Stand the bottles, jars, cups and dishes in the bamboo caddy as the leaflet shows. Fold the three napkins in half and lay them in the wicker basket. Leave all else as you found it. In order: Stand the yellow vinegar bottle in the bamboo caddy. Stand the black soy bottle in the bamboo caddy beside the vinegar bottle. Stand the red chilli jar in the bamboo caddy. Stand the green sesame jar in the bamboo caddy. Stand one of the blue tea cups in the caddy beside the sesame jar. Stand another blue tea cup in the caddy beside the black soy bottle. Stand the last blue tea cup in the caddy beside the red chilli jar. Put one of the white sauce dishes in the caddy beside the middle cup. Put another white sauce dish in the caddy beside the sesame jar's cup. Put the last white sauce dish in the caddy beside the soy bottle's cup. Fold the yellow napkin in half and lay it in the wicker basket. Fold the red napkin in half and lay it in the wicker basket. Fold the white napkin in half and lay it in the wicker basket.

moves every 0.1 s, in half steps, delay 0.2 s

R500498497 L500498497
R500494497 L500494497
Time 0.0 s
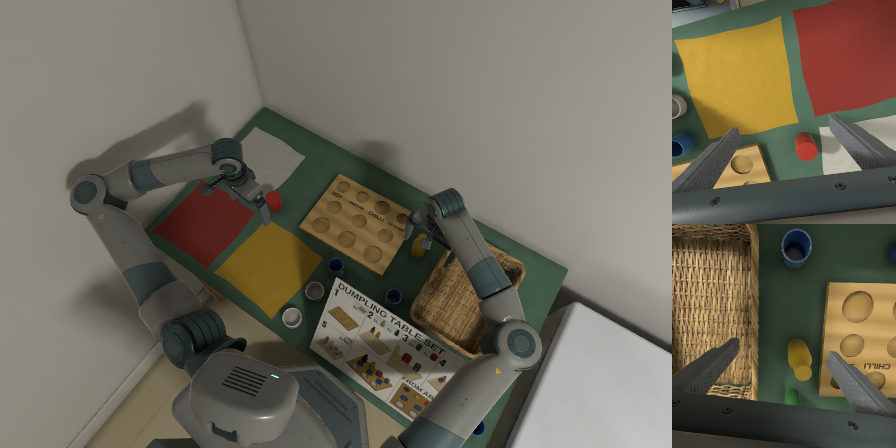C563 R562785366500600500424500565128e588729286 L431771396500600500424500565128e350717375

R500482497e498486503 L500482497e503484502
R500466497e498470503 L500466497e503466502
R500448497e498450503 L500448497e503446502
R501434496e498440503 L501434496e503436502
R501422496e498432503 L500422497e505432504
R502426497e498434503 L500426497e505434504
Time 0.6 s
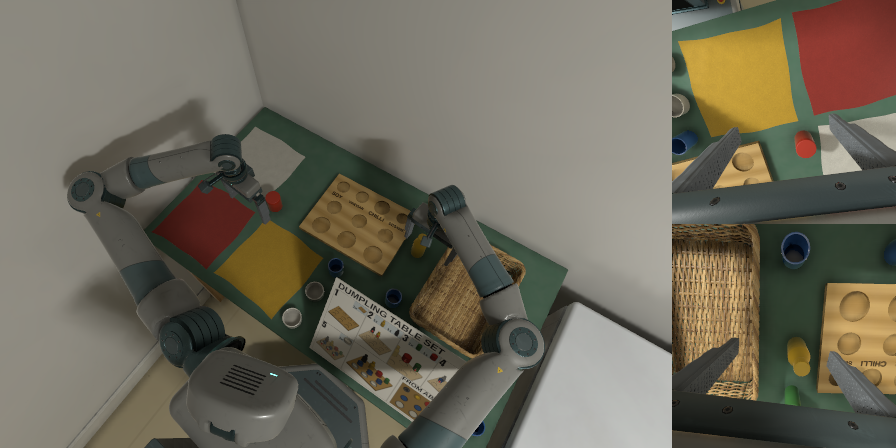C563 R562781367500600500424500565128e588724286 L431766396500600500424500565128e350713375

R501432498e496436505 L500430497e503434502
R500436497e496438505 L501434496e503434502
R500438497e496440505 L501436496e503436502
R500436497e498440503 L501436496e503436502
R500440497e498442503 L500440497e503438502
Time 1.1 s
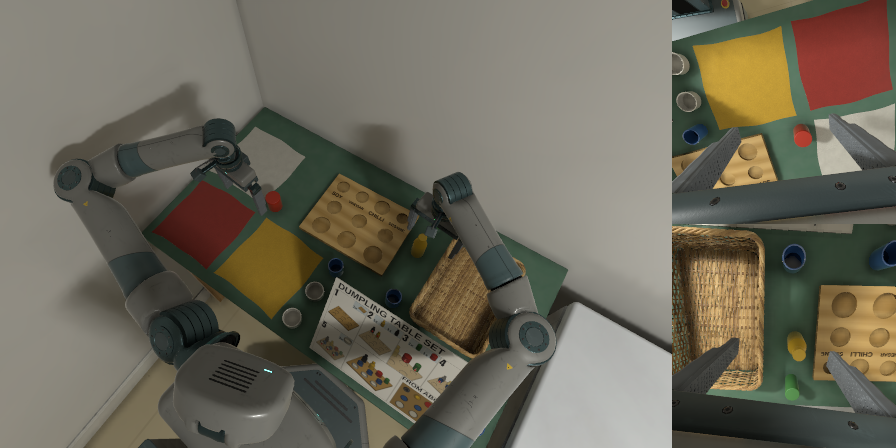C563 R562767367500600500424500565128e588711286 L431752396500600500424500565128e350700375

R500448497e498446503 L500446497e502438501
R500462497e498460503 L500462497e502454501
hold
hold
hold
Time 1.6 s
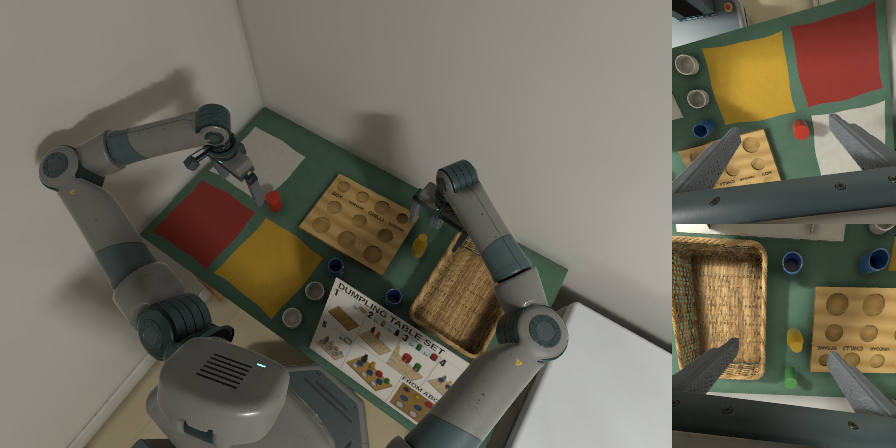C563 R562756367500600500424500565128e588700286 L431741395500600500424500565128e350688375

hold
hold
R497488485
R491478473501500498500
R486466456
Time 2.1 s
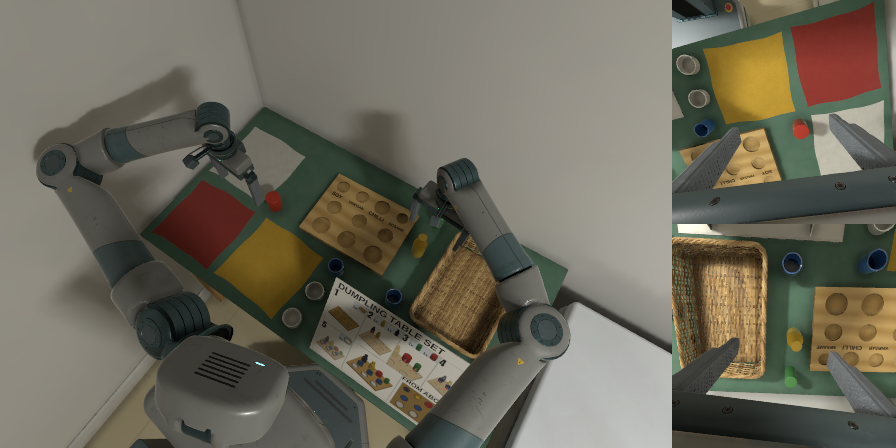C563 R562755367500600500424500565128e588699286 L431741396500600500424500565128e350687375

R479454443504500498500
R473442428e532458456
R468434415504500498500e534442451
R465430406e531440451
R462432400502500497500e530448450
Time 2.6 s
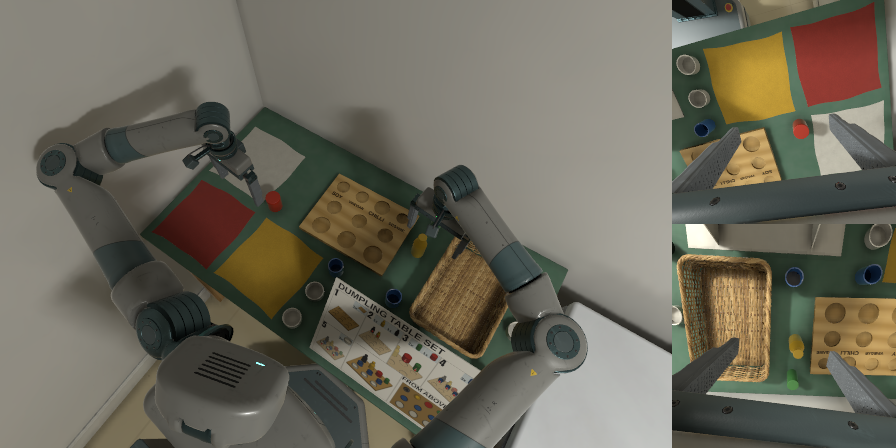C563 R558748357501600502424500565128e592695281 L431741395500600500424500565128e350687375

R460438396e528456448
R457442394502500497500e524444447
R455448393502500497500e521434445 L501496498
R452452390502500497500e517434447
R450460386502500497500
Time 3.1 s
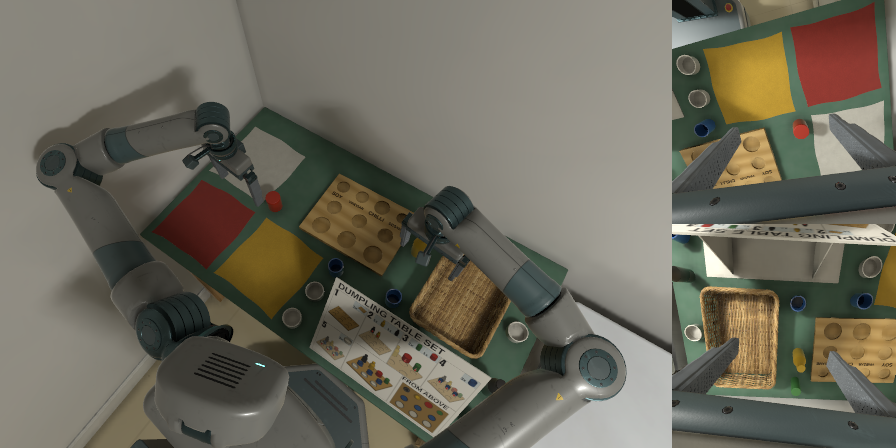C563 R550735338504600505424500565128e599684270 L431741395500600500424500565128e350687375

R448464385
R447470386503498500500
R447476386504500498500
R446478388
R446480388502500497500e499458476
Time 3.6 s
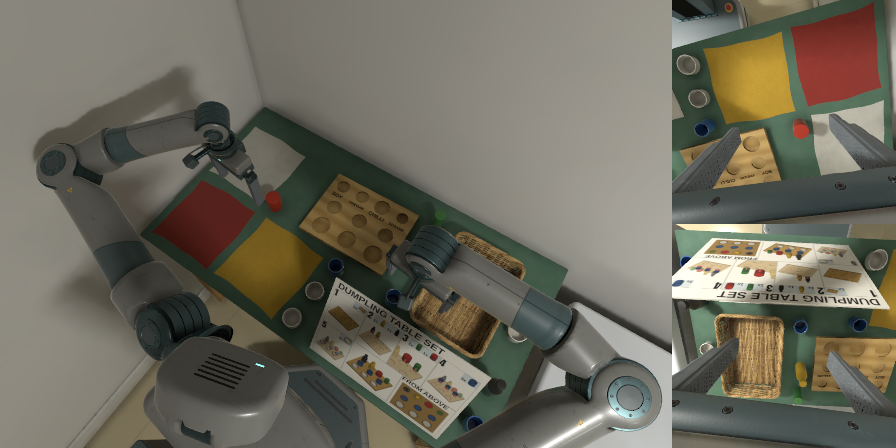C563 R541728316506599508424500565128e602673260 L431740396500600500424500565128e350687375

R450482396502500497500e495456481
R455484408e491458485
R464488426501500498500e493466489
R474490443
R483494464
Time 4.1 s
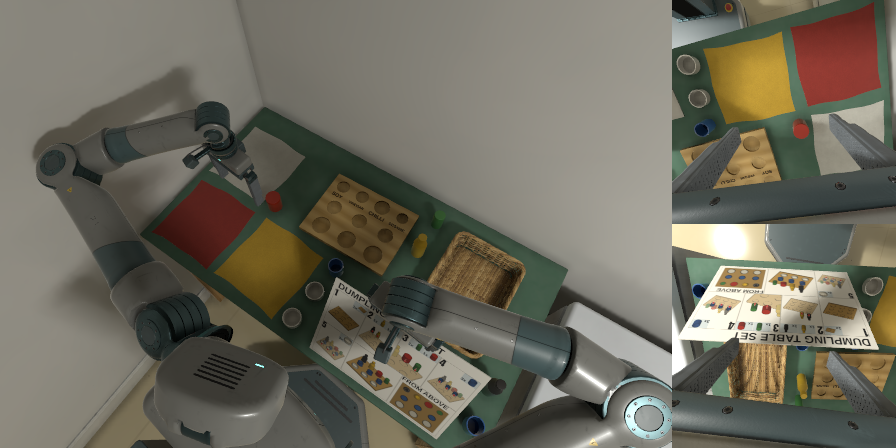C563 R531724296509599511424500565128e602665254 L431740396500600500424500565128e350687375

R491496480
hold
hold
hold
hold
hold
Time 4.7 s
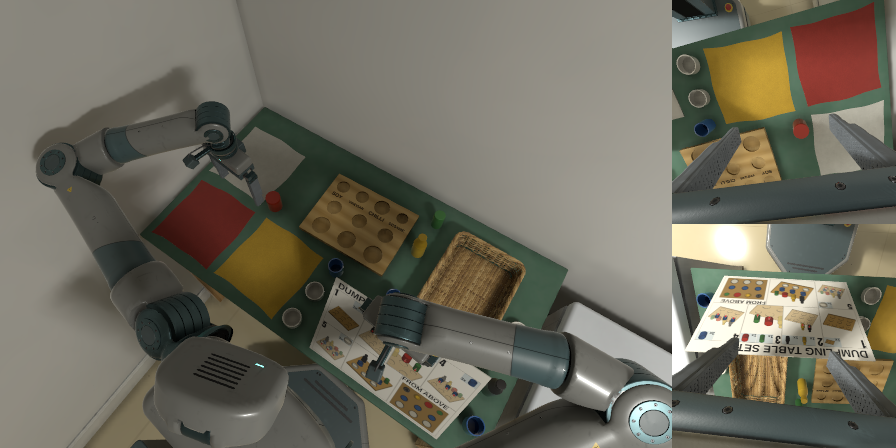C563 R528723291509599511424500565128e601661254 L431740396500600500424500565128e350687375

R501498496
R499498494
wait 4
R509498495500504500500 L511498496
R521498493500510503500 L522500495
R537500489499520504500 L539502493
R551502487498526506500 L554502490
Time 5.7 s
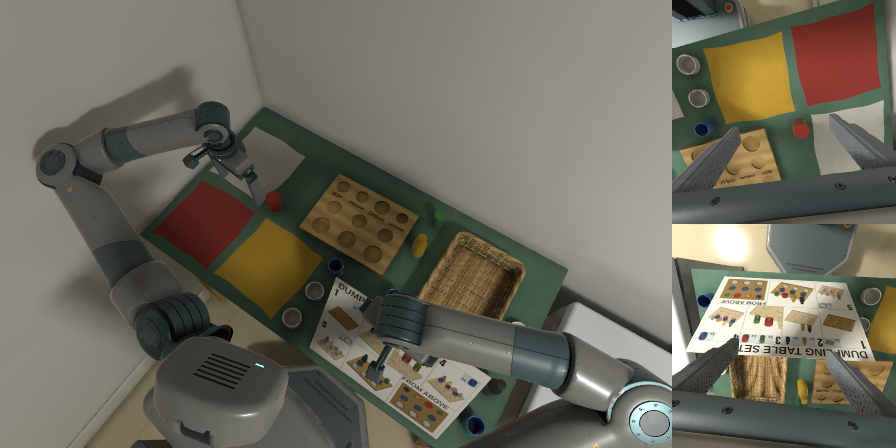C563 R528723290509599511424500565128e601661253 L431740396500600500424500565128e350686375

R564502484497534508500 L570504489500498500500
R572504483497538510500 L581504488
R579504481496542512500e533536406 L591506488
R582504481496544512500 L598506486501498498500
R582502481495546509500 L601508486e597452539
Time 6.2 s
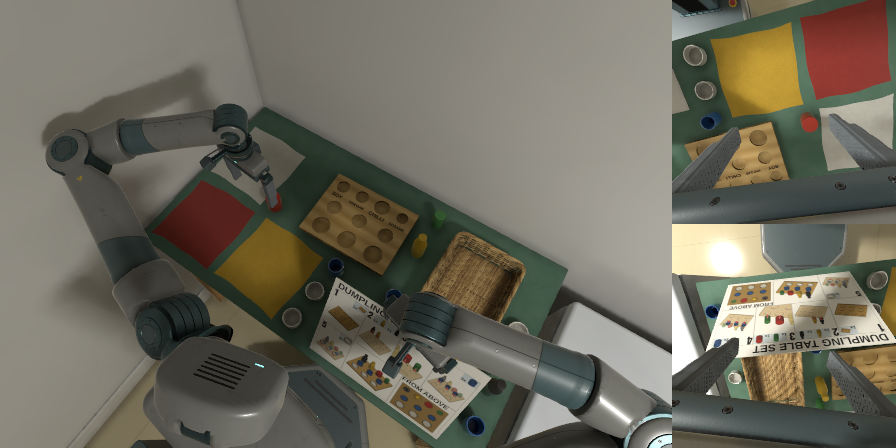C563 R538724289506600508437498578128e607666242 L442742395500600500423500564128e359680380

R582502481495546509500 L602508487501496498500e602450535
R582502481495544509500 L602508487e606456533
R582504481497544510500 L602506487
R581504482497544510500 L604508485500498500500
R581504482497546510500 L604506485
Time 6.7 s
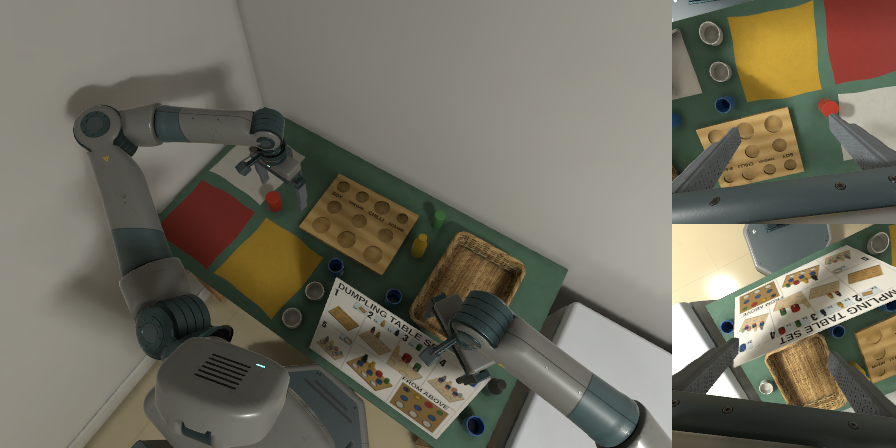C563 R554724286500600503464497593128e612673223 L462743393500600500422500563128e377671388

R579504481497546510500 L602508487500498500500
R577506480497546510496 L602508487e608480515
R574510477498544512500 L602508487501498498500
R571512475500544510496 L602508487
R568516472501544511500e494522427 L601510486501496498500
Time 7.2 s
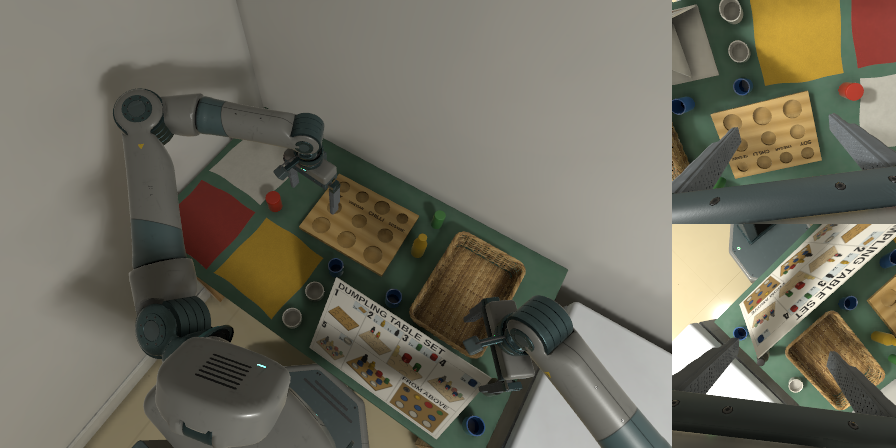C563 R570726282493600502495498600124e614679208 L483745390499600500422499562128e399666393

R562518470504544511494e492524427 L601512486500496497497
R559520468504544511500e490526423 L601516486
R556524465506544512494 L598520486501498498495
R553526465507544511500 L596524485501498498500
R553526465507544511494 L596530485501498498495
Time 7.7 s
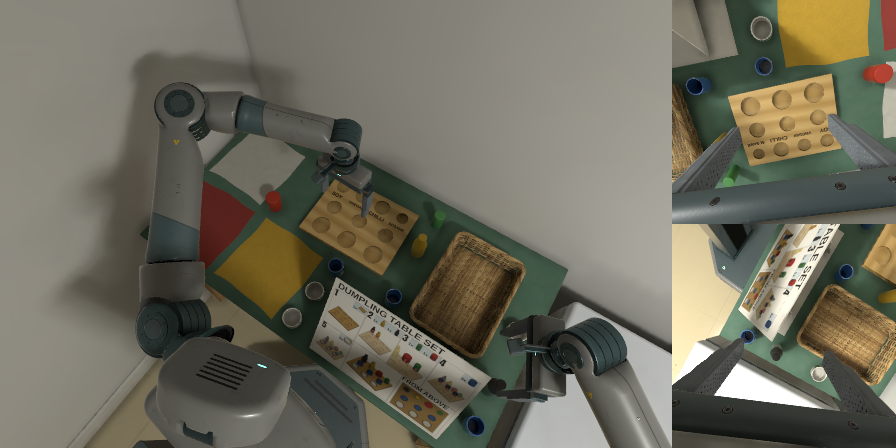C563 R584729277485599506526498597114e612684193 L503748388499600500420500560125e420664394

R551526464507544511500 L595534483e604518488
R554526464506544512494 L592538484501496498494
R553528465506544512500 L589540481
R551534464506544512494 L587544480501496498493
R548554469507542511500 L586548479
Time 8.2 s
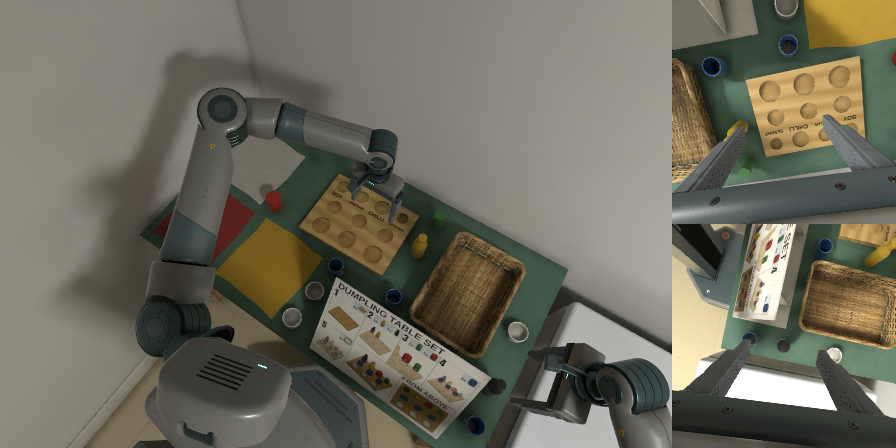C563 R595735270480597516554497584096e609690177 L523754385499600500419499559111e440667392

R540578473505538509500 L585552480498498499494
R525600484505528507500 L583554479498498499500e591542473
R512612494502518504497 L582556481500496497494
R499620504 L579554481
R492620507 L573552482501496498495
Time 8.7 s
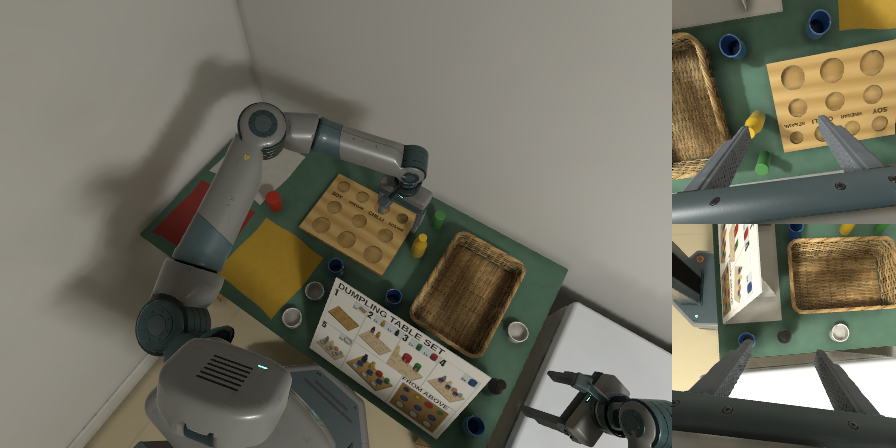C563 R605747264478594525575500566090e603696165 L541764381499600500418499557098e459674388

R489612507 L566544484
R488598506 L556538484
R489578504 L546530488
R492558504 L533524491
R493534502 L519514495
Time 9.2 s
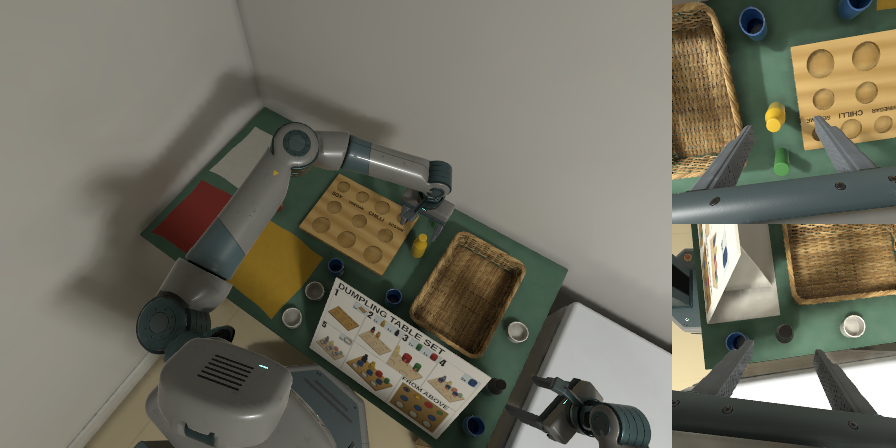C563 R605770266478594526577501563087e603701164 L556774378499600500417499556087e474682382

L508506496501498498497
L501500498501498498497
hold
R497498500
hold
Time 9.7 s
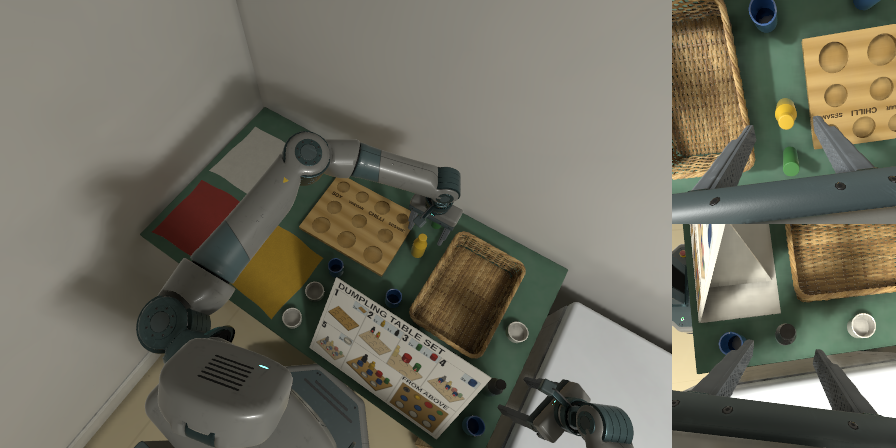C563 R604778266478594526577500563087e604702165 L561777376500600500416500555084e478686379

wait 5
R496496502 L494496501
hold
hold
hold
hold
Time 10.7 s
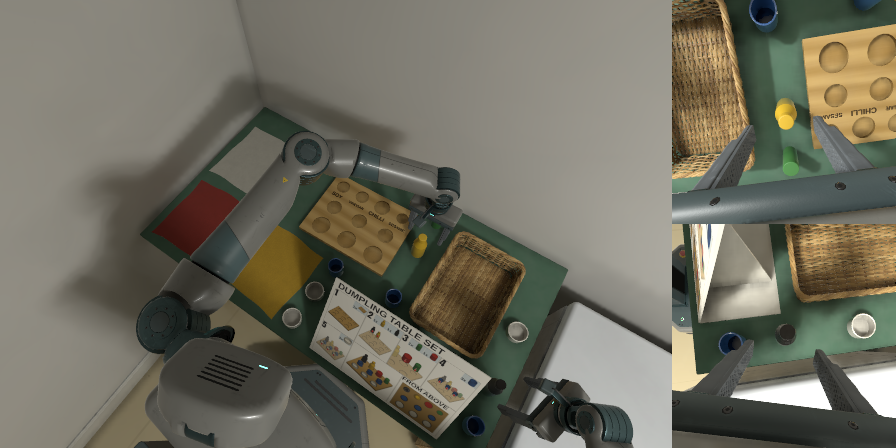C563 R604778266478594526577500563087e604702165 L560777376500600501416500555084e478685379

R492508504500500500496e507494511 L496510499
R489520507500500500492e506502512 L496522499500500500495
R487536513e511504522 L496540499
R485548516500500500496 L497552500500500500496e512532494
R484556518 L497560500e516534492
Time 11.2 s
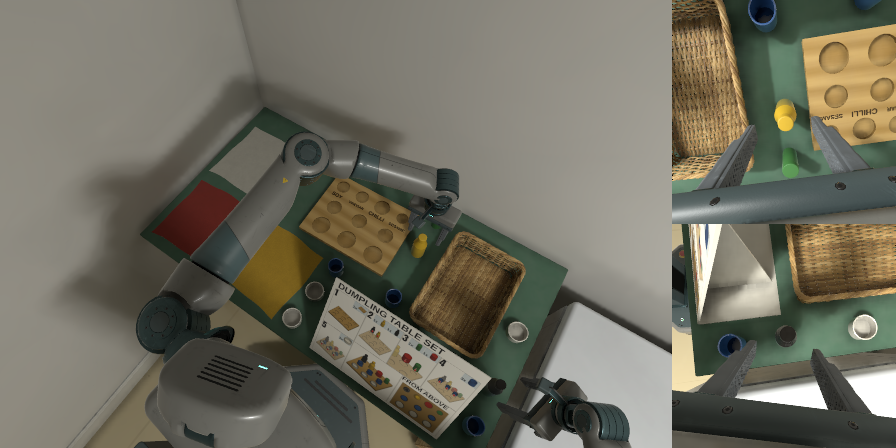C563 R603780267478594526577500563079e604702166 L560779376500600501416500555079e478686379

R482558519501500498496 L496562499500500500496e515542494
R482560519 L496564499e512546494
R481560518501500498497 L496564499500500500496e513546493
R482558519 L497564500
R482556519500500500497 L497560500
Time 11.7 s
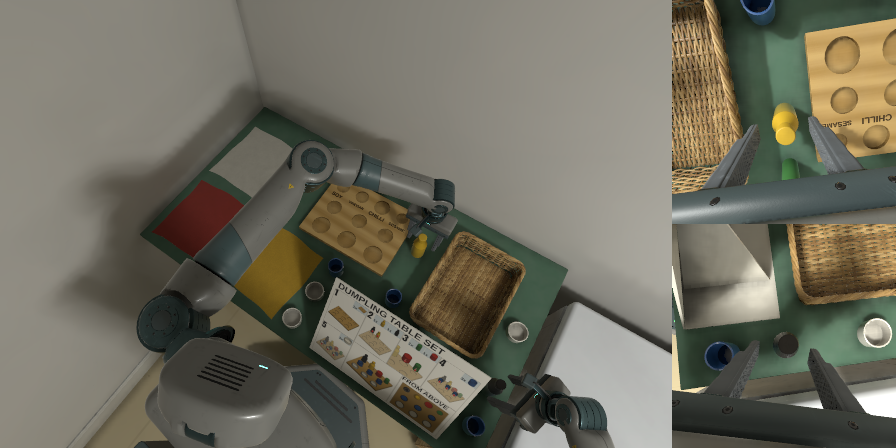C563 R600792271479594526577500564068e606704171 L560791377499600500416499555067e480693379

R485550516 L496556499
R486540514 L497544500
R490526510 L497528500
R492512504 L496512499501502498497
hold
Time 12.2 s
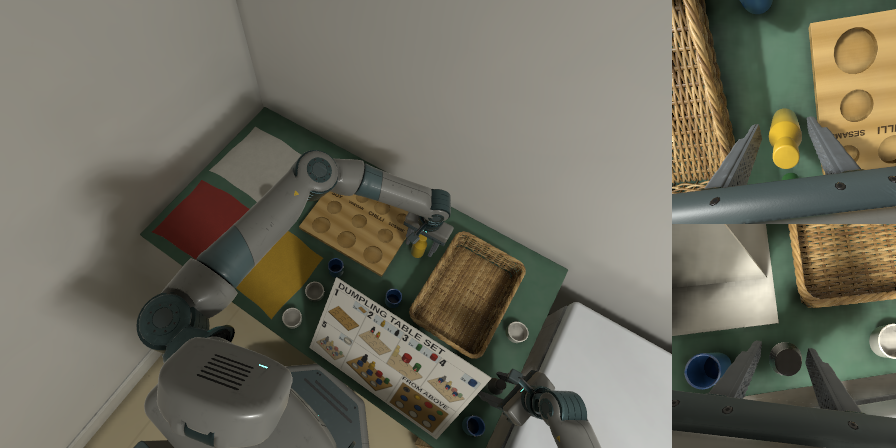C563 R598802274478594526577500564065e608708176 L560803377499600500416499555067e482701378

hold
hold
hold
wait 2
R497498500500500500493 L498498499500498500493
hold
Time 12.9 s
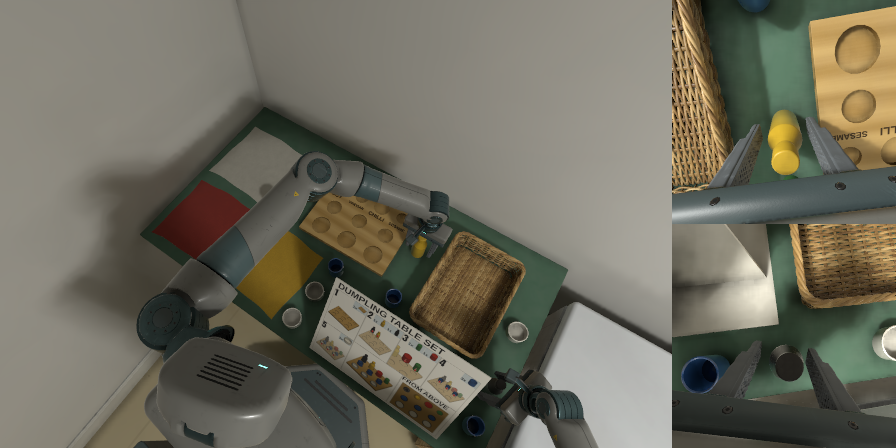C563 R597803274478594526577500564065e608709177 L560804377500600501417499556064e482702378

R497498500500500500493 L498498499500500500493
hold
R498498499500500500493 L497498500498500499493
hold
R498498499500500500493 L497498500500500500493
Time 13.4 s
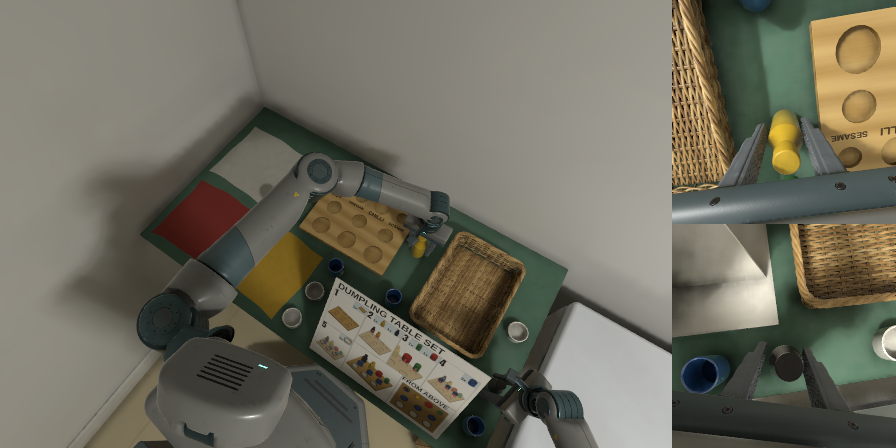C563 R597803275478594526577500564043e608709177 L560804377500600501417499555043e482702378

L497498500500500500500
hold
hold
R497498500500500500493 L497498500500500500493
R497498500500500500504 L498498499500500500504
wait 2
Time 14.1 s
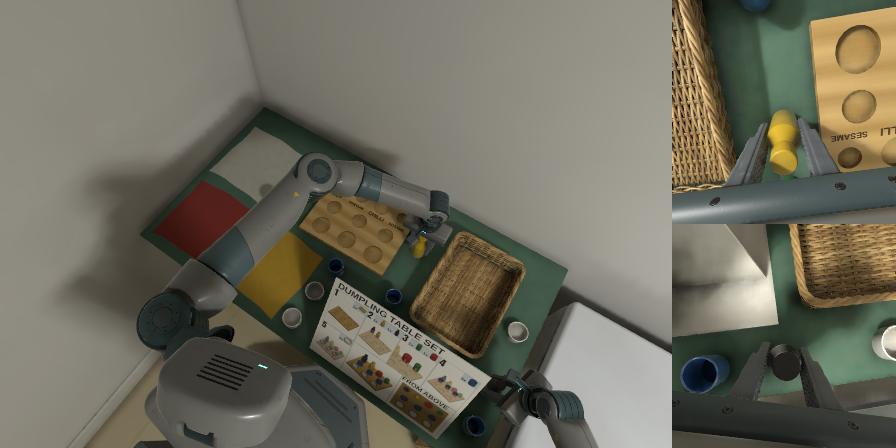C563 R597803274478594527577500564041e608709177 L560804377500600500417500555041e482702378

hold
hold
R500484500 L497484500
R503468500 L497470500
R507444498 L496446502
R511426499e498488493 L493430502e493456505
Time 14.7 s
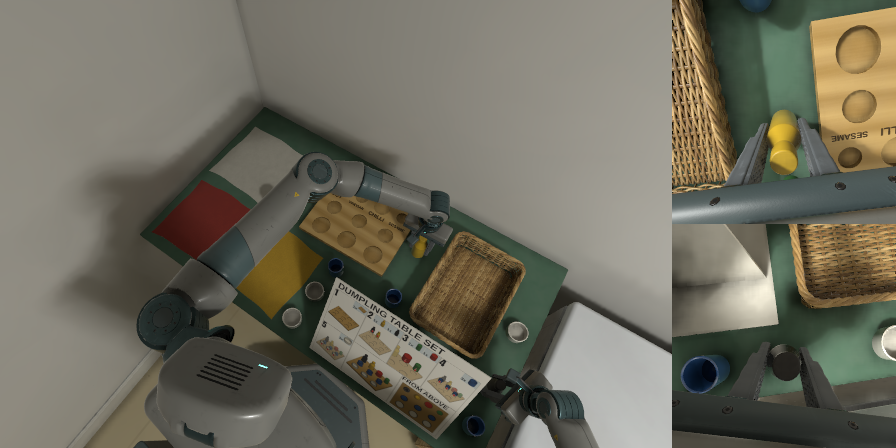C563 R597803274478594526577500564041e608709177 L560803377500600500417500555041e482702378

R516406502498504499500e499476489 L480418515
R523396510498508499500 L468416534
R532392528500518500500 L448436556
R535400546500528500500 L434460573
R538418561500536500500 L423482584e433492539
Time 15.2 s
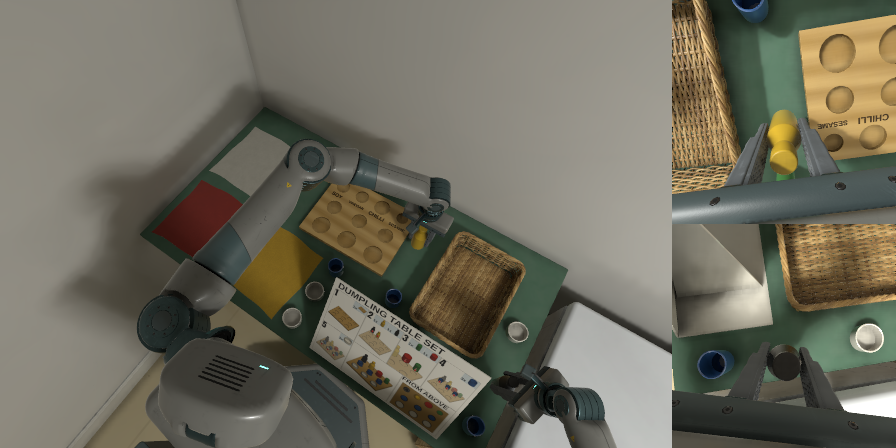C563 R601787275479594527579500561041e608705174 L557790380500600500417500555041e478693380

R536434570500542500500 L421494590e432500538
R531448576501544498500 L419498589e434502535
R521456580501546498500 L419498589e434504532
R507462587501546498500 L419498589e435502527
R495468596500546500500 L418498591
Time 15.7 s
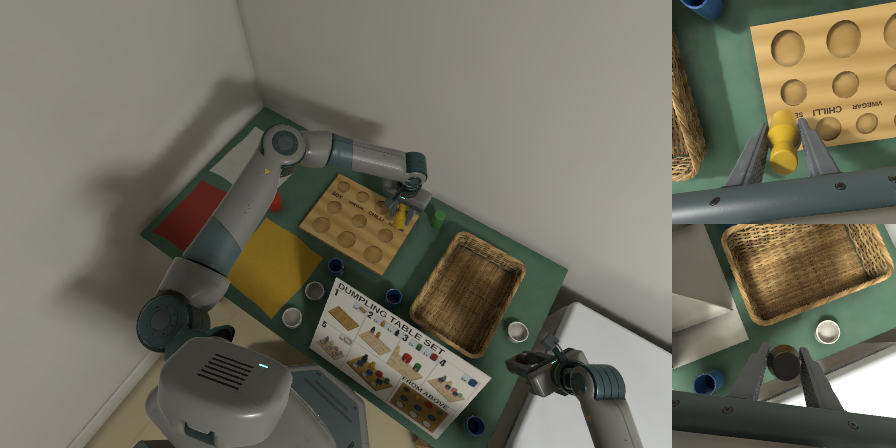C563 R609773288486594531592500539041e610701181 L543787397500600500417500555041e464690388

R482472603500544500500 L418498591
R470476609500544500500 L418500591
R459480610501542498500 L419502589
R453486608501542498500 L423506584e450514514
R453488598501538498500 L434520570e464520510
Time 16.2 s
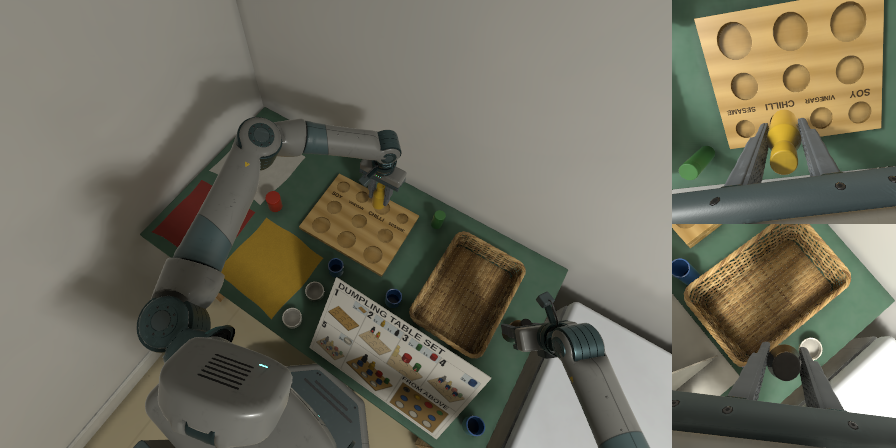C563 R607768308496594533600500509041e614699198 L527787415500600500417500555041e450691394

R457490586501532498500e502492604 L451536553e481528505
R465492567500526500500e497494587 L468546531e496534502
R473492550500520500500e496494569 L483544515e508530499
R484494530e496494543 L493528505e511522499
hold
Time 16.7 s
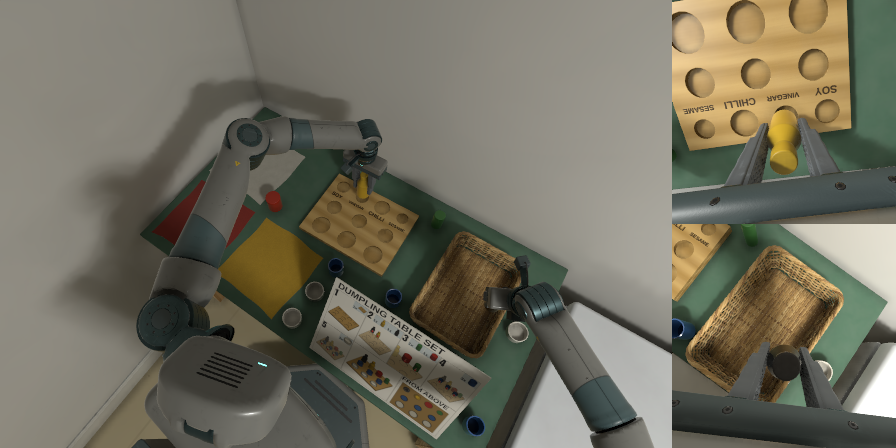C563 R599766326505594533599500486041e615698219 L517793427500600500417500555041e442695396

R495496503503502500500
hold
L500496497
R500498497500500500500
hold
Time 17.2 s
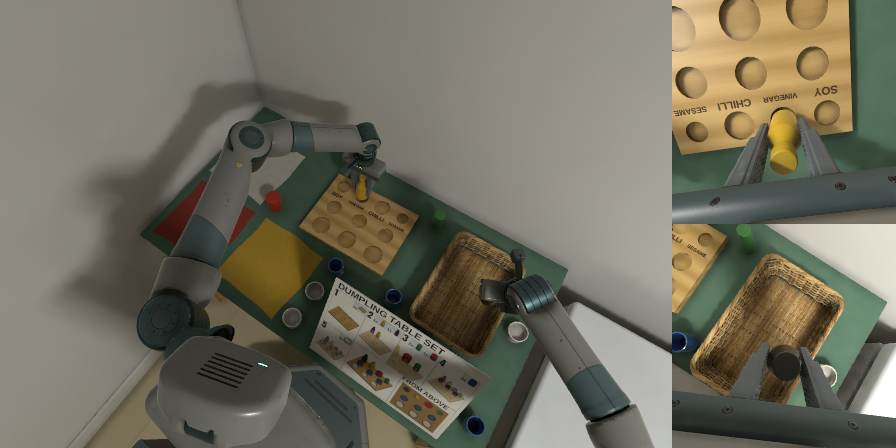C563 R597766329506594534598500482041e615697224 L516796427500600500417500555041e443697396

hold
L501496496
hold
hold
hold
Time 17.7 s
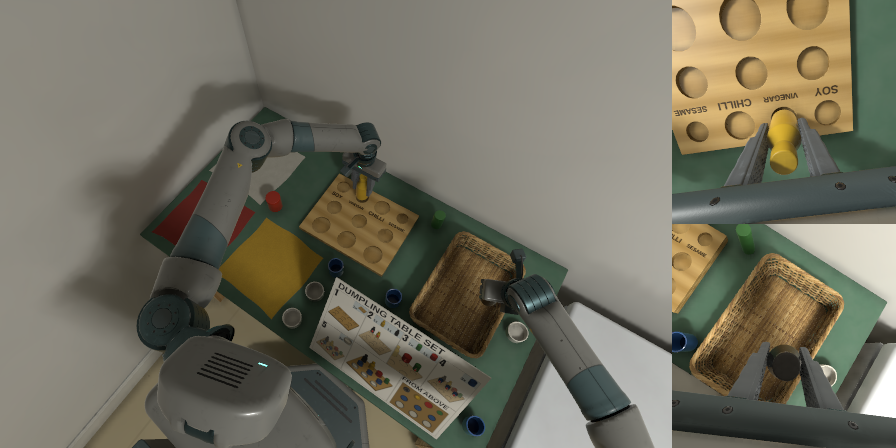C563 R597766329506594534598500482041e615697224 L516796427500600500417500555041e443697396

hold
L496506499
L494516501
L494524501
L497524500
L498518499
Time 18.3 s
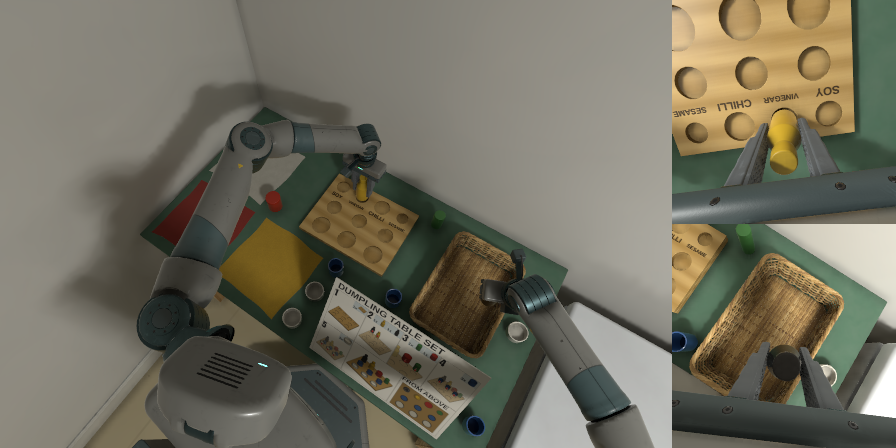C563 R597766329506594534598500482041e615697224 L516798427500600500417500555041e443698396

hold
hold
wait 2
L497498498500500500510
L498498499500500500506
hold
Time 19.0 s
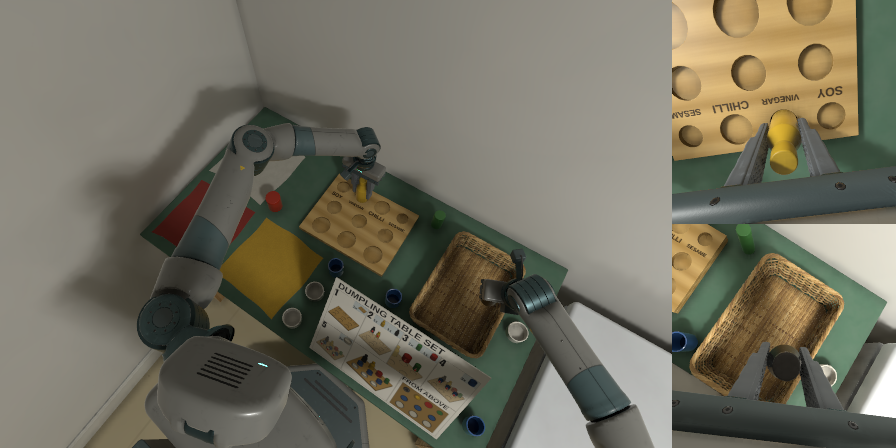C563 R597766329506594534598500482041e615697224 L516801427500600500417500555041e444700396

hold
L497500498500500500518
hold
L497498498
hold
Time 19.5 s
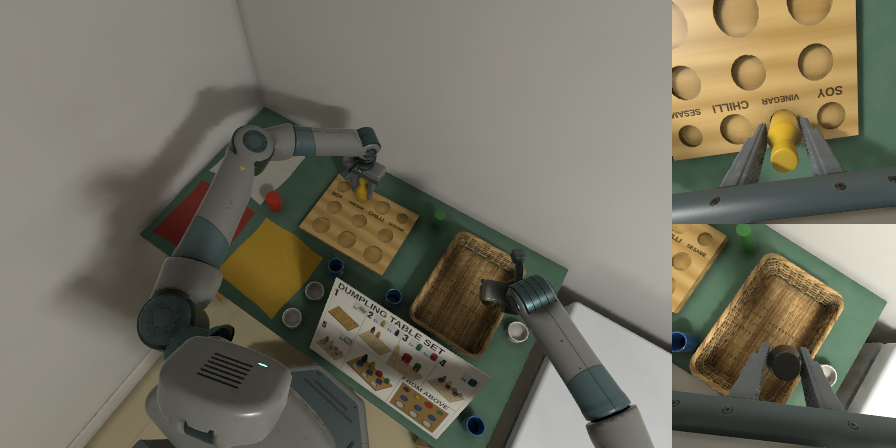C563 R597766329506594534598500482041e615697224 L516801427500600500417500555051e444700396

L497490498
L498478496
L495460493501500498500
L490442490
L482428478502504497503e469450506
L472420465504508495500
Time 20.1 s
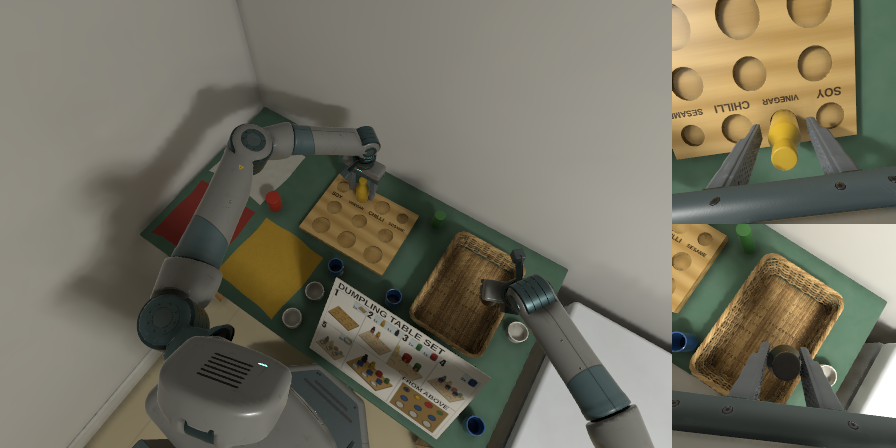C563 R597766329506594534598500482041e615697224 L516799427500600500417500555065e443699396

L458426446508514493506
L448440431510518490500
L439454419512522489505
L435464415513524487500e399462502
L438468417513524487504
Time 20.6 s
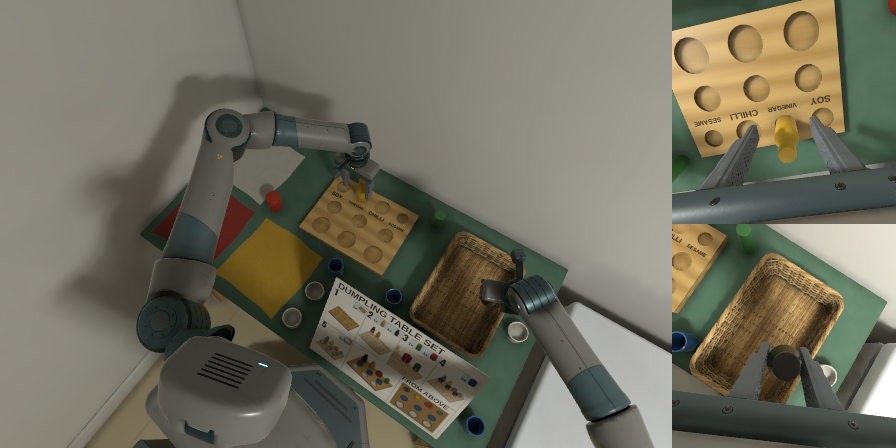C563 R597766329506594534598500482041e615697224 L511785420504600504420500560074e430687398

L444474422512522489500
L453478434510520490500
L463484447508516493500
L475488464
L486492479502506497500
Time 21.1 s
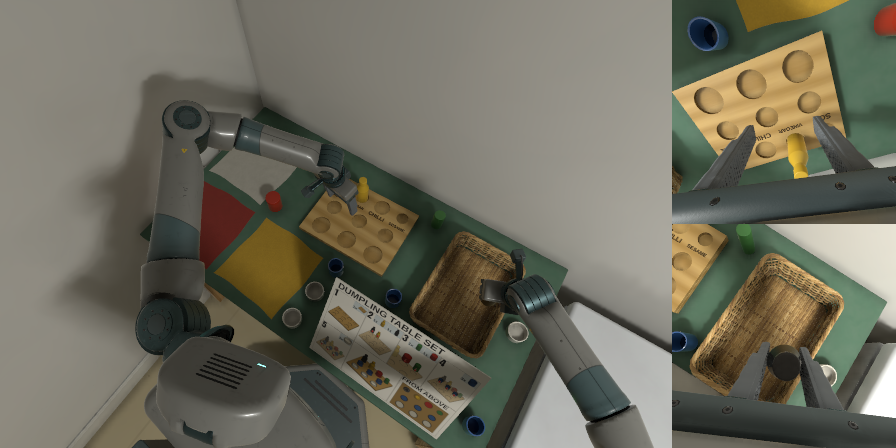C563 R597766329506594534598500482041e615697224 L499779404513598512430500572083e411681398

hold
hold
L497498498
hold
B500500501
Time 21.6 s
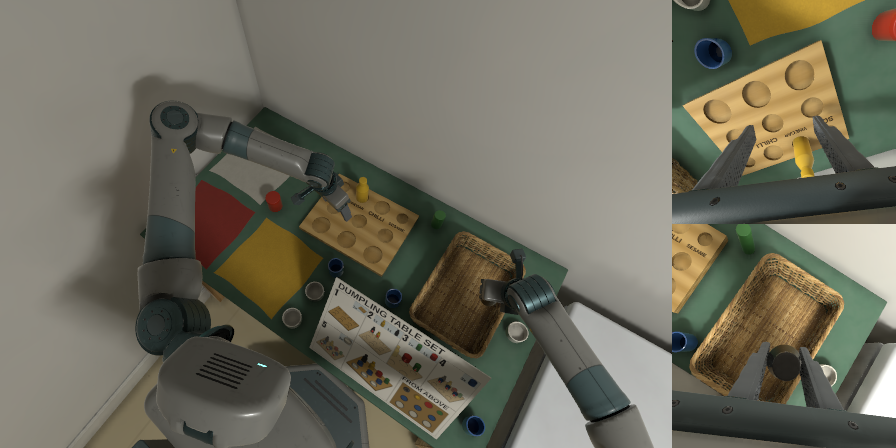C563 R597766329506594533598500482041e615697224 L496778400516598514434500575083e406681397

B501503510
B501509526
B502516544
B502521557
B503524564
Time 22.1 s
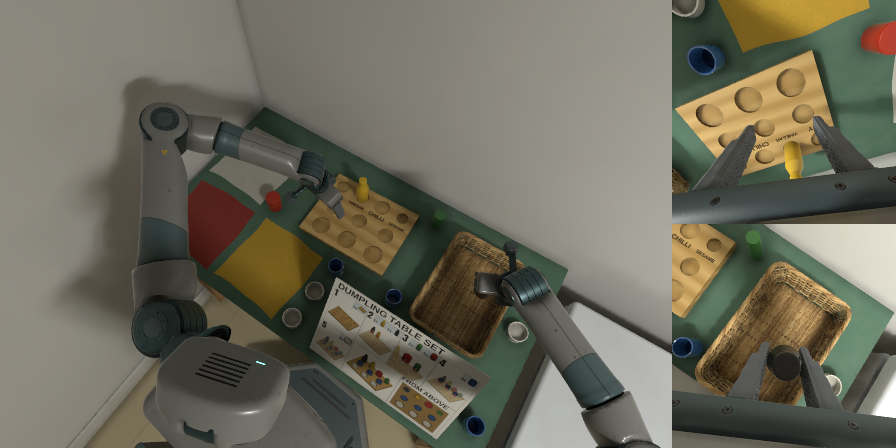C563 R592766336504594534599501487041e615697230 L488777403515598515431499572083e400681397

B503523564
L501496496500500500500 B502520558
B501516546
B501510528
hold
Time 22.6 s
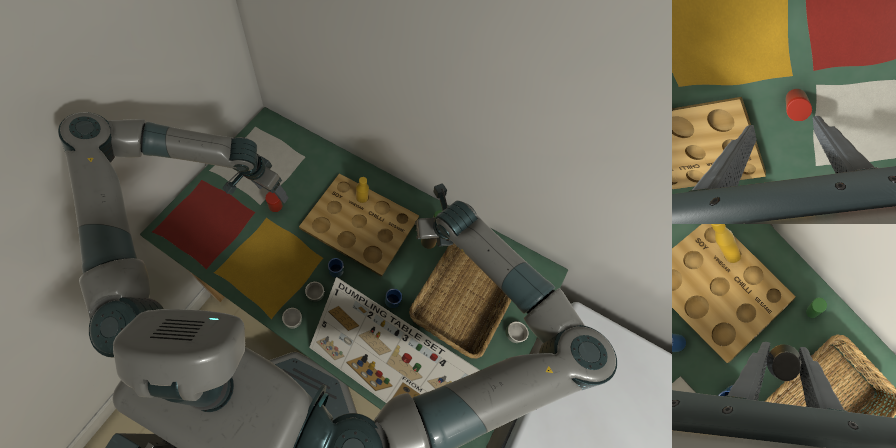C563 R558766374498594534600499508041e605697273 L442778416512598517417501555083e359681390

hold
hold
hold
hold
hold
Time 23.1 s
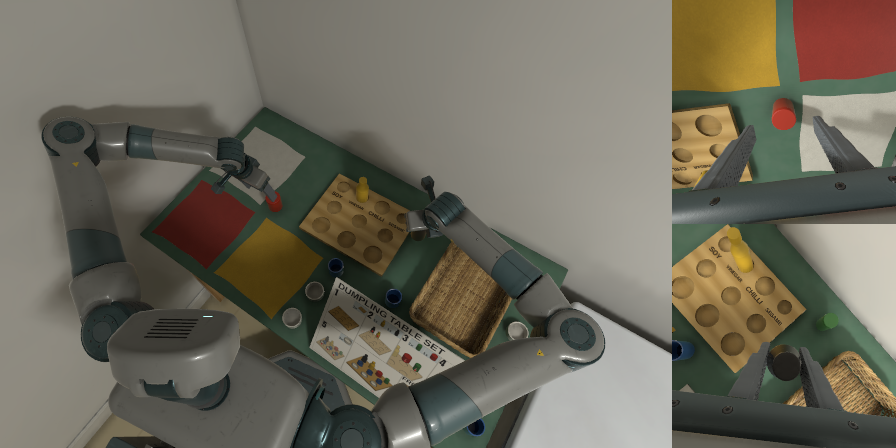C563 R554766377496594534599500511041e601697282 L437778416511598518415500553083e351681387

hold
hold
hold
R489498507 L501502498
R475496519 L502506501
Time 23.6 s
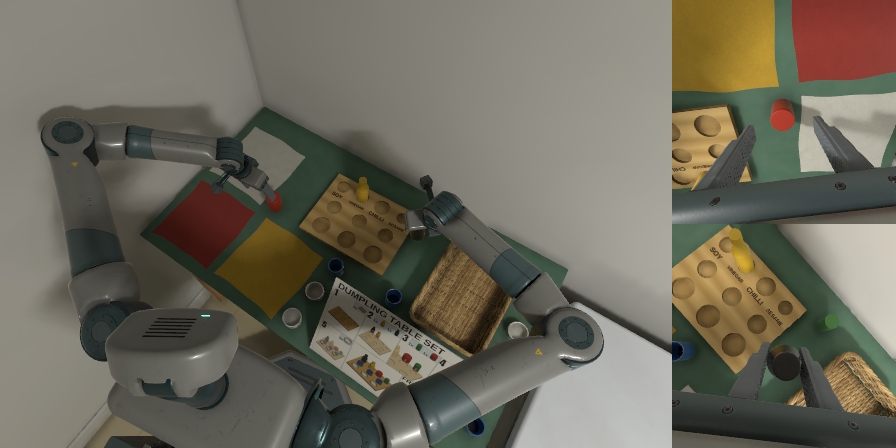C563 R554766378496594534599500511041e601697282 L436778416511598518415500553083e350681387

R456496536 L505514504
R440496550 L505518507500502500500
R423498564 L508522506
R413498574 L508524509
R405496581e433498607 L511528509500502500500
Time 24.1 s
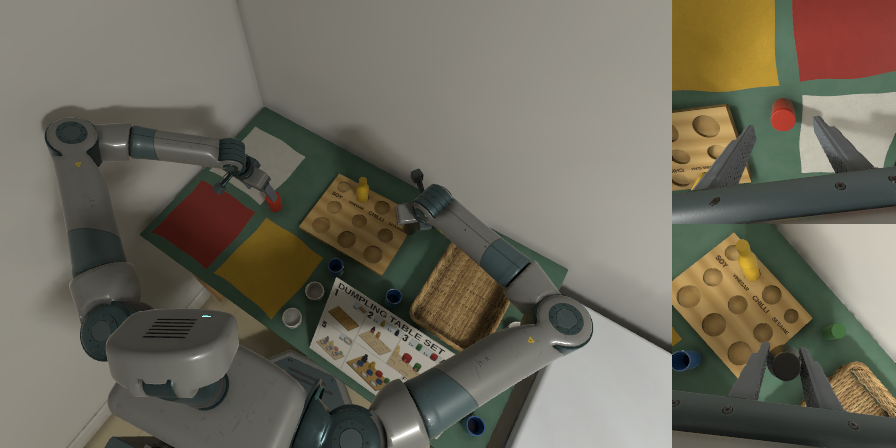C563 R547766383496594534599500511041e598697289 L437780417511598518415500553083e352682388

R403496584e427500608 L510532510
R403496587e419496605 L511536509500504500500
R405498588503496500500 L511538512
R408500590503492500500 L511540509
R413502594502488501500 L511536509500502500497
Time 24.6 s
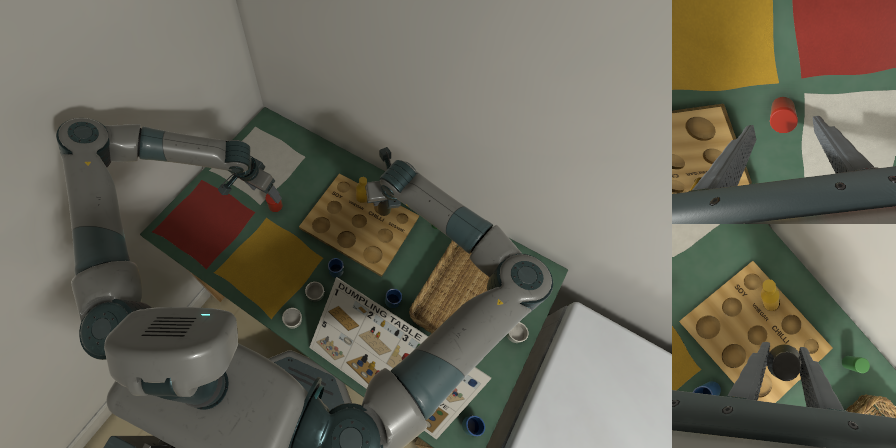C563 R528766400496594533599500511041e586697309 L439786419511598517416500554083e355685390

R416504599502486501500 L509534507
R421506603502482501500 L506532505
R427508605503478500500 L505530504
R433512607503474500500 L505528504502500501497e519516508
R442524599503474500500 L504526501e518510506
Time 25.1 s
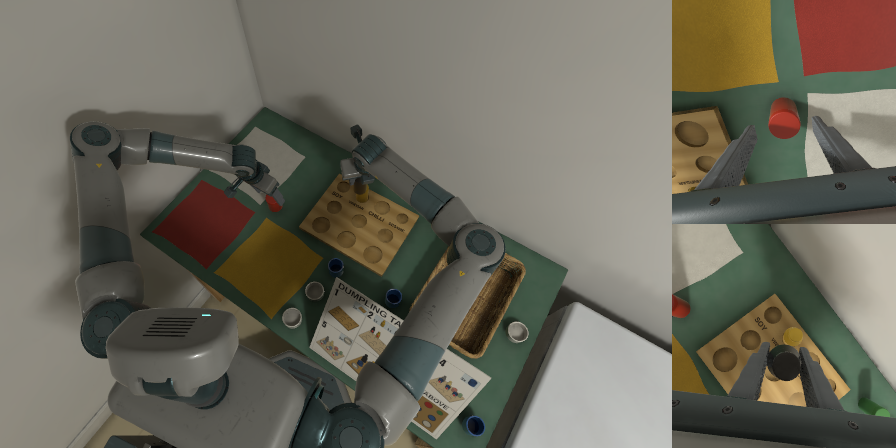C563 R511767420493594533598500520041e568699327 L441794421511598517417500555080e358690391

R450538588503478500500 L506524502
R466556562503484500500 L503524502
R477568538503490500500 L503522502500500500497
R492574517 L504524501
R499576504 L504524501
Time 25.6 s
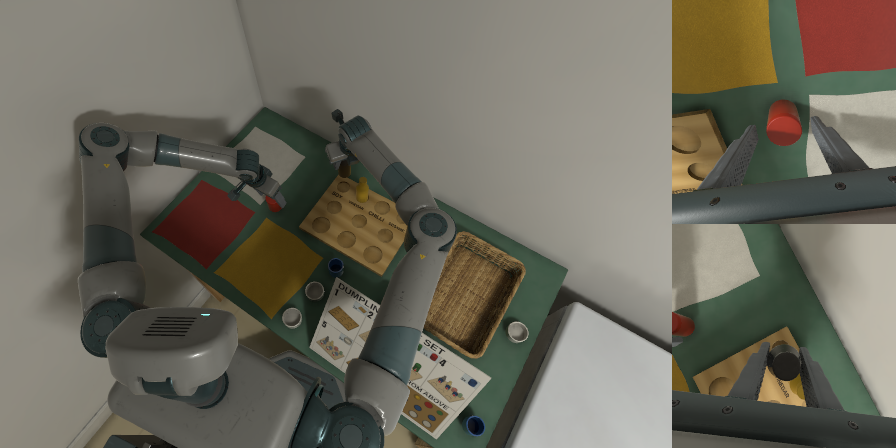C563 R500775438488594532594500535041e547705339 L441800423511598517417500555074e361692392

R501574498 L504522501
R500574497 L503520502
R500566497 L503518500
R501554496 L503516500500500500497
R502534497 L503510500
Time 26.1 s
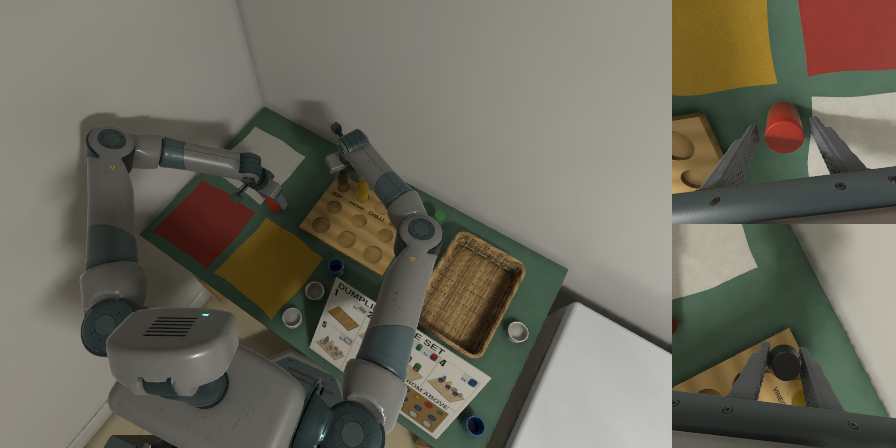C563 R500790440488594532593500536041e542714341 L442805423511598517417500555074e363695393

hold
hold
hold
R501496496
hold
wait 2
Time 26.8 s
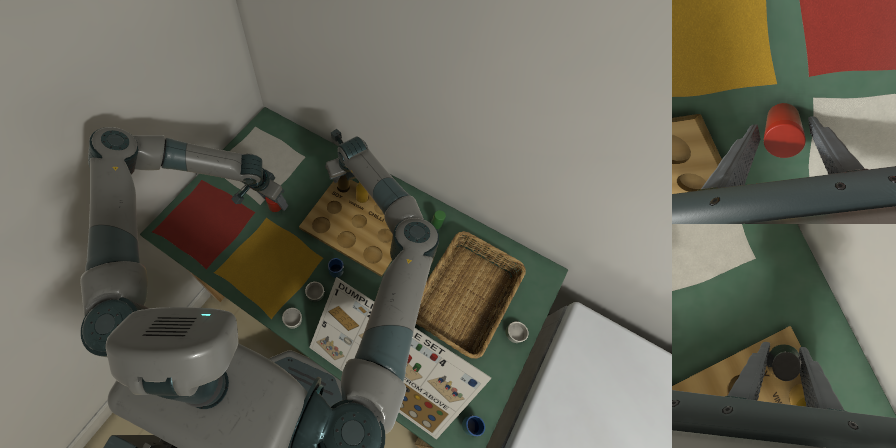C563 R500796440488594532593500536041e540718340 L442807424511598517417500555071e364697393

hold
hold
R502496494
hold
R504496495
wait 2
R501496496
hold
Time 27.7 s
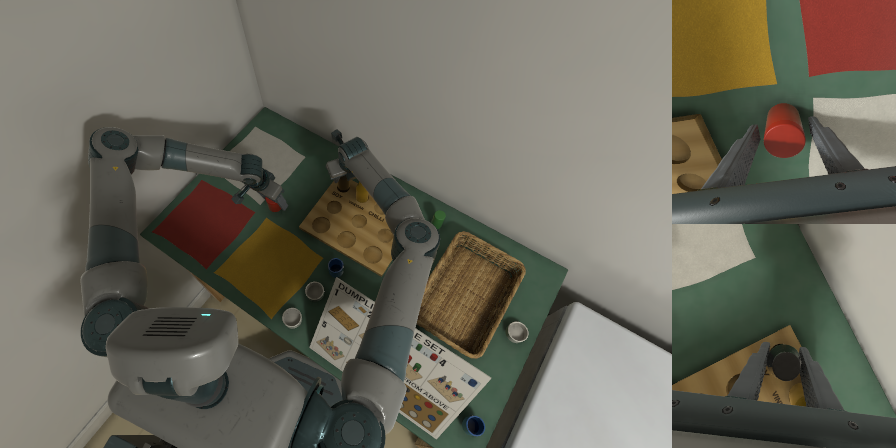C563 R500796440488594532593500536041e541718340 L442807424511598517417500555071e364697393

R499500494 L500496497500500500493
R498508496
R498516496
R498522496 L501498498501500498493
R500520497
L501498496500500500493
hold
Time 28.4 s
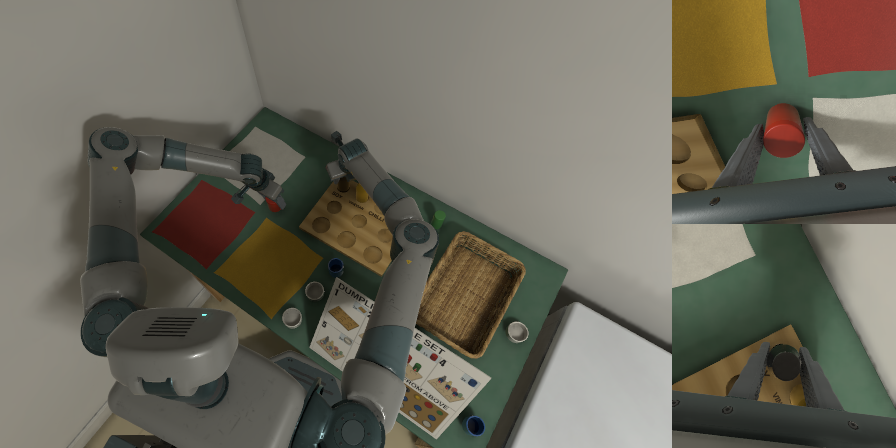C563 R500799440488594532593500536041e540720340 L442807424511598517417500555057e363697393

L501498496502500501493
hold
L501498498500500500493
L501498498500500500504
hold
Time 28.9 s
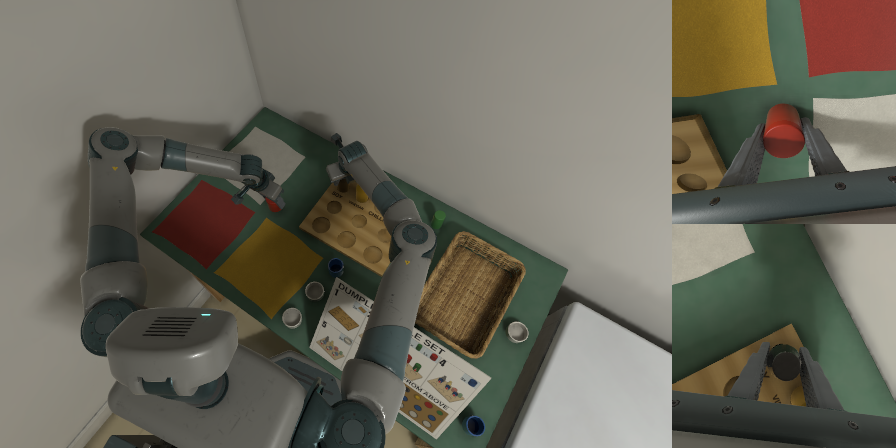C563 R500801440488594532593500536041e540721340 L442807424511598518417500555049e363697393

hold
hold
hold
R501498496500500500510
R501498496500500500506
hold
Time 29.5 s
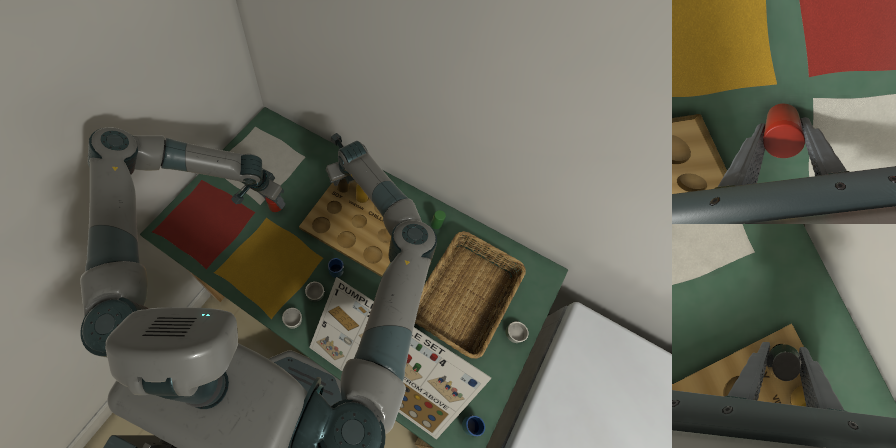C563 R500801440488594532593500536042e540721340 L442807424511598517417500555049e364697393

hold
R500500497500500500510
hold
R500498497
hold
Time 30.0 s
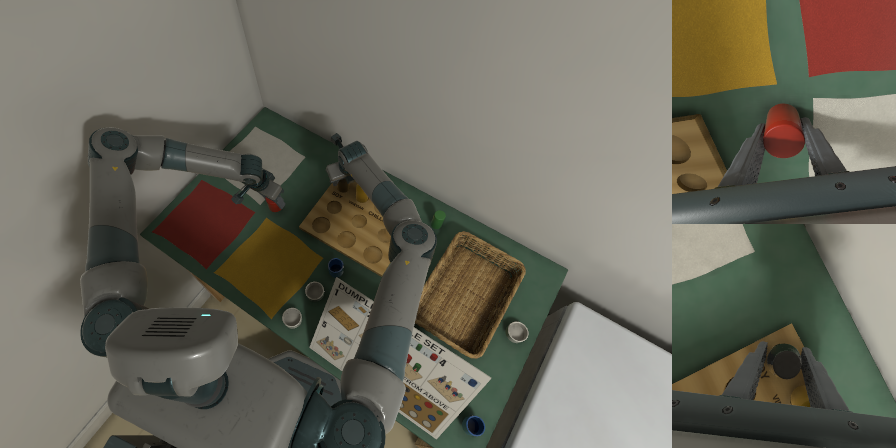C563 R500801440488594532593500536057e540721340 L442807424511598517417500555049e364697393

hold
hold
R501482496
R501466496
R501442496
R501422496
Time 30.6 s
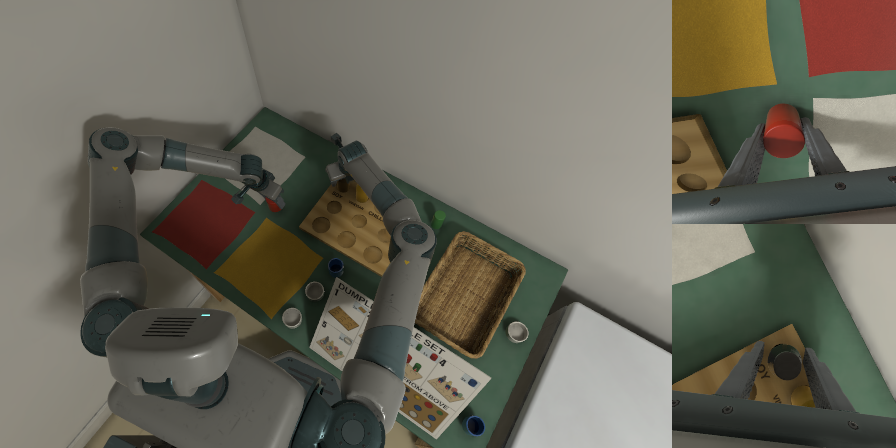C563 R499800440488594532593500536057e540721340 L442807424511598517417500555049e364697393

R499402494
R501386493500498500500
R508384486498492499500
R519392479497482498503
R532422469494472495500
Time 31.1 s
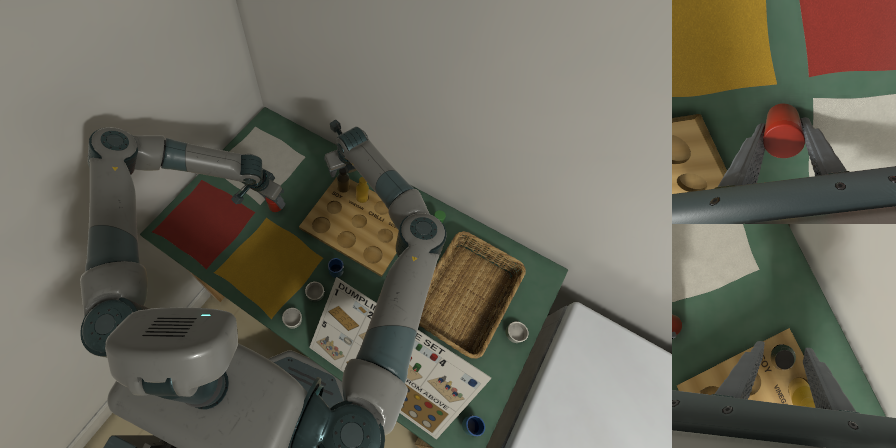C563 R499783439488594532593499537057e543712340 L442807424511598517417500555049e364697393

R543452462491462493500
R548478456490458490500
R552486454490456490503
R552488454490456490500
R555488454490456490500
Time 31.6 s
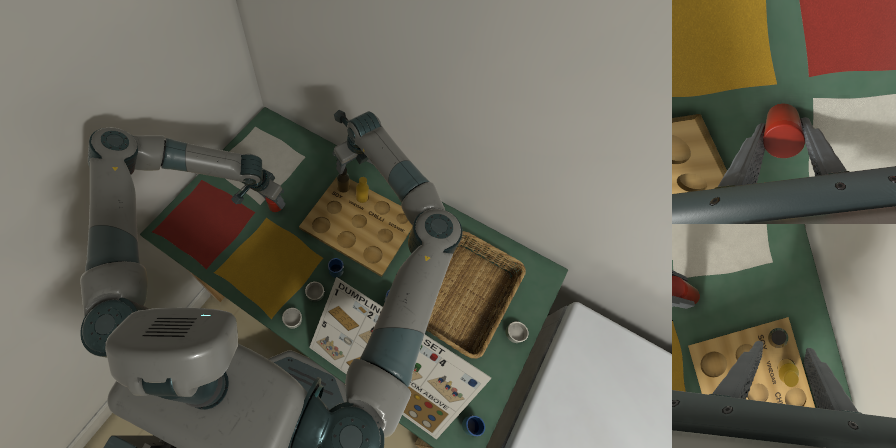C563 R506771434486596525583497556063e549703338 L442807424511598517417500555049e364697393

R555490454490454490500
R555490454490454490503
R555490454490456490500
R553488455490456490500
R553488455490456490500
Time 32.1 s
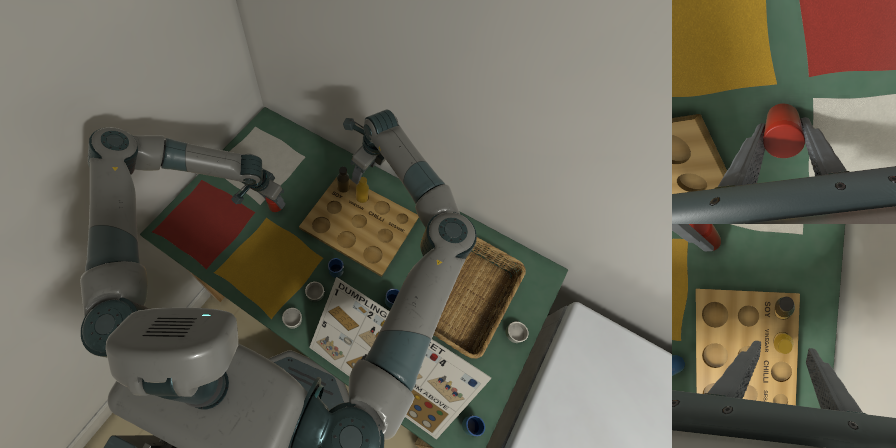C563 R517769425487598515561496579066e555701335 L442807424511598517417500555049e364697393

R556490455490454490503
R556492458493454489500
R556496458493454489500
R558500462496456489500
R559504465496456489500
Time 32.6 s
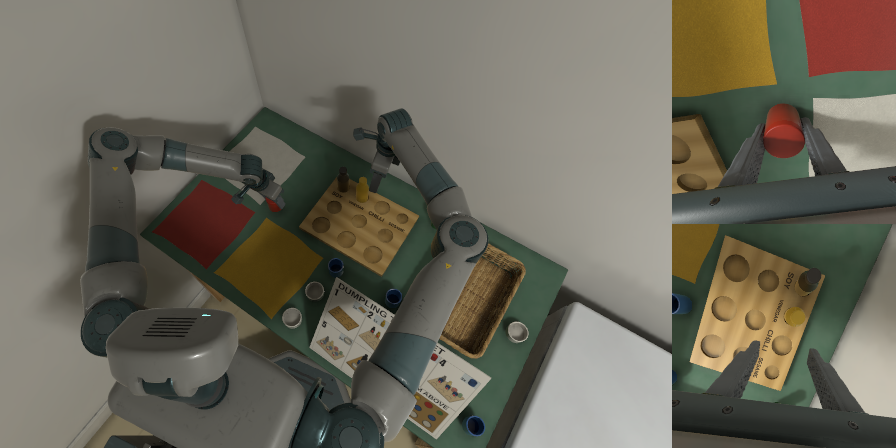C563 R528767417491599506534498594069e560699332 L442807424511598517417500555049e364697393

R559508468499456489500
R559510470500454490500
R560514473502454491500
R560518476502454491500
R559522478502454491500
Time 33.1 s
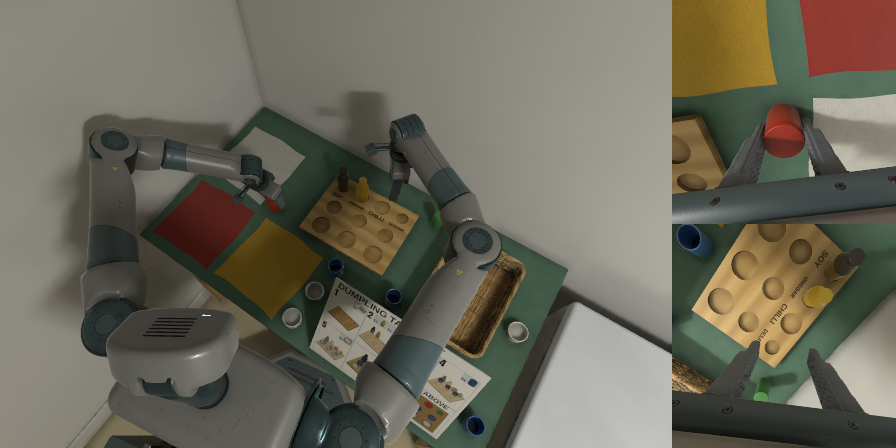C563 R539769411497600502503498600069e566699328 L442807424511598517417500555049e363697393

R560522479505454491500
R560522479505454491500
R560522479505456491500
R560522479505456491500
R559522478505456491500
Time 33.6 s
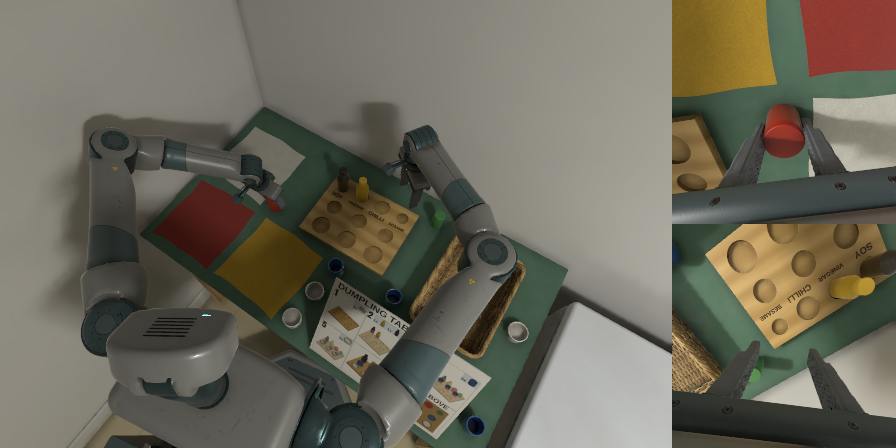C563 R551773407502600505471496596069e573700322 L442807424511598517417500555049e363697393

R560520479505454491500
R559520480502454491500e524504473
R559520480502454491500
R558522482503454490500
R557524479503456490500
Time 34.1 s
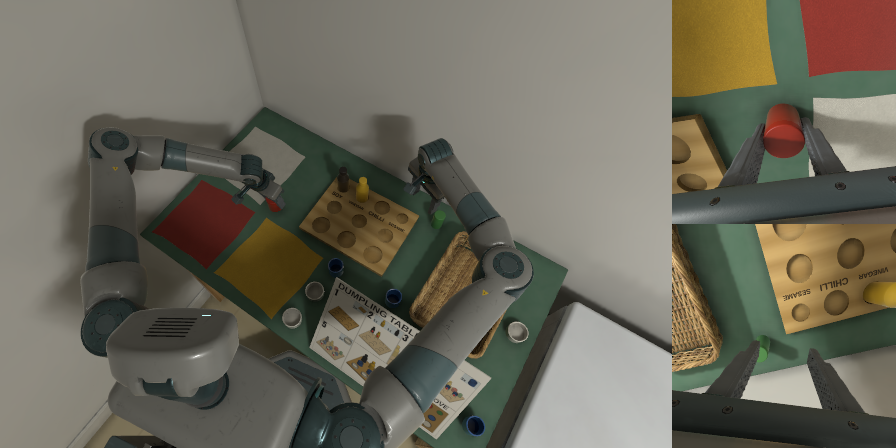C563 R563778403506599509442497582069e580702316 L442807424511598517417500555049e364697393

R556530481503456490497
R552544485502462491497
R545560492502468494500
R533572501501480496500
R522576505501488498495
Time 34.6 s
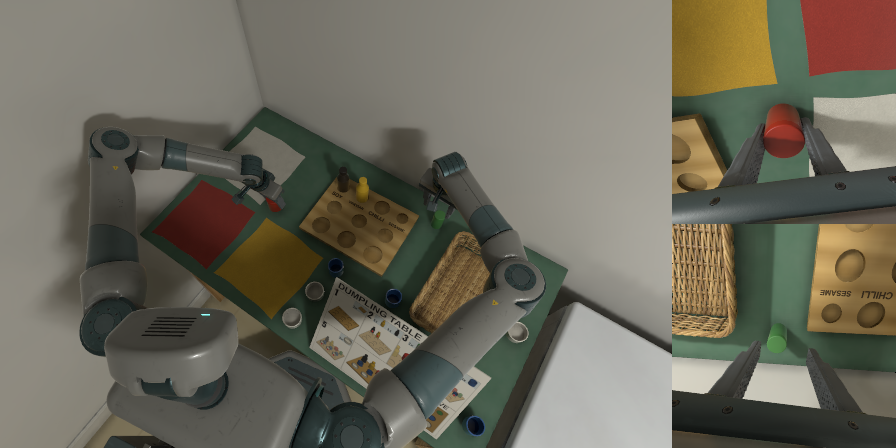C563 R574784400510599513421500561066e585704309 L442807424511598518417500555049e364697393

R511576509501496498500
R508572506
R505564507
R506552505
R503534502
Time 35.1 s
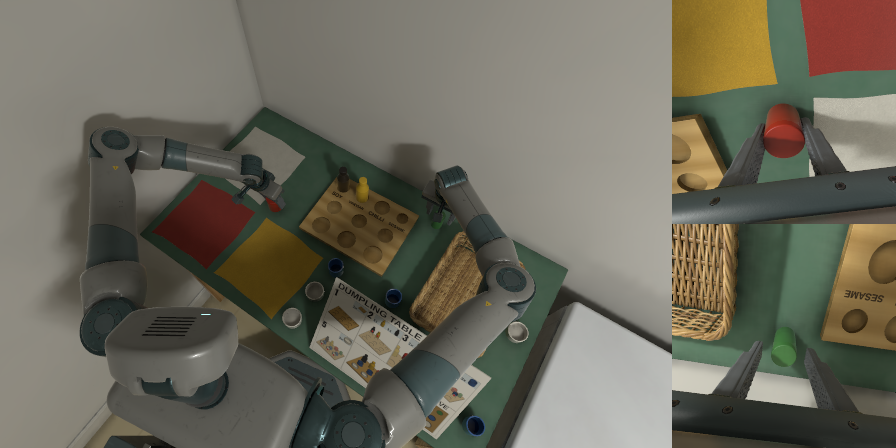C563 R578800402510599513417501555061e584712310 L442807424511598517417500555049e364697393

hold
hold
hold
hold
hold
R498498499
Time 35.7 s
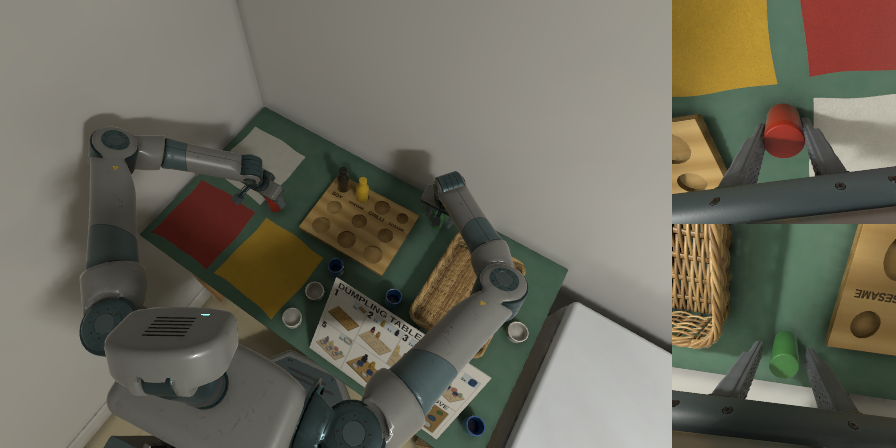C563 R579806403510599514417501556061e582716311 L442807424511598517417500555049e364697393

hold
hold
R498498499500500500493
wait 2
R498498499500500500493
hold
R500498497500500500493
R500498497
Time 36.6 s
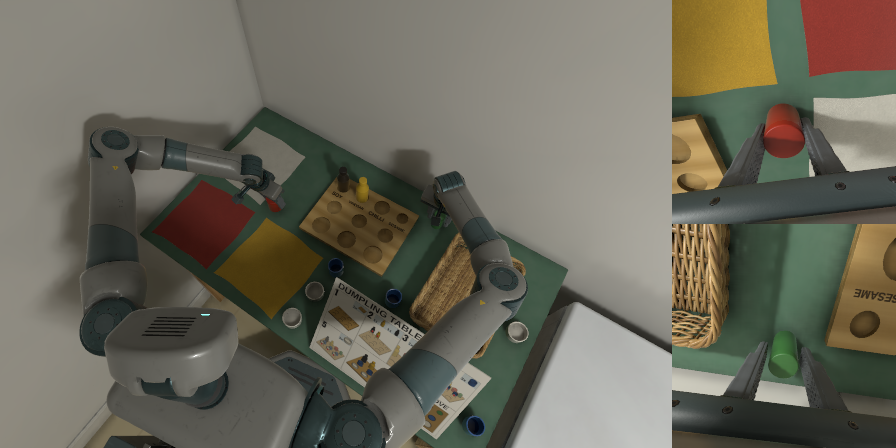C563 R579806403510599514417501556047e582716311 L442807424511598517417500555049e364697393

R500498497500500500493
hold
R498498499502500501493
hold
hold
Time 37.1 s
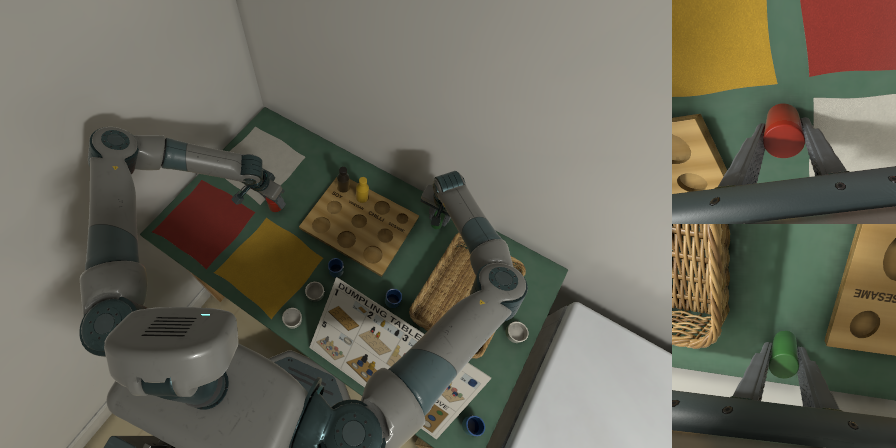C563 R579806403510599514417501556035e582716311 L442807424511598517417500555049e364697393

R500498497500500500504
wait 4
R500486497
R500472497
R498452499
R493438499
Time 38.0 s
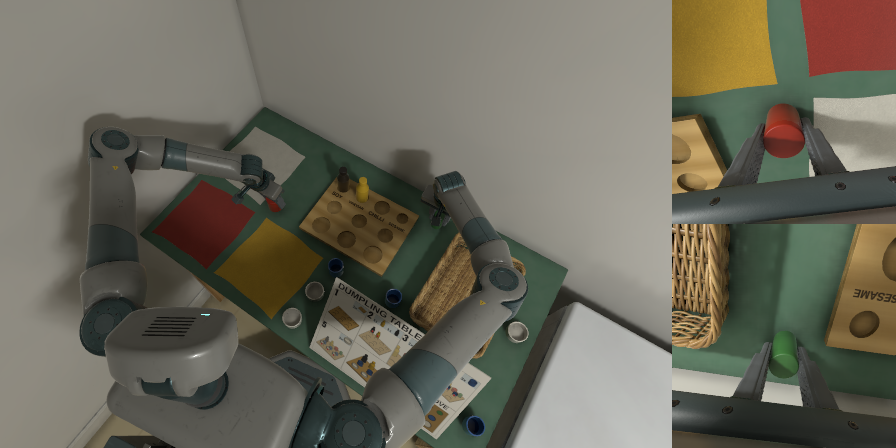C563 R579805403510599514417500556035e582716311 L442807424511598517417500555049e364697393

R473432502
R448436505
R421452509
R402474511
R395488513
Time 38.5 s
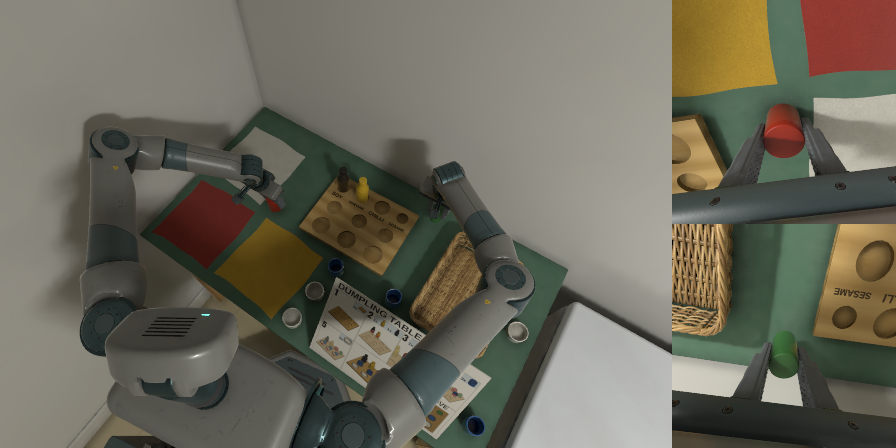C563 R574794403510599514417500556035e583710311 L442807424511598517417500555049e364697393

R395498513
R407510511
R425522507
R453532504
R476534501
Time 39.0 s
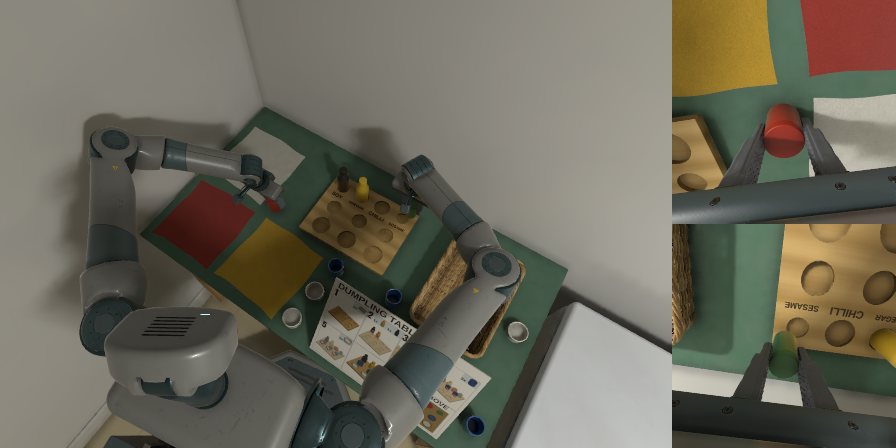C563 R554793406510599514417501556035e577709318 L442807424511598517417500555049e364697393

R491524498
hold
hold
hold
hold
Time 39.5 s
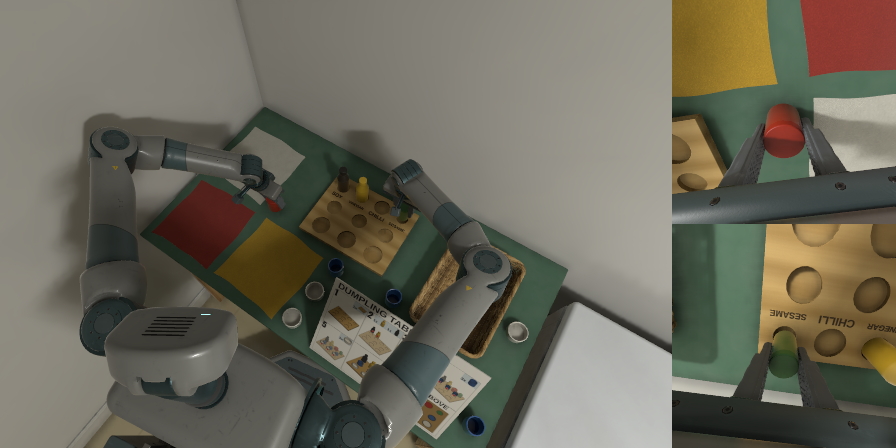C563 R550798407510599514417500556035e574712320 L442807424511598517417500555049e364697393

R502508497
R502516497
R502524497
R500524497
R500518497
hold
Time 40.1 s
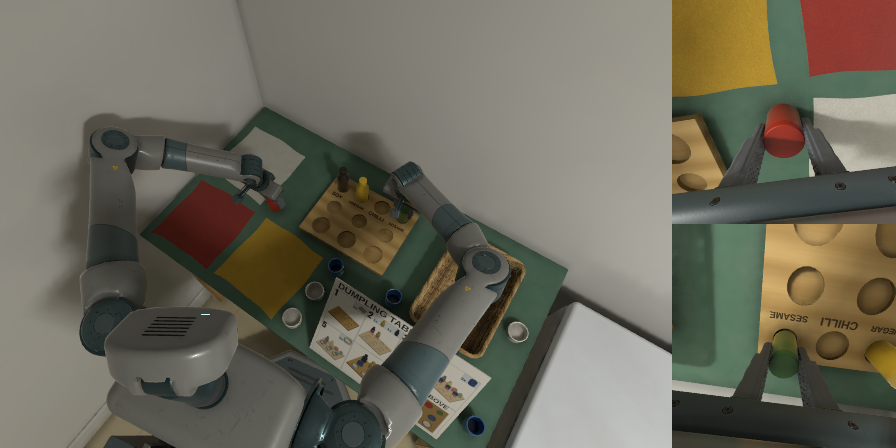C563 R550801407510599514417500556035e574714320 L442807424511598517417500555049e364697393

hold
hold
hold
R500498497500500500510
R500498497500500500506
hold
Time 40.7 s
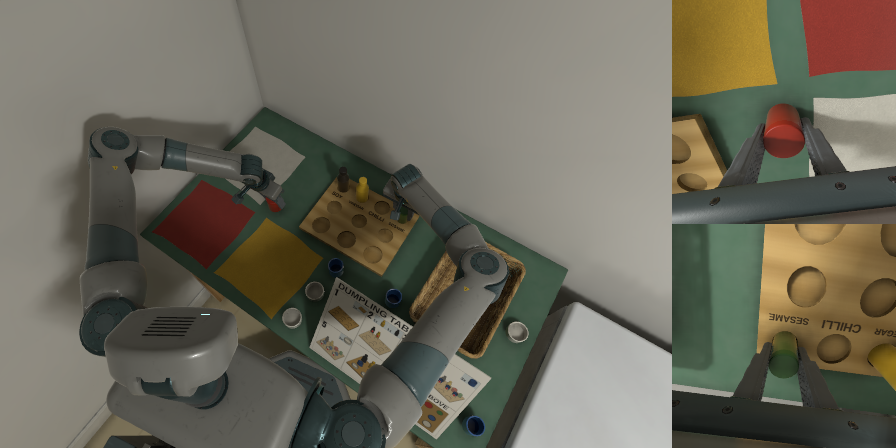C563 R550803407510599514417500556035e574715320 L442807424511598517417500555049e364697393

hold
R501500498500500500511
hold
hold
R500498497
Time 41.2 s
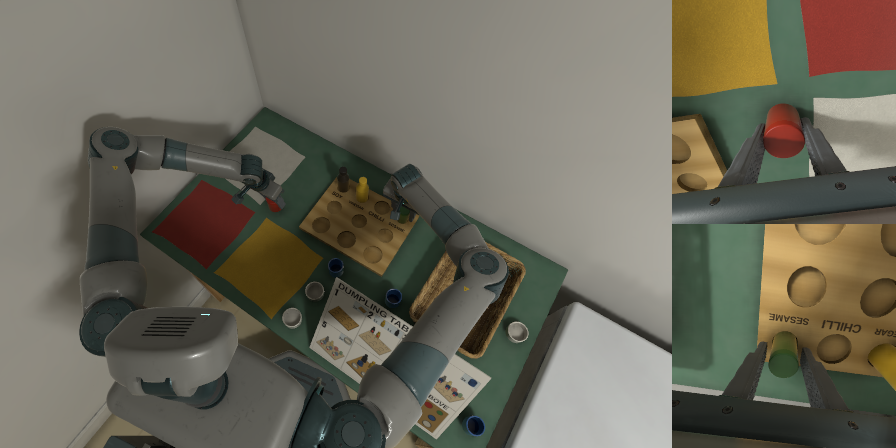C563 R550803407510599514417501556052e574715320 L442807424511598517417500555049e364697393

R498490496
R498476496
R498458493 L500490497
R495438491 L500476497
R492422481 L502454497
R493410464496500502500 L508432496
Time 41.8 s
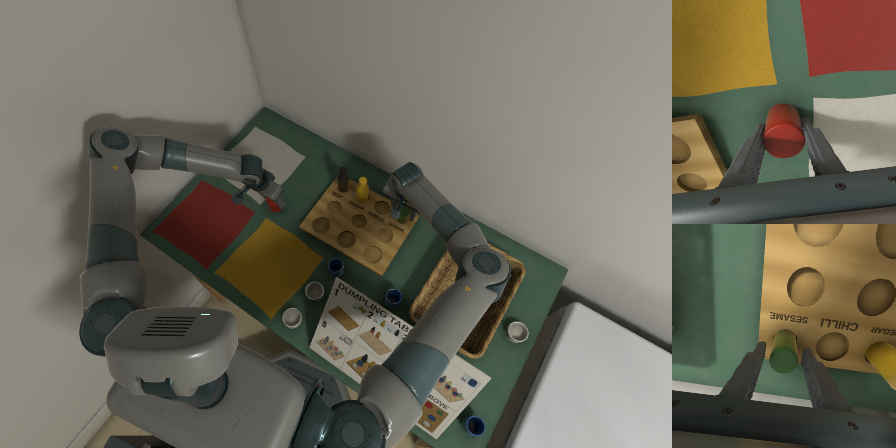C563 R550800406510599514417501556052e574714320 L442807424511598517417500555049e364697393

R493418435489500507500e532450472 L524422489
R494436408483500512500 L550426479
R497460385478500515500 L576444469
R498478374475500519500 L594466465e584480516
R498488368474500517500e549500439 L602484461
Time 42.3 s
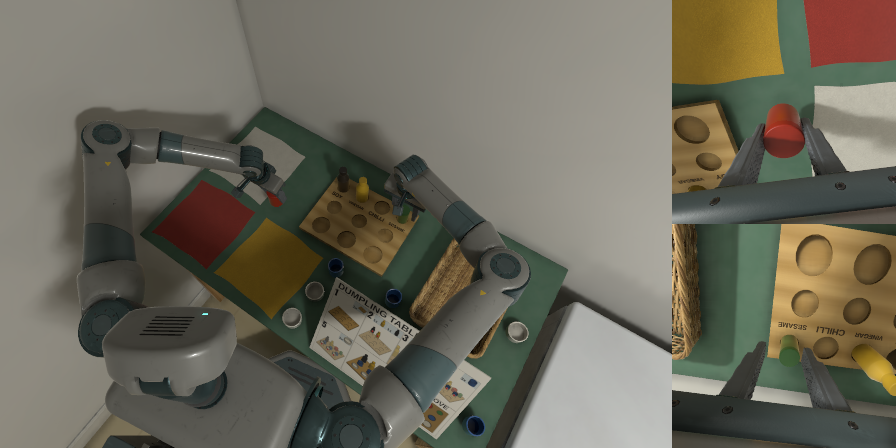C563 R548784396506599509417500556052e580704315 L446794422511598518417500555049e363691393

R496490367472500519500e546504439 L604492462
R492492366474500517505e543498440 L604492460
R486498366474500517500 L602496458
R479502369475500516513 L604496460
R474508372478500515500 L604496460
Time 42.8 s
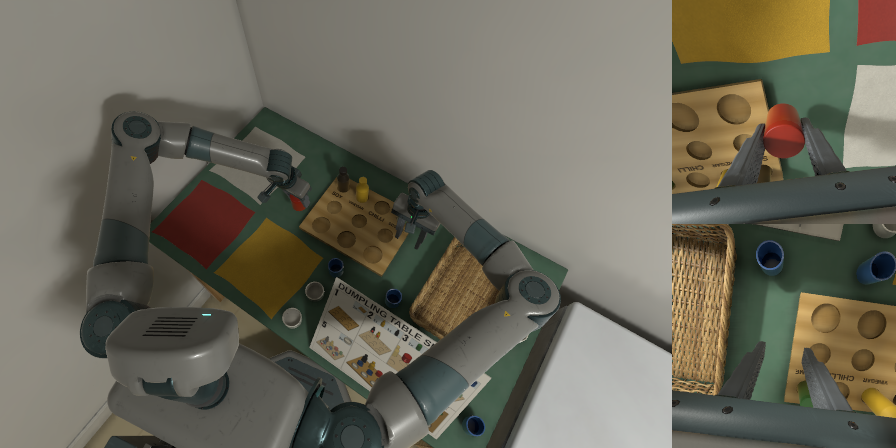C563 R548782371495600492417500556057e590703303 L467792415511598517417499555049e381688396

R469514381479500514509 L604496462
R467516394483500512500 L604496460e602510494
R467516413485500509505 L604496462e603508490
R471514434489500507500 L601496466e604508485
R479510453 L602498474
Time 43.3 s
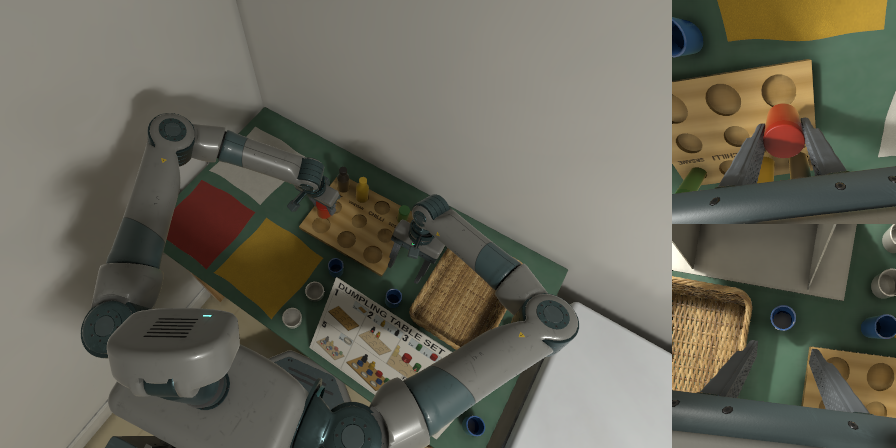C563 R543785347486597479417500556081e597706291 L488791407511598517417499555049e401690396

L602498484
L601498496
R495498496 L596500507
L591502521
L585504532e579532471
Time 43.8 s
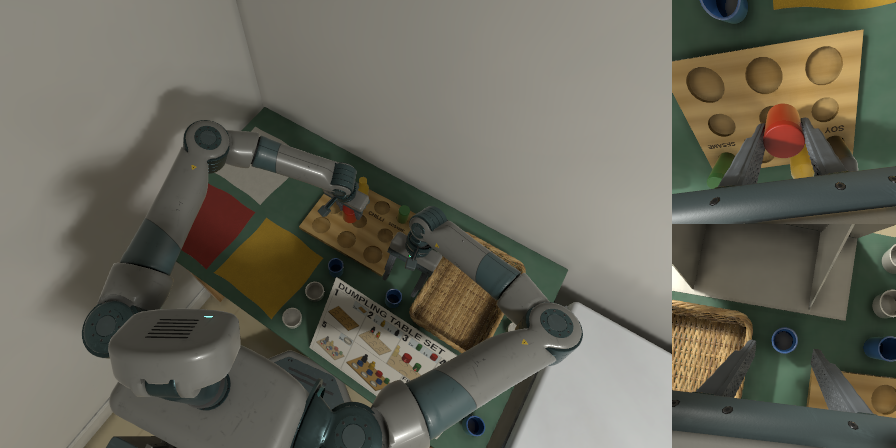C563 R540786340483595475417500556080e599708288 L509791404511598517417499555049e421692393

L579502542e580534469
L575504547e581538465
L571508549e580544461
L565518547e580550457
L550526537
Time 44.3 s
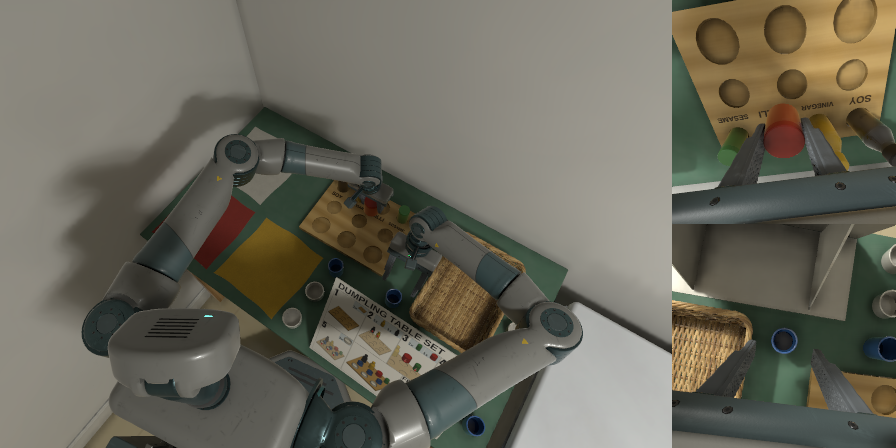C563 R540786340483595475417500556080e599708288 L526793411511598517417500555049e437698387

L531534525
L513532513
hold
L497508500501500498500
L496500499
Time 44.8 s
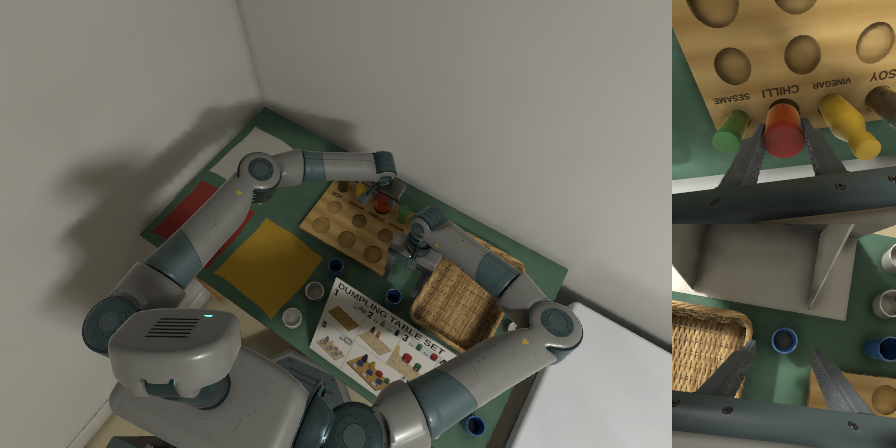C563 R540786340483595475417500556080e598708288 L534799417511598517417500555049e449707381

hold
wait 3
L496496499
R496498499 L494496501
hold
hold
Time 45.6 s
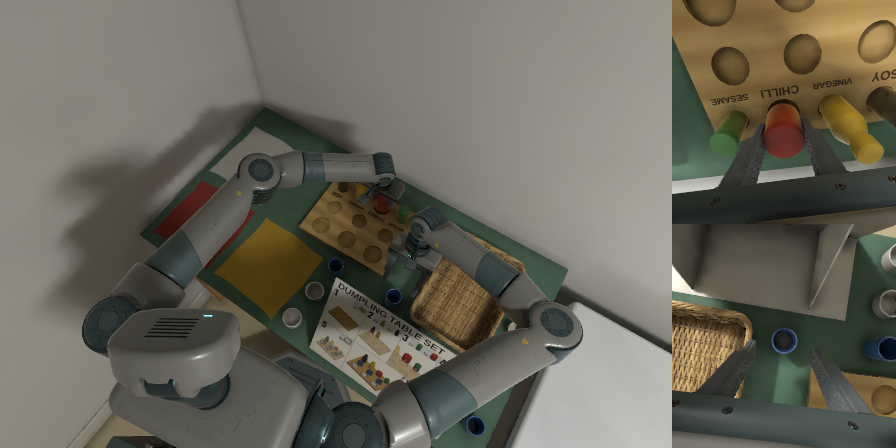C563 R540786340483595475417500556080e598708288 L534800418511598517417500555049e448707381

hold
L497496498
hold
R498500499500500500494 L497498498
R495512496 L497506498
R495524493500500500493 L497514498
R493542489 L497522498
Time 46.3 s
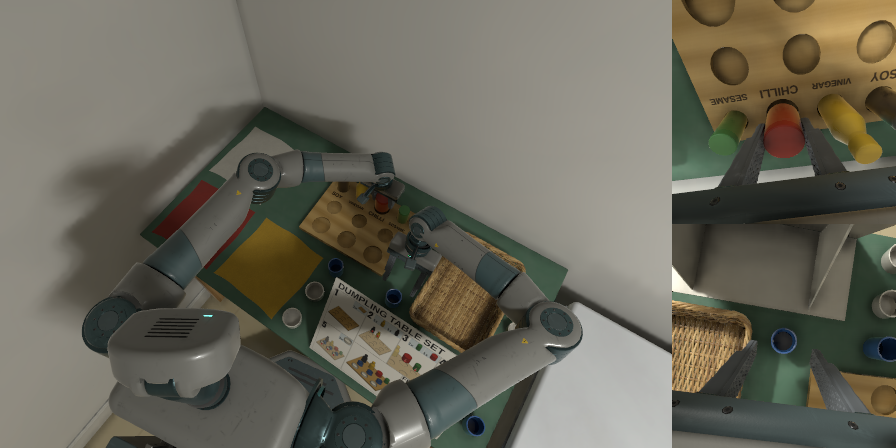C563 R539786340483595475417500556074e598708288 L534799418511598517417500555049e448707381

R490552487499498502497 L497524498
R488558486
R488558486e493528505 L497508498
R488556483
R488552483 L497498498
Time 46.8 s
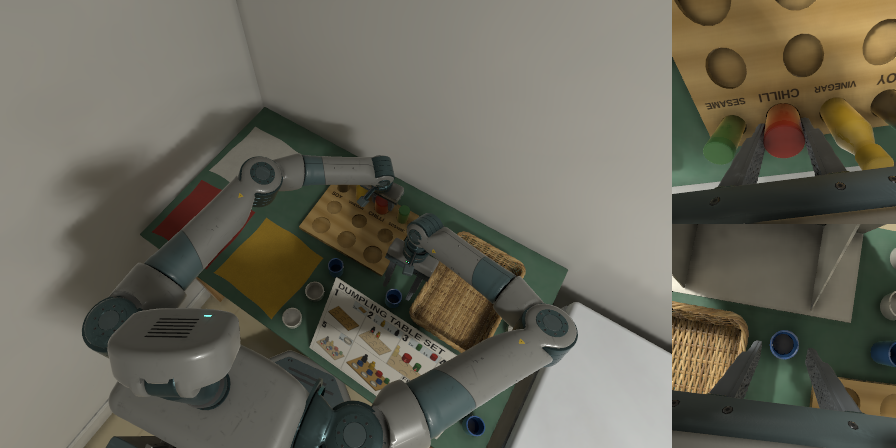C563 R538794338483595474417500555064e598712288 L534804418511598517417500555049e449710380

R490548484
R490542487
R493528492
hold
hold
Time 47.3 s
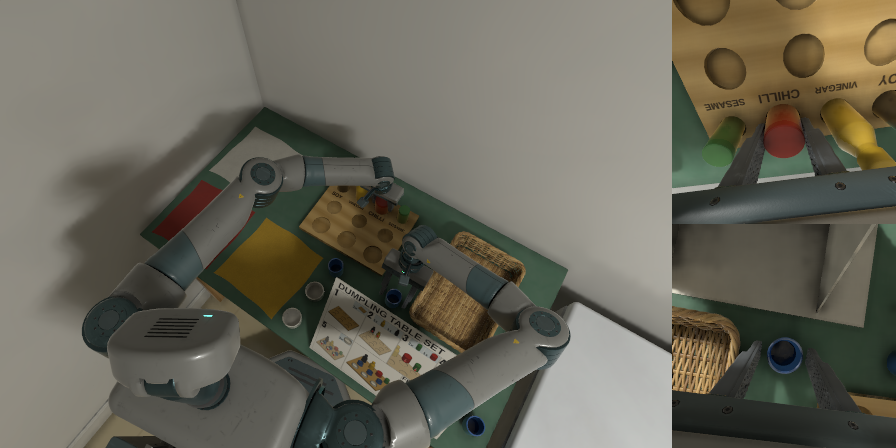C563 R537805335483595474416500555064e597717288 L534804418511598517417500555049e449711380

hold
R497498498
hold
R497498498500500500495 L497498498500500500510
L497498498500500500506
R498498499500500500495
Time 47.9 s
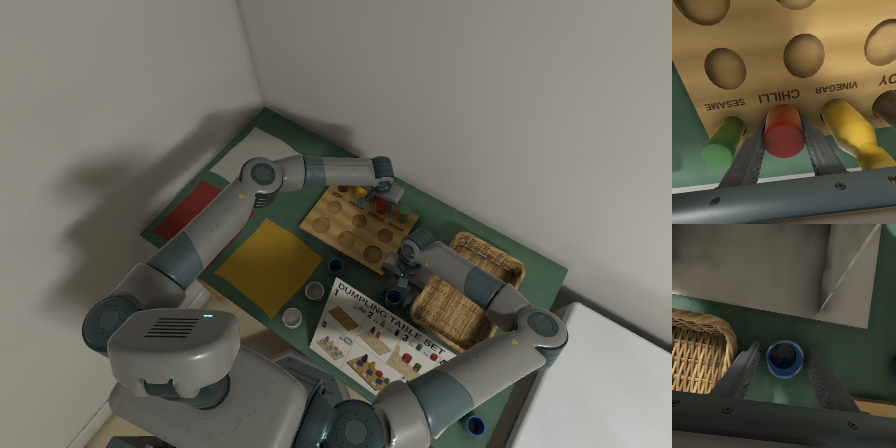C563 R536807335483595474416500555064e597718288 L534804418511598517417500555050e449711380

R498498499501502498495
hold
R497498500500500500495
hold
R497498500498500499495
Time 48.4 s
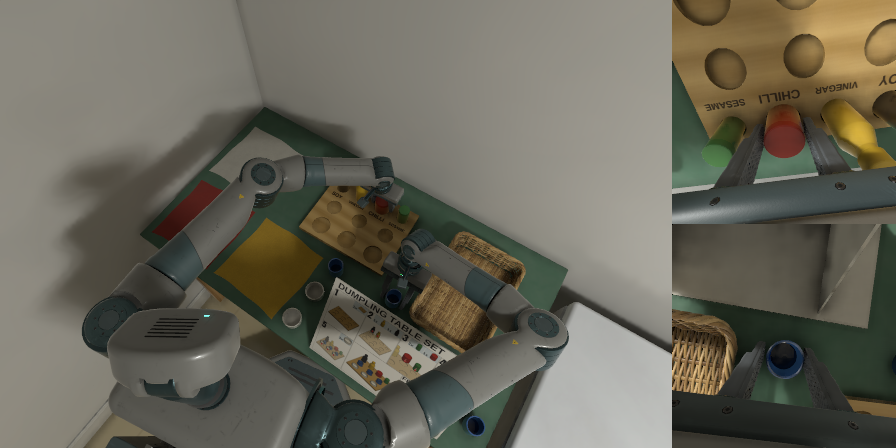C563 R536807335483595475417500555049e597718287 L534804418511598517417500555055e449711380

hold
R498498499500500500495
hold
R498498499500500500495
R498498499501500498504 L497498500500500500506
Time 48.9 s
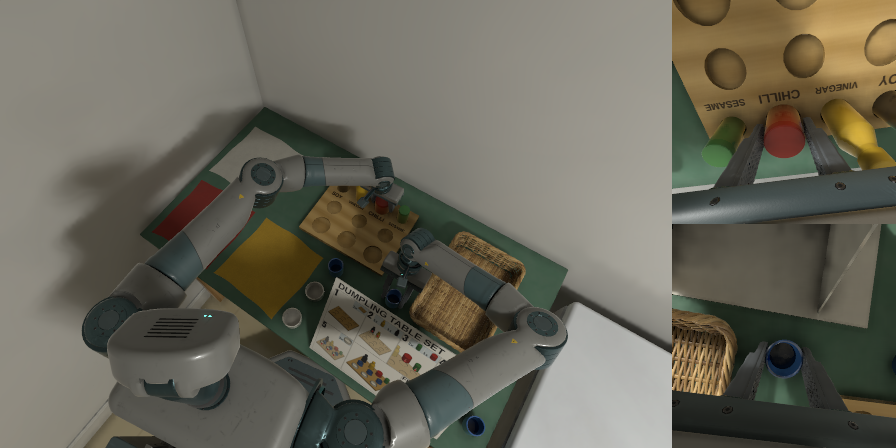C563 R536807335483595474417500555047e597718288 L534804418511598517417500555055e449711380

hold
hold
R498498499500500500500 L497498498
hold
hold
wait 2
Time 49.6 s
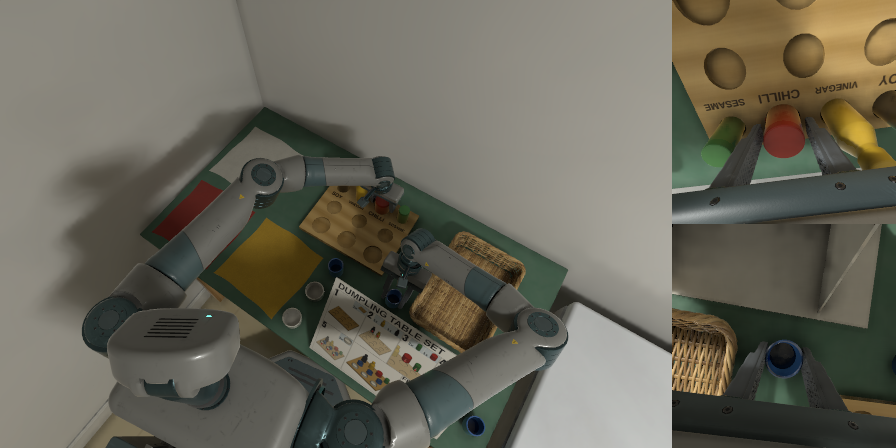C563 R536807335483595474417500555047e597718288 L534804418511598517417500555061e449711380

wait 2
L494482495
L492466491
L488442486
L486424479e482444516
Re498504503 L477406471e471428520
L466400463496500502504e461424523
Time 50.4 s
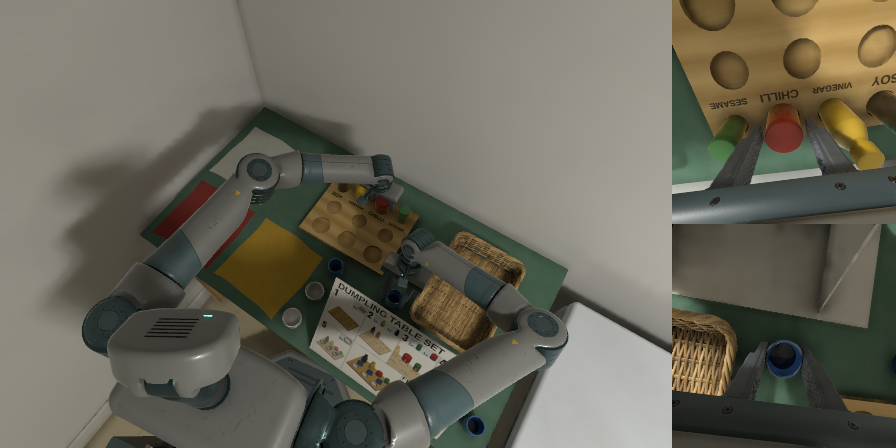C563 R536807335483595474417500555047e597718287 L533799416511598518417500555061e447708381

L439414451493500505500e444432529
L416434441488500508504e430444531
L394458434485500509500e421458535
L387472430481500511503e417464531
L384482424481500511500
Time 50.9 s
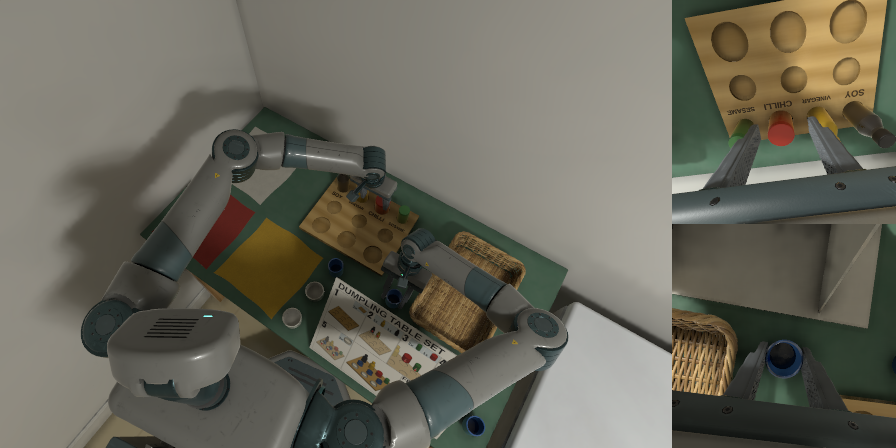C563 R536807335483595474417500555047e597719287 L523783408509599515417499555069e438693387

L391488416483500512500
L401494406484500510500
L413500395487500510503e449490513
L430508386489500507500e469490506
R498496499 L449514378
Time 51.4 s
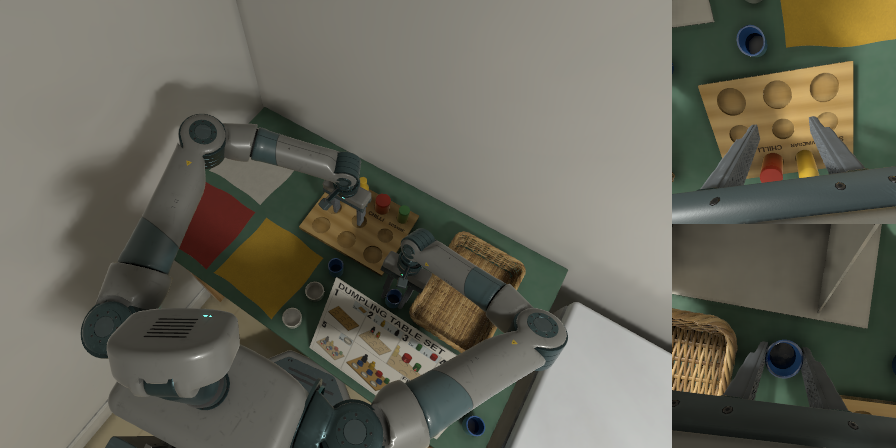C563 R536807335483595474417500555047e597719287 L502780392502600504417500555076e421686392

R498484499 L466522376
R498468499 L476530379
R497448500e503472502 L483546399
R499434504e503462505 L489560424497500500497
R506426525 L493572454
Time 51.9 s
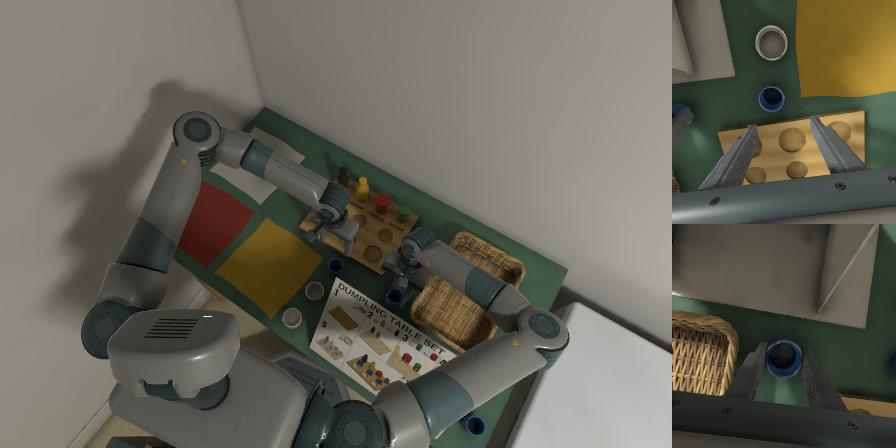C563 R536805335483595474417500555047e597718287 L494784369500600501417500555075e418685393

R516430551 L495576478
R526448577 L496576492
R534468596e484490533 L497574498e514550498
R536484605e465496564 L497566498
R531492612e456496575 L498556499500500500497
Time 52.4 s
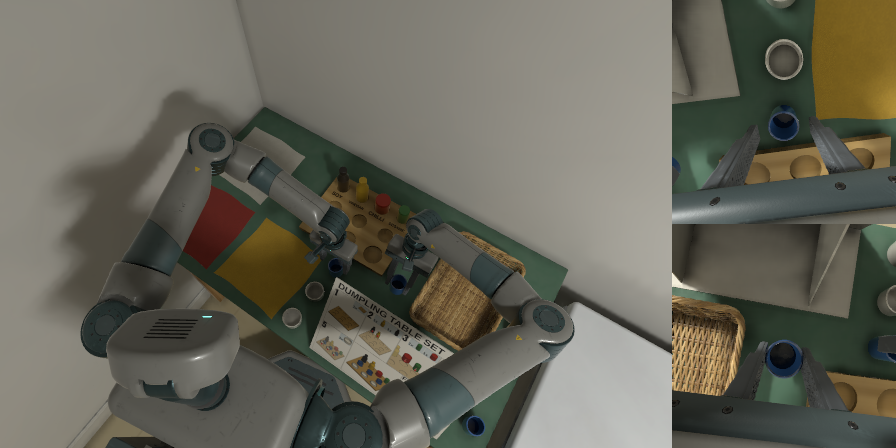C563 R539792343483595474417500555047e597711290 L493798362500600500417500555072e423694393

R520494616 L498534499
R506496617 L496518499
R486498614
R467500609
R451502604
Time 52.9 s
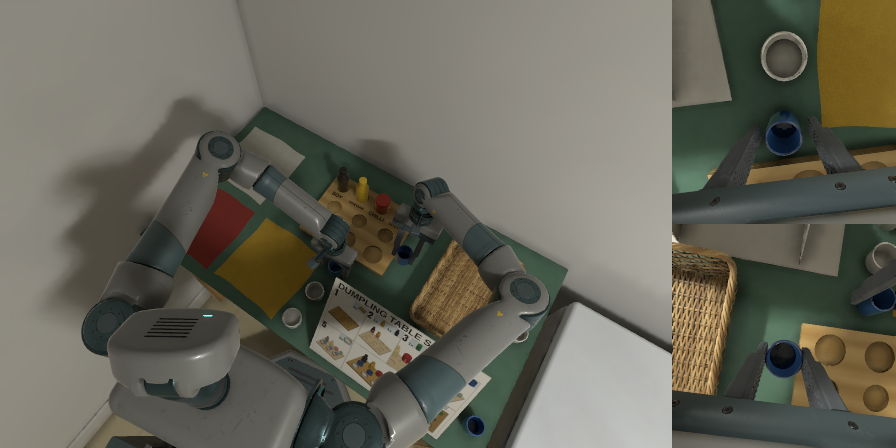C563 R544791366482595473417500555047e589710304 L493807362500600500417500555069e425700392

R441506596
R445520579
R453534560
R470544535
R485542516
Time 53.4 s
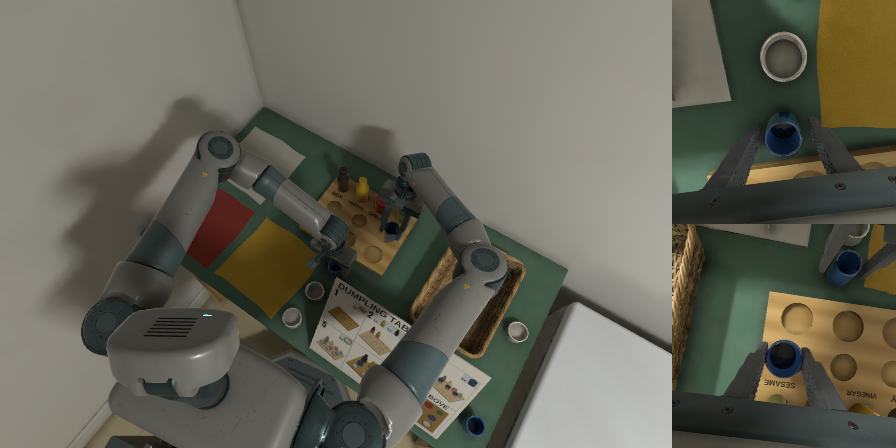C563 R535793385483595473416500555047e573712322 L493807362500600500417500555069e425700392

R495528503
R498514499
hold
hold
hold
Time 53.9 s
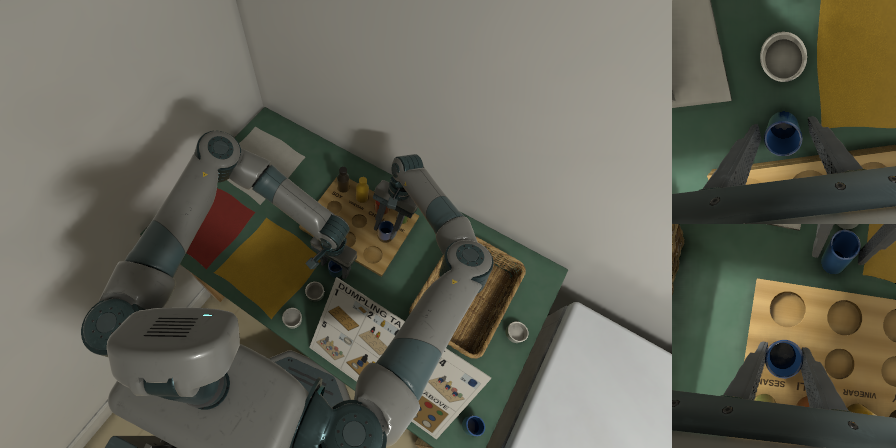C563 R533800389483595474417500555047e567717326 L493807362500600500417500555069e424700392

hold
hold
L501498498
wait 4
R498508499 L498500499501500498495
R500516500
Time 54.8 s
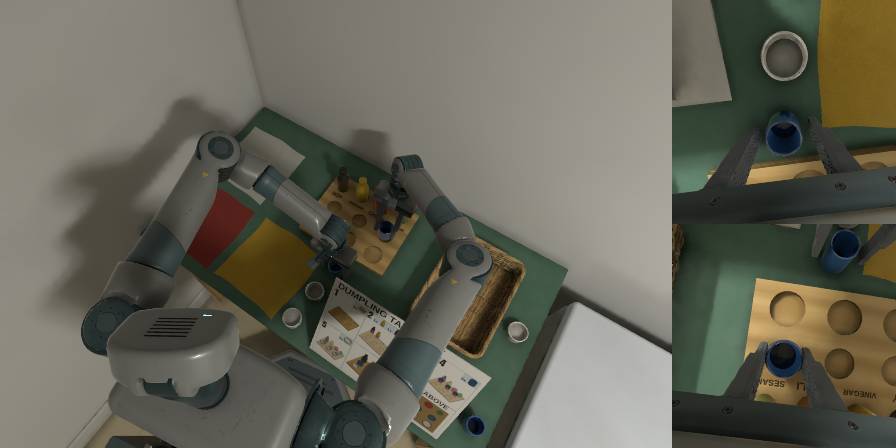C563 R533800389483595474417500555047e567717326 L493807362500600500417500555069e425700392

R501526498 L498500499500500500495
R501526498 L498498499
R500518497 L498498499500500500495
hold
L500498497500500500495
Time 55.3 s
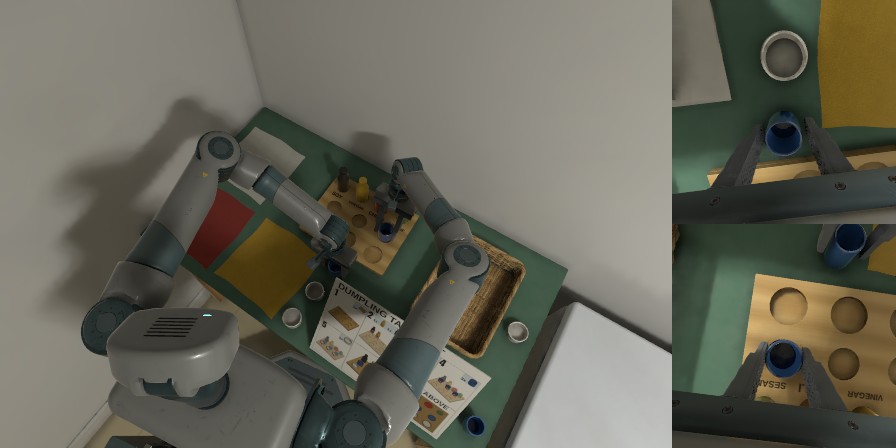C563 R533804389483595474417500555047e566719326 L493808362500600500417500555054e425701392

hold
L498498499500500500495
R498498499
L498498499500500500495
hold
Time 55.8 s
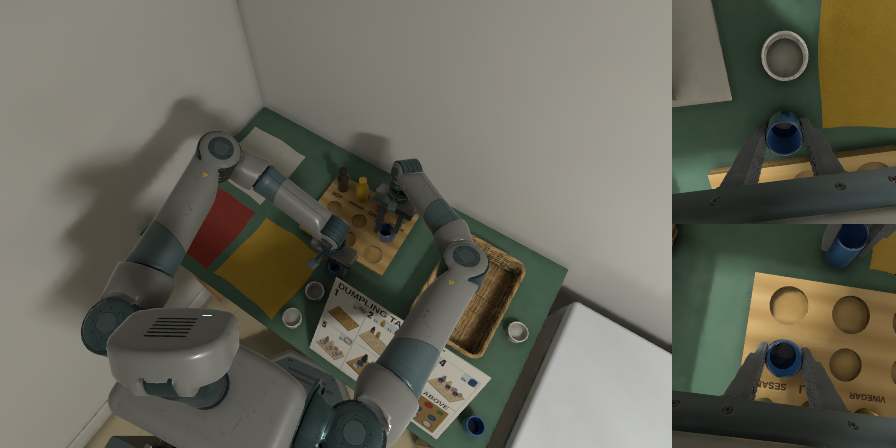C563 R533805389483595474417500555047e566719326 L493807362500600500417500555047e425701392

L498498499500500500495
L498498499500500500504
hold
hold
R498498499500500500510
R498500499500500500506
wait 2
R498498496500500500509
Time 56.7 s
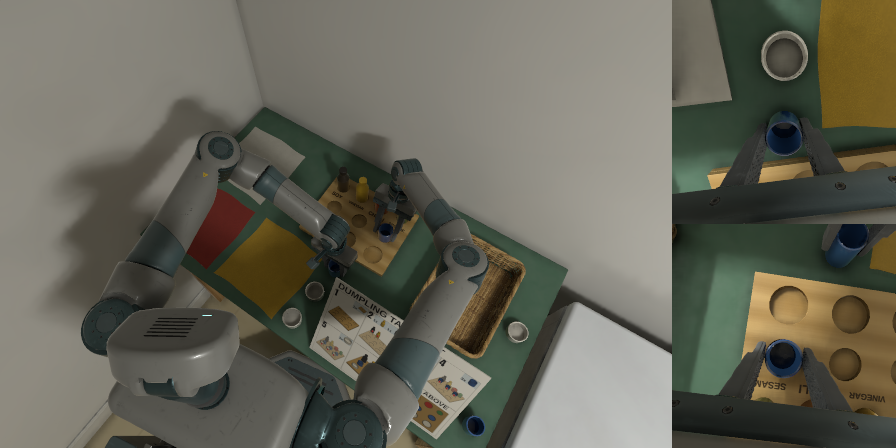C563 R533805389483595474417500555053e565720326 L493807362500600500417500555047e425701392

hold
hold
R498498499
hold
hold
hold
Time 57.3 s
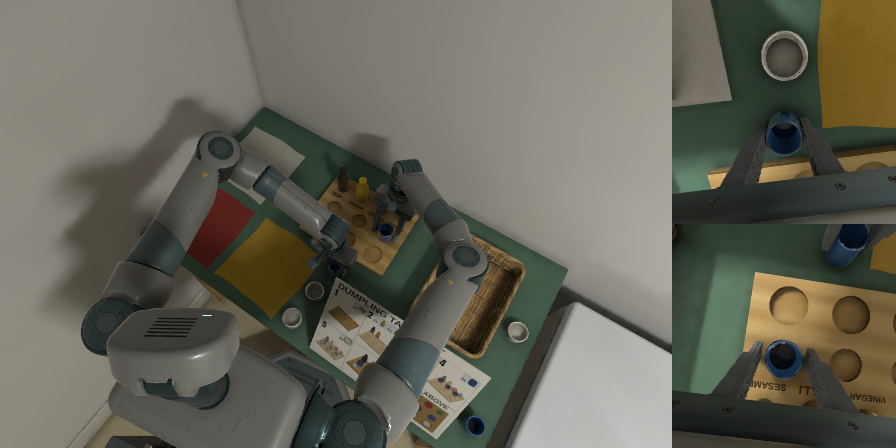C563 R533805389483595474417500555062e565720326 L493807362500600500417500555047e425701392

R500482500
R503466502
R506440505
R509422505
R518406497500504500500
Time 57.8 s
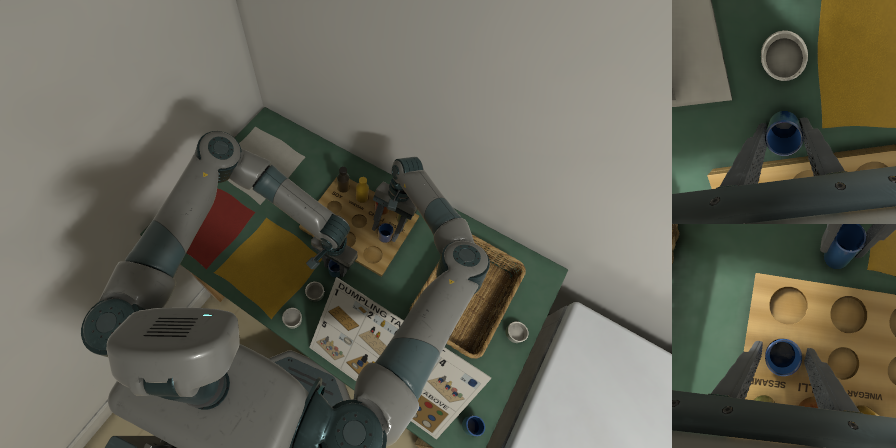C563 R533802389483595474417500555062e566719326 L493807362500600500417500555047e425701392

R531398481500508500503
R550414453500514500500e562450457
R563434427499518502500 L498496499
R572456409499522502500 L500484497
R574466400499522502504 L498468499
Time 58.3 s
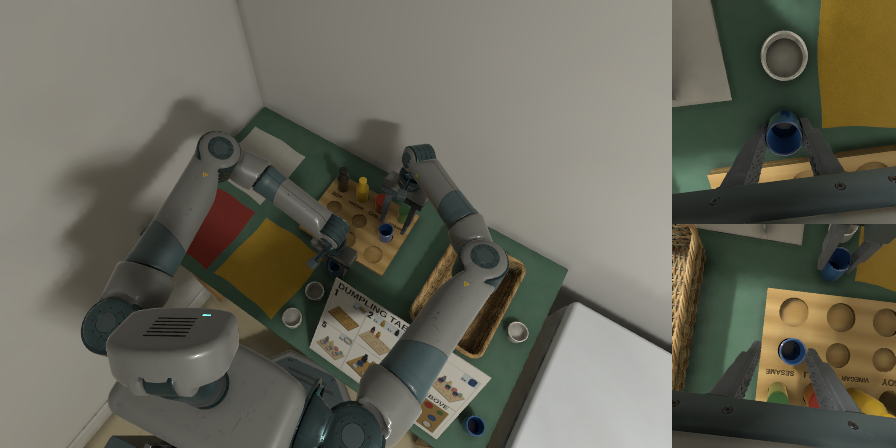C563 R539785386482595475419500559065e572709323 L493807362500600500417500555047e425701392

R575470396499524502500 L499446502
R573472395496524502500 L497434508
R573474395496524502500 L496434528
R574474398496522502505 L497442549e475462506
R574474398497522500500 L496462569e475476506
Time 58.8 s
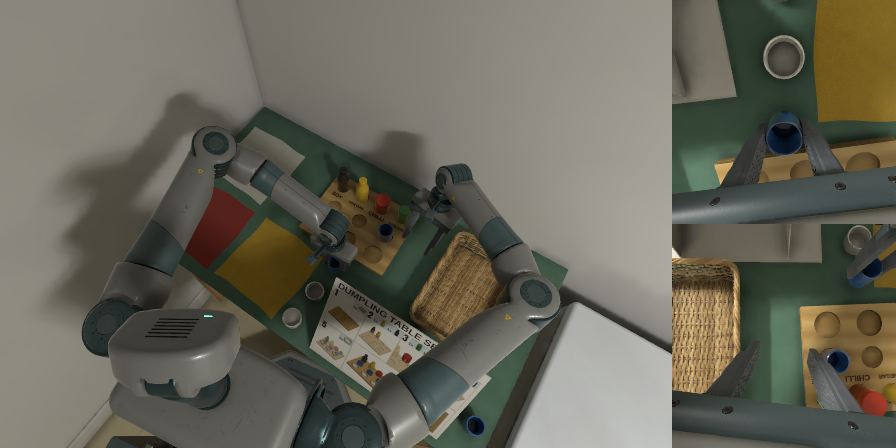C563 R554779367477595478430499571069e591705302 L493800362500600500417500555047e423697392

R574474398499524502500 L497480582
R574474398499524502500 L494492587
R574474398499524502504e539486383 L496498589
R571474398499524502500 L496498589
R571476395499528502500 L496498589
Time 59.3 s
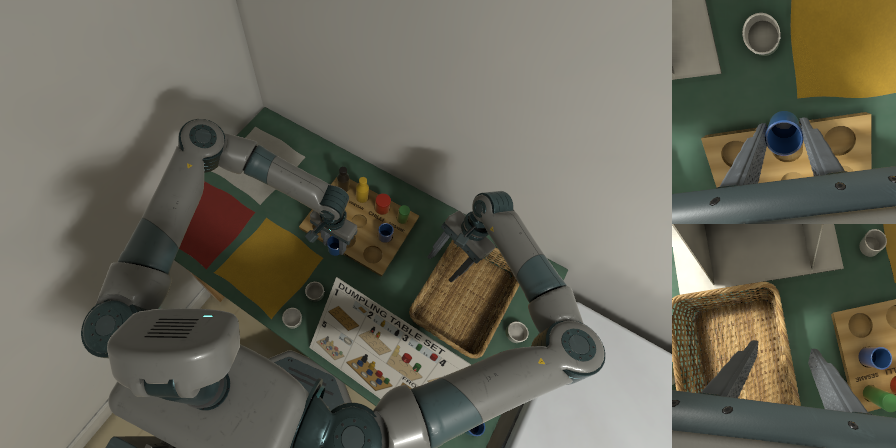C563 R570774347473594482442499582078e603702278 L493794376499600499417500555047e418692394

R567480393498530503500 L496498589
R566484391498534503500 L495498590
R561488390498538503500 L495498590503500500500
R557490390499540504503 L495500590e503512500
R551494390498544506500 L495498590
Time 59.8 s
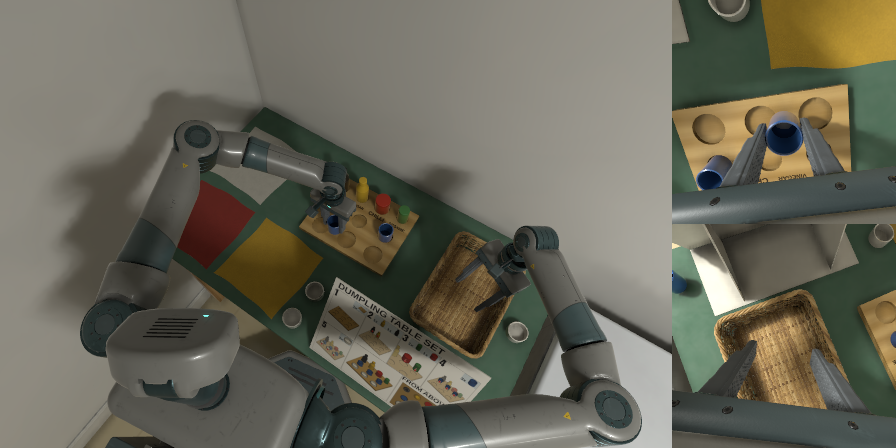C563 R584770326468594487460499592078e609700252 L493794394500600499417500555047e414694395

R547496392499544507500 L496500589
R542500396499546507500 L497506582
R537502399499546507500 L495520570
R536504401501548506500 L496530550
R534504402501548506500 L496536528
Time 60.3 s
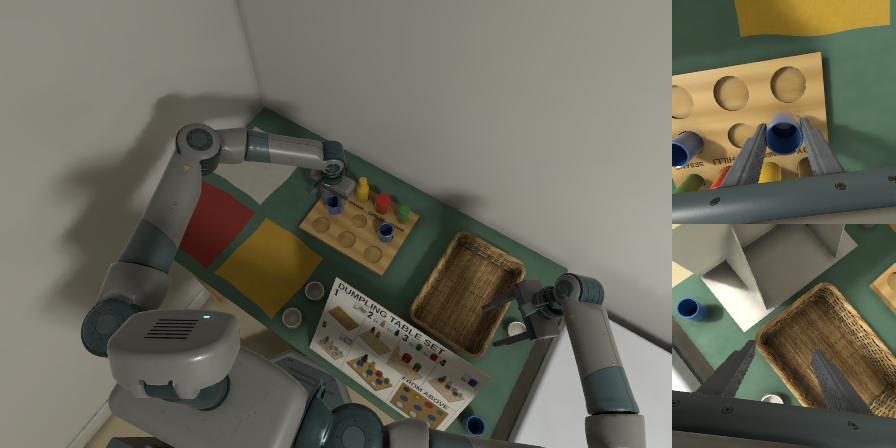C563 R595770305462592498489498599081e608700225 L492794412499600500417500555047e414697395

R534504402501548506500 L497526513
R534506402499546507500e460496396 L498514503
R536506401499546507500e458498402 Le507504498
R534506402499546507500e453500404
R530510398501546506500e448498402
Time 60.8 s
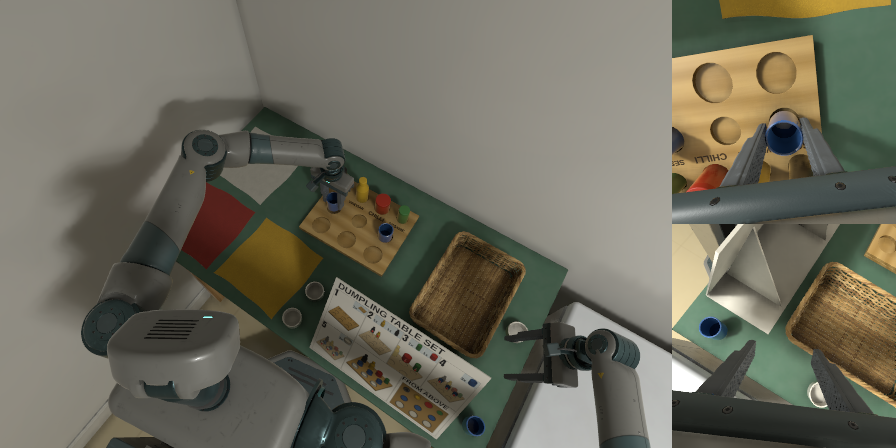C563 R602771285459590511522498597081e601699200 L492800417499600500417499555047e416702395

R516516393501546506500e442496403
R495530391501540506500e435496402
R469540394499532504500e431494407
R446552404500520503500e432494415
R429556416e439492431
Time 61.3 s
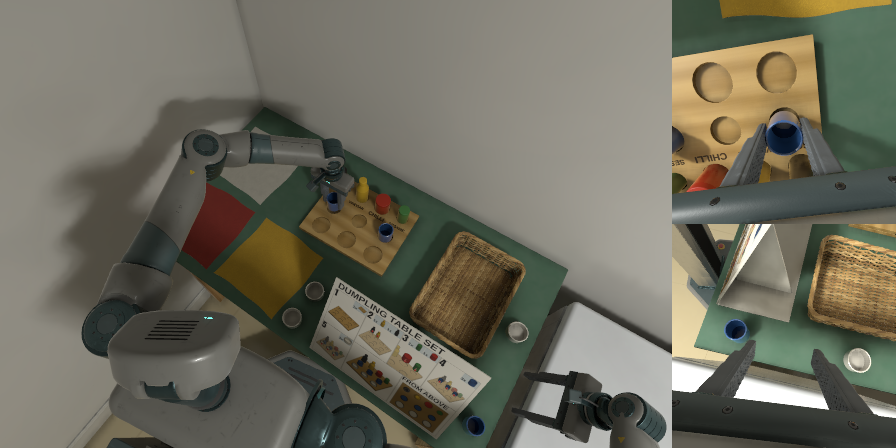C563 R606775265460589524551500586081e589698180 L492800417500600500417499555047e416702394

R424554429500504500500e445494441
R428548440e452498451
R439538451e465496467
R453530463e475500477
R469518478e486498486
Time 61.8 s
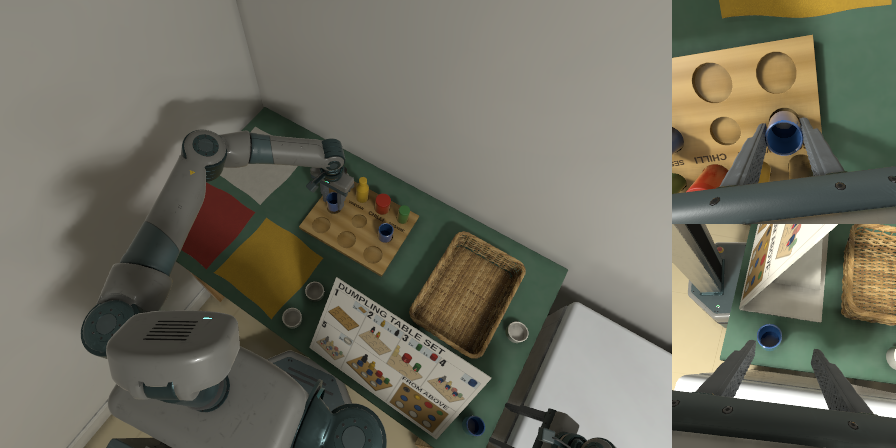C563 R594786249462588527557500582081e576697165 L492800417500600500417499555047e416702394

hold
hold
hold
hold
hold
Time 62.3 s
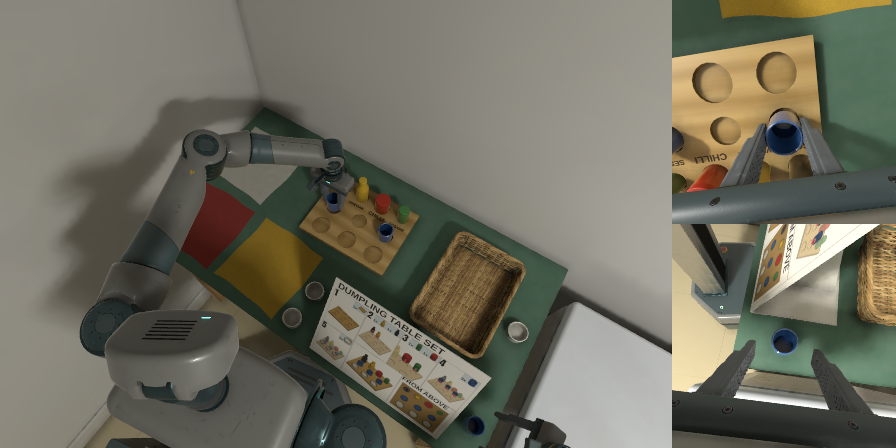C563 R589789246461588527557500582081e572697161 L492800417500600500417499555047e416701394

hold
hold
hold
L496496499
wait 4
R494508501500500500495 L500504500
R489520504 L501510498
R485534509500500500495 L501516498
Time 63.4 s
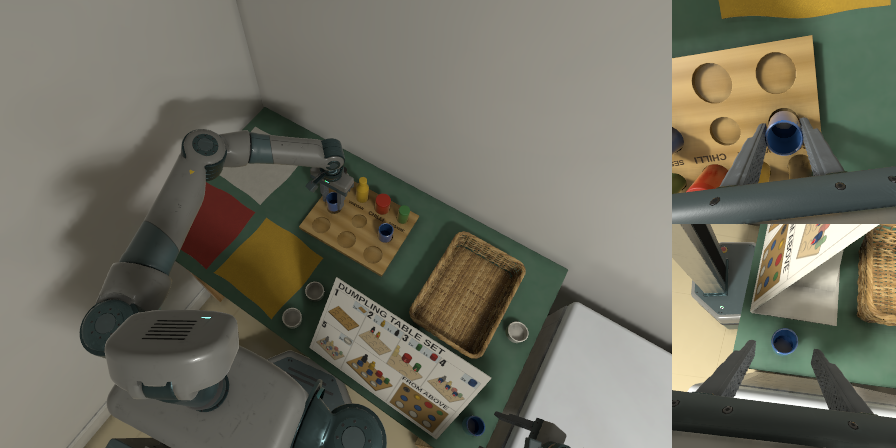C563 R589789246461588527557500582081e572697161 L492800417500600500417499555047e416701394

R480544512500500500495 L500518500
R479548514 L497518500
R477550513500500500497 L497518500
R477548513
R477544513e523512523 L498506499
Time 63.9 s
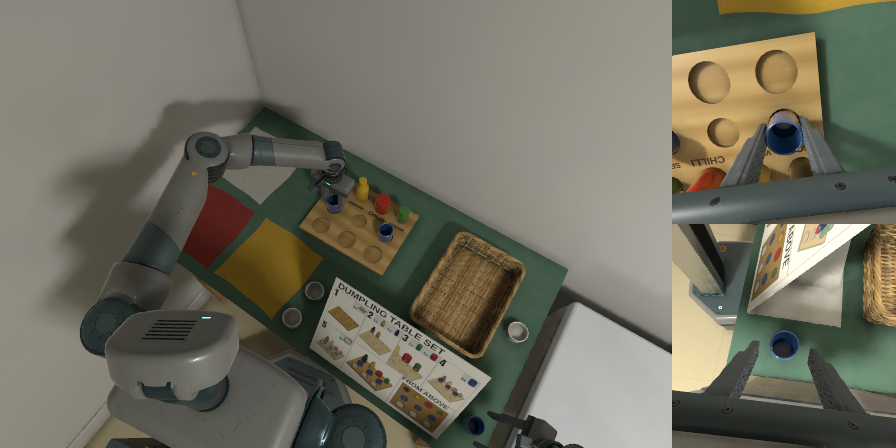C563 R586796248461588527557500582071e575698163 L492803417499600500417499555047e417703394

R480540512e519512521
R483532509e514510514
R488520506e510508510
hold
hold
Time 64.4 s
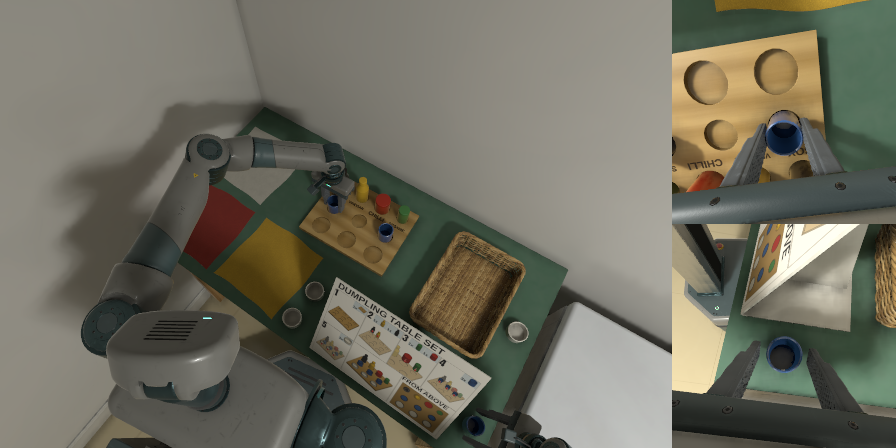C563 R583805250461588527557500582068e579699167 L492805417500600500417499555047e417705394

hold
hold
R497498500500500500495 L497498498500500500510
L497500498500500500506
R497498500500500500495
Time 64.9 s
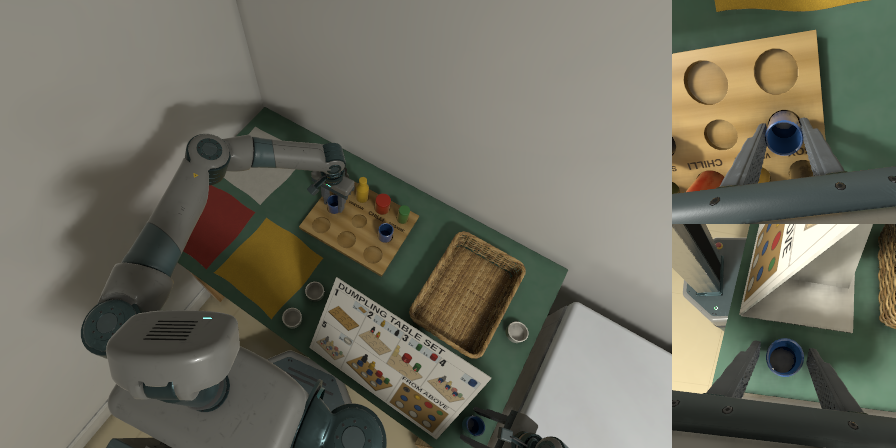C563 R582807250461588527557500582068e579700167 L492805417500600500417499555048e417705394

R498498499
R498498499500500500495
hold
R498498499500500500495
hold
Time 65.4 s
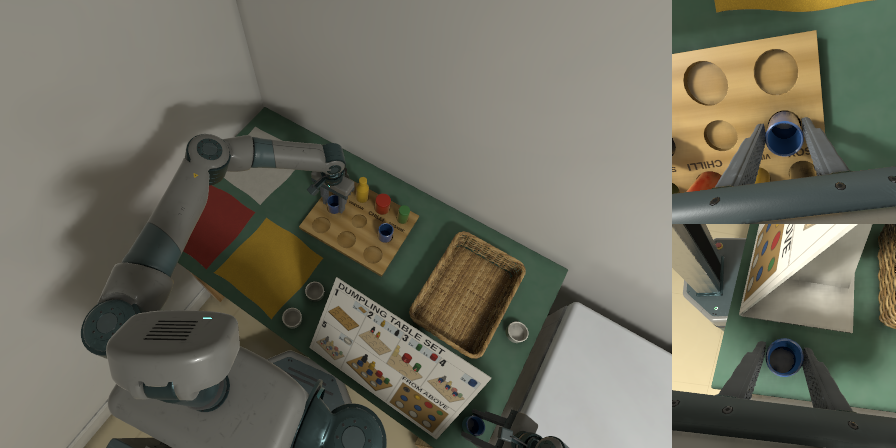C563 R582807251461588527557500582053e579700168 L492805417499600500417499555053e417705394

R498498499500500500495
hold
R497498500500500500495 L498498499498500499510
R497498500500500497504
hold
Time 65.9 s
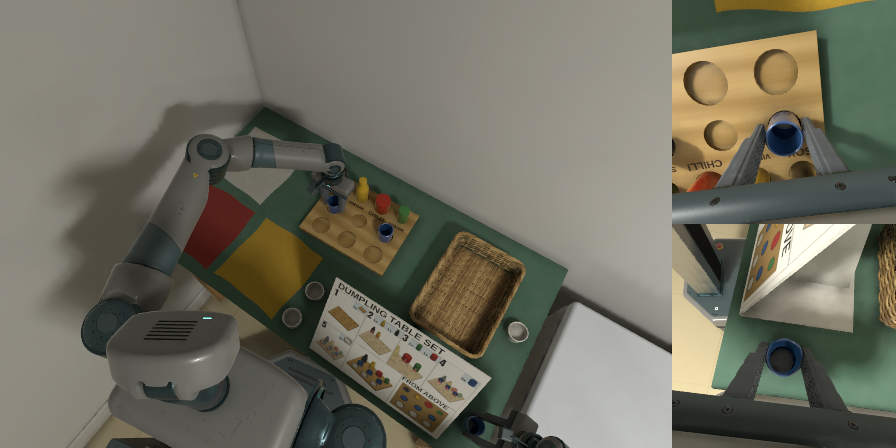C563 R582807251461588527557501582047e579700168 L492805417499600500417499555053e417705394

L497498500
hold
hold
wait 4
R502486494 L497484498
R507470491 L495468496
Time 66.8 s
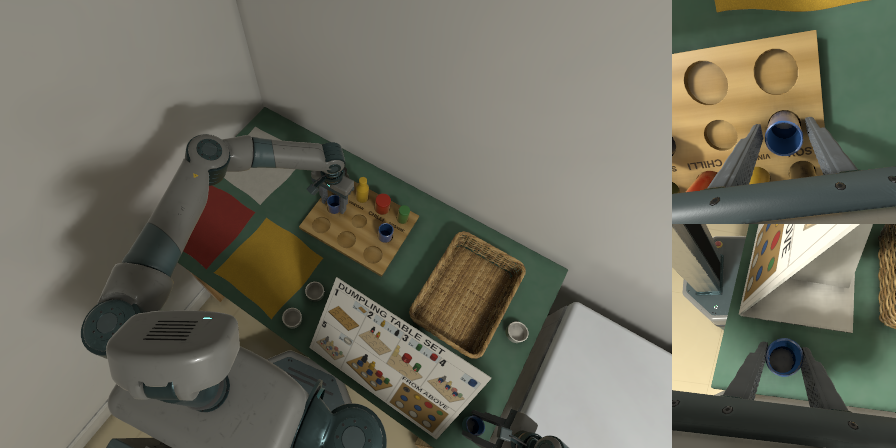C563 R582807251462589526557500582047e579700168 L492805417500600499417500555063e417705394

R515448484 L493442492
R521428481 L490424490501502498500
R531410486e476490479 L488406483501506498500e478438505
R542400498e489492488 L483400476501514498503e473430504
R555408531e516500515 L480420464500526500500
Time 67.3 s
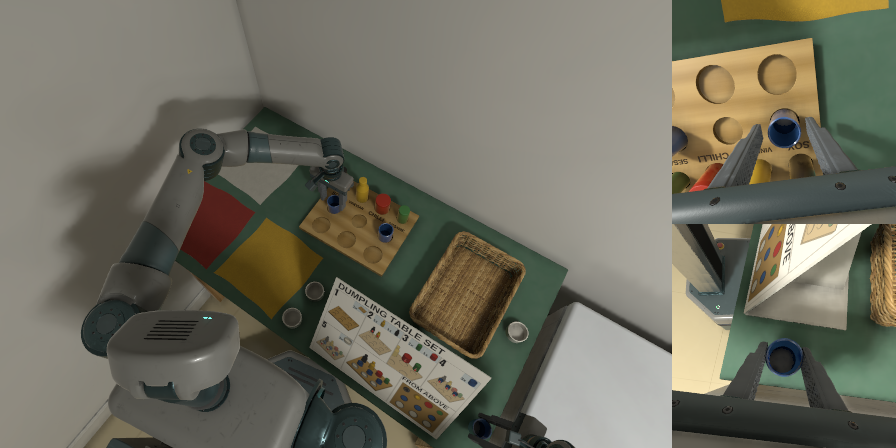C563 R585799248462589526557500582047e576698165 L492796416500600500417500556063e415701395

R564424564e547504550 L476448456500536500500
R567444592e571508574 L476474450500542497500
R569456609e581512587 L477486449500546497503
R564462615 L477488449500546497500
R559464618 L477488446500546497500
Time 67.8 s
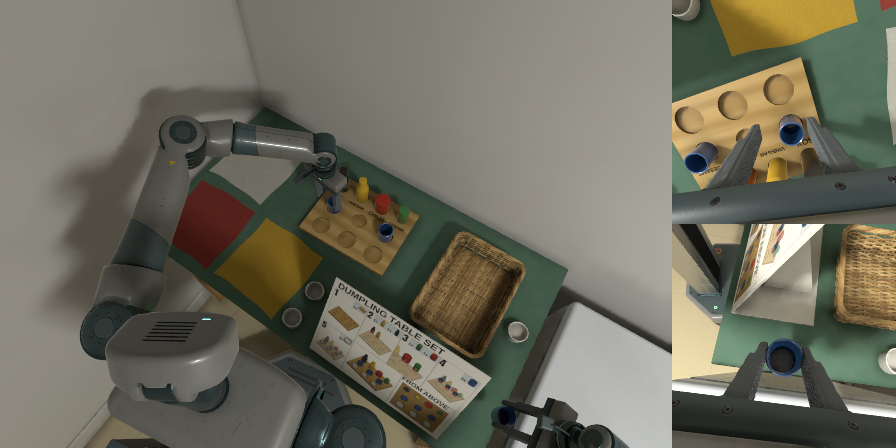C563 R597783258461588526557501582047e580698168 L488784409501600501430500571069e408690396

R545468623 L475488444500546497500
R530472629 L474490446500546497504
R508478634 L474490446500546497500
R490482635 L475490447500546497500
R468486633 L475490447500546497500e480488499
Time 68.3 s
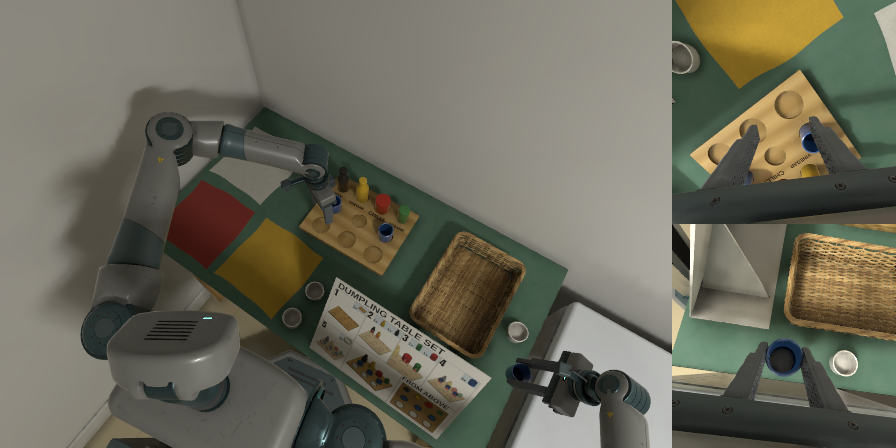C563 R607777282461588526557501582047e594699188 L484782399503600500456501590073e401688396

R454490629 L477490446500546497504e480488499
R439494625 L475490444500546497500
R433496623 L475490444500548497500
R430496620502500501500e530500603 L475492442500548497500
R428496619 L477494439501546496500
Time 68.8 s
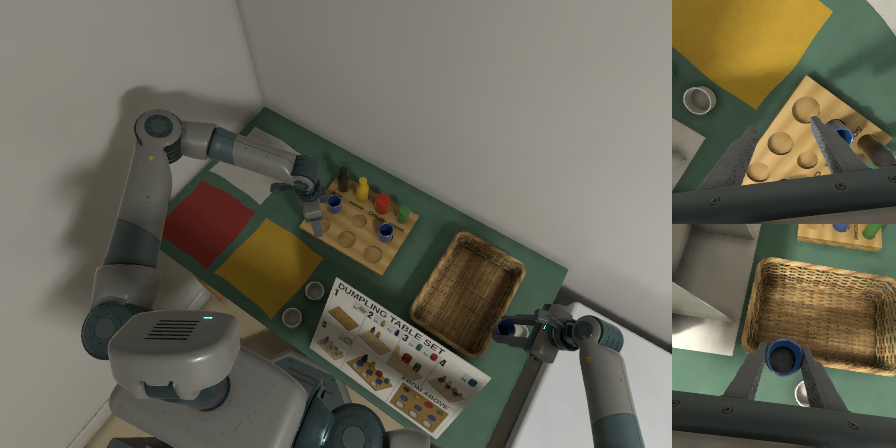C563 R600776308462589526557500582047e604701208 L479781388505600499487501599077e396686396

R425496617 L478496431501546496500
R421498616 L478500421500546497503
R416500612 L480504413500546497500
R414500611 L480508403500546497500
R410502607e502502616 L481514395498546496500e517510501
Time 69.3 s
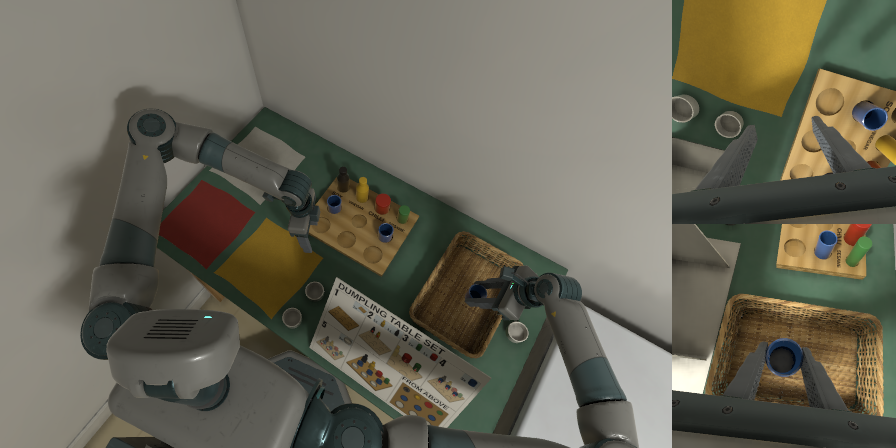C563 R586776332461588526557501582047e608701229 L475780375507600498519500598080e392686396

R407502605e496500617 L483520389498546496500e531514499
R400502600e492502616 L491530393497542498500
R398502596e488500615 L497542403497534498500
R397504594 L507554421498524499500
R395504593 L513562442498514499500
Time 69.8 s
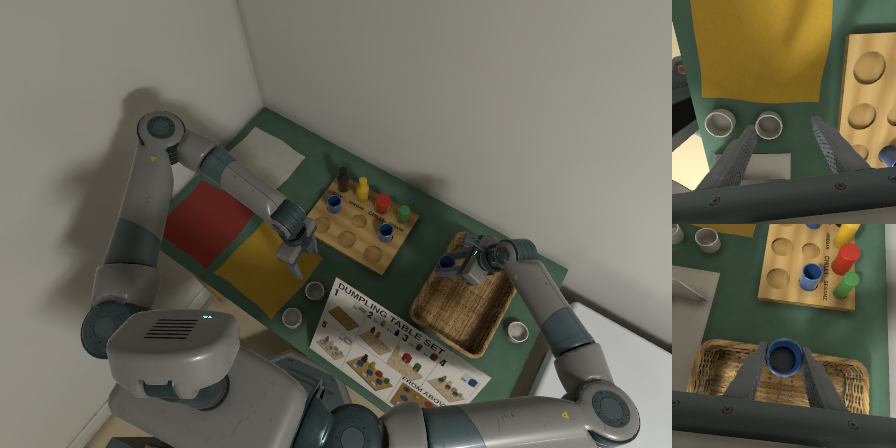C563 R568777354461588526557501582047e609702251 L473784355508600495548500588080e396688396

R395504593 L517558460
R394504592 L514550473
R394506592 L510532485
R394504592e451502622 L503516492
R394504592
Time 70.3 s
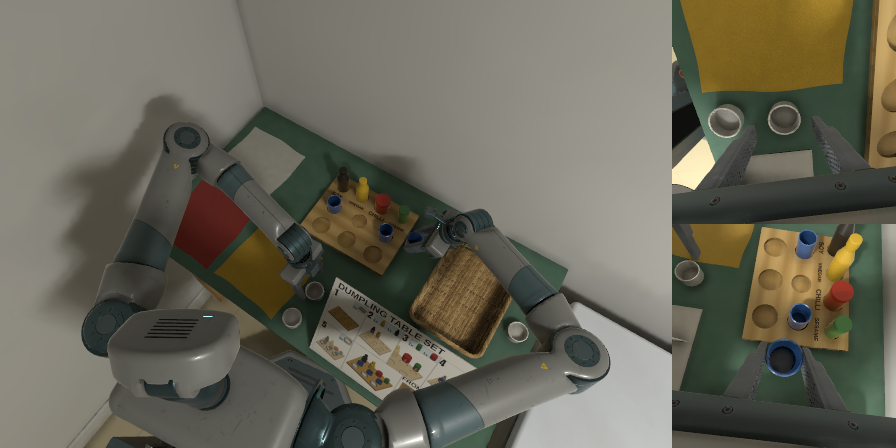C563 R548778373461588526556501583047e604702274 L476795345508599494556501583080e407697396

R395504593
R395504593
R398508590
R405520581
R417534569
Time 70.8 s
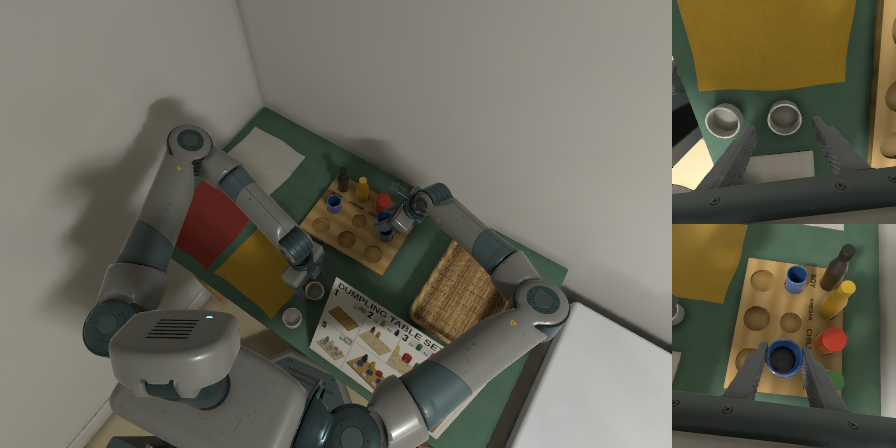C563 R527780391461588526557501583047e594703298 L476797344508599494555501583080e408699396

R438550553
R456560536
R471564523
R482566513e471538523
R488558508
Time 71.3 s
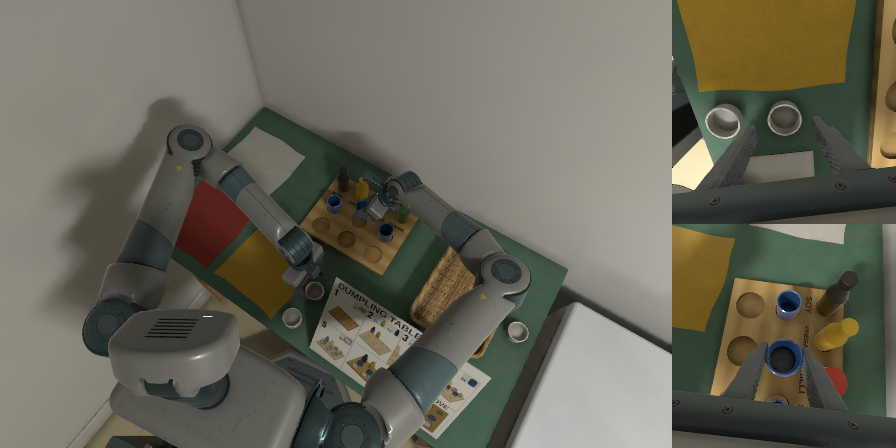C563 R513788404461588526557501582047e582708313 L476797344508599494555501583080e408699396

R493550502
R496534499
hold
hold
hold
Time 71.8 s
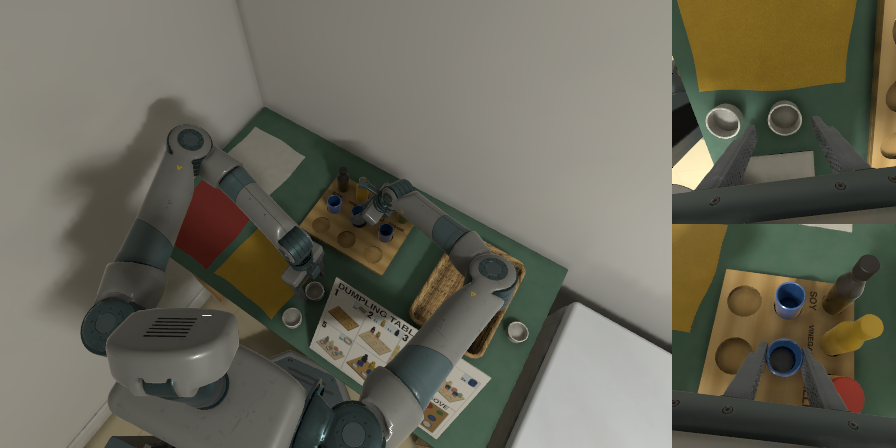C563 R511799405461588526557500582047e578715316 L476797344508599494555501583080e408699396

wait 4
L500500497
hold
hold
R500506497 L502512497
R501516496 L502528497
R501524496 L504544495
R500524497 L507552495501500498497
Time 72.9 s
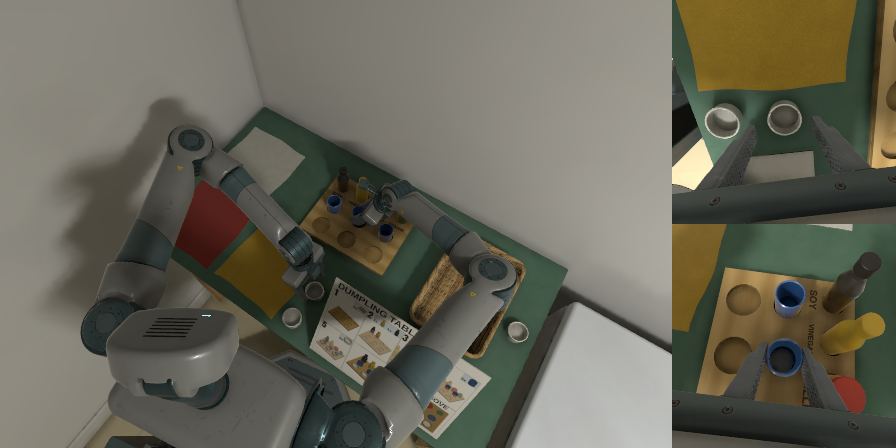C563 R511800405461588526557500582047e578715316 L476798344508599494555501583080e408699396

R498516499 L505554494
R498508499 L505548497
L504532495
L501516496
hold
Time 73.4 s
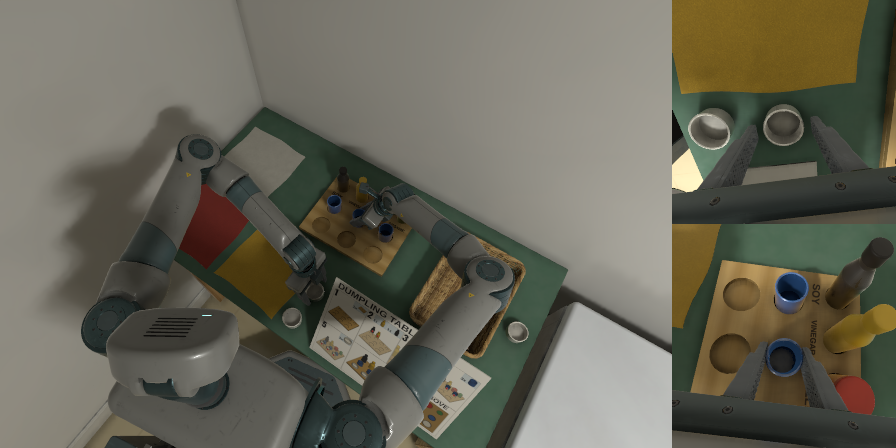C563 R512804405461588526557500582047e577718316 L478808344509599494555500583077e410707395

hold
hold
R498498499500500500510 L498498499500500500495
R498498499500500500506
hold
L498498499500500500495
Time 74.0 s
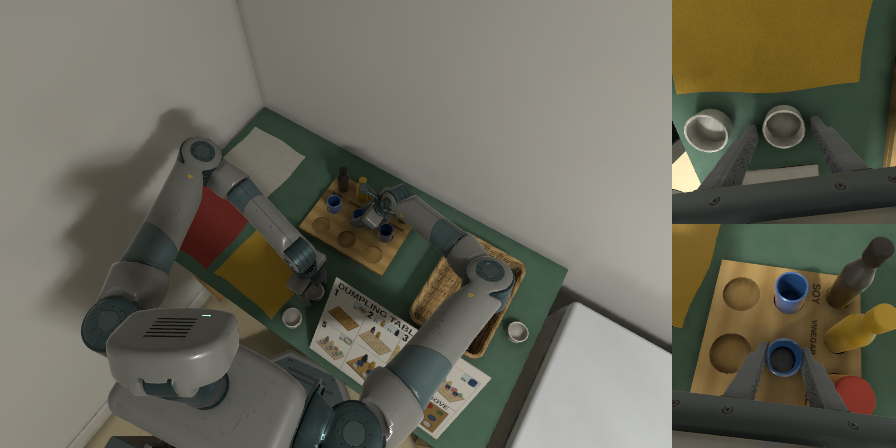C563 R512804405461588526557500582055e577718316 L478809343509599494555500583076e411709395

hold
L498500499501500498495
hold
L498500499500500500495
L498498499
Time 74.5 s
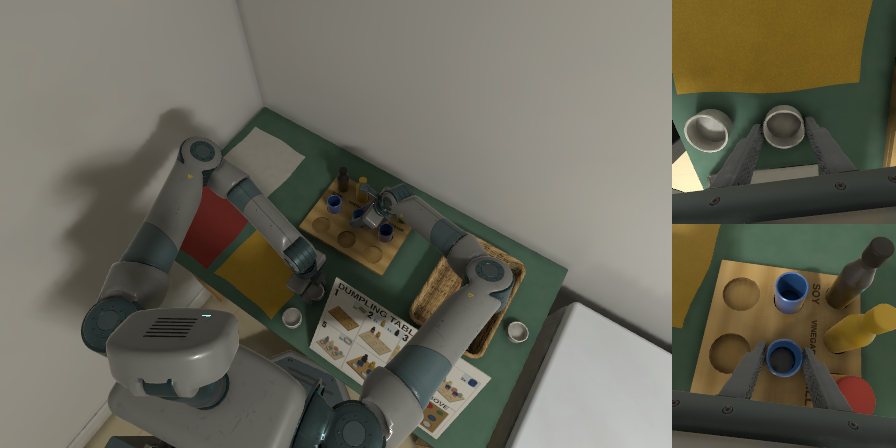C563 R512804405461588526557501582053e577718316 L478809343509599494555500583062e411709395

L498498499500500500495
hold
L498498499500500500495
R500498497500500500507 L498498499500500500504
hold
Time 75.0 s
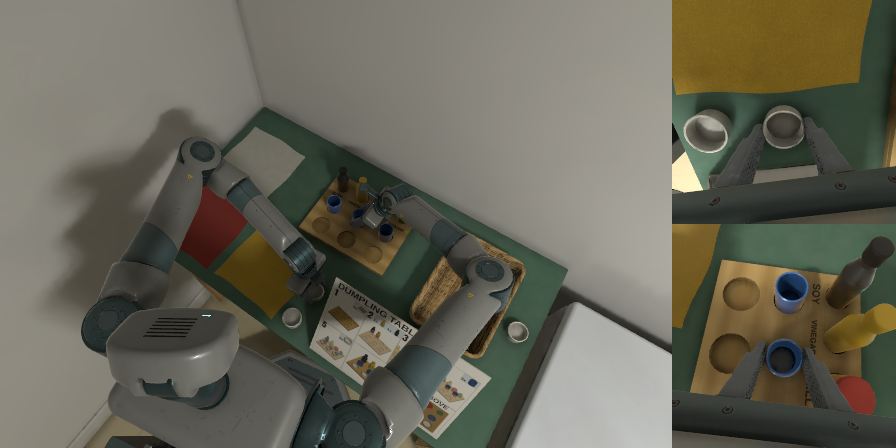C563 R512804405461588526557501582053e577718316 L478809343509599494555500583057e410709395

hold
hold
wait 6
R501484496
R505468491
R510446487
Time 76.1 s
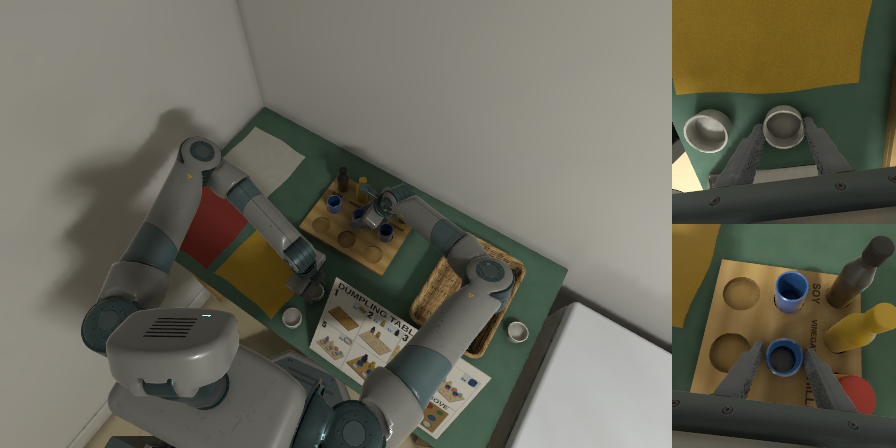C563 R512804405461588526557501582060e577718316 L478809343509599494555500583057e410709395

R516428482
R526412474
R540406463500500500505
R557416448
R573434433500500500503 L498496499
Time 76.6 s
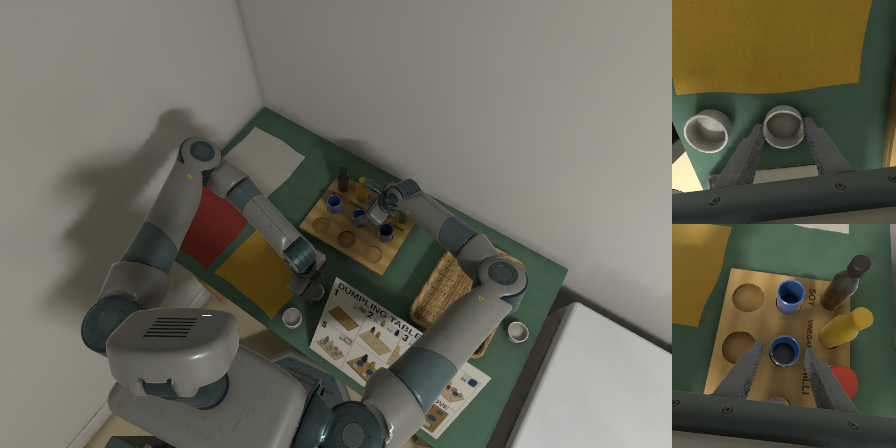C563 R515792402461588527557500582062e581712313 L478809343509599494555500583057e410709395

R584454424e562472416 L498484499
R590466418498500499504e561478408 L497468500
R592474417e555482408 L498446509
R591476414498500499503e553486401 L501432518500496500500
R593478415e547490402 L512434546500488500500
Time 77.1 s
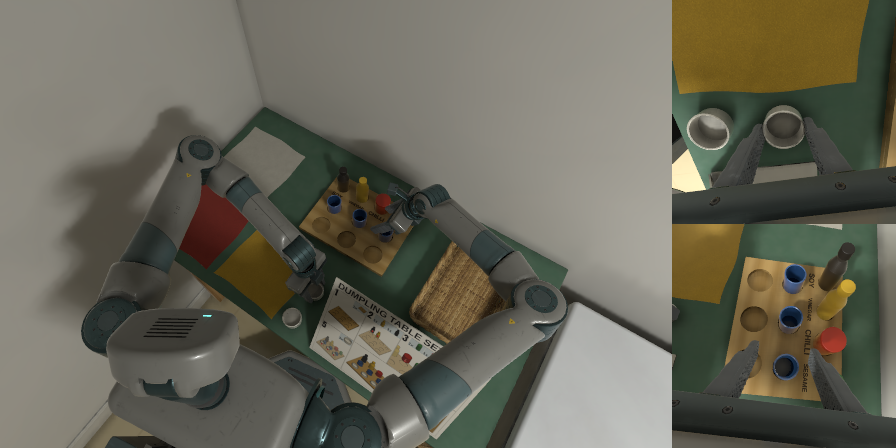C563 R531781389461588527557500582072e593704298 L478807344509599494555500583057e410708395

R593480415e542490403 L527448572500478500500e485464503
R593484415497500498500e527494434 L541466596500470500500e485468503
R594488417495500496504 L547480609500466500500e492482501
R596490415495500493500 L549488608500460500500e500488500
R598490415496500492500 L548494600501458498500
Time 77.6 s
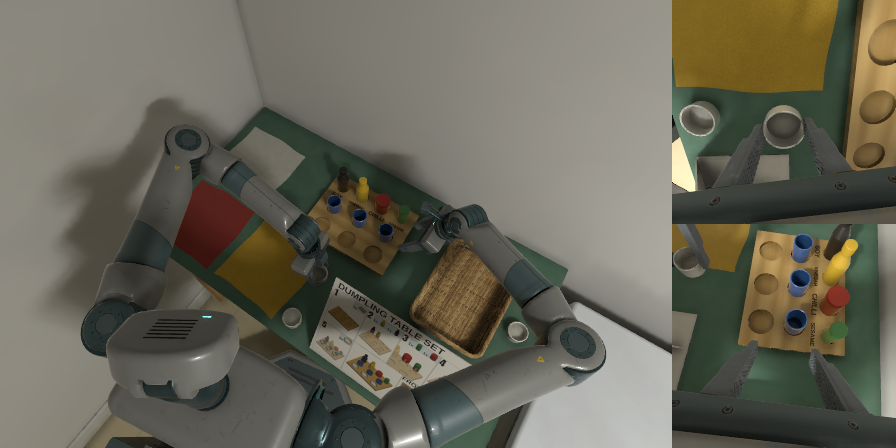C563 R550777372462589526557500582079e603702278 L482796355509599495545500589057e407699396

R597494413493498489500 L545498582501454498500
R597496416492498488500 L540500565503454500500
R597500416492500488500 L536502551503454500500
R599502418490500487500 L532504546503454500500
R600504416490500487500 L530504542501454498500
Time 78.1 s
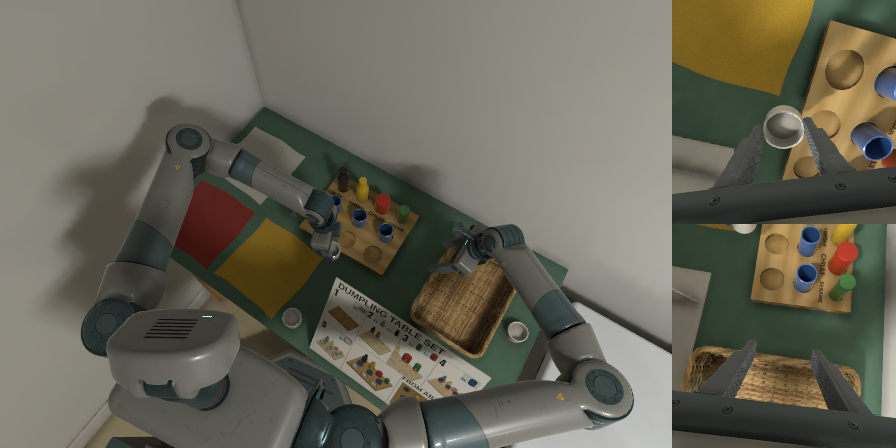C563 R570776356467592523557500582079e608700259 L492796373510599498517500599057e408698396

R600504416488500486500 L532504540501452498500
R601504414488500486500e503492441 L532502540500452500500e527506496
R600502416490500484500e502492443 L530504539500454500500e531506494
R600502416491500485500e499494443 L527506537500458500500
R598502415490500484500e498496448 L524512531501464498500
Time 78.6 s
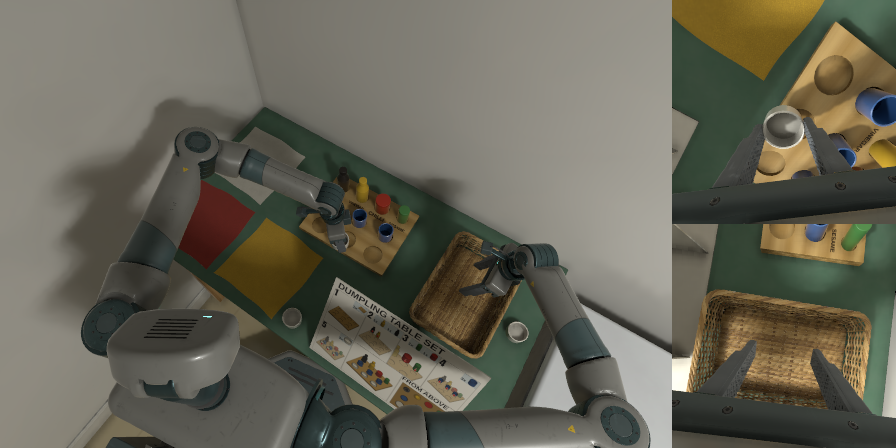C563 R590778339476596516557500582079e609699245 L499797382510599502484500599057e412700395

R598504415490500484500 L515522522501474498500
R600504416490500484500 L508530512501484498500
R595512419490500487500 L503526505
R590522426492500488500
R575538434493500489500
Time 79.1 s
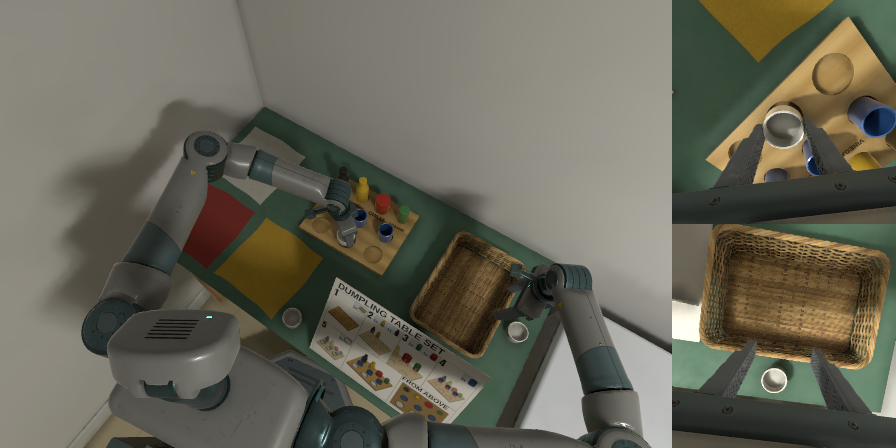C563 R610779323486598510557500582079e609698233 L503801387510599504464500593057e417703394

R561552449495500491500
R543564462
R528568474
R516564482
R509552489
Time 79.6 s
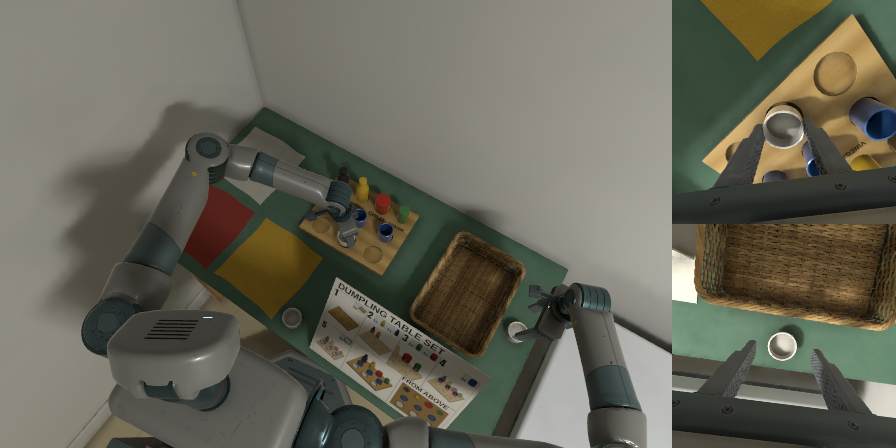C563 R624788312491599506557500582079e608700227 L503802387510599504464500593057e417704394

R503532492
hold
hold
R498498499
hold
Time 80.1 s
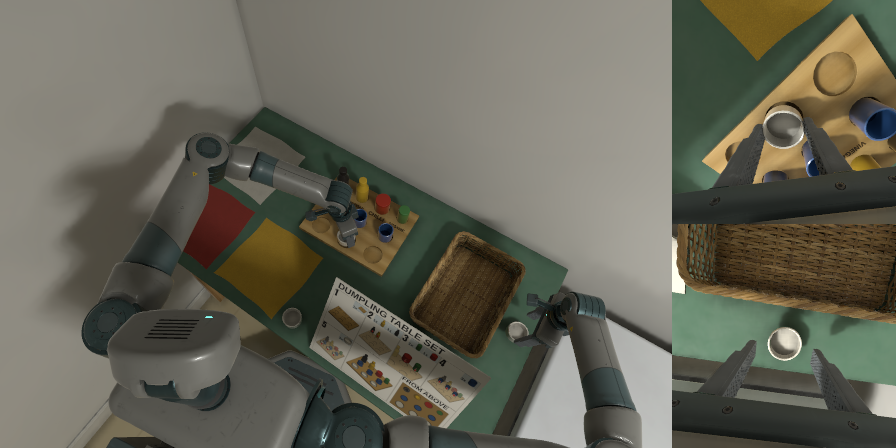C563 R626797310491599506557500582079e608703228 L503802387510599504464500593057e417704394

hold
R496512502 L497506500
R495526503 L496514502
R492544504 L496522502
R492552504e503508528 L497524500
R492552504 L498518499
R495546503
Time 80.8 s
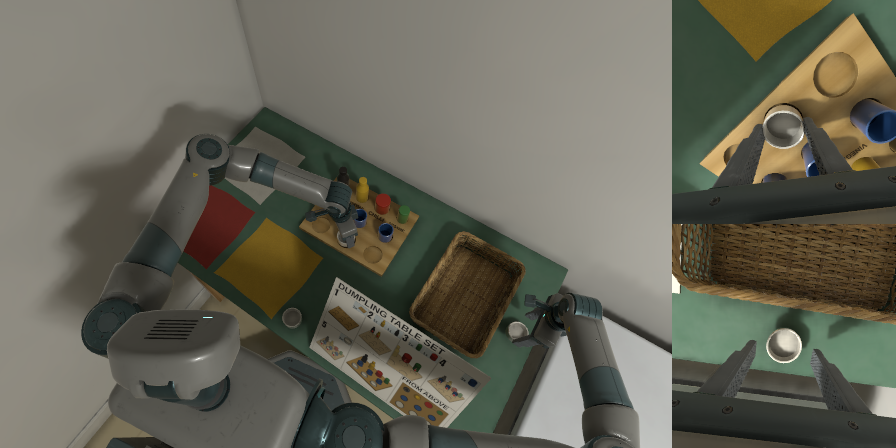C563 R626800310492599506557500582079e608704229 L503804388510599504464500593057e417706394

R494530501
hold
hold
R497498500
hold
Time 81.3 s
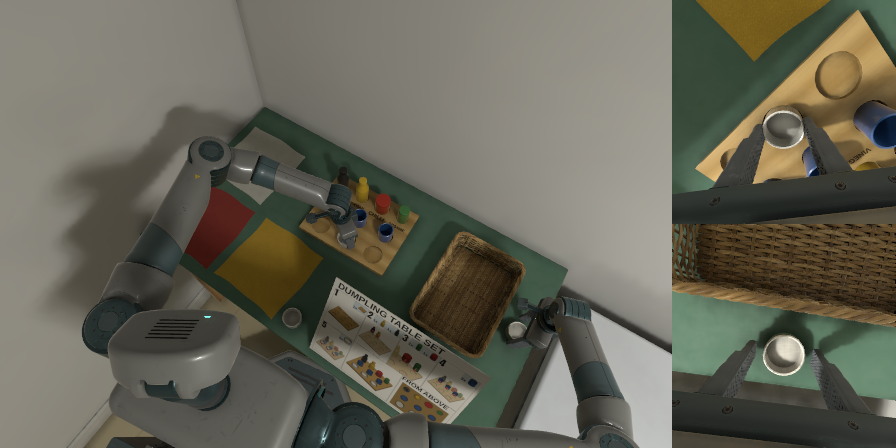C563 R625809311492599506557500582079e609705232 L503807388510599504464500593057e418707394

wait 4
R497496500
hold
hold
R498496499500500500495 L497498500500500500510
L497498500500500500506
R498496499500500500495
hold
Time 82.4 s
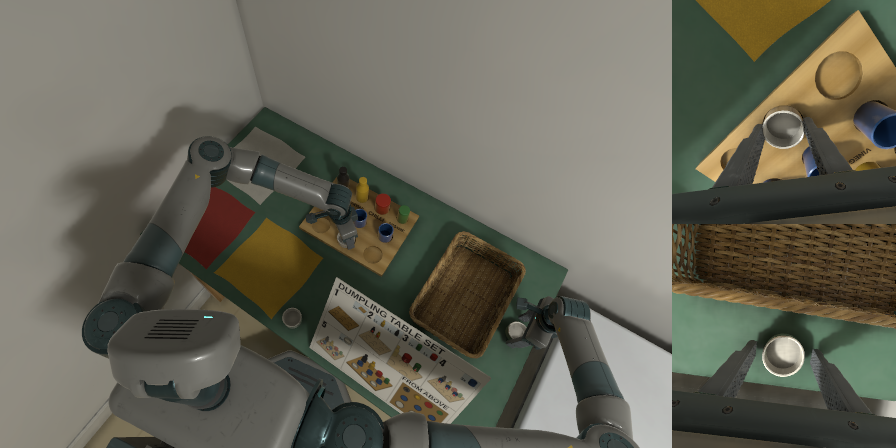C563 R625809311492599506557500582074e609705233 L503807388510599504464500593067e418707394

R497498500500500500495
hold
R496498499500500500495
hold
R497496498500500500495
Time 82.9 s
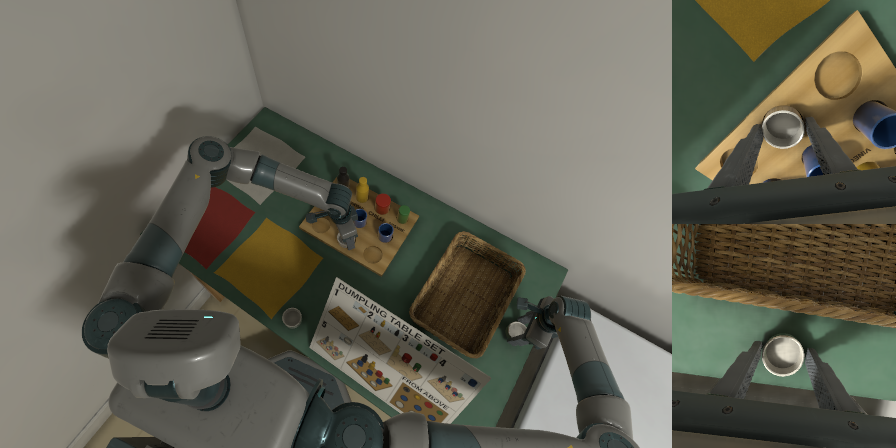C563 R625809311491599506557500582064e609705233 L503807388510599504464500593063e418707394

L497498498
R498496499500500500495
hold
R498496499500500500495 L498498499500500500509
R498496499500500500504
hold
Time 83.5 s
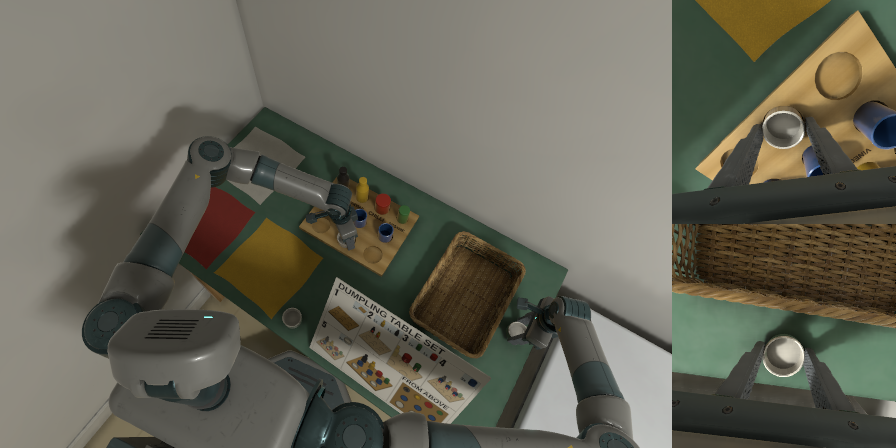C563 R625809311491599506557500582057e609705233 L503807388510599504464500593063e417707394

hold
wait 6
R497484500 L496484499
R497466500 L495468496
R497442500 L495444496
R496422499e501490493 L492426494500502500500e492452504
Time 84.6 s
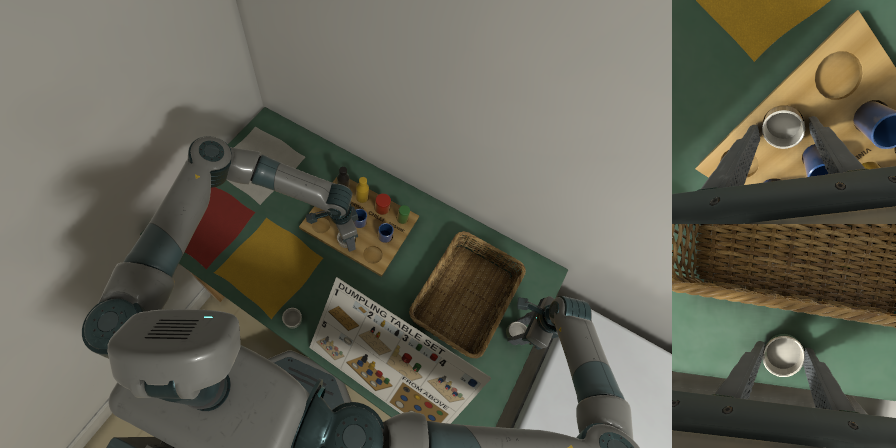C563 R625809311491599506557500582057e609705233 L503806388510599504464500593072e418707394

R497402498e499478482 L482414484500508500500e482442506
R492388501498502499500e500482490 L469414468500518500503e472440506
R472394513498508499500e502474494 L455432454500530500500e461454507
R445412530500514500500 L445454444500538500500e459466506
R420442546500520500500 L440474440499544502500
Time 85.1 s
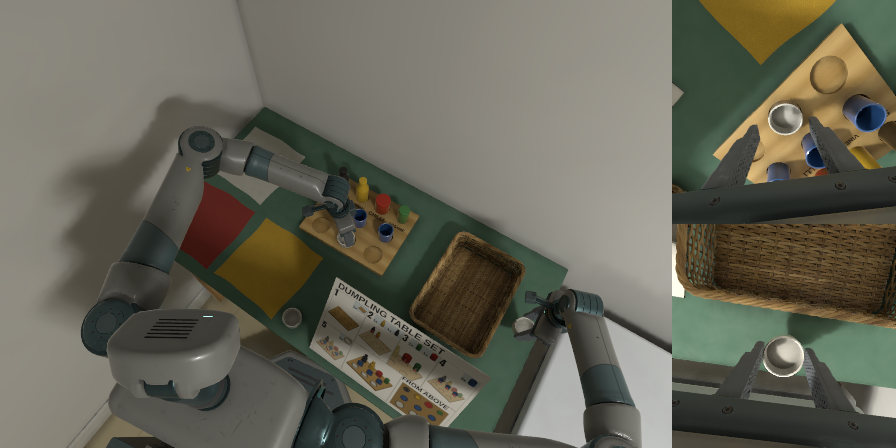C563 R625794311491599506557500582057e608702228 L501793386510599504467500595075e414698395

R401470557500522500500e505490539 L440484437499546502500
R393488561500524500500 L439486436499546502500
R388494564500526500500 L437486435500546500504
R388498564500526500500 L435488431500546500500
R387496566502526501500 L435490428499546502500
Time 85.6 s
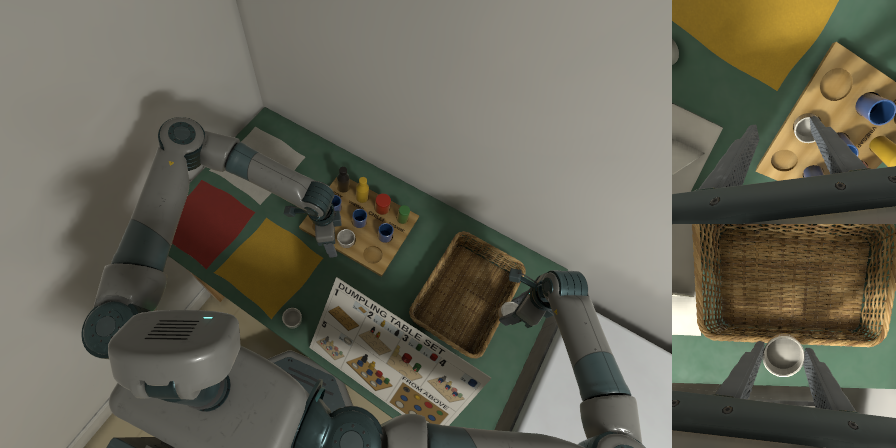C563 R611783320493600507567500574057e609699232 L490787374510599501495499600075e406692396

R388496564502526501500e501496580 L432492418499546502500
R388498564502526501500e498496583 L433496408499544502500
R388498564502526501500e493496592 L431500397497540500500
R388498564500526500500e491498598 L433506391497538500500
R388498564500528500500e488498602 L436510388499532502500
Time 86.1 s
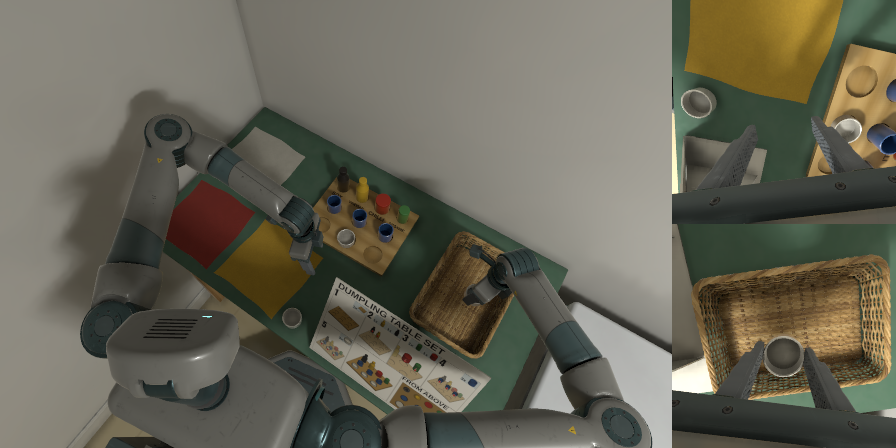C563 R589783333494600508579500561057e609698246 L477785359510599498527499596079e399690397

R389500565500528500500e483498604 L439512387500528500500
R389504565502526501500 L443516386500524500500
R389508565502526501500 L446522391500522500500
R389510565502526501500 L458536408499518502500
R391514567500526500500 L470552428497512500500
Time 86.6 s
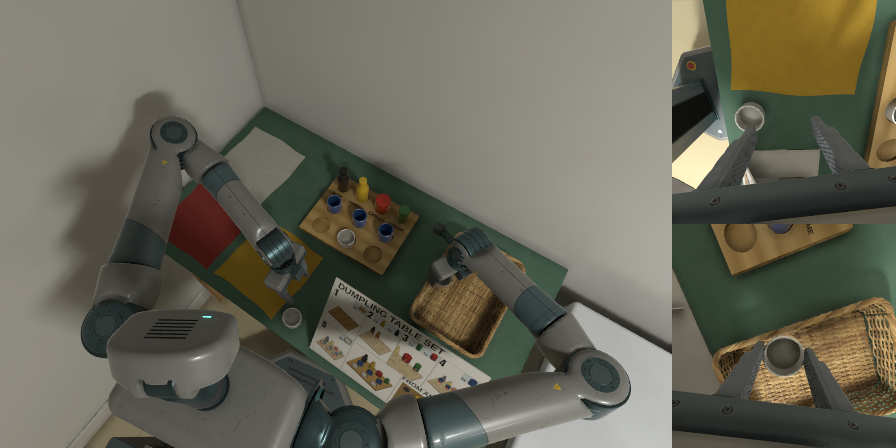C563 R567783346496600509589500545057e607698266 L465787337509599496548499588079e402693397

R391516567500526500500 L483562454497508500500
R392518568500526500500 L493566474
R391520567500526500500e442510615 L498564486
R392522565500526500500e437514611 L501564493e503554492
R396526563503526500500e431520606 L502558494
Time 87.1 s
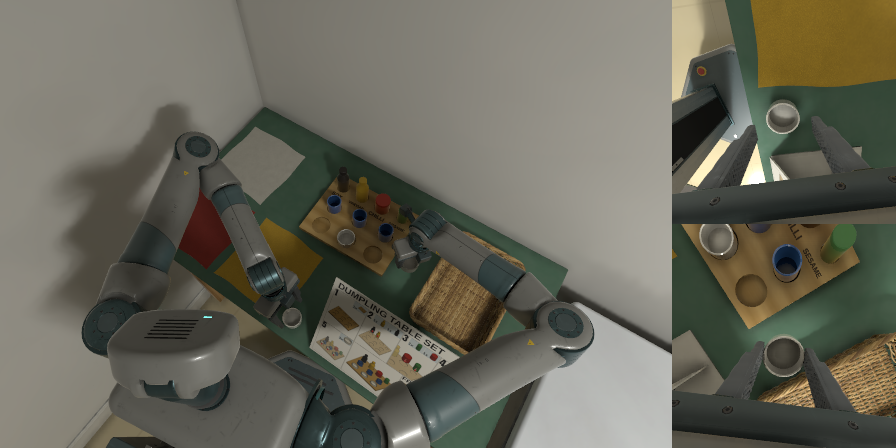C563 R546786360497600509596500529057e599701288 L460797324508599494555500583079e410706395

R406530558503524500500e434526593 L502548497
R427544544502518501500 L501534496
R452556528502512501500
R473556514
R488550506
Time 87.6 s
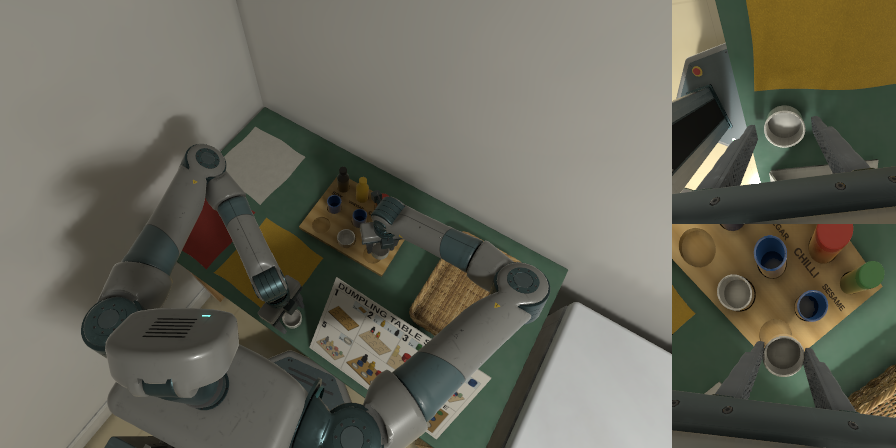C563 R526792372499600510599500512057e586704308 L460808323508599494555500583079e411716394

R494532501
R498516499
hold
hold
hold
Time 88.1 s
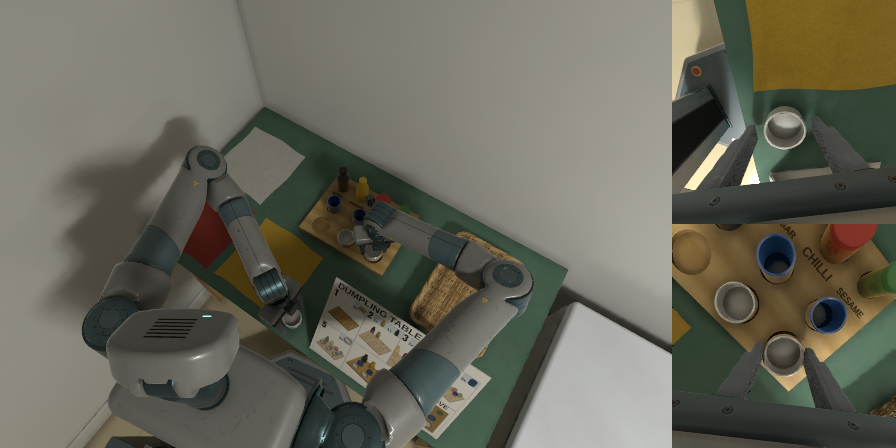C563 R523802374499599510600500509057e583711311 L461809323509599494556500583079e411717394

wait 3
R500498497
hold
hold
R498506499 L498500499500500500495
R497516500
R497524500 L498500499500500500495
R497524500 L498498499500500500495
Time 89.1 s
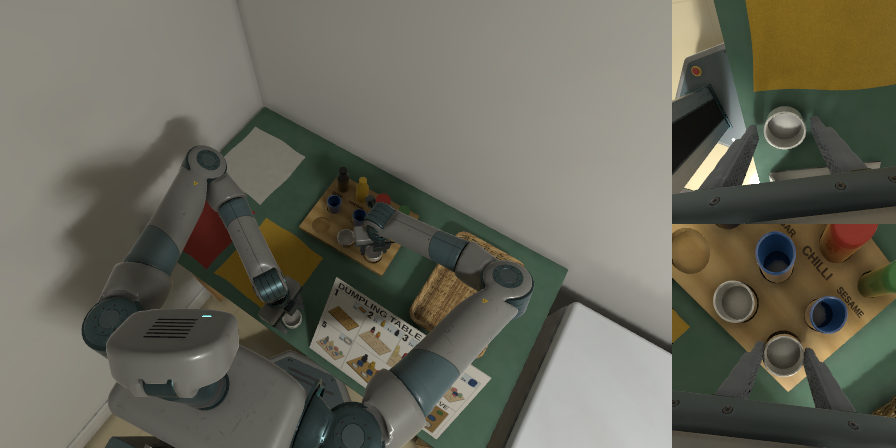C563 R523802374499599510600500509057e583711311 L461809323509599494556500583074e411716394

R498518499 L498498499500500500495
L498498499501500498495
L500498497501500498495
L500498497500500500495
L498500499500500500495
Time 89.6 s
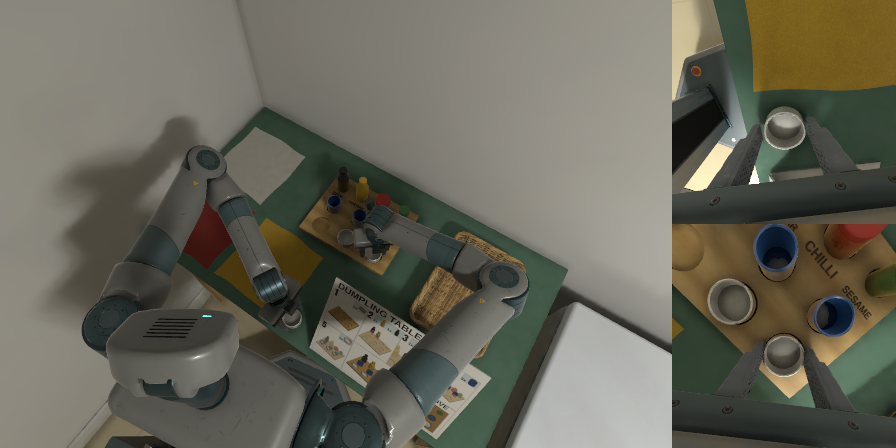C563 R523806374499599510600500509057e582714311 L461809323509599494556500583060e411716394

L498500499500500500495
hold
hold
R500498500500500500510 L499486502502500501495
R500498500500500500515 L499470504
L500448510500498500504
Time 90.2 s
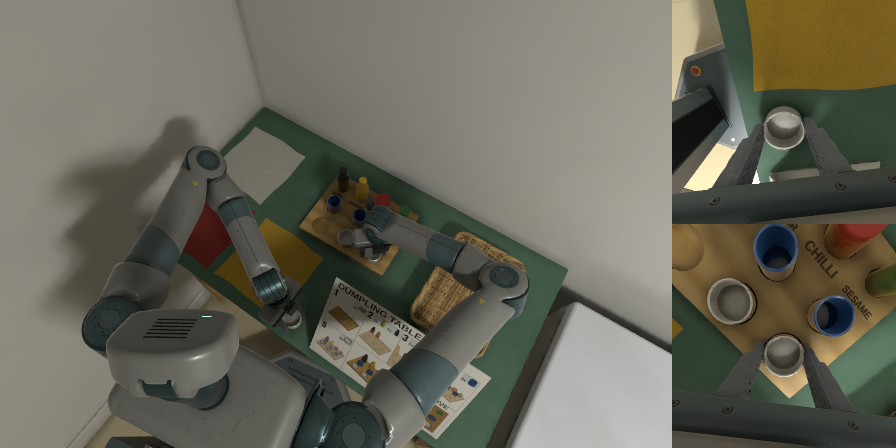C563 R523806374499599510600500509057e582714311 L461809323509599494556500583057e411717394

R500496497 L501436518
R500486497 L505436542500494500500
R497472498 L509446569500490500500
R498452499 L515464594500484500500
R498436499 L518478609500482500500e426446510
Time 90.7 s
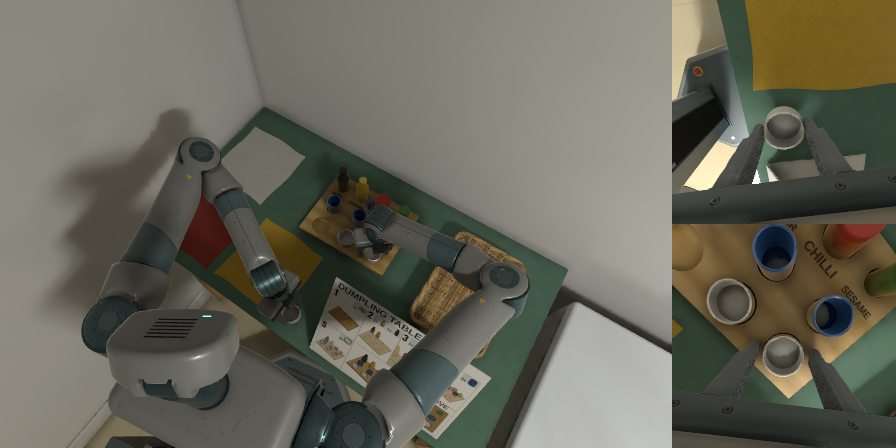C563 R523806374498599510600501509072e583713311 L461800326509599494555500584057e409708395

R501416493498496499500e503474500 L520486616500480500500e432456505
R504406485498488499496e512440492 L522488620501480498500e438462501
R512416472498478499500 L522490620503478500500
R520430462498468499495 L525492620501476498500
R525446453496462499500 L526494618503472500500
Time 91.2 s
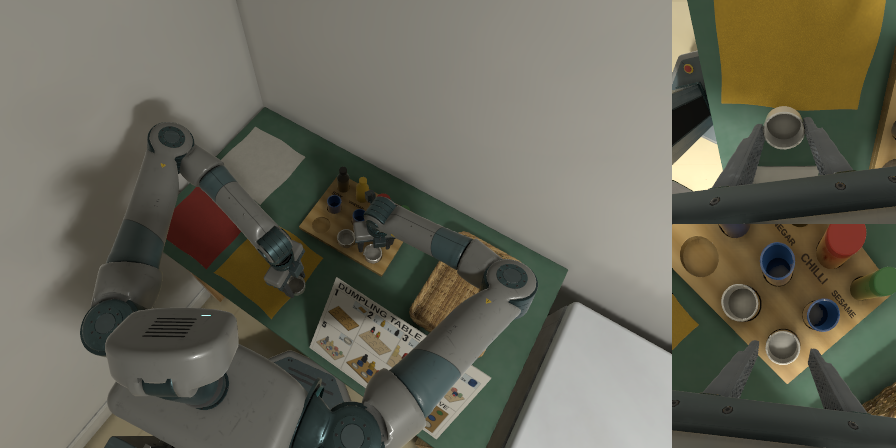C563 R523794374499600510599500511072e584707310 L465795347509599495544501590057e396697397

R526456451494460498500 L529498618501470498500
R526460451494460498500 L530500616501464498500
R525464453496460499494 L533504613500460500500e503506500
R522466456497462498500 L536506605502458501500e517504501
R520472459497468498500 L537508598503456500500e523508500
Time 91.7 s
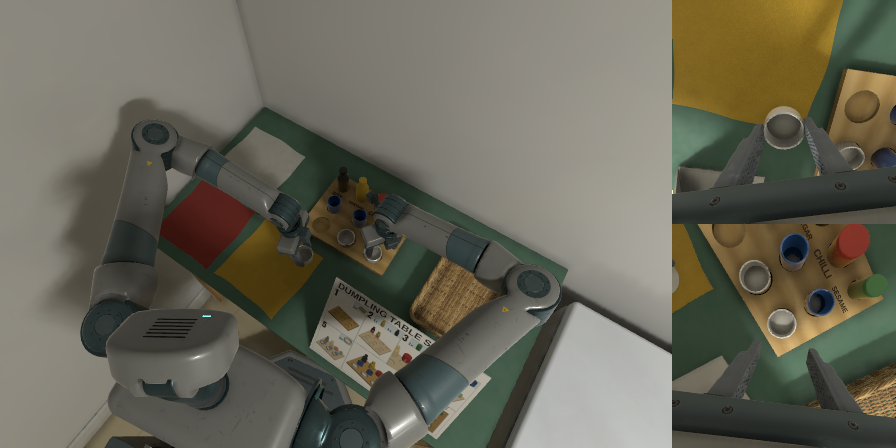C563 R528782366498600507594500535067e590698303 L470795371510599497526500596057e389695397

R515476468497474498500e512482479 L538508594503456500500e528512504
R511484476497482500500 L534510589501456498500e527520501
R505488484497488500500 L532510582501460498500e527520501
R502494491 L526516570501466498500e528520500
L518526548503476500500
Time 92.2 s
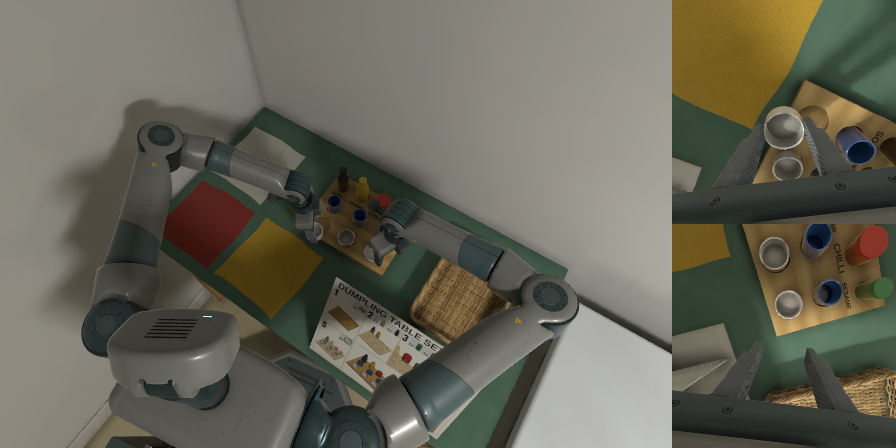C563 R532777359497600505584499554061e594694297 L478796391510599500497500600057e392697397

L510528529
L504524511
L500512503500498500500
hold
hold
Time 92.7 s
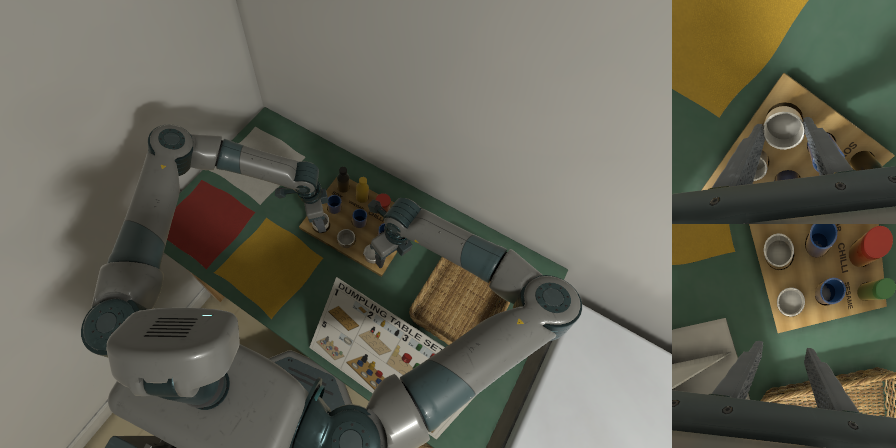C563 R533776358497600504583500556061e594694296 L481801401510599502481500598057e396701397

hold
L498506499
L498516499
L498522499
L498524499
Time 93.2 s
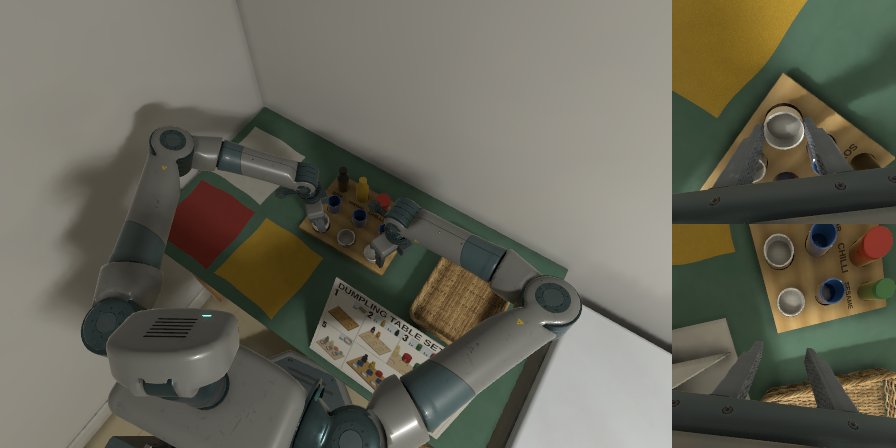C563 R533776358497600504583500556061e594694296 L481802401510599502480500598057e397701397

L498516499
hold
hold
hold
L498498499500500500510
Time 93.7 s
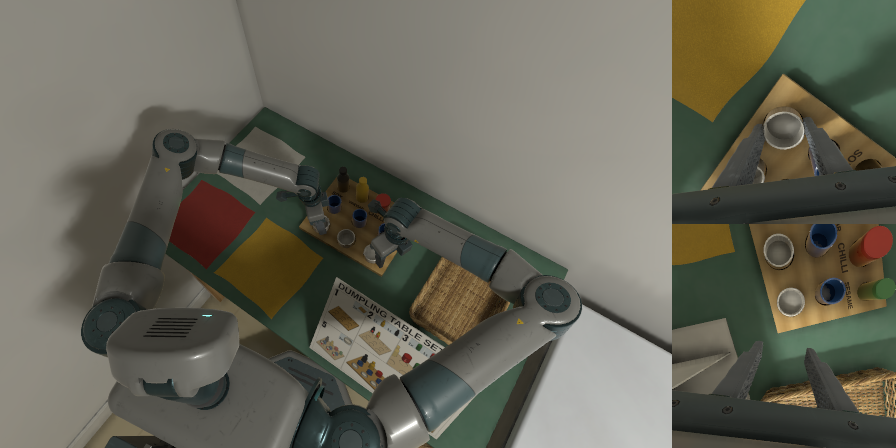C563 R532776358497600504583500556061e594694296 L481806401510599502480500598057e397704397

L498500499500500500506
hold
hold
L500498497500500500509
hold
hold
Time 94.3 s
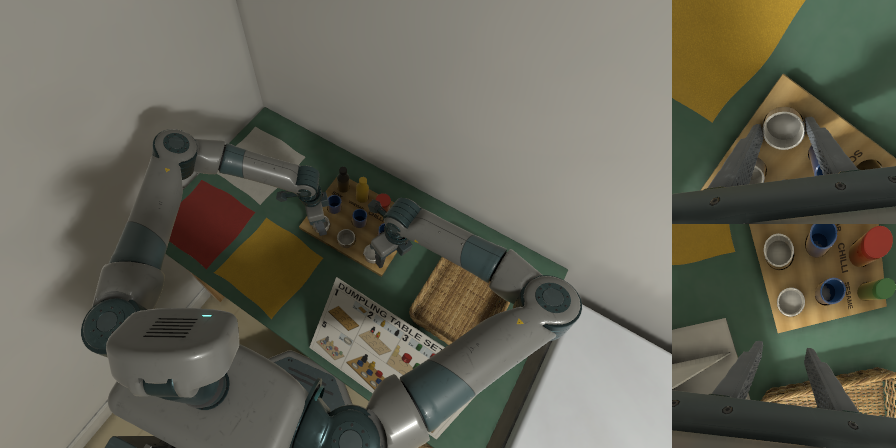C563 R532776358497600504583500556061e594694296 L481806401510599502480500598063e397704397

L498498499
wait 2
Re496488505
Re495466506
Re490446510
Re486432512
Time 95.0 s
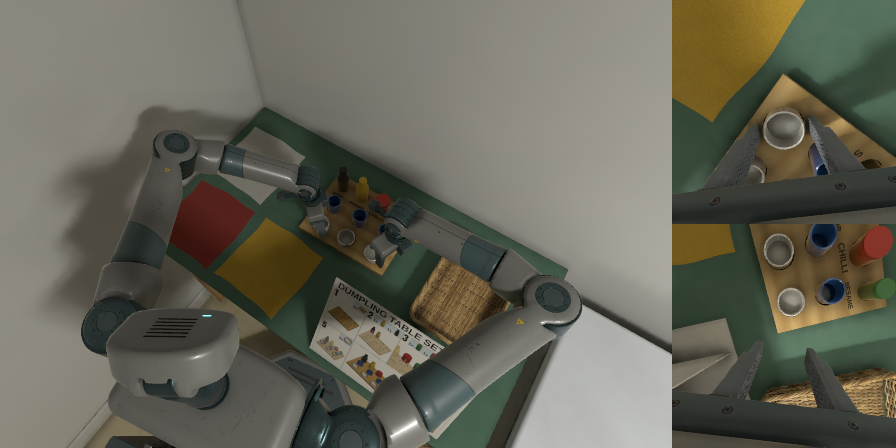C563 R532776358497600504583500556061e594694296 L482806401510600502480500598072e397704397

Re478424515
Re474422517
Re471422518
hold
Re485466509
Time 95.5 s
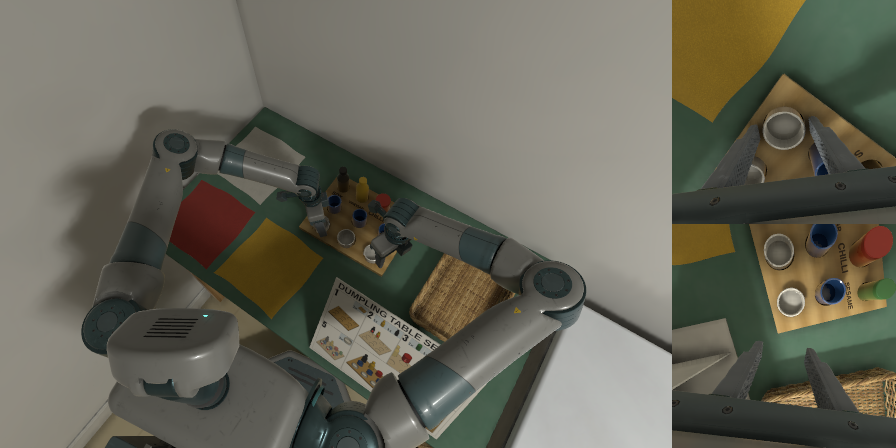C563 R532777358497600504583500556061e591680298 L481807401510600502480500598072e397704397

hold
hold
hold
hold
L497484498
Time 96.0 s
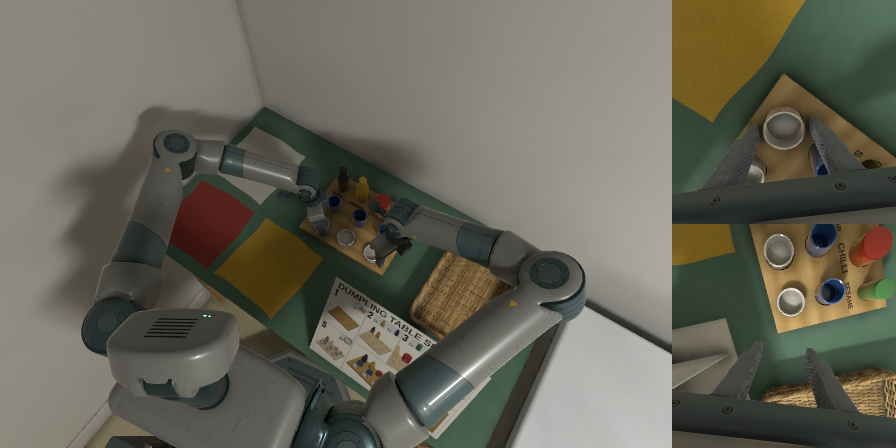C563 R532776358497600504583500556061e588673300 L482806401510600502480500598072e397704397

L496468499
L493444499e489466501
Re496500505 L487428497500502500500e483454502
L469420494500510500500e469448501
L446428490500520503497
L425448489500532503500
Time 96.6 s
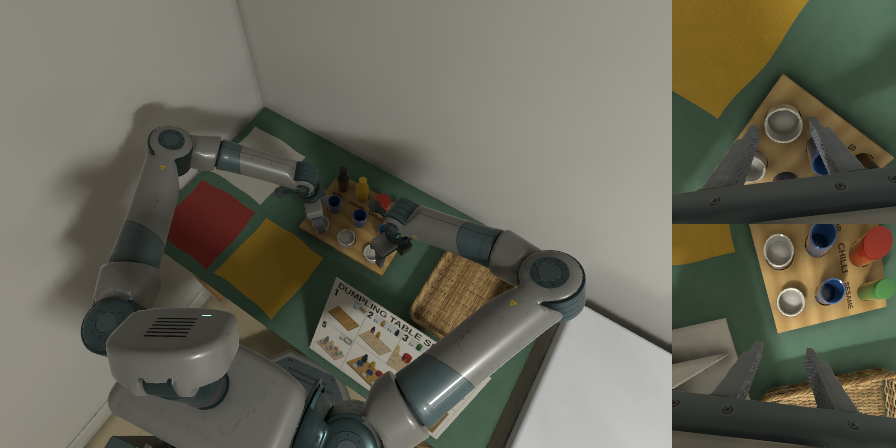C563 R532776358497600504583500556061e588672300 L481800401510599502480500598072e395700397

R496498499 L410470487502540504500
R486500502501496498500 L402488486501544506500
R472500506501494498500 L400494484501546506496
R450500511498490499500 L400498484501546506500e420492488
R431502516498486499500 L400500484501546506500e424490486
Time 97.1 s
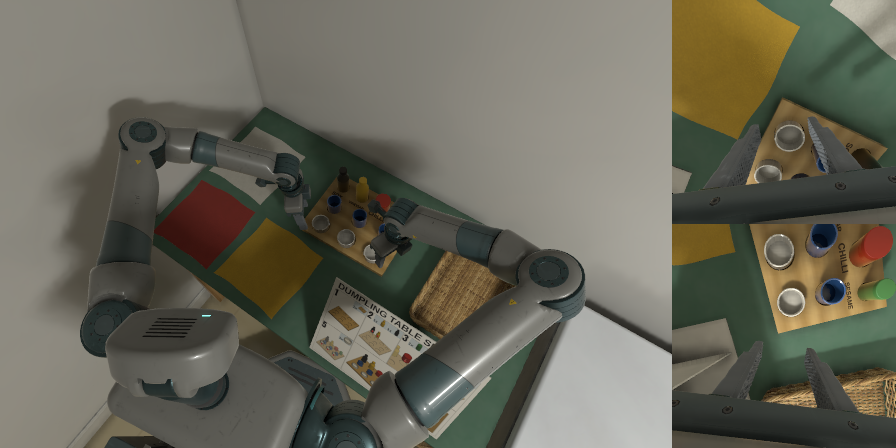C563 R532776358497600504582500557061e588672300 L467790399508600501501499600069e382693397

R411504522497482498500 L400500484501544506500
R398504526497478498500 L400498484501544506497
R388506526497476498500 L400498484501544506500
R382508524497476498500 L400500484501544506500
R379512517498478499500 L404506480502544507500
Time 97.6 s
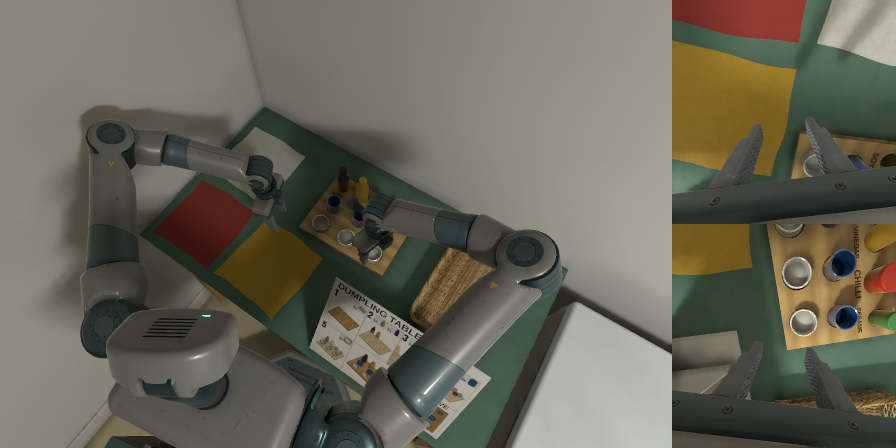C563 R519777362498600503576499564061e579672312 L447790397505600500532499595062e365691393

R380516507498480499500e408514577 L406516474502540507500
R381522495498484499500 L419530467501532506500
R384528485498486499500 L434542461499524504500e455520482
R387532472500490500500 L451552456e475522490
R393538461 L465554457
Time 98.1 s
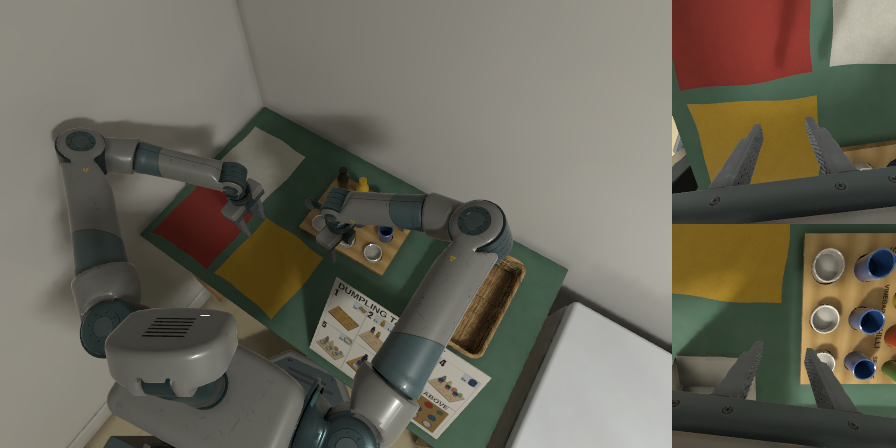C563 R495780365500600500566500575061e562674328 L428792393501600500558499582062e349692388

R396540451 L475554457
R400544446 L480554461
R409550448 L485550470
R422556451 L491544480
R443562462 L496536489
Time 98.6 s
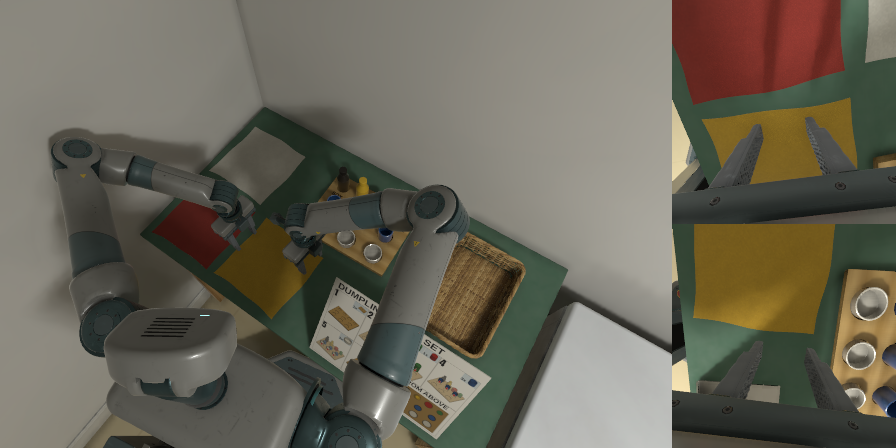C563 R473788358500600500563500578061e545679338 L420803385500600499562500578062e345697386

R462568470e458550520 L499528494
R478568480
R487566484 L501508498
R493556489 L501500498
R498546493
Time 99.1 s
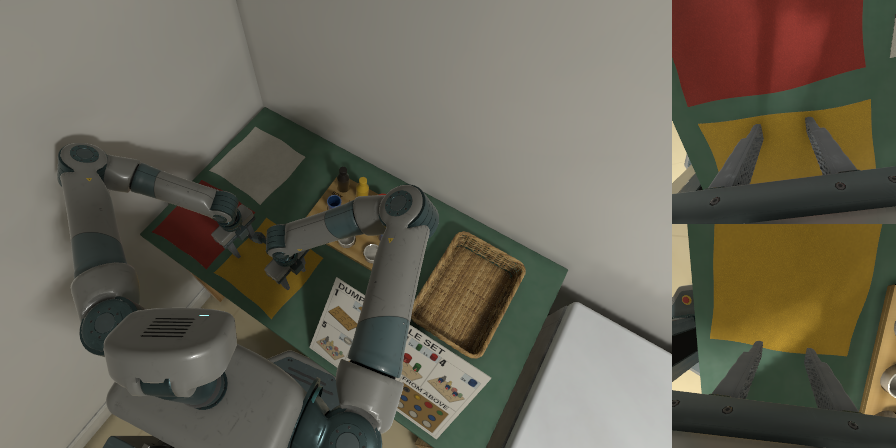C563 R462801351500600500563500578061e533688344 L419811383500600499562501578062e345702386

R500536497
R500528497
R501518498
hold
hold
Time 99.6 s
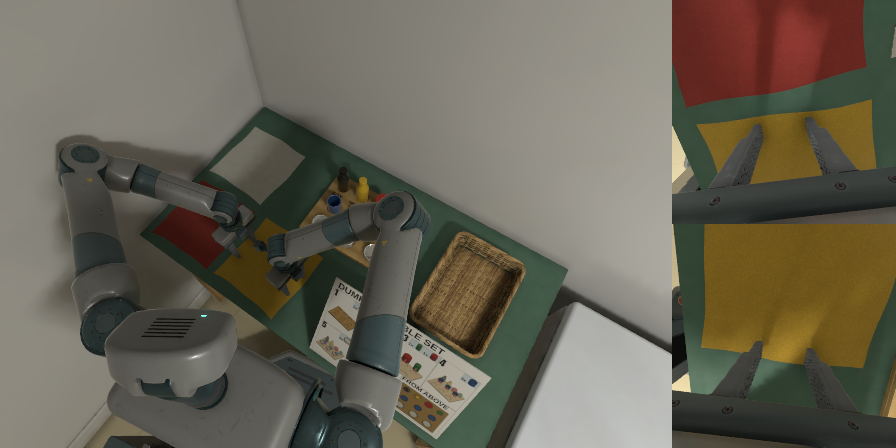C563 R461810350500600500563500578061e531696345 L419811383500600499562501578062e345702386

hold
hold
hold
hold
R502498497 L502498497
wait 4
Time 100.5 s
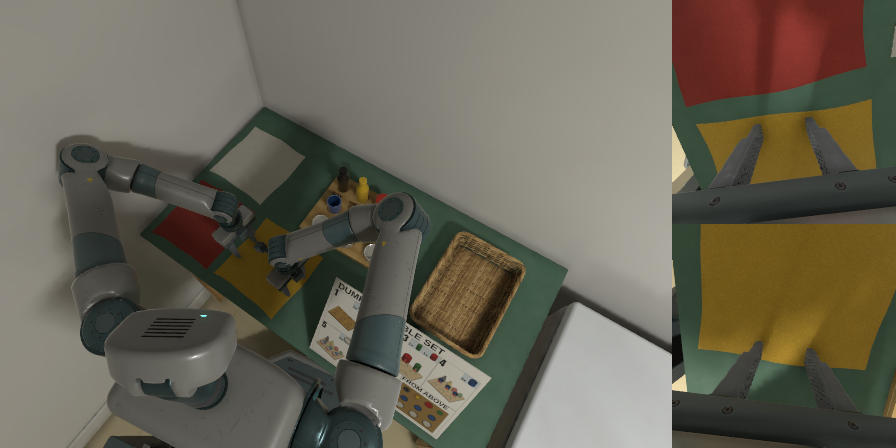C563 R461811350500600500563500578061e531697345 L419811383500600499562501578062e345702386

R500502497 L500500497
R500504497 L500502497
R501506496 L500504497
R502506497 L501504498
R501506498 L502506497
R501504498
R501504498500500500497
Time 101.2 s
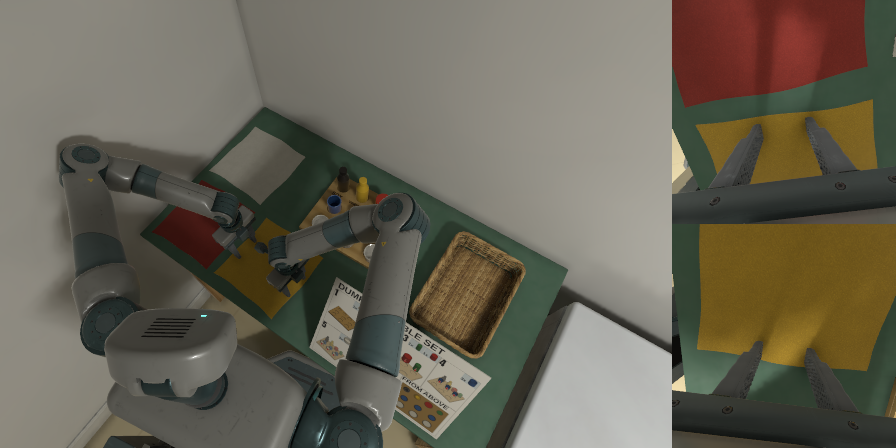C563 R461812350500600500563500578061e531698345 L419812383500600499562500578062e345703386

R501504498500500500496 L501504498500500500497
hold
L500504497
hold
hold
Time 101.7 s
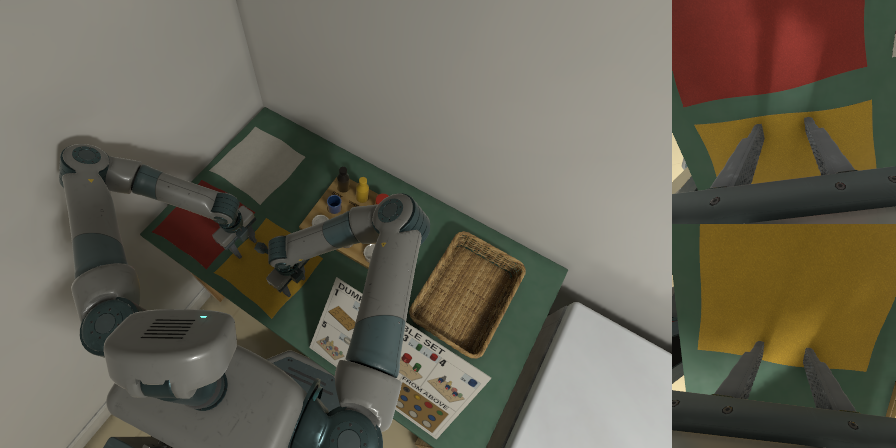C563 R461812350500600500563500578058e531698345 L419812383500600500562500578059e346703387

R501504498501500498503
hold
hold
R501504498500500500500
hold
hold
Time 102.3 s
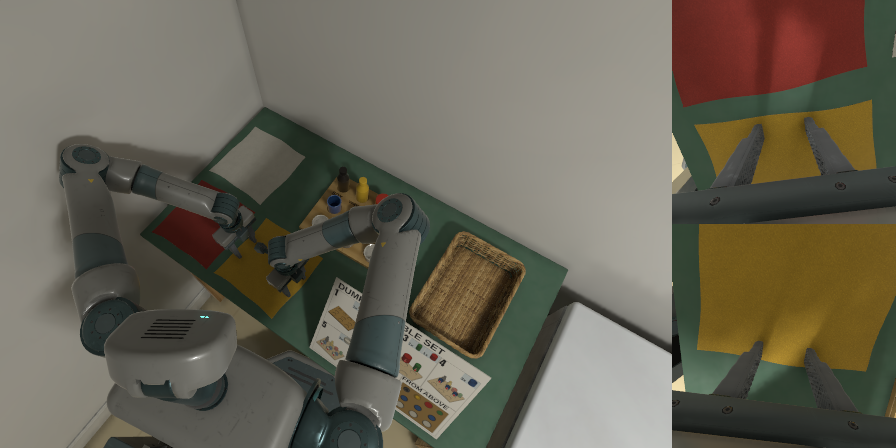C563 R461812350500600500562500578060e531698345 L419812383500600500562500578059e346703387

R501504498500500500493 L501504496500502500494
hold
hold
hold
R501504498502500501493 L500504497500500500493
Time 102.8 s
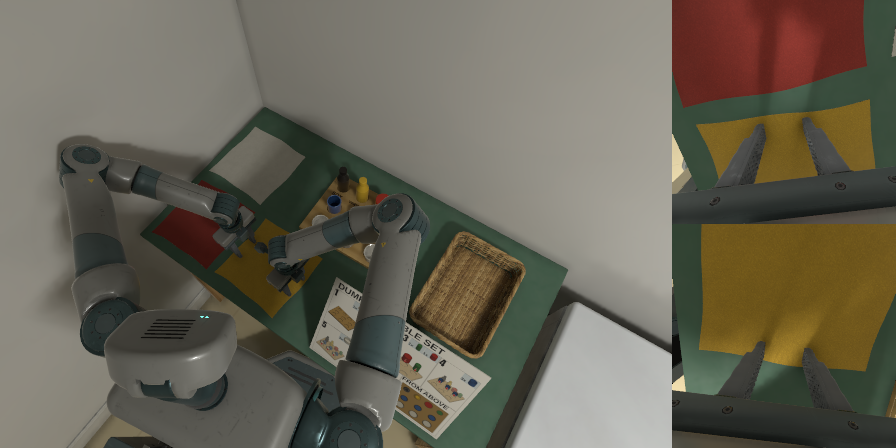C563 R461812350500600500563500578054e531698345 L419812383500600500562500578054e346703387

hold
hold
hold
R501504498501500498493 L500504497500500500493
hold
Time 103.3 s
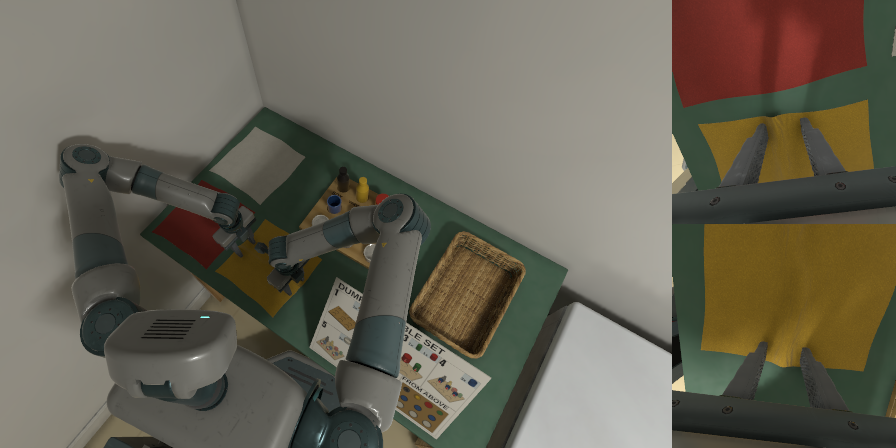C563 R461812350500600500562500578048e532698345 L419812383500600500562500578048e346703387

R501504498500500500493 L500504497500500500494
R501504498500500500500
R503504500500500500493 L500504497500500500493
hold
R501504498500500500494 L500504497500500500493
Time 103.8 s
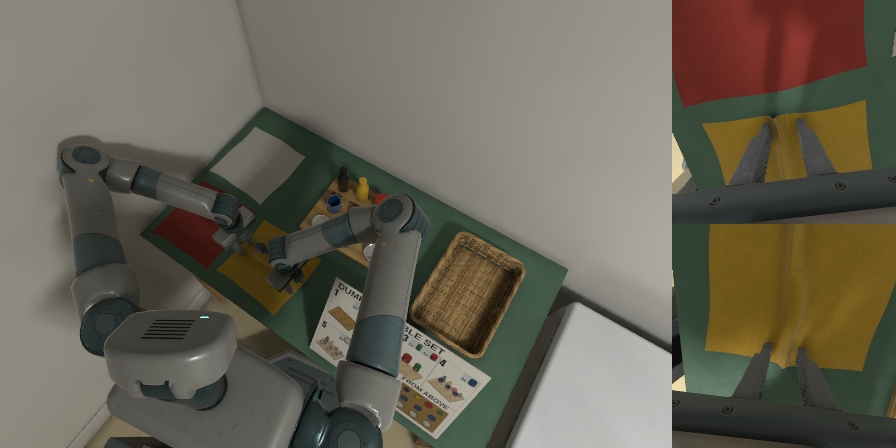C563 R461812350500600500562500578030e531698345 L419812383500600500562500578030e346703387

hold
R501504498500500500492 L501504498500500500493
hold
R501504498501500498494 L501504498500500500493
hold
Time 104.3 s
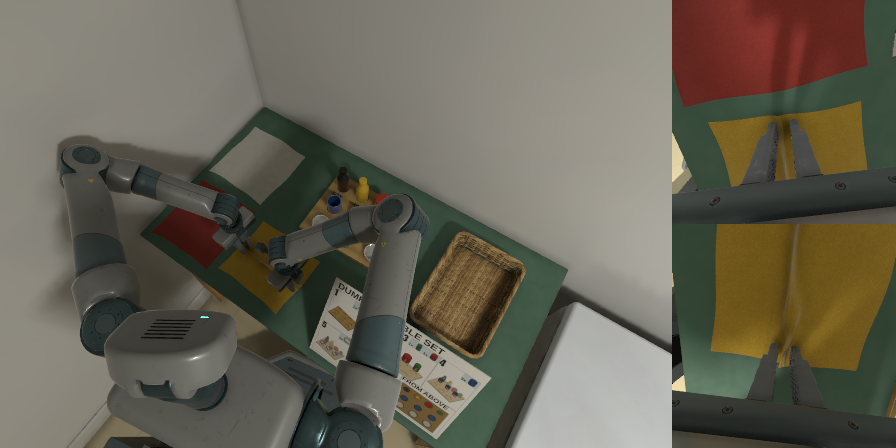C563 R461812350500600500562500578018e531698345 L419812383500600500562500578018e346703387

R501504498500500500494 L501504498500500500494
R503504500500500500494 L501504498500500500494
hold
hold
hold
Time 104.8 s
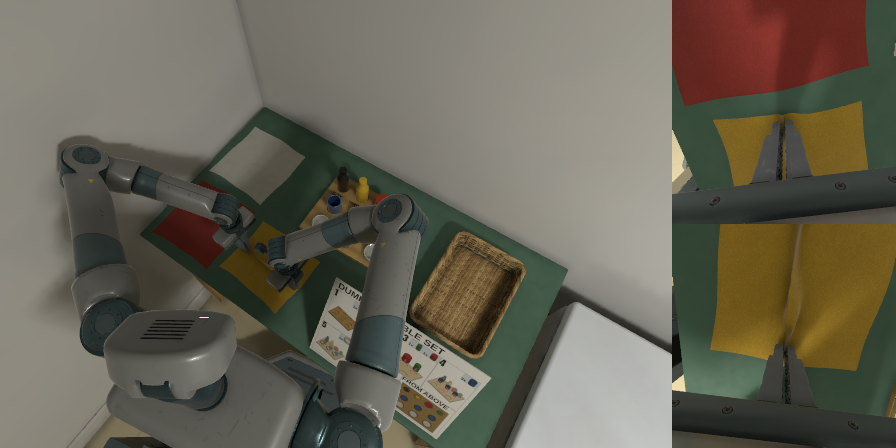C563 R461812350500600500562500578004e531698345 L419812382500600500562500578006e346703387

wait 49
R504492498 L503492500
R504478498 L503478500
R504458498500498500495e508464496 L506458499500500500495e497474498
R505442497e509454495 L505442497e494464501
R507434495e509448495 L507434498e494460495
R508434496 L505434497e492462497
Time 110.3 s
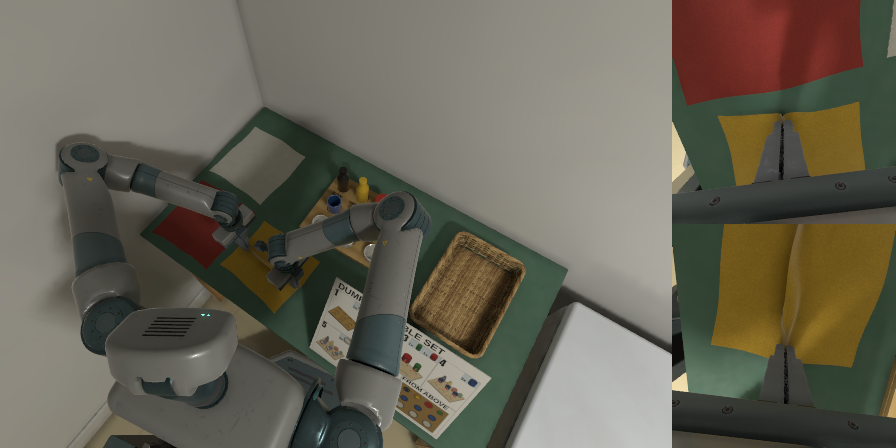C563 R461809350500600500562500578002e532696345 L420809383500600500562500578002e345702386

R506432499 L507432498
R507434498 L507432498
R507434498 L507434498
R507434498 L507432498
R507434498 L507432498
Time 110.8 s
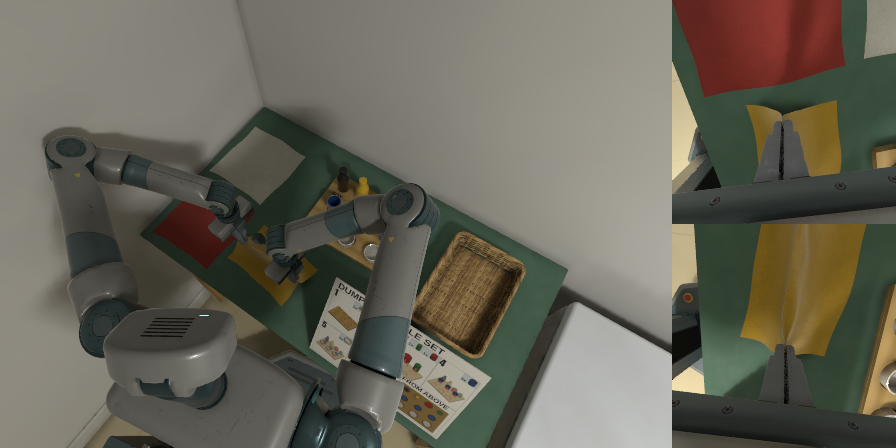C563 R462796350500600500562500579002e534686344 L421796383500600500562500579002e344694386

R508432499 L508432499500498500500
R513432503500498500500 L510434500
R518434506500496500500e523454480 L514434498500494500500e504464498
R529436515500490500500e531456476 L518436499500492500500e510462500
R538440520500488500500 L523438500500488500500
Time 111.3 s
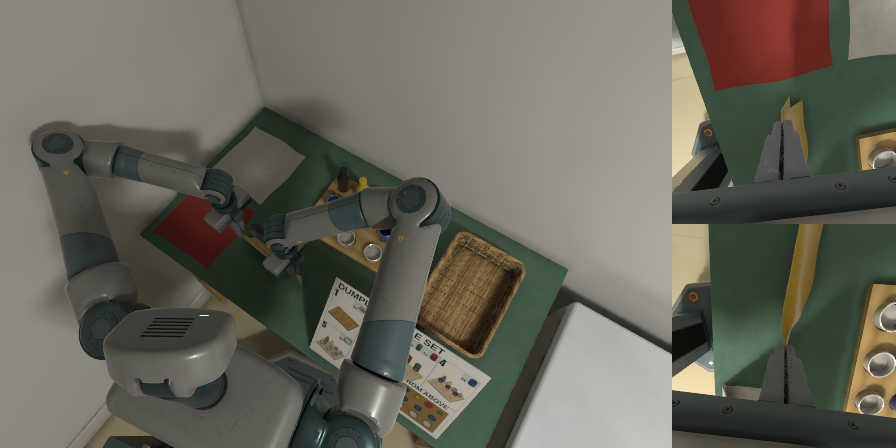C563 R464783350500600500561500579002e538676341 L422783383500600500561500579002e342688384

R550446530500482500500 L532444502500482500500
R558452536500478500500 L537450504500478500500
R562460544500476500500 L540460504500474500500
R565466547500474500500 L542466505500474500500
R567472548500474500500 L543472504500472500500
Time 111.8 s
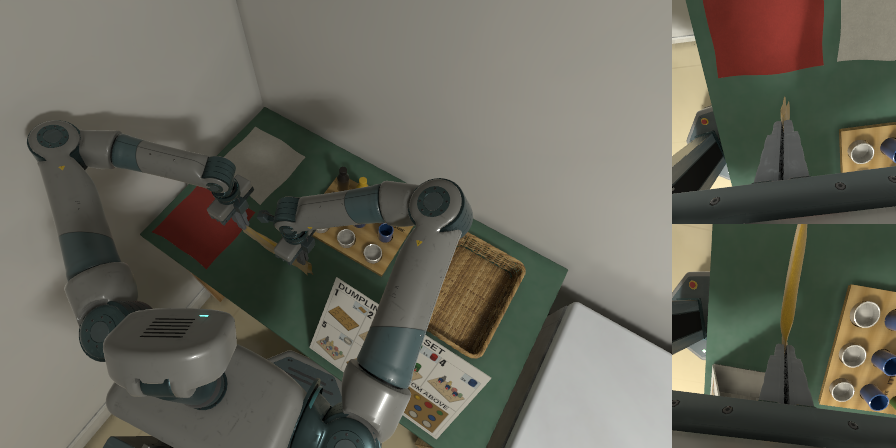C563 R472772356500600500552500585002e546669335 L427771384500600500552500585002e345681385

R567474548501472498500 L543474504500472500500
R565474549501472498500 L544474502500472500500
R563474550503472500500 L544474502500474500500
R561474549500474500500e531502481 L546472500500474500500e547478512
R560474547500474500500 L544474502500474500500e548478510
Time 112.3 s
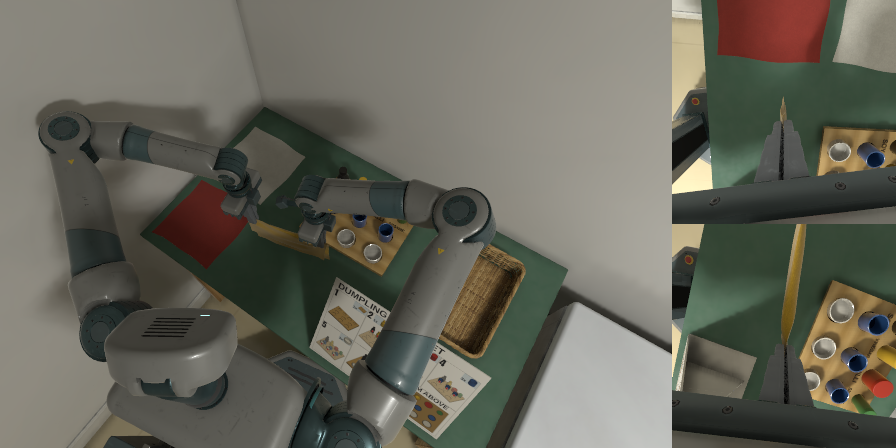C563 R485766366500600500535500593002e555669330 L436766385500600500535500594002e353677387

R553478542500478500500 L540476501500476500500
R542482534501482498500 L533482501500482500500
R527488521503488500500 L523488500500488500500
hold
L504496498
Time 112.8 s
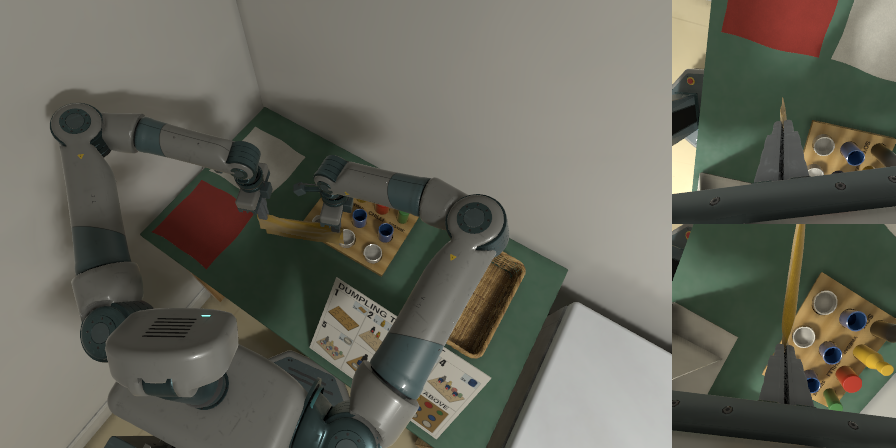C563 R496762375500600500520500598002e561669327 L444762386500600500520500598002e361673389

hold
hold
hold
hold
hold
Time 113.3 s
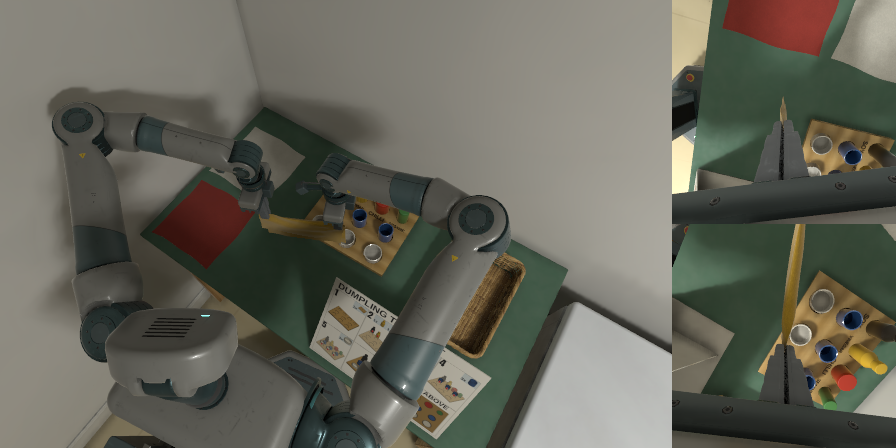C563 R497761376500600501519499598002e562669326 L445761386500600500518500598002e363672390

hold
hold
hold
hold
hold
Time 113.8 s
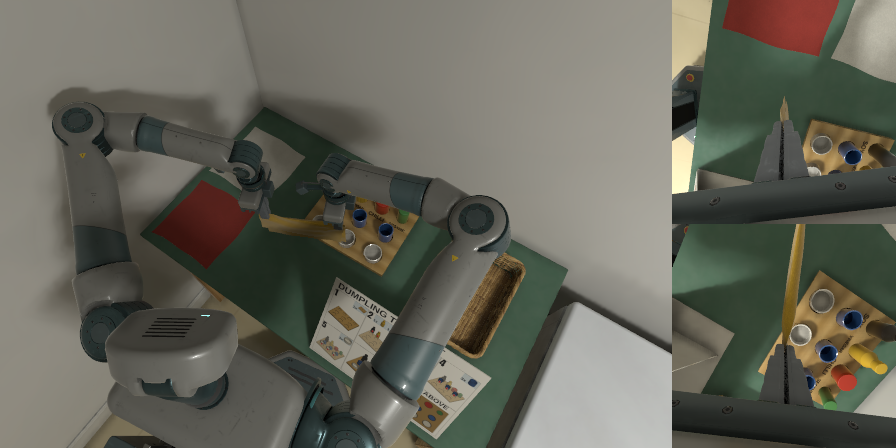C563 R497761376500600501519499598002e562669326 L445761386500600500519500598002e363672390

hold
hold
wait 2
B500499492
B499496476
B498493457
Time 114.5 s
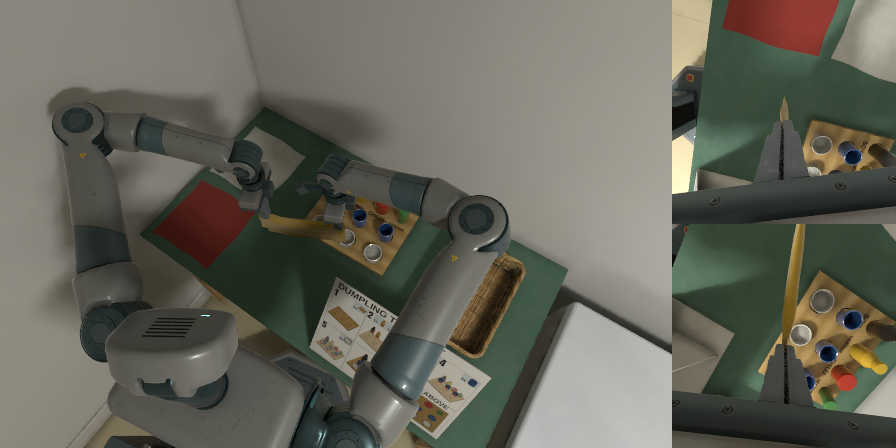C563 R497761376500600501519499598002e562669326 L445761386500600500519500598002e362672390

B498490446
B498490444
B498491452
B498494467
hold
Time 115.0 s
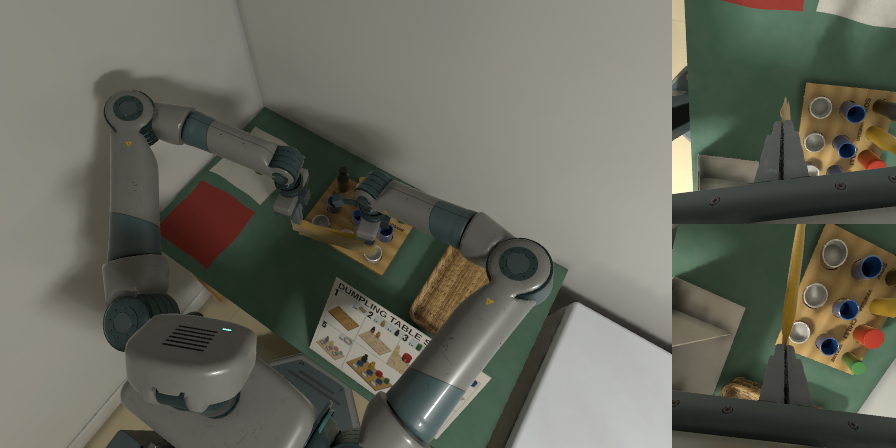C563 R521762362500600501535499594002e575669305 L471761380500600500534500594002e387672397

R492498501498500499500
R494498501
hold
hold
hold
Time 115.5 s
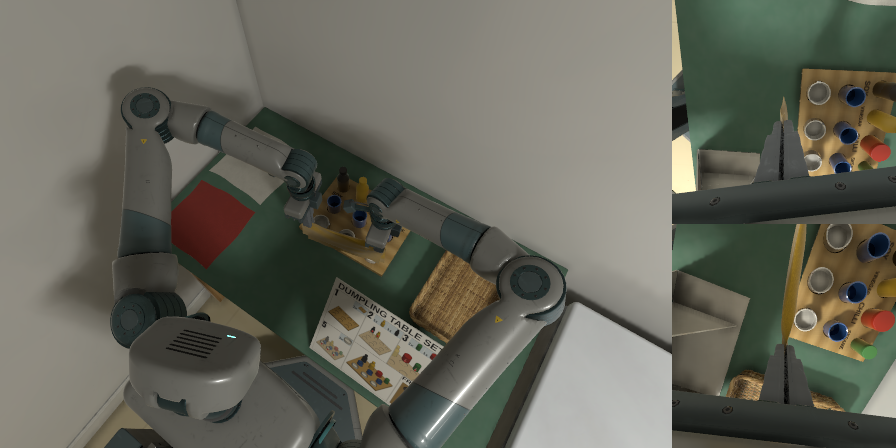C563 R524761359500600500538500592002e578669297 L475761379500600500538500593002e396672399

hold
hold
hold
hold
hold
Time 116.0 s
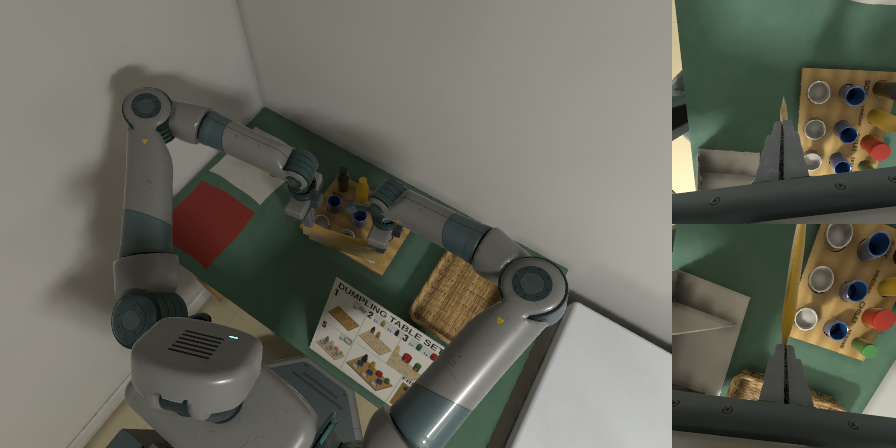C563 R525761358500600500538500592002e578669296 L476761379500600500538500593002e396672399

hold
hold
R510498500500496500500 L506498492500496500500
R519498502500492500500 L513498487499492502500
R532498508500486500500 L523498480499486502500
R541498510500482500500 L531498476496482502500
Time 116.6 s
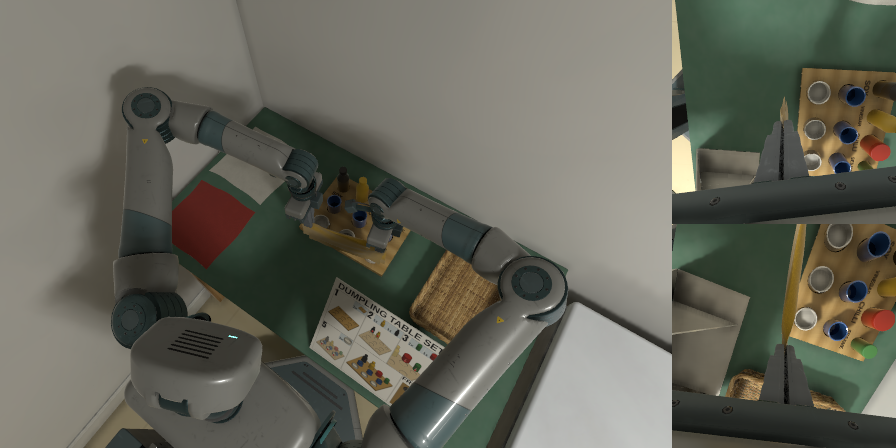C563 R526761359500600500537500593002e578669297 L476761378500600500537500593002e396672399

R551498513500476500500 L539498470496478502500
R557498515500474500500 L543498468494474501500
R560498517500470500500 L549498465494470501500
R562498519501470498500 L551498464494468501500
R561498520501468498500 L554498461494468501500e562496496
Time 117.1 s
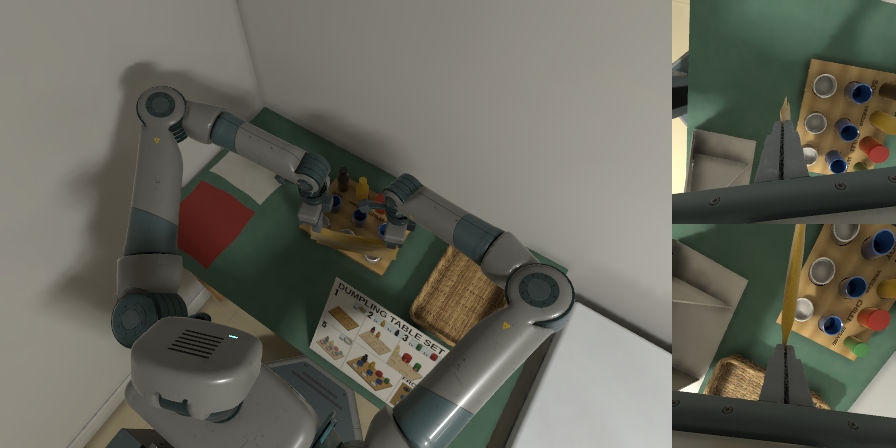C563 R535761361500600500524500597002e581672294 L483761374499600497524503597002e404672399

R562498519501468498500 L555498462494468501500e563496494
R561498520500468500500 L555498462493468499500e559496493
R561498520500468500500 L555498462493470499500
R557498522500470500500 L558498462493470499500
R555498521501470498500 L558498462493470499500
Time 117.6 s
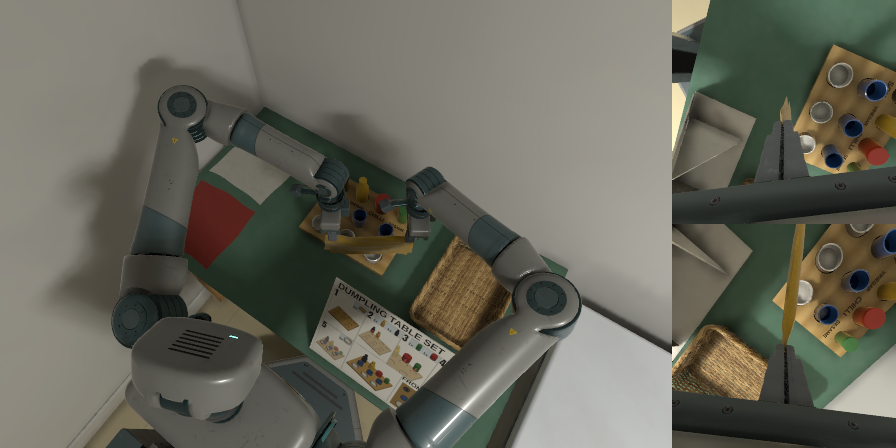C563 R547761366500600500502500600002e585675292 L494761367500600492502508600002e416671398

R553498519501470498500 L560498463494468498500
R553498519501468498500 L561498462494468498500
R551498520501468498500 L563498463494468498500
R549498519500468500500 L563498463494468498500e557504486
R549498519500468500500 L565498463492468497500e555502485
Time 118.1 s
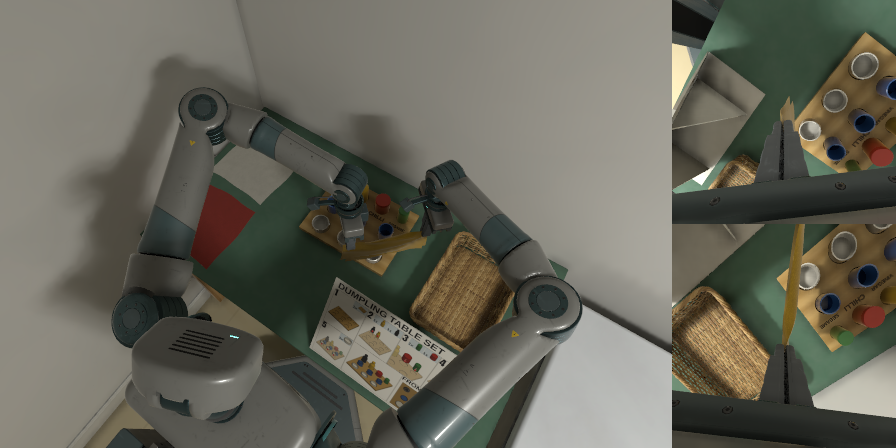C563 R558761370500600500481500598002e586678291 L506761360502599488481512597002e427671397

R548498517500468500500 L567498464492468497500
R549498516501470498500 L570498464492470497500
R550500511501470498500 L574500459492470497500
R552500505501470498500 L576500456492470494500
R554500502503470500500 L580500451492470494500e564510477
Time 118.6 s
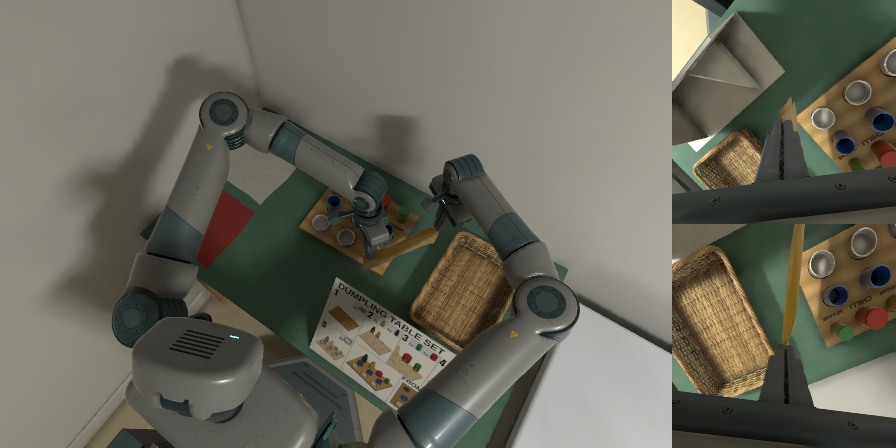C563 R568761374500600500460500592002e586681292 L520761353506599484460517590002e438671394

R557500496503470500500 L585500448491470493500e567510474
R559500490502470501500 L588500444491470493500
R559500483502472501500 L589502443491472493500
R559502480502474501500 L589502443489474491500
R558502475503476502500 L584502442490476490500e563520469
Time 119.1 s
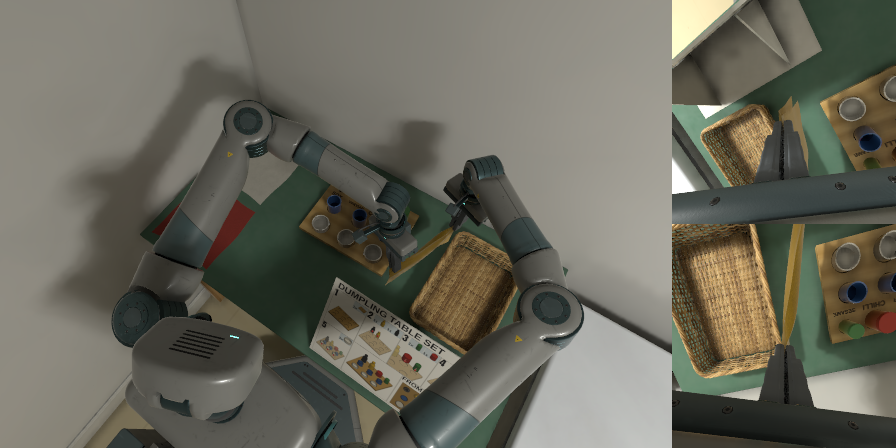C563 R579762374499600501442499581002e588683289 L536762343514597480443524579002e451672389

R555502472503478502500 L583504441490478490500e559518468
R556502468503480502500e521508471 L583502441490478490500e559516465
R555502467503480502500 L583502441490480490500e559520465
R555502467503480502500 L582502442490480490500e556520465
R555504467502480501500 L580504444492480488500e554520464
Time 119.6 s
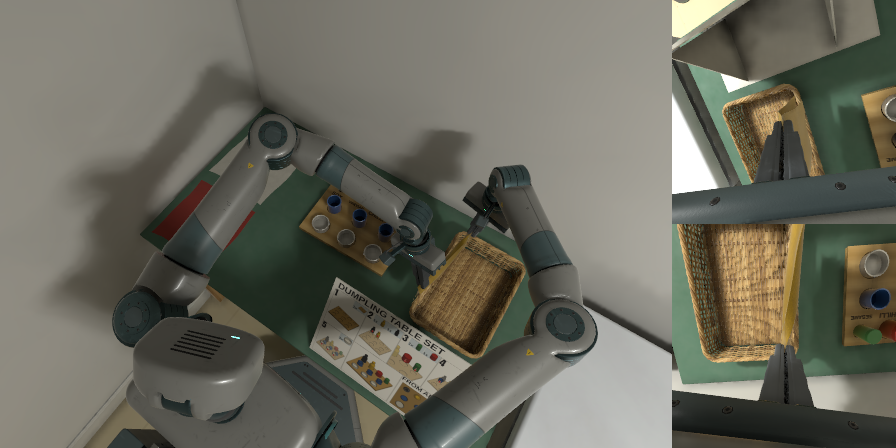C563 R591763369497600503429496571002e593686283 L554763332523595477433532567002e463675382

R553508465502482501500 L576508446492482488500e551522464
R553512465502484501500 L574512446492484488500
R550518466502488501500 L568518449493486489500
R547522466502490501500 L563522453493490489500
R547528466502492501500 L556528458495492491500
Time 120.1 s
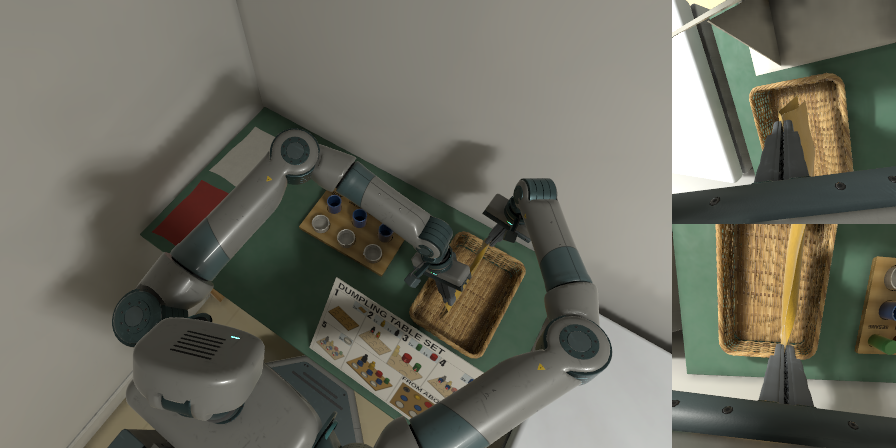C563 R603765363495600504421494561002e597687276 L570765321532591475428541556002e474678375

R545532466 L553532463495494491500
R543536468502496501500 L546536465495496493500
R539536470 L543536468495498493500e535540469
R535536472 L536536470e531540471
R531532474502500501500 L533532475497500495500
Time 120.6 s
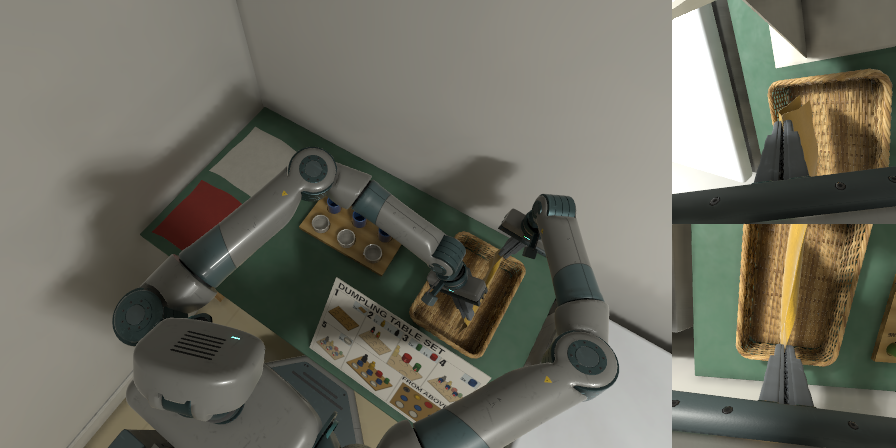C563 R613771356493600504418492557002e600691270 L582771313538588473428547551002e483685368

R526524480 L525526479
R518518484 L518520484498500496500
R509510492
R504504495 L504504495
hold
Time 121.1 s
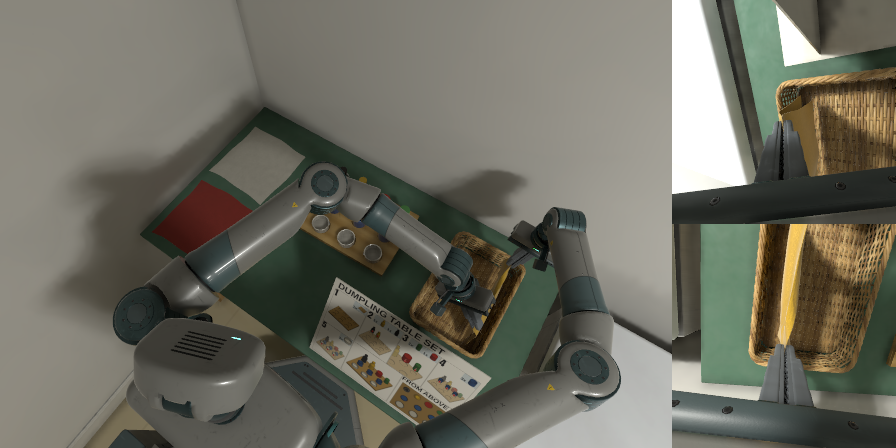C563 R619777352492600505418491557002e602695267 L588777309540587471429549550002e488692363

hold
hold
hold
hold
R494496501 L494498498
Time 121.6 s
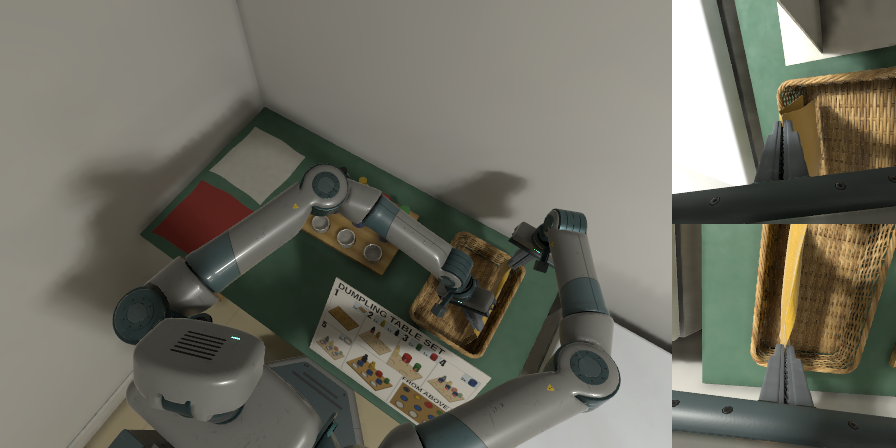C563 R619778352493600505418491557002e602696267 L589778308540587471429550550002e488693363

L493496499
hold
R496496499
hold
hold
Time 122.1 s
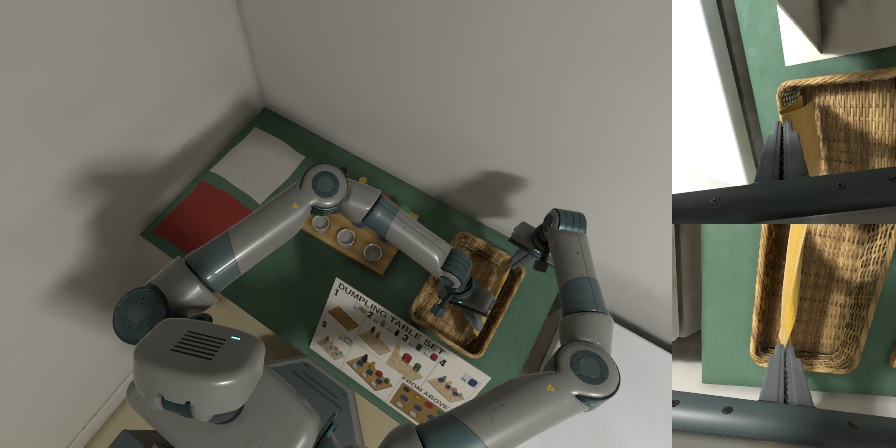C563 R619778352493600505418491557002e602696267 L588778308541587471429550550002e488692363

hold
hold
hold
hold
hold
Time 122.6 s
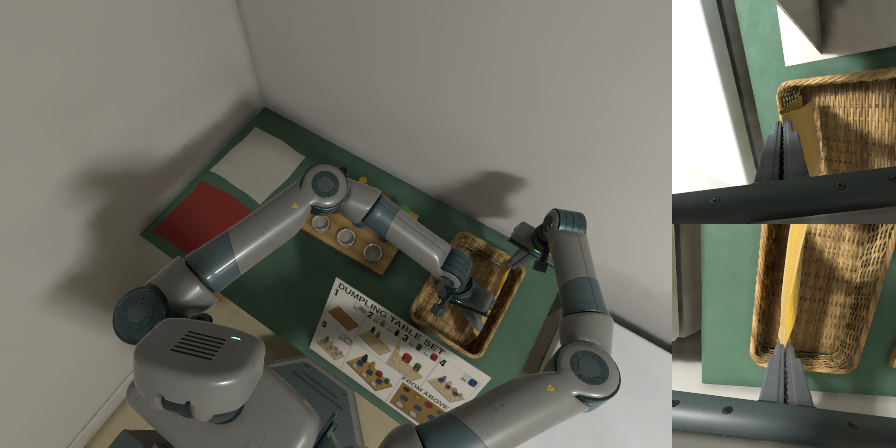C563 R619778352493600505418491557002e602696267 L588778308540587471429550550002e488692363

hold
R500506497 L501508496
R504516495 L505516494
R506524492 L506526492
R505528494500500497500 L504530495
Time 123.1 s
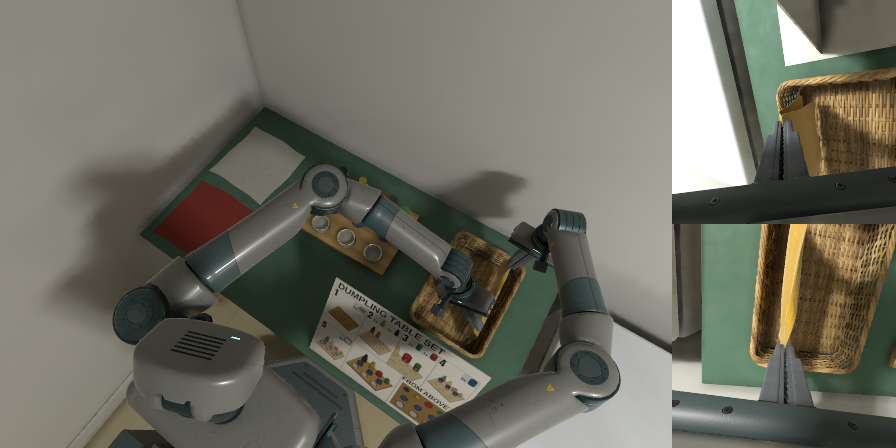C563 R619778352493600505418491557002e602696267 L589778308540587471429550550002e488692363

R497530498498500496500 L496530499
R488530506495500493500 L486530504
R478528511495500491500 L478526511
R475524516493500489500 L475526516
R474524517493500489500 L474526517e488512516
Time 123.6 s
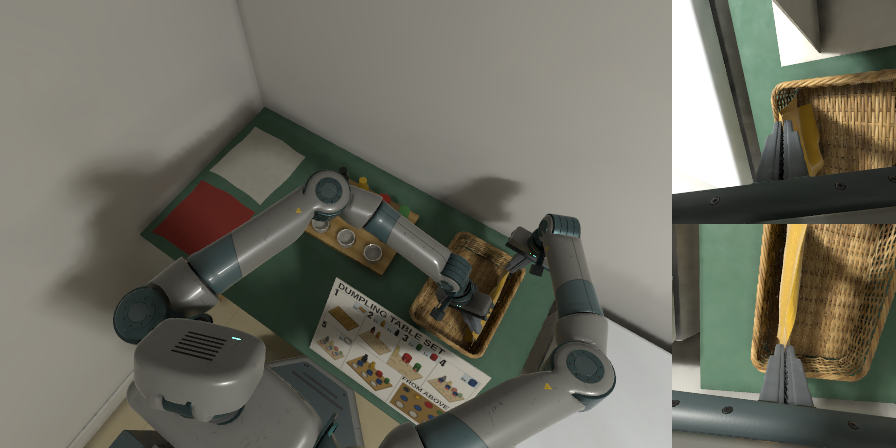C563 R619784351495600504418493557002e602699267 L589784308540587471429550550002e489697362

R472524516493500489500 L472526516502498501500e490508513
R472526516492500488500 L472528516e493510509
R472528516493500487500 L472526516503500502500
R471528518491500485500 L471528518502500504500
R471530518491500485500 L471530518
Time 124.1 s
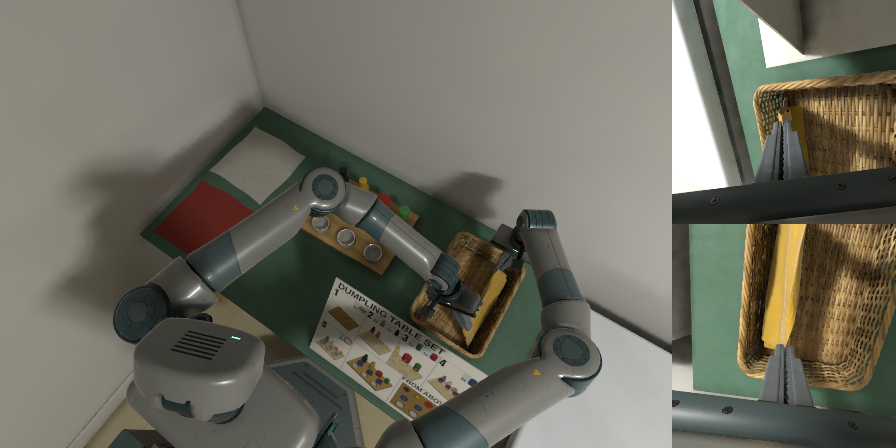C563 R615790355502600498418503558002e599700273 L584790311540587472429549550002e487698365

R471530518490500487500 L471530518502500504500
R471530518490500487500 L471530518
R472528516490500487500 L472528516503500502500
R472528516491500485500 L470530515503500502500
R472526516491500485500 L472528516502500504500
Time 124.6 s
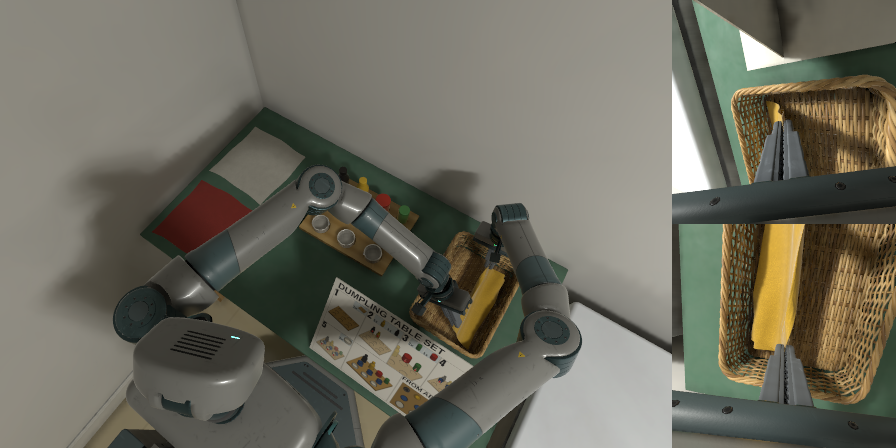C563 R609796359511599492419514557002e595702282 L579796315538588473428547551002e484701368

R474526517493498487500 L472528516502500504500
R474526517493500487500 L472526516502500504500e491510508
R472526516492500488500 L472526516
R473524514490500487500 L473524514503500502500
R476522514492500488500 L476522514
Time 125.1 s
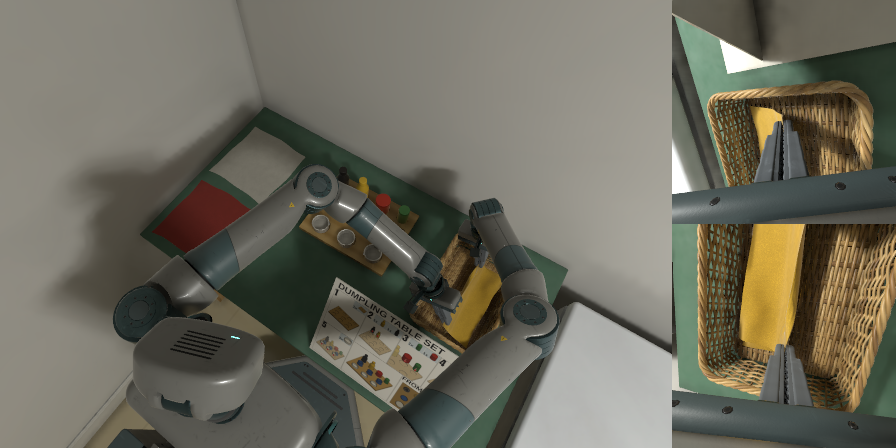C563 R604802362520597486421524556002e589705291 L574803319536590474426544551002e482703370

R477518513493498489500 L477520513503500502500
R483514509495500491500 L481516511
R488508506
R493504502498500496500
L494500501
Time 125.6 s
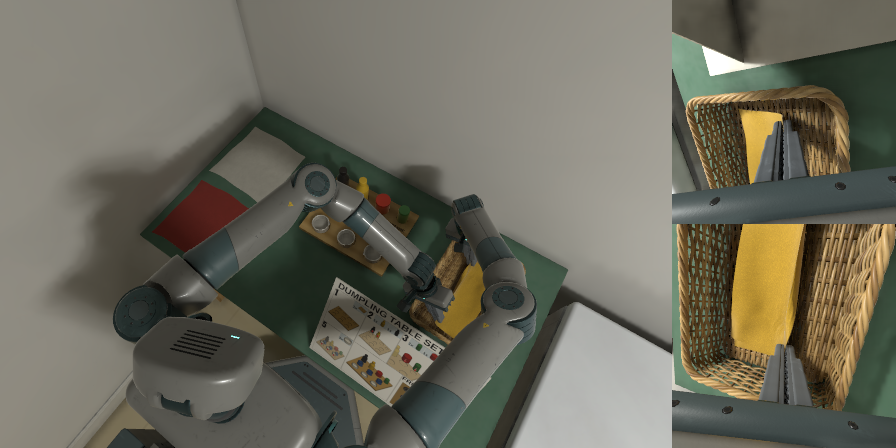C563 R600807365527594481423533554002e582709298 L570807321535591476426542552002e481704371

hold
hold
hold
R497496498500500500511 L498496499500500500511
hold
hold
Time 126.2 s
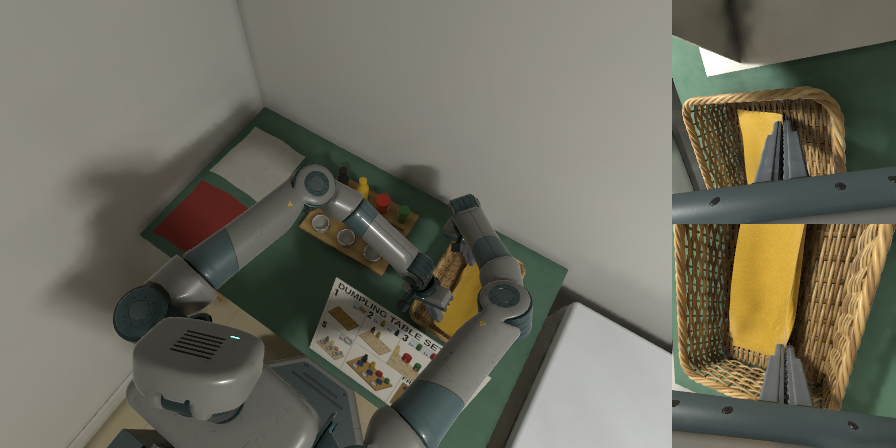C563 R600807365528594481423534554002e581709300 L569807322535591476426542552002e480704372

hold
R497498500500500500511 L497498500500500500511
hold
hold
hold
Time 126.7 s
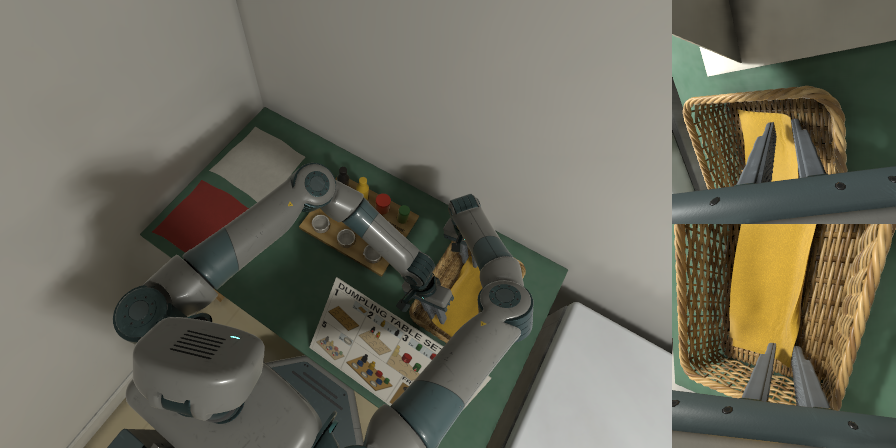C563 R600807365528594481423534554024e581709299 L570807322534591476426542552024e480704372

R496492499 L494492501
R493484502 L490484503
R489474504 L488476506
R488470506 L484470508
R484464508 L483464509
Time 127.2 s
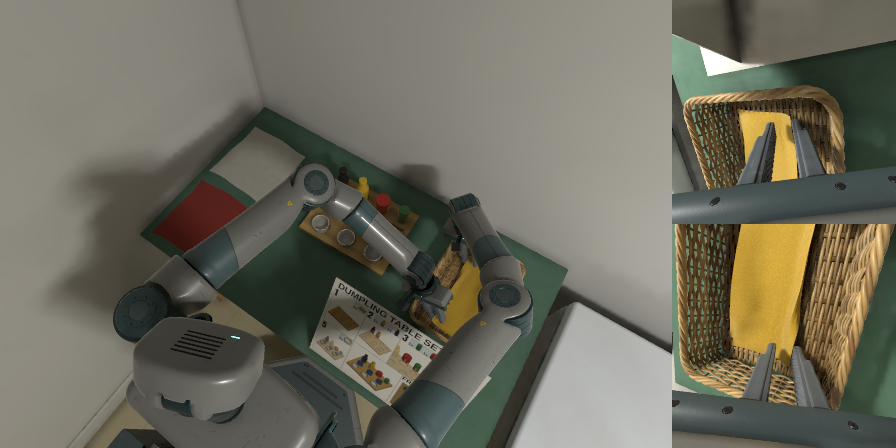C563 R600806365528594481423534554024e581709300 L569806322534591476426542552024e480703372

R484458510 L480456512
R483448512500500500503e493490512 L482444513500500500504e481462518
R482438513e489464514 L480430515e477452520
R482428513502502501507 L482418513502502504509e483444512
R483416515503502502500 L483408515507504508500
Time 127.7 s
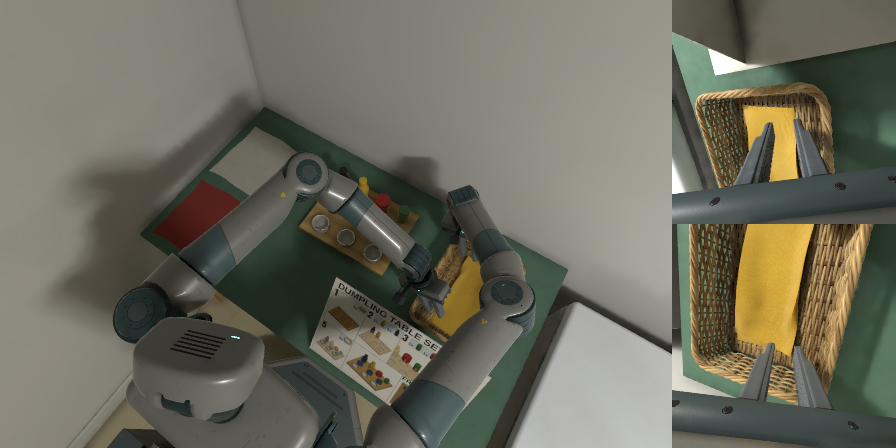C563 R597799368528594481423534554027e580705300 L566798324535591476426542552028e477698375

R483410515507506508512 L486404514513508516511
R489404514512508514500 L490406515518510522500
R493406512513512518509 L494412513520512526508
R498410512515512520500 L494422511519512528500
R497424510513512518505 L495434509517510524504
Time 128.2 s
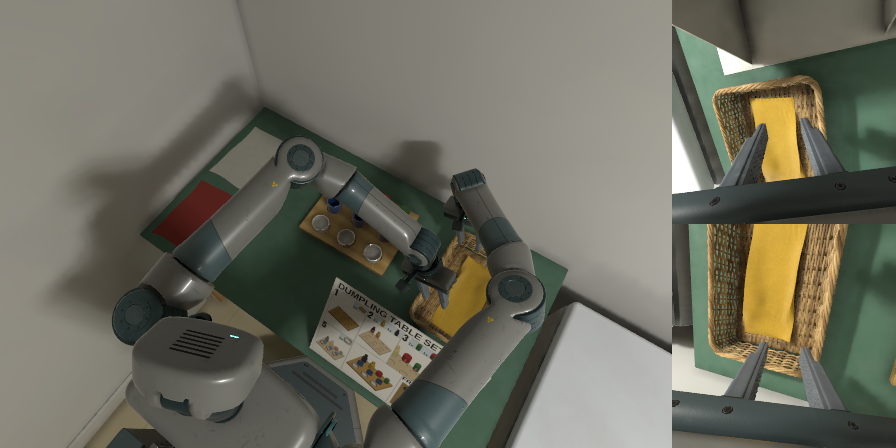C563 R594782371523596484423528558055e581695300 L564781328526595481425532558056e475684375

R498438509512510514500 L497448508515508520500e530466460
R496456505507506511500 L496462505510506513500e522476469
R498474503505504507500
R497488500
hold
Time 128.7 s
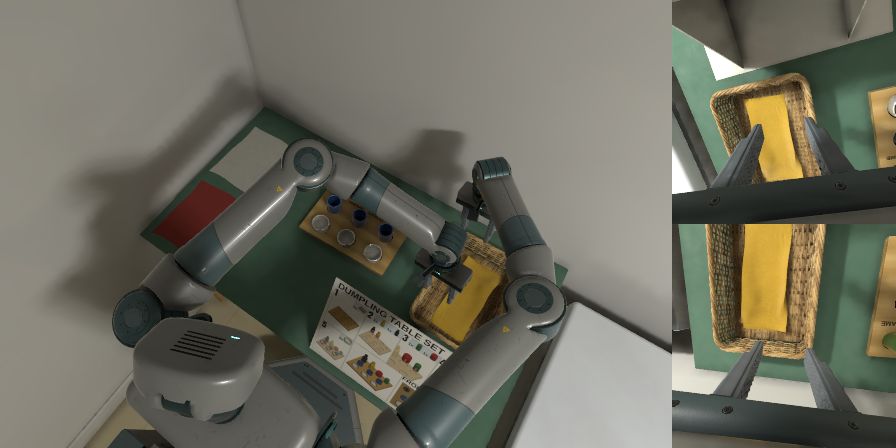C563 R594769373511599490425515564060e585689295 L563769330511599490425515565060e481675367

hold
hold
hold
B500499507
B501497519
B501495534
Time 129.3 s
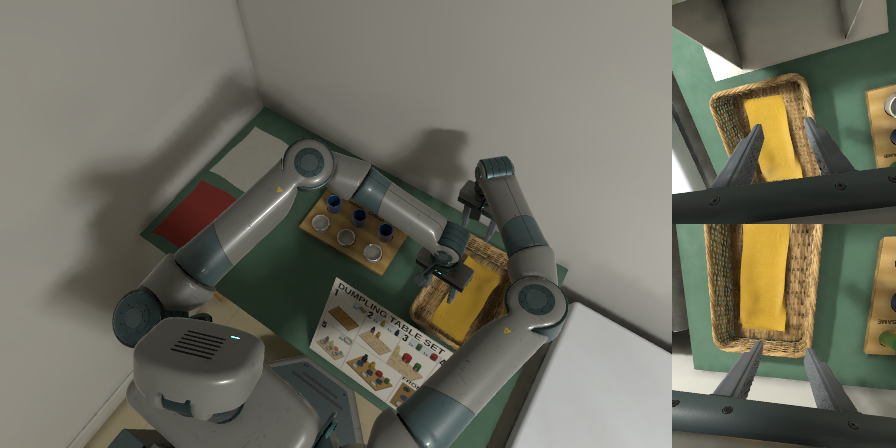C563 R594769373510599491425513565060e585688294 L563769330510599490425514565060e482674366

B502494546
L496498502 B502493558
B503492567
B503491573
B503490576
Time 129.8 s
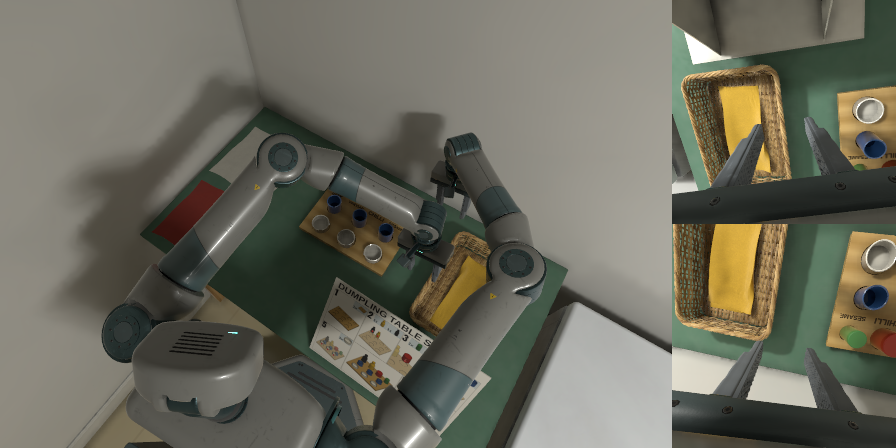C563 R576769394511599493416513553060e580688311 L552769346511599492416514553060e468674369

B503490577
B503490576
B503491571
B502492564
B502494554
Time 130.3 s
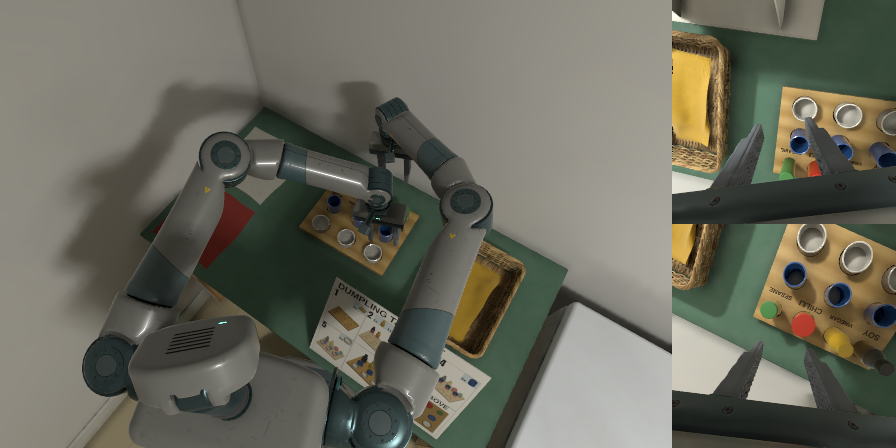C563 R536769423513599496405513528060e563688345 L526769371513599496405514528060e439674370

B502495542
B501496529
B500498515
hold
hold
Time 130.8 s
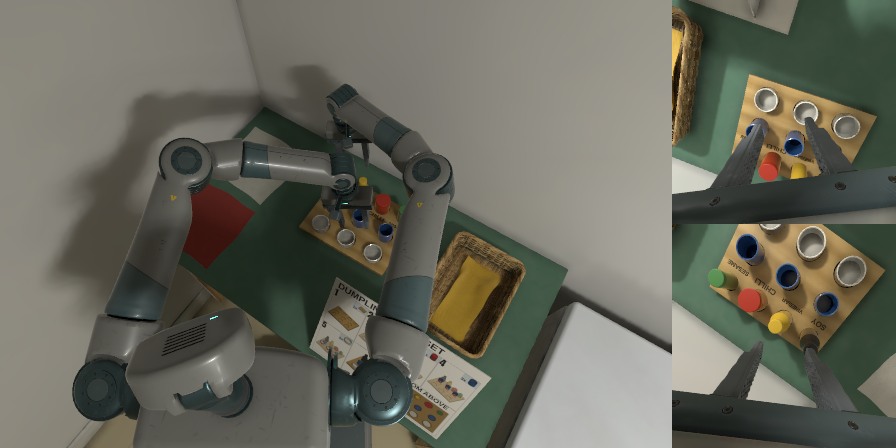C563 R510769434514599498402514513060e547688363 L508769381514599498402514513060e420674366

hold
hold
L483498499500506500500
L467496497502510501500
L444496496502520501500
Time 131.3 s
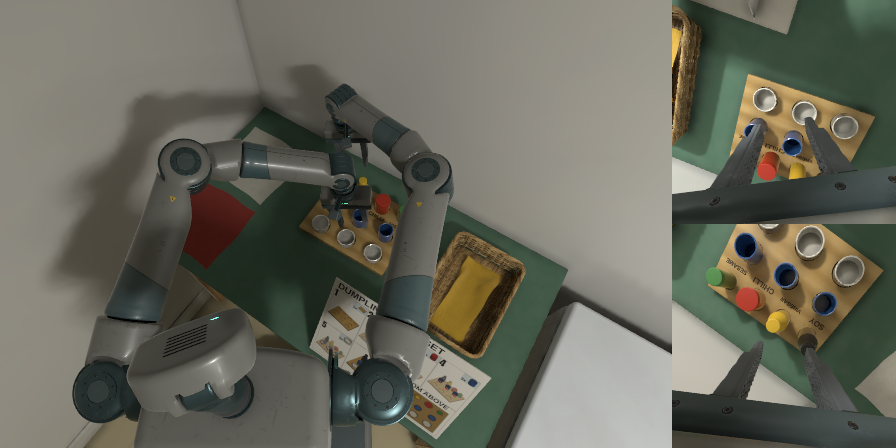C563 R510769434513599498402513512060e546688364 L508769381514599498402514512060e420674366

L425494494503526502500
L403494497503534505500e423494510
L388494496503538505500e411492509
L378494495503542505500e404488505
R498496496 L374494497503544505500e401492503
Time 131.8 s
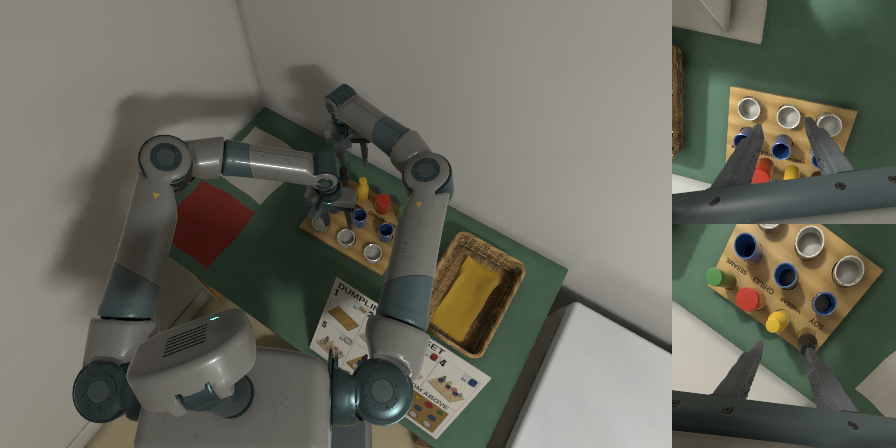C563 R510769434513599498402513512060e546688364 L495768381512599497405512528060e410673367

R492498491500506500500 L373494496503546505500e399494499
R484498485502512501500 L371494495504546508500e397496495
R473498476502520501500 L373494496505546507500e398496490
R465496467503526502500 L373494496505546507500e398498488
R454496458502534504500 L373496496503546505500e398500483
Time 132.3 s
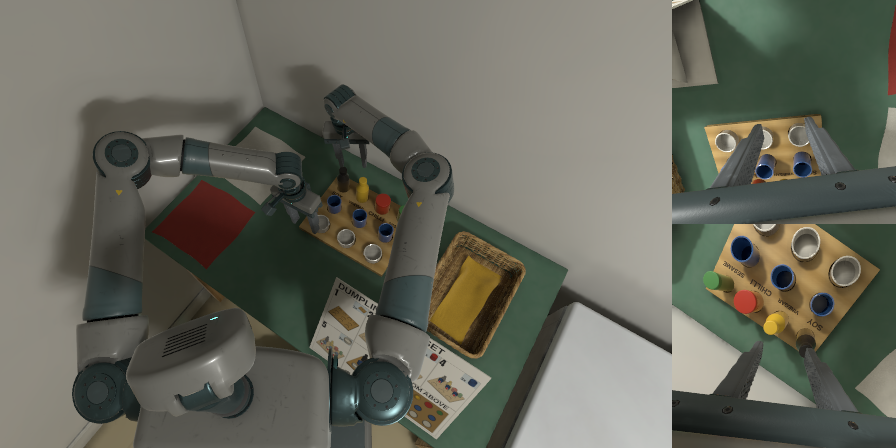C563 R508769433513599498402513516060e546688364 L470768381507600498418507556060e390670368

R446498452503540505500 L374498494502546507500
R441498448503544505500 L377498494502544507500
R438498446503546505500 L377498494503544505500
R438498446503546505500 L380500494502544504500e398506468
R438498446504546508500 L381502492502546504500e399508463
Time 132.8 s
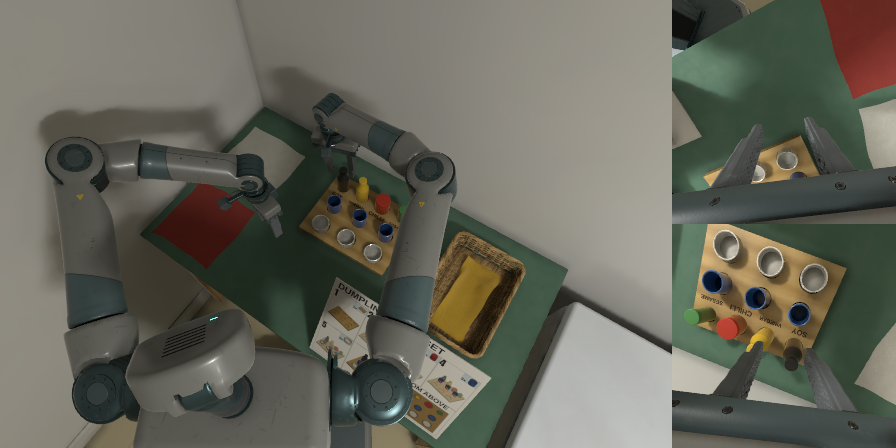C563 R499769425510599498409510540060e548687363 L446767380503600499439503579060e368669364

R438498446504546508500 L384502492500546503500e401510460
R440498447504546508500 L384504492500546503500e404514457
R439500449503546505500 L387504492502546501500e405516453
R437502450503546505500 L389506491502546501500e407518449
R435506451502546504500 L391508490502546501500e410520446
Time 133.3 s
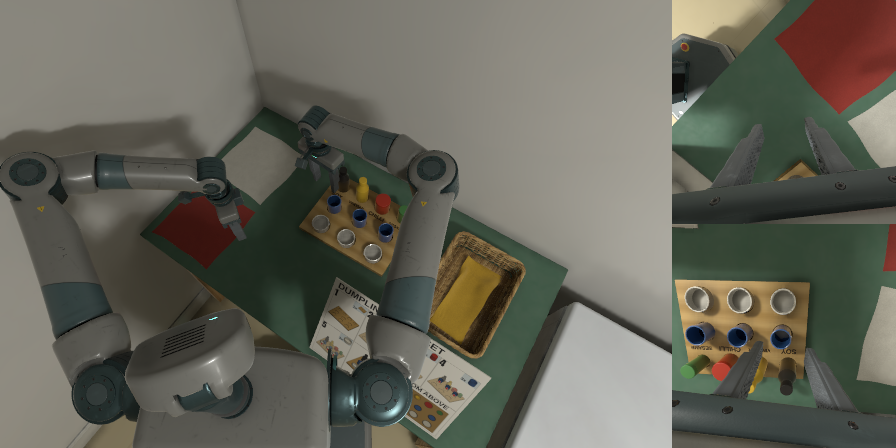C563 R486769415505600498426505567060e548685363 L422768379501600499467501594060e347670356

R434508455502546504500 L391508490502546501500e412524443
R430510460502546504500 L391508490500546500500e419522441
R427514463502546504500 L391510490499546502500
R425516466502546504500 L392510491499546502500
R424520467500546503500 L393508489502546501500
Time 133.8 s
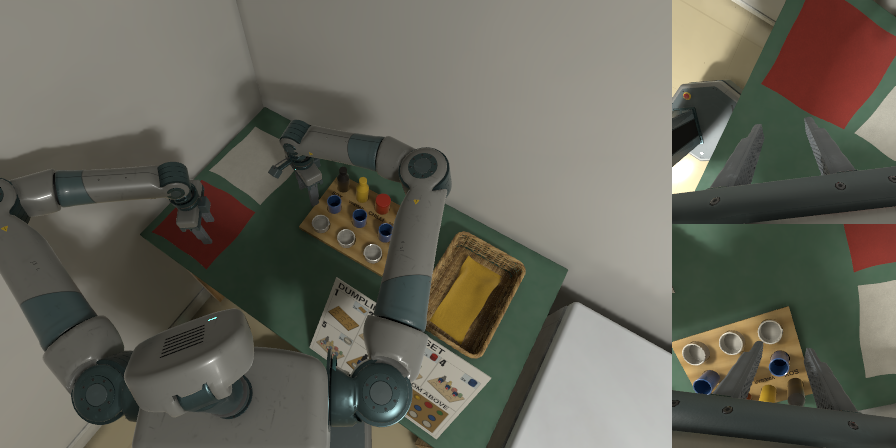C563 R473770406502600499451502587060e544684364 L400770378501600500498500600060e328674344

R423524472502546501500 L393508489502546501500
R420526475500546500500 L393508489502546501500e435524431
R418528478500548500500 L393508489502546501500e442522431
R417528480500548500500 L395508491500544500500e448522433
R417530480502548501500 L405508491500540500500e455524438
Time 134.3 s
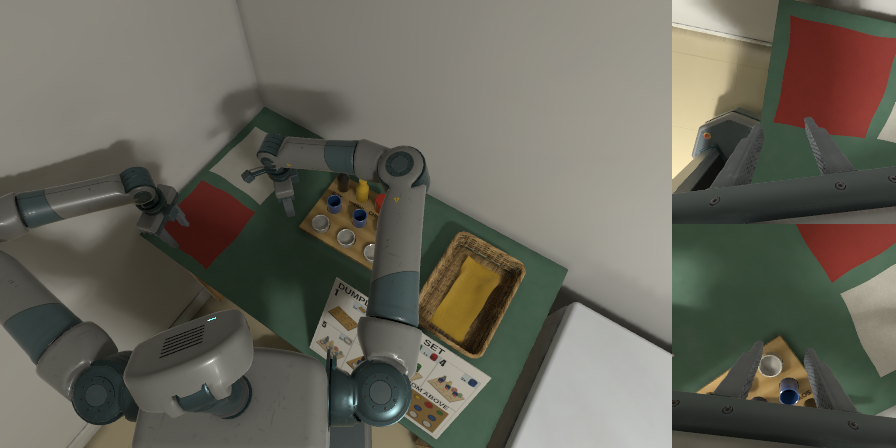C563 R457775401501600499481501598060e533685367 L378772376501600500530500595060e313679330

R418530478502546501500 L415506491500536500500e461520443
R419530479502546501500 L432506492502530501500
R418530478500546500500 L449502493500524503500
R417528480502546501500e419520499 L470500496
R417528480502546501500e413518497
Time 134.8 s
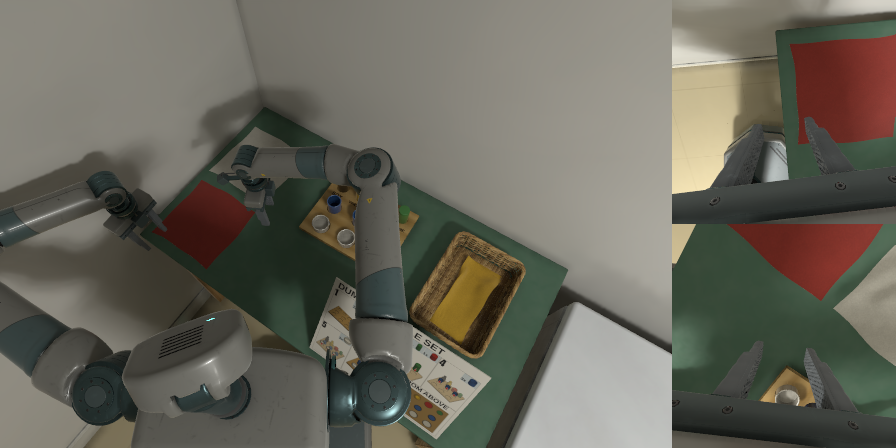C563 R440781397501600499513501599060e518689368 L360774375501600500553500585060e303683317

R417530480502546501500
R417532480502546501500
R415538481502542501500
R417544485502536501500 L502498497
R423552490502526501500
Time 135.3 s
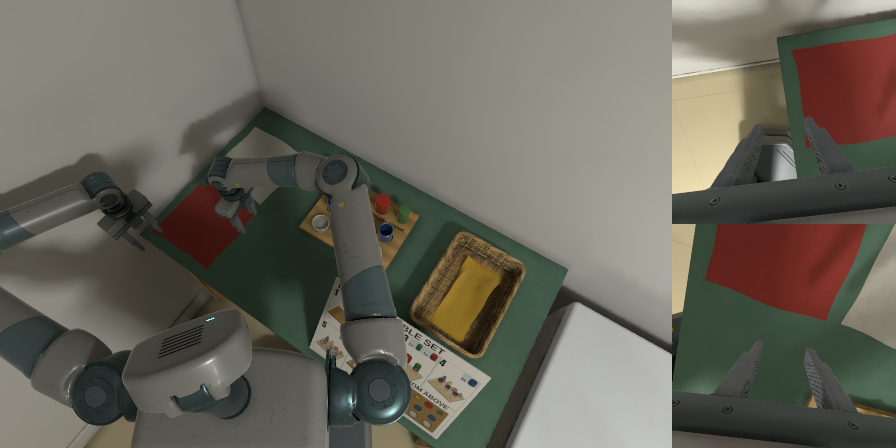C563 R423788393501600499544500590060e501693368 L357774375500600499557501582060e302684314

R431556494
R441558497502508501500
R450556499
R459550500
R466540501
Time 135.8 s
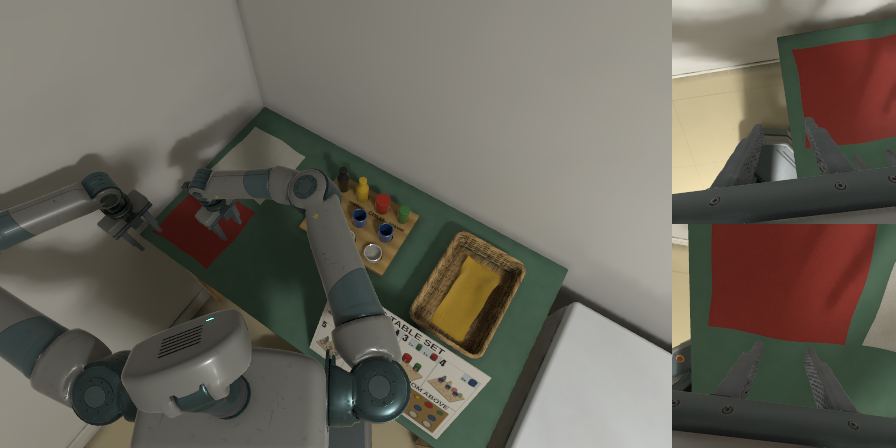C563 R408799392500600499557500582060e485702365 L357774375500600499557501582060e302684315

R480526499
hold
R498502499
hold
hold
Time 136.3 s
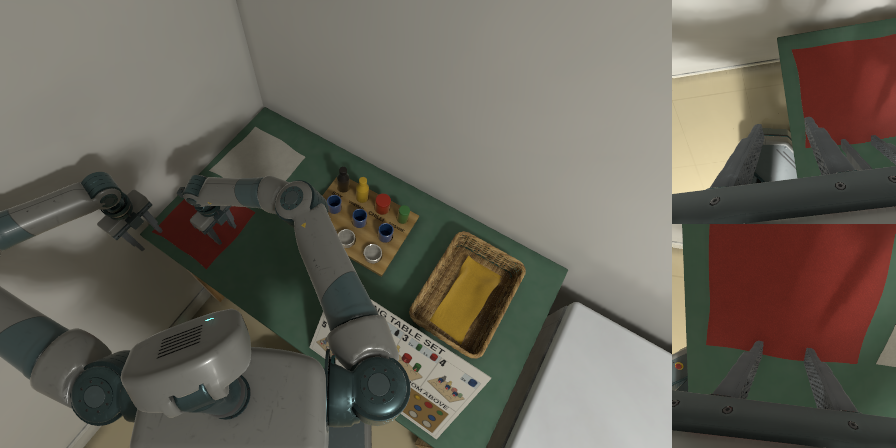C563 R403806393500600500557500582060e477709362 L357774374500600499557501582060e302684315

hold
hold
hold
R504498498 L504498498
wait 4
R502508497
R502518497500498500500
R502528497
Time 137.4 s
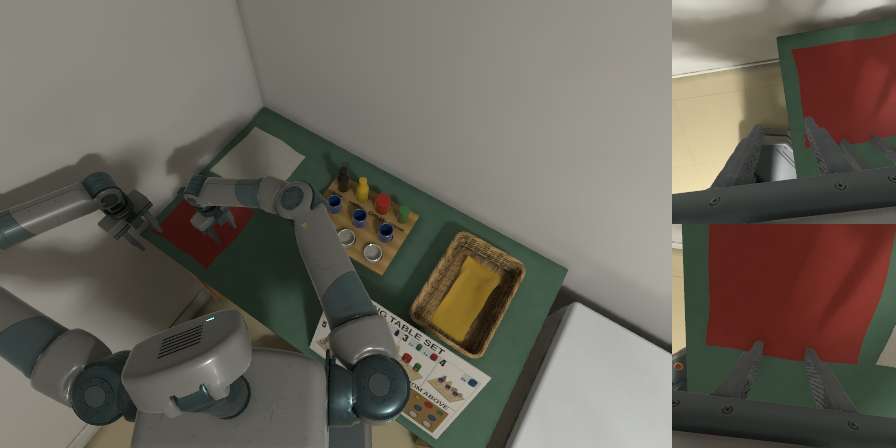C563 R403806393500600500557500582060e478709362 L357774375500600499557501582060e302684315

R502528497
R502524497
R502520497
R502514497
R503510500
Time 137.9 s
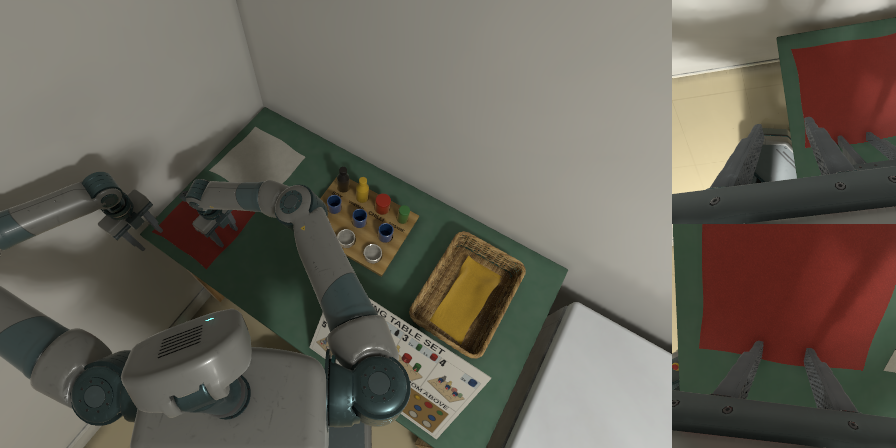C563 R403811392500600500557500582060e477712361 L357774375500600499557501582060e302684315

R503506500
hold
hold
R501502498500500500493
hold
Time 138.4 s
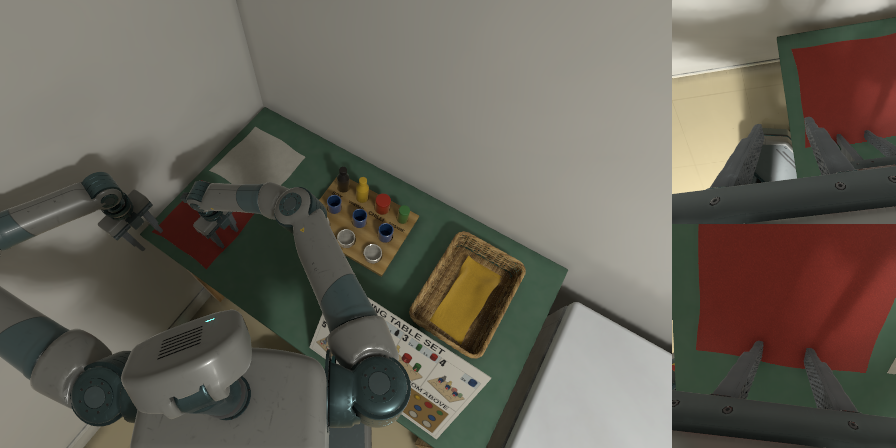C563 R403812392500600500557500582060e476714361 L357774374500600500557500582060e302684315

hold
hold
R502502497500500500494
hold
R504502498500500500493
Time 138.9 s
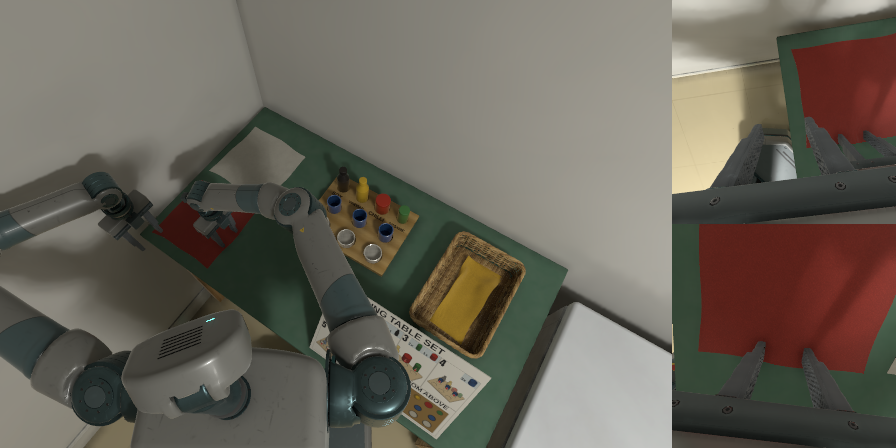C563 R403812393500600500557500582048e476714360 L358774375500600499557501582060e302684315

hold
R504502498502500501493
hold
hold
hold
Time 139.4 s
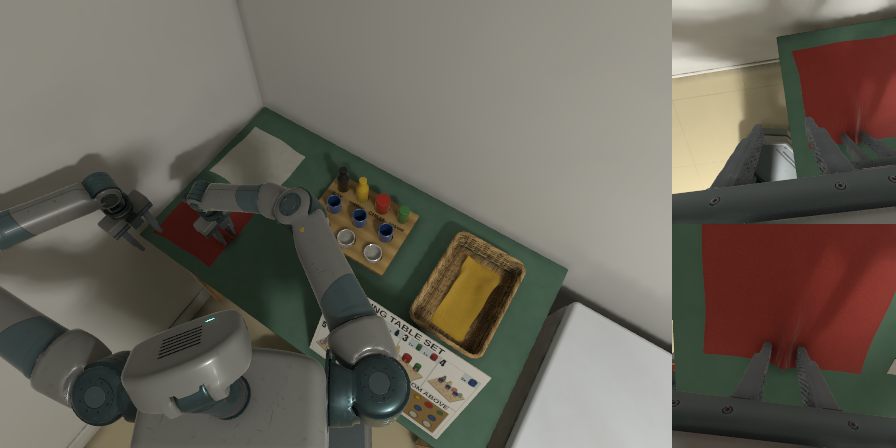C563 R403812393500600500556500583036e476714360 L357774374500600500557501582060e302684315

hold
R504502498500500500493
hold
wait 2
R504502498500500500494
hold
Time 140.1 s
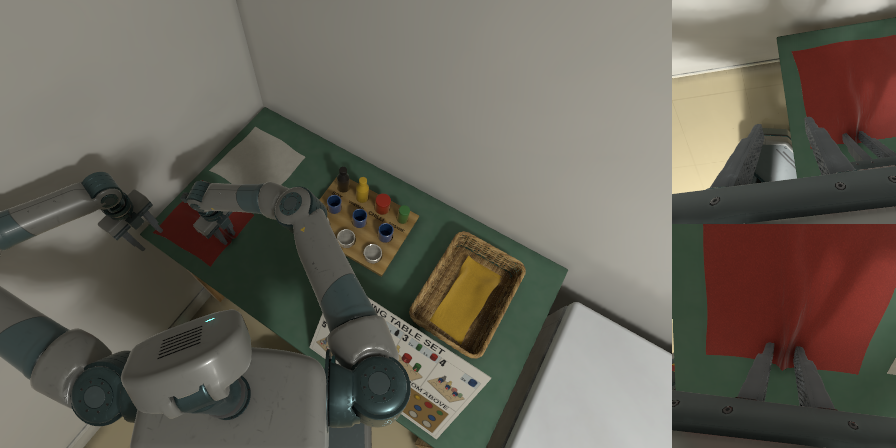C563 R403812393500600500556500583029e476714361 L357774374500600500557500582060e302684315

hold
hold
R502502497500500500493
hold
hold
hold
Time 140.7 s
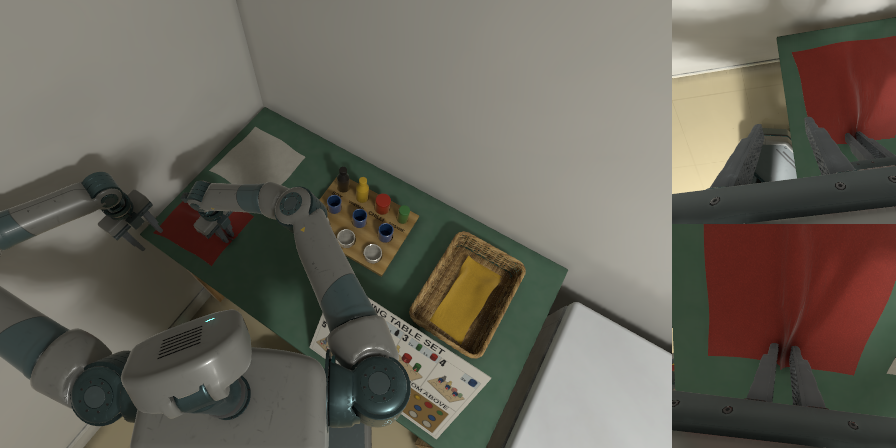C563 R403812393500600500556500583018e476714361 L357774374500600500557501582060e302684315

R502502497500500500494
hold
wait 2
R502502497500500500494
R502502497500502500494
R502502497500502500495
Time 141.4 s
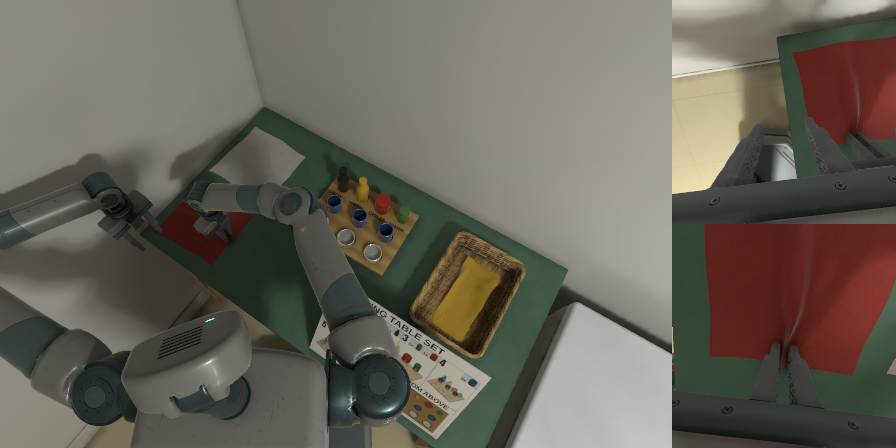C563 R403812393500600500556500583012e476714361 L357774374500600500557501582060e302684315

hold
hold
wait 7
R505498497
R509492492
R517490488
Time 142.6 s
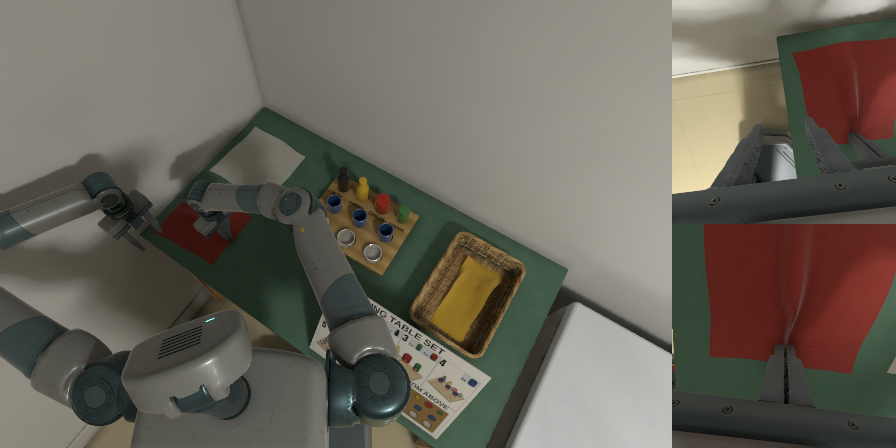C563 R403812393500600500557500582002e476714361 L357774374500600499557501582060e302684315

R525490481
R532492479
R534494476
R536496475
R537498473
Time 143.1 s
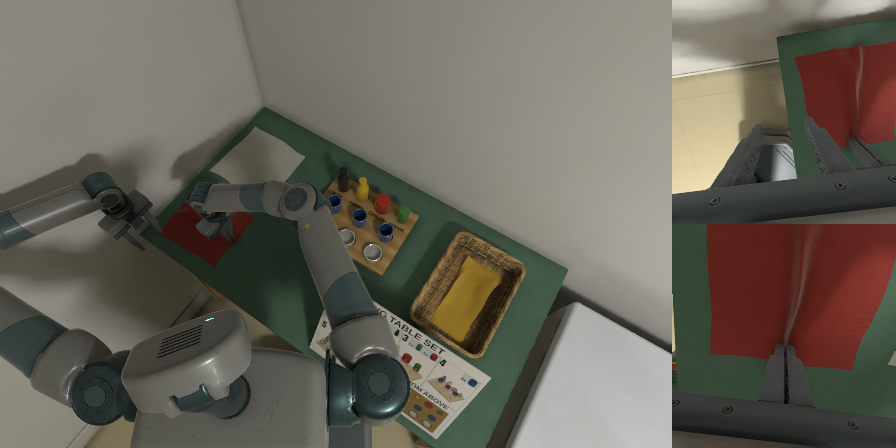C563 R406811391500600500557500582002e480711362 L357774375500600499557501582060e302684315

R538498474
R538498474
R537498473
R537498473 L503498500
R537498473 L511502509
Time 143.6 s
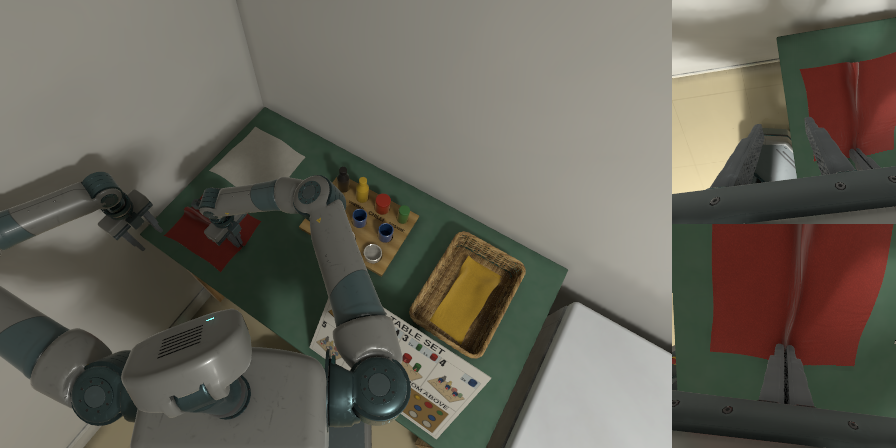C563 R413811386500600500557500582002e488709365 L357774375500600499557501582060e302684315

R537498473 L521506519
R538498474 L532512533
R536498475 L544518545
R537498476e529488505 L550522553
R536498475e525488504 L554522558503500500500
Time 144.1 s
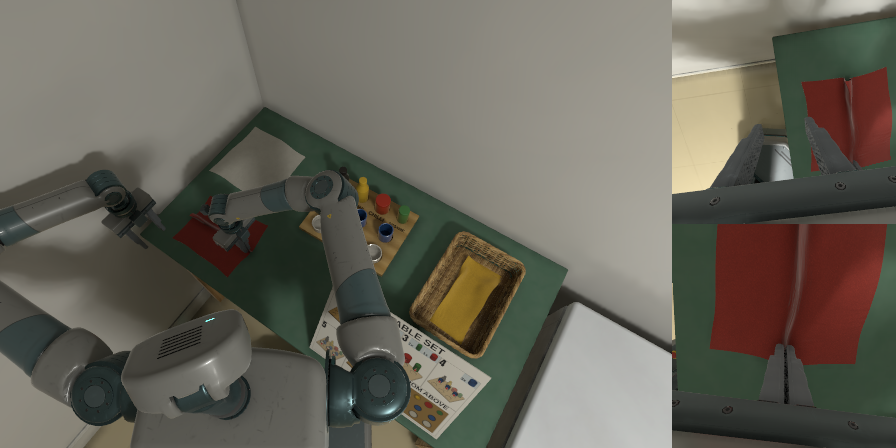C563 R420811381500600500557500582002e496706367 L360775377500600499557501582060e304684318

R536498475 L555524559
R530496478 L557524560
R521498483 L557524560
L557526560
L554530558e561514564
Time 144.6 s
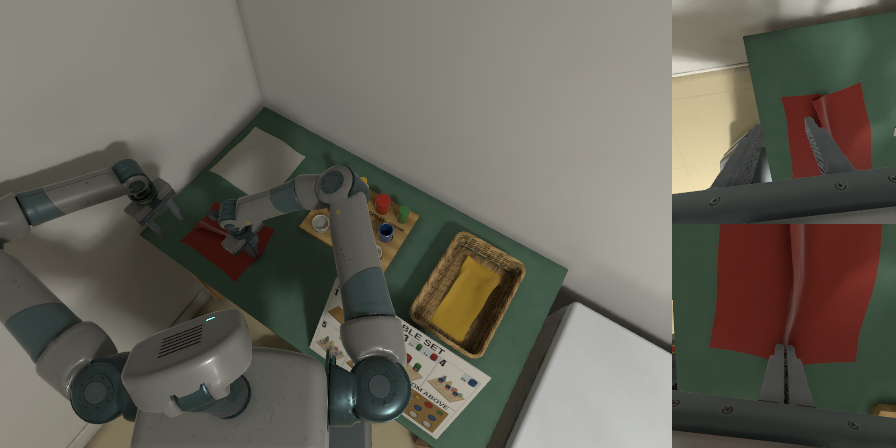C563 R427811377500600500557500582002e501703368 L370780389500600500557500582060e313684332

R502498497 L550538553e560520560
L542546546e556526555
L537554537e548532546
L529560528e540534537
L524564521
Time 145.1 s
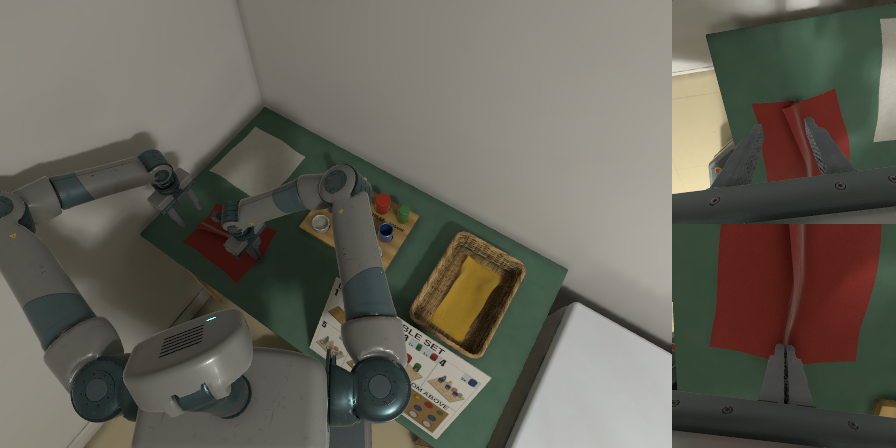C563 R428811376500600500557500582002e503703368 L380787401500600500557500582060e325687344

L516558515
L511548509
L505530504
hold
hold
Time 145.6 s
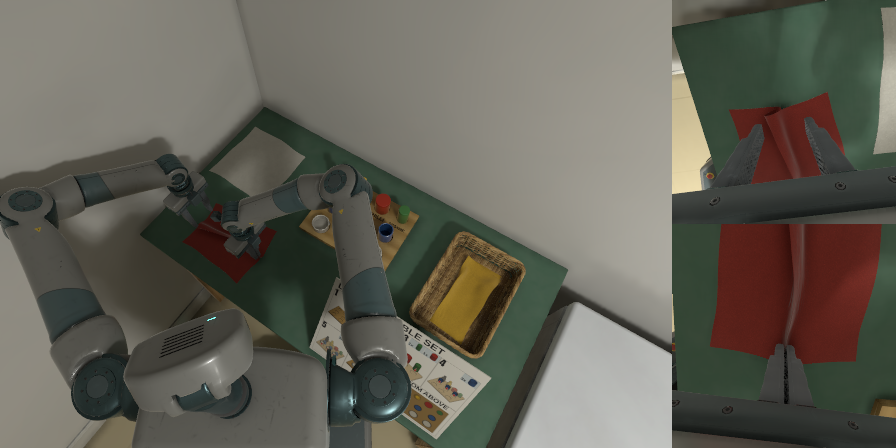C563 R428811376500600500557500582002e503703368 L384799405500600500557500582060e331693350

hold
hold
L502506494500498500508
L502516488500494500510
L502524488
L502528488500494500500
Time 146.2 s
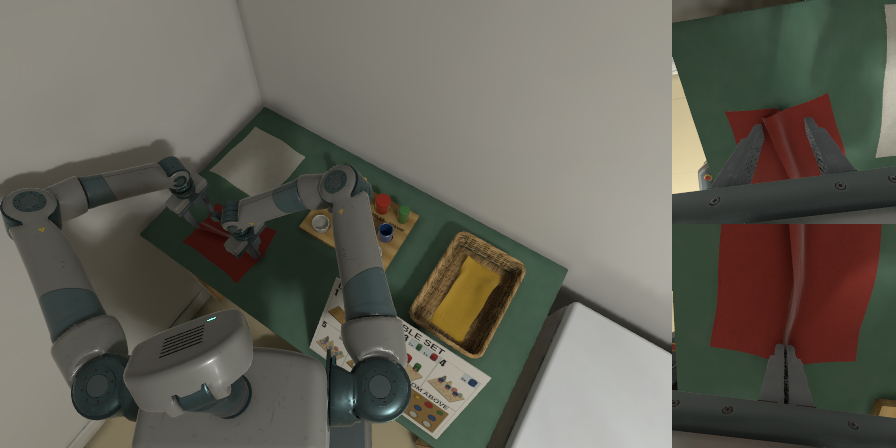C563 R428811376500600500557500582002e503703368 L384801406500600500557500582064e332695351

L501528493
L501528496
L502526497
L502524497
L501516498
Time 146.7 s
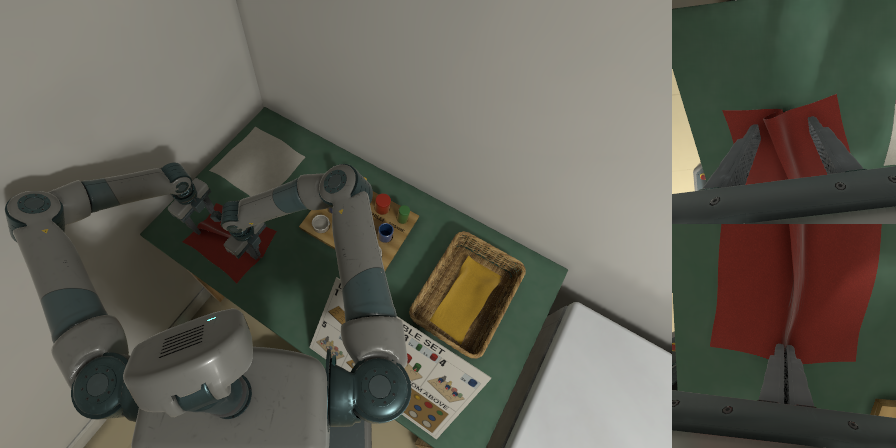C563 R428811376500600500557500582002e503703368 L384807404500600500554500584070e332698351

hold
hold
hold
hold
L502498497500500500492
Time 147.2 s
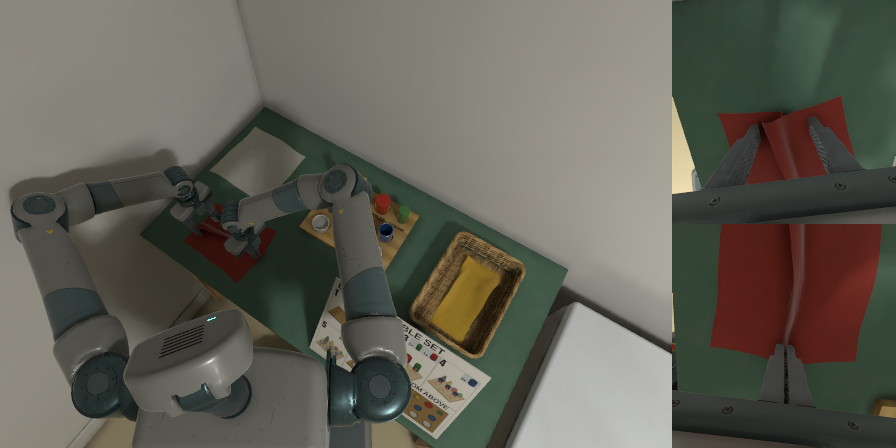C563 R428811376500600500557500582002e503703368 L384811404500600500554500584070e332700351

hold
hold
hold
L501496498500500500492
hold
hold
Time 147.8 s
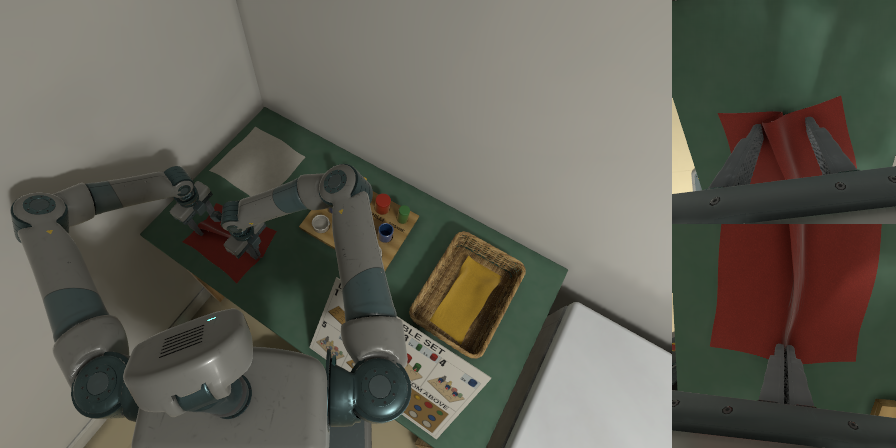C563 R428811376500600500557500582002e503703368 L384811404500600500554500584062e332700351

hold
L501496498500500500492
L501494498
L501492498502500501492e506494505
L502490497
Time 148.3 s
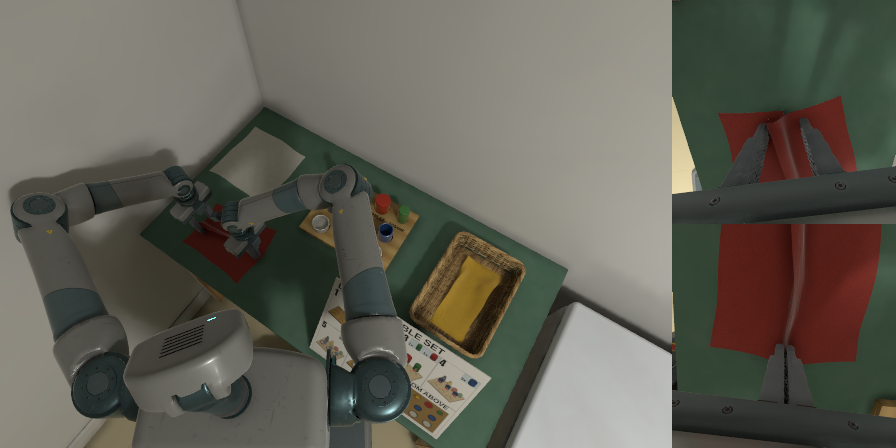C563 R428811376500600500557500582002e503703368 L384810404500600500554500584046e332700351

L502490497502500501492
L502490497500500500500
L501492498500500500492
L501492498
hold
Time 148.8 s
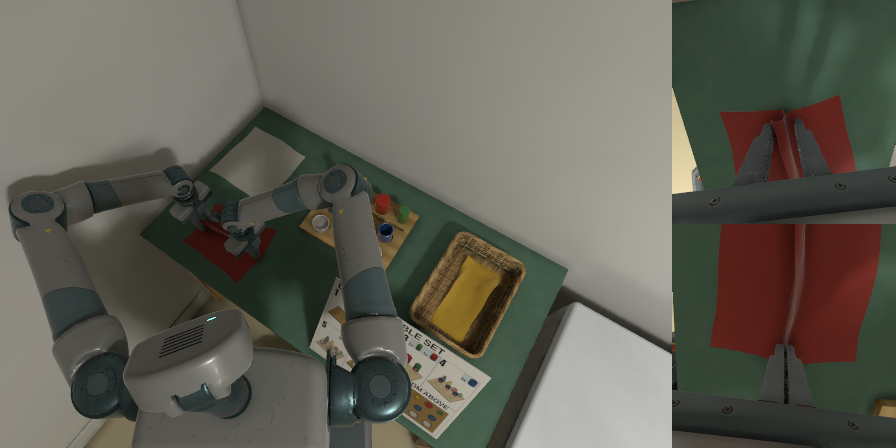C563 R428811376500600500557500582002e503703368 L384809404500600500554500584022e332699351

L501494498500500500492
hold
L501496498500500500493
L501496498500500500493
L501498498500500500495
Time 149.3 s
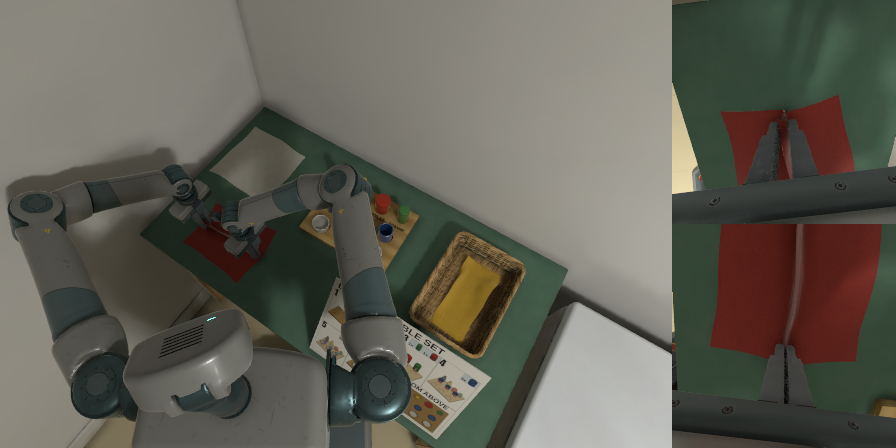C563 R428811376500600500557500582002e502703368 L384808404500600500554500584004e332698351

hold
hold
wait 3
R504484498500498500500 L502486497
R504470498500496500500 L504472495
R507452498500494500500 L505456494500498500500
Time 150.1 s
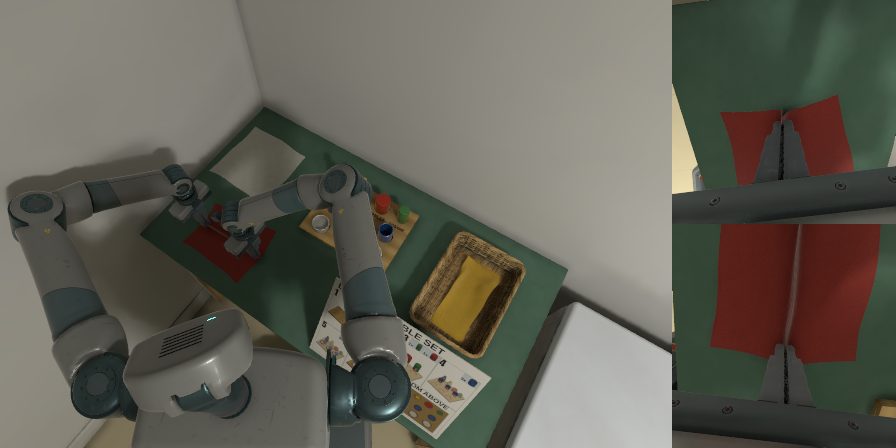C563 R428811376500600500557500582002e503703368 L384809404500600500554500584002e332698351

R510440497500494500500 L506446492
R510432497500494500500 L506440492500496500500
R510430497500494500500 L508436493500496500500e495464493
R510430497500494500500 L506436492
R510430497500494500500 L506436492499496502500
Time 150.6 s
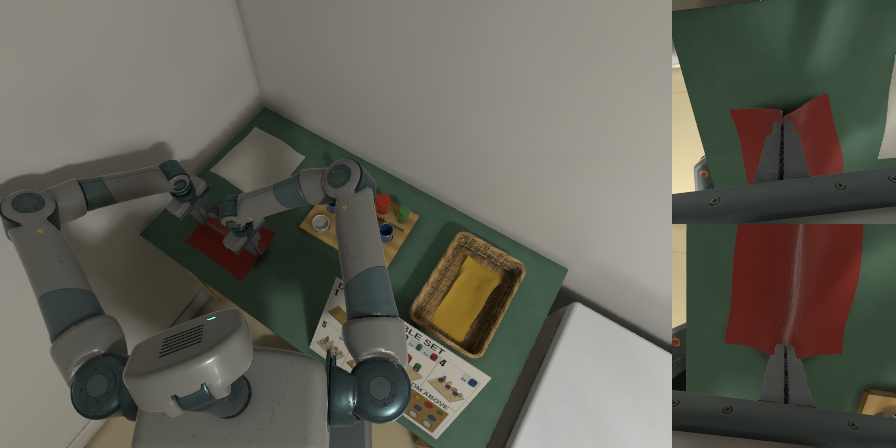C563 R429803376500600500554500584002e505697368 L385801403501600500553499585002e330695350

R511430499498494499500 L506438492499496502500
R510430497498494499500e515458497 L506436492500496500500
R511432499500494500500e514454496 L506436492500496500500
R513432500500494500500 L506434489500494500500
R517430501500490500500 L508432486500490500500
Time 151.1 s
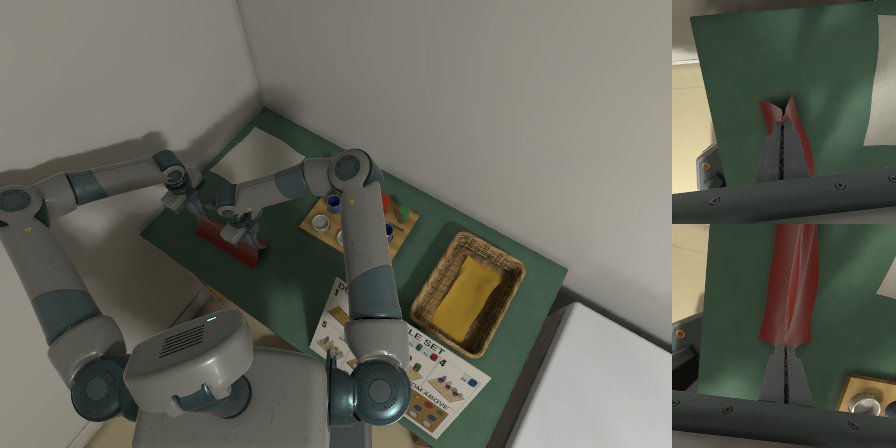C563 R431789376500600500551500586002e509688368 L386789402500600500551500586002e329687348

R523432503500486500500 L512432482500486500500
R528438507500482500500 L513438477500482500500e497466490
R533446511500478500500 L514446473499478502500
R534458512500474500500 L515458468499474502500
R536468513498472499500 L516468467499472502500
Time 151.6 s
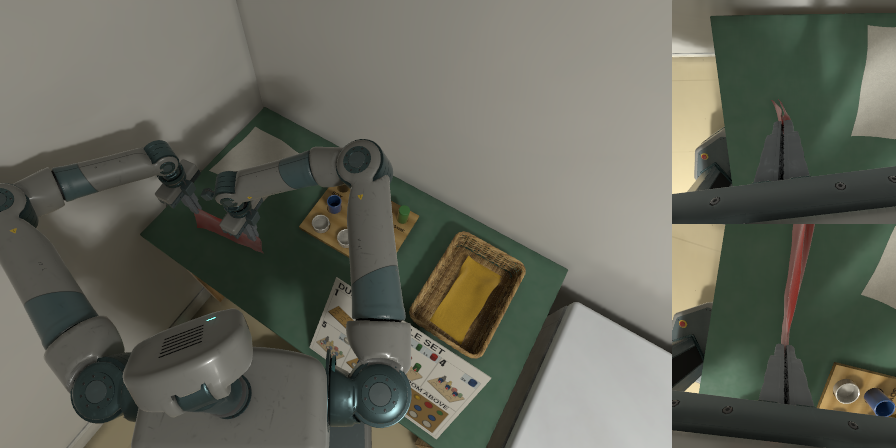C563 R434776376500600500544500590002e513679367 L387776400501600501545499590002e327681345

R533476513498472499500 L516474467500472500500
R532480515500472500500 L517478465500472500500
R532482515500472500500 L517480465500472500500
R532482515500472500500 L520480465500472500500
R530480516500472500500 L520480465500472500500
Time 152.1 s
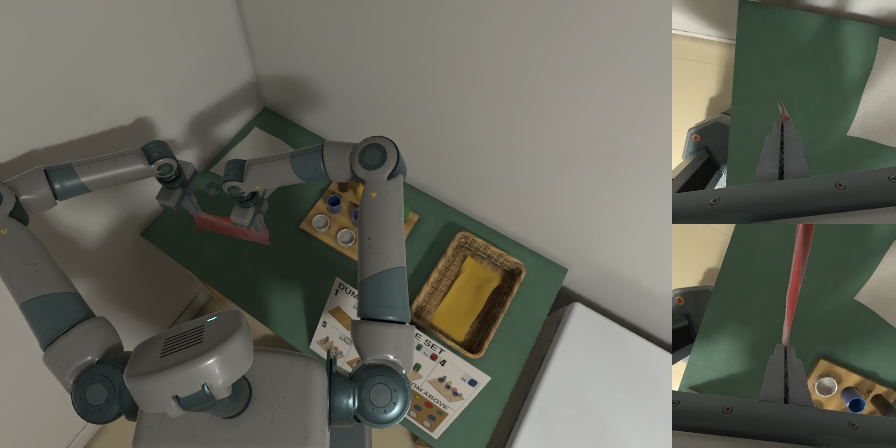C563 R440770379500600499527500596002e520676366 L390770394500600500527500596002e326676343

R529480518500472500500 L522480466500472500500
R528480517500472500500 L523480465500472500500e507482501
R526480516500472500500 L523480465500472500500e507482501
R526482516500472500500 L526482464499472502500e510480503
R524482514500472500500 L526482464497472500500e510484503
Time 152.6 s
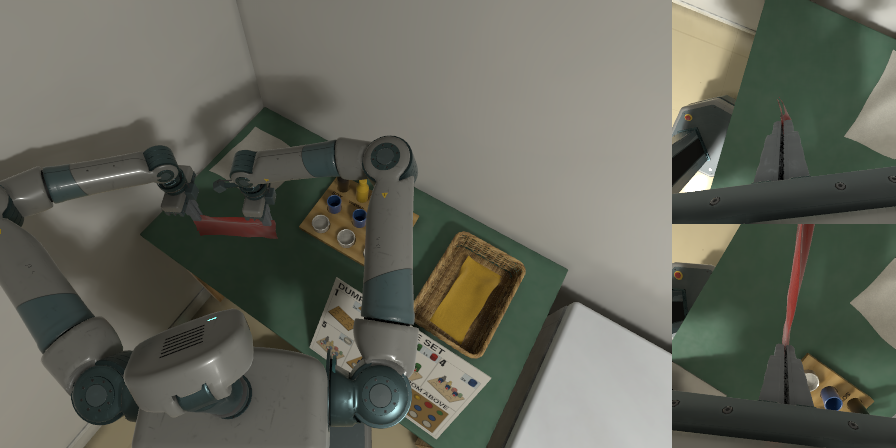C563 R446766383500600499508501600002e526676366 L394766387500600501508499600002e326673342

R524482514500472500500 L526482467497472500500
R522482515500474500500 L526482467498474499500
R518484512500478500500 L522484472500478500500
R515486510502482501500 L519486477500482500500
R511490506502488501500 L512490484500488500500
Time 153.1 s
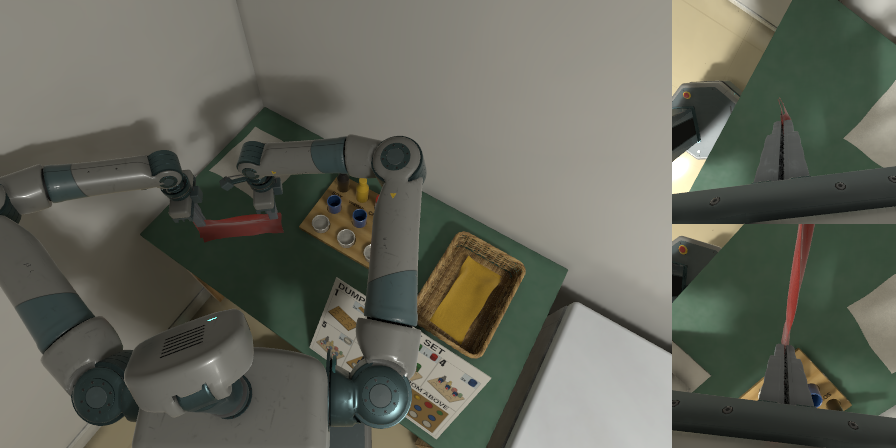C563 R450763387500600499488501599002e530675365 L398763381500600500489500599002e328669342

R506494502
hold
hold
hold
hold
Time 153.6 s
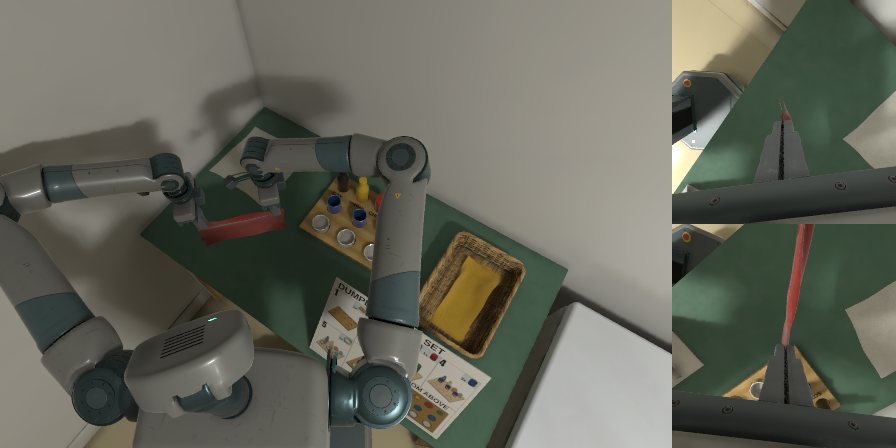C563 R452761388500600500480500598002e532675365 L401761378500600500481500598002e328668342

hold
hold
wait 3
B500500498
B500501490
B499502477
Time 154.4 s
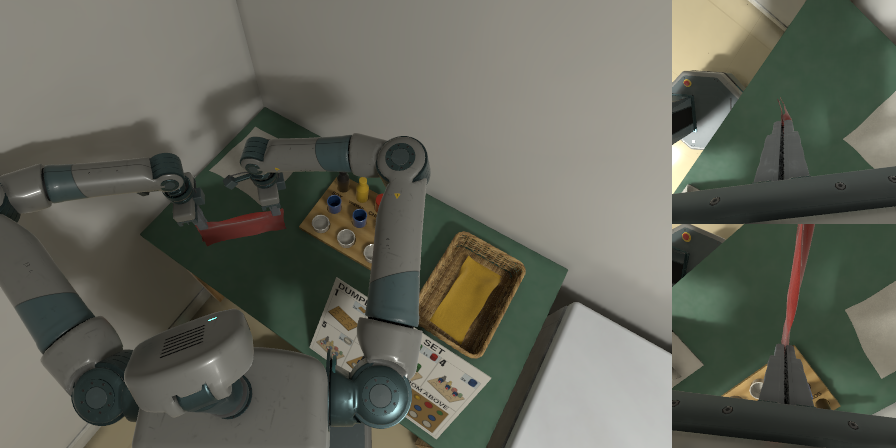C563 R452761388500600500480500598002e532675365 L401761378500600500481500598002e328668342

B499504462
B499505449
B499506439
B499507431
L501496496502500501500 B499508425
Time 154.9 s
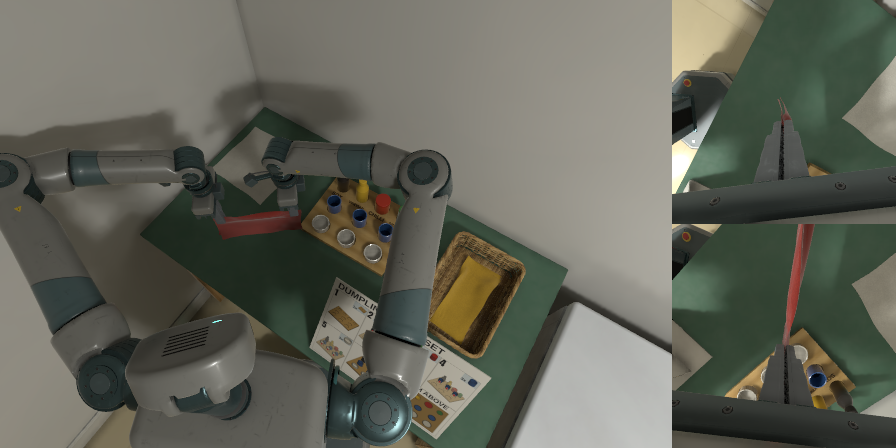C563 R468761387500600500492500600002e542675356 L416761384500600500493500600002e337668354

B499508422
B499508423
B499507426
B499507431
B499506439
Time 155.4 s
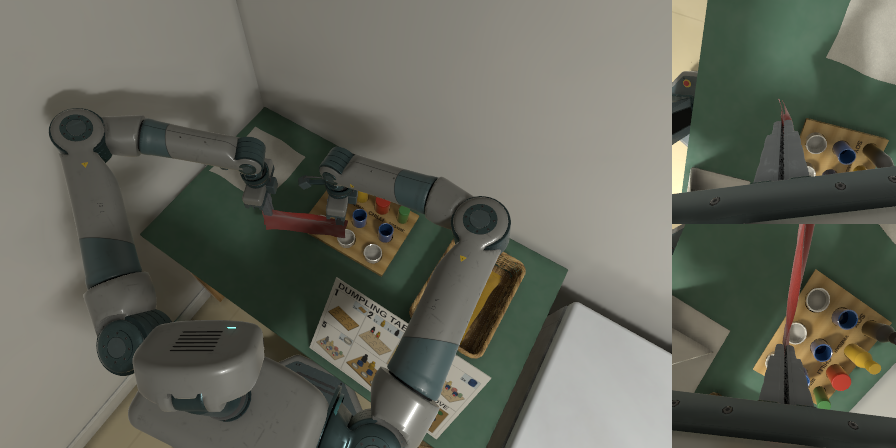C563 R501761378500600500519500598002e564675329 L450761389500600500520500598002e366668381

B499505450
B499503463
B499502477
B500501490
hold
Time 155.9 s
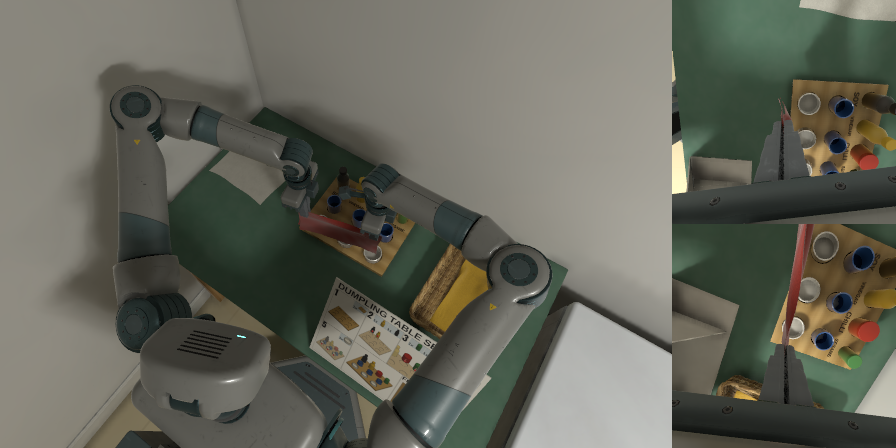C563 R523761367500600500537500593002e576675305 L474761387500600500538500593002e393668396

hold
hold
hold
hold
R502498497 L501498496
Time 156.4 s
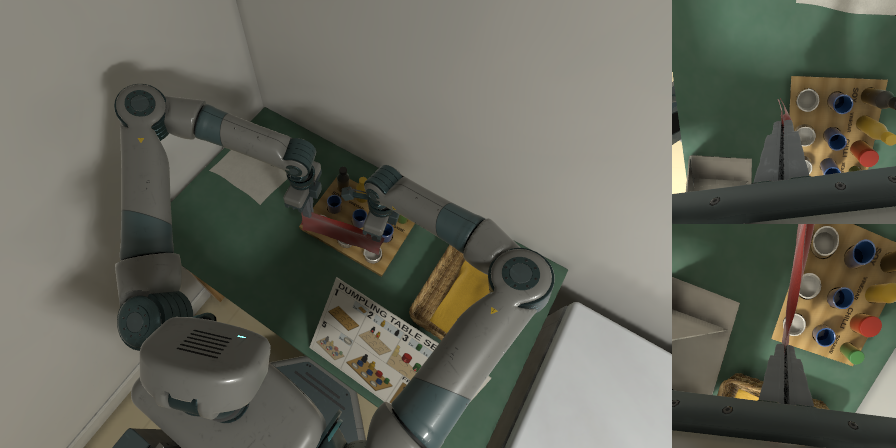C563 R523761367500600500538500593002e577675303 L475761387500600500538500592002e395668397

R508498499500496500500 L506498492499496502500
R520498501500492500500 L514498486497490500500
R533498503500486500500 L526498477496484502500
R545498505500482500500 L534498471496480502500
R555498505501476498500 L541498464495476503500
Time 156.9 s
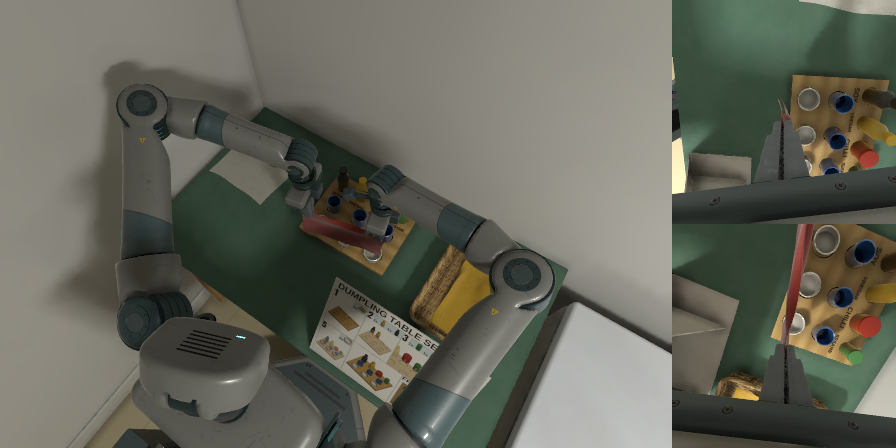C563 R525761367500600500536500593002e577676302 L476761386500600499536501593002e396668397

R561498507501472498500 L546498458493472502500
R564498510501470498500 L552498454492470501500e561494500
R565498511500468500500 L553498453493468499500
R565500511500468500500 L556498452493468499500
R565500511500468500500 L557498454493468499500
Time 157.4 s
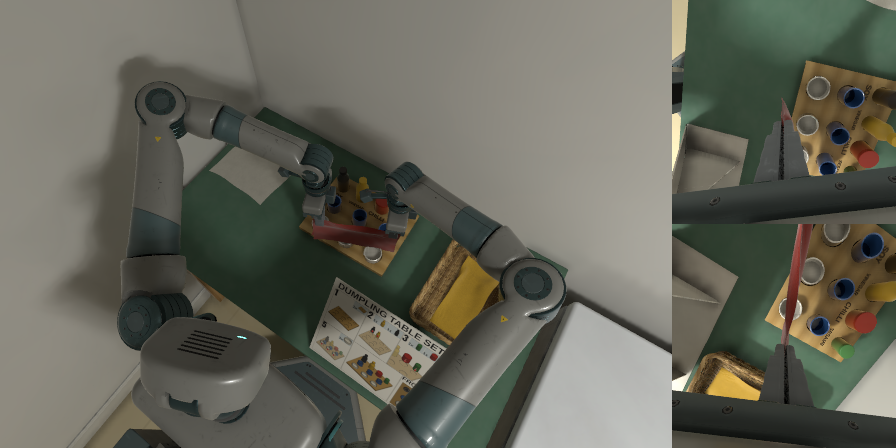C563 R536761369500600500519500598002e581678299 L485761379499600495519505598002e406667397

R563498511501468498500 L559498452492468501500
R561498510501468498500 L561498452492468501500
R560496512501468498500 L561498452493468499500e566498491
R558498510500468500500 L563498453491468498500e561498490
R555498511500468500500 L563498453491468498500
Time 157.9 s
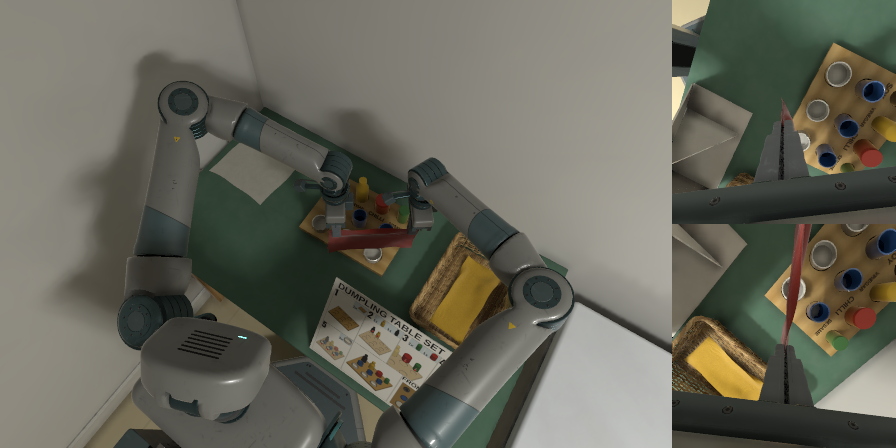C563 R549761372500600500496500600002e585680296 L497761370500599490496510599002e418666397

R555498511500468500500 L565498454491466498500
R553498511501468498500 L566498453491466498500
R553498511501468498500 L567498454492468497500
R551498510501468498500 L570498454492468497500
R551498507500468500500 L570498454492468497500e562502483
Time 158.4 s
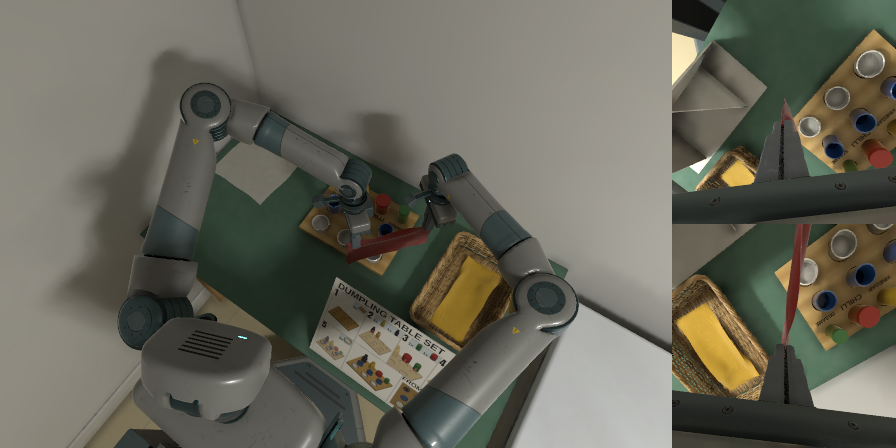C563 R560761374500600500474500597002e587683294 L510761361504599484474516595002e430665394

R552498505500468500500 L574498452492468497500
R553500501500468500500 L578498450491468495500
R557500496503468500500 L582500445492468494500
R557500492503468500500 L587502442491468493500
R561500487503470500500 L590502438491470493500e571508472
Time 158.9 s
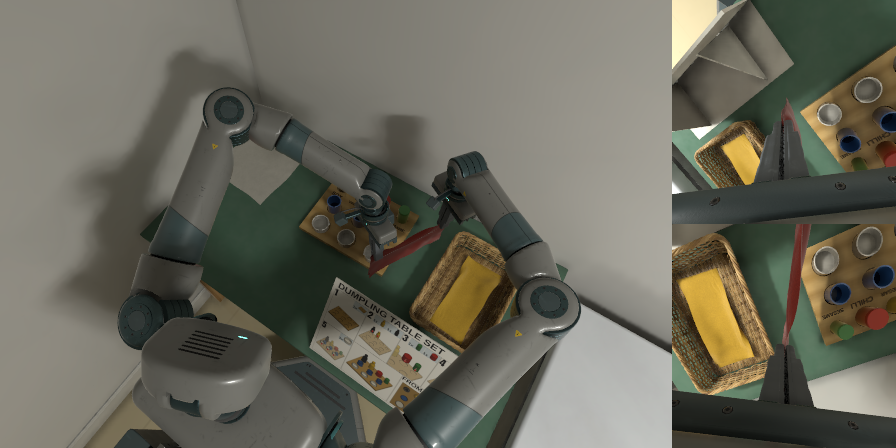C563 R571761376500600500454500589002e589685293 L525761352509598481454522586002e442665391

R561500482502470501500 L591502437491472493500
R561502477502472501500 L590502438491472493500
R562502473503474502500 L590502438492474491500
R559502470503478502500 L587502439490476490500
R559502468503478502500 L587502439490478490500e564514464
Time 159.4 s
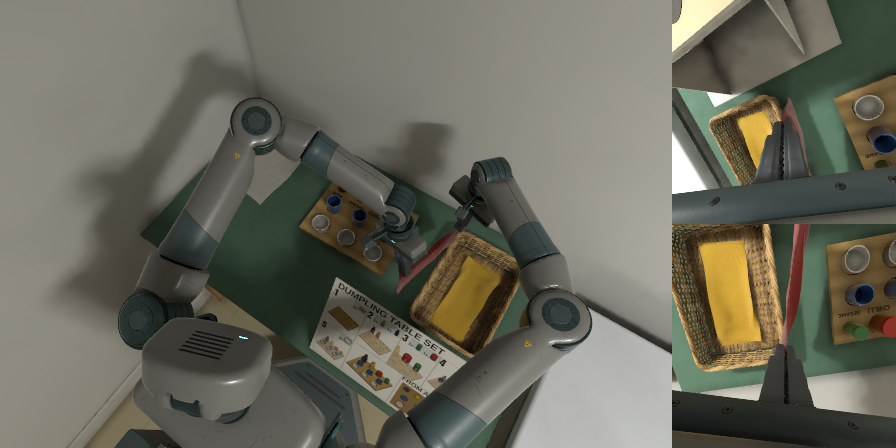C563 R583762373499600501436498577002e593687288 L543762340518596477439529574002e456666385

R557504466503480502500 L584502439490478490500
R557504466503480502500e521510468 L583502441492480491500
R556506465503480502500e519510469 L583504441492480491500
R556506465502482501500e516508470 L582508442493482489500
R554512464502484501500 L576514446493484489500
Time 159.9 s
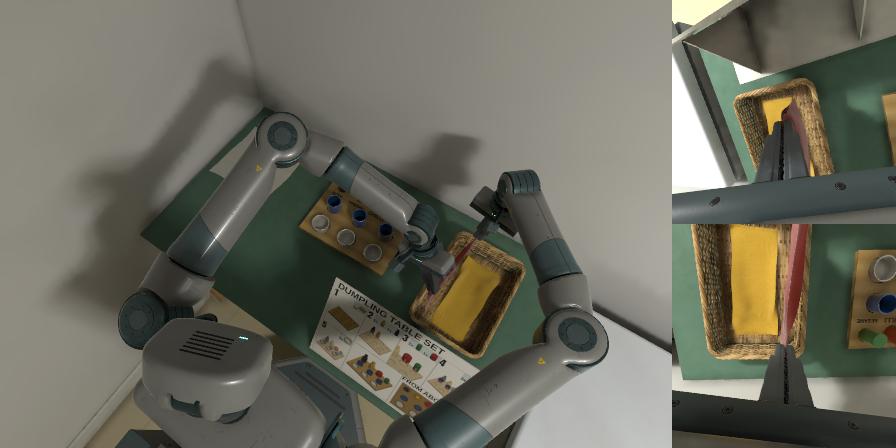C563 R595763367496600503426495567002e598689280 L560763328527593475431537562002e469668378

R553516463502486501500 L571518449493486489500
R551524464502490501500 L566524453495488491500
R549528465502492501500 L560528456495492491500
R547534466502494501500 L554532461495494491500
R543536468 L549534465493496492500e540546473
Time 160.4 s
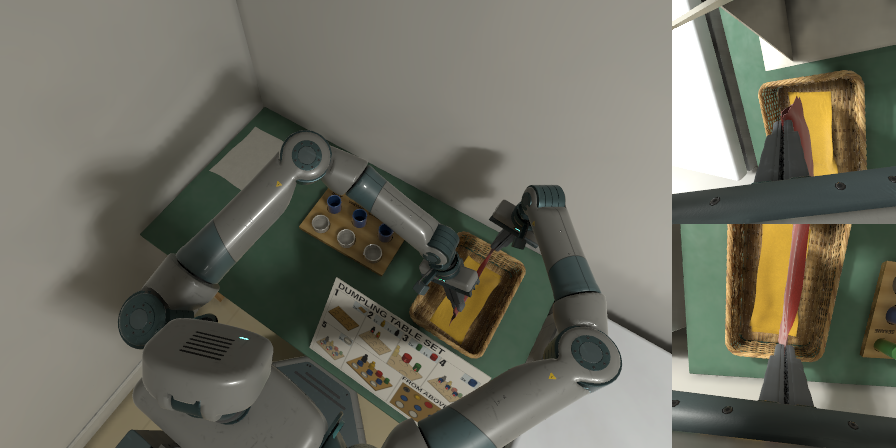C563 R607767360494600504419493559002e602691273 L576767318535590474427543553002e480672369

R539536470502498501500 L540534468495498493500e537544473
R534532473 L535534472497498495500
R527528478 L526528477497500495500
R521520483 L521522483
hold
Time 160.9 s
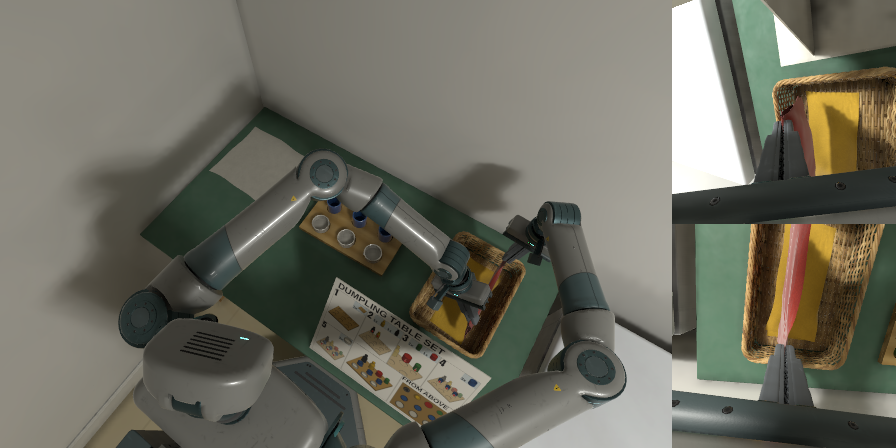C563 R615774354493600505418491557002e605696267 L586774311539588472428548550002e488679364

L504504495
hold
L497498498
hold
hold
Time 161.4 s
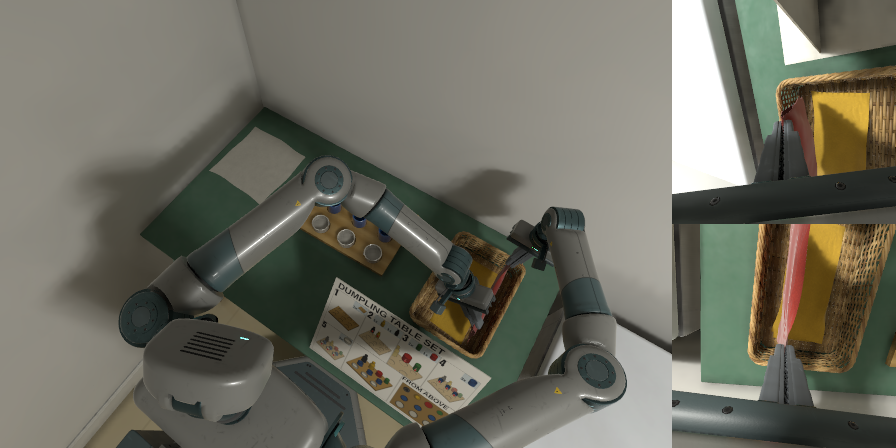C563 R618776352493600505418491557002e605697266 L588776310540587471429550549002e490683362

hold
hold
R494498501 L494498501
hold
hold
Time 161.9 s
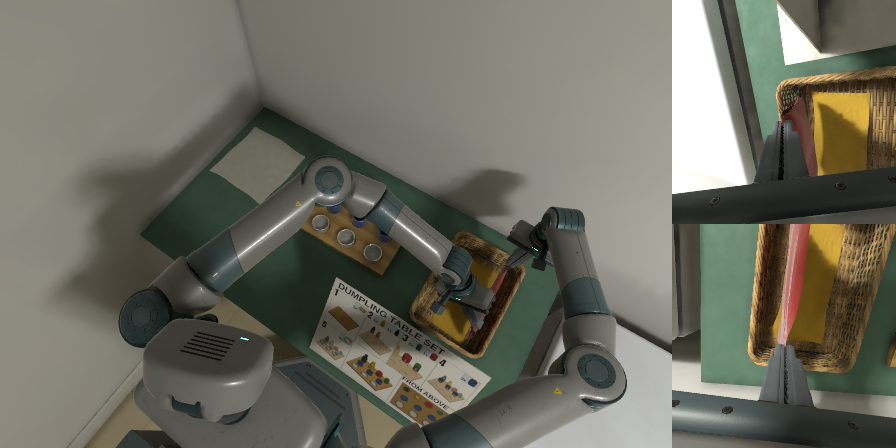C563 R618776352493600505418491557002e605697266 L588776310540587471429550549002e490683362

hold
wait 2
R500506497 L498506496
R501516496 L501516496
R504524495 L502526494
R504530495 L502530494
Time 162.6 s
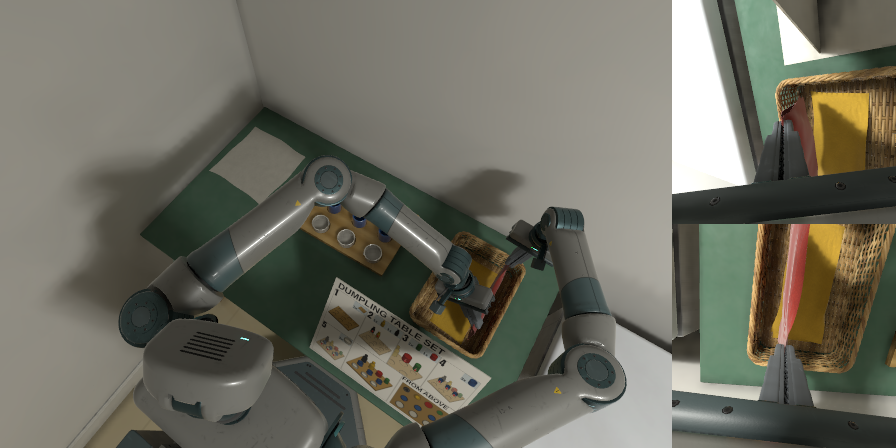C563 R617777353493600505418491557002e605698266 L588776310540587471429550549002e490683362

R497530500500500497500 L496530499
R489528504497500495500 L489530504
R480526509495500491500 L480528509
R476526514493500489500 L476526514
R472526516493500489500 L474524517
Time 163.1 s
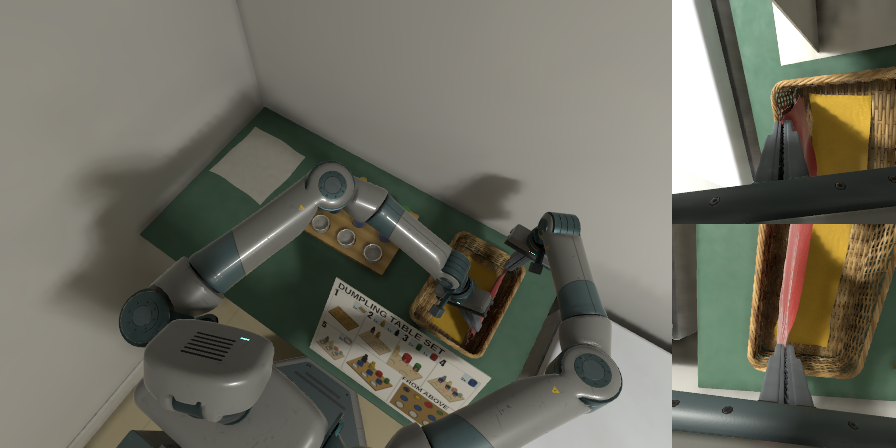C563 R618783352494600504418492557002e605701267 L588783309540587471429550549002e491687362

R472524516493500489500 L472524516
R472524516493500489500 L472526516502500501500e491508511
R472526516493500489500 L472528516
R471528518492498488500 L472528516
R471528518493500487500 L471528518502500501500
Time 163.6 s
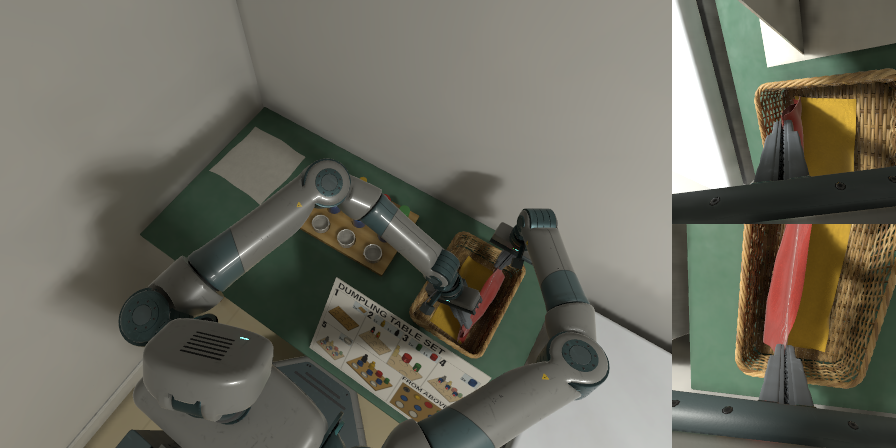C563 R613788355500600499418501558002e602702273 L584788313540587471429550549002e489689365

R471528518493500487500 L469528519502500501500
R471528518493500487500 L469528519503500502500
R471528518492500488500e466508555 L469530516
R471526518492500488500e465512557 L469528516502500504500
R472526516490500487500 L470526515
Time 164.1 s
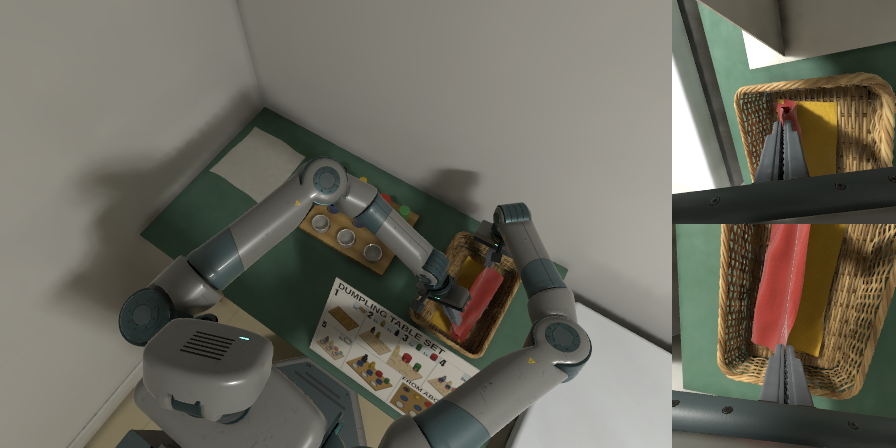C563 R608794359509599494419511557002e598704280 L578794316539588472428548550002e487690367

R471524518493500487500 L471526518502498504500
R471524518493500487500 L471526518
R474524517493500487500 L472524516503500502500
R473522514492500488500 L473522514
R475520516492498488500 L473520514503500502500
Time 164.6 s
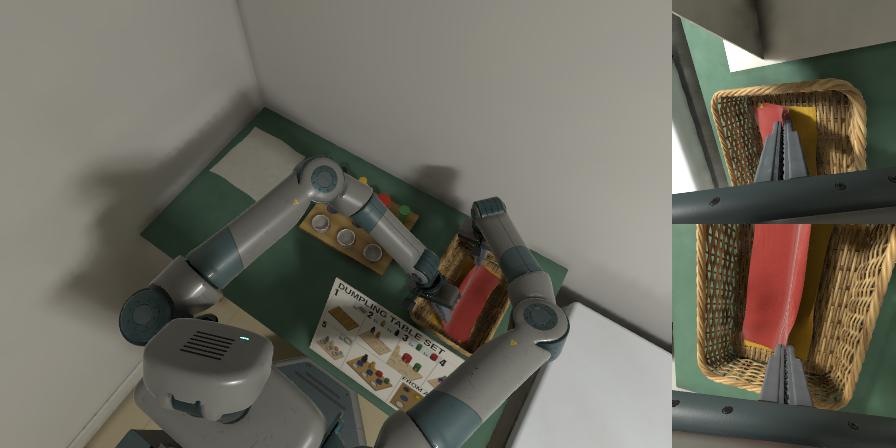C563 R603800363517598488420521556002e592706290 L573800320537589473427546550002e485692369

R479516514493500489500 L476518514e488528516
R481514511 L481514511e482530519
R488508506497500495500 L486510504500500503500
L492504501
hold
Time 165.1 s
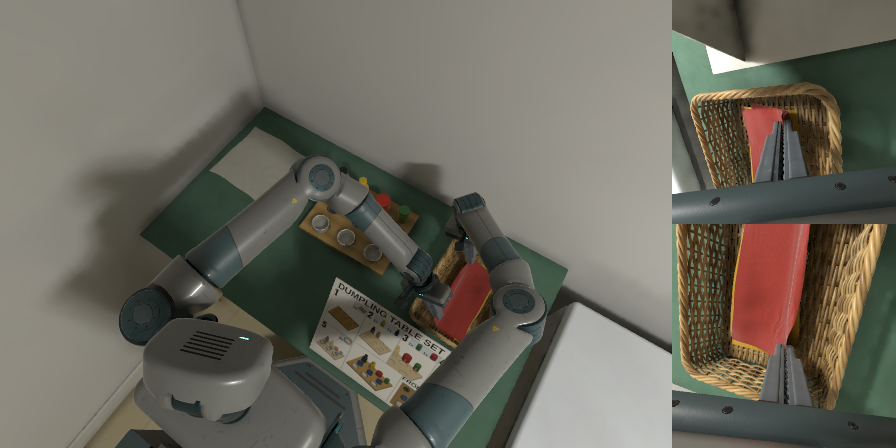C563 R598805366524596483422529555002e586709297 L569804323536590475426544551002e483694371

hold
R496498499
hold
hold
R497498500500500500511 L497498500500500500511
hold
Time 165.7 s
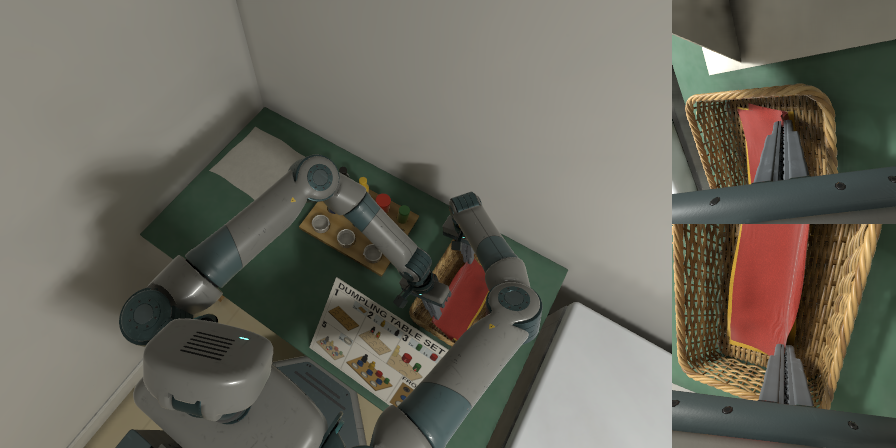C563 R598805366525595482422531554002e584709299 L568805323535590475426543551002e482696372

hold
R497496498
hold
hold
L497498498
hold
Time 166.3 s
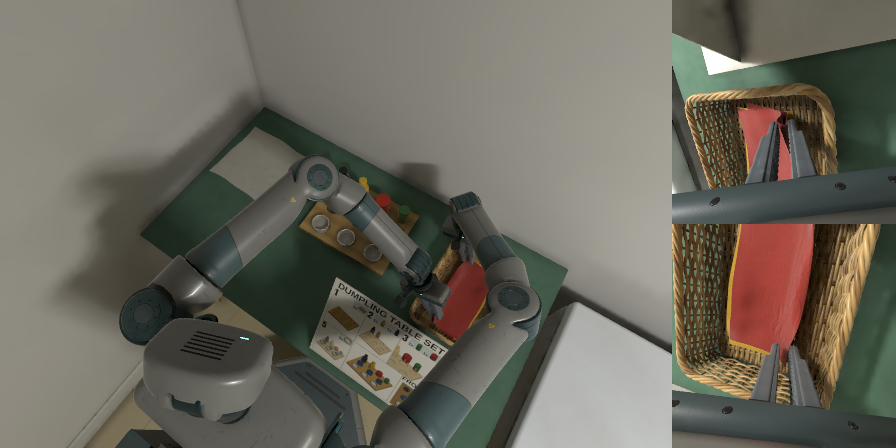C563 R598805366525595482422531554013e584709299 L568805323535590475426543551013e482696372

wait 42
R498498499500500500510 L498498499501500498510
hold
hold
hold
R496496499 L494496501
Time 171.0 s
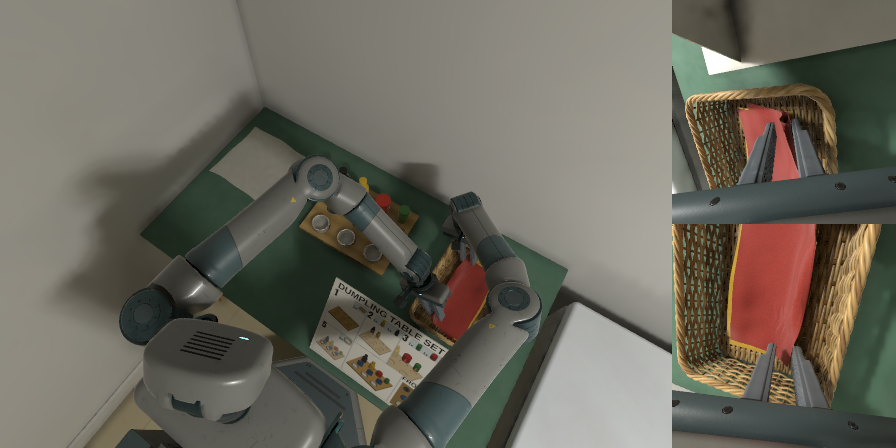C563 R598805366525595482422531554023e584709299 L568805323535590475426543551023e482695372

R493486502 L490488503
R489476504 L488478506
R488466506 L485470509
R487460507500500500503 L483462509
R484450510 L481452511
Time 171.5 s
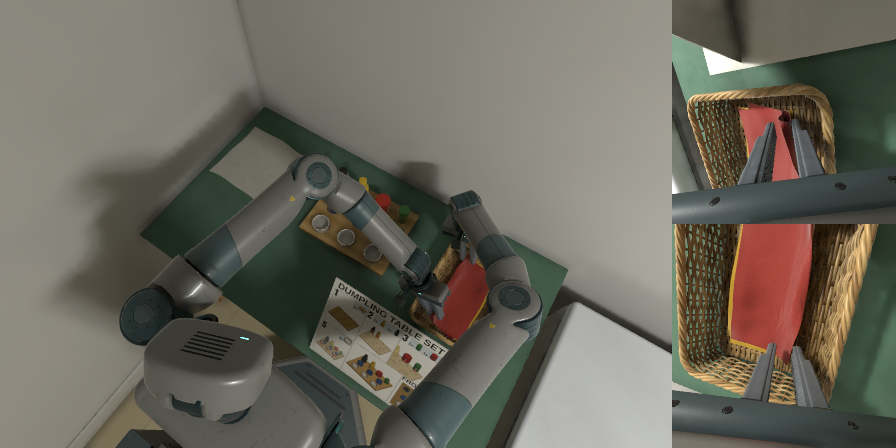C563 R597804367525595482422531554023e584709299 L567804324536590475426543552023e482694373

R482438513500500500505 L480442512498500499507
R478424515502500501500 L479428517500500500500e471458520
R476414517503502502513 L478418518500502503511e469452519
R480402512510506510500 L477404523505506507500
R487398507513510518510 L477400523507510511512
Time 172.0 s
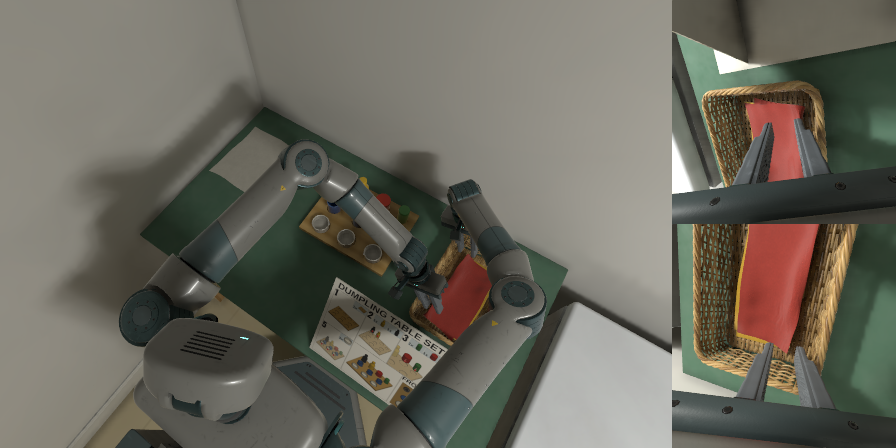C563 R594793369525595483422530554043e584703299 L564793327536590475426543551041e477688376

R493400502518512522500 L479400527512512514500
R496412499519514525506 L480406525512514517506
R497430498517512521500 L483422522510512516500
R500446497513510518500 L485440519508510512500
R498466499 L490462513
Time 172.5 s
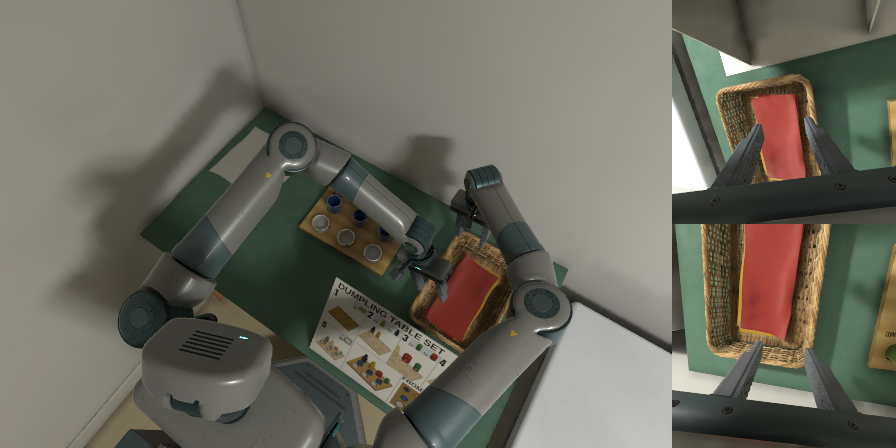C563 R592774371512599491423515562060e589693293 L560774332527594479427534559060e472675378

hold
L496492502
Le505500497
hold
hold
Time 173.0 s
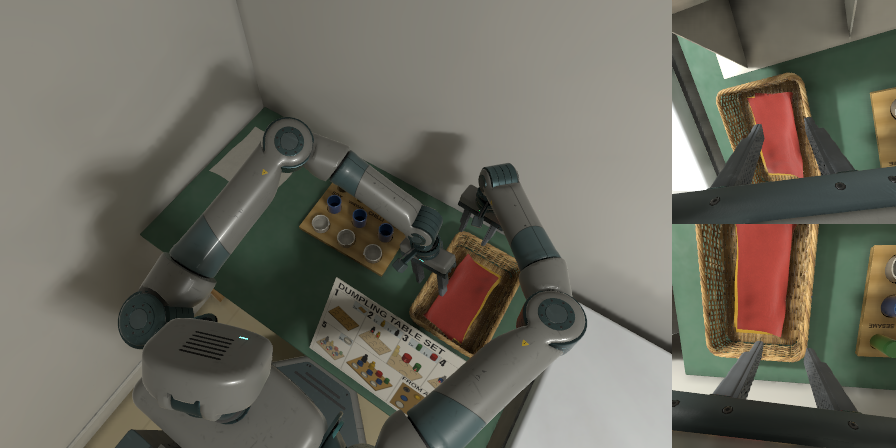C563 R592769371505600496425507565060e593691289 L559768334522596481427529562060e471671377

hold
hold
hold
L499498502
hold
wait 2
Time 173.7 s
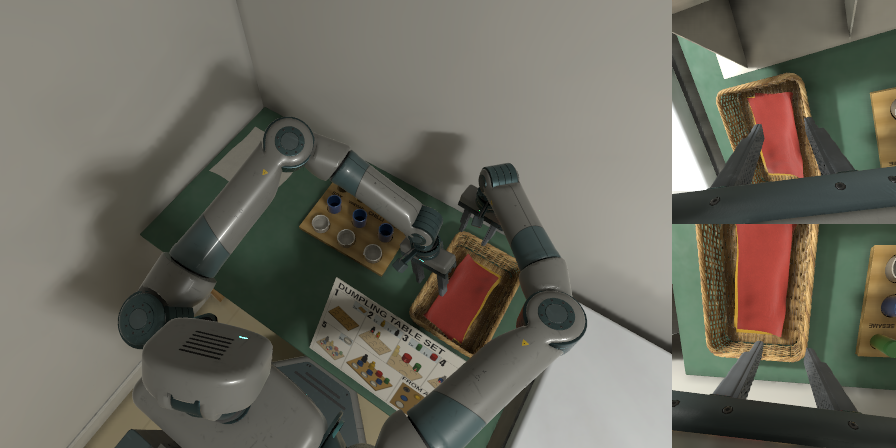C563 R592769371505600495425507565060e593691289 L559768334522596481427529562060e471670376

R503496492500504500500 L497498500502506501500
R513496487502510501500 L497498500503512502500
R525496479502518501500 L497498500506518502500
R534496471503526502500 L499498502508524503500
R544494461503532502500 L500496503510532503500
R550494456506538502500 L500496503512538504500
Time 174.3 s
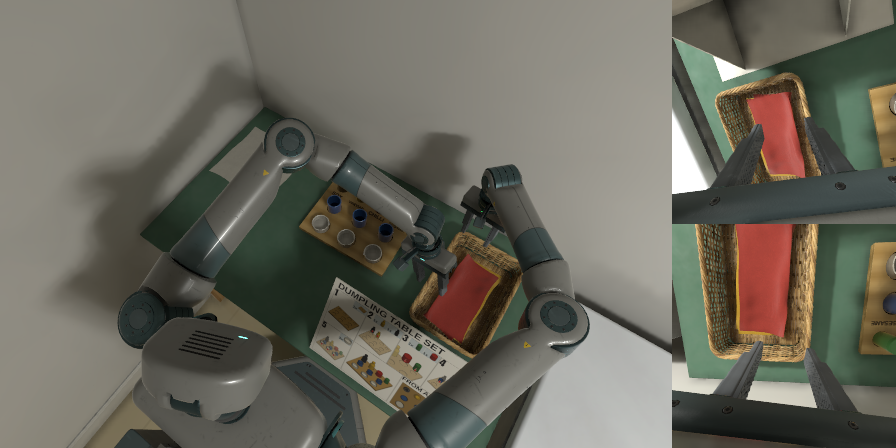C563 R594769369504600496427506568060e594691287 L559768334520596481430528566060e472671376

R557494451506540502500 L500496503512542504500
R557494448505544504500 L499494504512542504500
R552494444503544502500 L499494504512542504500e522506482
R546492442503544502500 L501494506513542503500
R537492437502544501500e525494443 L501496506515544504500
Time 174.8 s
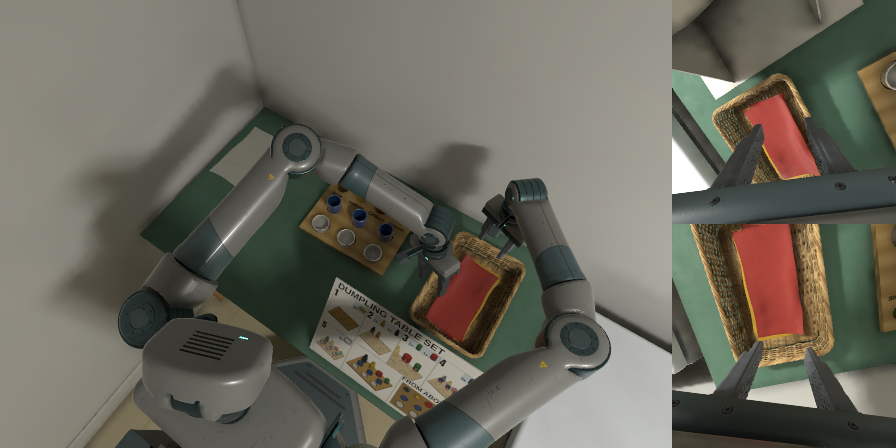C563 R605768361502600498447502585060e600691277 L560768335513598484449521583060e475674374

R531492432502544501500 L501494506513544506500
R522492431502544501500 L501494506513544506500
R514494427502544501500 L501494506512544504500
R508494425500544500500 L501494508512542504500
R503494423500542500500 L502494507512542504500
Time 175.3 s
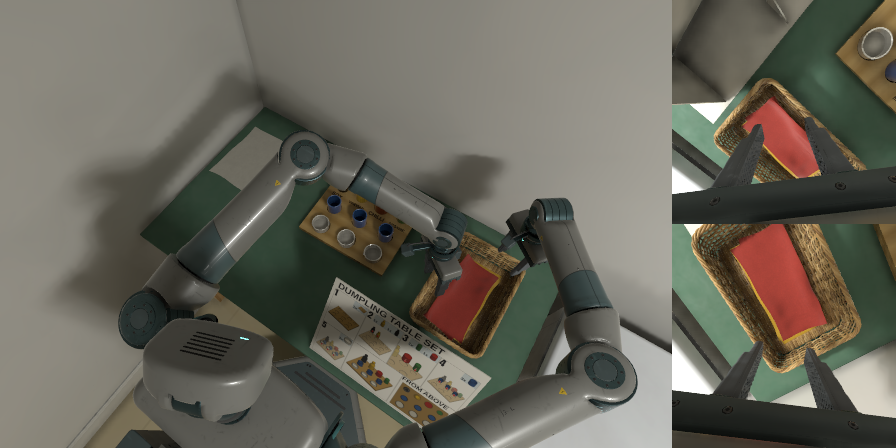C563 R613767348500600500475500597060e606690264 L560767336506599490475511596060e480674370

R499494428500538500500 L501494506512538504500
R498494435500534500500 L501496506510534503500
R498496448500528500500 L499496504509528502500
R498496460500522500500 L500498503507522501500e514498486
R496496476 L499498502
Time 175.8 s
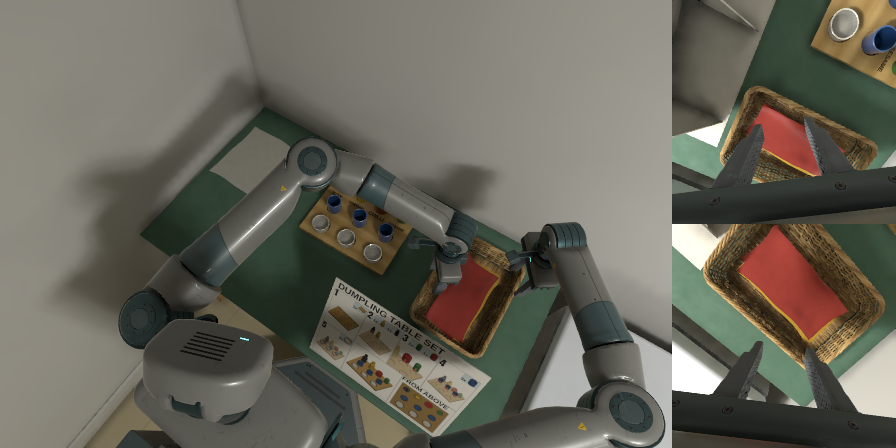C563 R614767334500600501503499600060e610689249 L561766338501600497503503600060e483675367

hold
hold
hold
hold
B500500502
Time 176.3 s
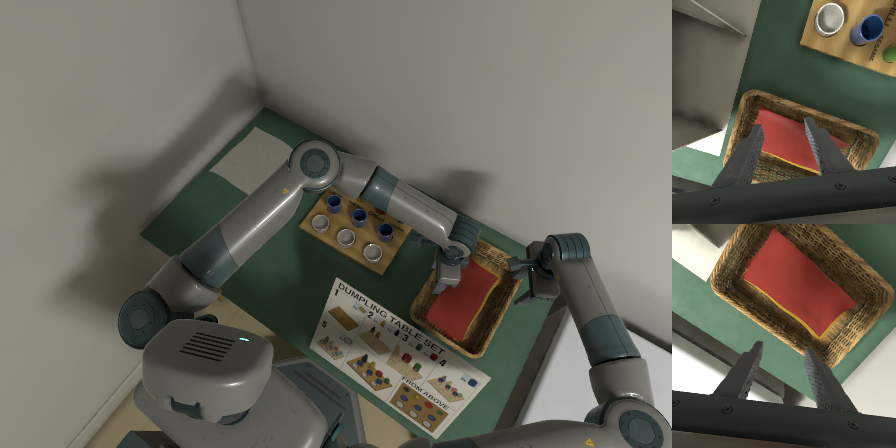C563 R614766329500600501513499599060e611688244 L562766338500600500512500599060e485674366

B502501509
B504503519
L495498503500500500500 B507505529
B509507539
R496498502 B511509548
B512510557
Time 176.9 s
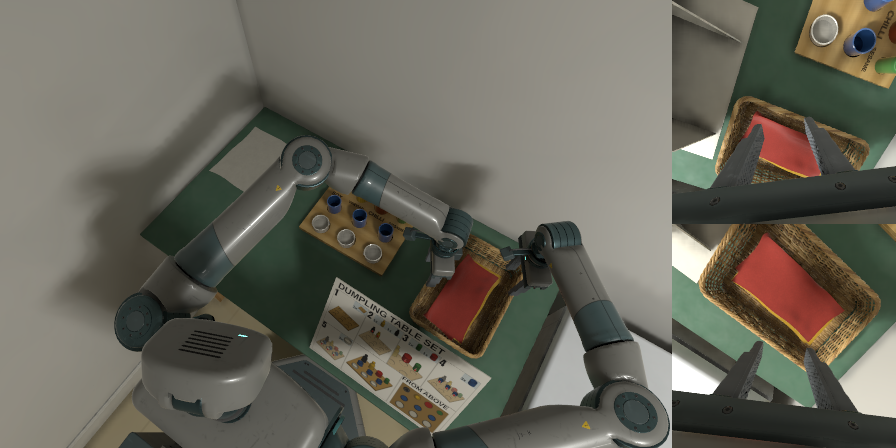C563 R610766338500600501508499600060e611688254 L557766345500600500508500600060e479674369

B513511564
B514512570
B516513575
B517514580
B517515583
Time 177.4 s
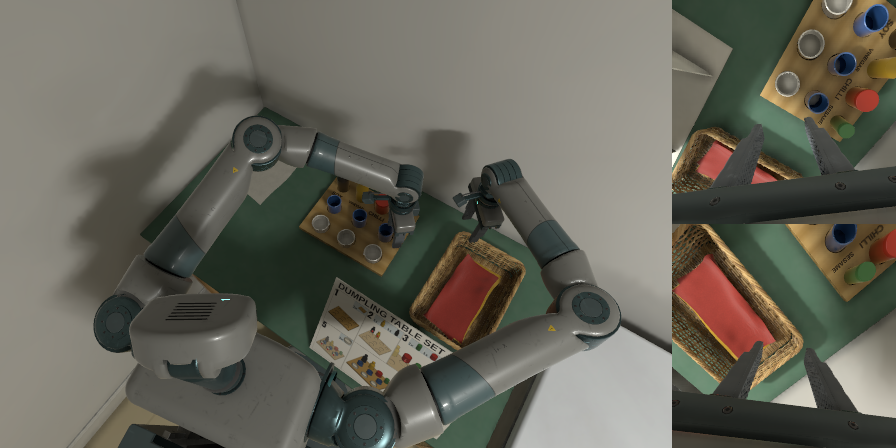C563 R586766379500600501487499599060e605688296 L533766374500600500487500599060e451674381

B517515584
B517515584
B517515583
B517515580
B516514577
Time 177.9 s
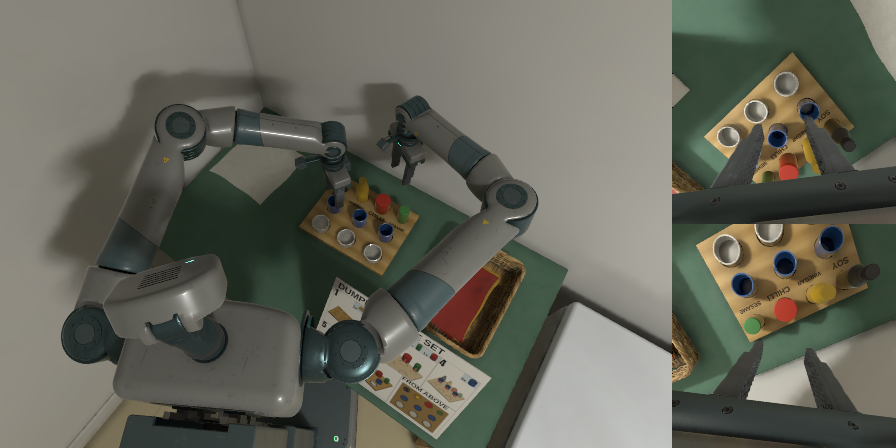C563 R539766426500600500458500591060e581688352 L489766406500600500458500591060e409674388

B515512572
B514511566
L501496496 B512510558
B510509550
B509507541
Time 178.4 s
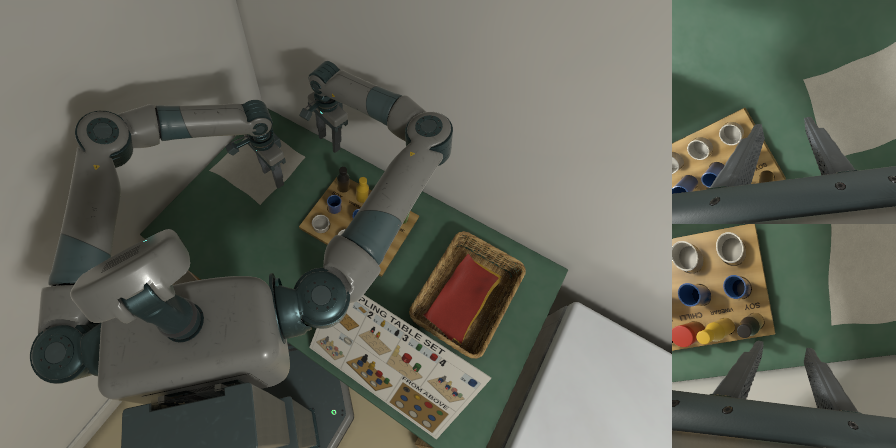C563 R485766455500600500435500576060e546688395 L443766422500600500435500576060e371674383

B507505532
B505503522
B502502511
hold
hold
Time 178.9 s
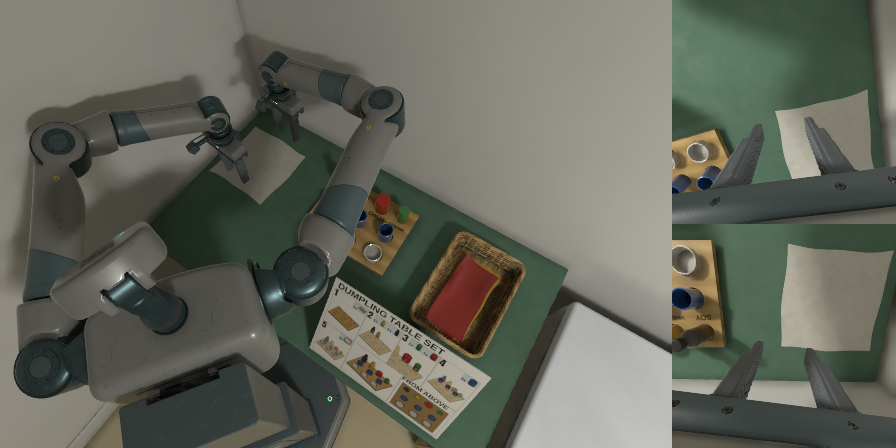C563 R455766463500600500425500566060e524688412 L418766425500600500425500566060e352674377

hold
hold
hold
hold
hold
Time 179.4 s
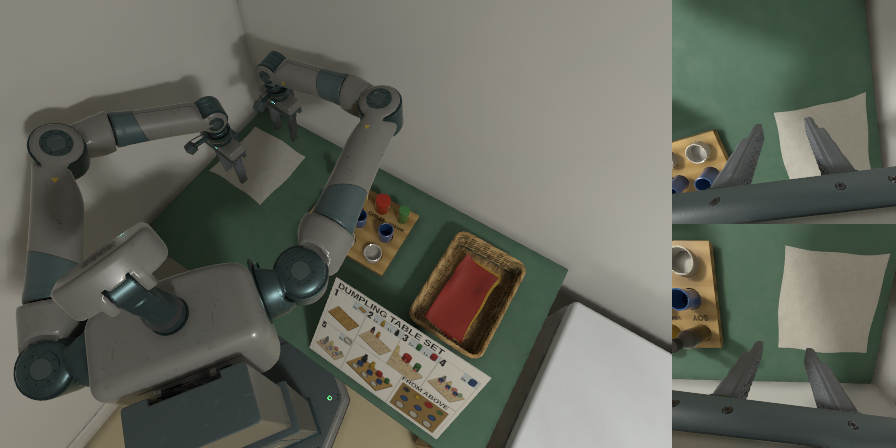C563 R455766463499600500425499566060e523688413 L418766425500600500425500566060e352674377

hold
R493508505 L495508506
R486520517500498500500 L490522515500498500500
R477538533 L482540529
R468552546500496500500 L478556541500496500500
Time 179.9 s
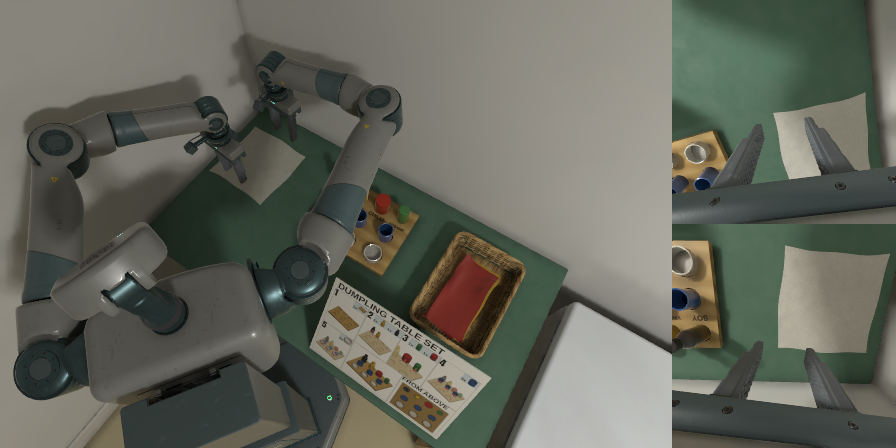C563 R455766464499600500425499566060e523688413 L417766425500600500425500566060e352674377

R461566559 L472570554
R456578568501496498500 L469582562501496498500e523578516
R454584574501496498500 L466588568503494500500
R453588575501494498500 L466592568
R457588570 L469592562503496500500
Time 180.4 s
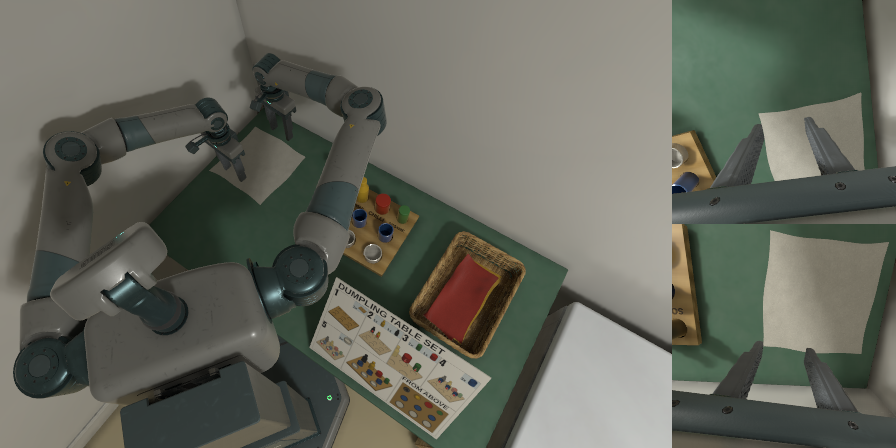C563 R449777473500600500424500565060e512695418 L413778434500600499424500564060e353685379

R461586561503494500500 L475590551502496501500
R470584545 L481586536
R479580529 L488580521
R489574514 L493572509e531562496
R496566505 L496562502e527550496
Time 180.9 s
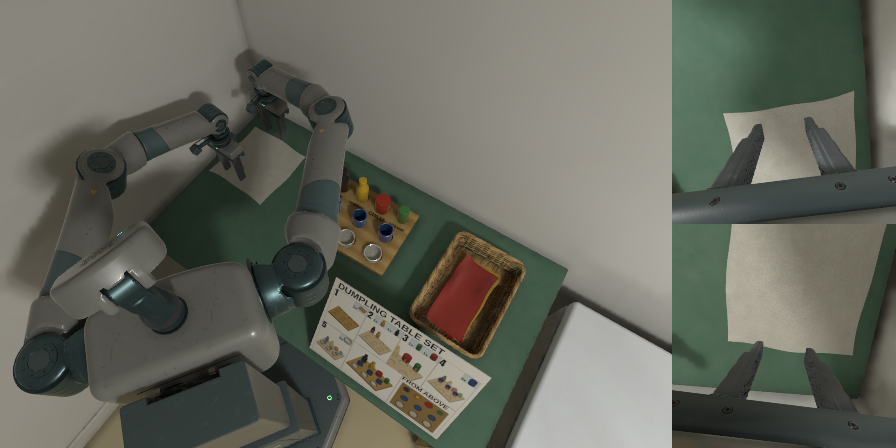C563 R441795487500600499421501562060e492707422 L407796446500600499421500562060e360702381

R497554500 L498550499
R498542499 L500538497
R498532496 L500528497
R498522496 L498520496
R501516496 L498516496
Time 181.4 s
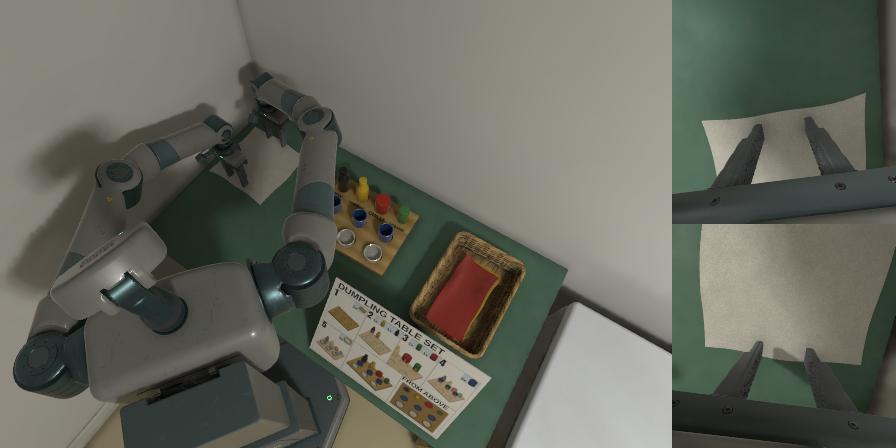C563 R439809489500600500421500561060e485715422 L407809448500600500421500562060e364711380

R500512497 L498512496
R500506497
L500504497
hold
hold
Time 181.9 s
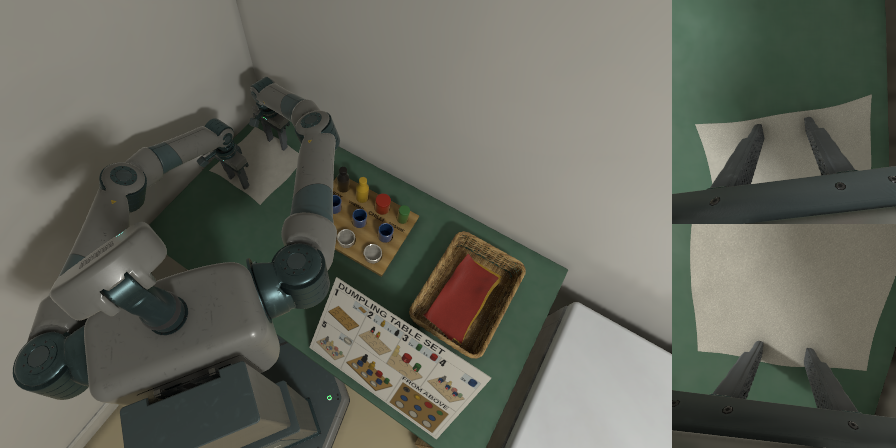C563 R439812489500600500421500561060e484718421 L407812448500600500421500562060e365714380

hold
R500502497500500500493 L500504497501500498494
hold
hold
R500502497500500500504
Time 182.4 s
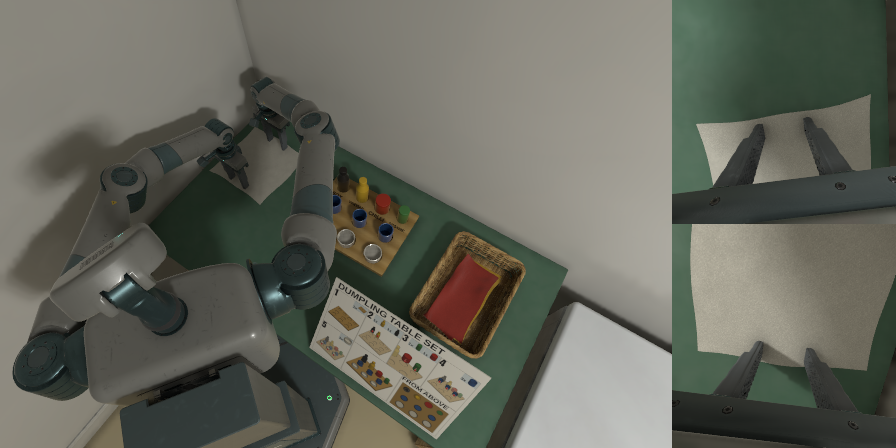C563 R439812489500600500421500561060e484718421 L407812448500600500421500562055e365714380

hold
hold
R500502497500500500493 L498504496500500500493
hold
hold
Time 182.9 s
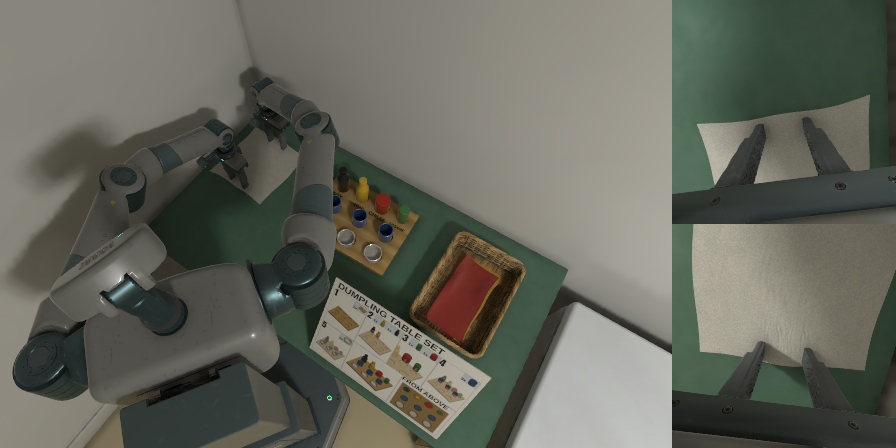C563 R439812489500600500421500561051e484718421 L407812448500600500421500562053e365714380

hold
R500502497500500500493 L500504497500500500493
hold
hold
hold
hold
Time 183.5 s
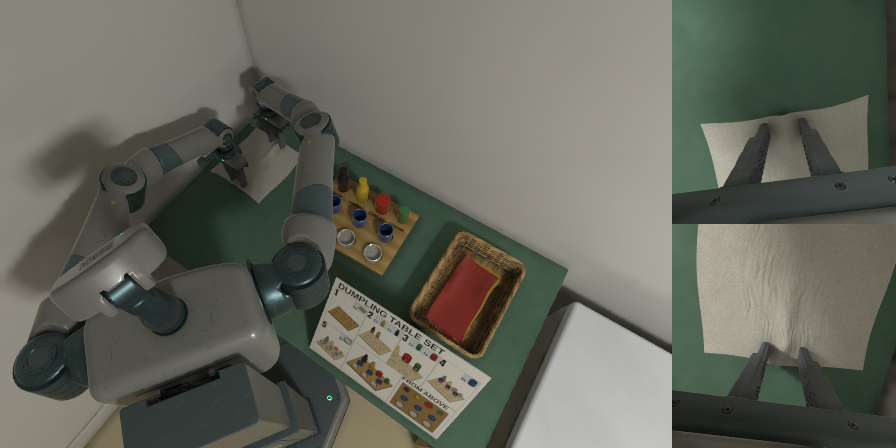C563 R439812489500600500421500562041e484718421 L407812448500600500421500562042e365714380

R500502497500500500494 L498504496500500500493
hold
hold
hold
R500502497500500500493 L498504496500500500493
hold
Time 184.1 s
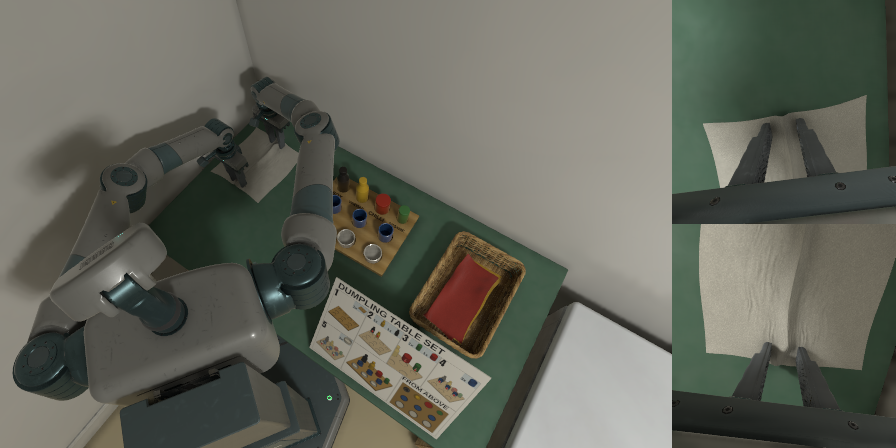C563 R439812489500600500421500562036e484718421 L407812448500600500421500562036e365714380

hold
hold
R500502497500500500494 L498504496500498500493
hold
hold
hold
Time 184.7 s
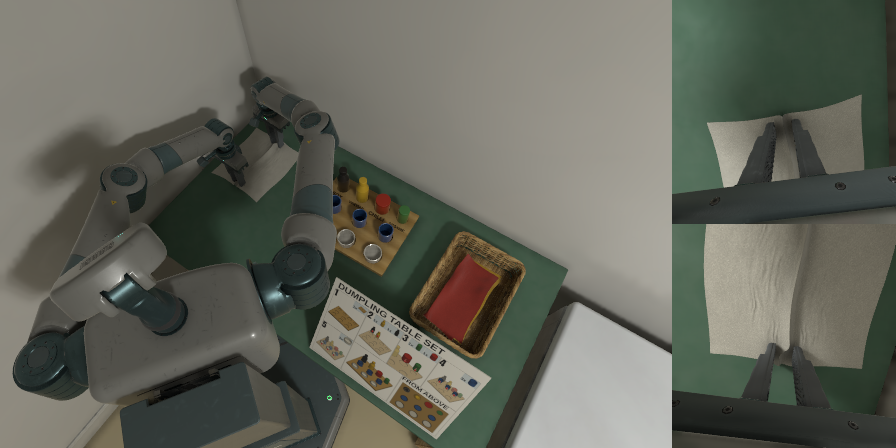C563 R439812489500600500421500562024e484718421 L407812448500600500421500562024e365714380

R500502497500500500493 L498504496500500500493
hold
hold
hold
R500502497500500500493 L498504496500500500493
hold
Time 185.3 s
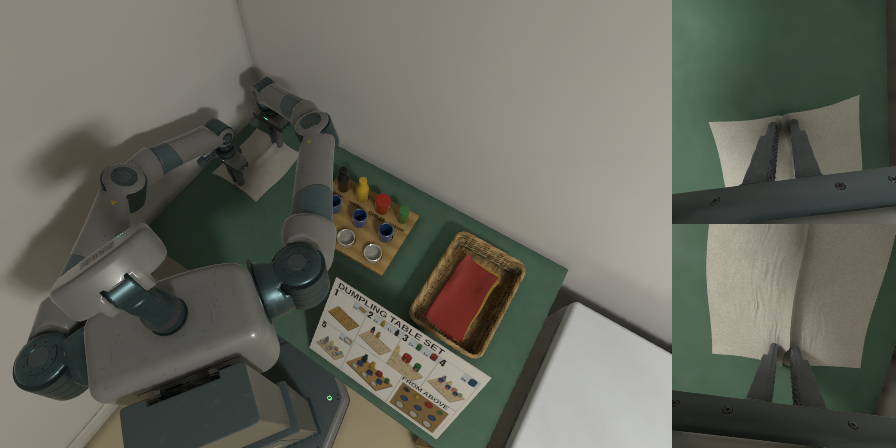C563 R439812490500600500421500562018e484718421 L407812448500600500421500561018e365714380

hold
hold
R500502497500500500494 L498504496500500500494
R500502497500500500494 L498504496500500500494
hold
hold
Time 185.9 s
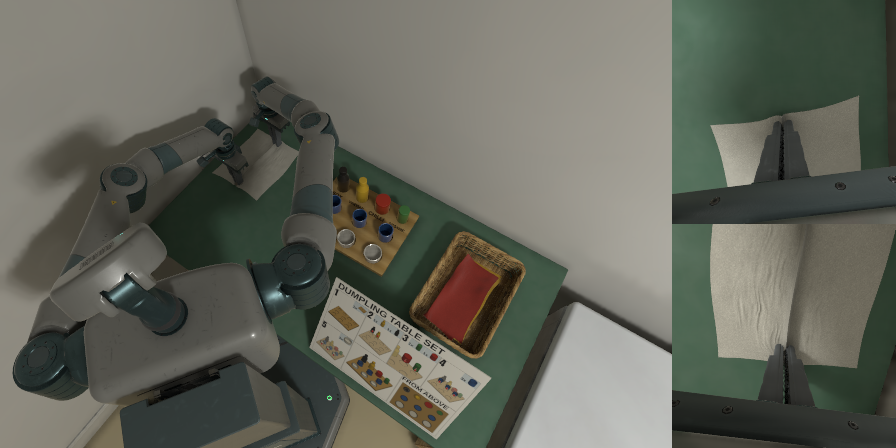C563 R439812489500600500421500562003e484718421 L407812448500600500421500562003e365714380

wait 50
R501490496 L501492496
R502476494 L501478493
R503456492501500498495 L502458491
R503440490 L503442490
R502432488 L502434488e488454503
R502432488 L502432488
R505432491 L502432491
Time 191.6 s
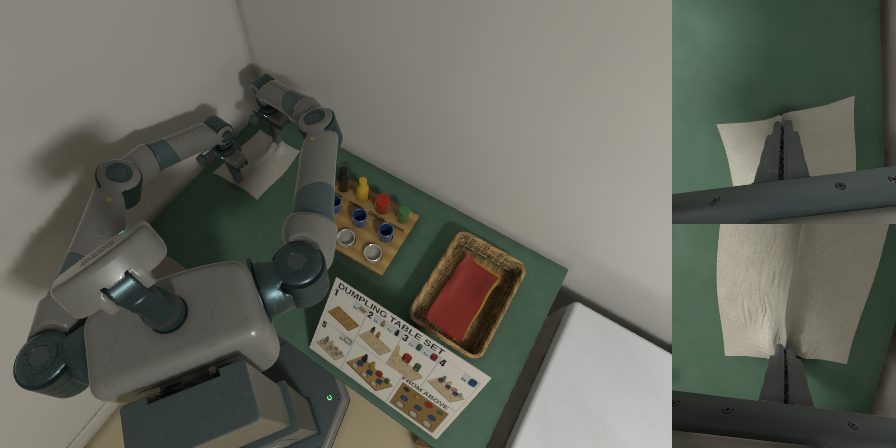C563 R439808489500600500421500562002e487714422 L407808448500600500421500562002e363710380

R505432491 L502432491
R505432491 L503432490
R503432490e506460502 L503432490
R502432488 L503432490
R503430487 L503434487
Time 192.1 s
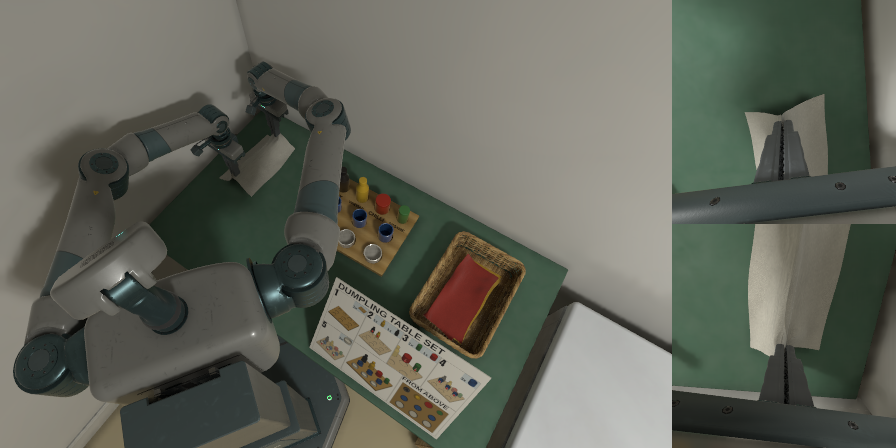C563 R440795488500600500421500562002e492707422 L408795446500600500421500562002e359700381

R507432485 L504432485
R509430482 L506432482e494458495
R510432477 L509432479e497454495
R512430472 L511432473498502499500e497454495
R516432467500502500500 L512432469
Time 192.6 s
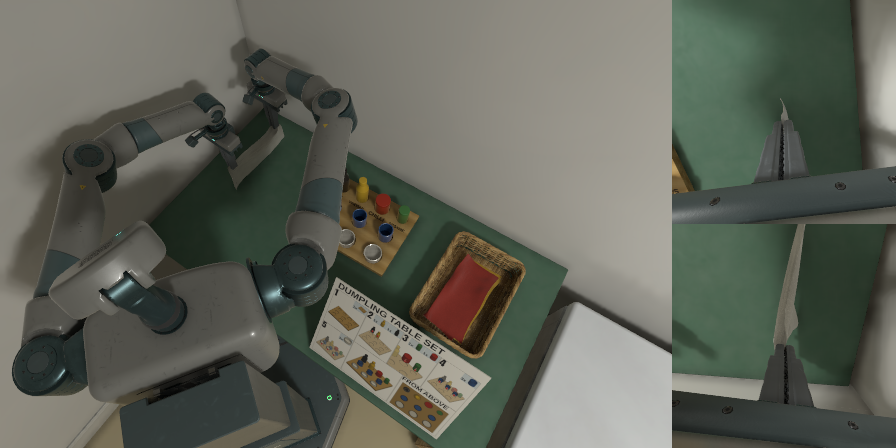C563 R441782486500600500421500562002e497698422 L409781444500600500421500562002e357691380

R517432462 L513432464
R520436459 L517436460500502500500
R522436456497502500500 L518436458500504500500
R523436455 L519438457
R525436453497504500500 L519436457e494456488
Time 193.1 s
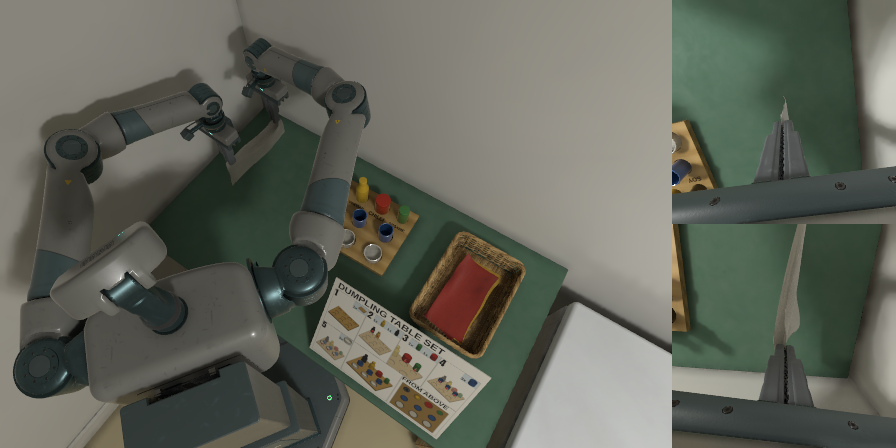C563 R444768480500600501422500562002e505691420 L412768439500600500422500562002e354680378

R525436453 L519436457500502500500e499454489
R525438453500504500500 L519436457500502500500e500454487
R522438453 L519438457e502458488
R520442455 L518442458500502500500
R518448461500502500500 L514450463498502499500
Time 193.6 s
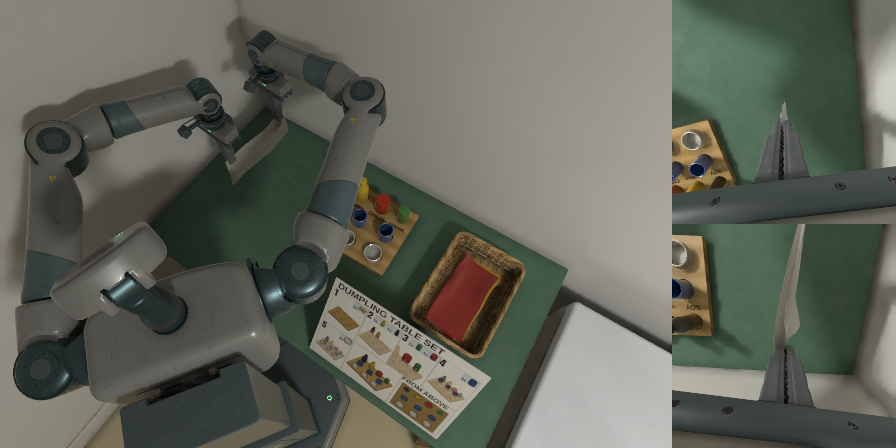C563 R449756471500600500423500564002e515685416 L416756431500600500423500564002e352670376

R515458468 L511458470
R509472479 L506472479498502499500
hold
hold
R500496497
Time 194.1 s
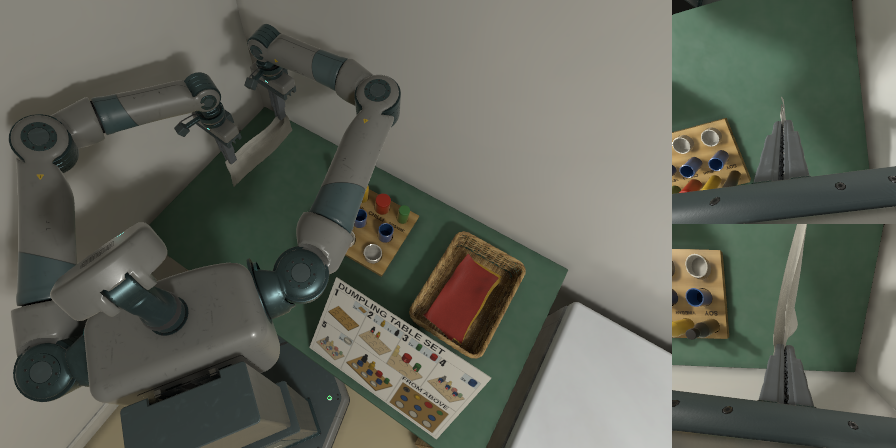C563 R453747464499600500424499565002e521680413 L419747424500600500424500565002e352663374

hold
hold
hold
hold
hold
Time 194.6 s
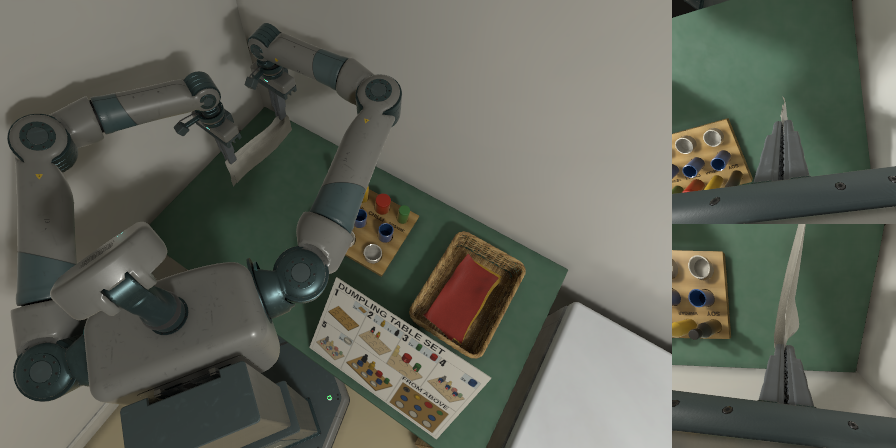C563 R453746464500600500424500565002e522680412 L419746424500600500424500565002e352663373

L498498496
hold
hold
L498498496502500501500
hold
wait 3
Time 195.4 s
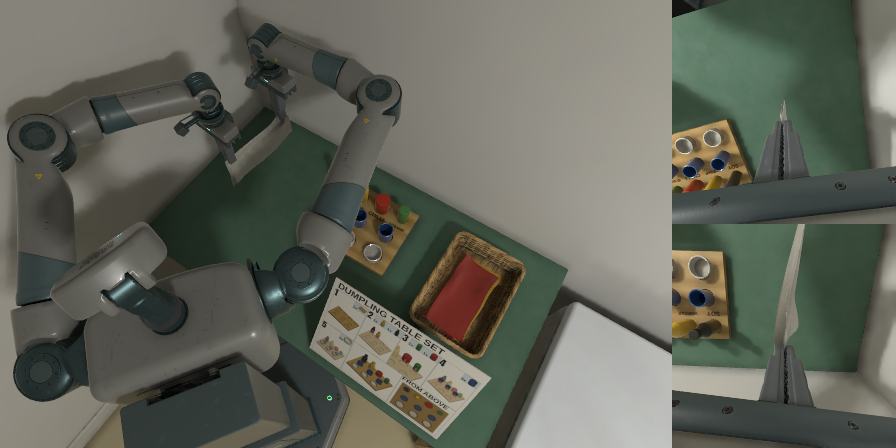C563 R453746464500600500424500565002e522680412 L419746424500600500424500565002e352663373

B500500499
B498499493
B496497483
B494496473
B492494463
B489493454
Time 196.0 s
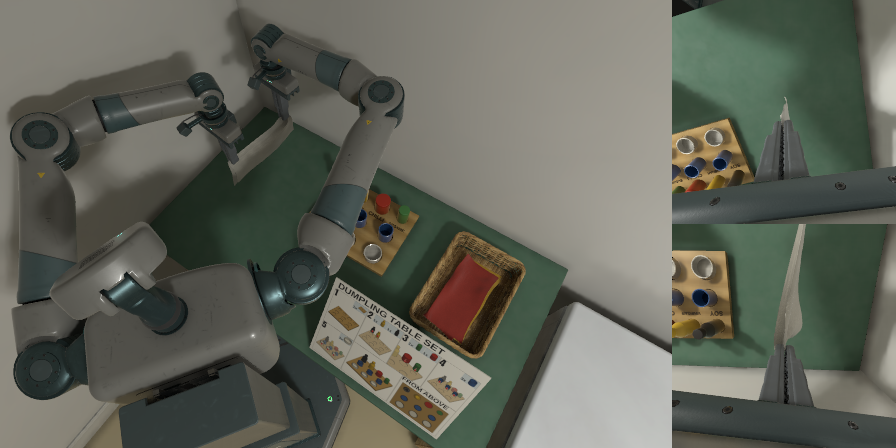C563 R457746463500600500425500566002e525680410 L422746424500600500425500567002e354663374

B487492445
B486491437
B484490431
B483489426
B481489421
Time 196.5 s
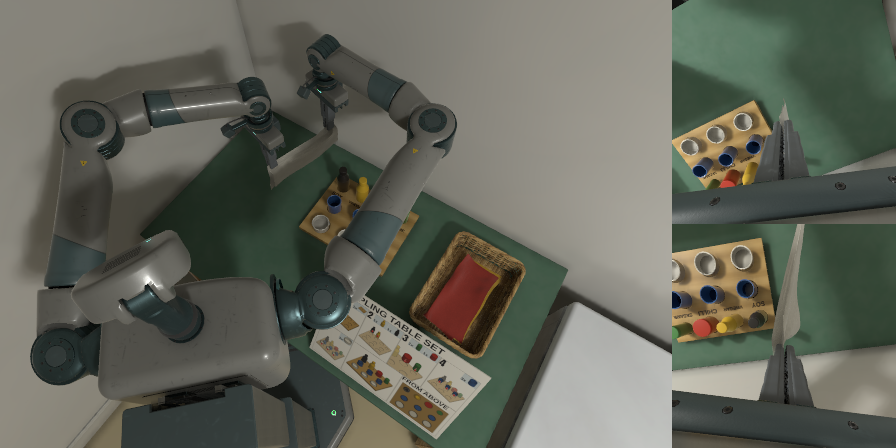C563 R495746451500600500438500579002e552680387 L454746418500600500438500579002e378663382

B481489417
B480488416
L497496495500500500500 B481488416
L497498498 B481488417
B481489419
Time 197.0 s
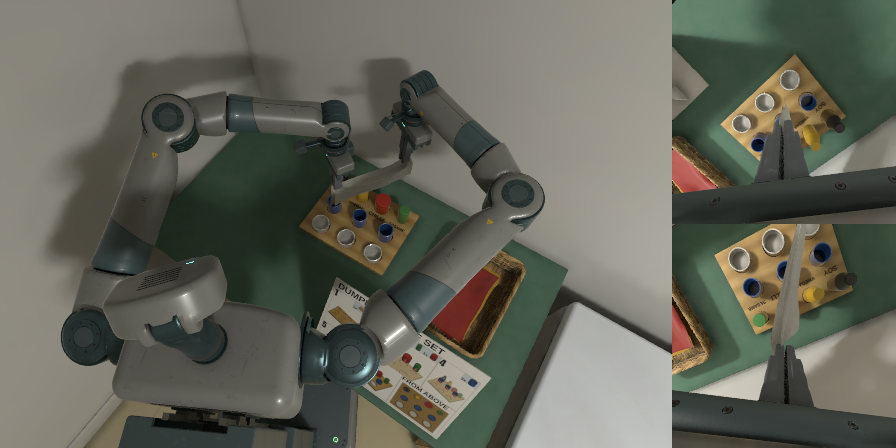C563 R550746417499600500463500593002e586680340 L501746398500600500463500593002e417663384

B482489422
B483490427
B485490432
B486491439
B488492447
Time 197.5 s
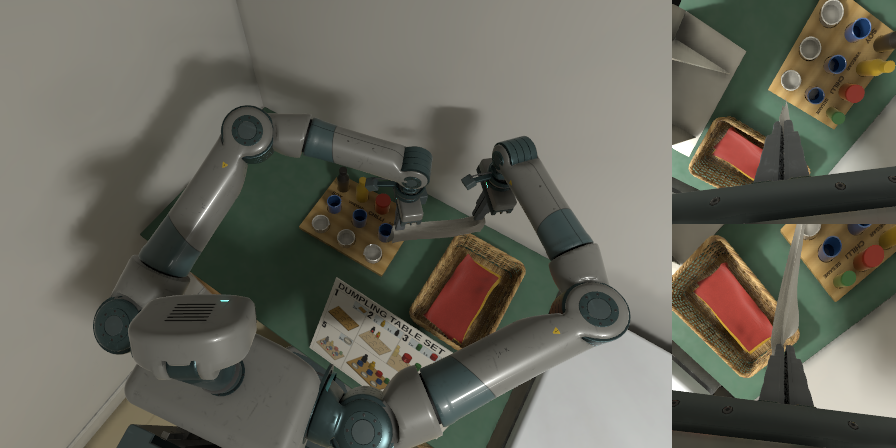C563 R593746370500600500491499600002e605680285 L540746365500600500491500600002e457663376

R497498500498500499500 B490494456
B492495466
B494496476
B497498486
hold
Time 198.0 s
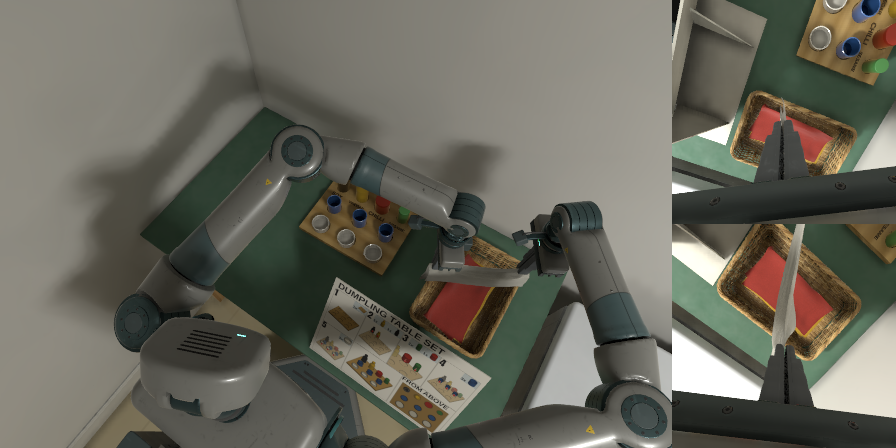C563 R612746334500600500509500600002e609680249 L559746339500600500509500600002e479663365

hold
hold
hold
hold
hold
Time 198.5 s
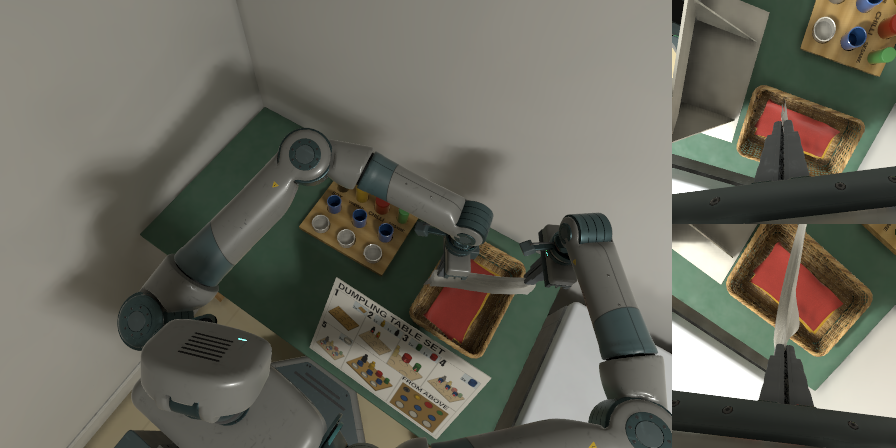C563 R614746330500600500511500599002e609680244 L562746336500600500512500599002e482663363

hold
R496498502 L496498502
hold
L497498500500498500500
R499500504501496498500 L498500496497494500500
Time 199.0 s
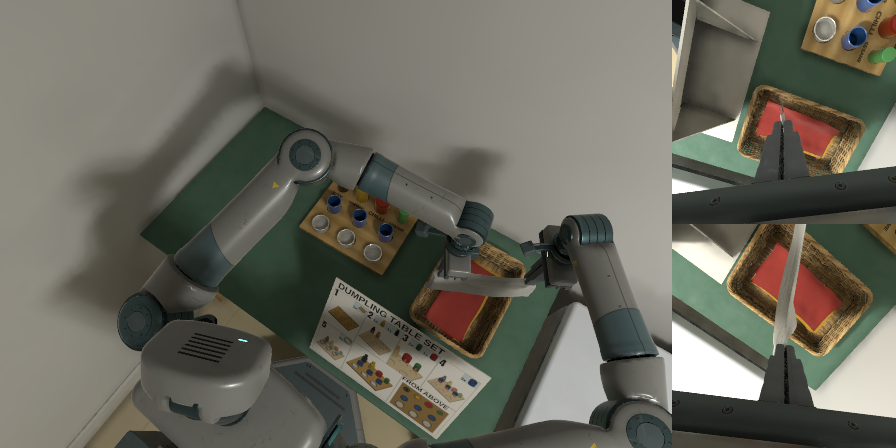C563 R614746329500600500511500599002e609680244 L562746335500600500512500599002e482663363

R501502508501492498500 L499502492494490501500
R503504515503486500500 L502504488492486501500
R504506521503482500500 L501506486490482500500
R504506527503476500500 L504508482490478500500
R505508529503474500500 L505510481487474500500
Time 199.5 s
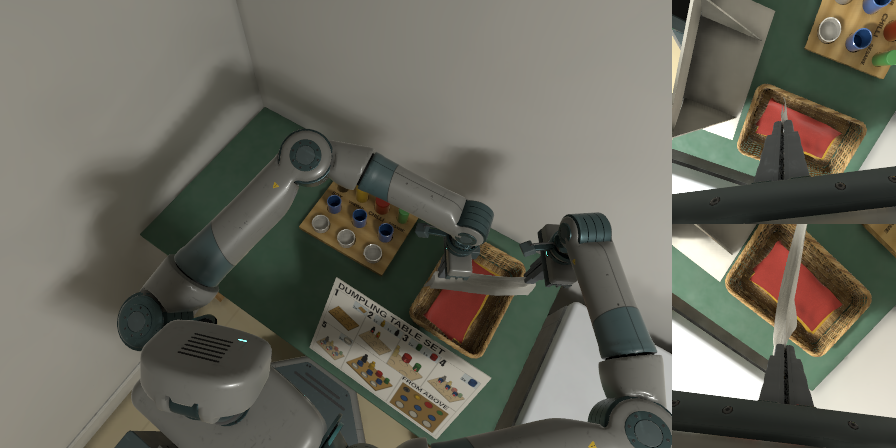C563 R614747330500600500508499600002e609681245 L562747334500600498507502600002e482664363

R504508531503472500500 L506510479486472499500
R504510531503472500500 L509510479486470499500
R504510531503472500500 L509510479484470498500
R501510531503470500500 L509510479484472498500
R501508531503470500500 L509510479485472496500e498516509
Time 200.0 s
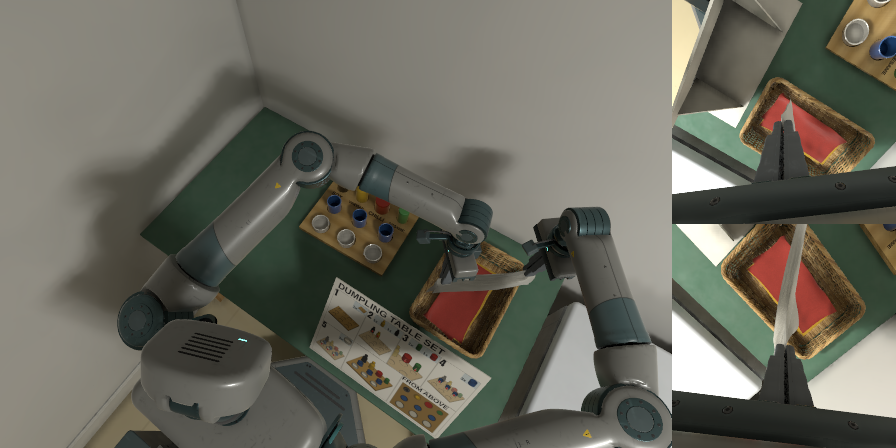C563 R616749336500600502490498600002e608682250 L564749331501599489490511599002e483667364

R499508530503470500500 L512510479485472496500
R499508530503472500500 L513510480487470494500
R498510529503472500500 L515508481485470496500
R496510530503472500500 L515508481487472494500
R496510530503472500500 L516510482487472494500
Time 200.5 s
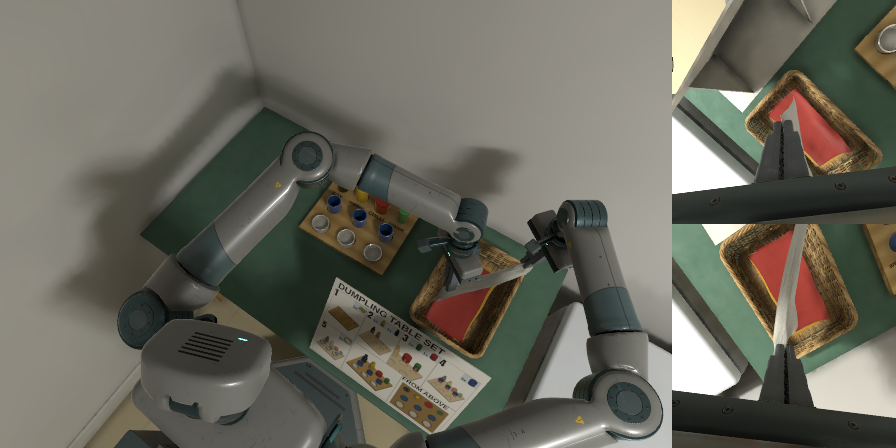C563 R617751342499600504470496595002e607684255 L566751327506598480471521593002e482670366

R495508529503470500500 L518510481487472494500
R495510529503470500500 L518512481488470493500
R494512526503472500500 L519512479486472492500
R493516525503472500500 L521516481487472490500e498510506
R493520522503472500500 L521520481489472491500e503514502
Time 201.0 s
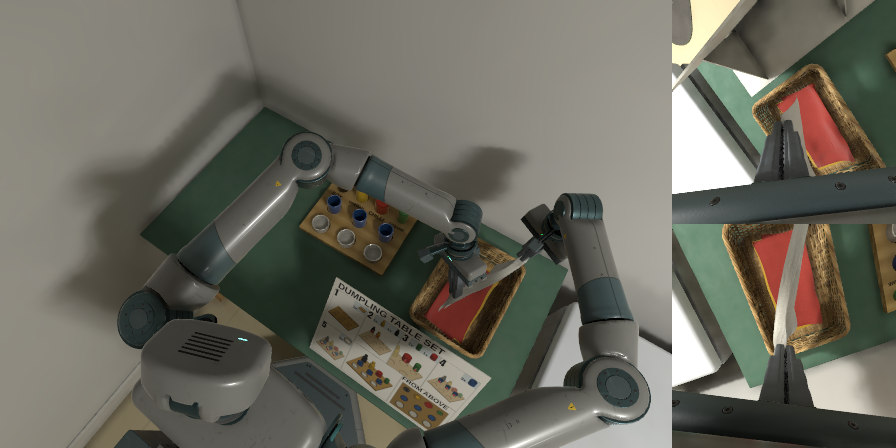C563 R617754348497600505452495588002e606686260 L570754323514595473454530583002e481673368

R495526519502472501500 L522526479489472491500e506514499
R495530516502474501500 L523530477491474493500
R494536513502474501500 L526536477491474493500
R494540511502476501500 L526540477491474493500
R495542509502476501500 L527542476492476491500
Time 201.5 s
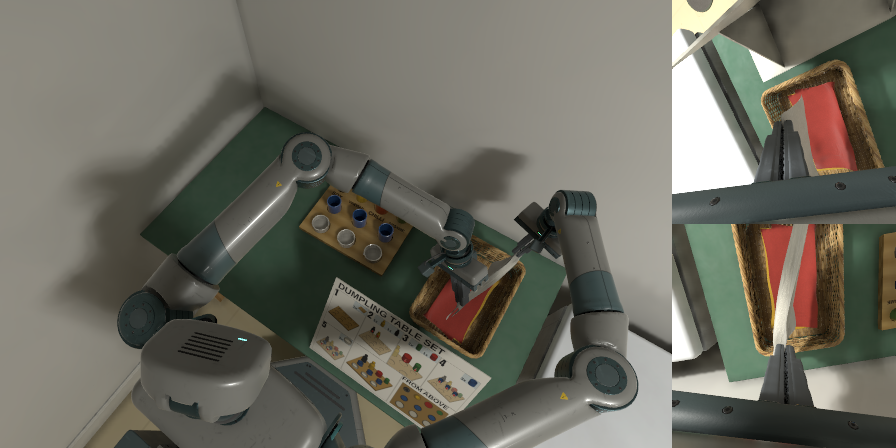C563 R616758353495600505436493577002e604690265 L575758319525592470441539571002e481674369

R495546506502476501500 L527546476493476492500
R496548505503476500500 L527548476493476492500
R496546502503478500500 L526548477495478493500
R496542502503480500500 L523542477495480493500
R496534502500484500500e493518515 L518534484497484495500
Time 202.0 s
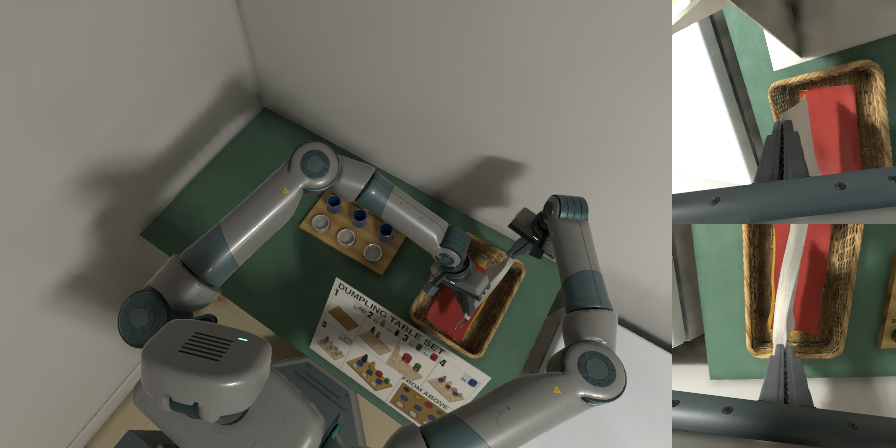C563 R616768355493600505424492565002e604695267 L581768315535589470432546557002e484678367

R494524501500488500500e493510515 L513524487
R494514501 L505514494500494497500
hold
hold
hold
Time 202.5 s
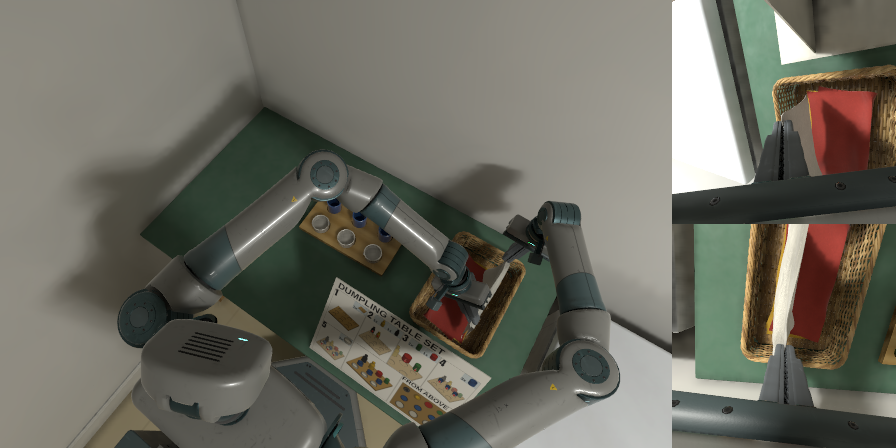C563 R615775355493600505418491556002e604698268 L586775312541587472428549549002e488680363

hold
hold
hold
hold
hold
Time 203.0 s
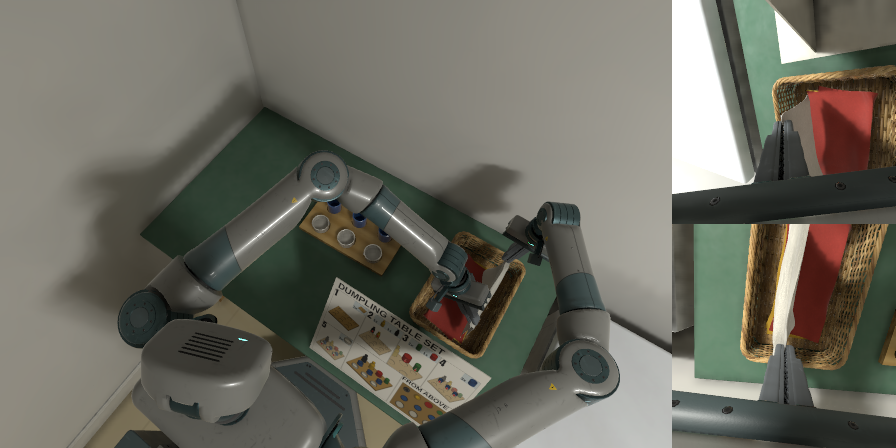C563 R615775355493600505418491556002e604698268 L586775312541587472428550549002e488680363

hold
hold
hold
hold
R498498499 L497498498
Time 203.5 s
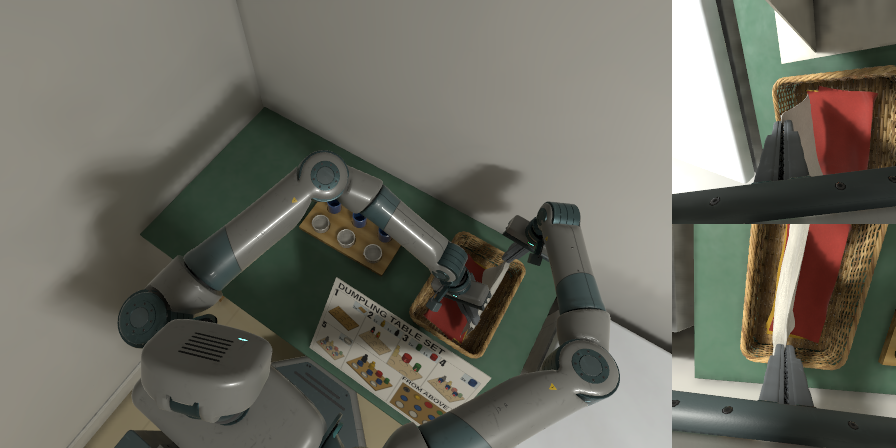C563 R615775355493600505418491556002e604698268 L586775312541587472428550549002e488680363

R501504496 L501506493e508510493
R503514490 L503514490e514516488
R507522485 L507522485
R508526483 L508526483
R503528490500500497500 L502530488
R495530496497500495500 L494530495
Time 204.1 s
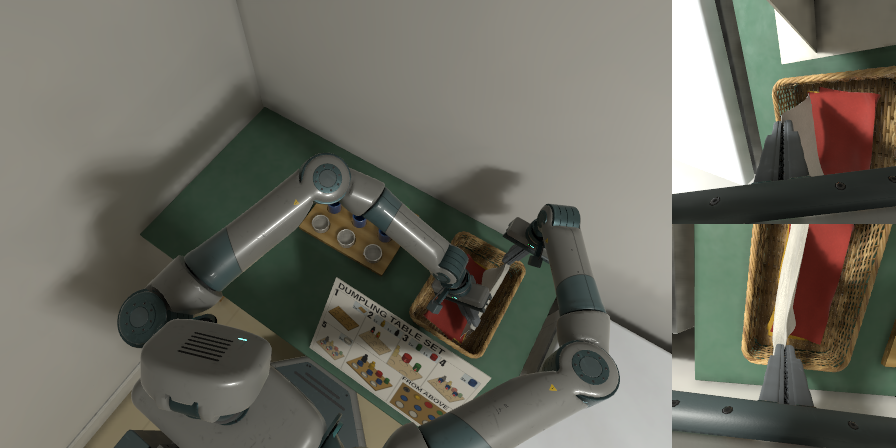C563 R616777354493600505418491556002e604699267 L587777311541587472428550549002e489680362

R485530503495500493500 L485530503
R477526510495500491500 L477526510
R473524514493500489500 L473526514
R472524516493500489500 L472526516
R472526516493500489500 L472526516
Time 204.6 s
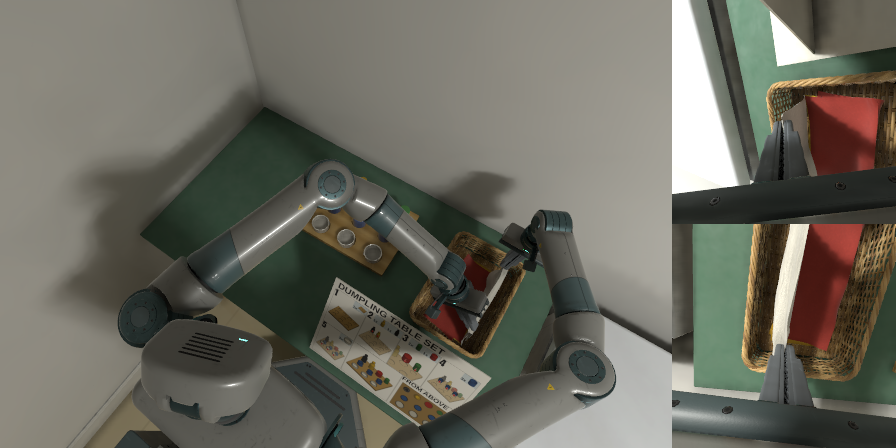C563 R615783354495600503418494556002e603701268 L586783310541587472428550549002e491684361

R472526516492500488500 L471526518502500501500
R471528518493500487500 L471526518
R469528519493498487500 L468528518500500503500e483530525
R469528519493500487500 L468528518500500503500e483532525
R469528519492500488500 L468528518e483534525
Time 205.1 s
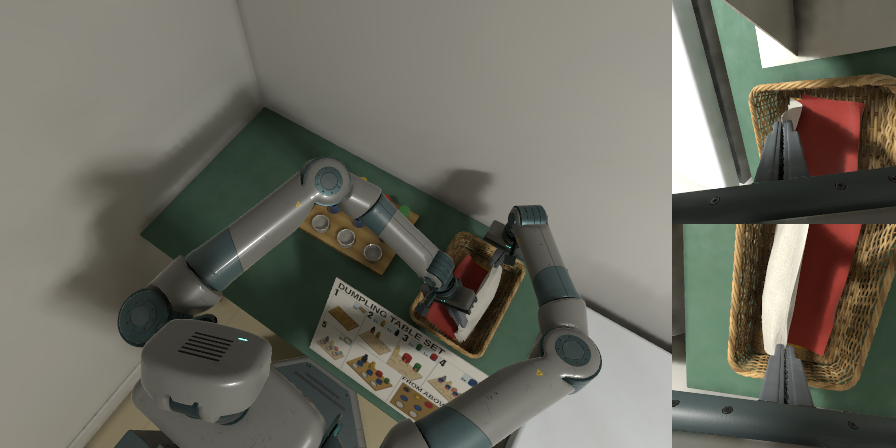C563 R610789357503600498417504556002e600703275 L581789314541587473428549549002e488685364

R471528518490500487500 L469528516503500502500e485524519
R469528516490500487500 L469528516e488520516
R469526516491500485500 L469528516503500502500e490516513
R471524518493500487500 L471528518502500504500e491516511
R469524519493498487500 L469526516e490516513
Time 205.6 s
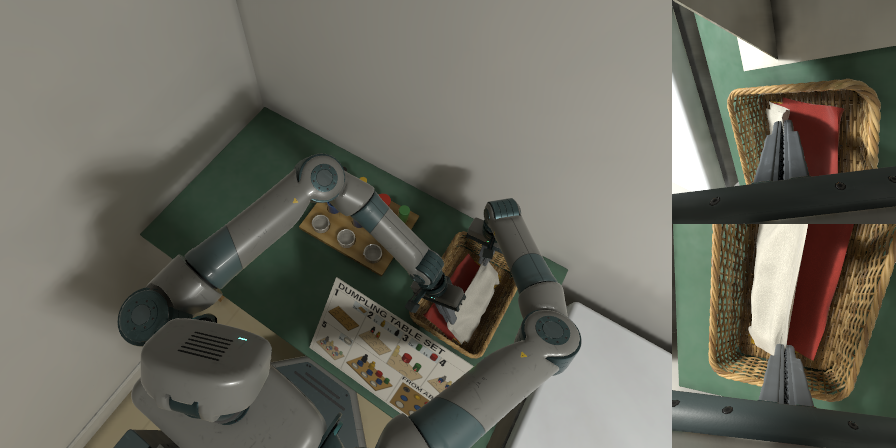C563 R605795361512599491418514556002e595705284 L575795317539588473427547549002e485689368

R471524518493500487500 L469524516502500504500
R472524516493500487500 L469524516
R472520516493500487500 L472522516503500502500
R477518513493500489500 L476518514
R481514511 L480514509502500501500e490522513
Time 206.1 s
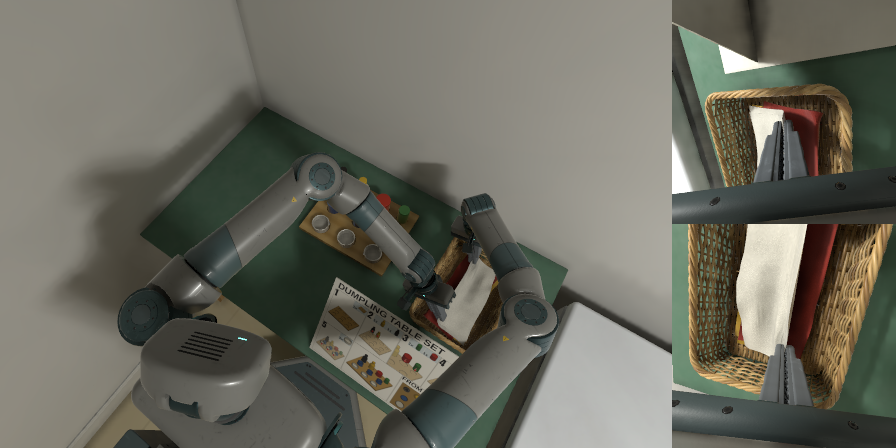C563 R599801365520597486420525555002e588708293 L570801321537589475426545550002e484690370

R487508507497500495500 Le490524513
hold
hold
hold
hold
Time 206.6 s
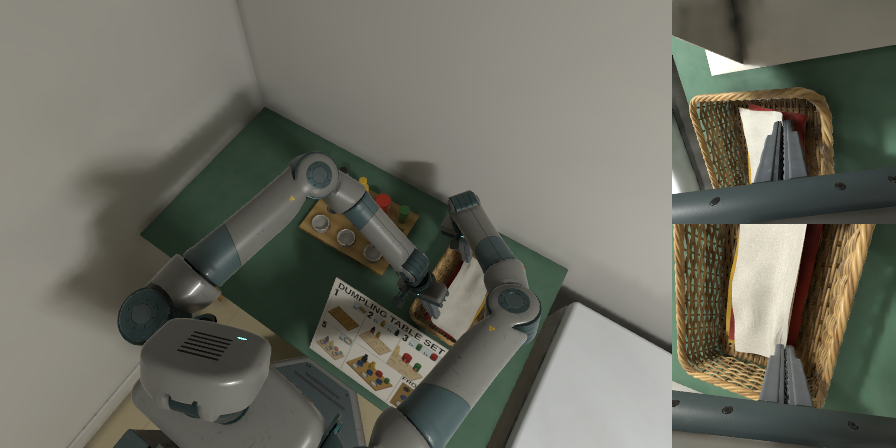C563 R596804367525595483421531554002e584710298 L567804323537590475426544550002e482692372

hold
hold
R498496499500500500511 L497498500500500500511
hold
hold
hold
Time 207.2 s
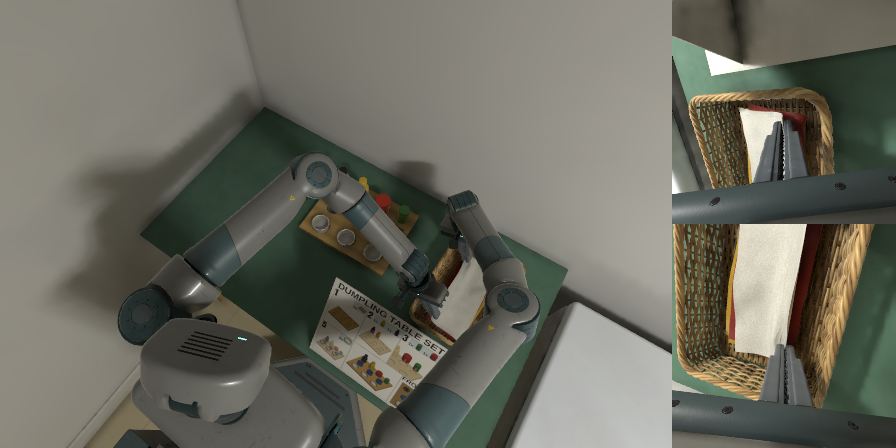C563 R596804367525595483421531554010e583710298 L567804323536590475426544550014e482692372

R496498499500500500510 L497498498500500500510
hold
hold
hold
R497492500 L494494501
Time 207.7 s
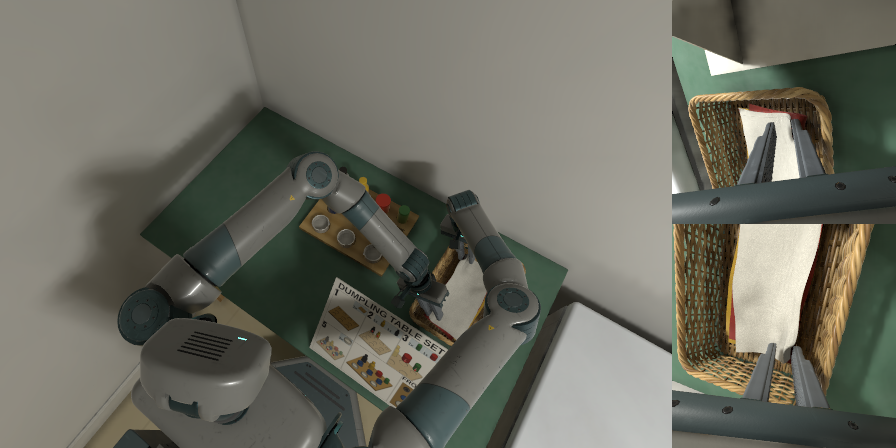C563 R596804367525595483421531554023e583710298 L567804323536590475426544551023e482692372

R494484501 L490484503
R492474504 L487476507
R488468506 L485470509
R487462507 L484464510
R483456509 L481456511
R481446511500500500504 L480446512500500500504
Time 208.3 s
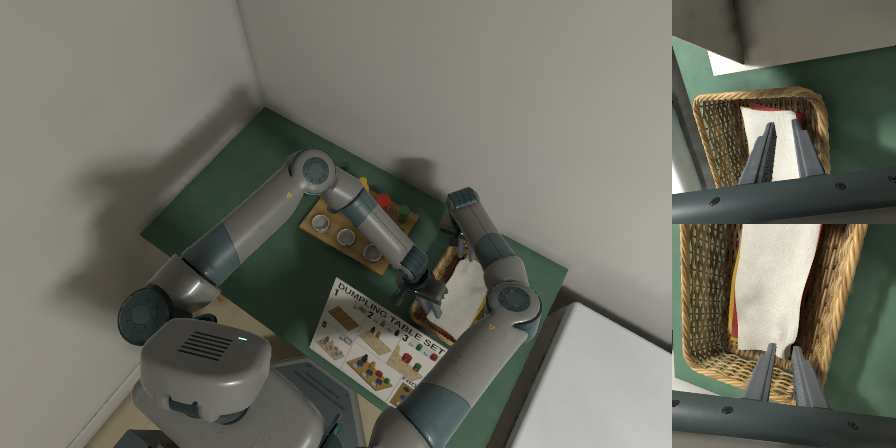C563 R595800367525595483421531554023e584708298 L565800324536590476426544550023e480690373

R479434514 L482434513
R479424514502500501508 L480422515502500501507e468452518
R480416512503502505500 L479414517502504504500e472450513
R485406509508506512512 L479406519507506508512e471448510
R492402504513510518500 L480400522508510512500e474450507
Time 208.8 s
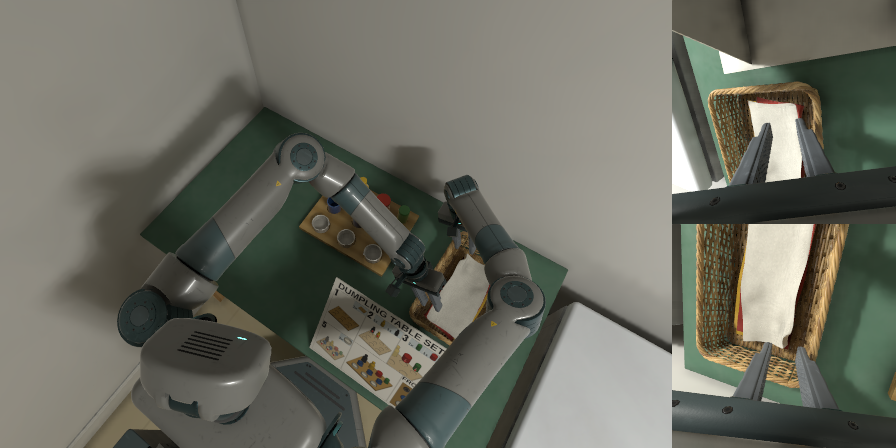C563 R592789370525595483421530554035e583702299 L562789327536590476426543551035e475683377

R494402501517512521508 L480402522512512514509e480456502
R497408498518512522500 L483408522510512516500e487458497
R497422498515512520505 L485422519510512513505e492466494
R500438497512510517500 L488438516507510511500e495472493
R498456499508506512500 L490458510505506507500e499484494
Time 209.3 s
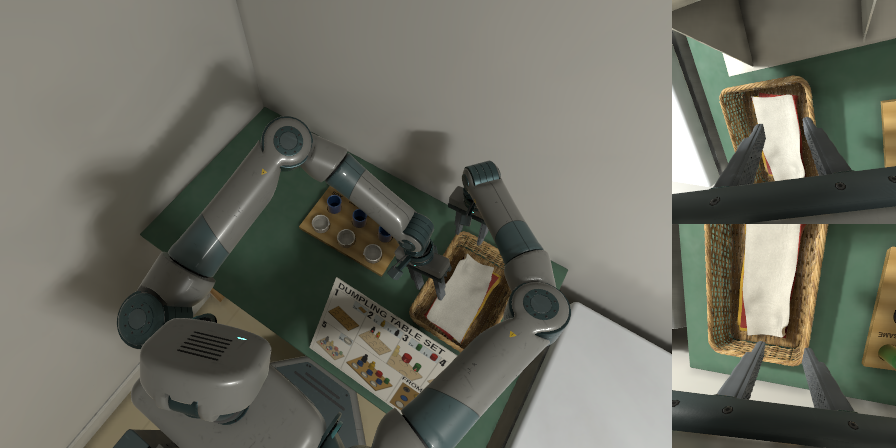C563 R591770371512599491422515561060e588693293 L558770332527594480426534558061e470671377

L493474505
hold
hold
L497498500
hold
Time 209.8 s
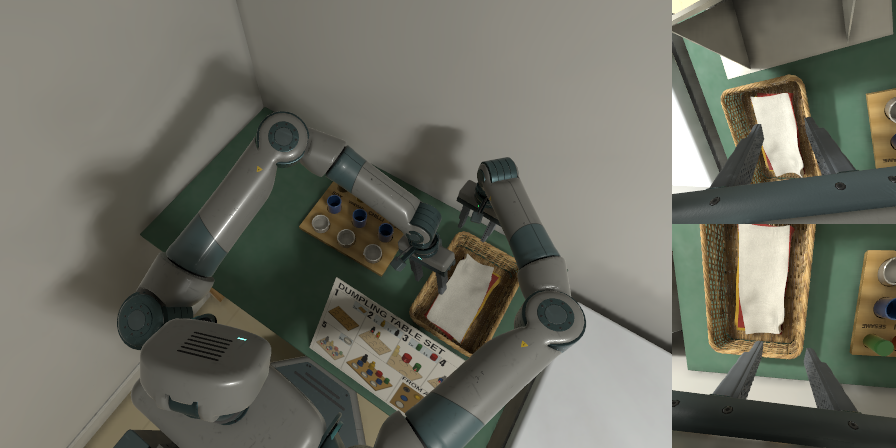C563 R591764371505600496424507564060e591690289 L557763333523596481427529561061e469666376

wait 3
L498500499
hold
hold
R499492492500500500504 L487494507502500501503
R501488483502500501511 L475488516502500504511
R502480471 L458482528505500507500
R504474463502500501510 L443478536507500508511
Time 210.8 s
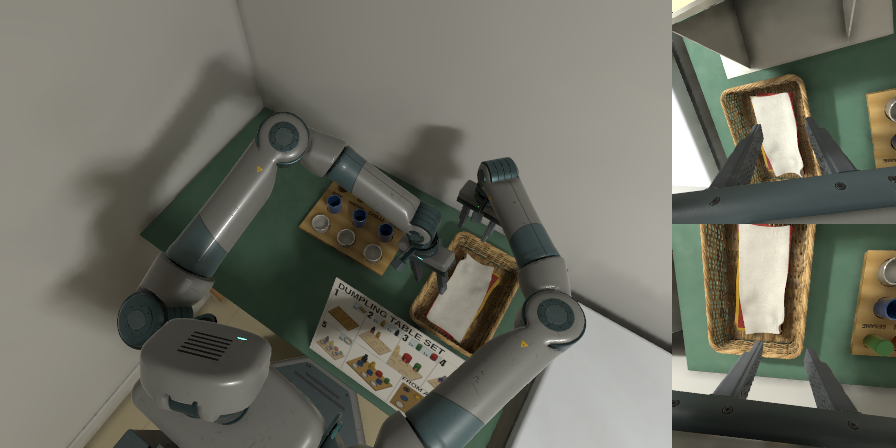C563 R591764371505600496424507564063e591690289 L557764334523596481427529561064e469666376

R507468452500500503500 L427472547510500510500e452468518
R511464445502500504513 L415468555511500512511e444462519
R513460436 L406464563510500513500e437460521
R513456429502500504513 L402464565510500513512e433460521
R516452426502500504500 L399464566512500514500
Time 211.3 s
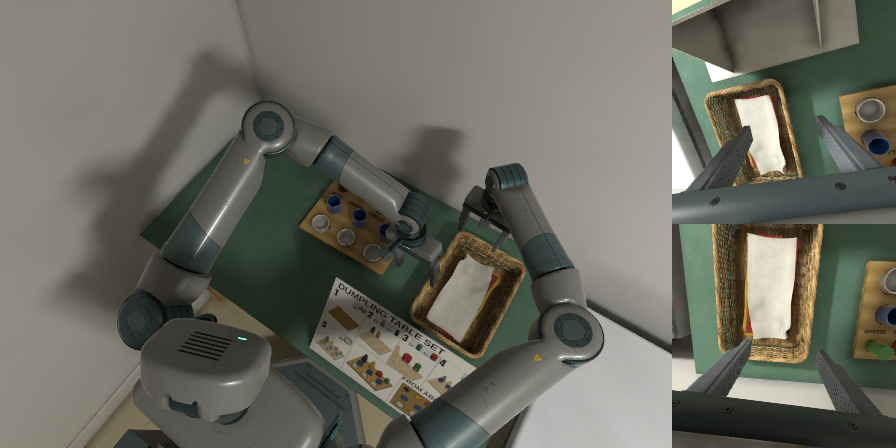C563 R592759364504600497424505564094e596687281 L546759341517597486425522563093e462661379

R515452423502500504510 L399462566512500514511
R514454427502500504500 L399462566512500514500
R514456432503500502507 L403464564512500514508
R510462442 L411466557510500513500e441474510
R510468449500498503504 L422472550508498512504e451476504
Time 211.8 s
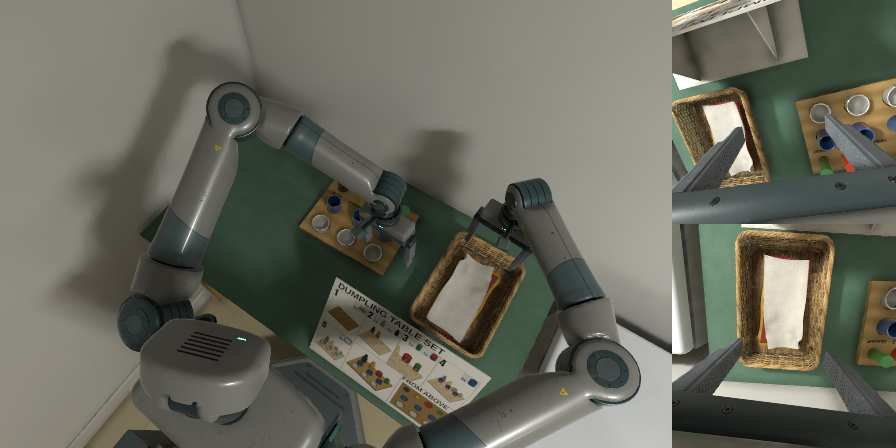C563 R596750349502600499423502564117e604683265 L527752354509599494424511564116e447652383

R507474459500498503500 L436476541507498511500
R505480468 L451482533507500508500
R501486480 L469488519503500505500
hold
hold
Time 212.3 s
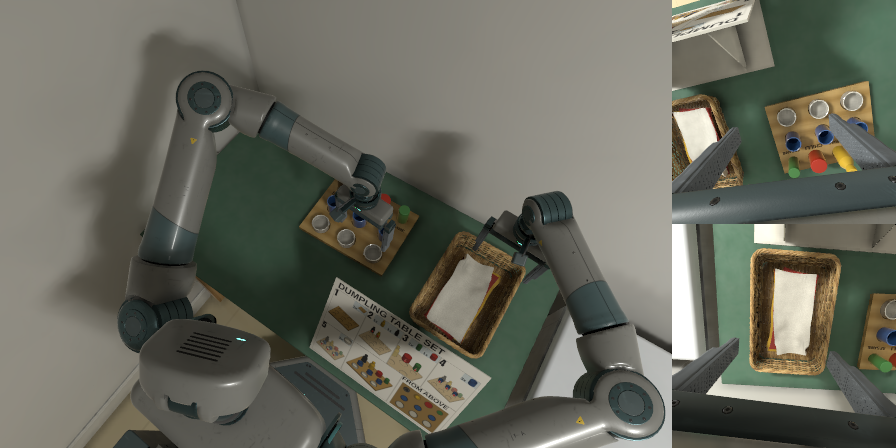C563 R598744339500600500423500564128e607681255 L513747364501600499423501564128e436647384

L497498500
hold
hold
hold
hold
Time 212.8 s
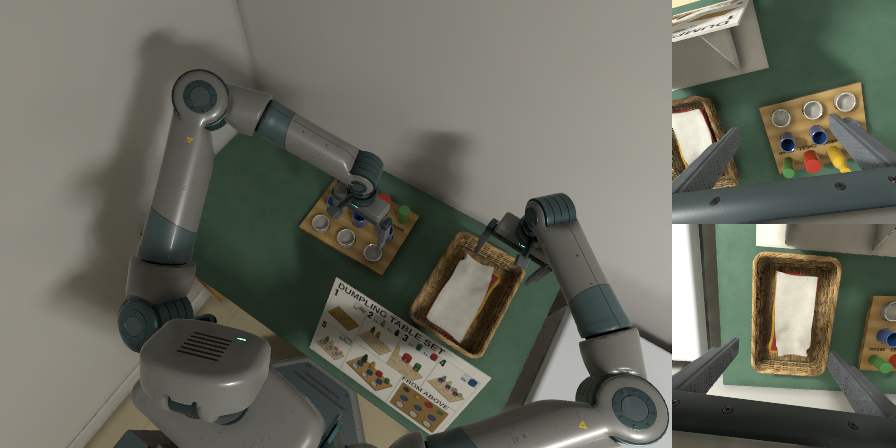C563 R599744338500600500423500564128e607681253 L511746366500600500423500564128e434646385

hold
hold
hold
hold
hold
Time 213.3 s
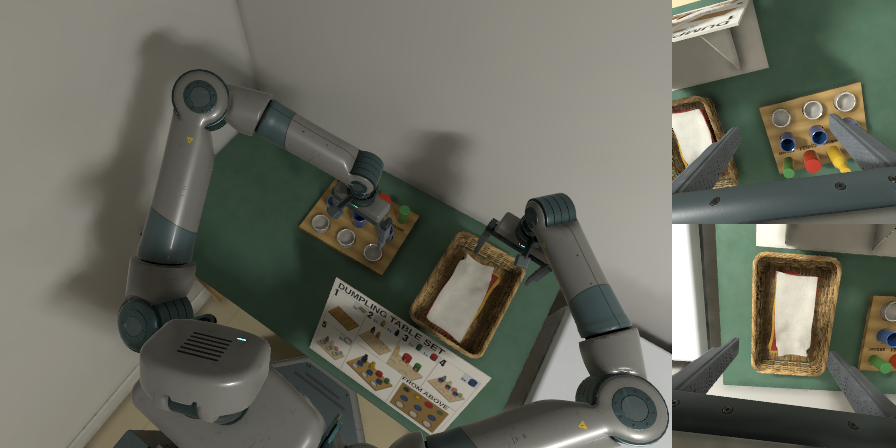C563 R598744338500600500423500564128e607681253 L511746366500600500423500564128e434646384

done
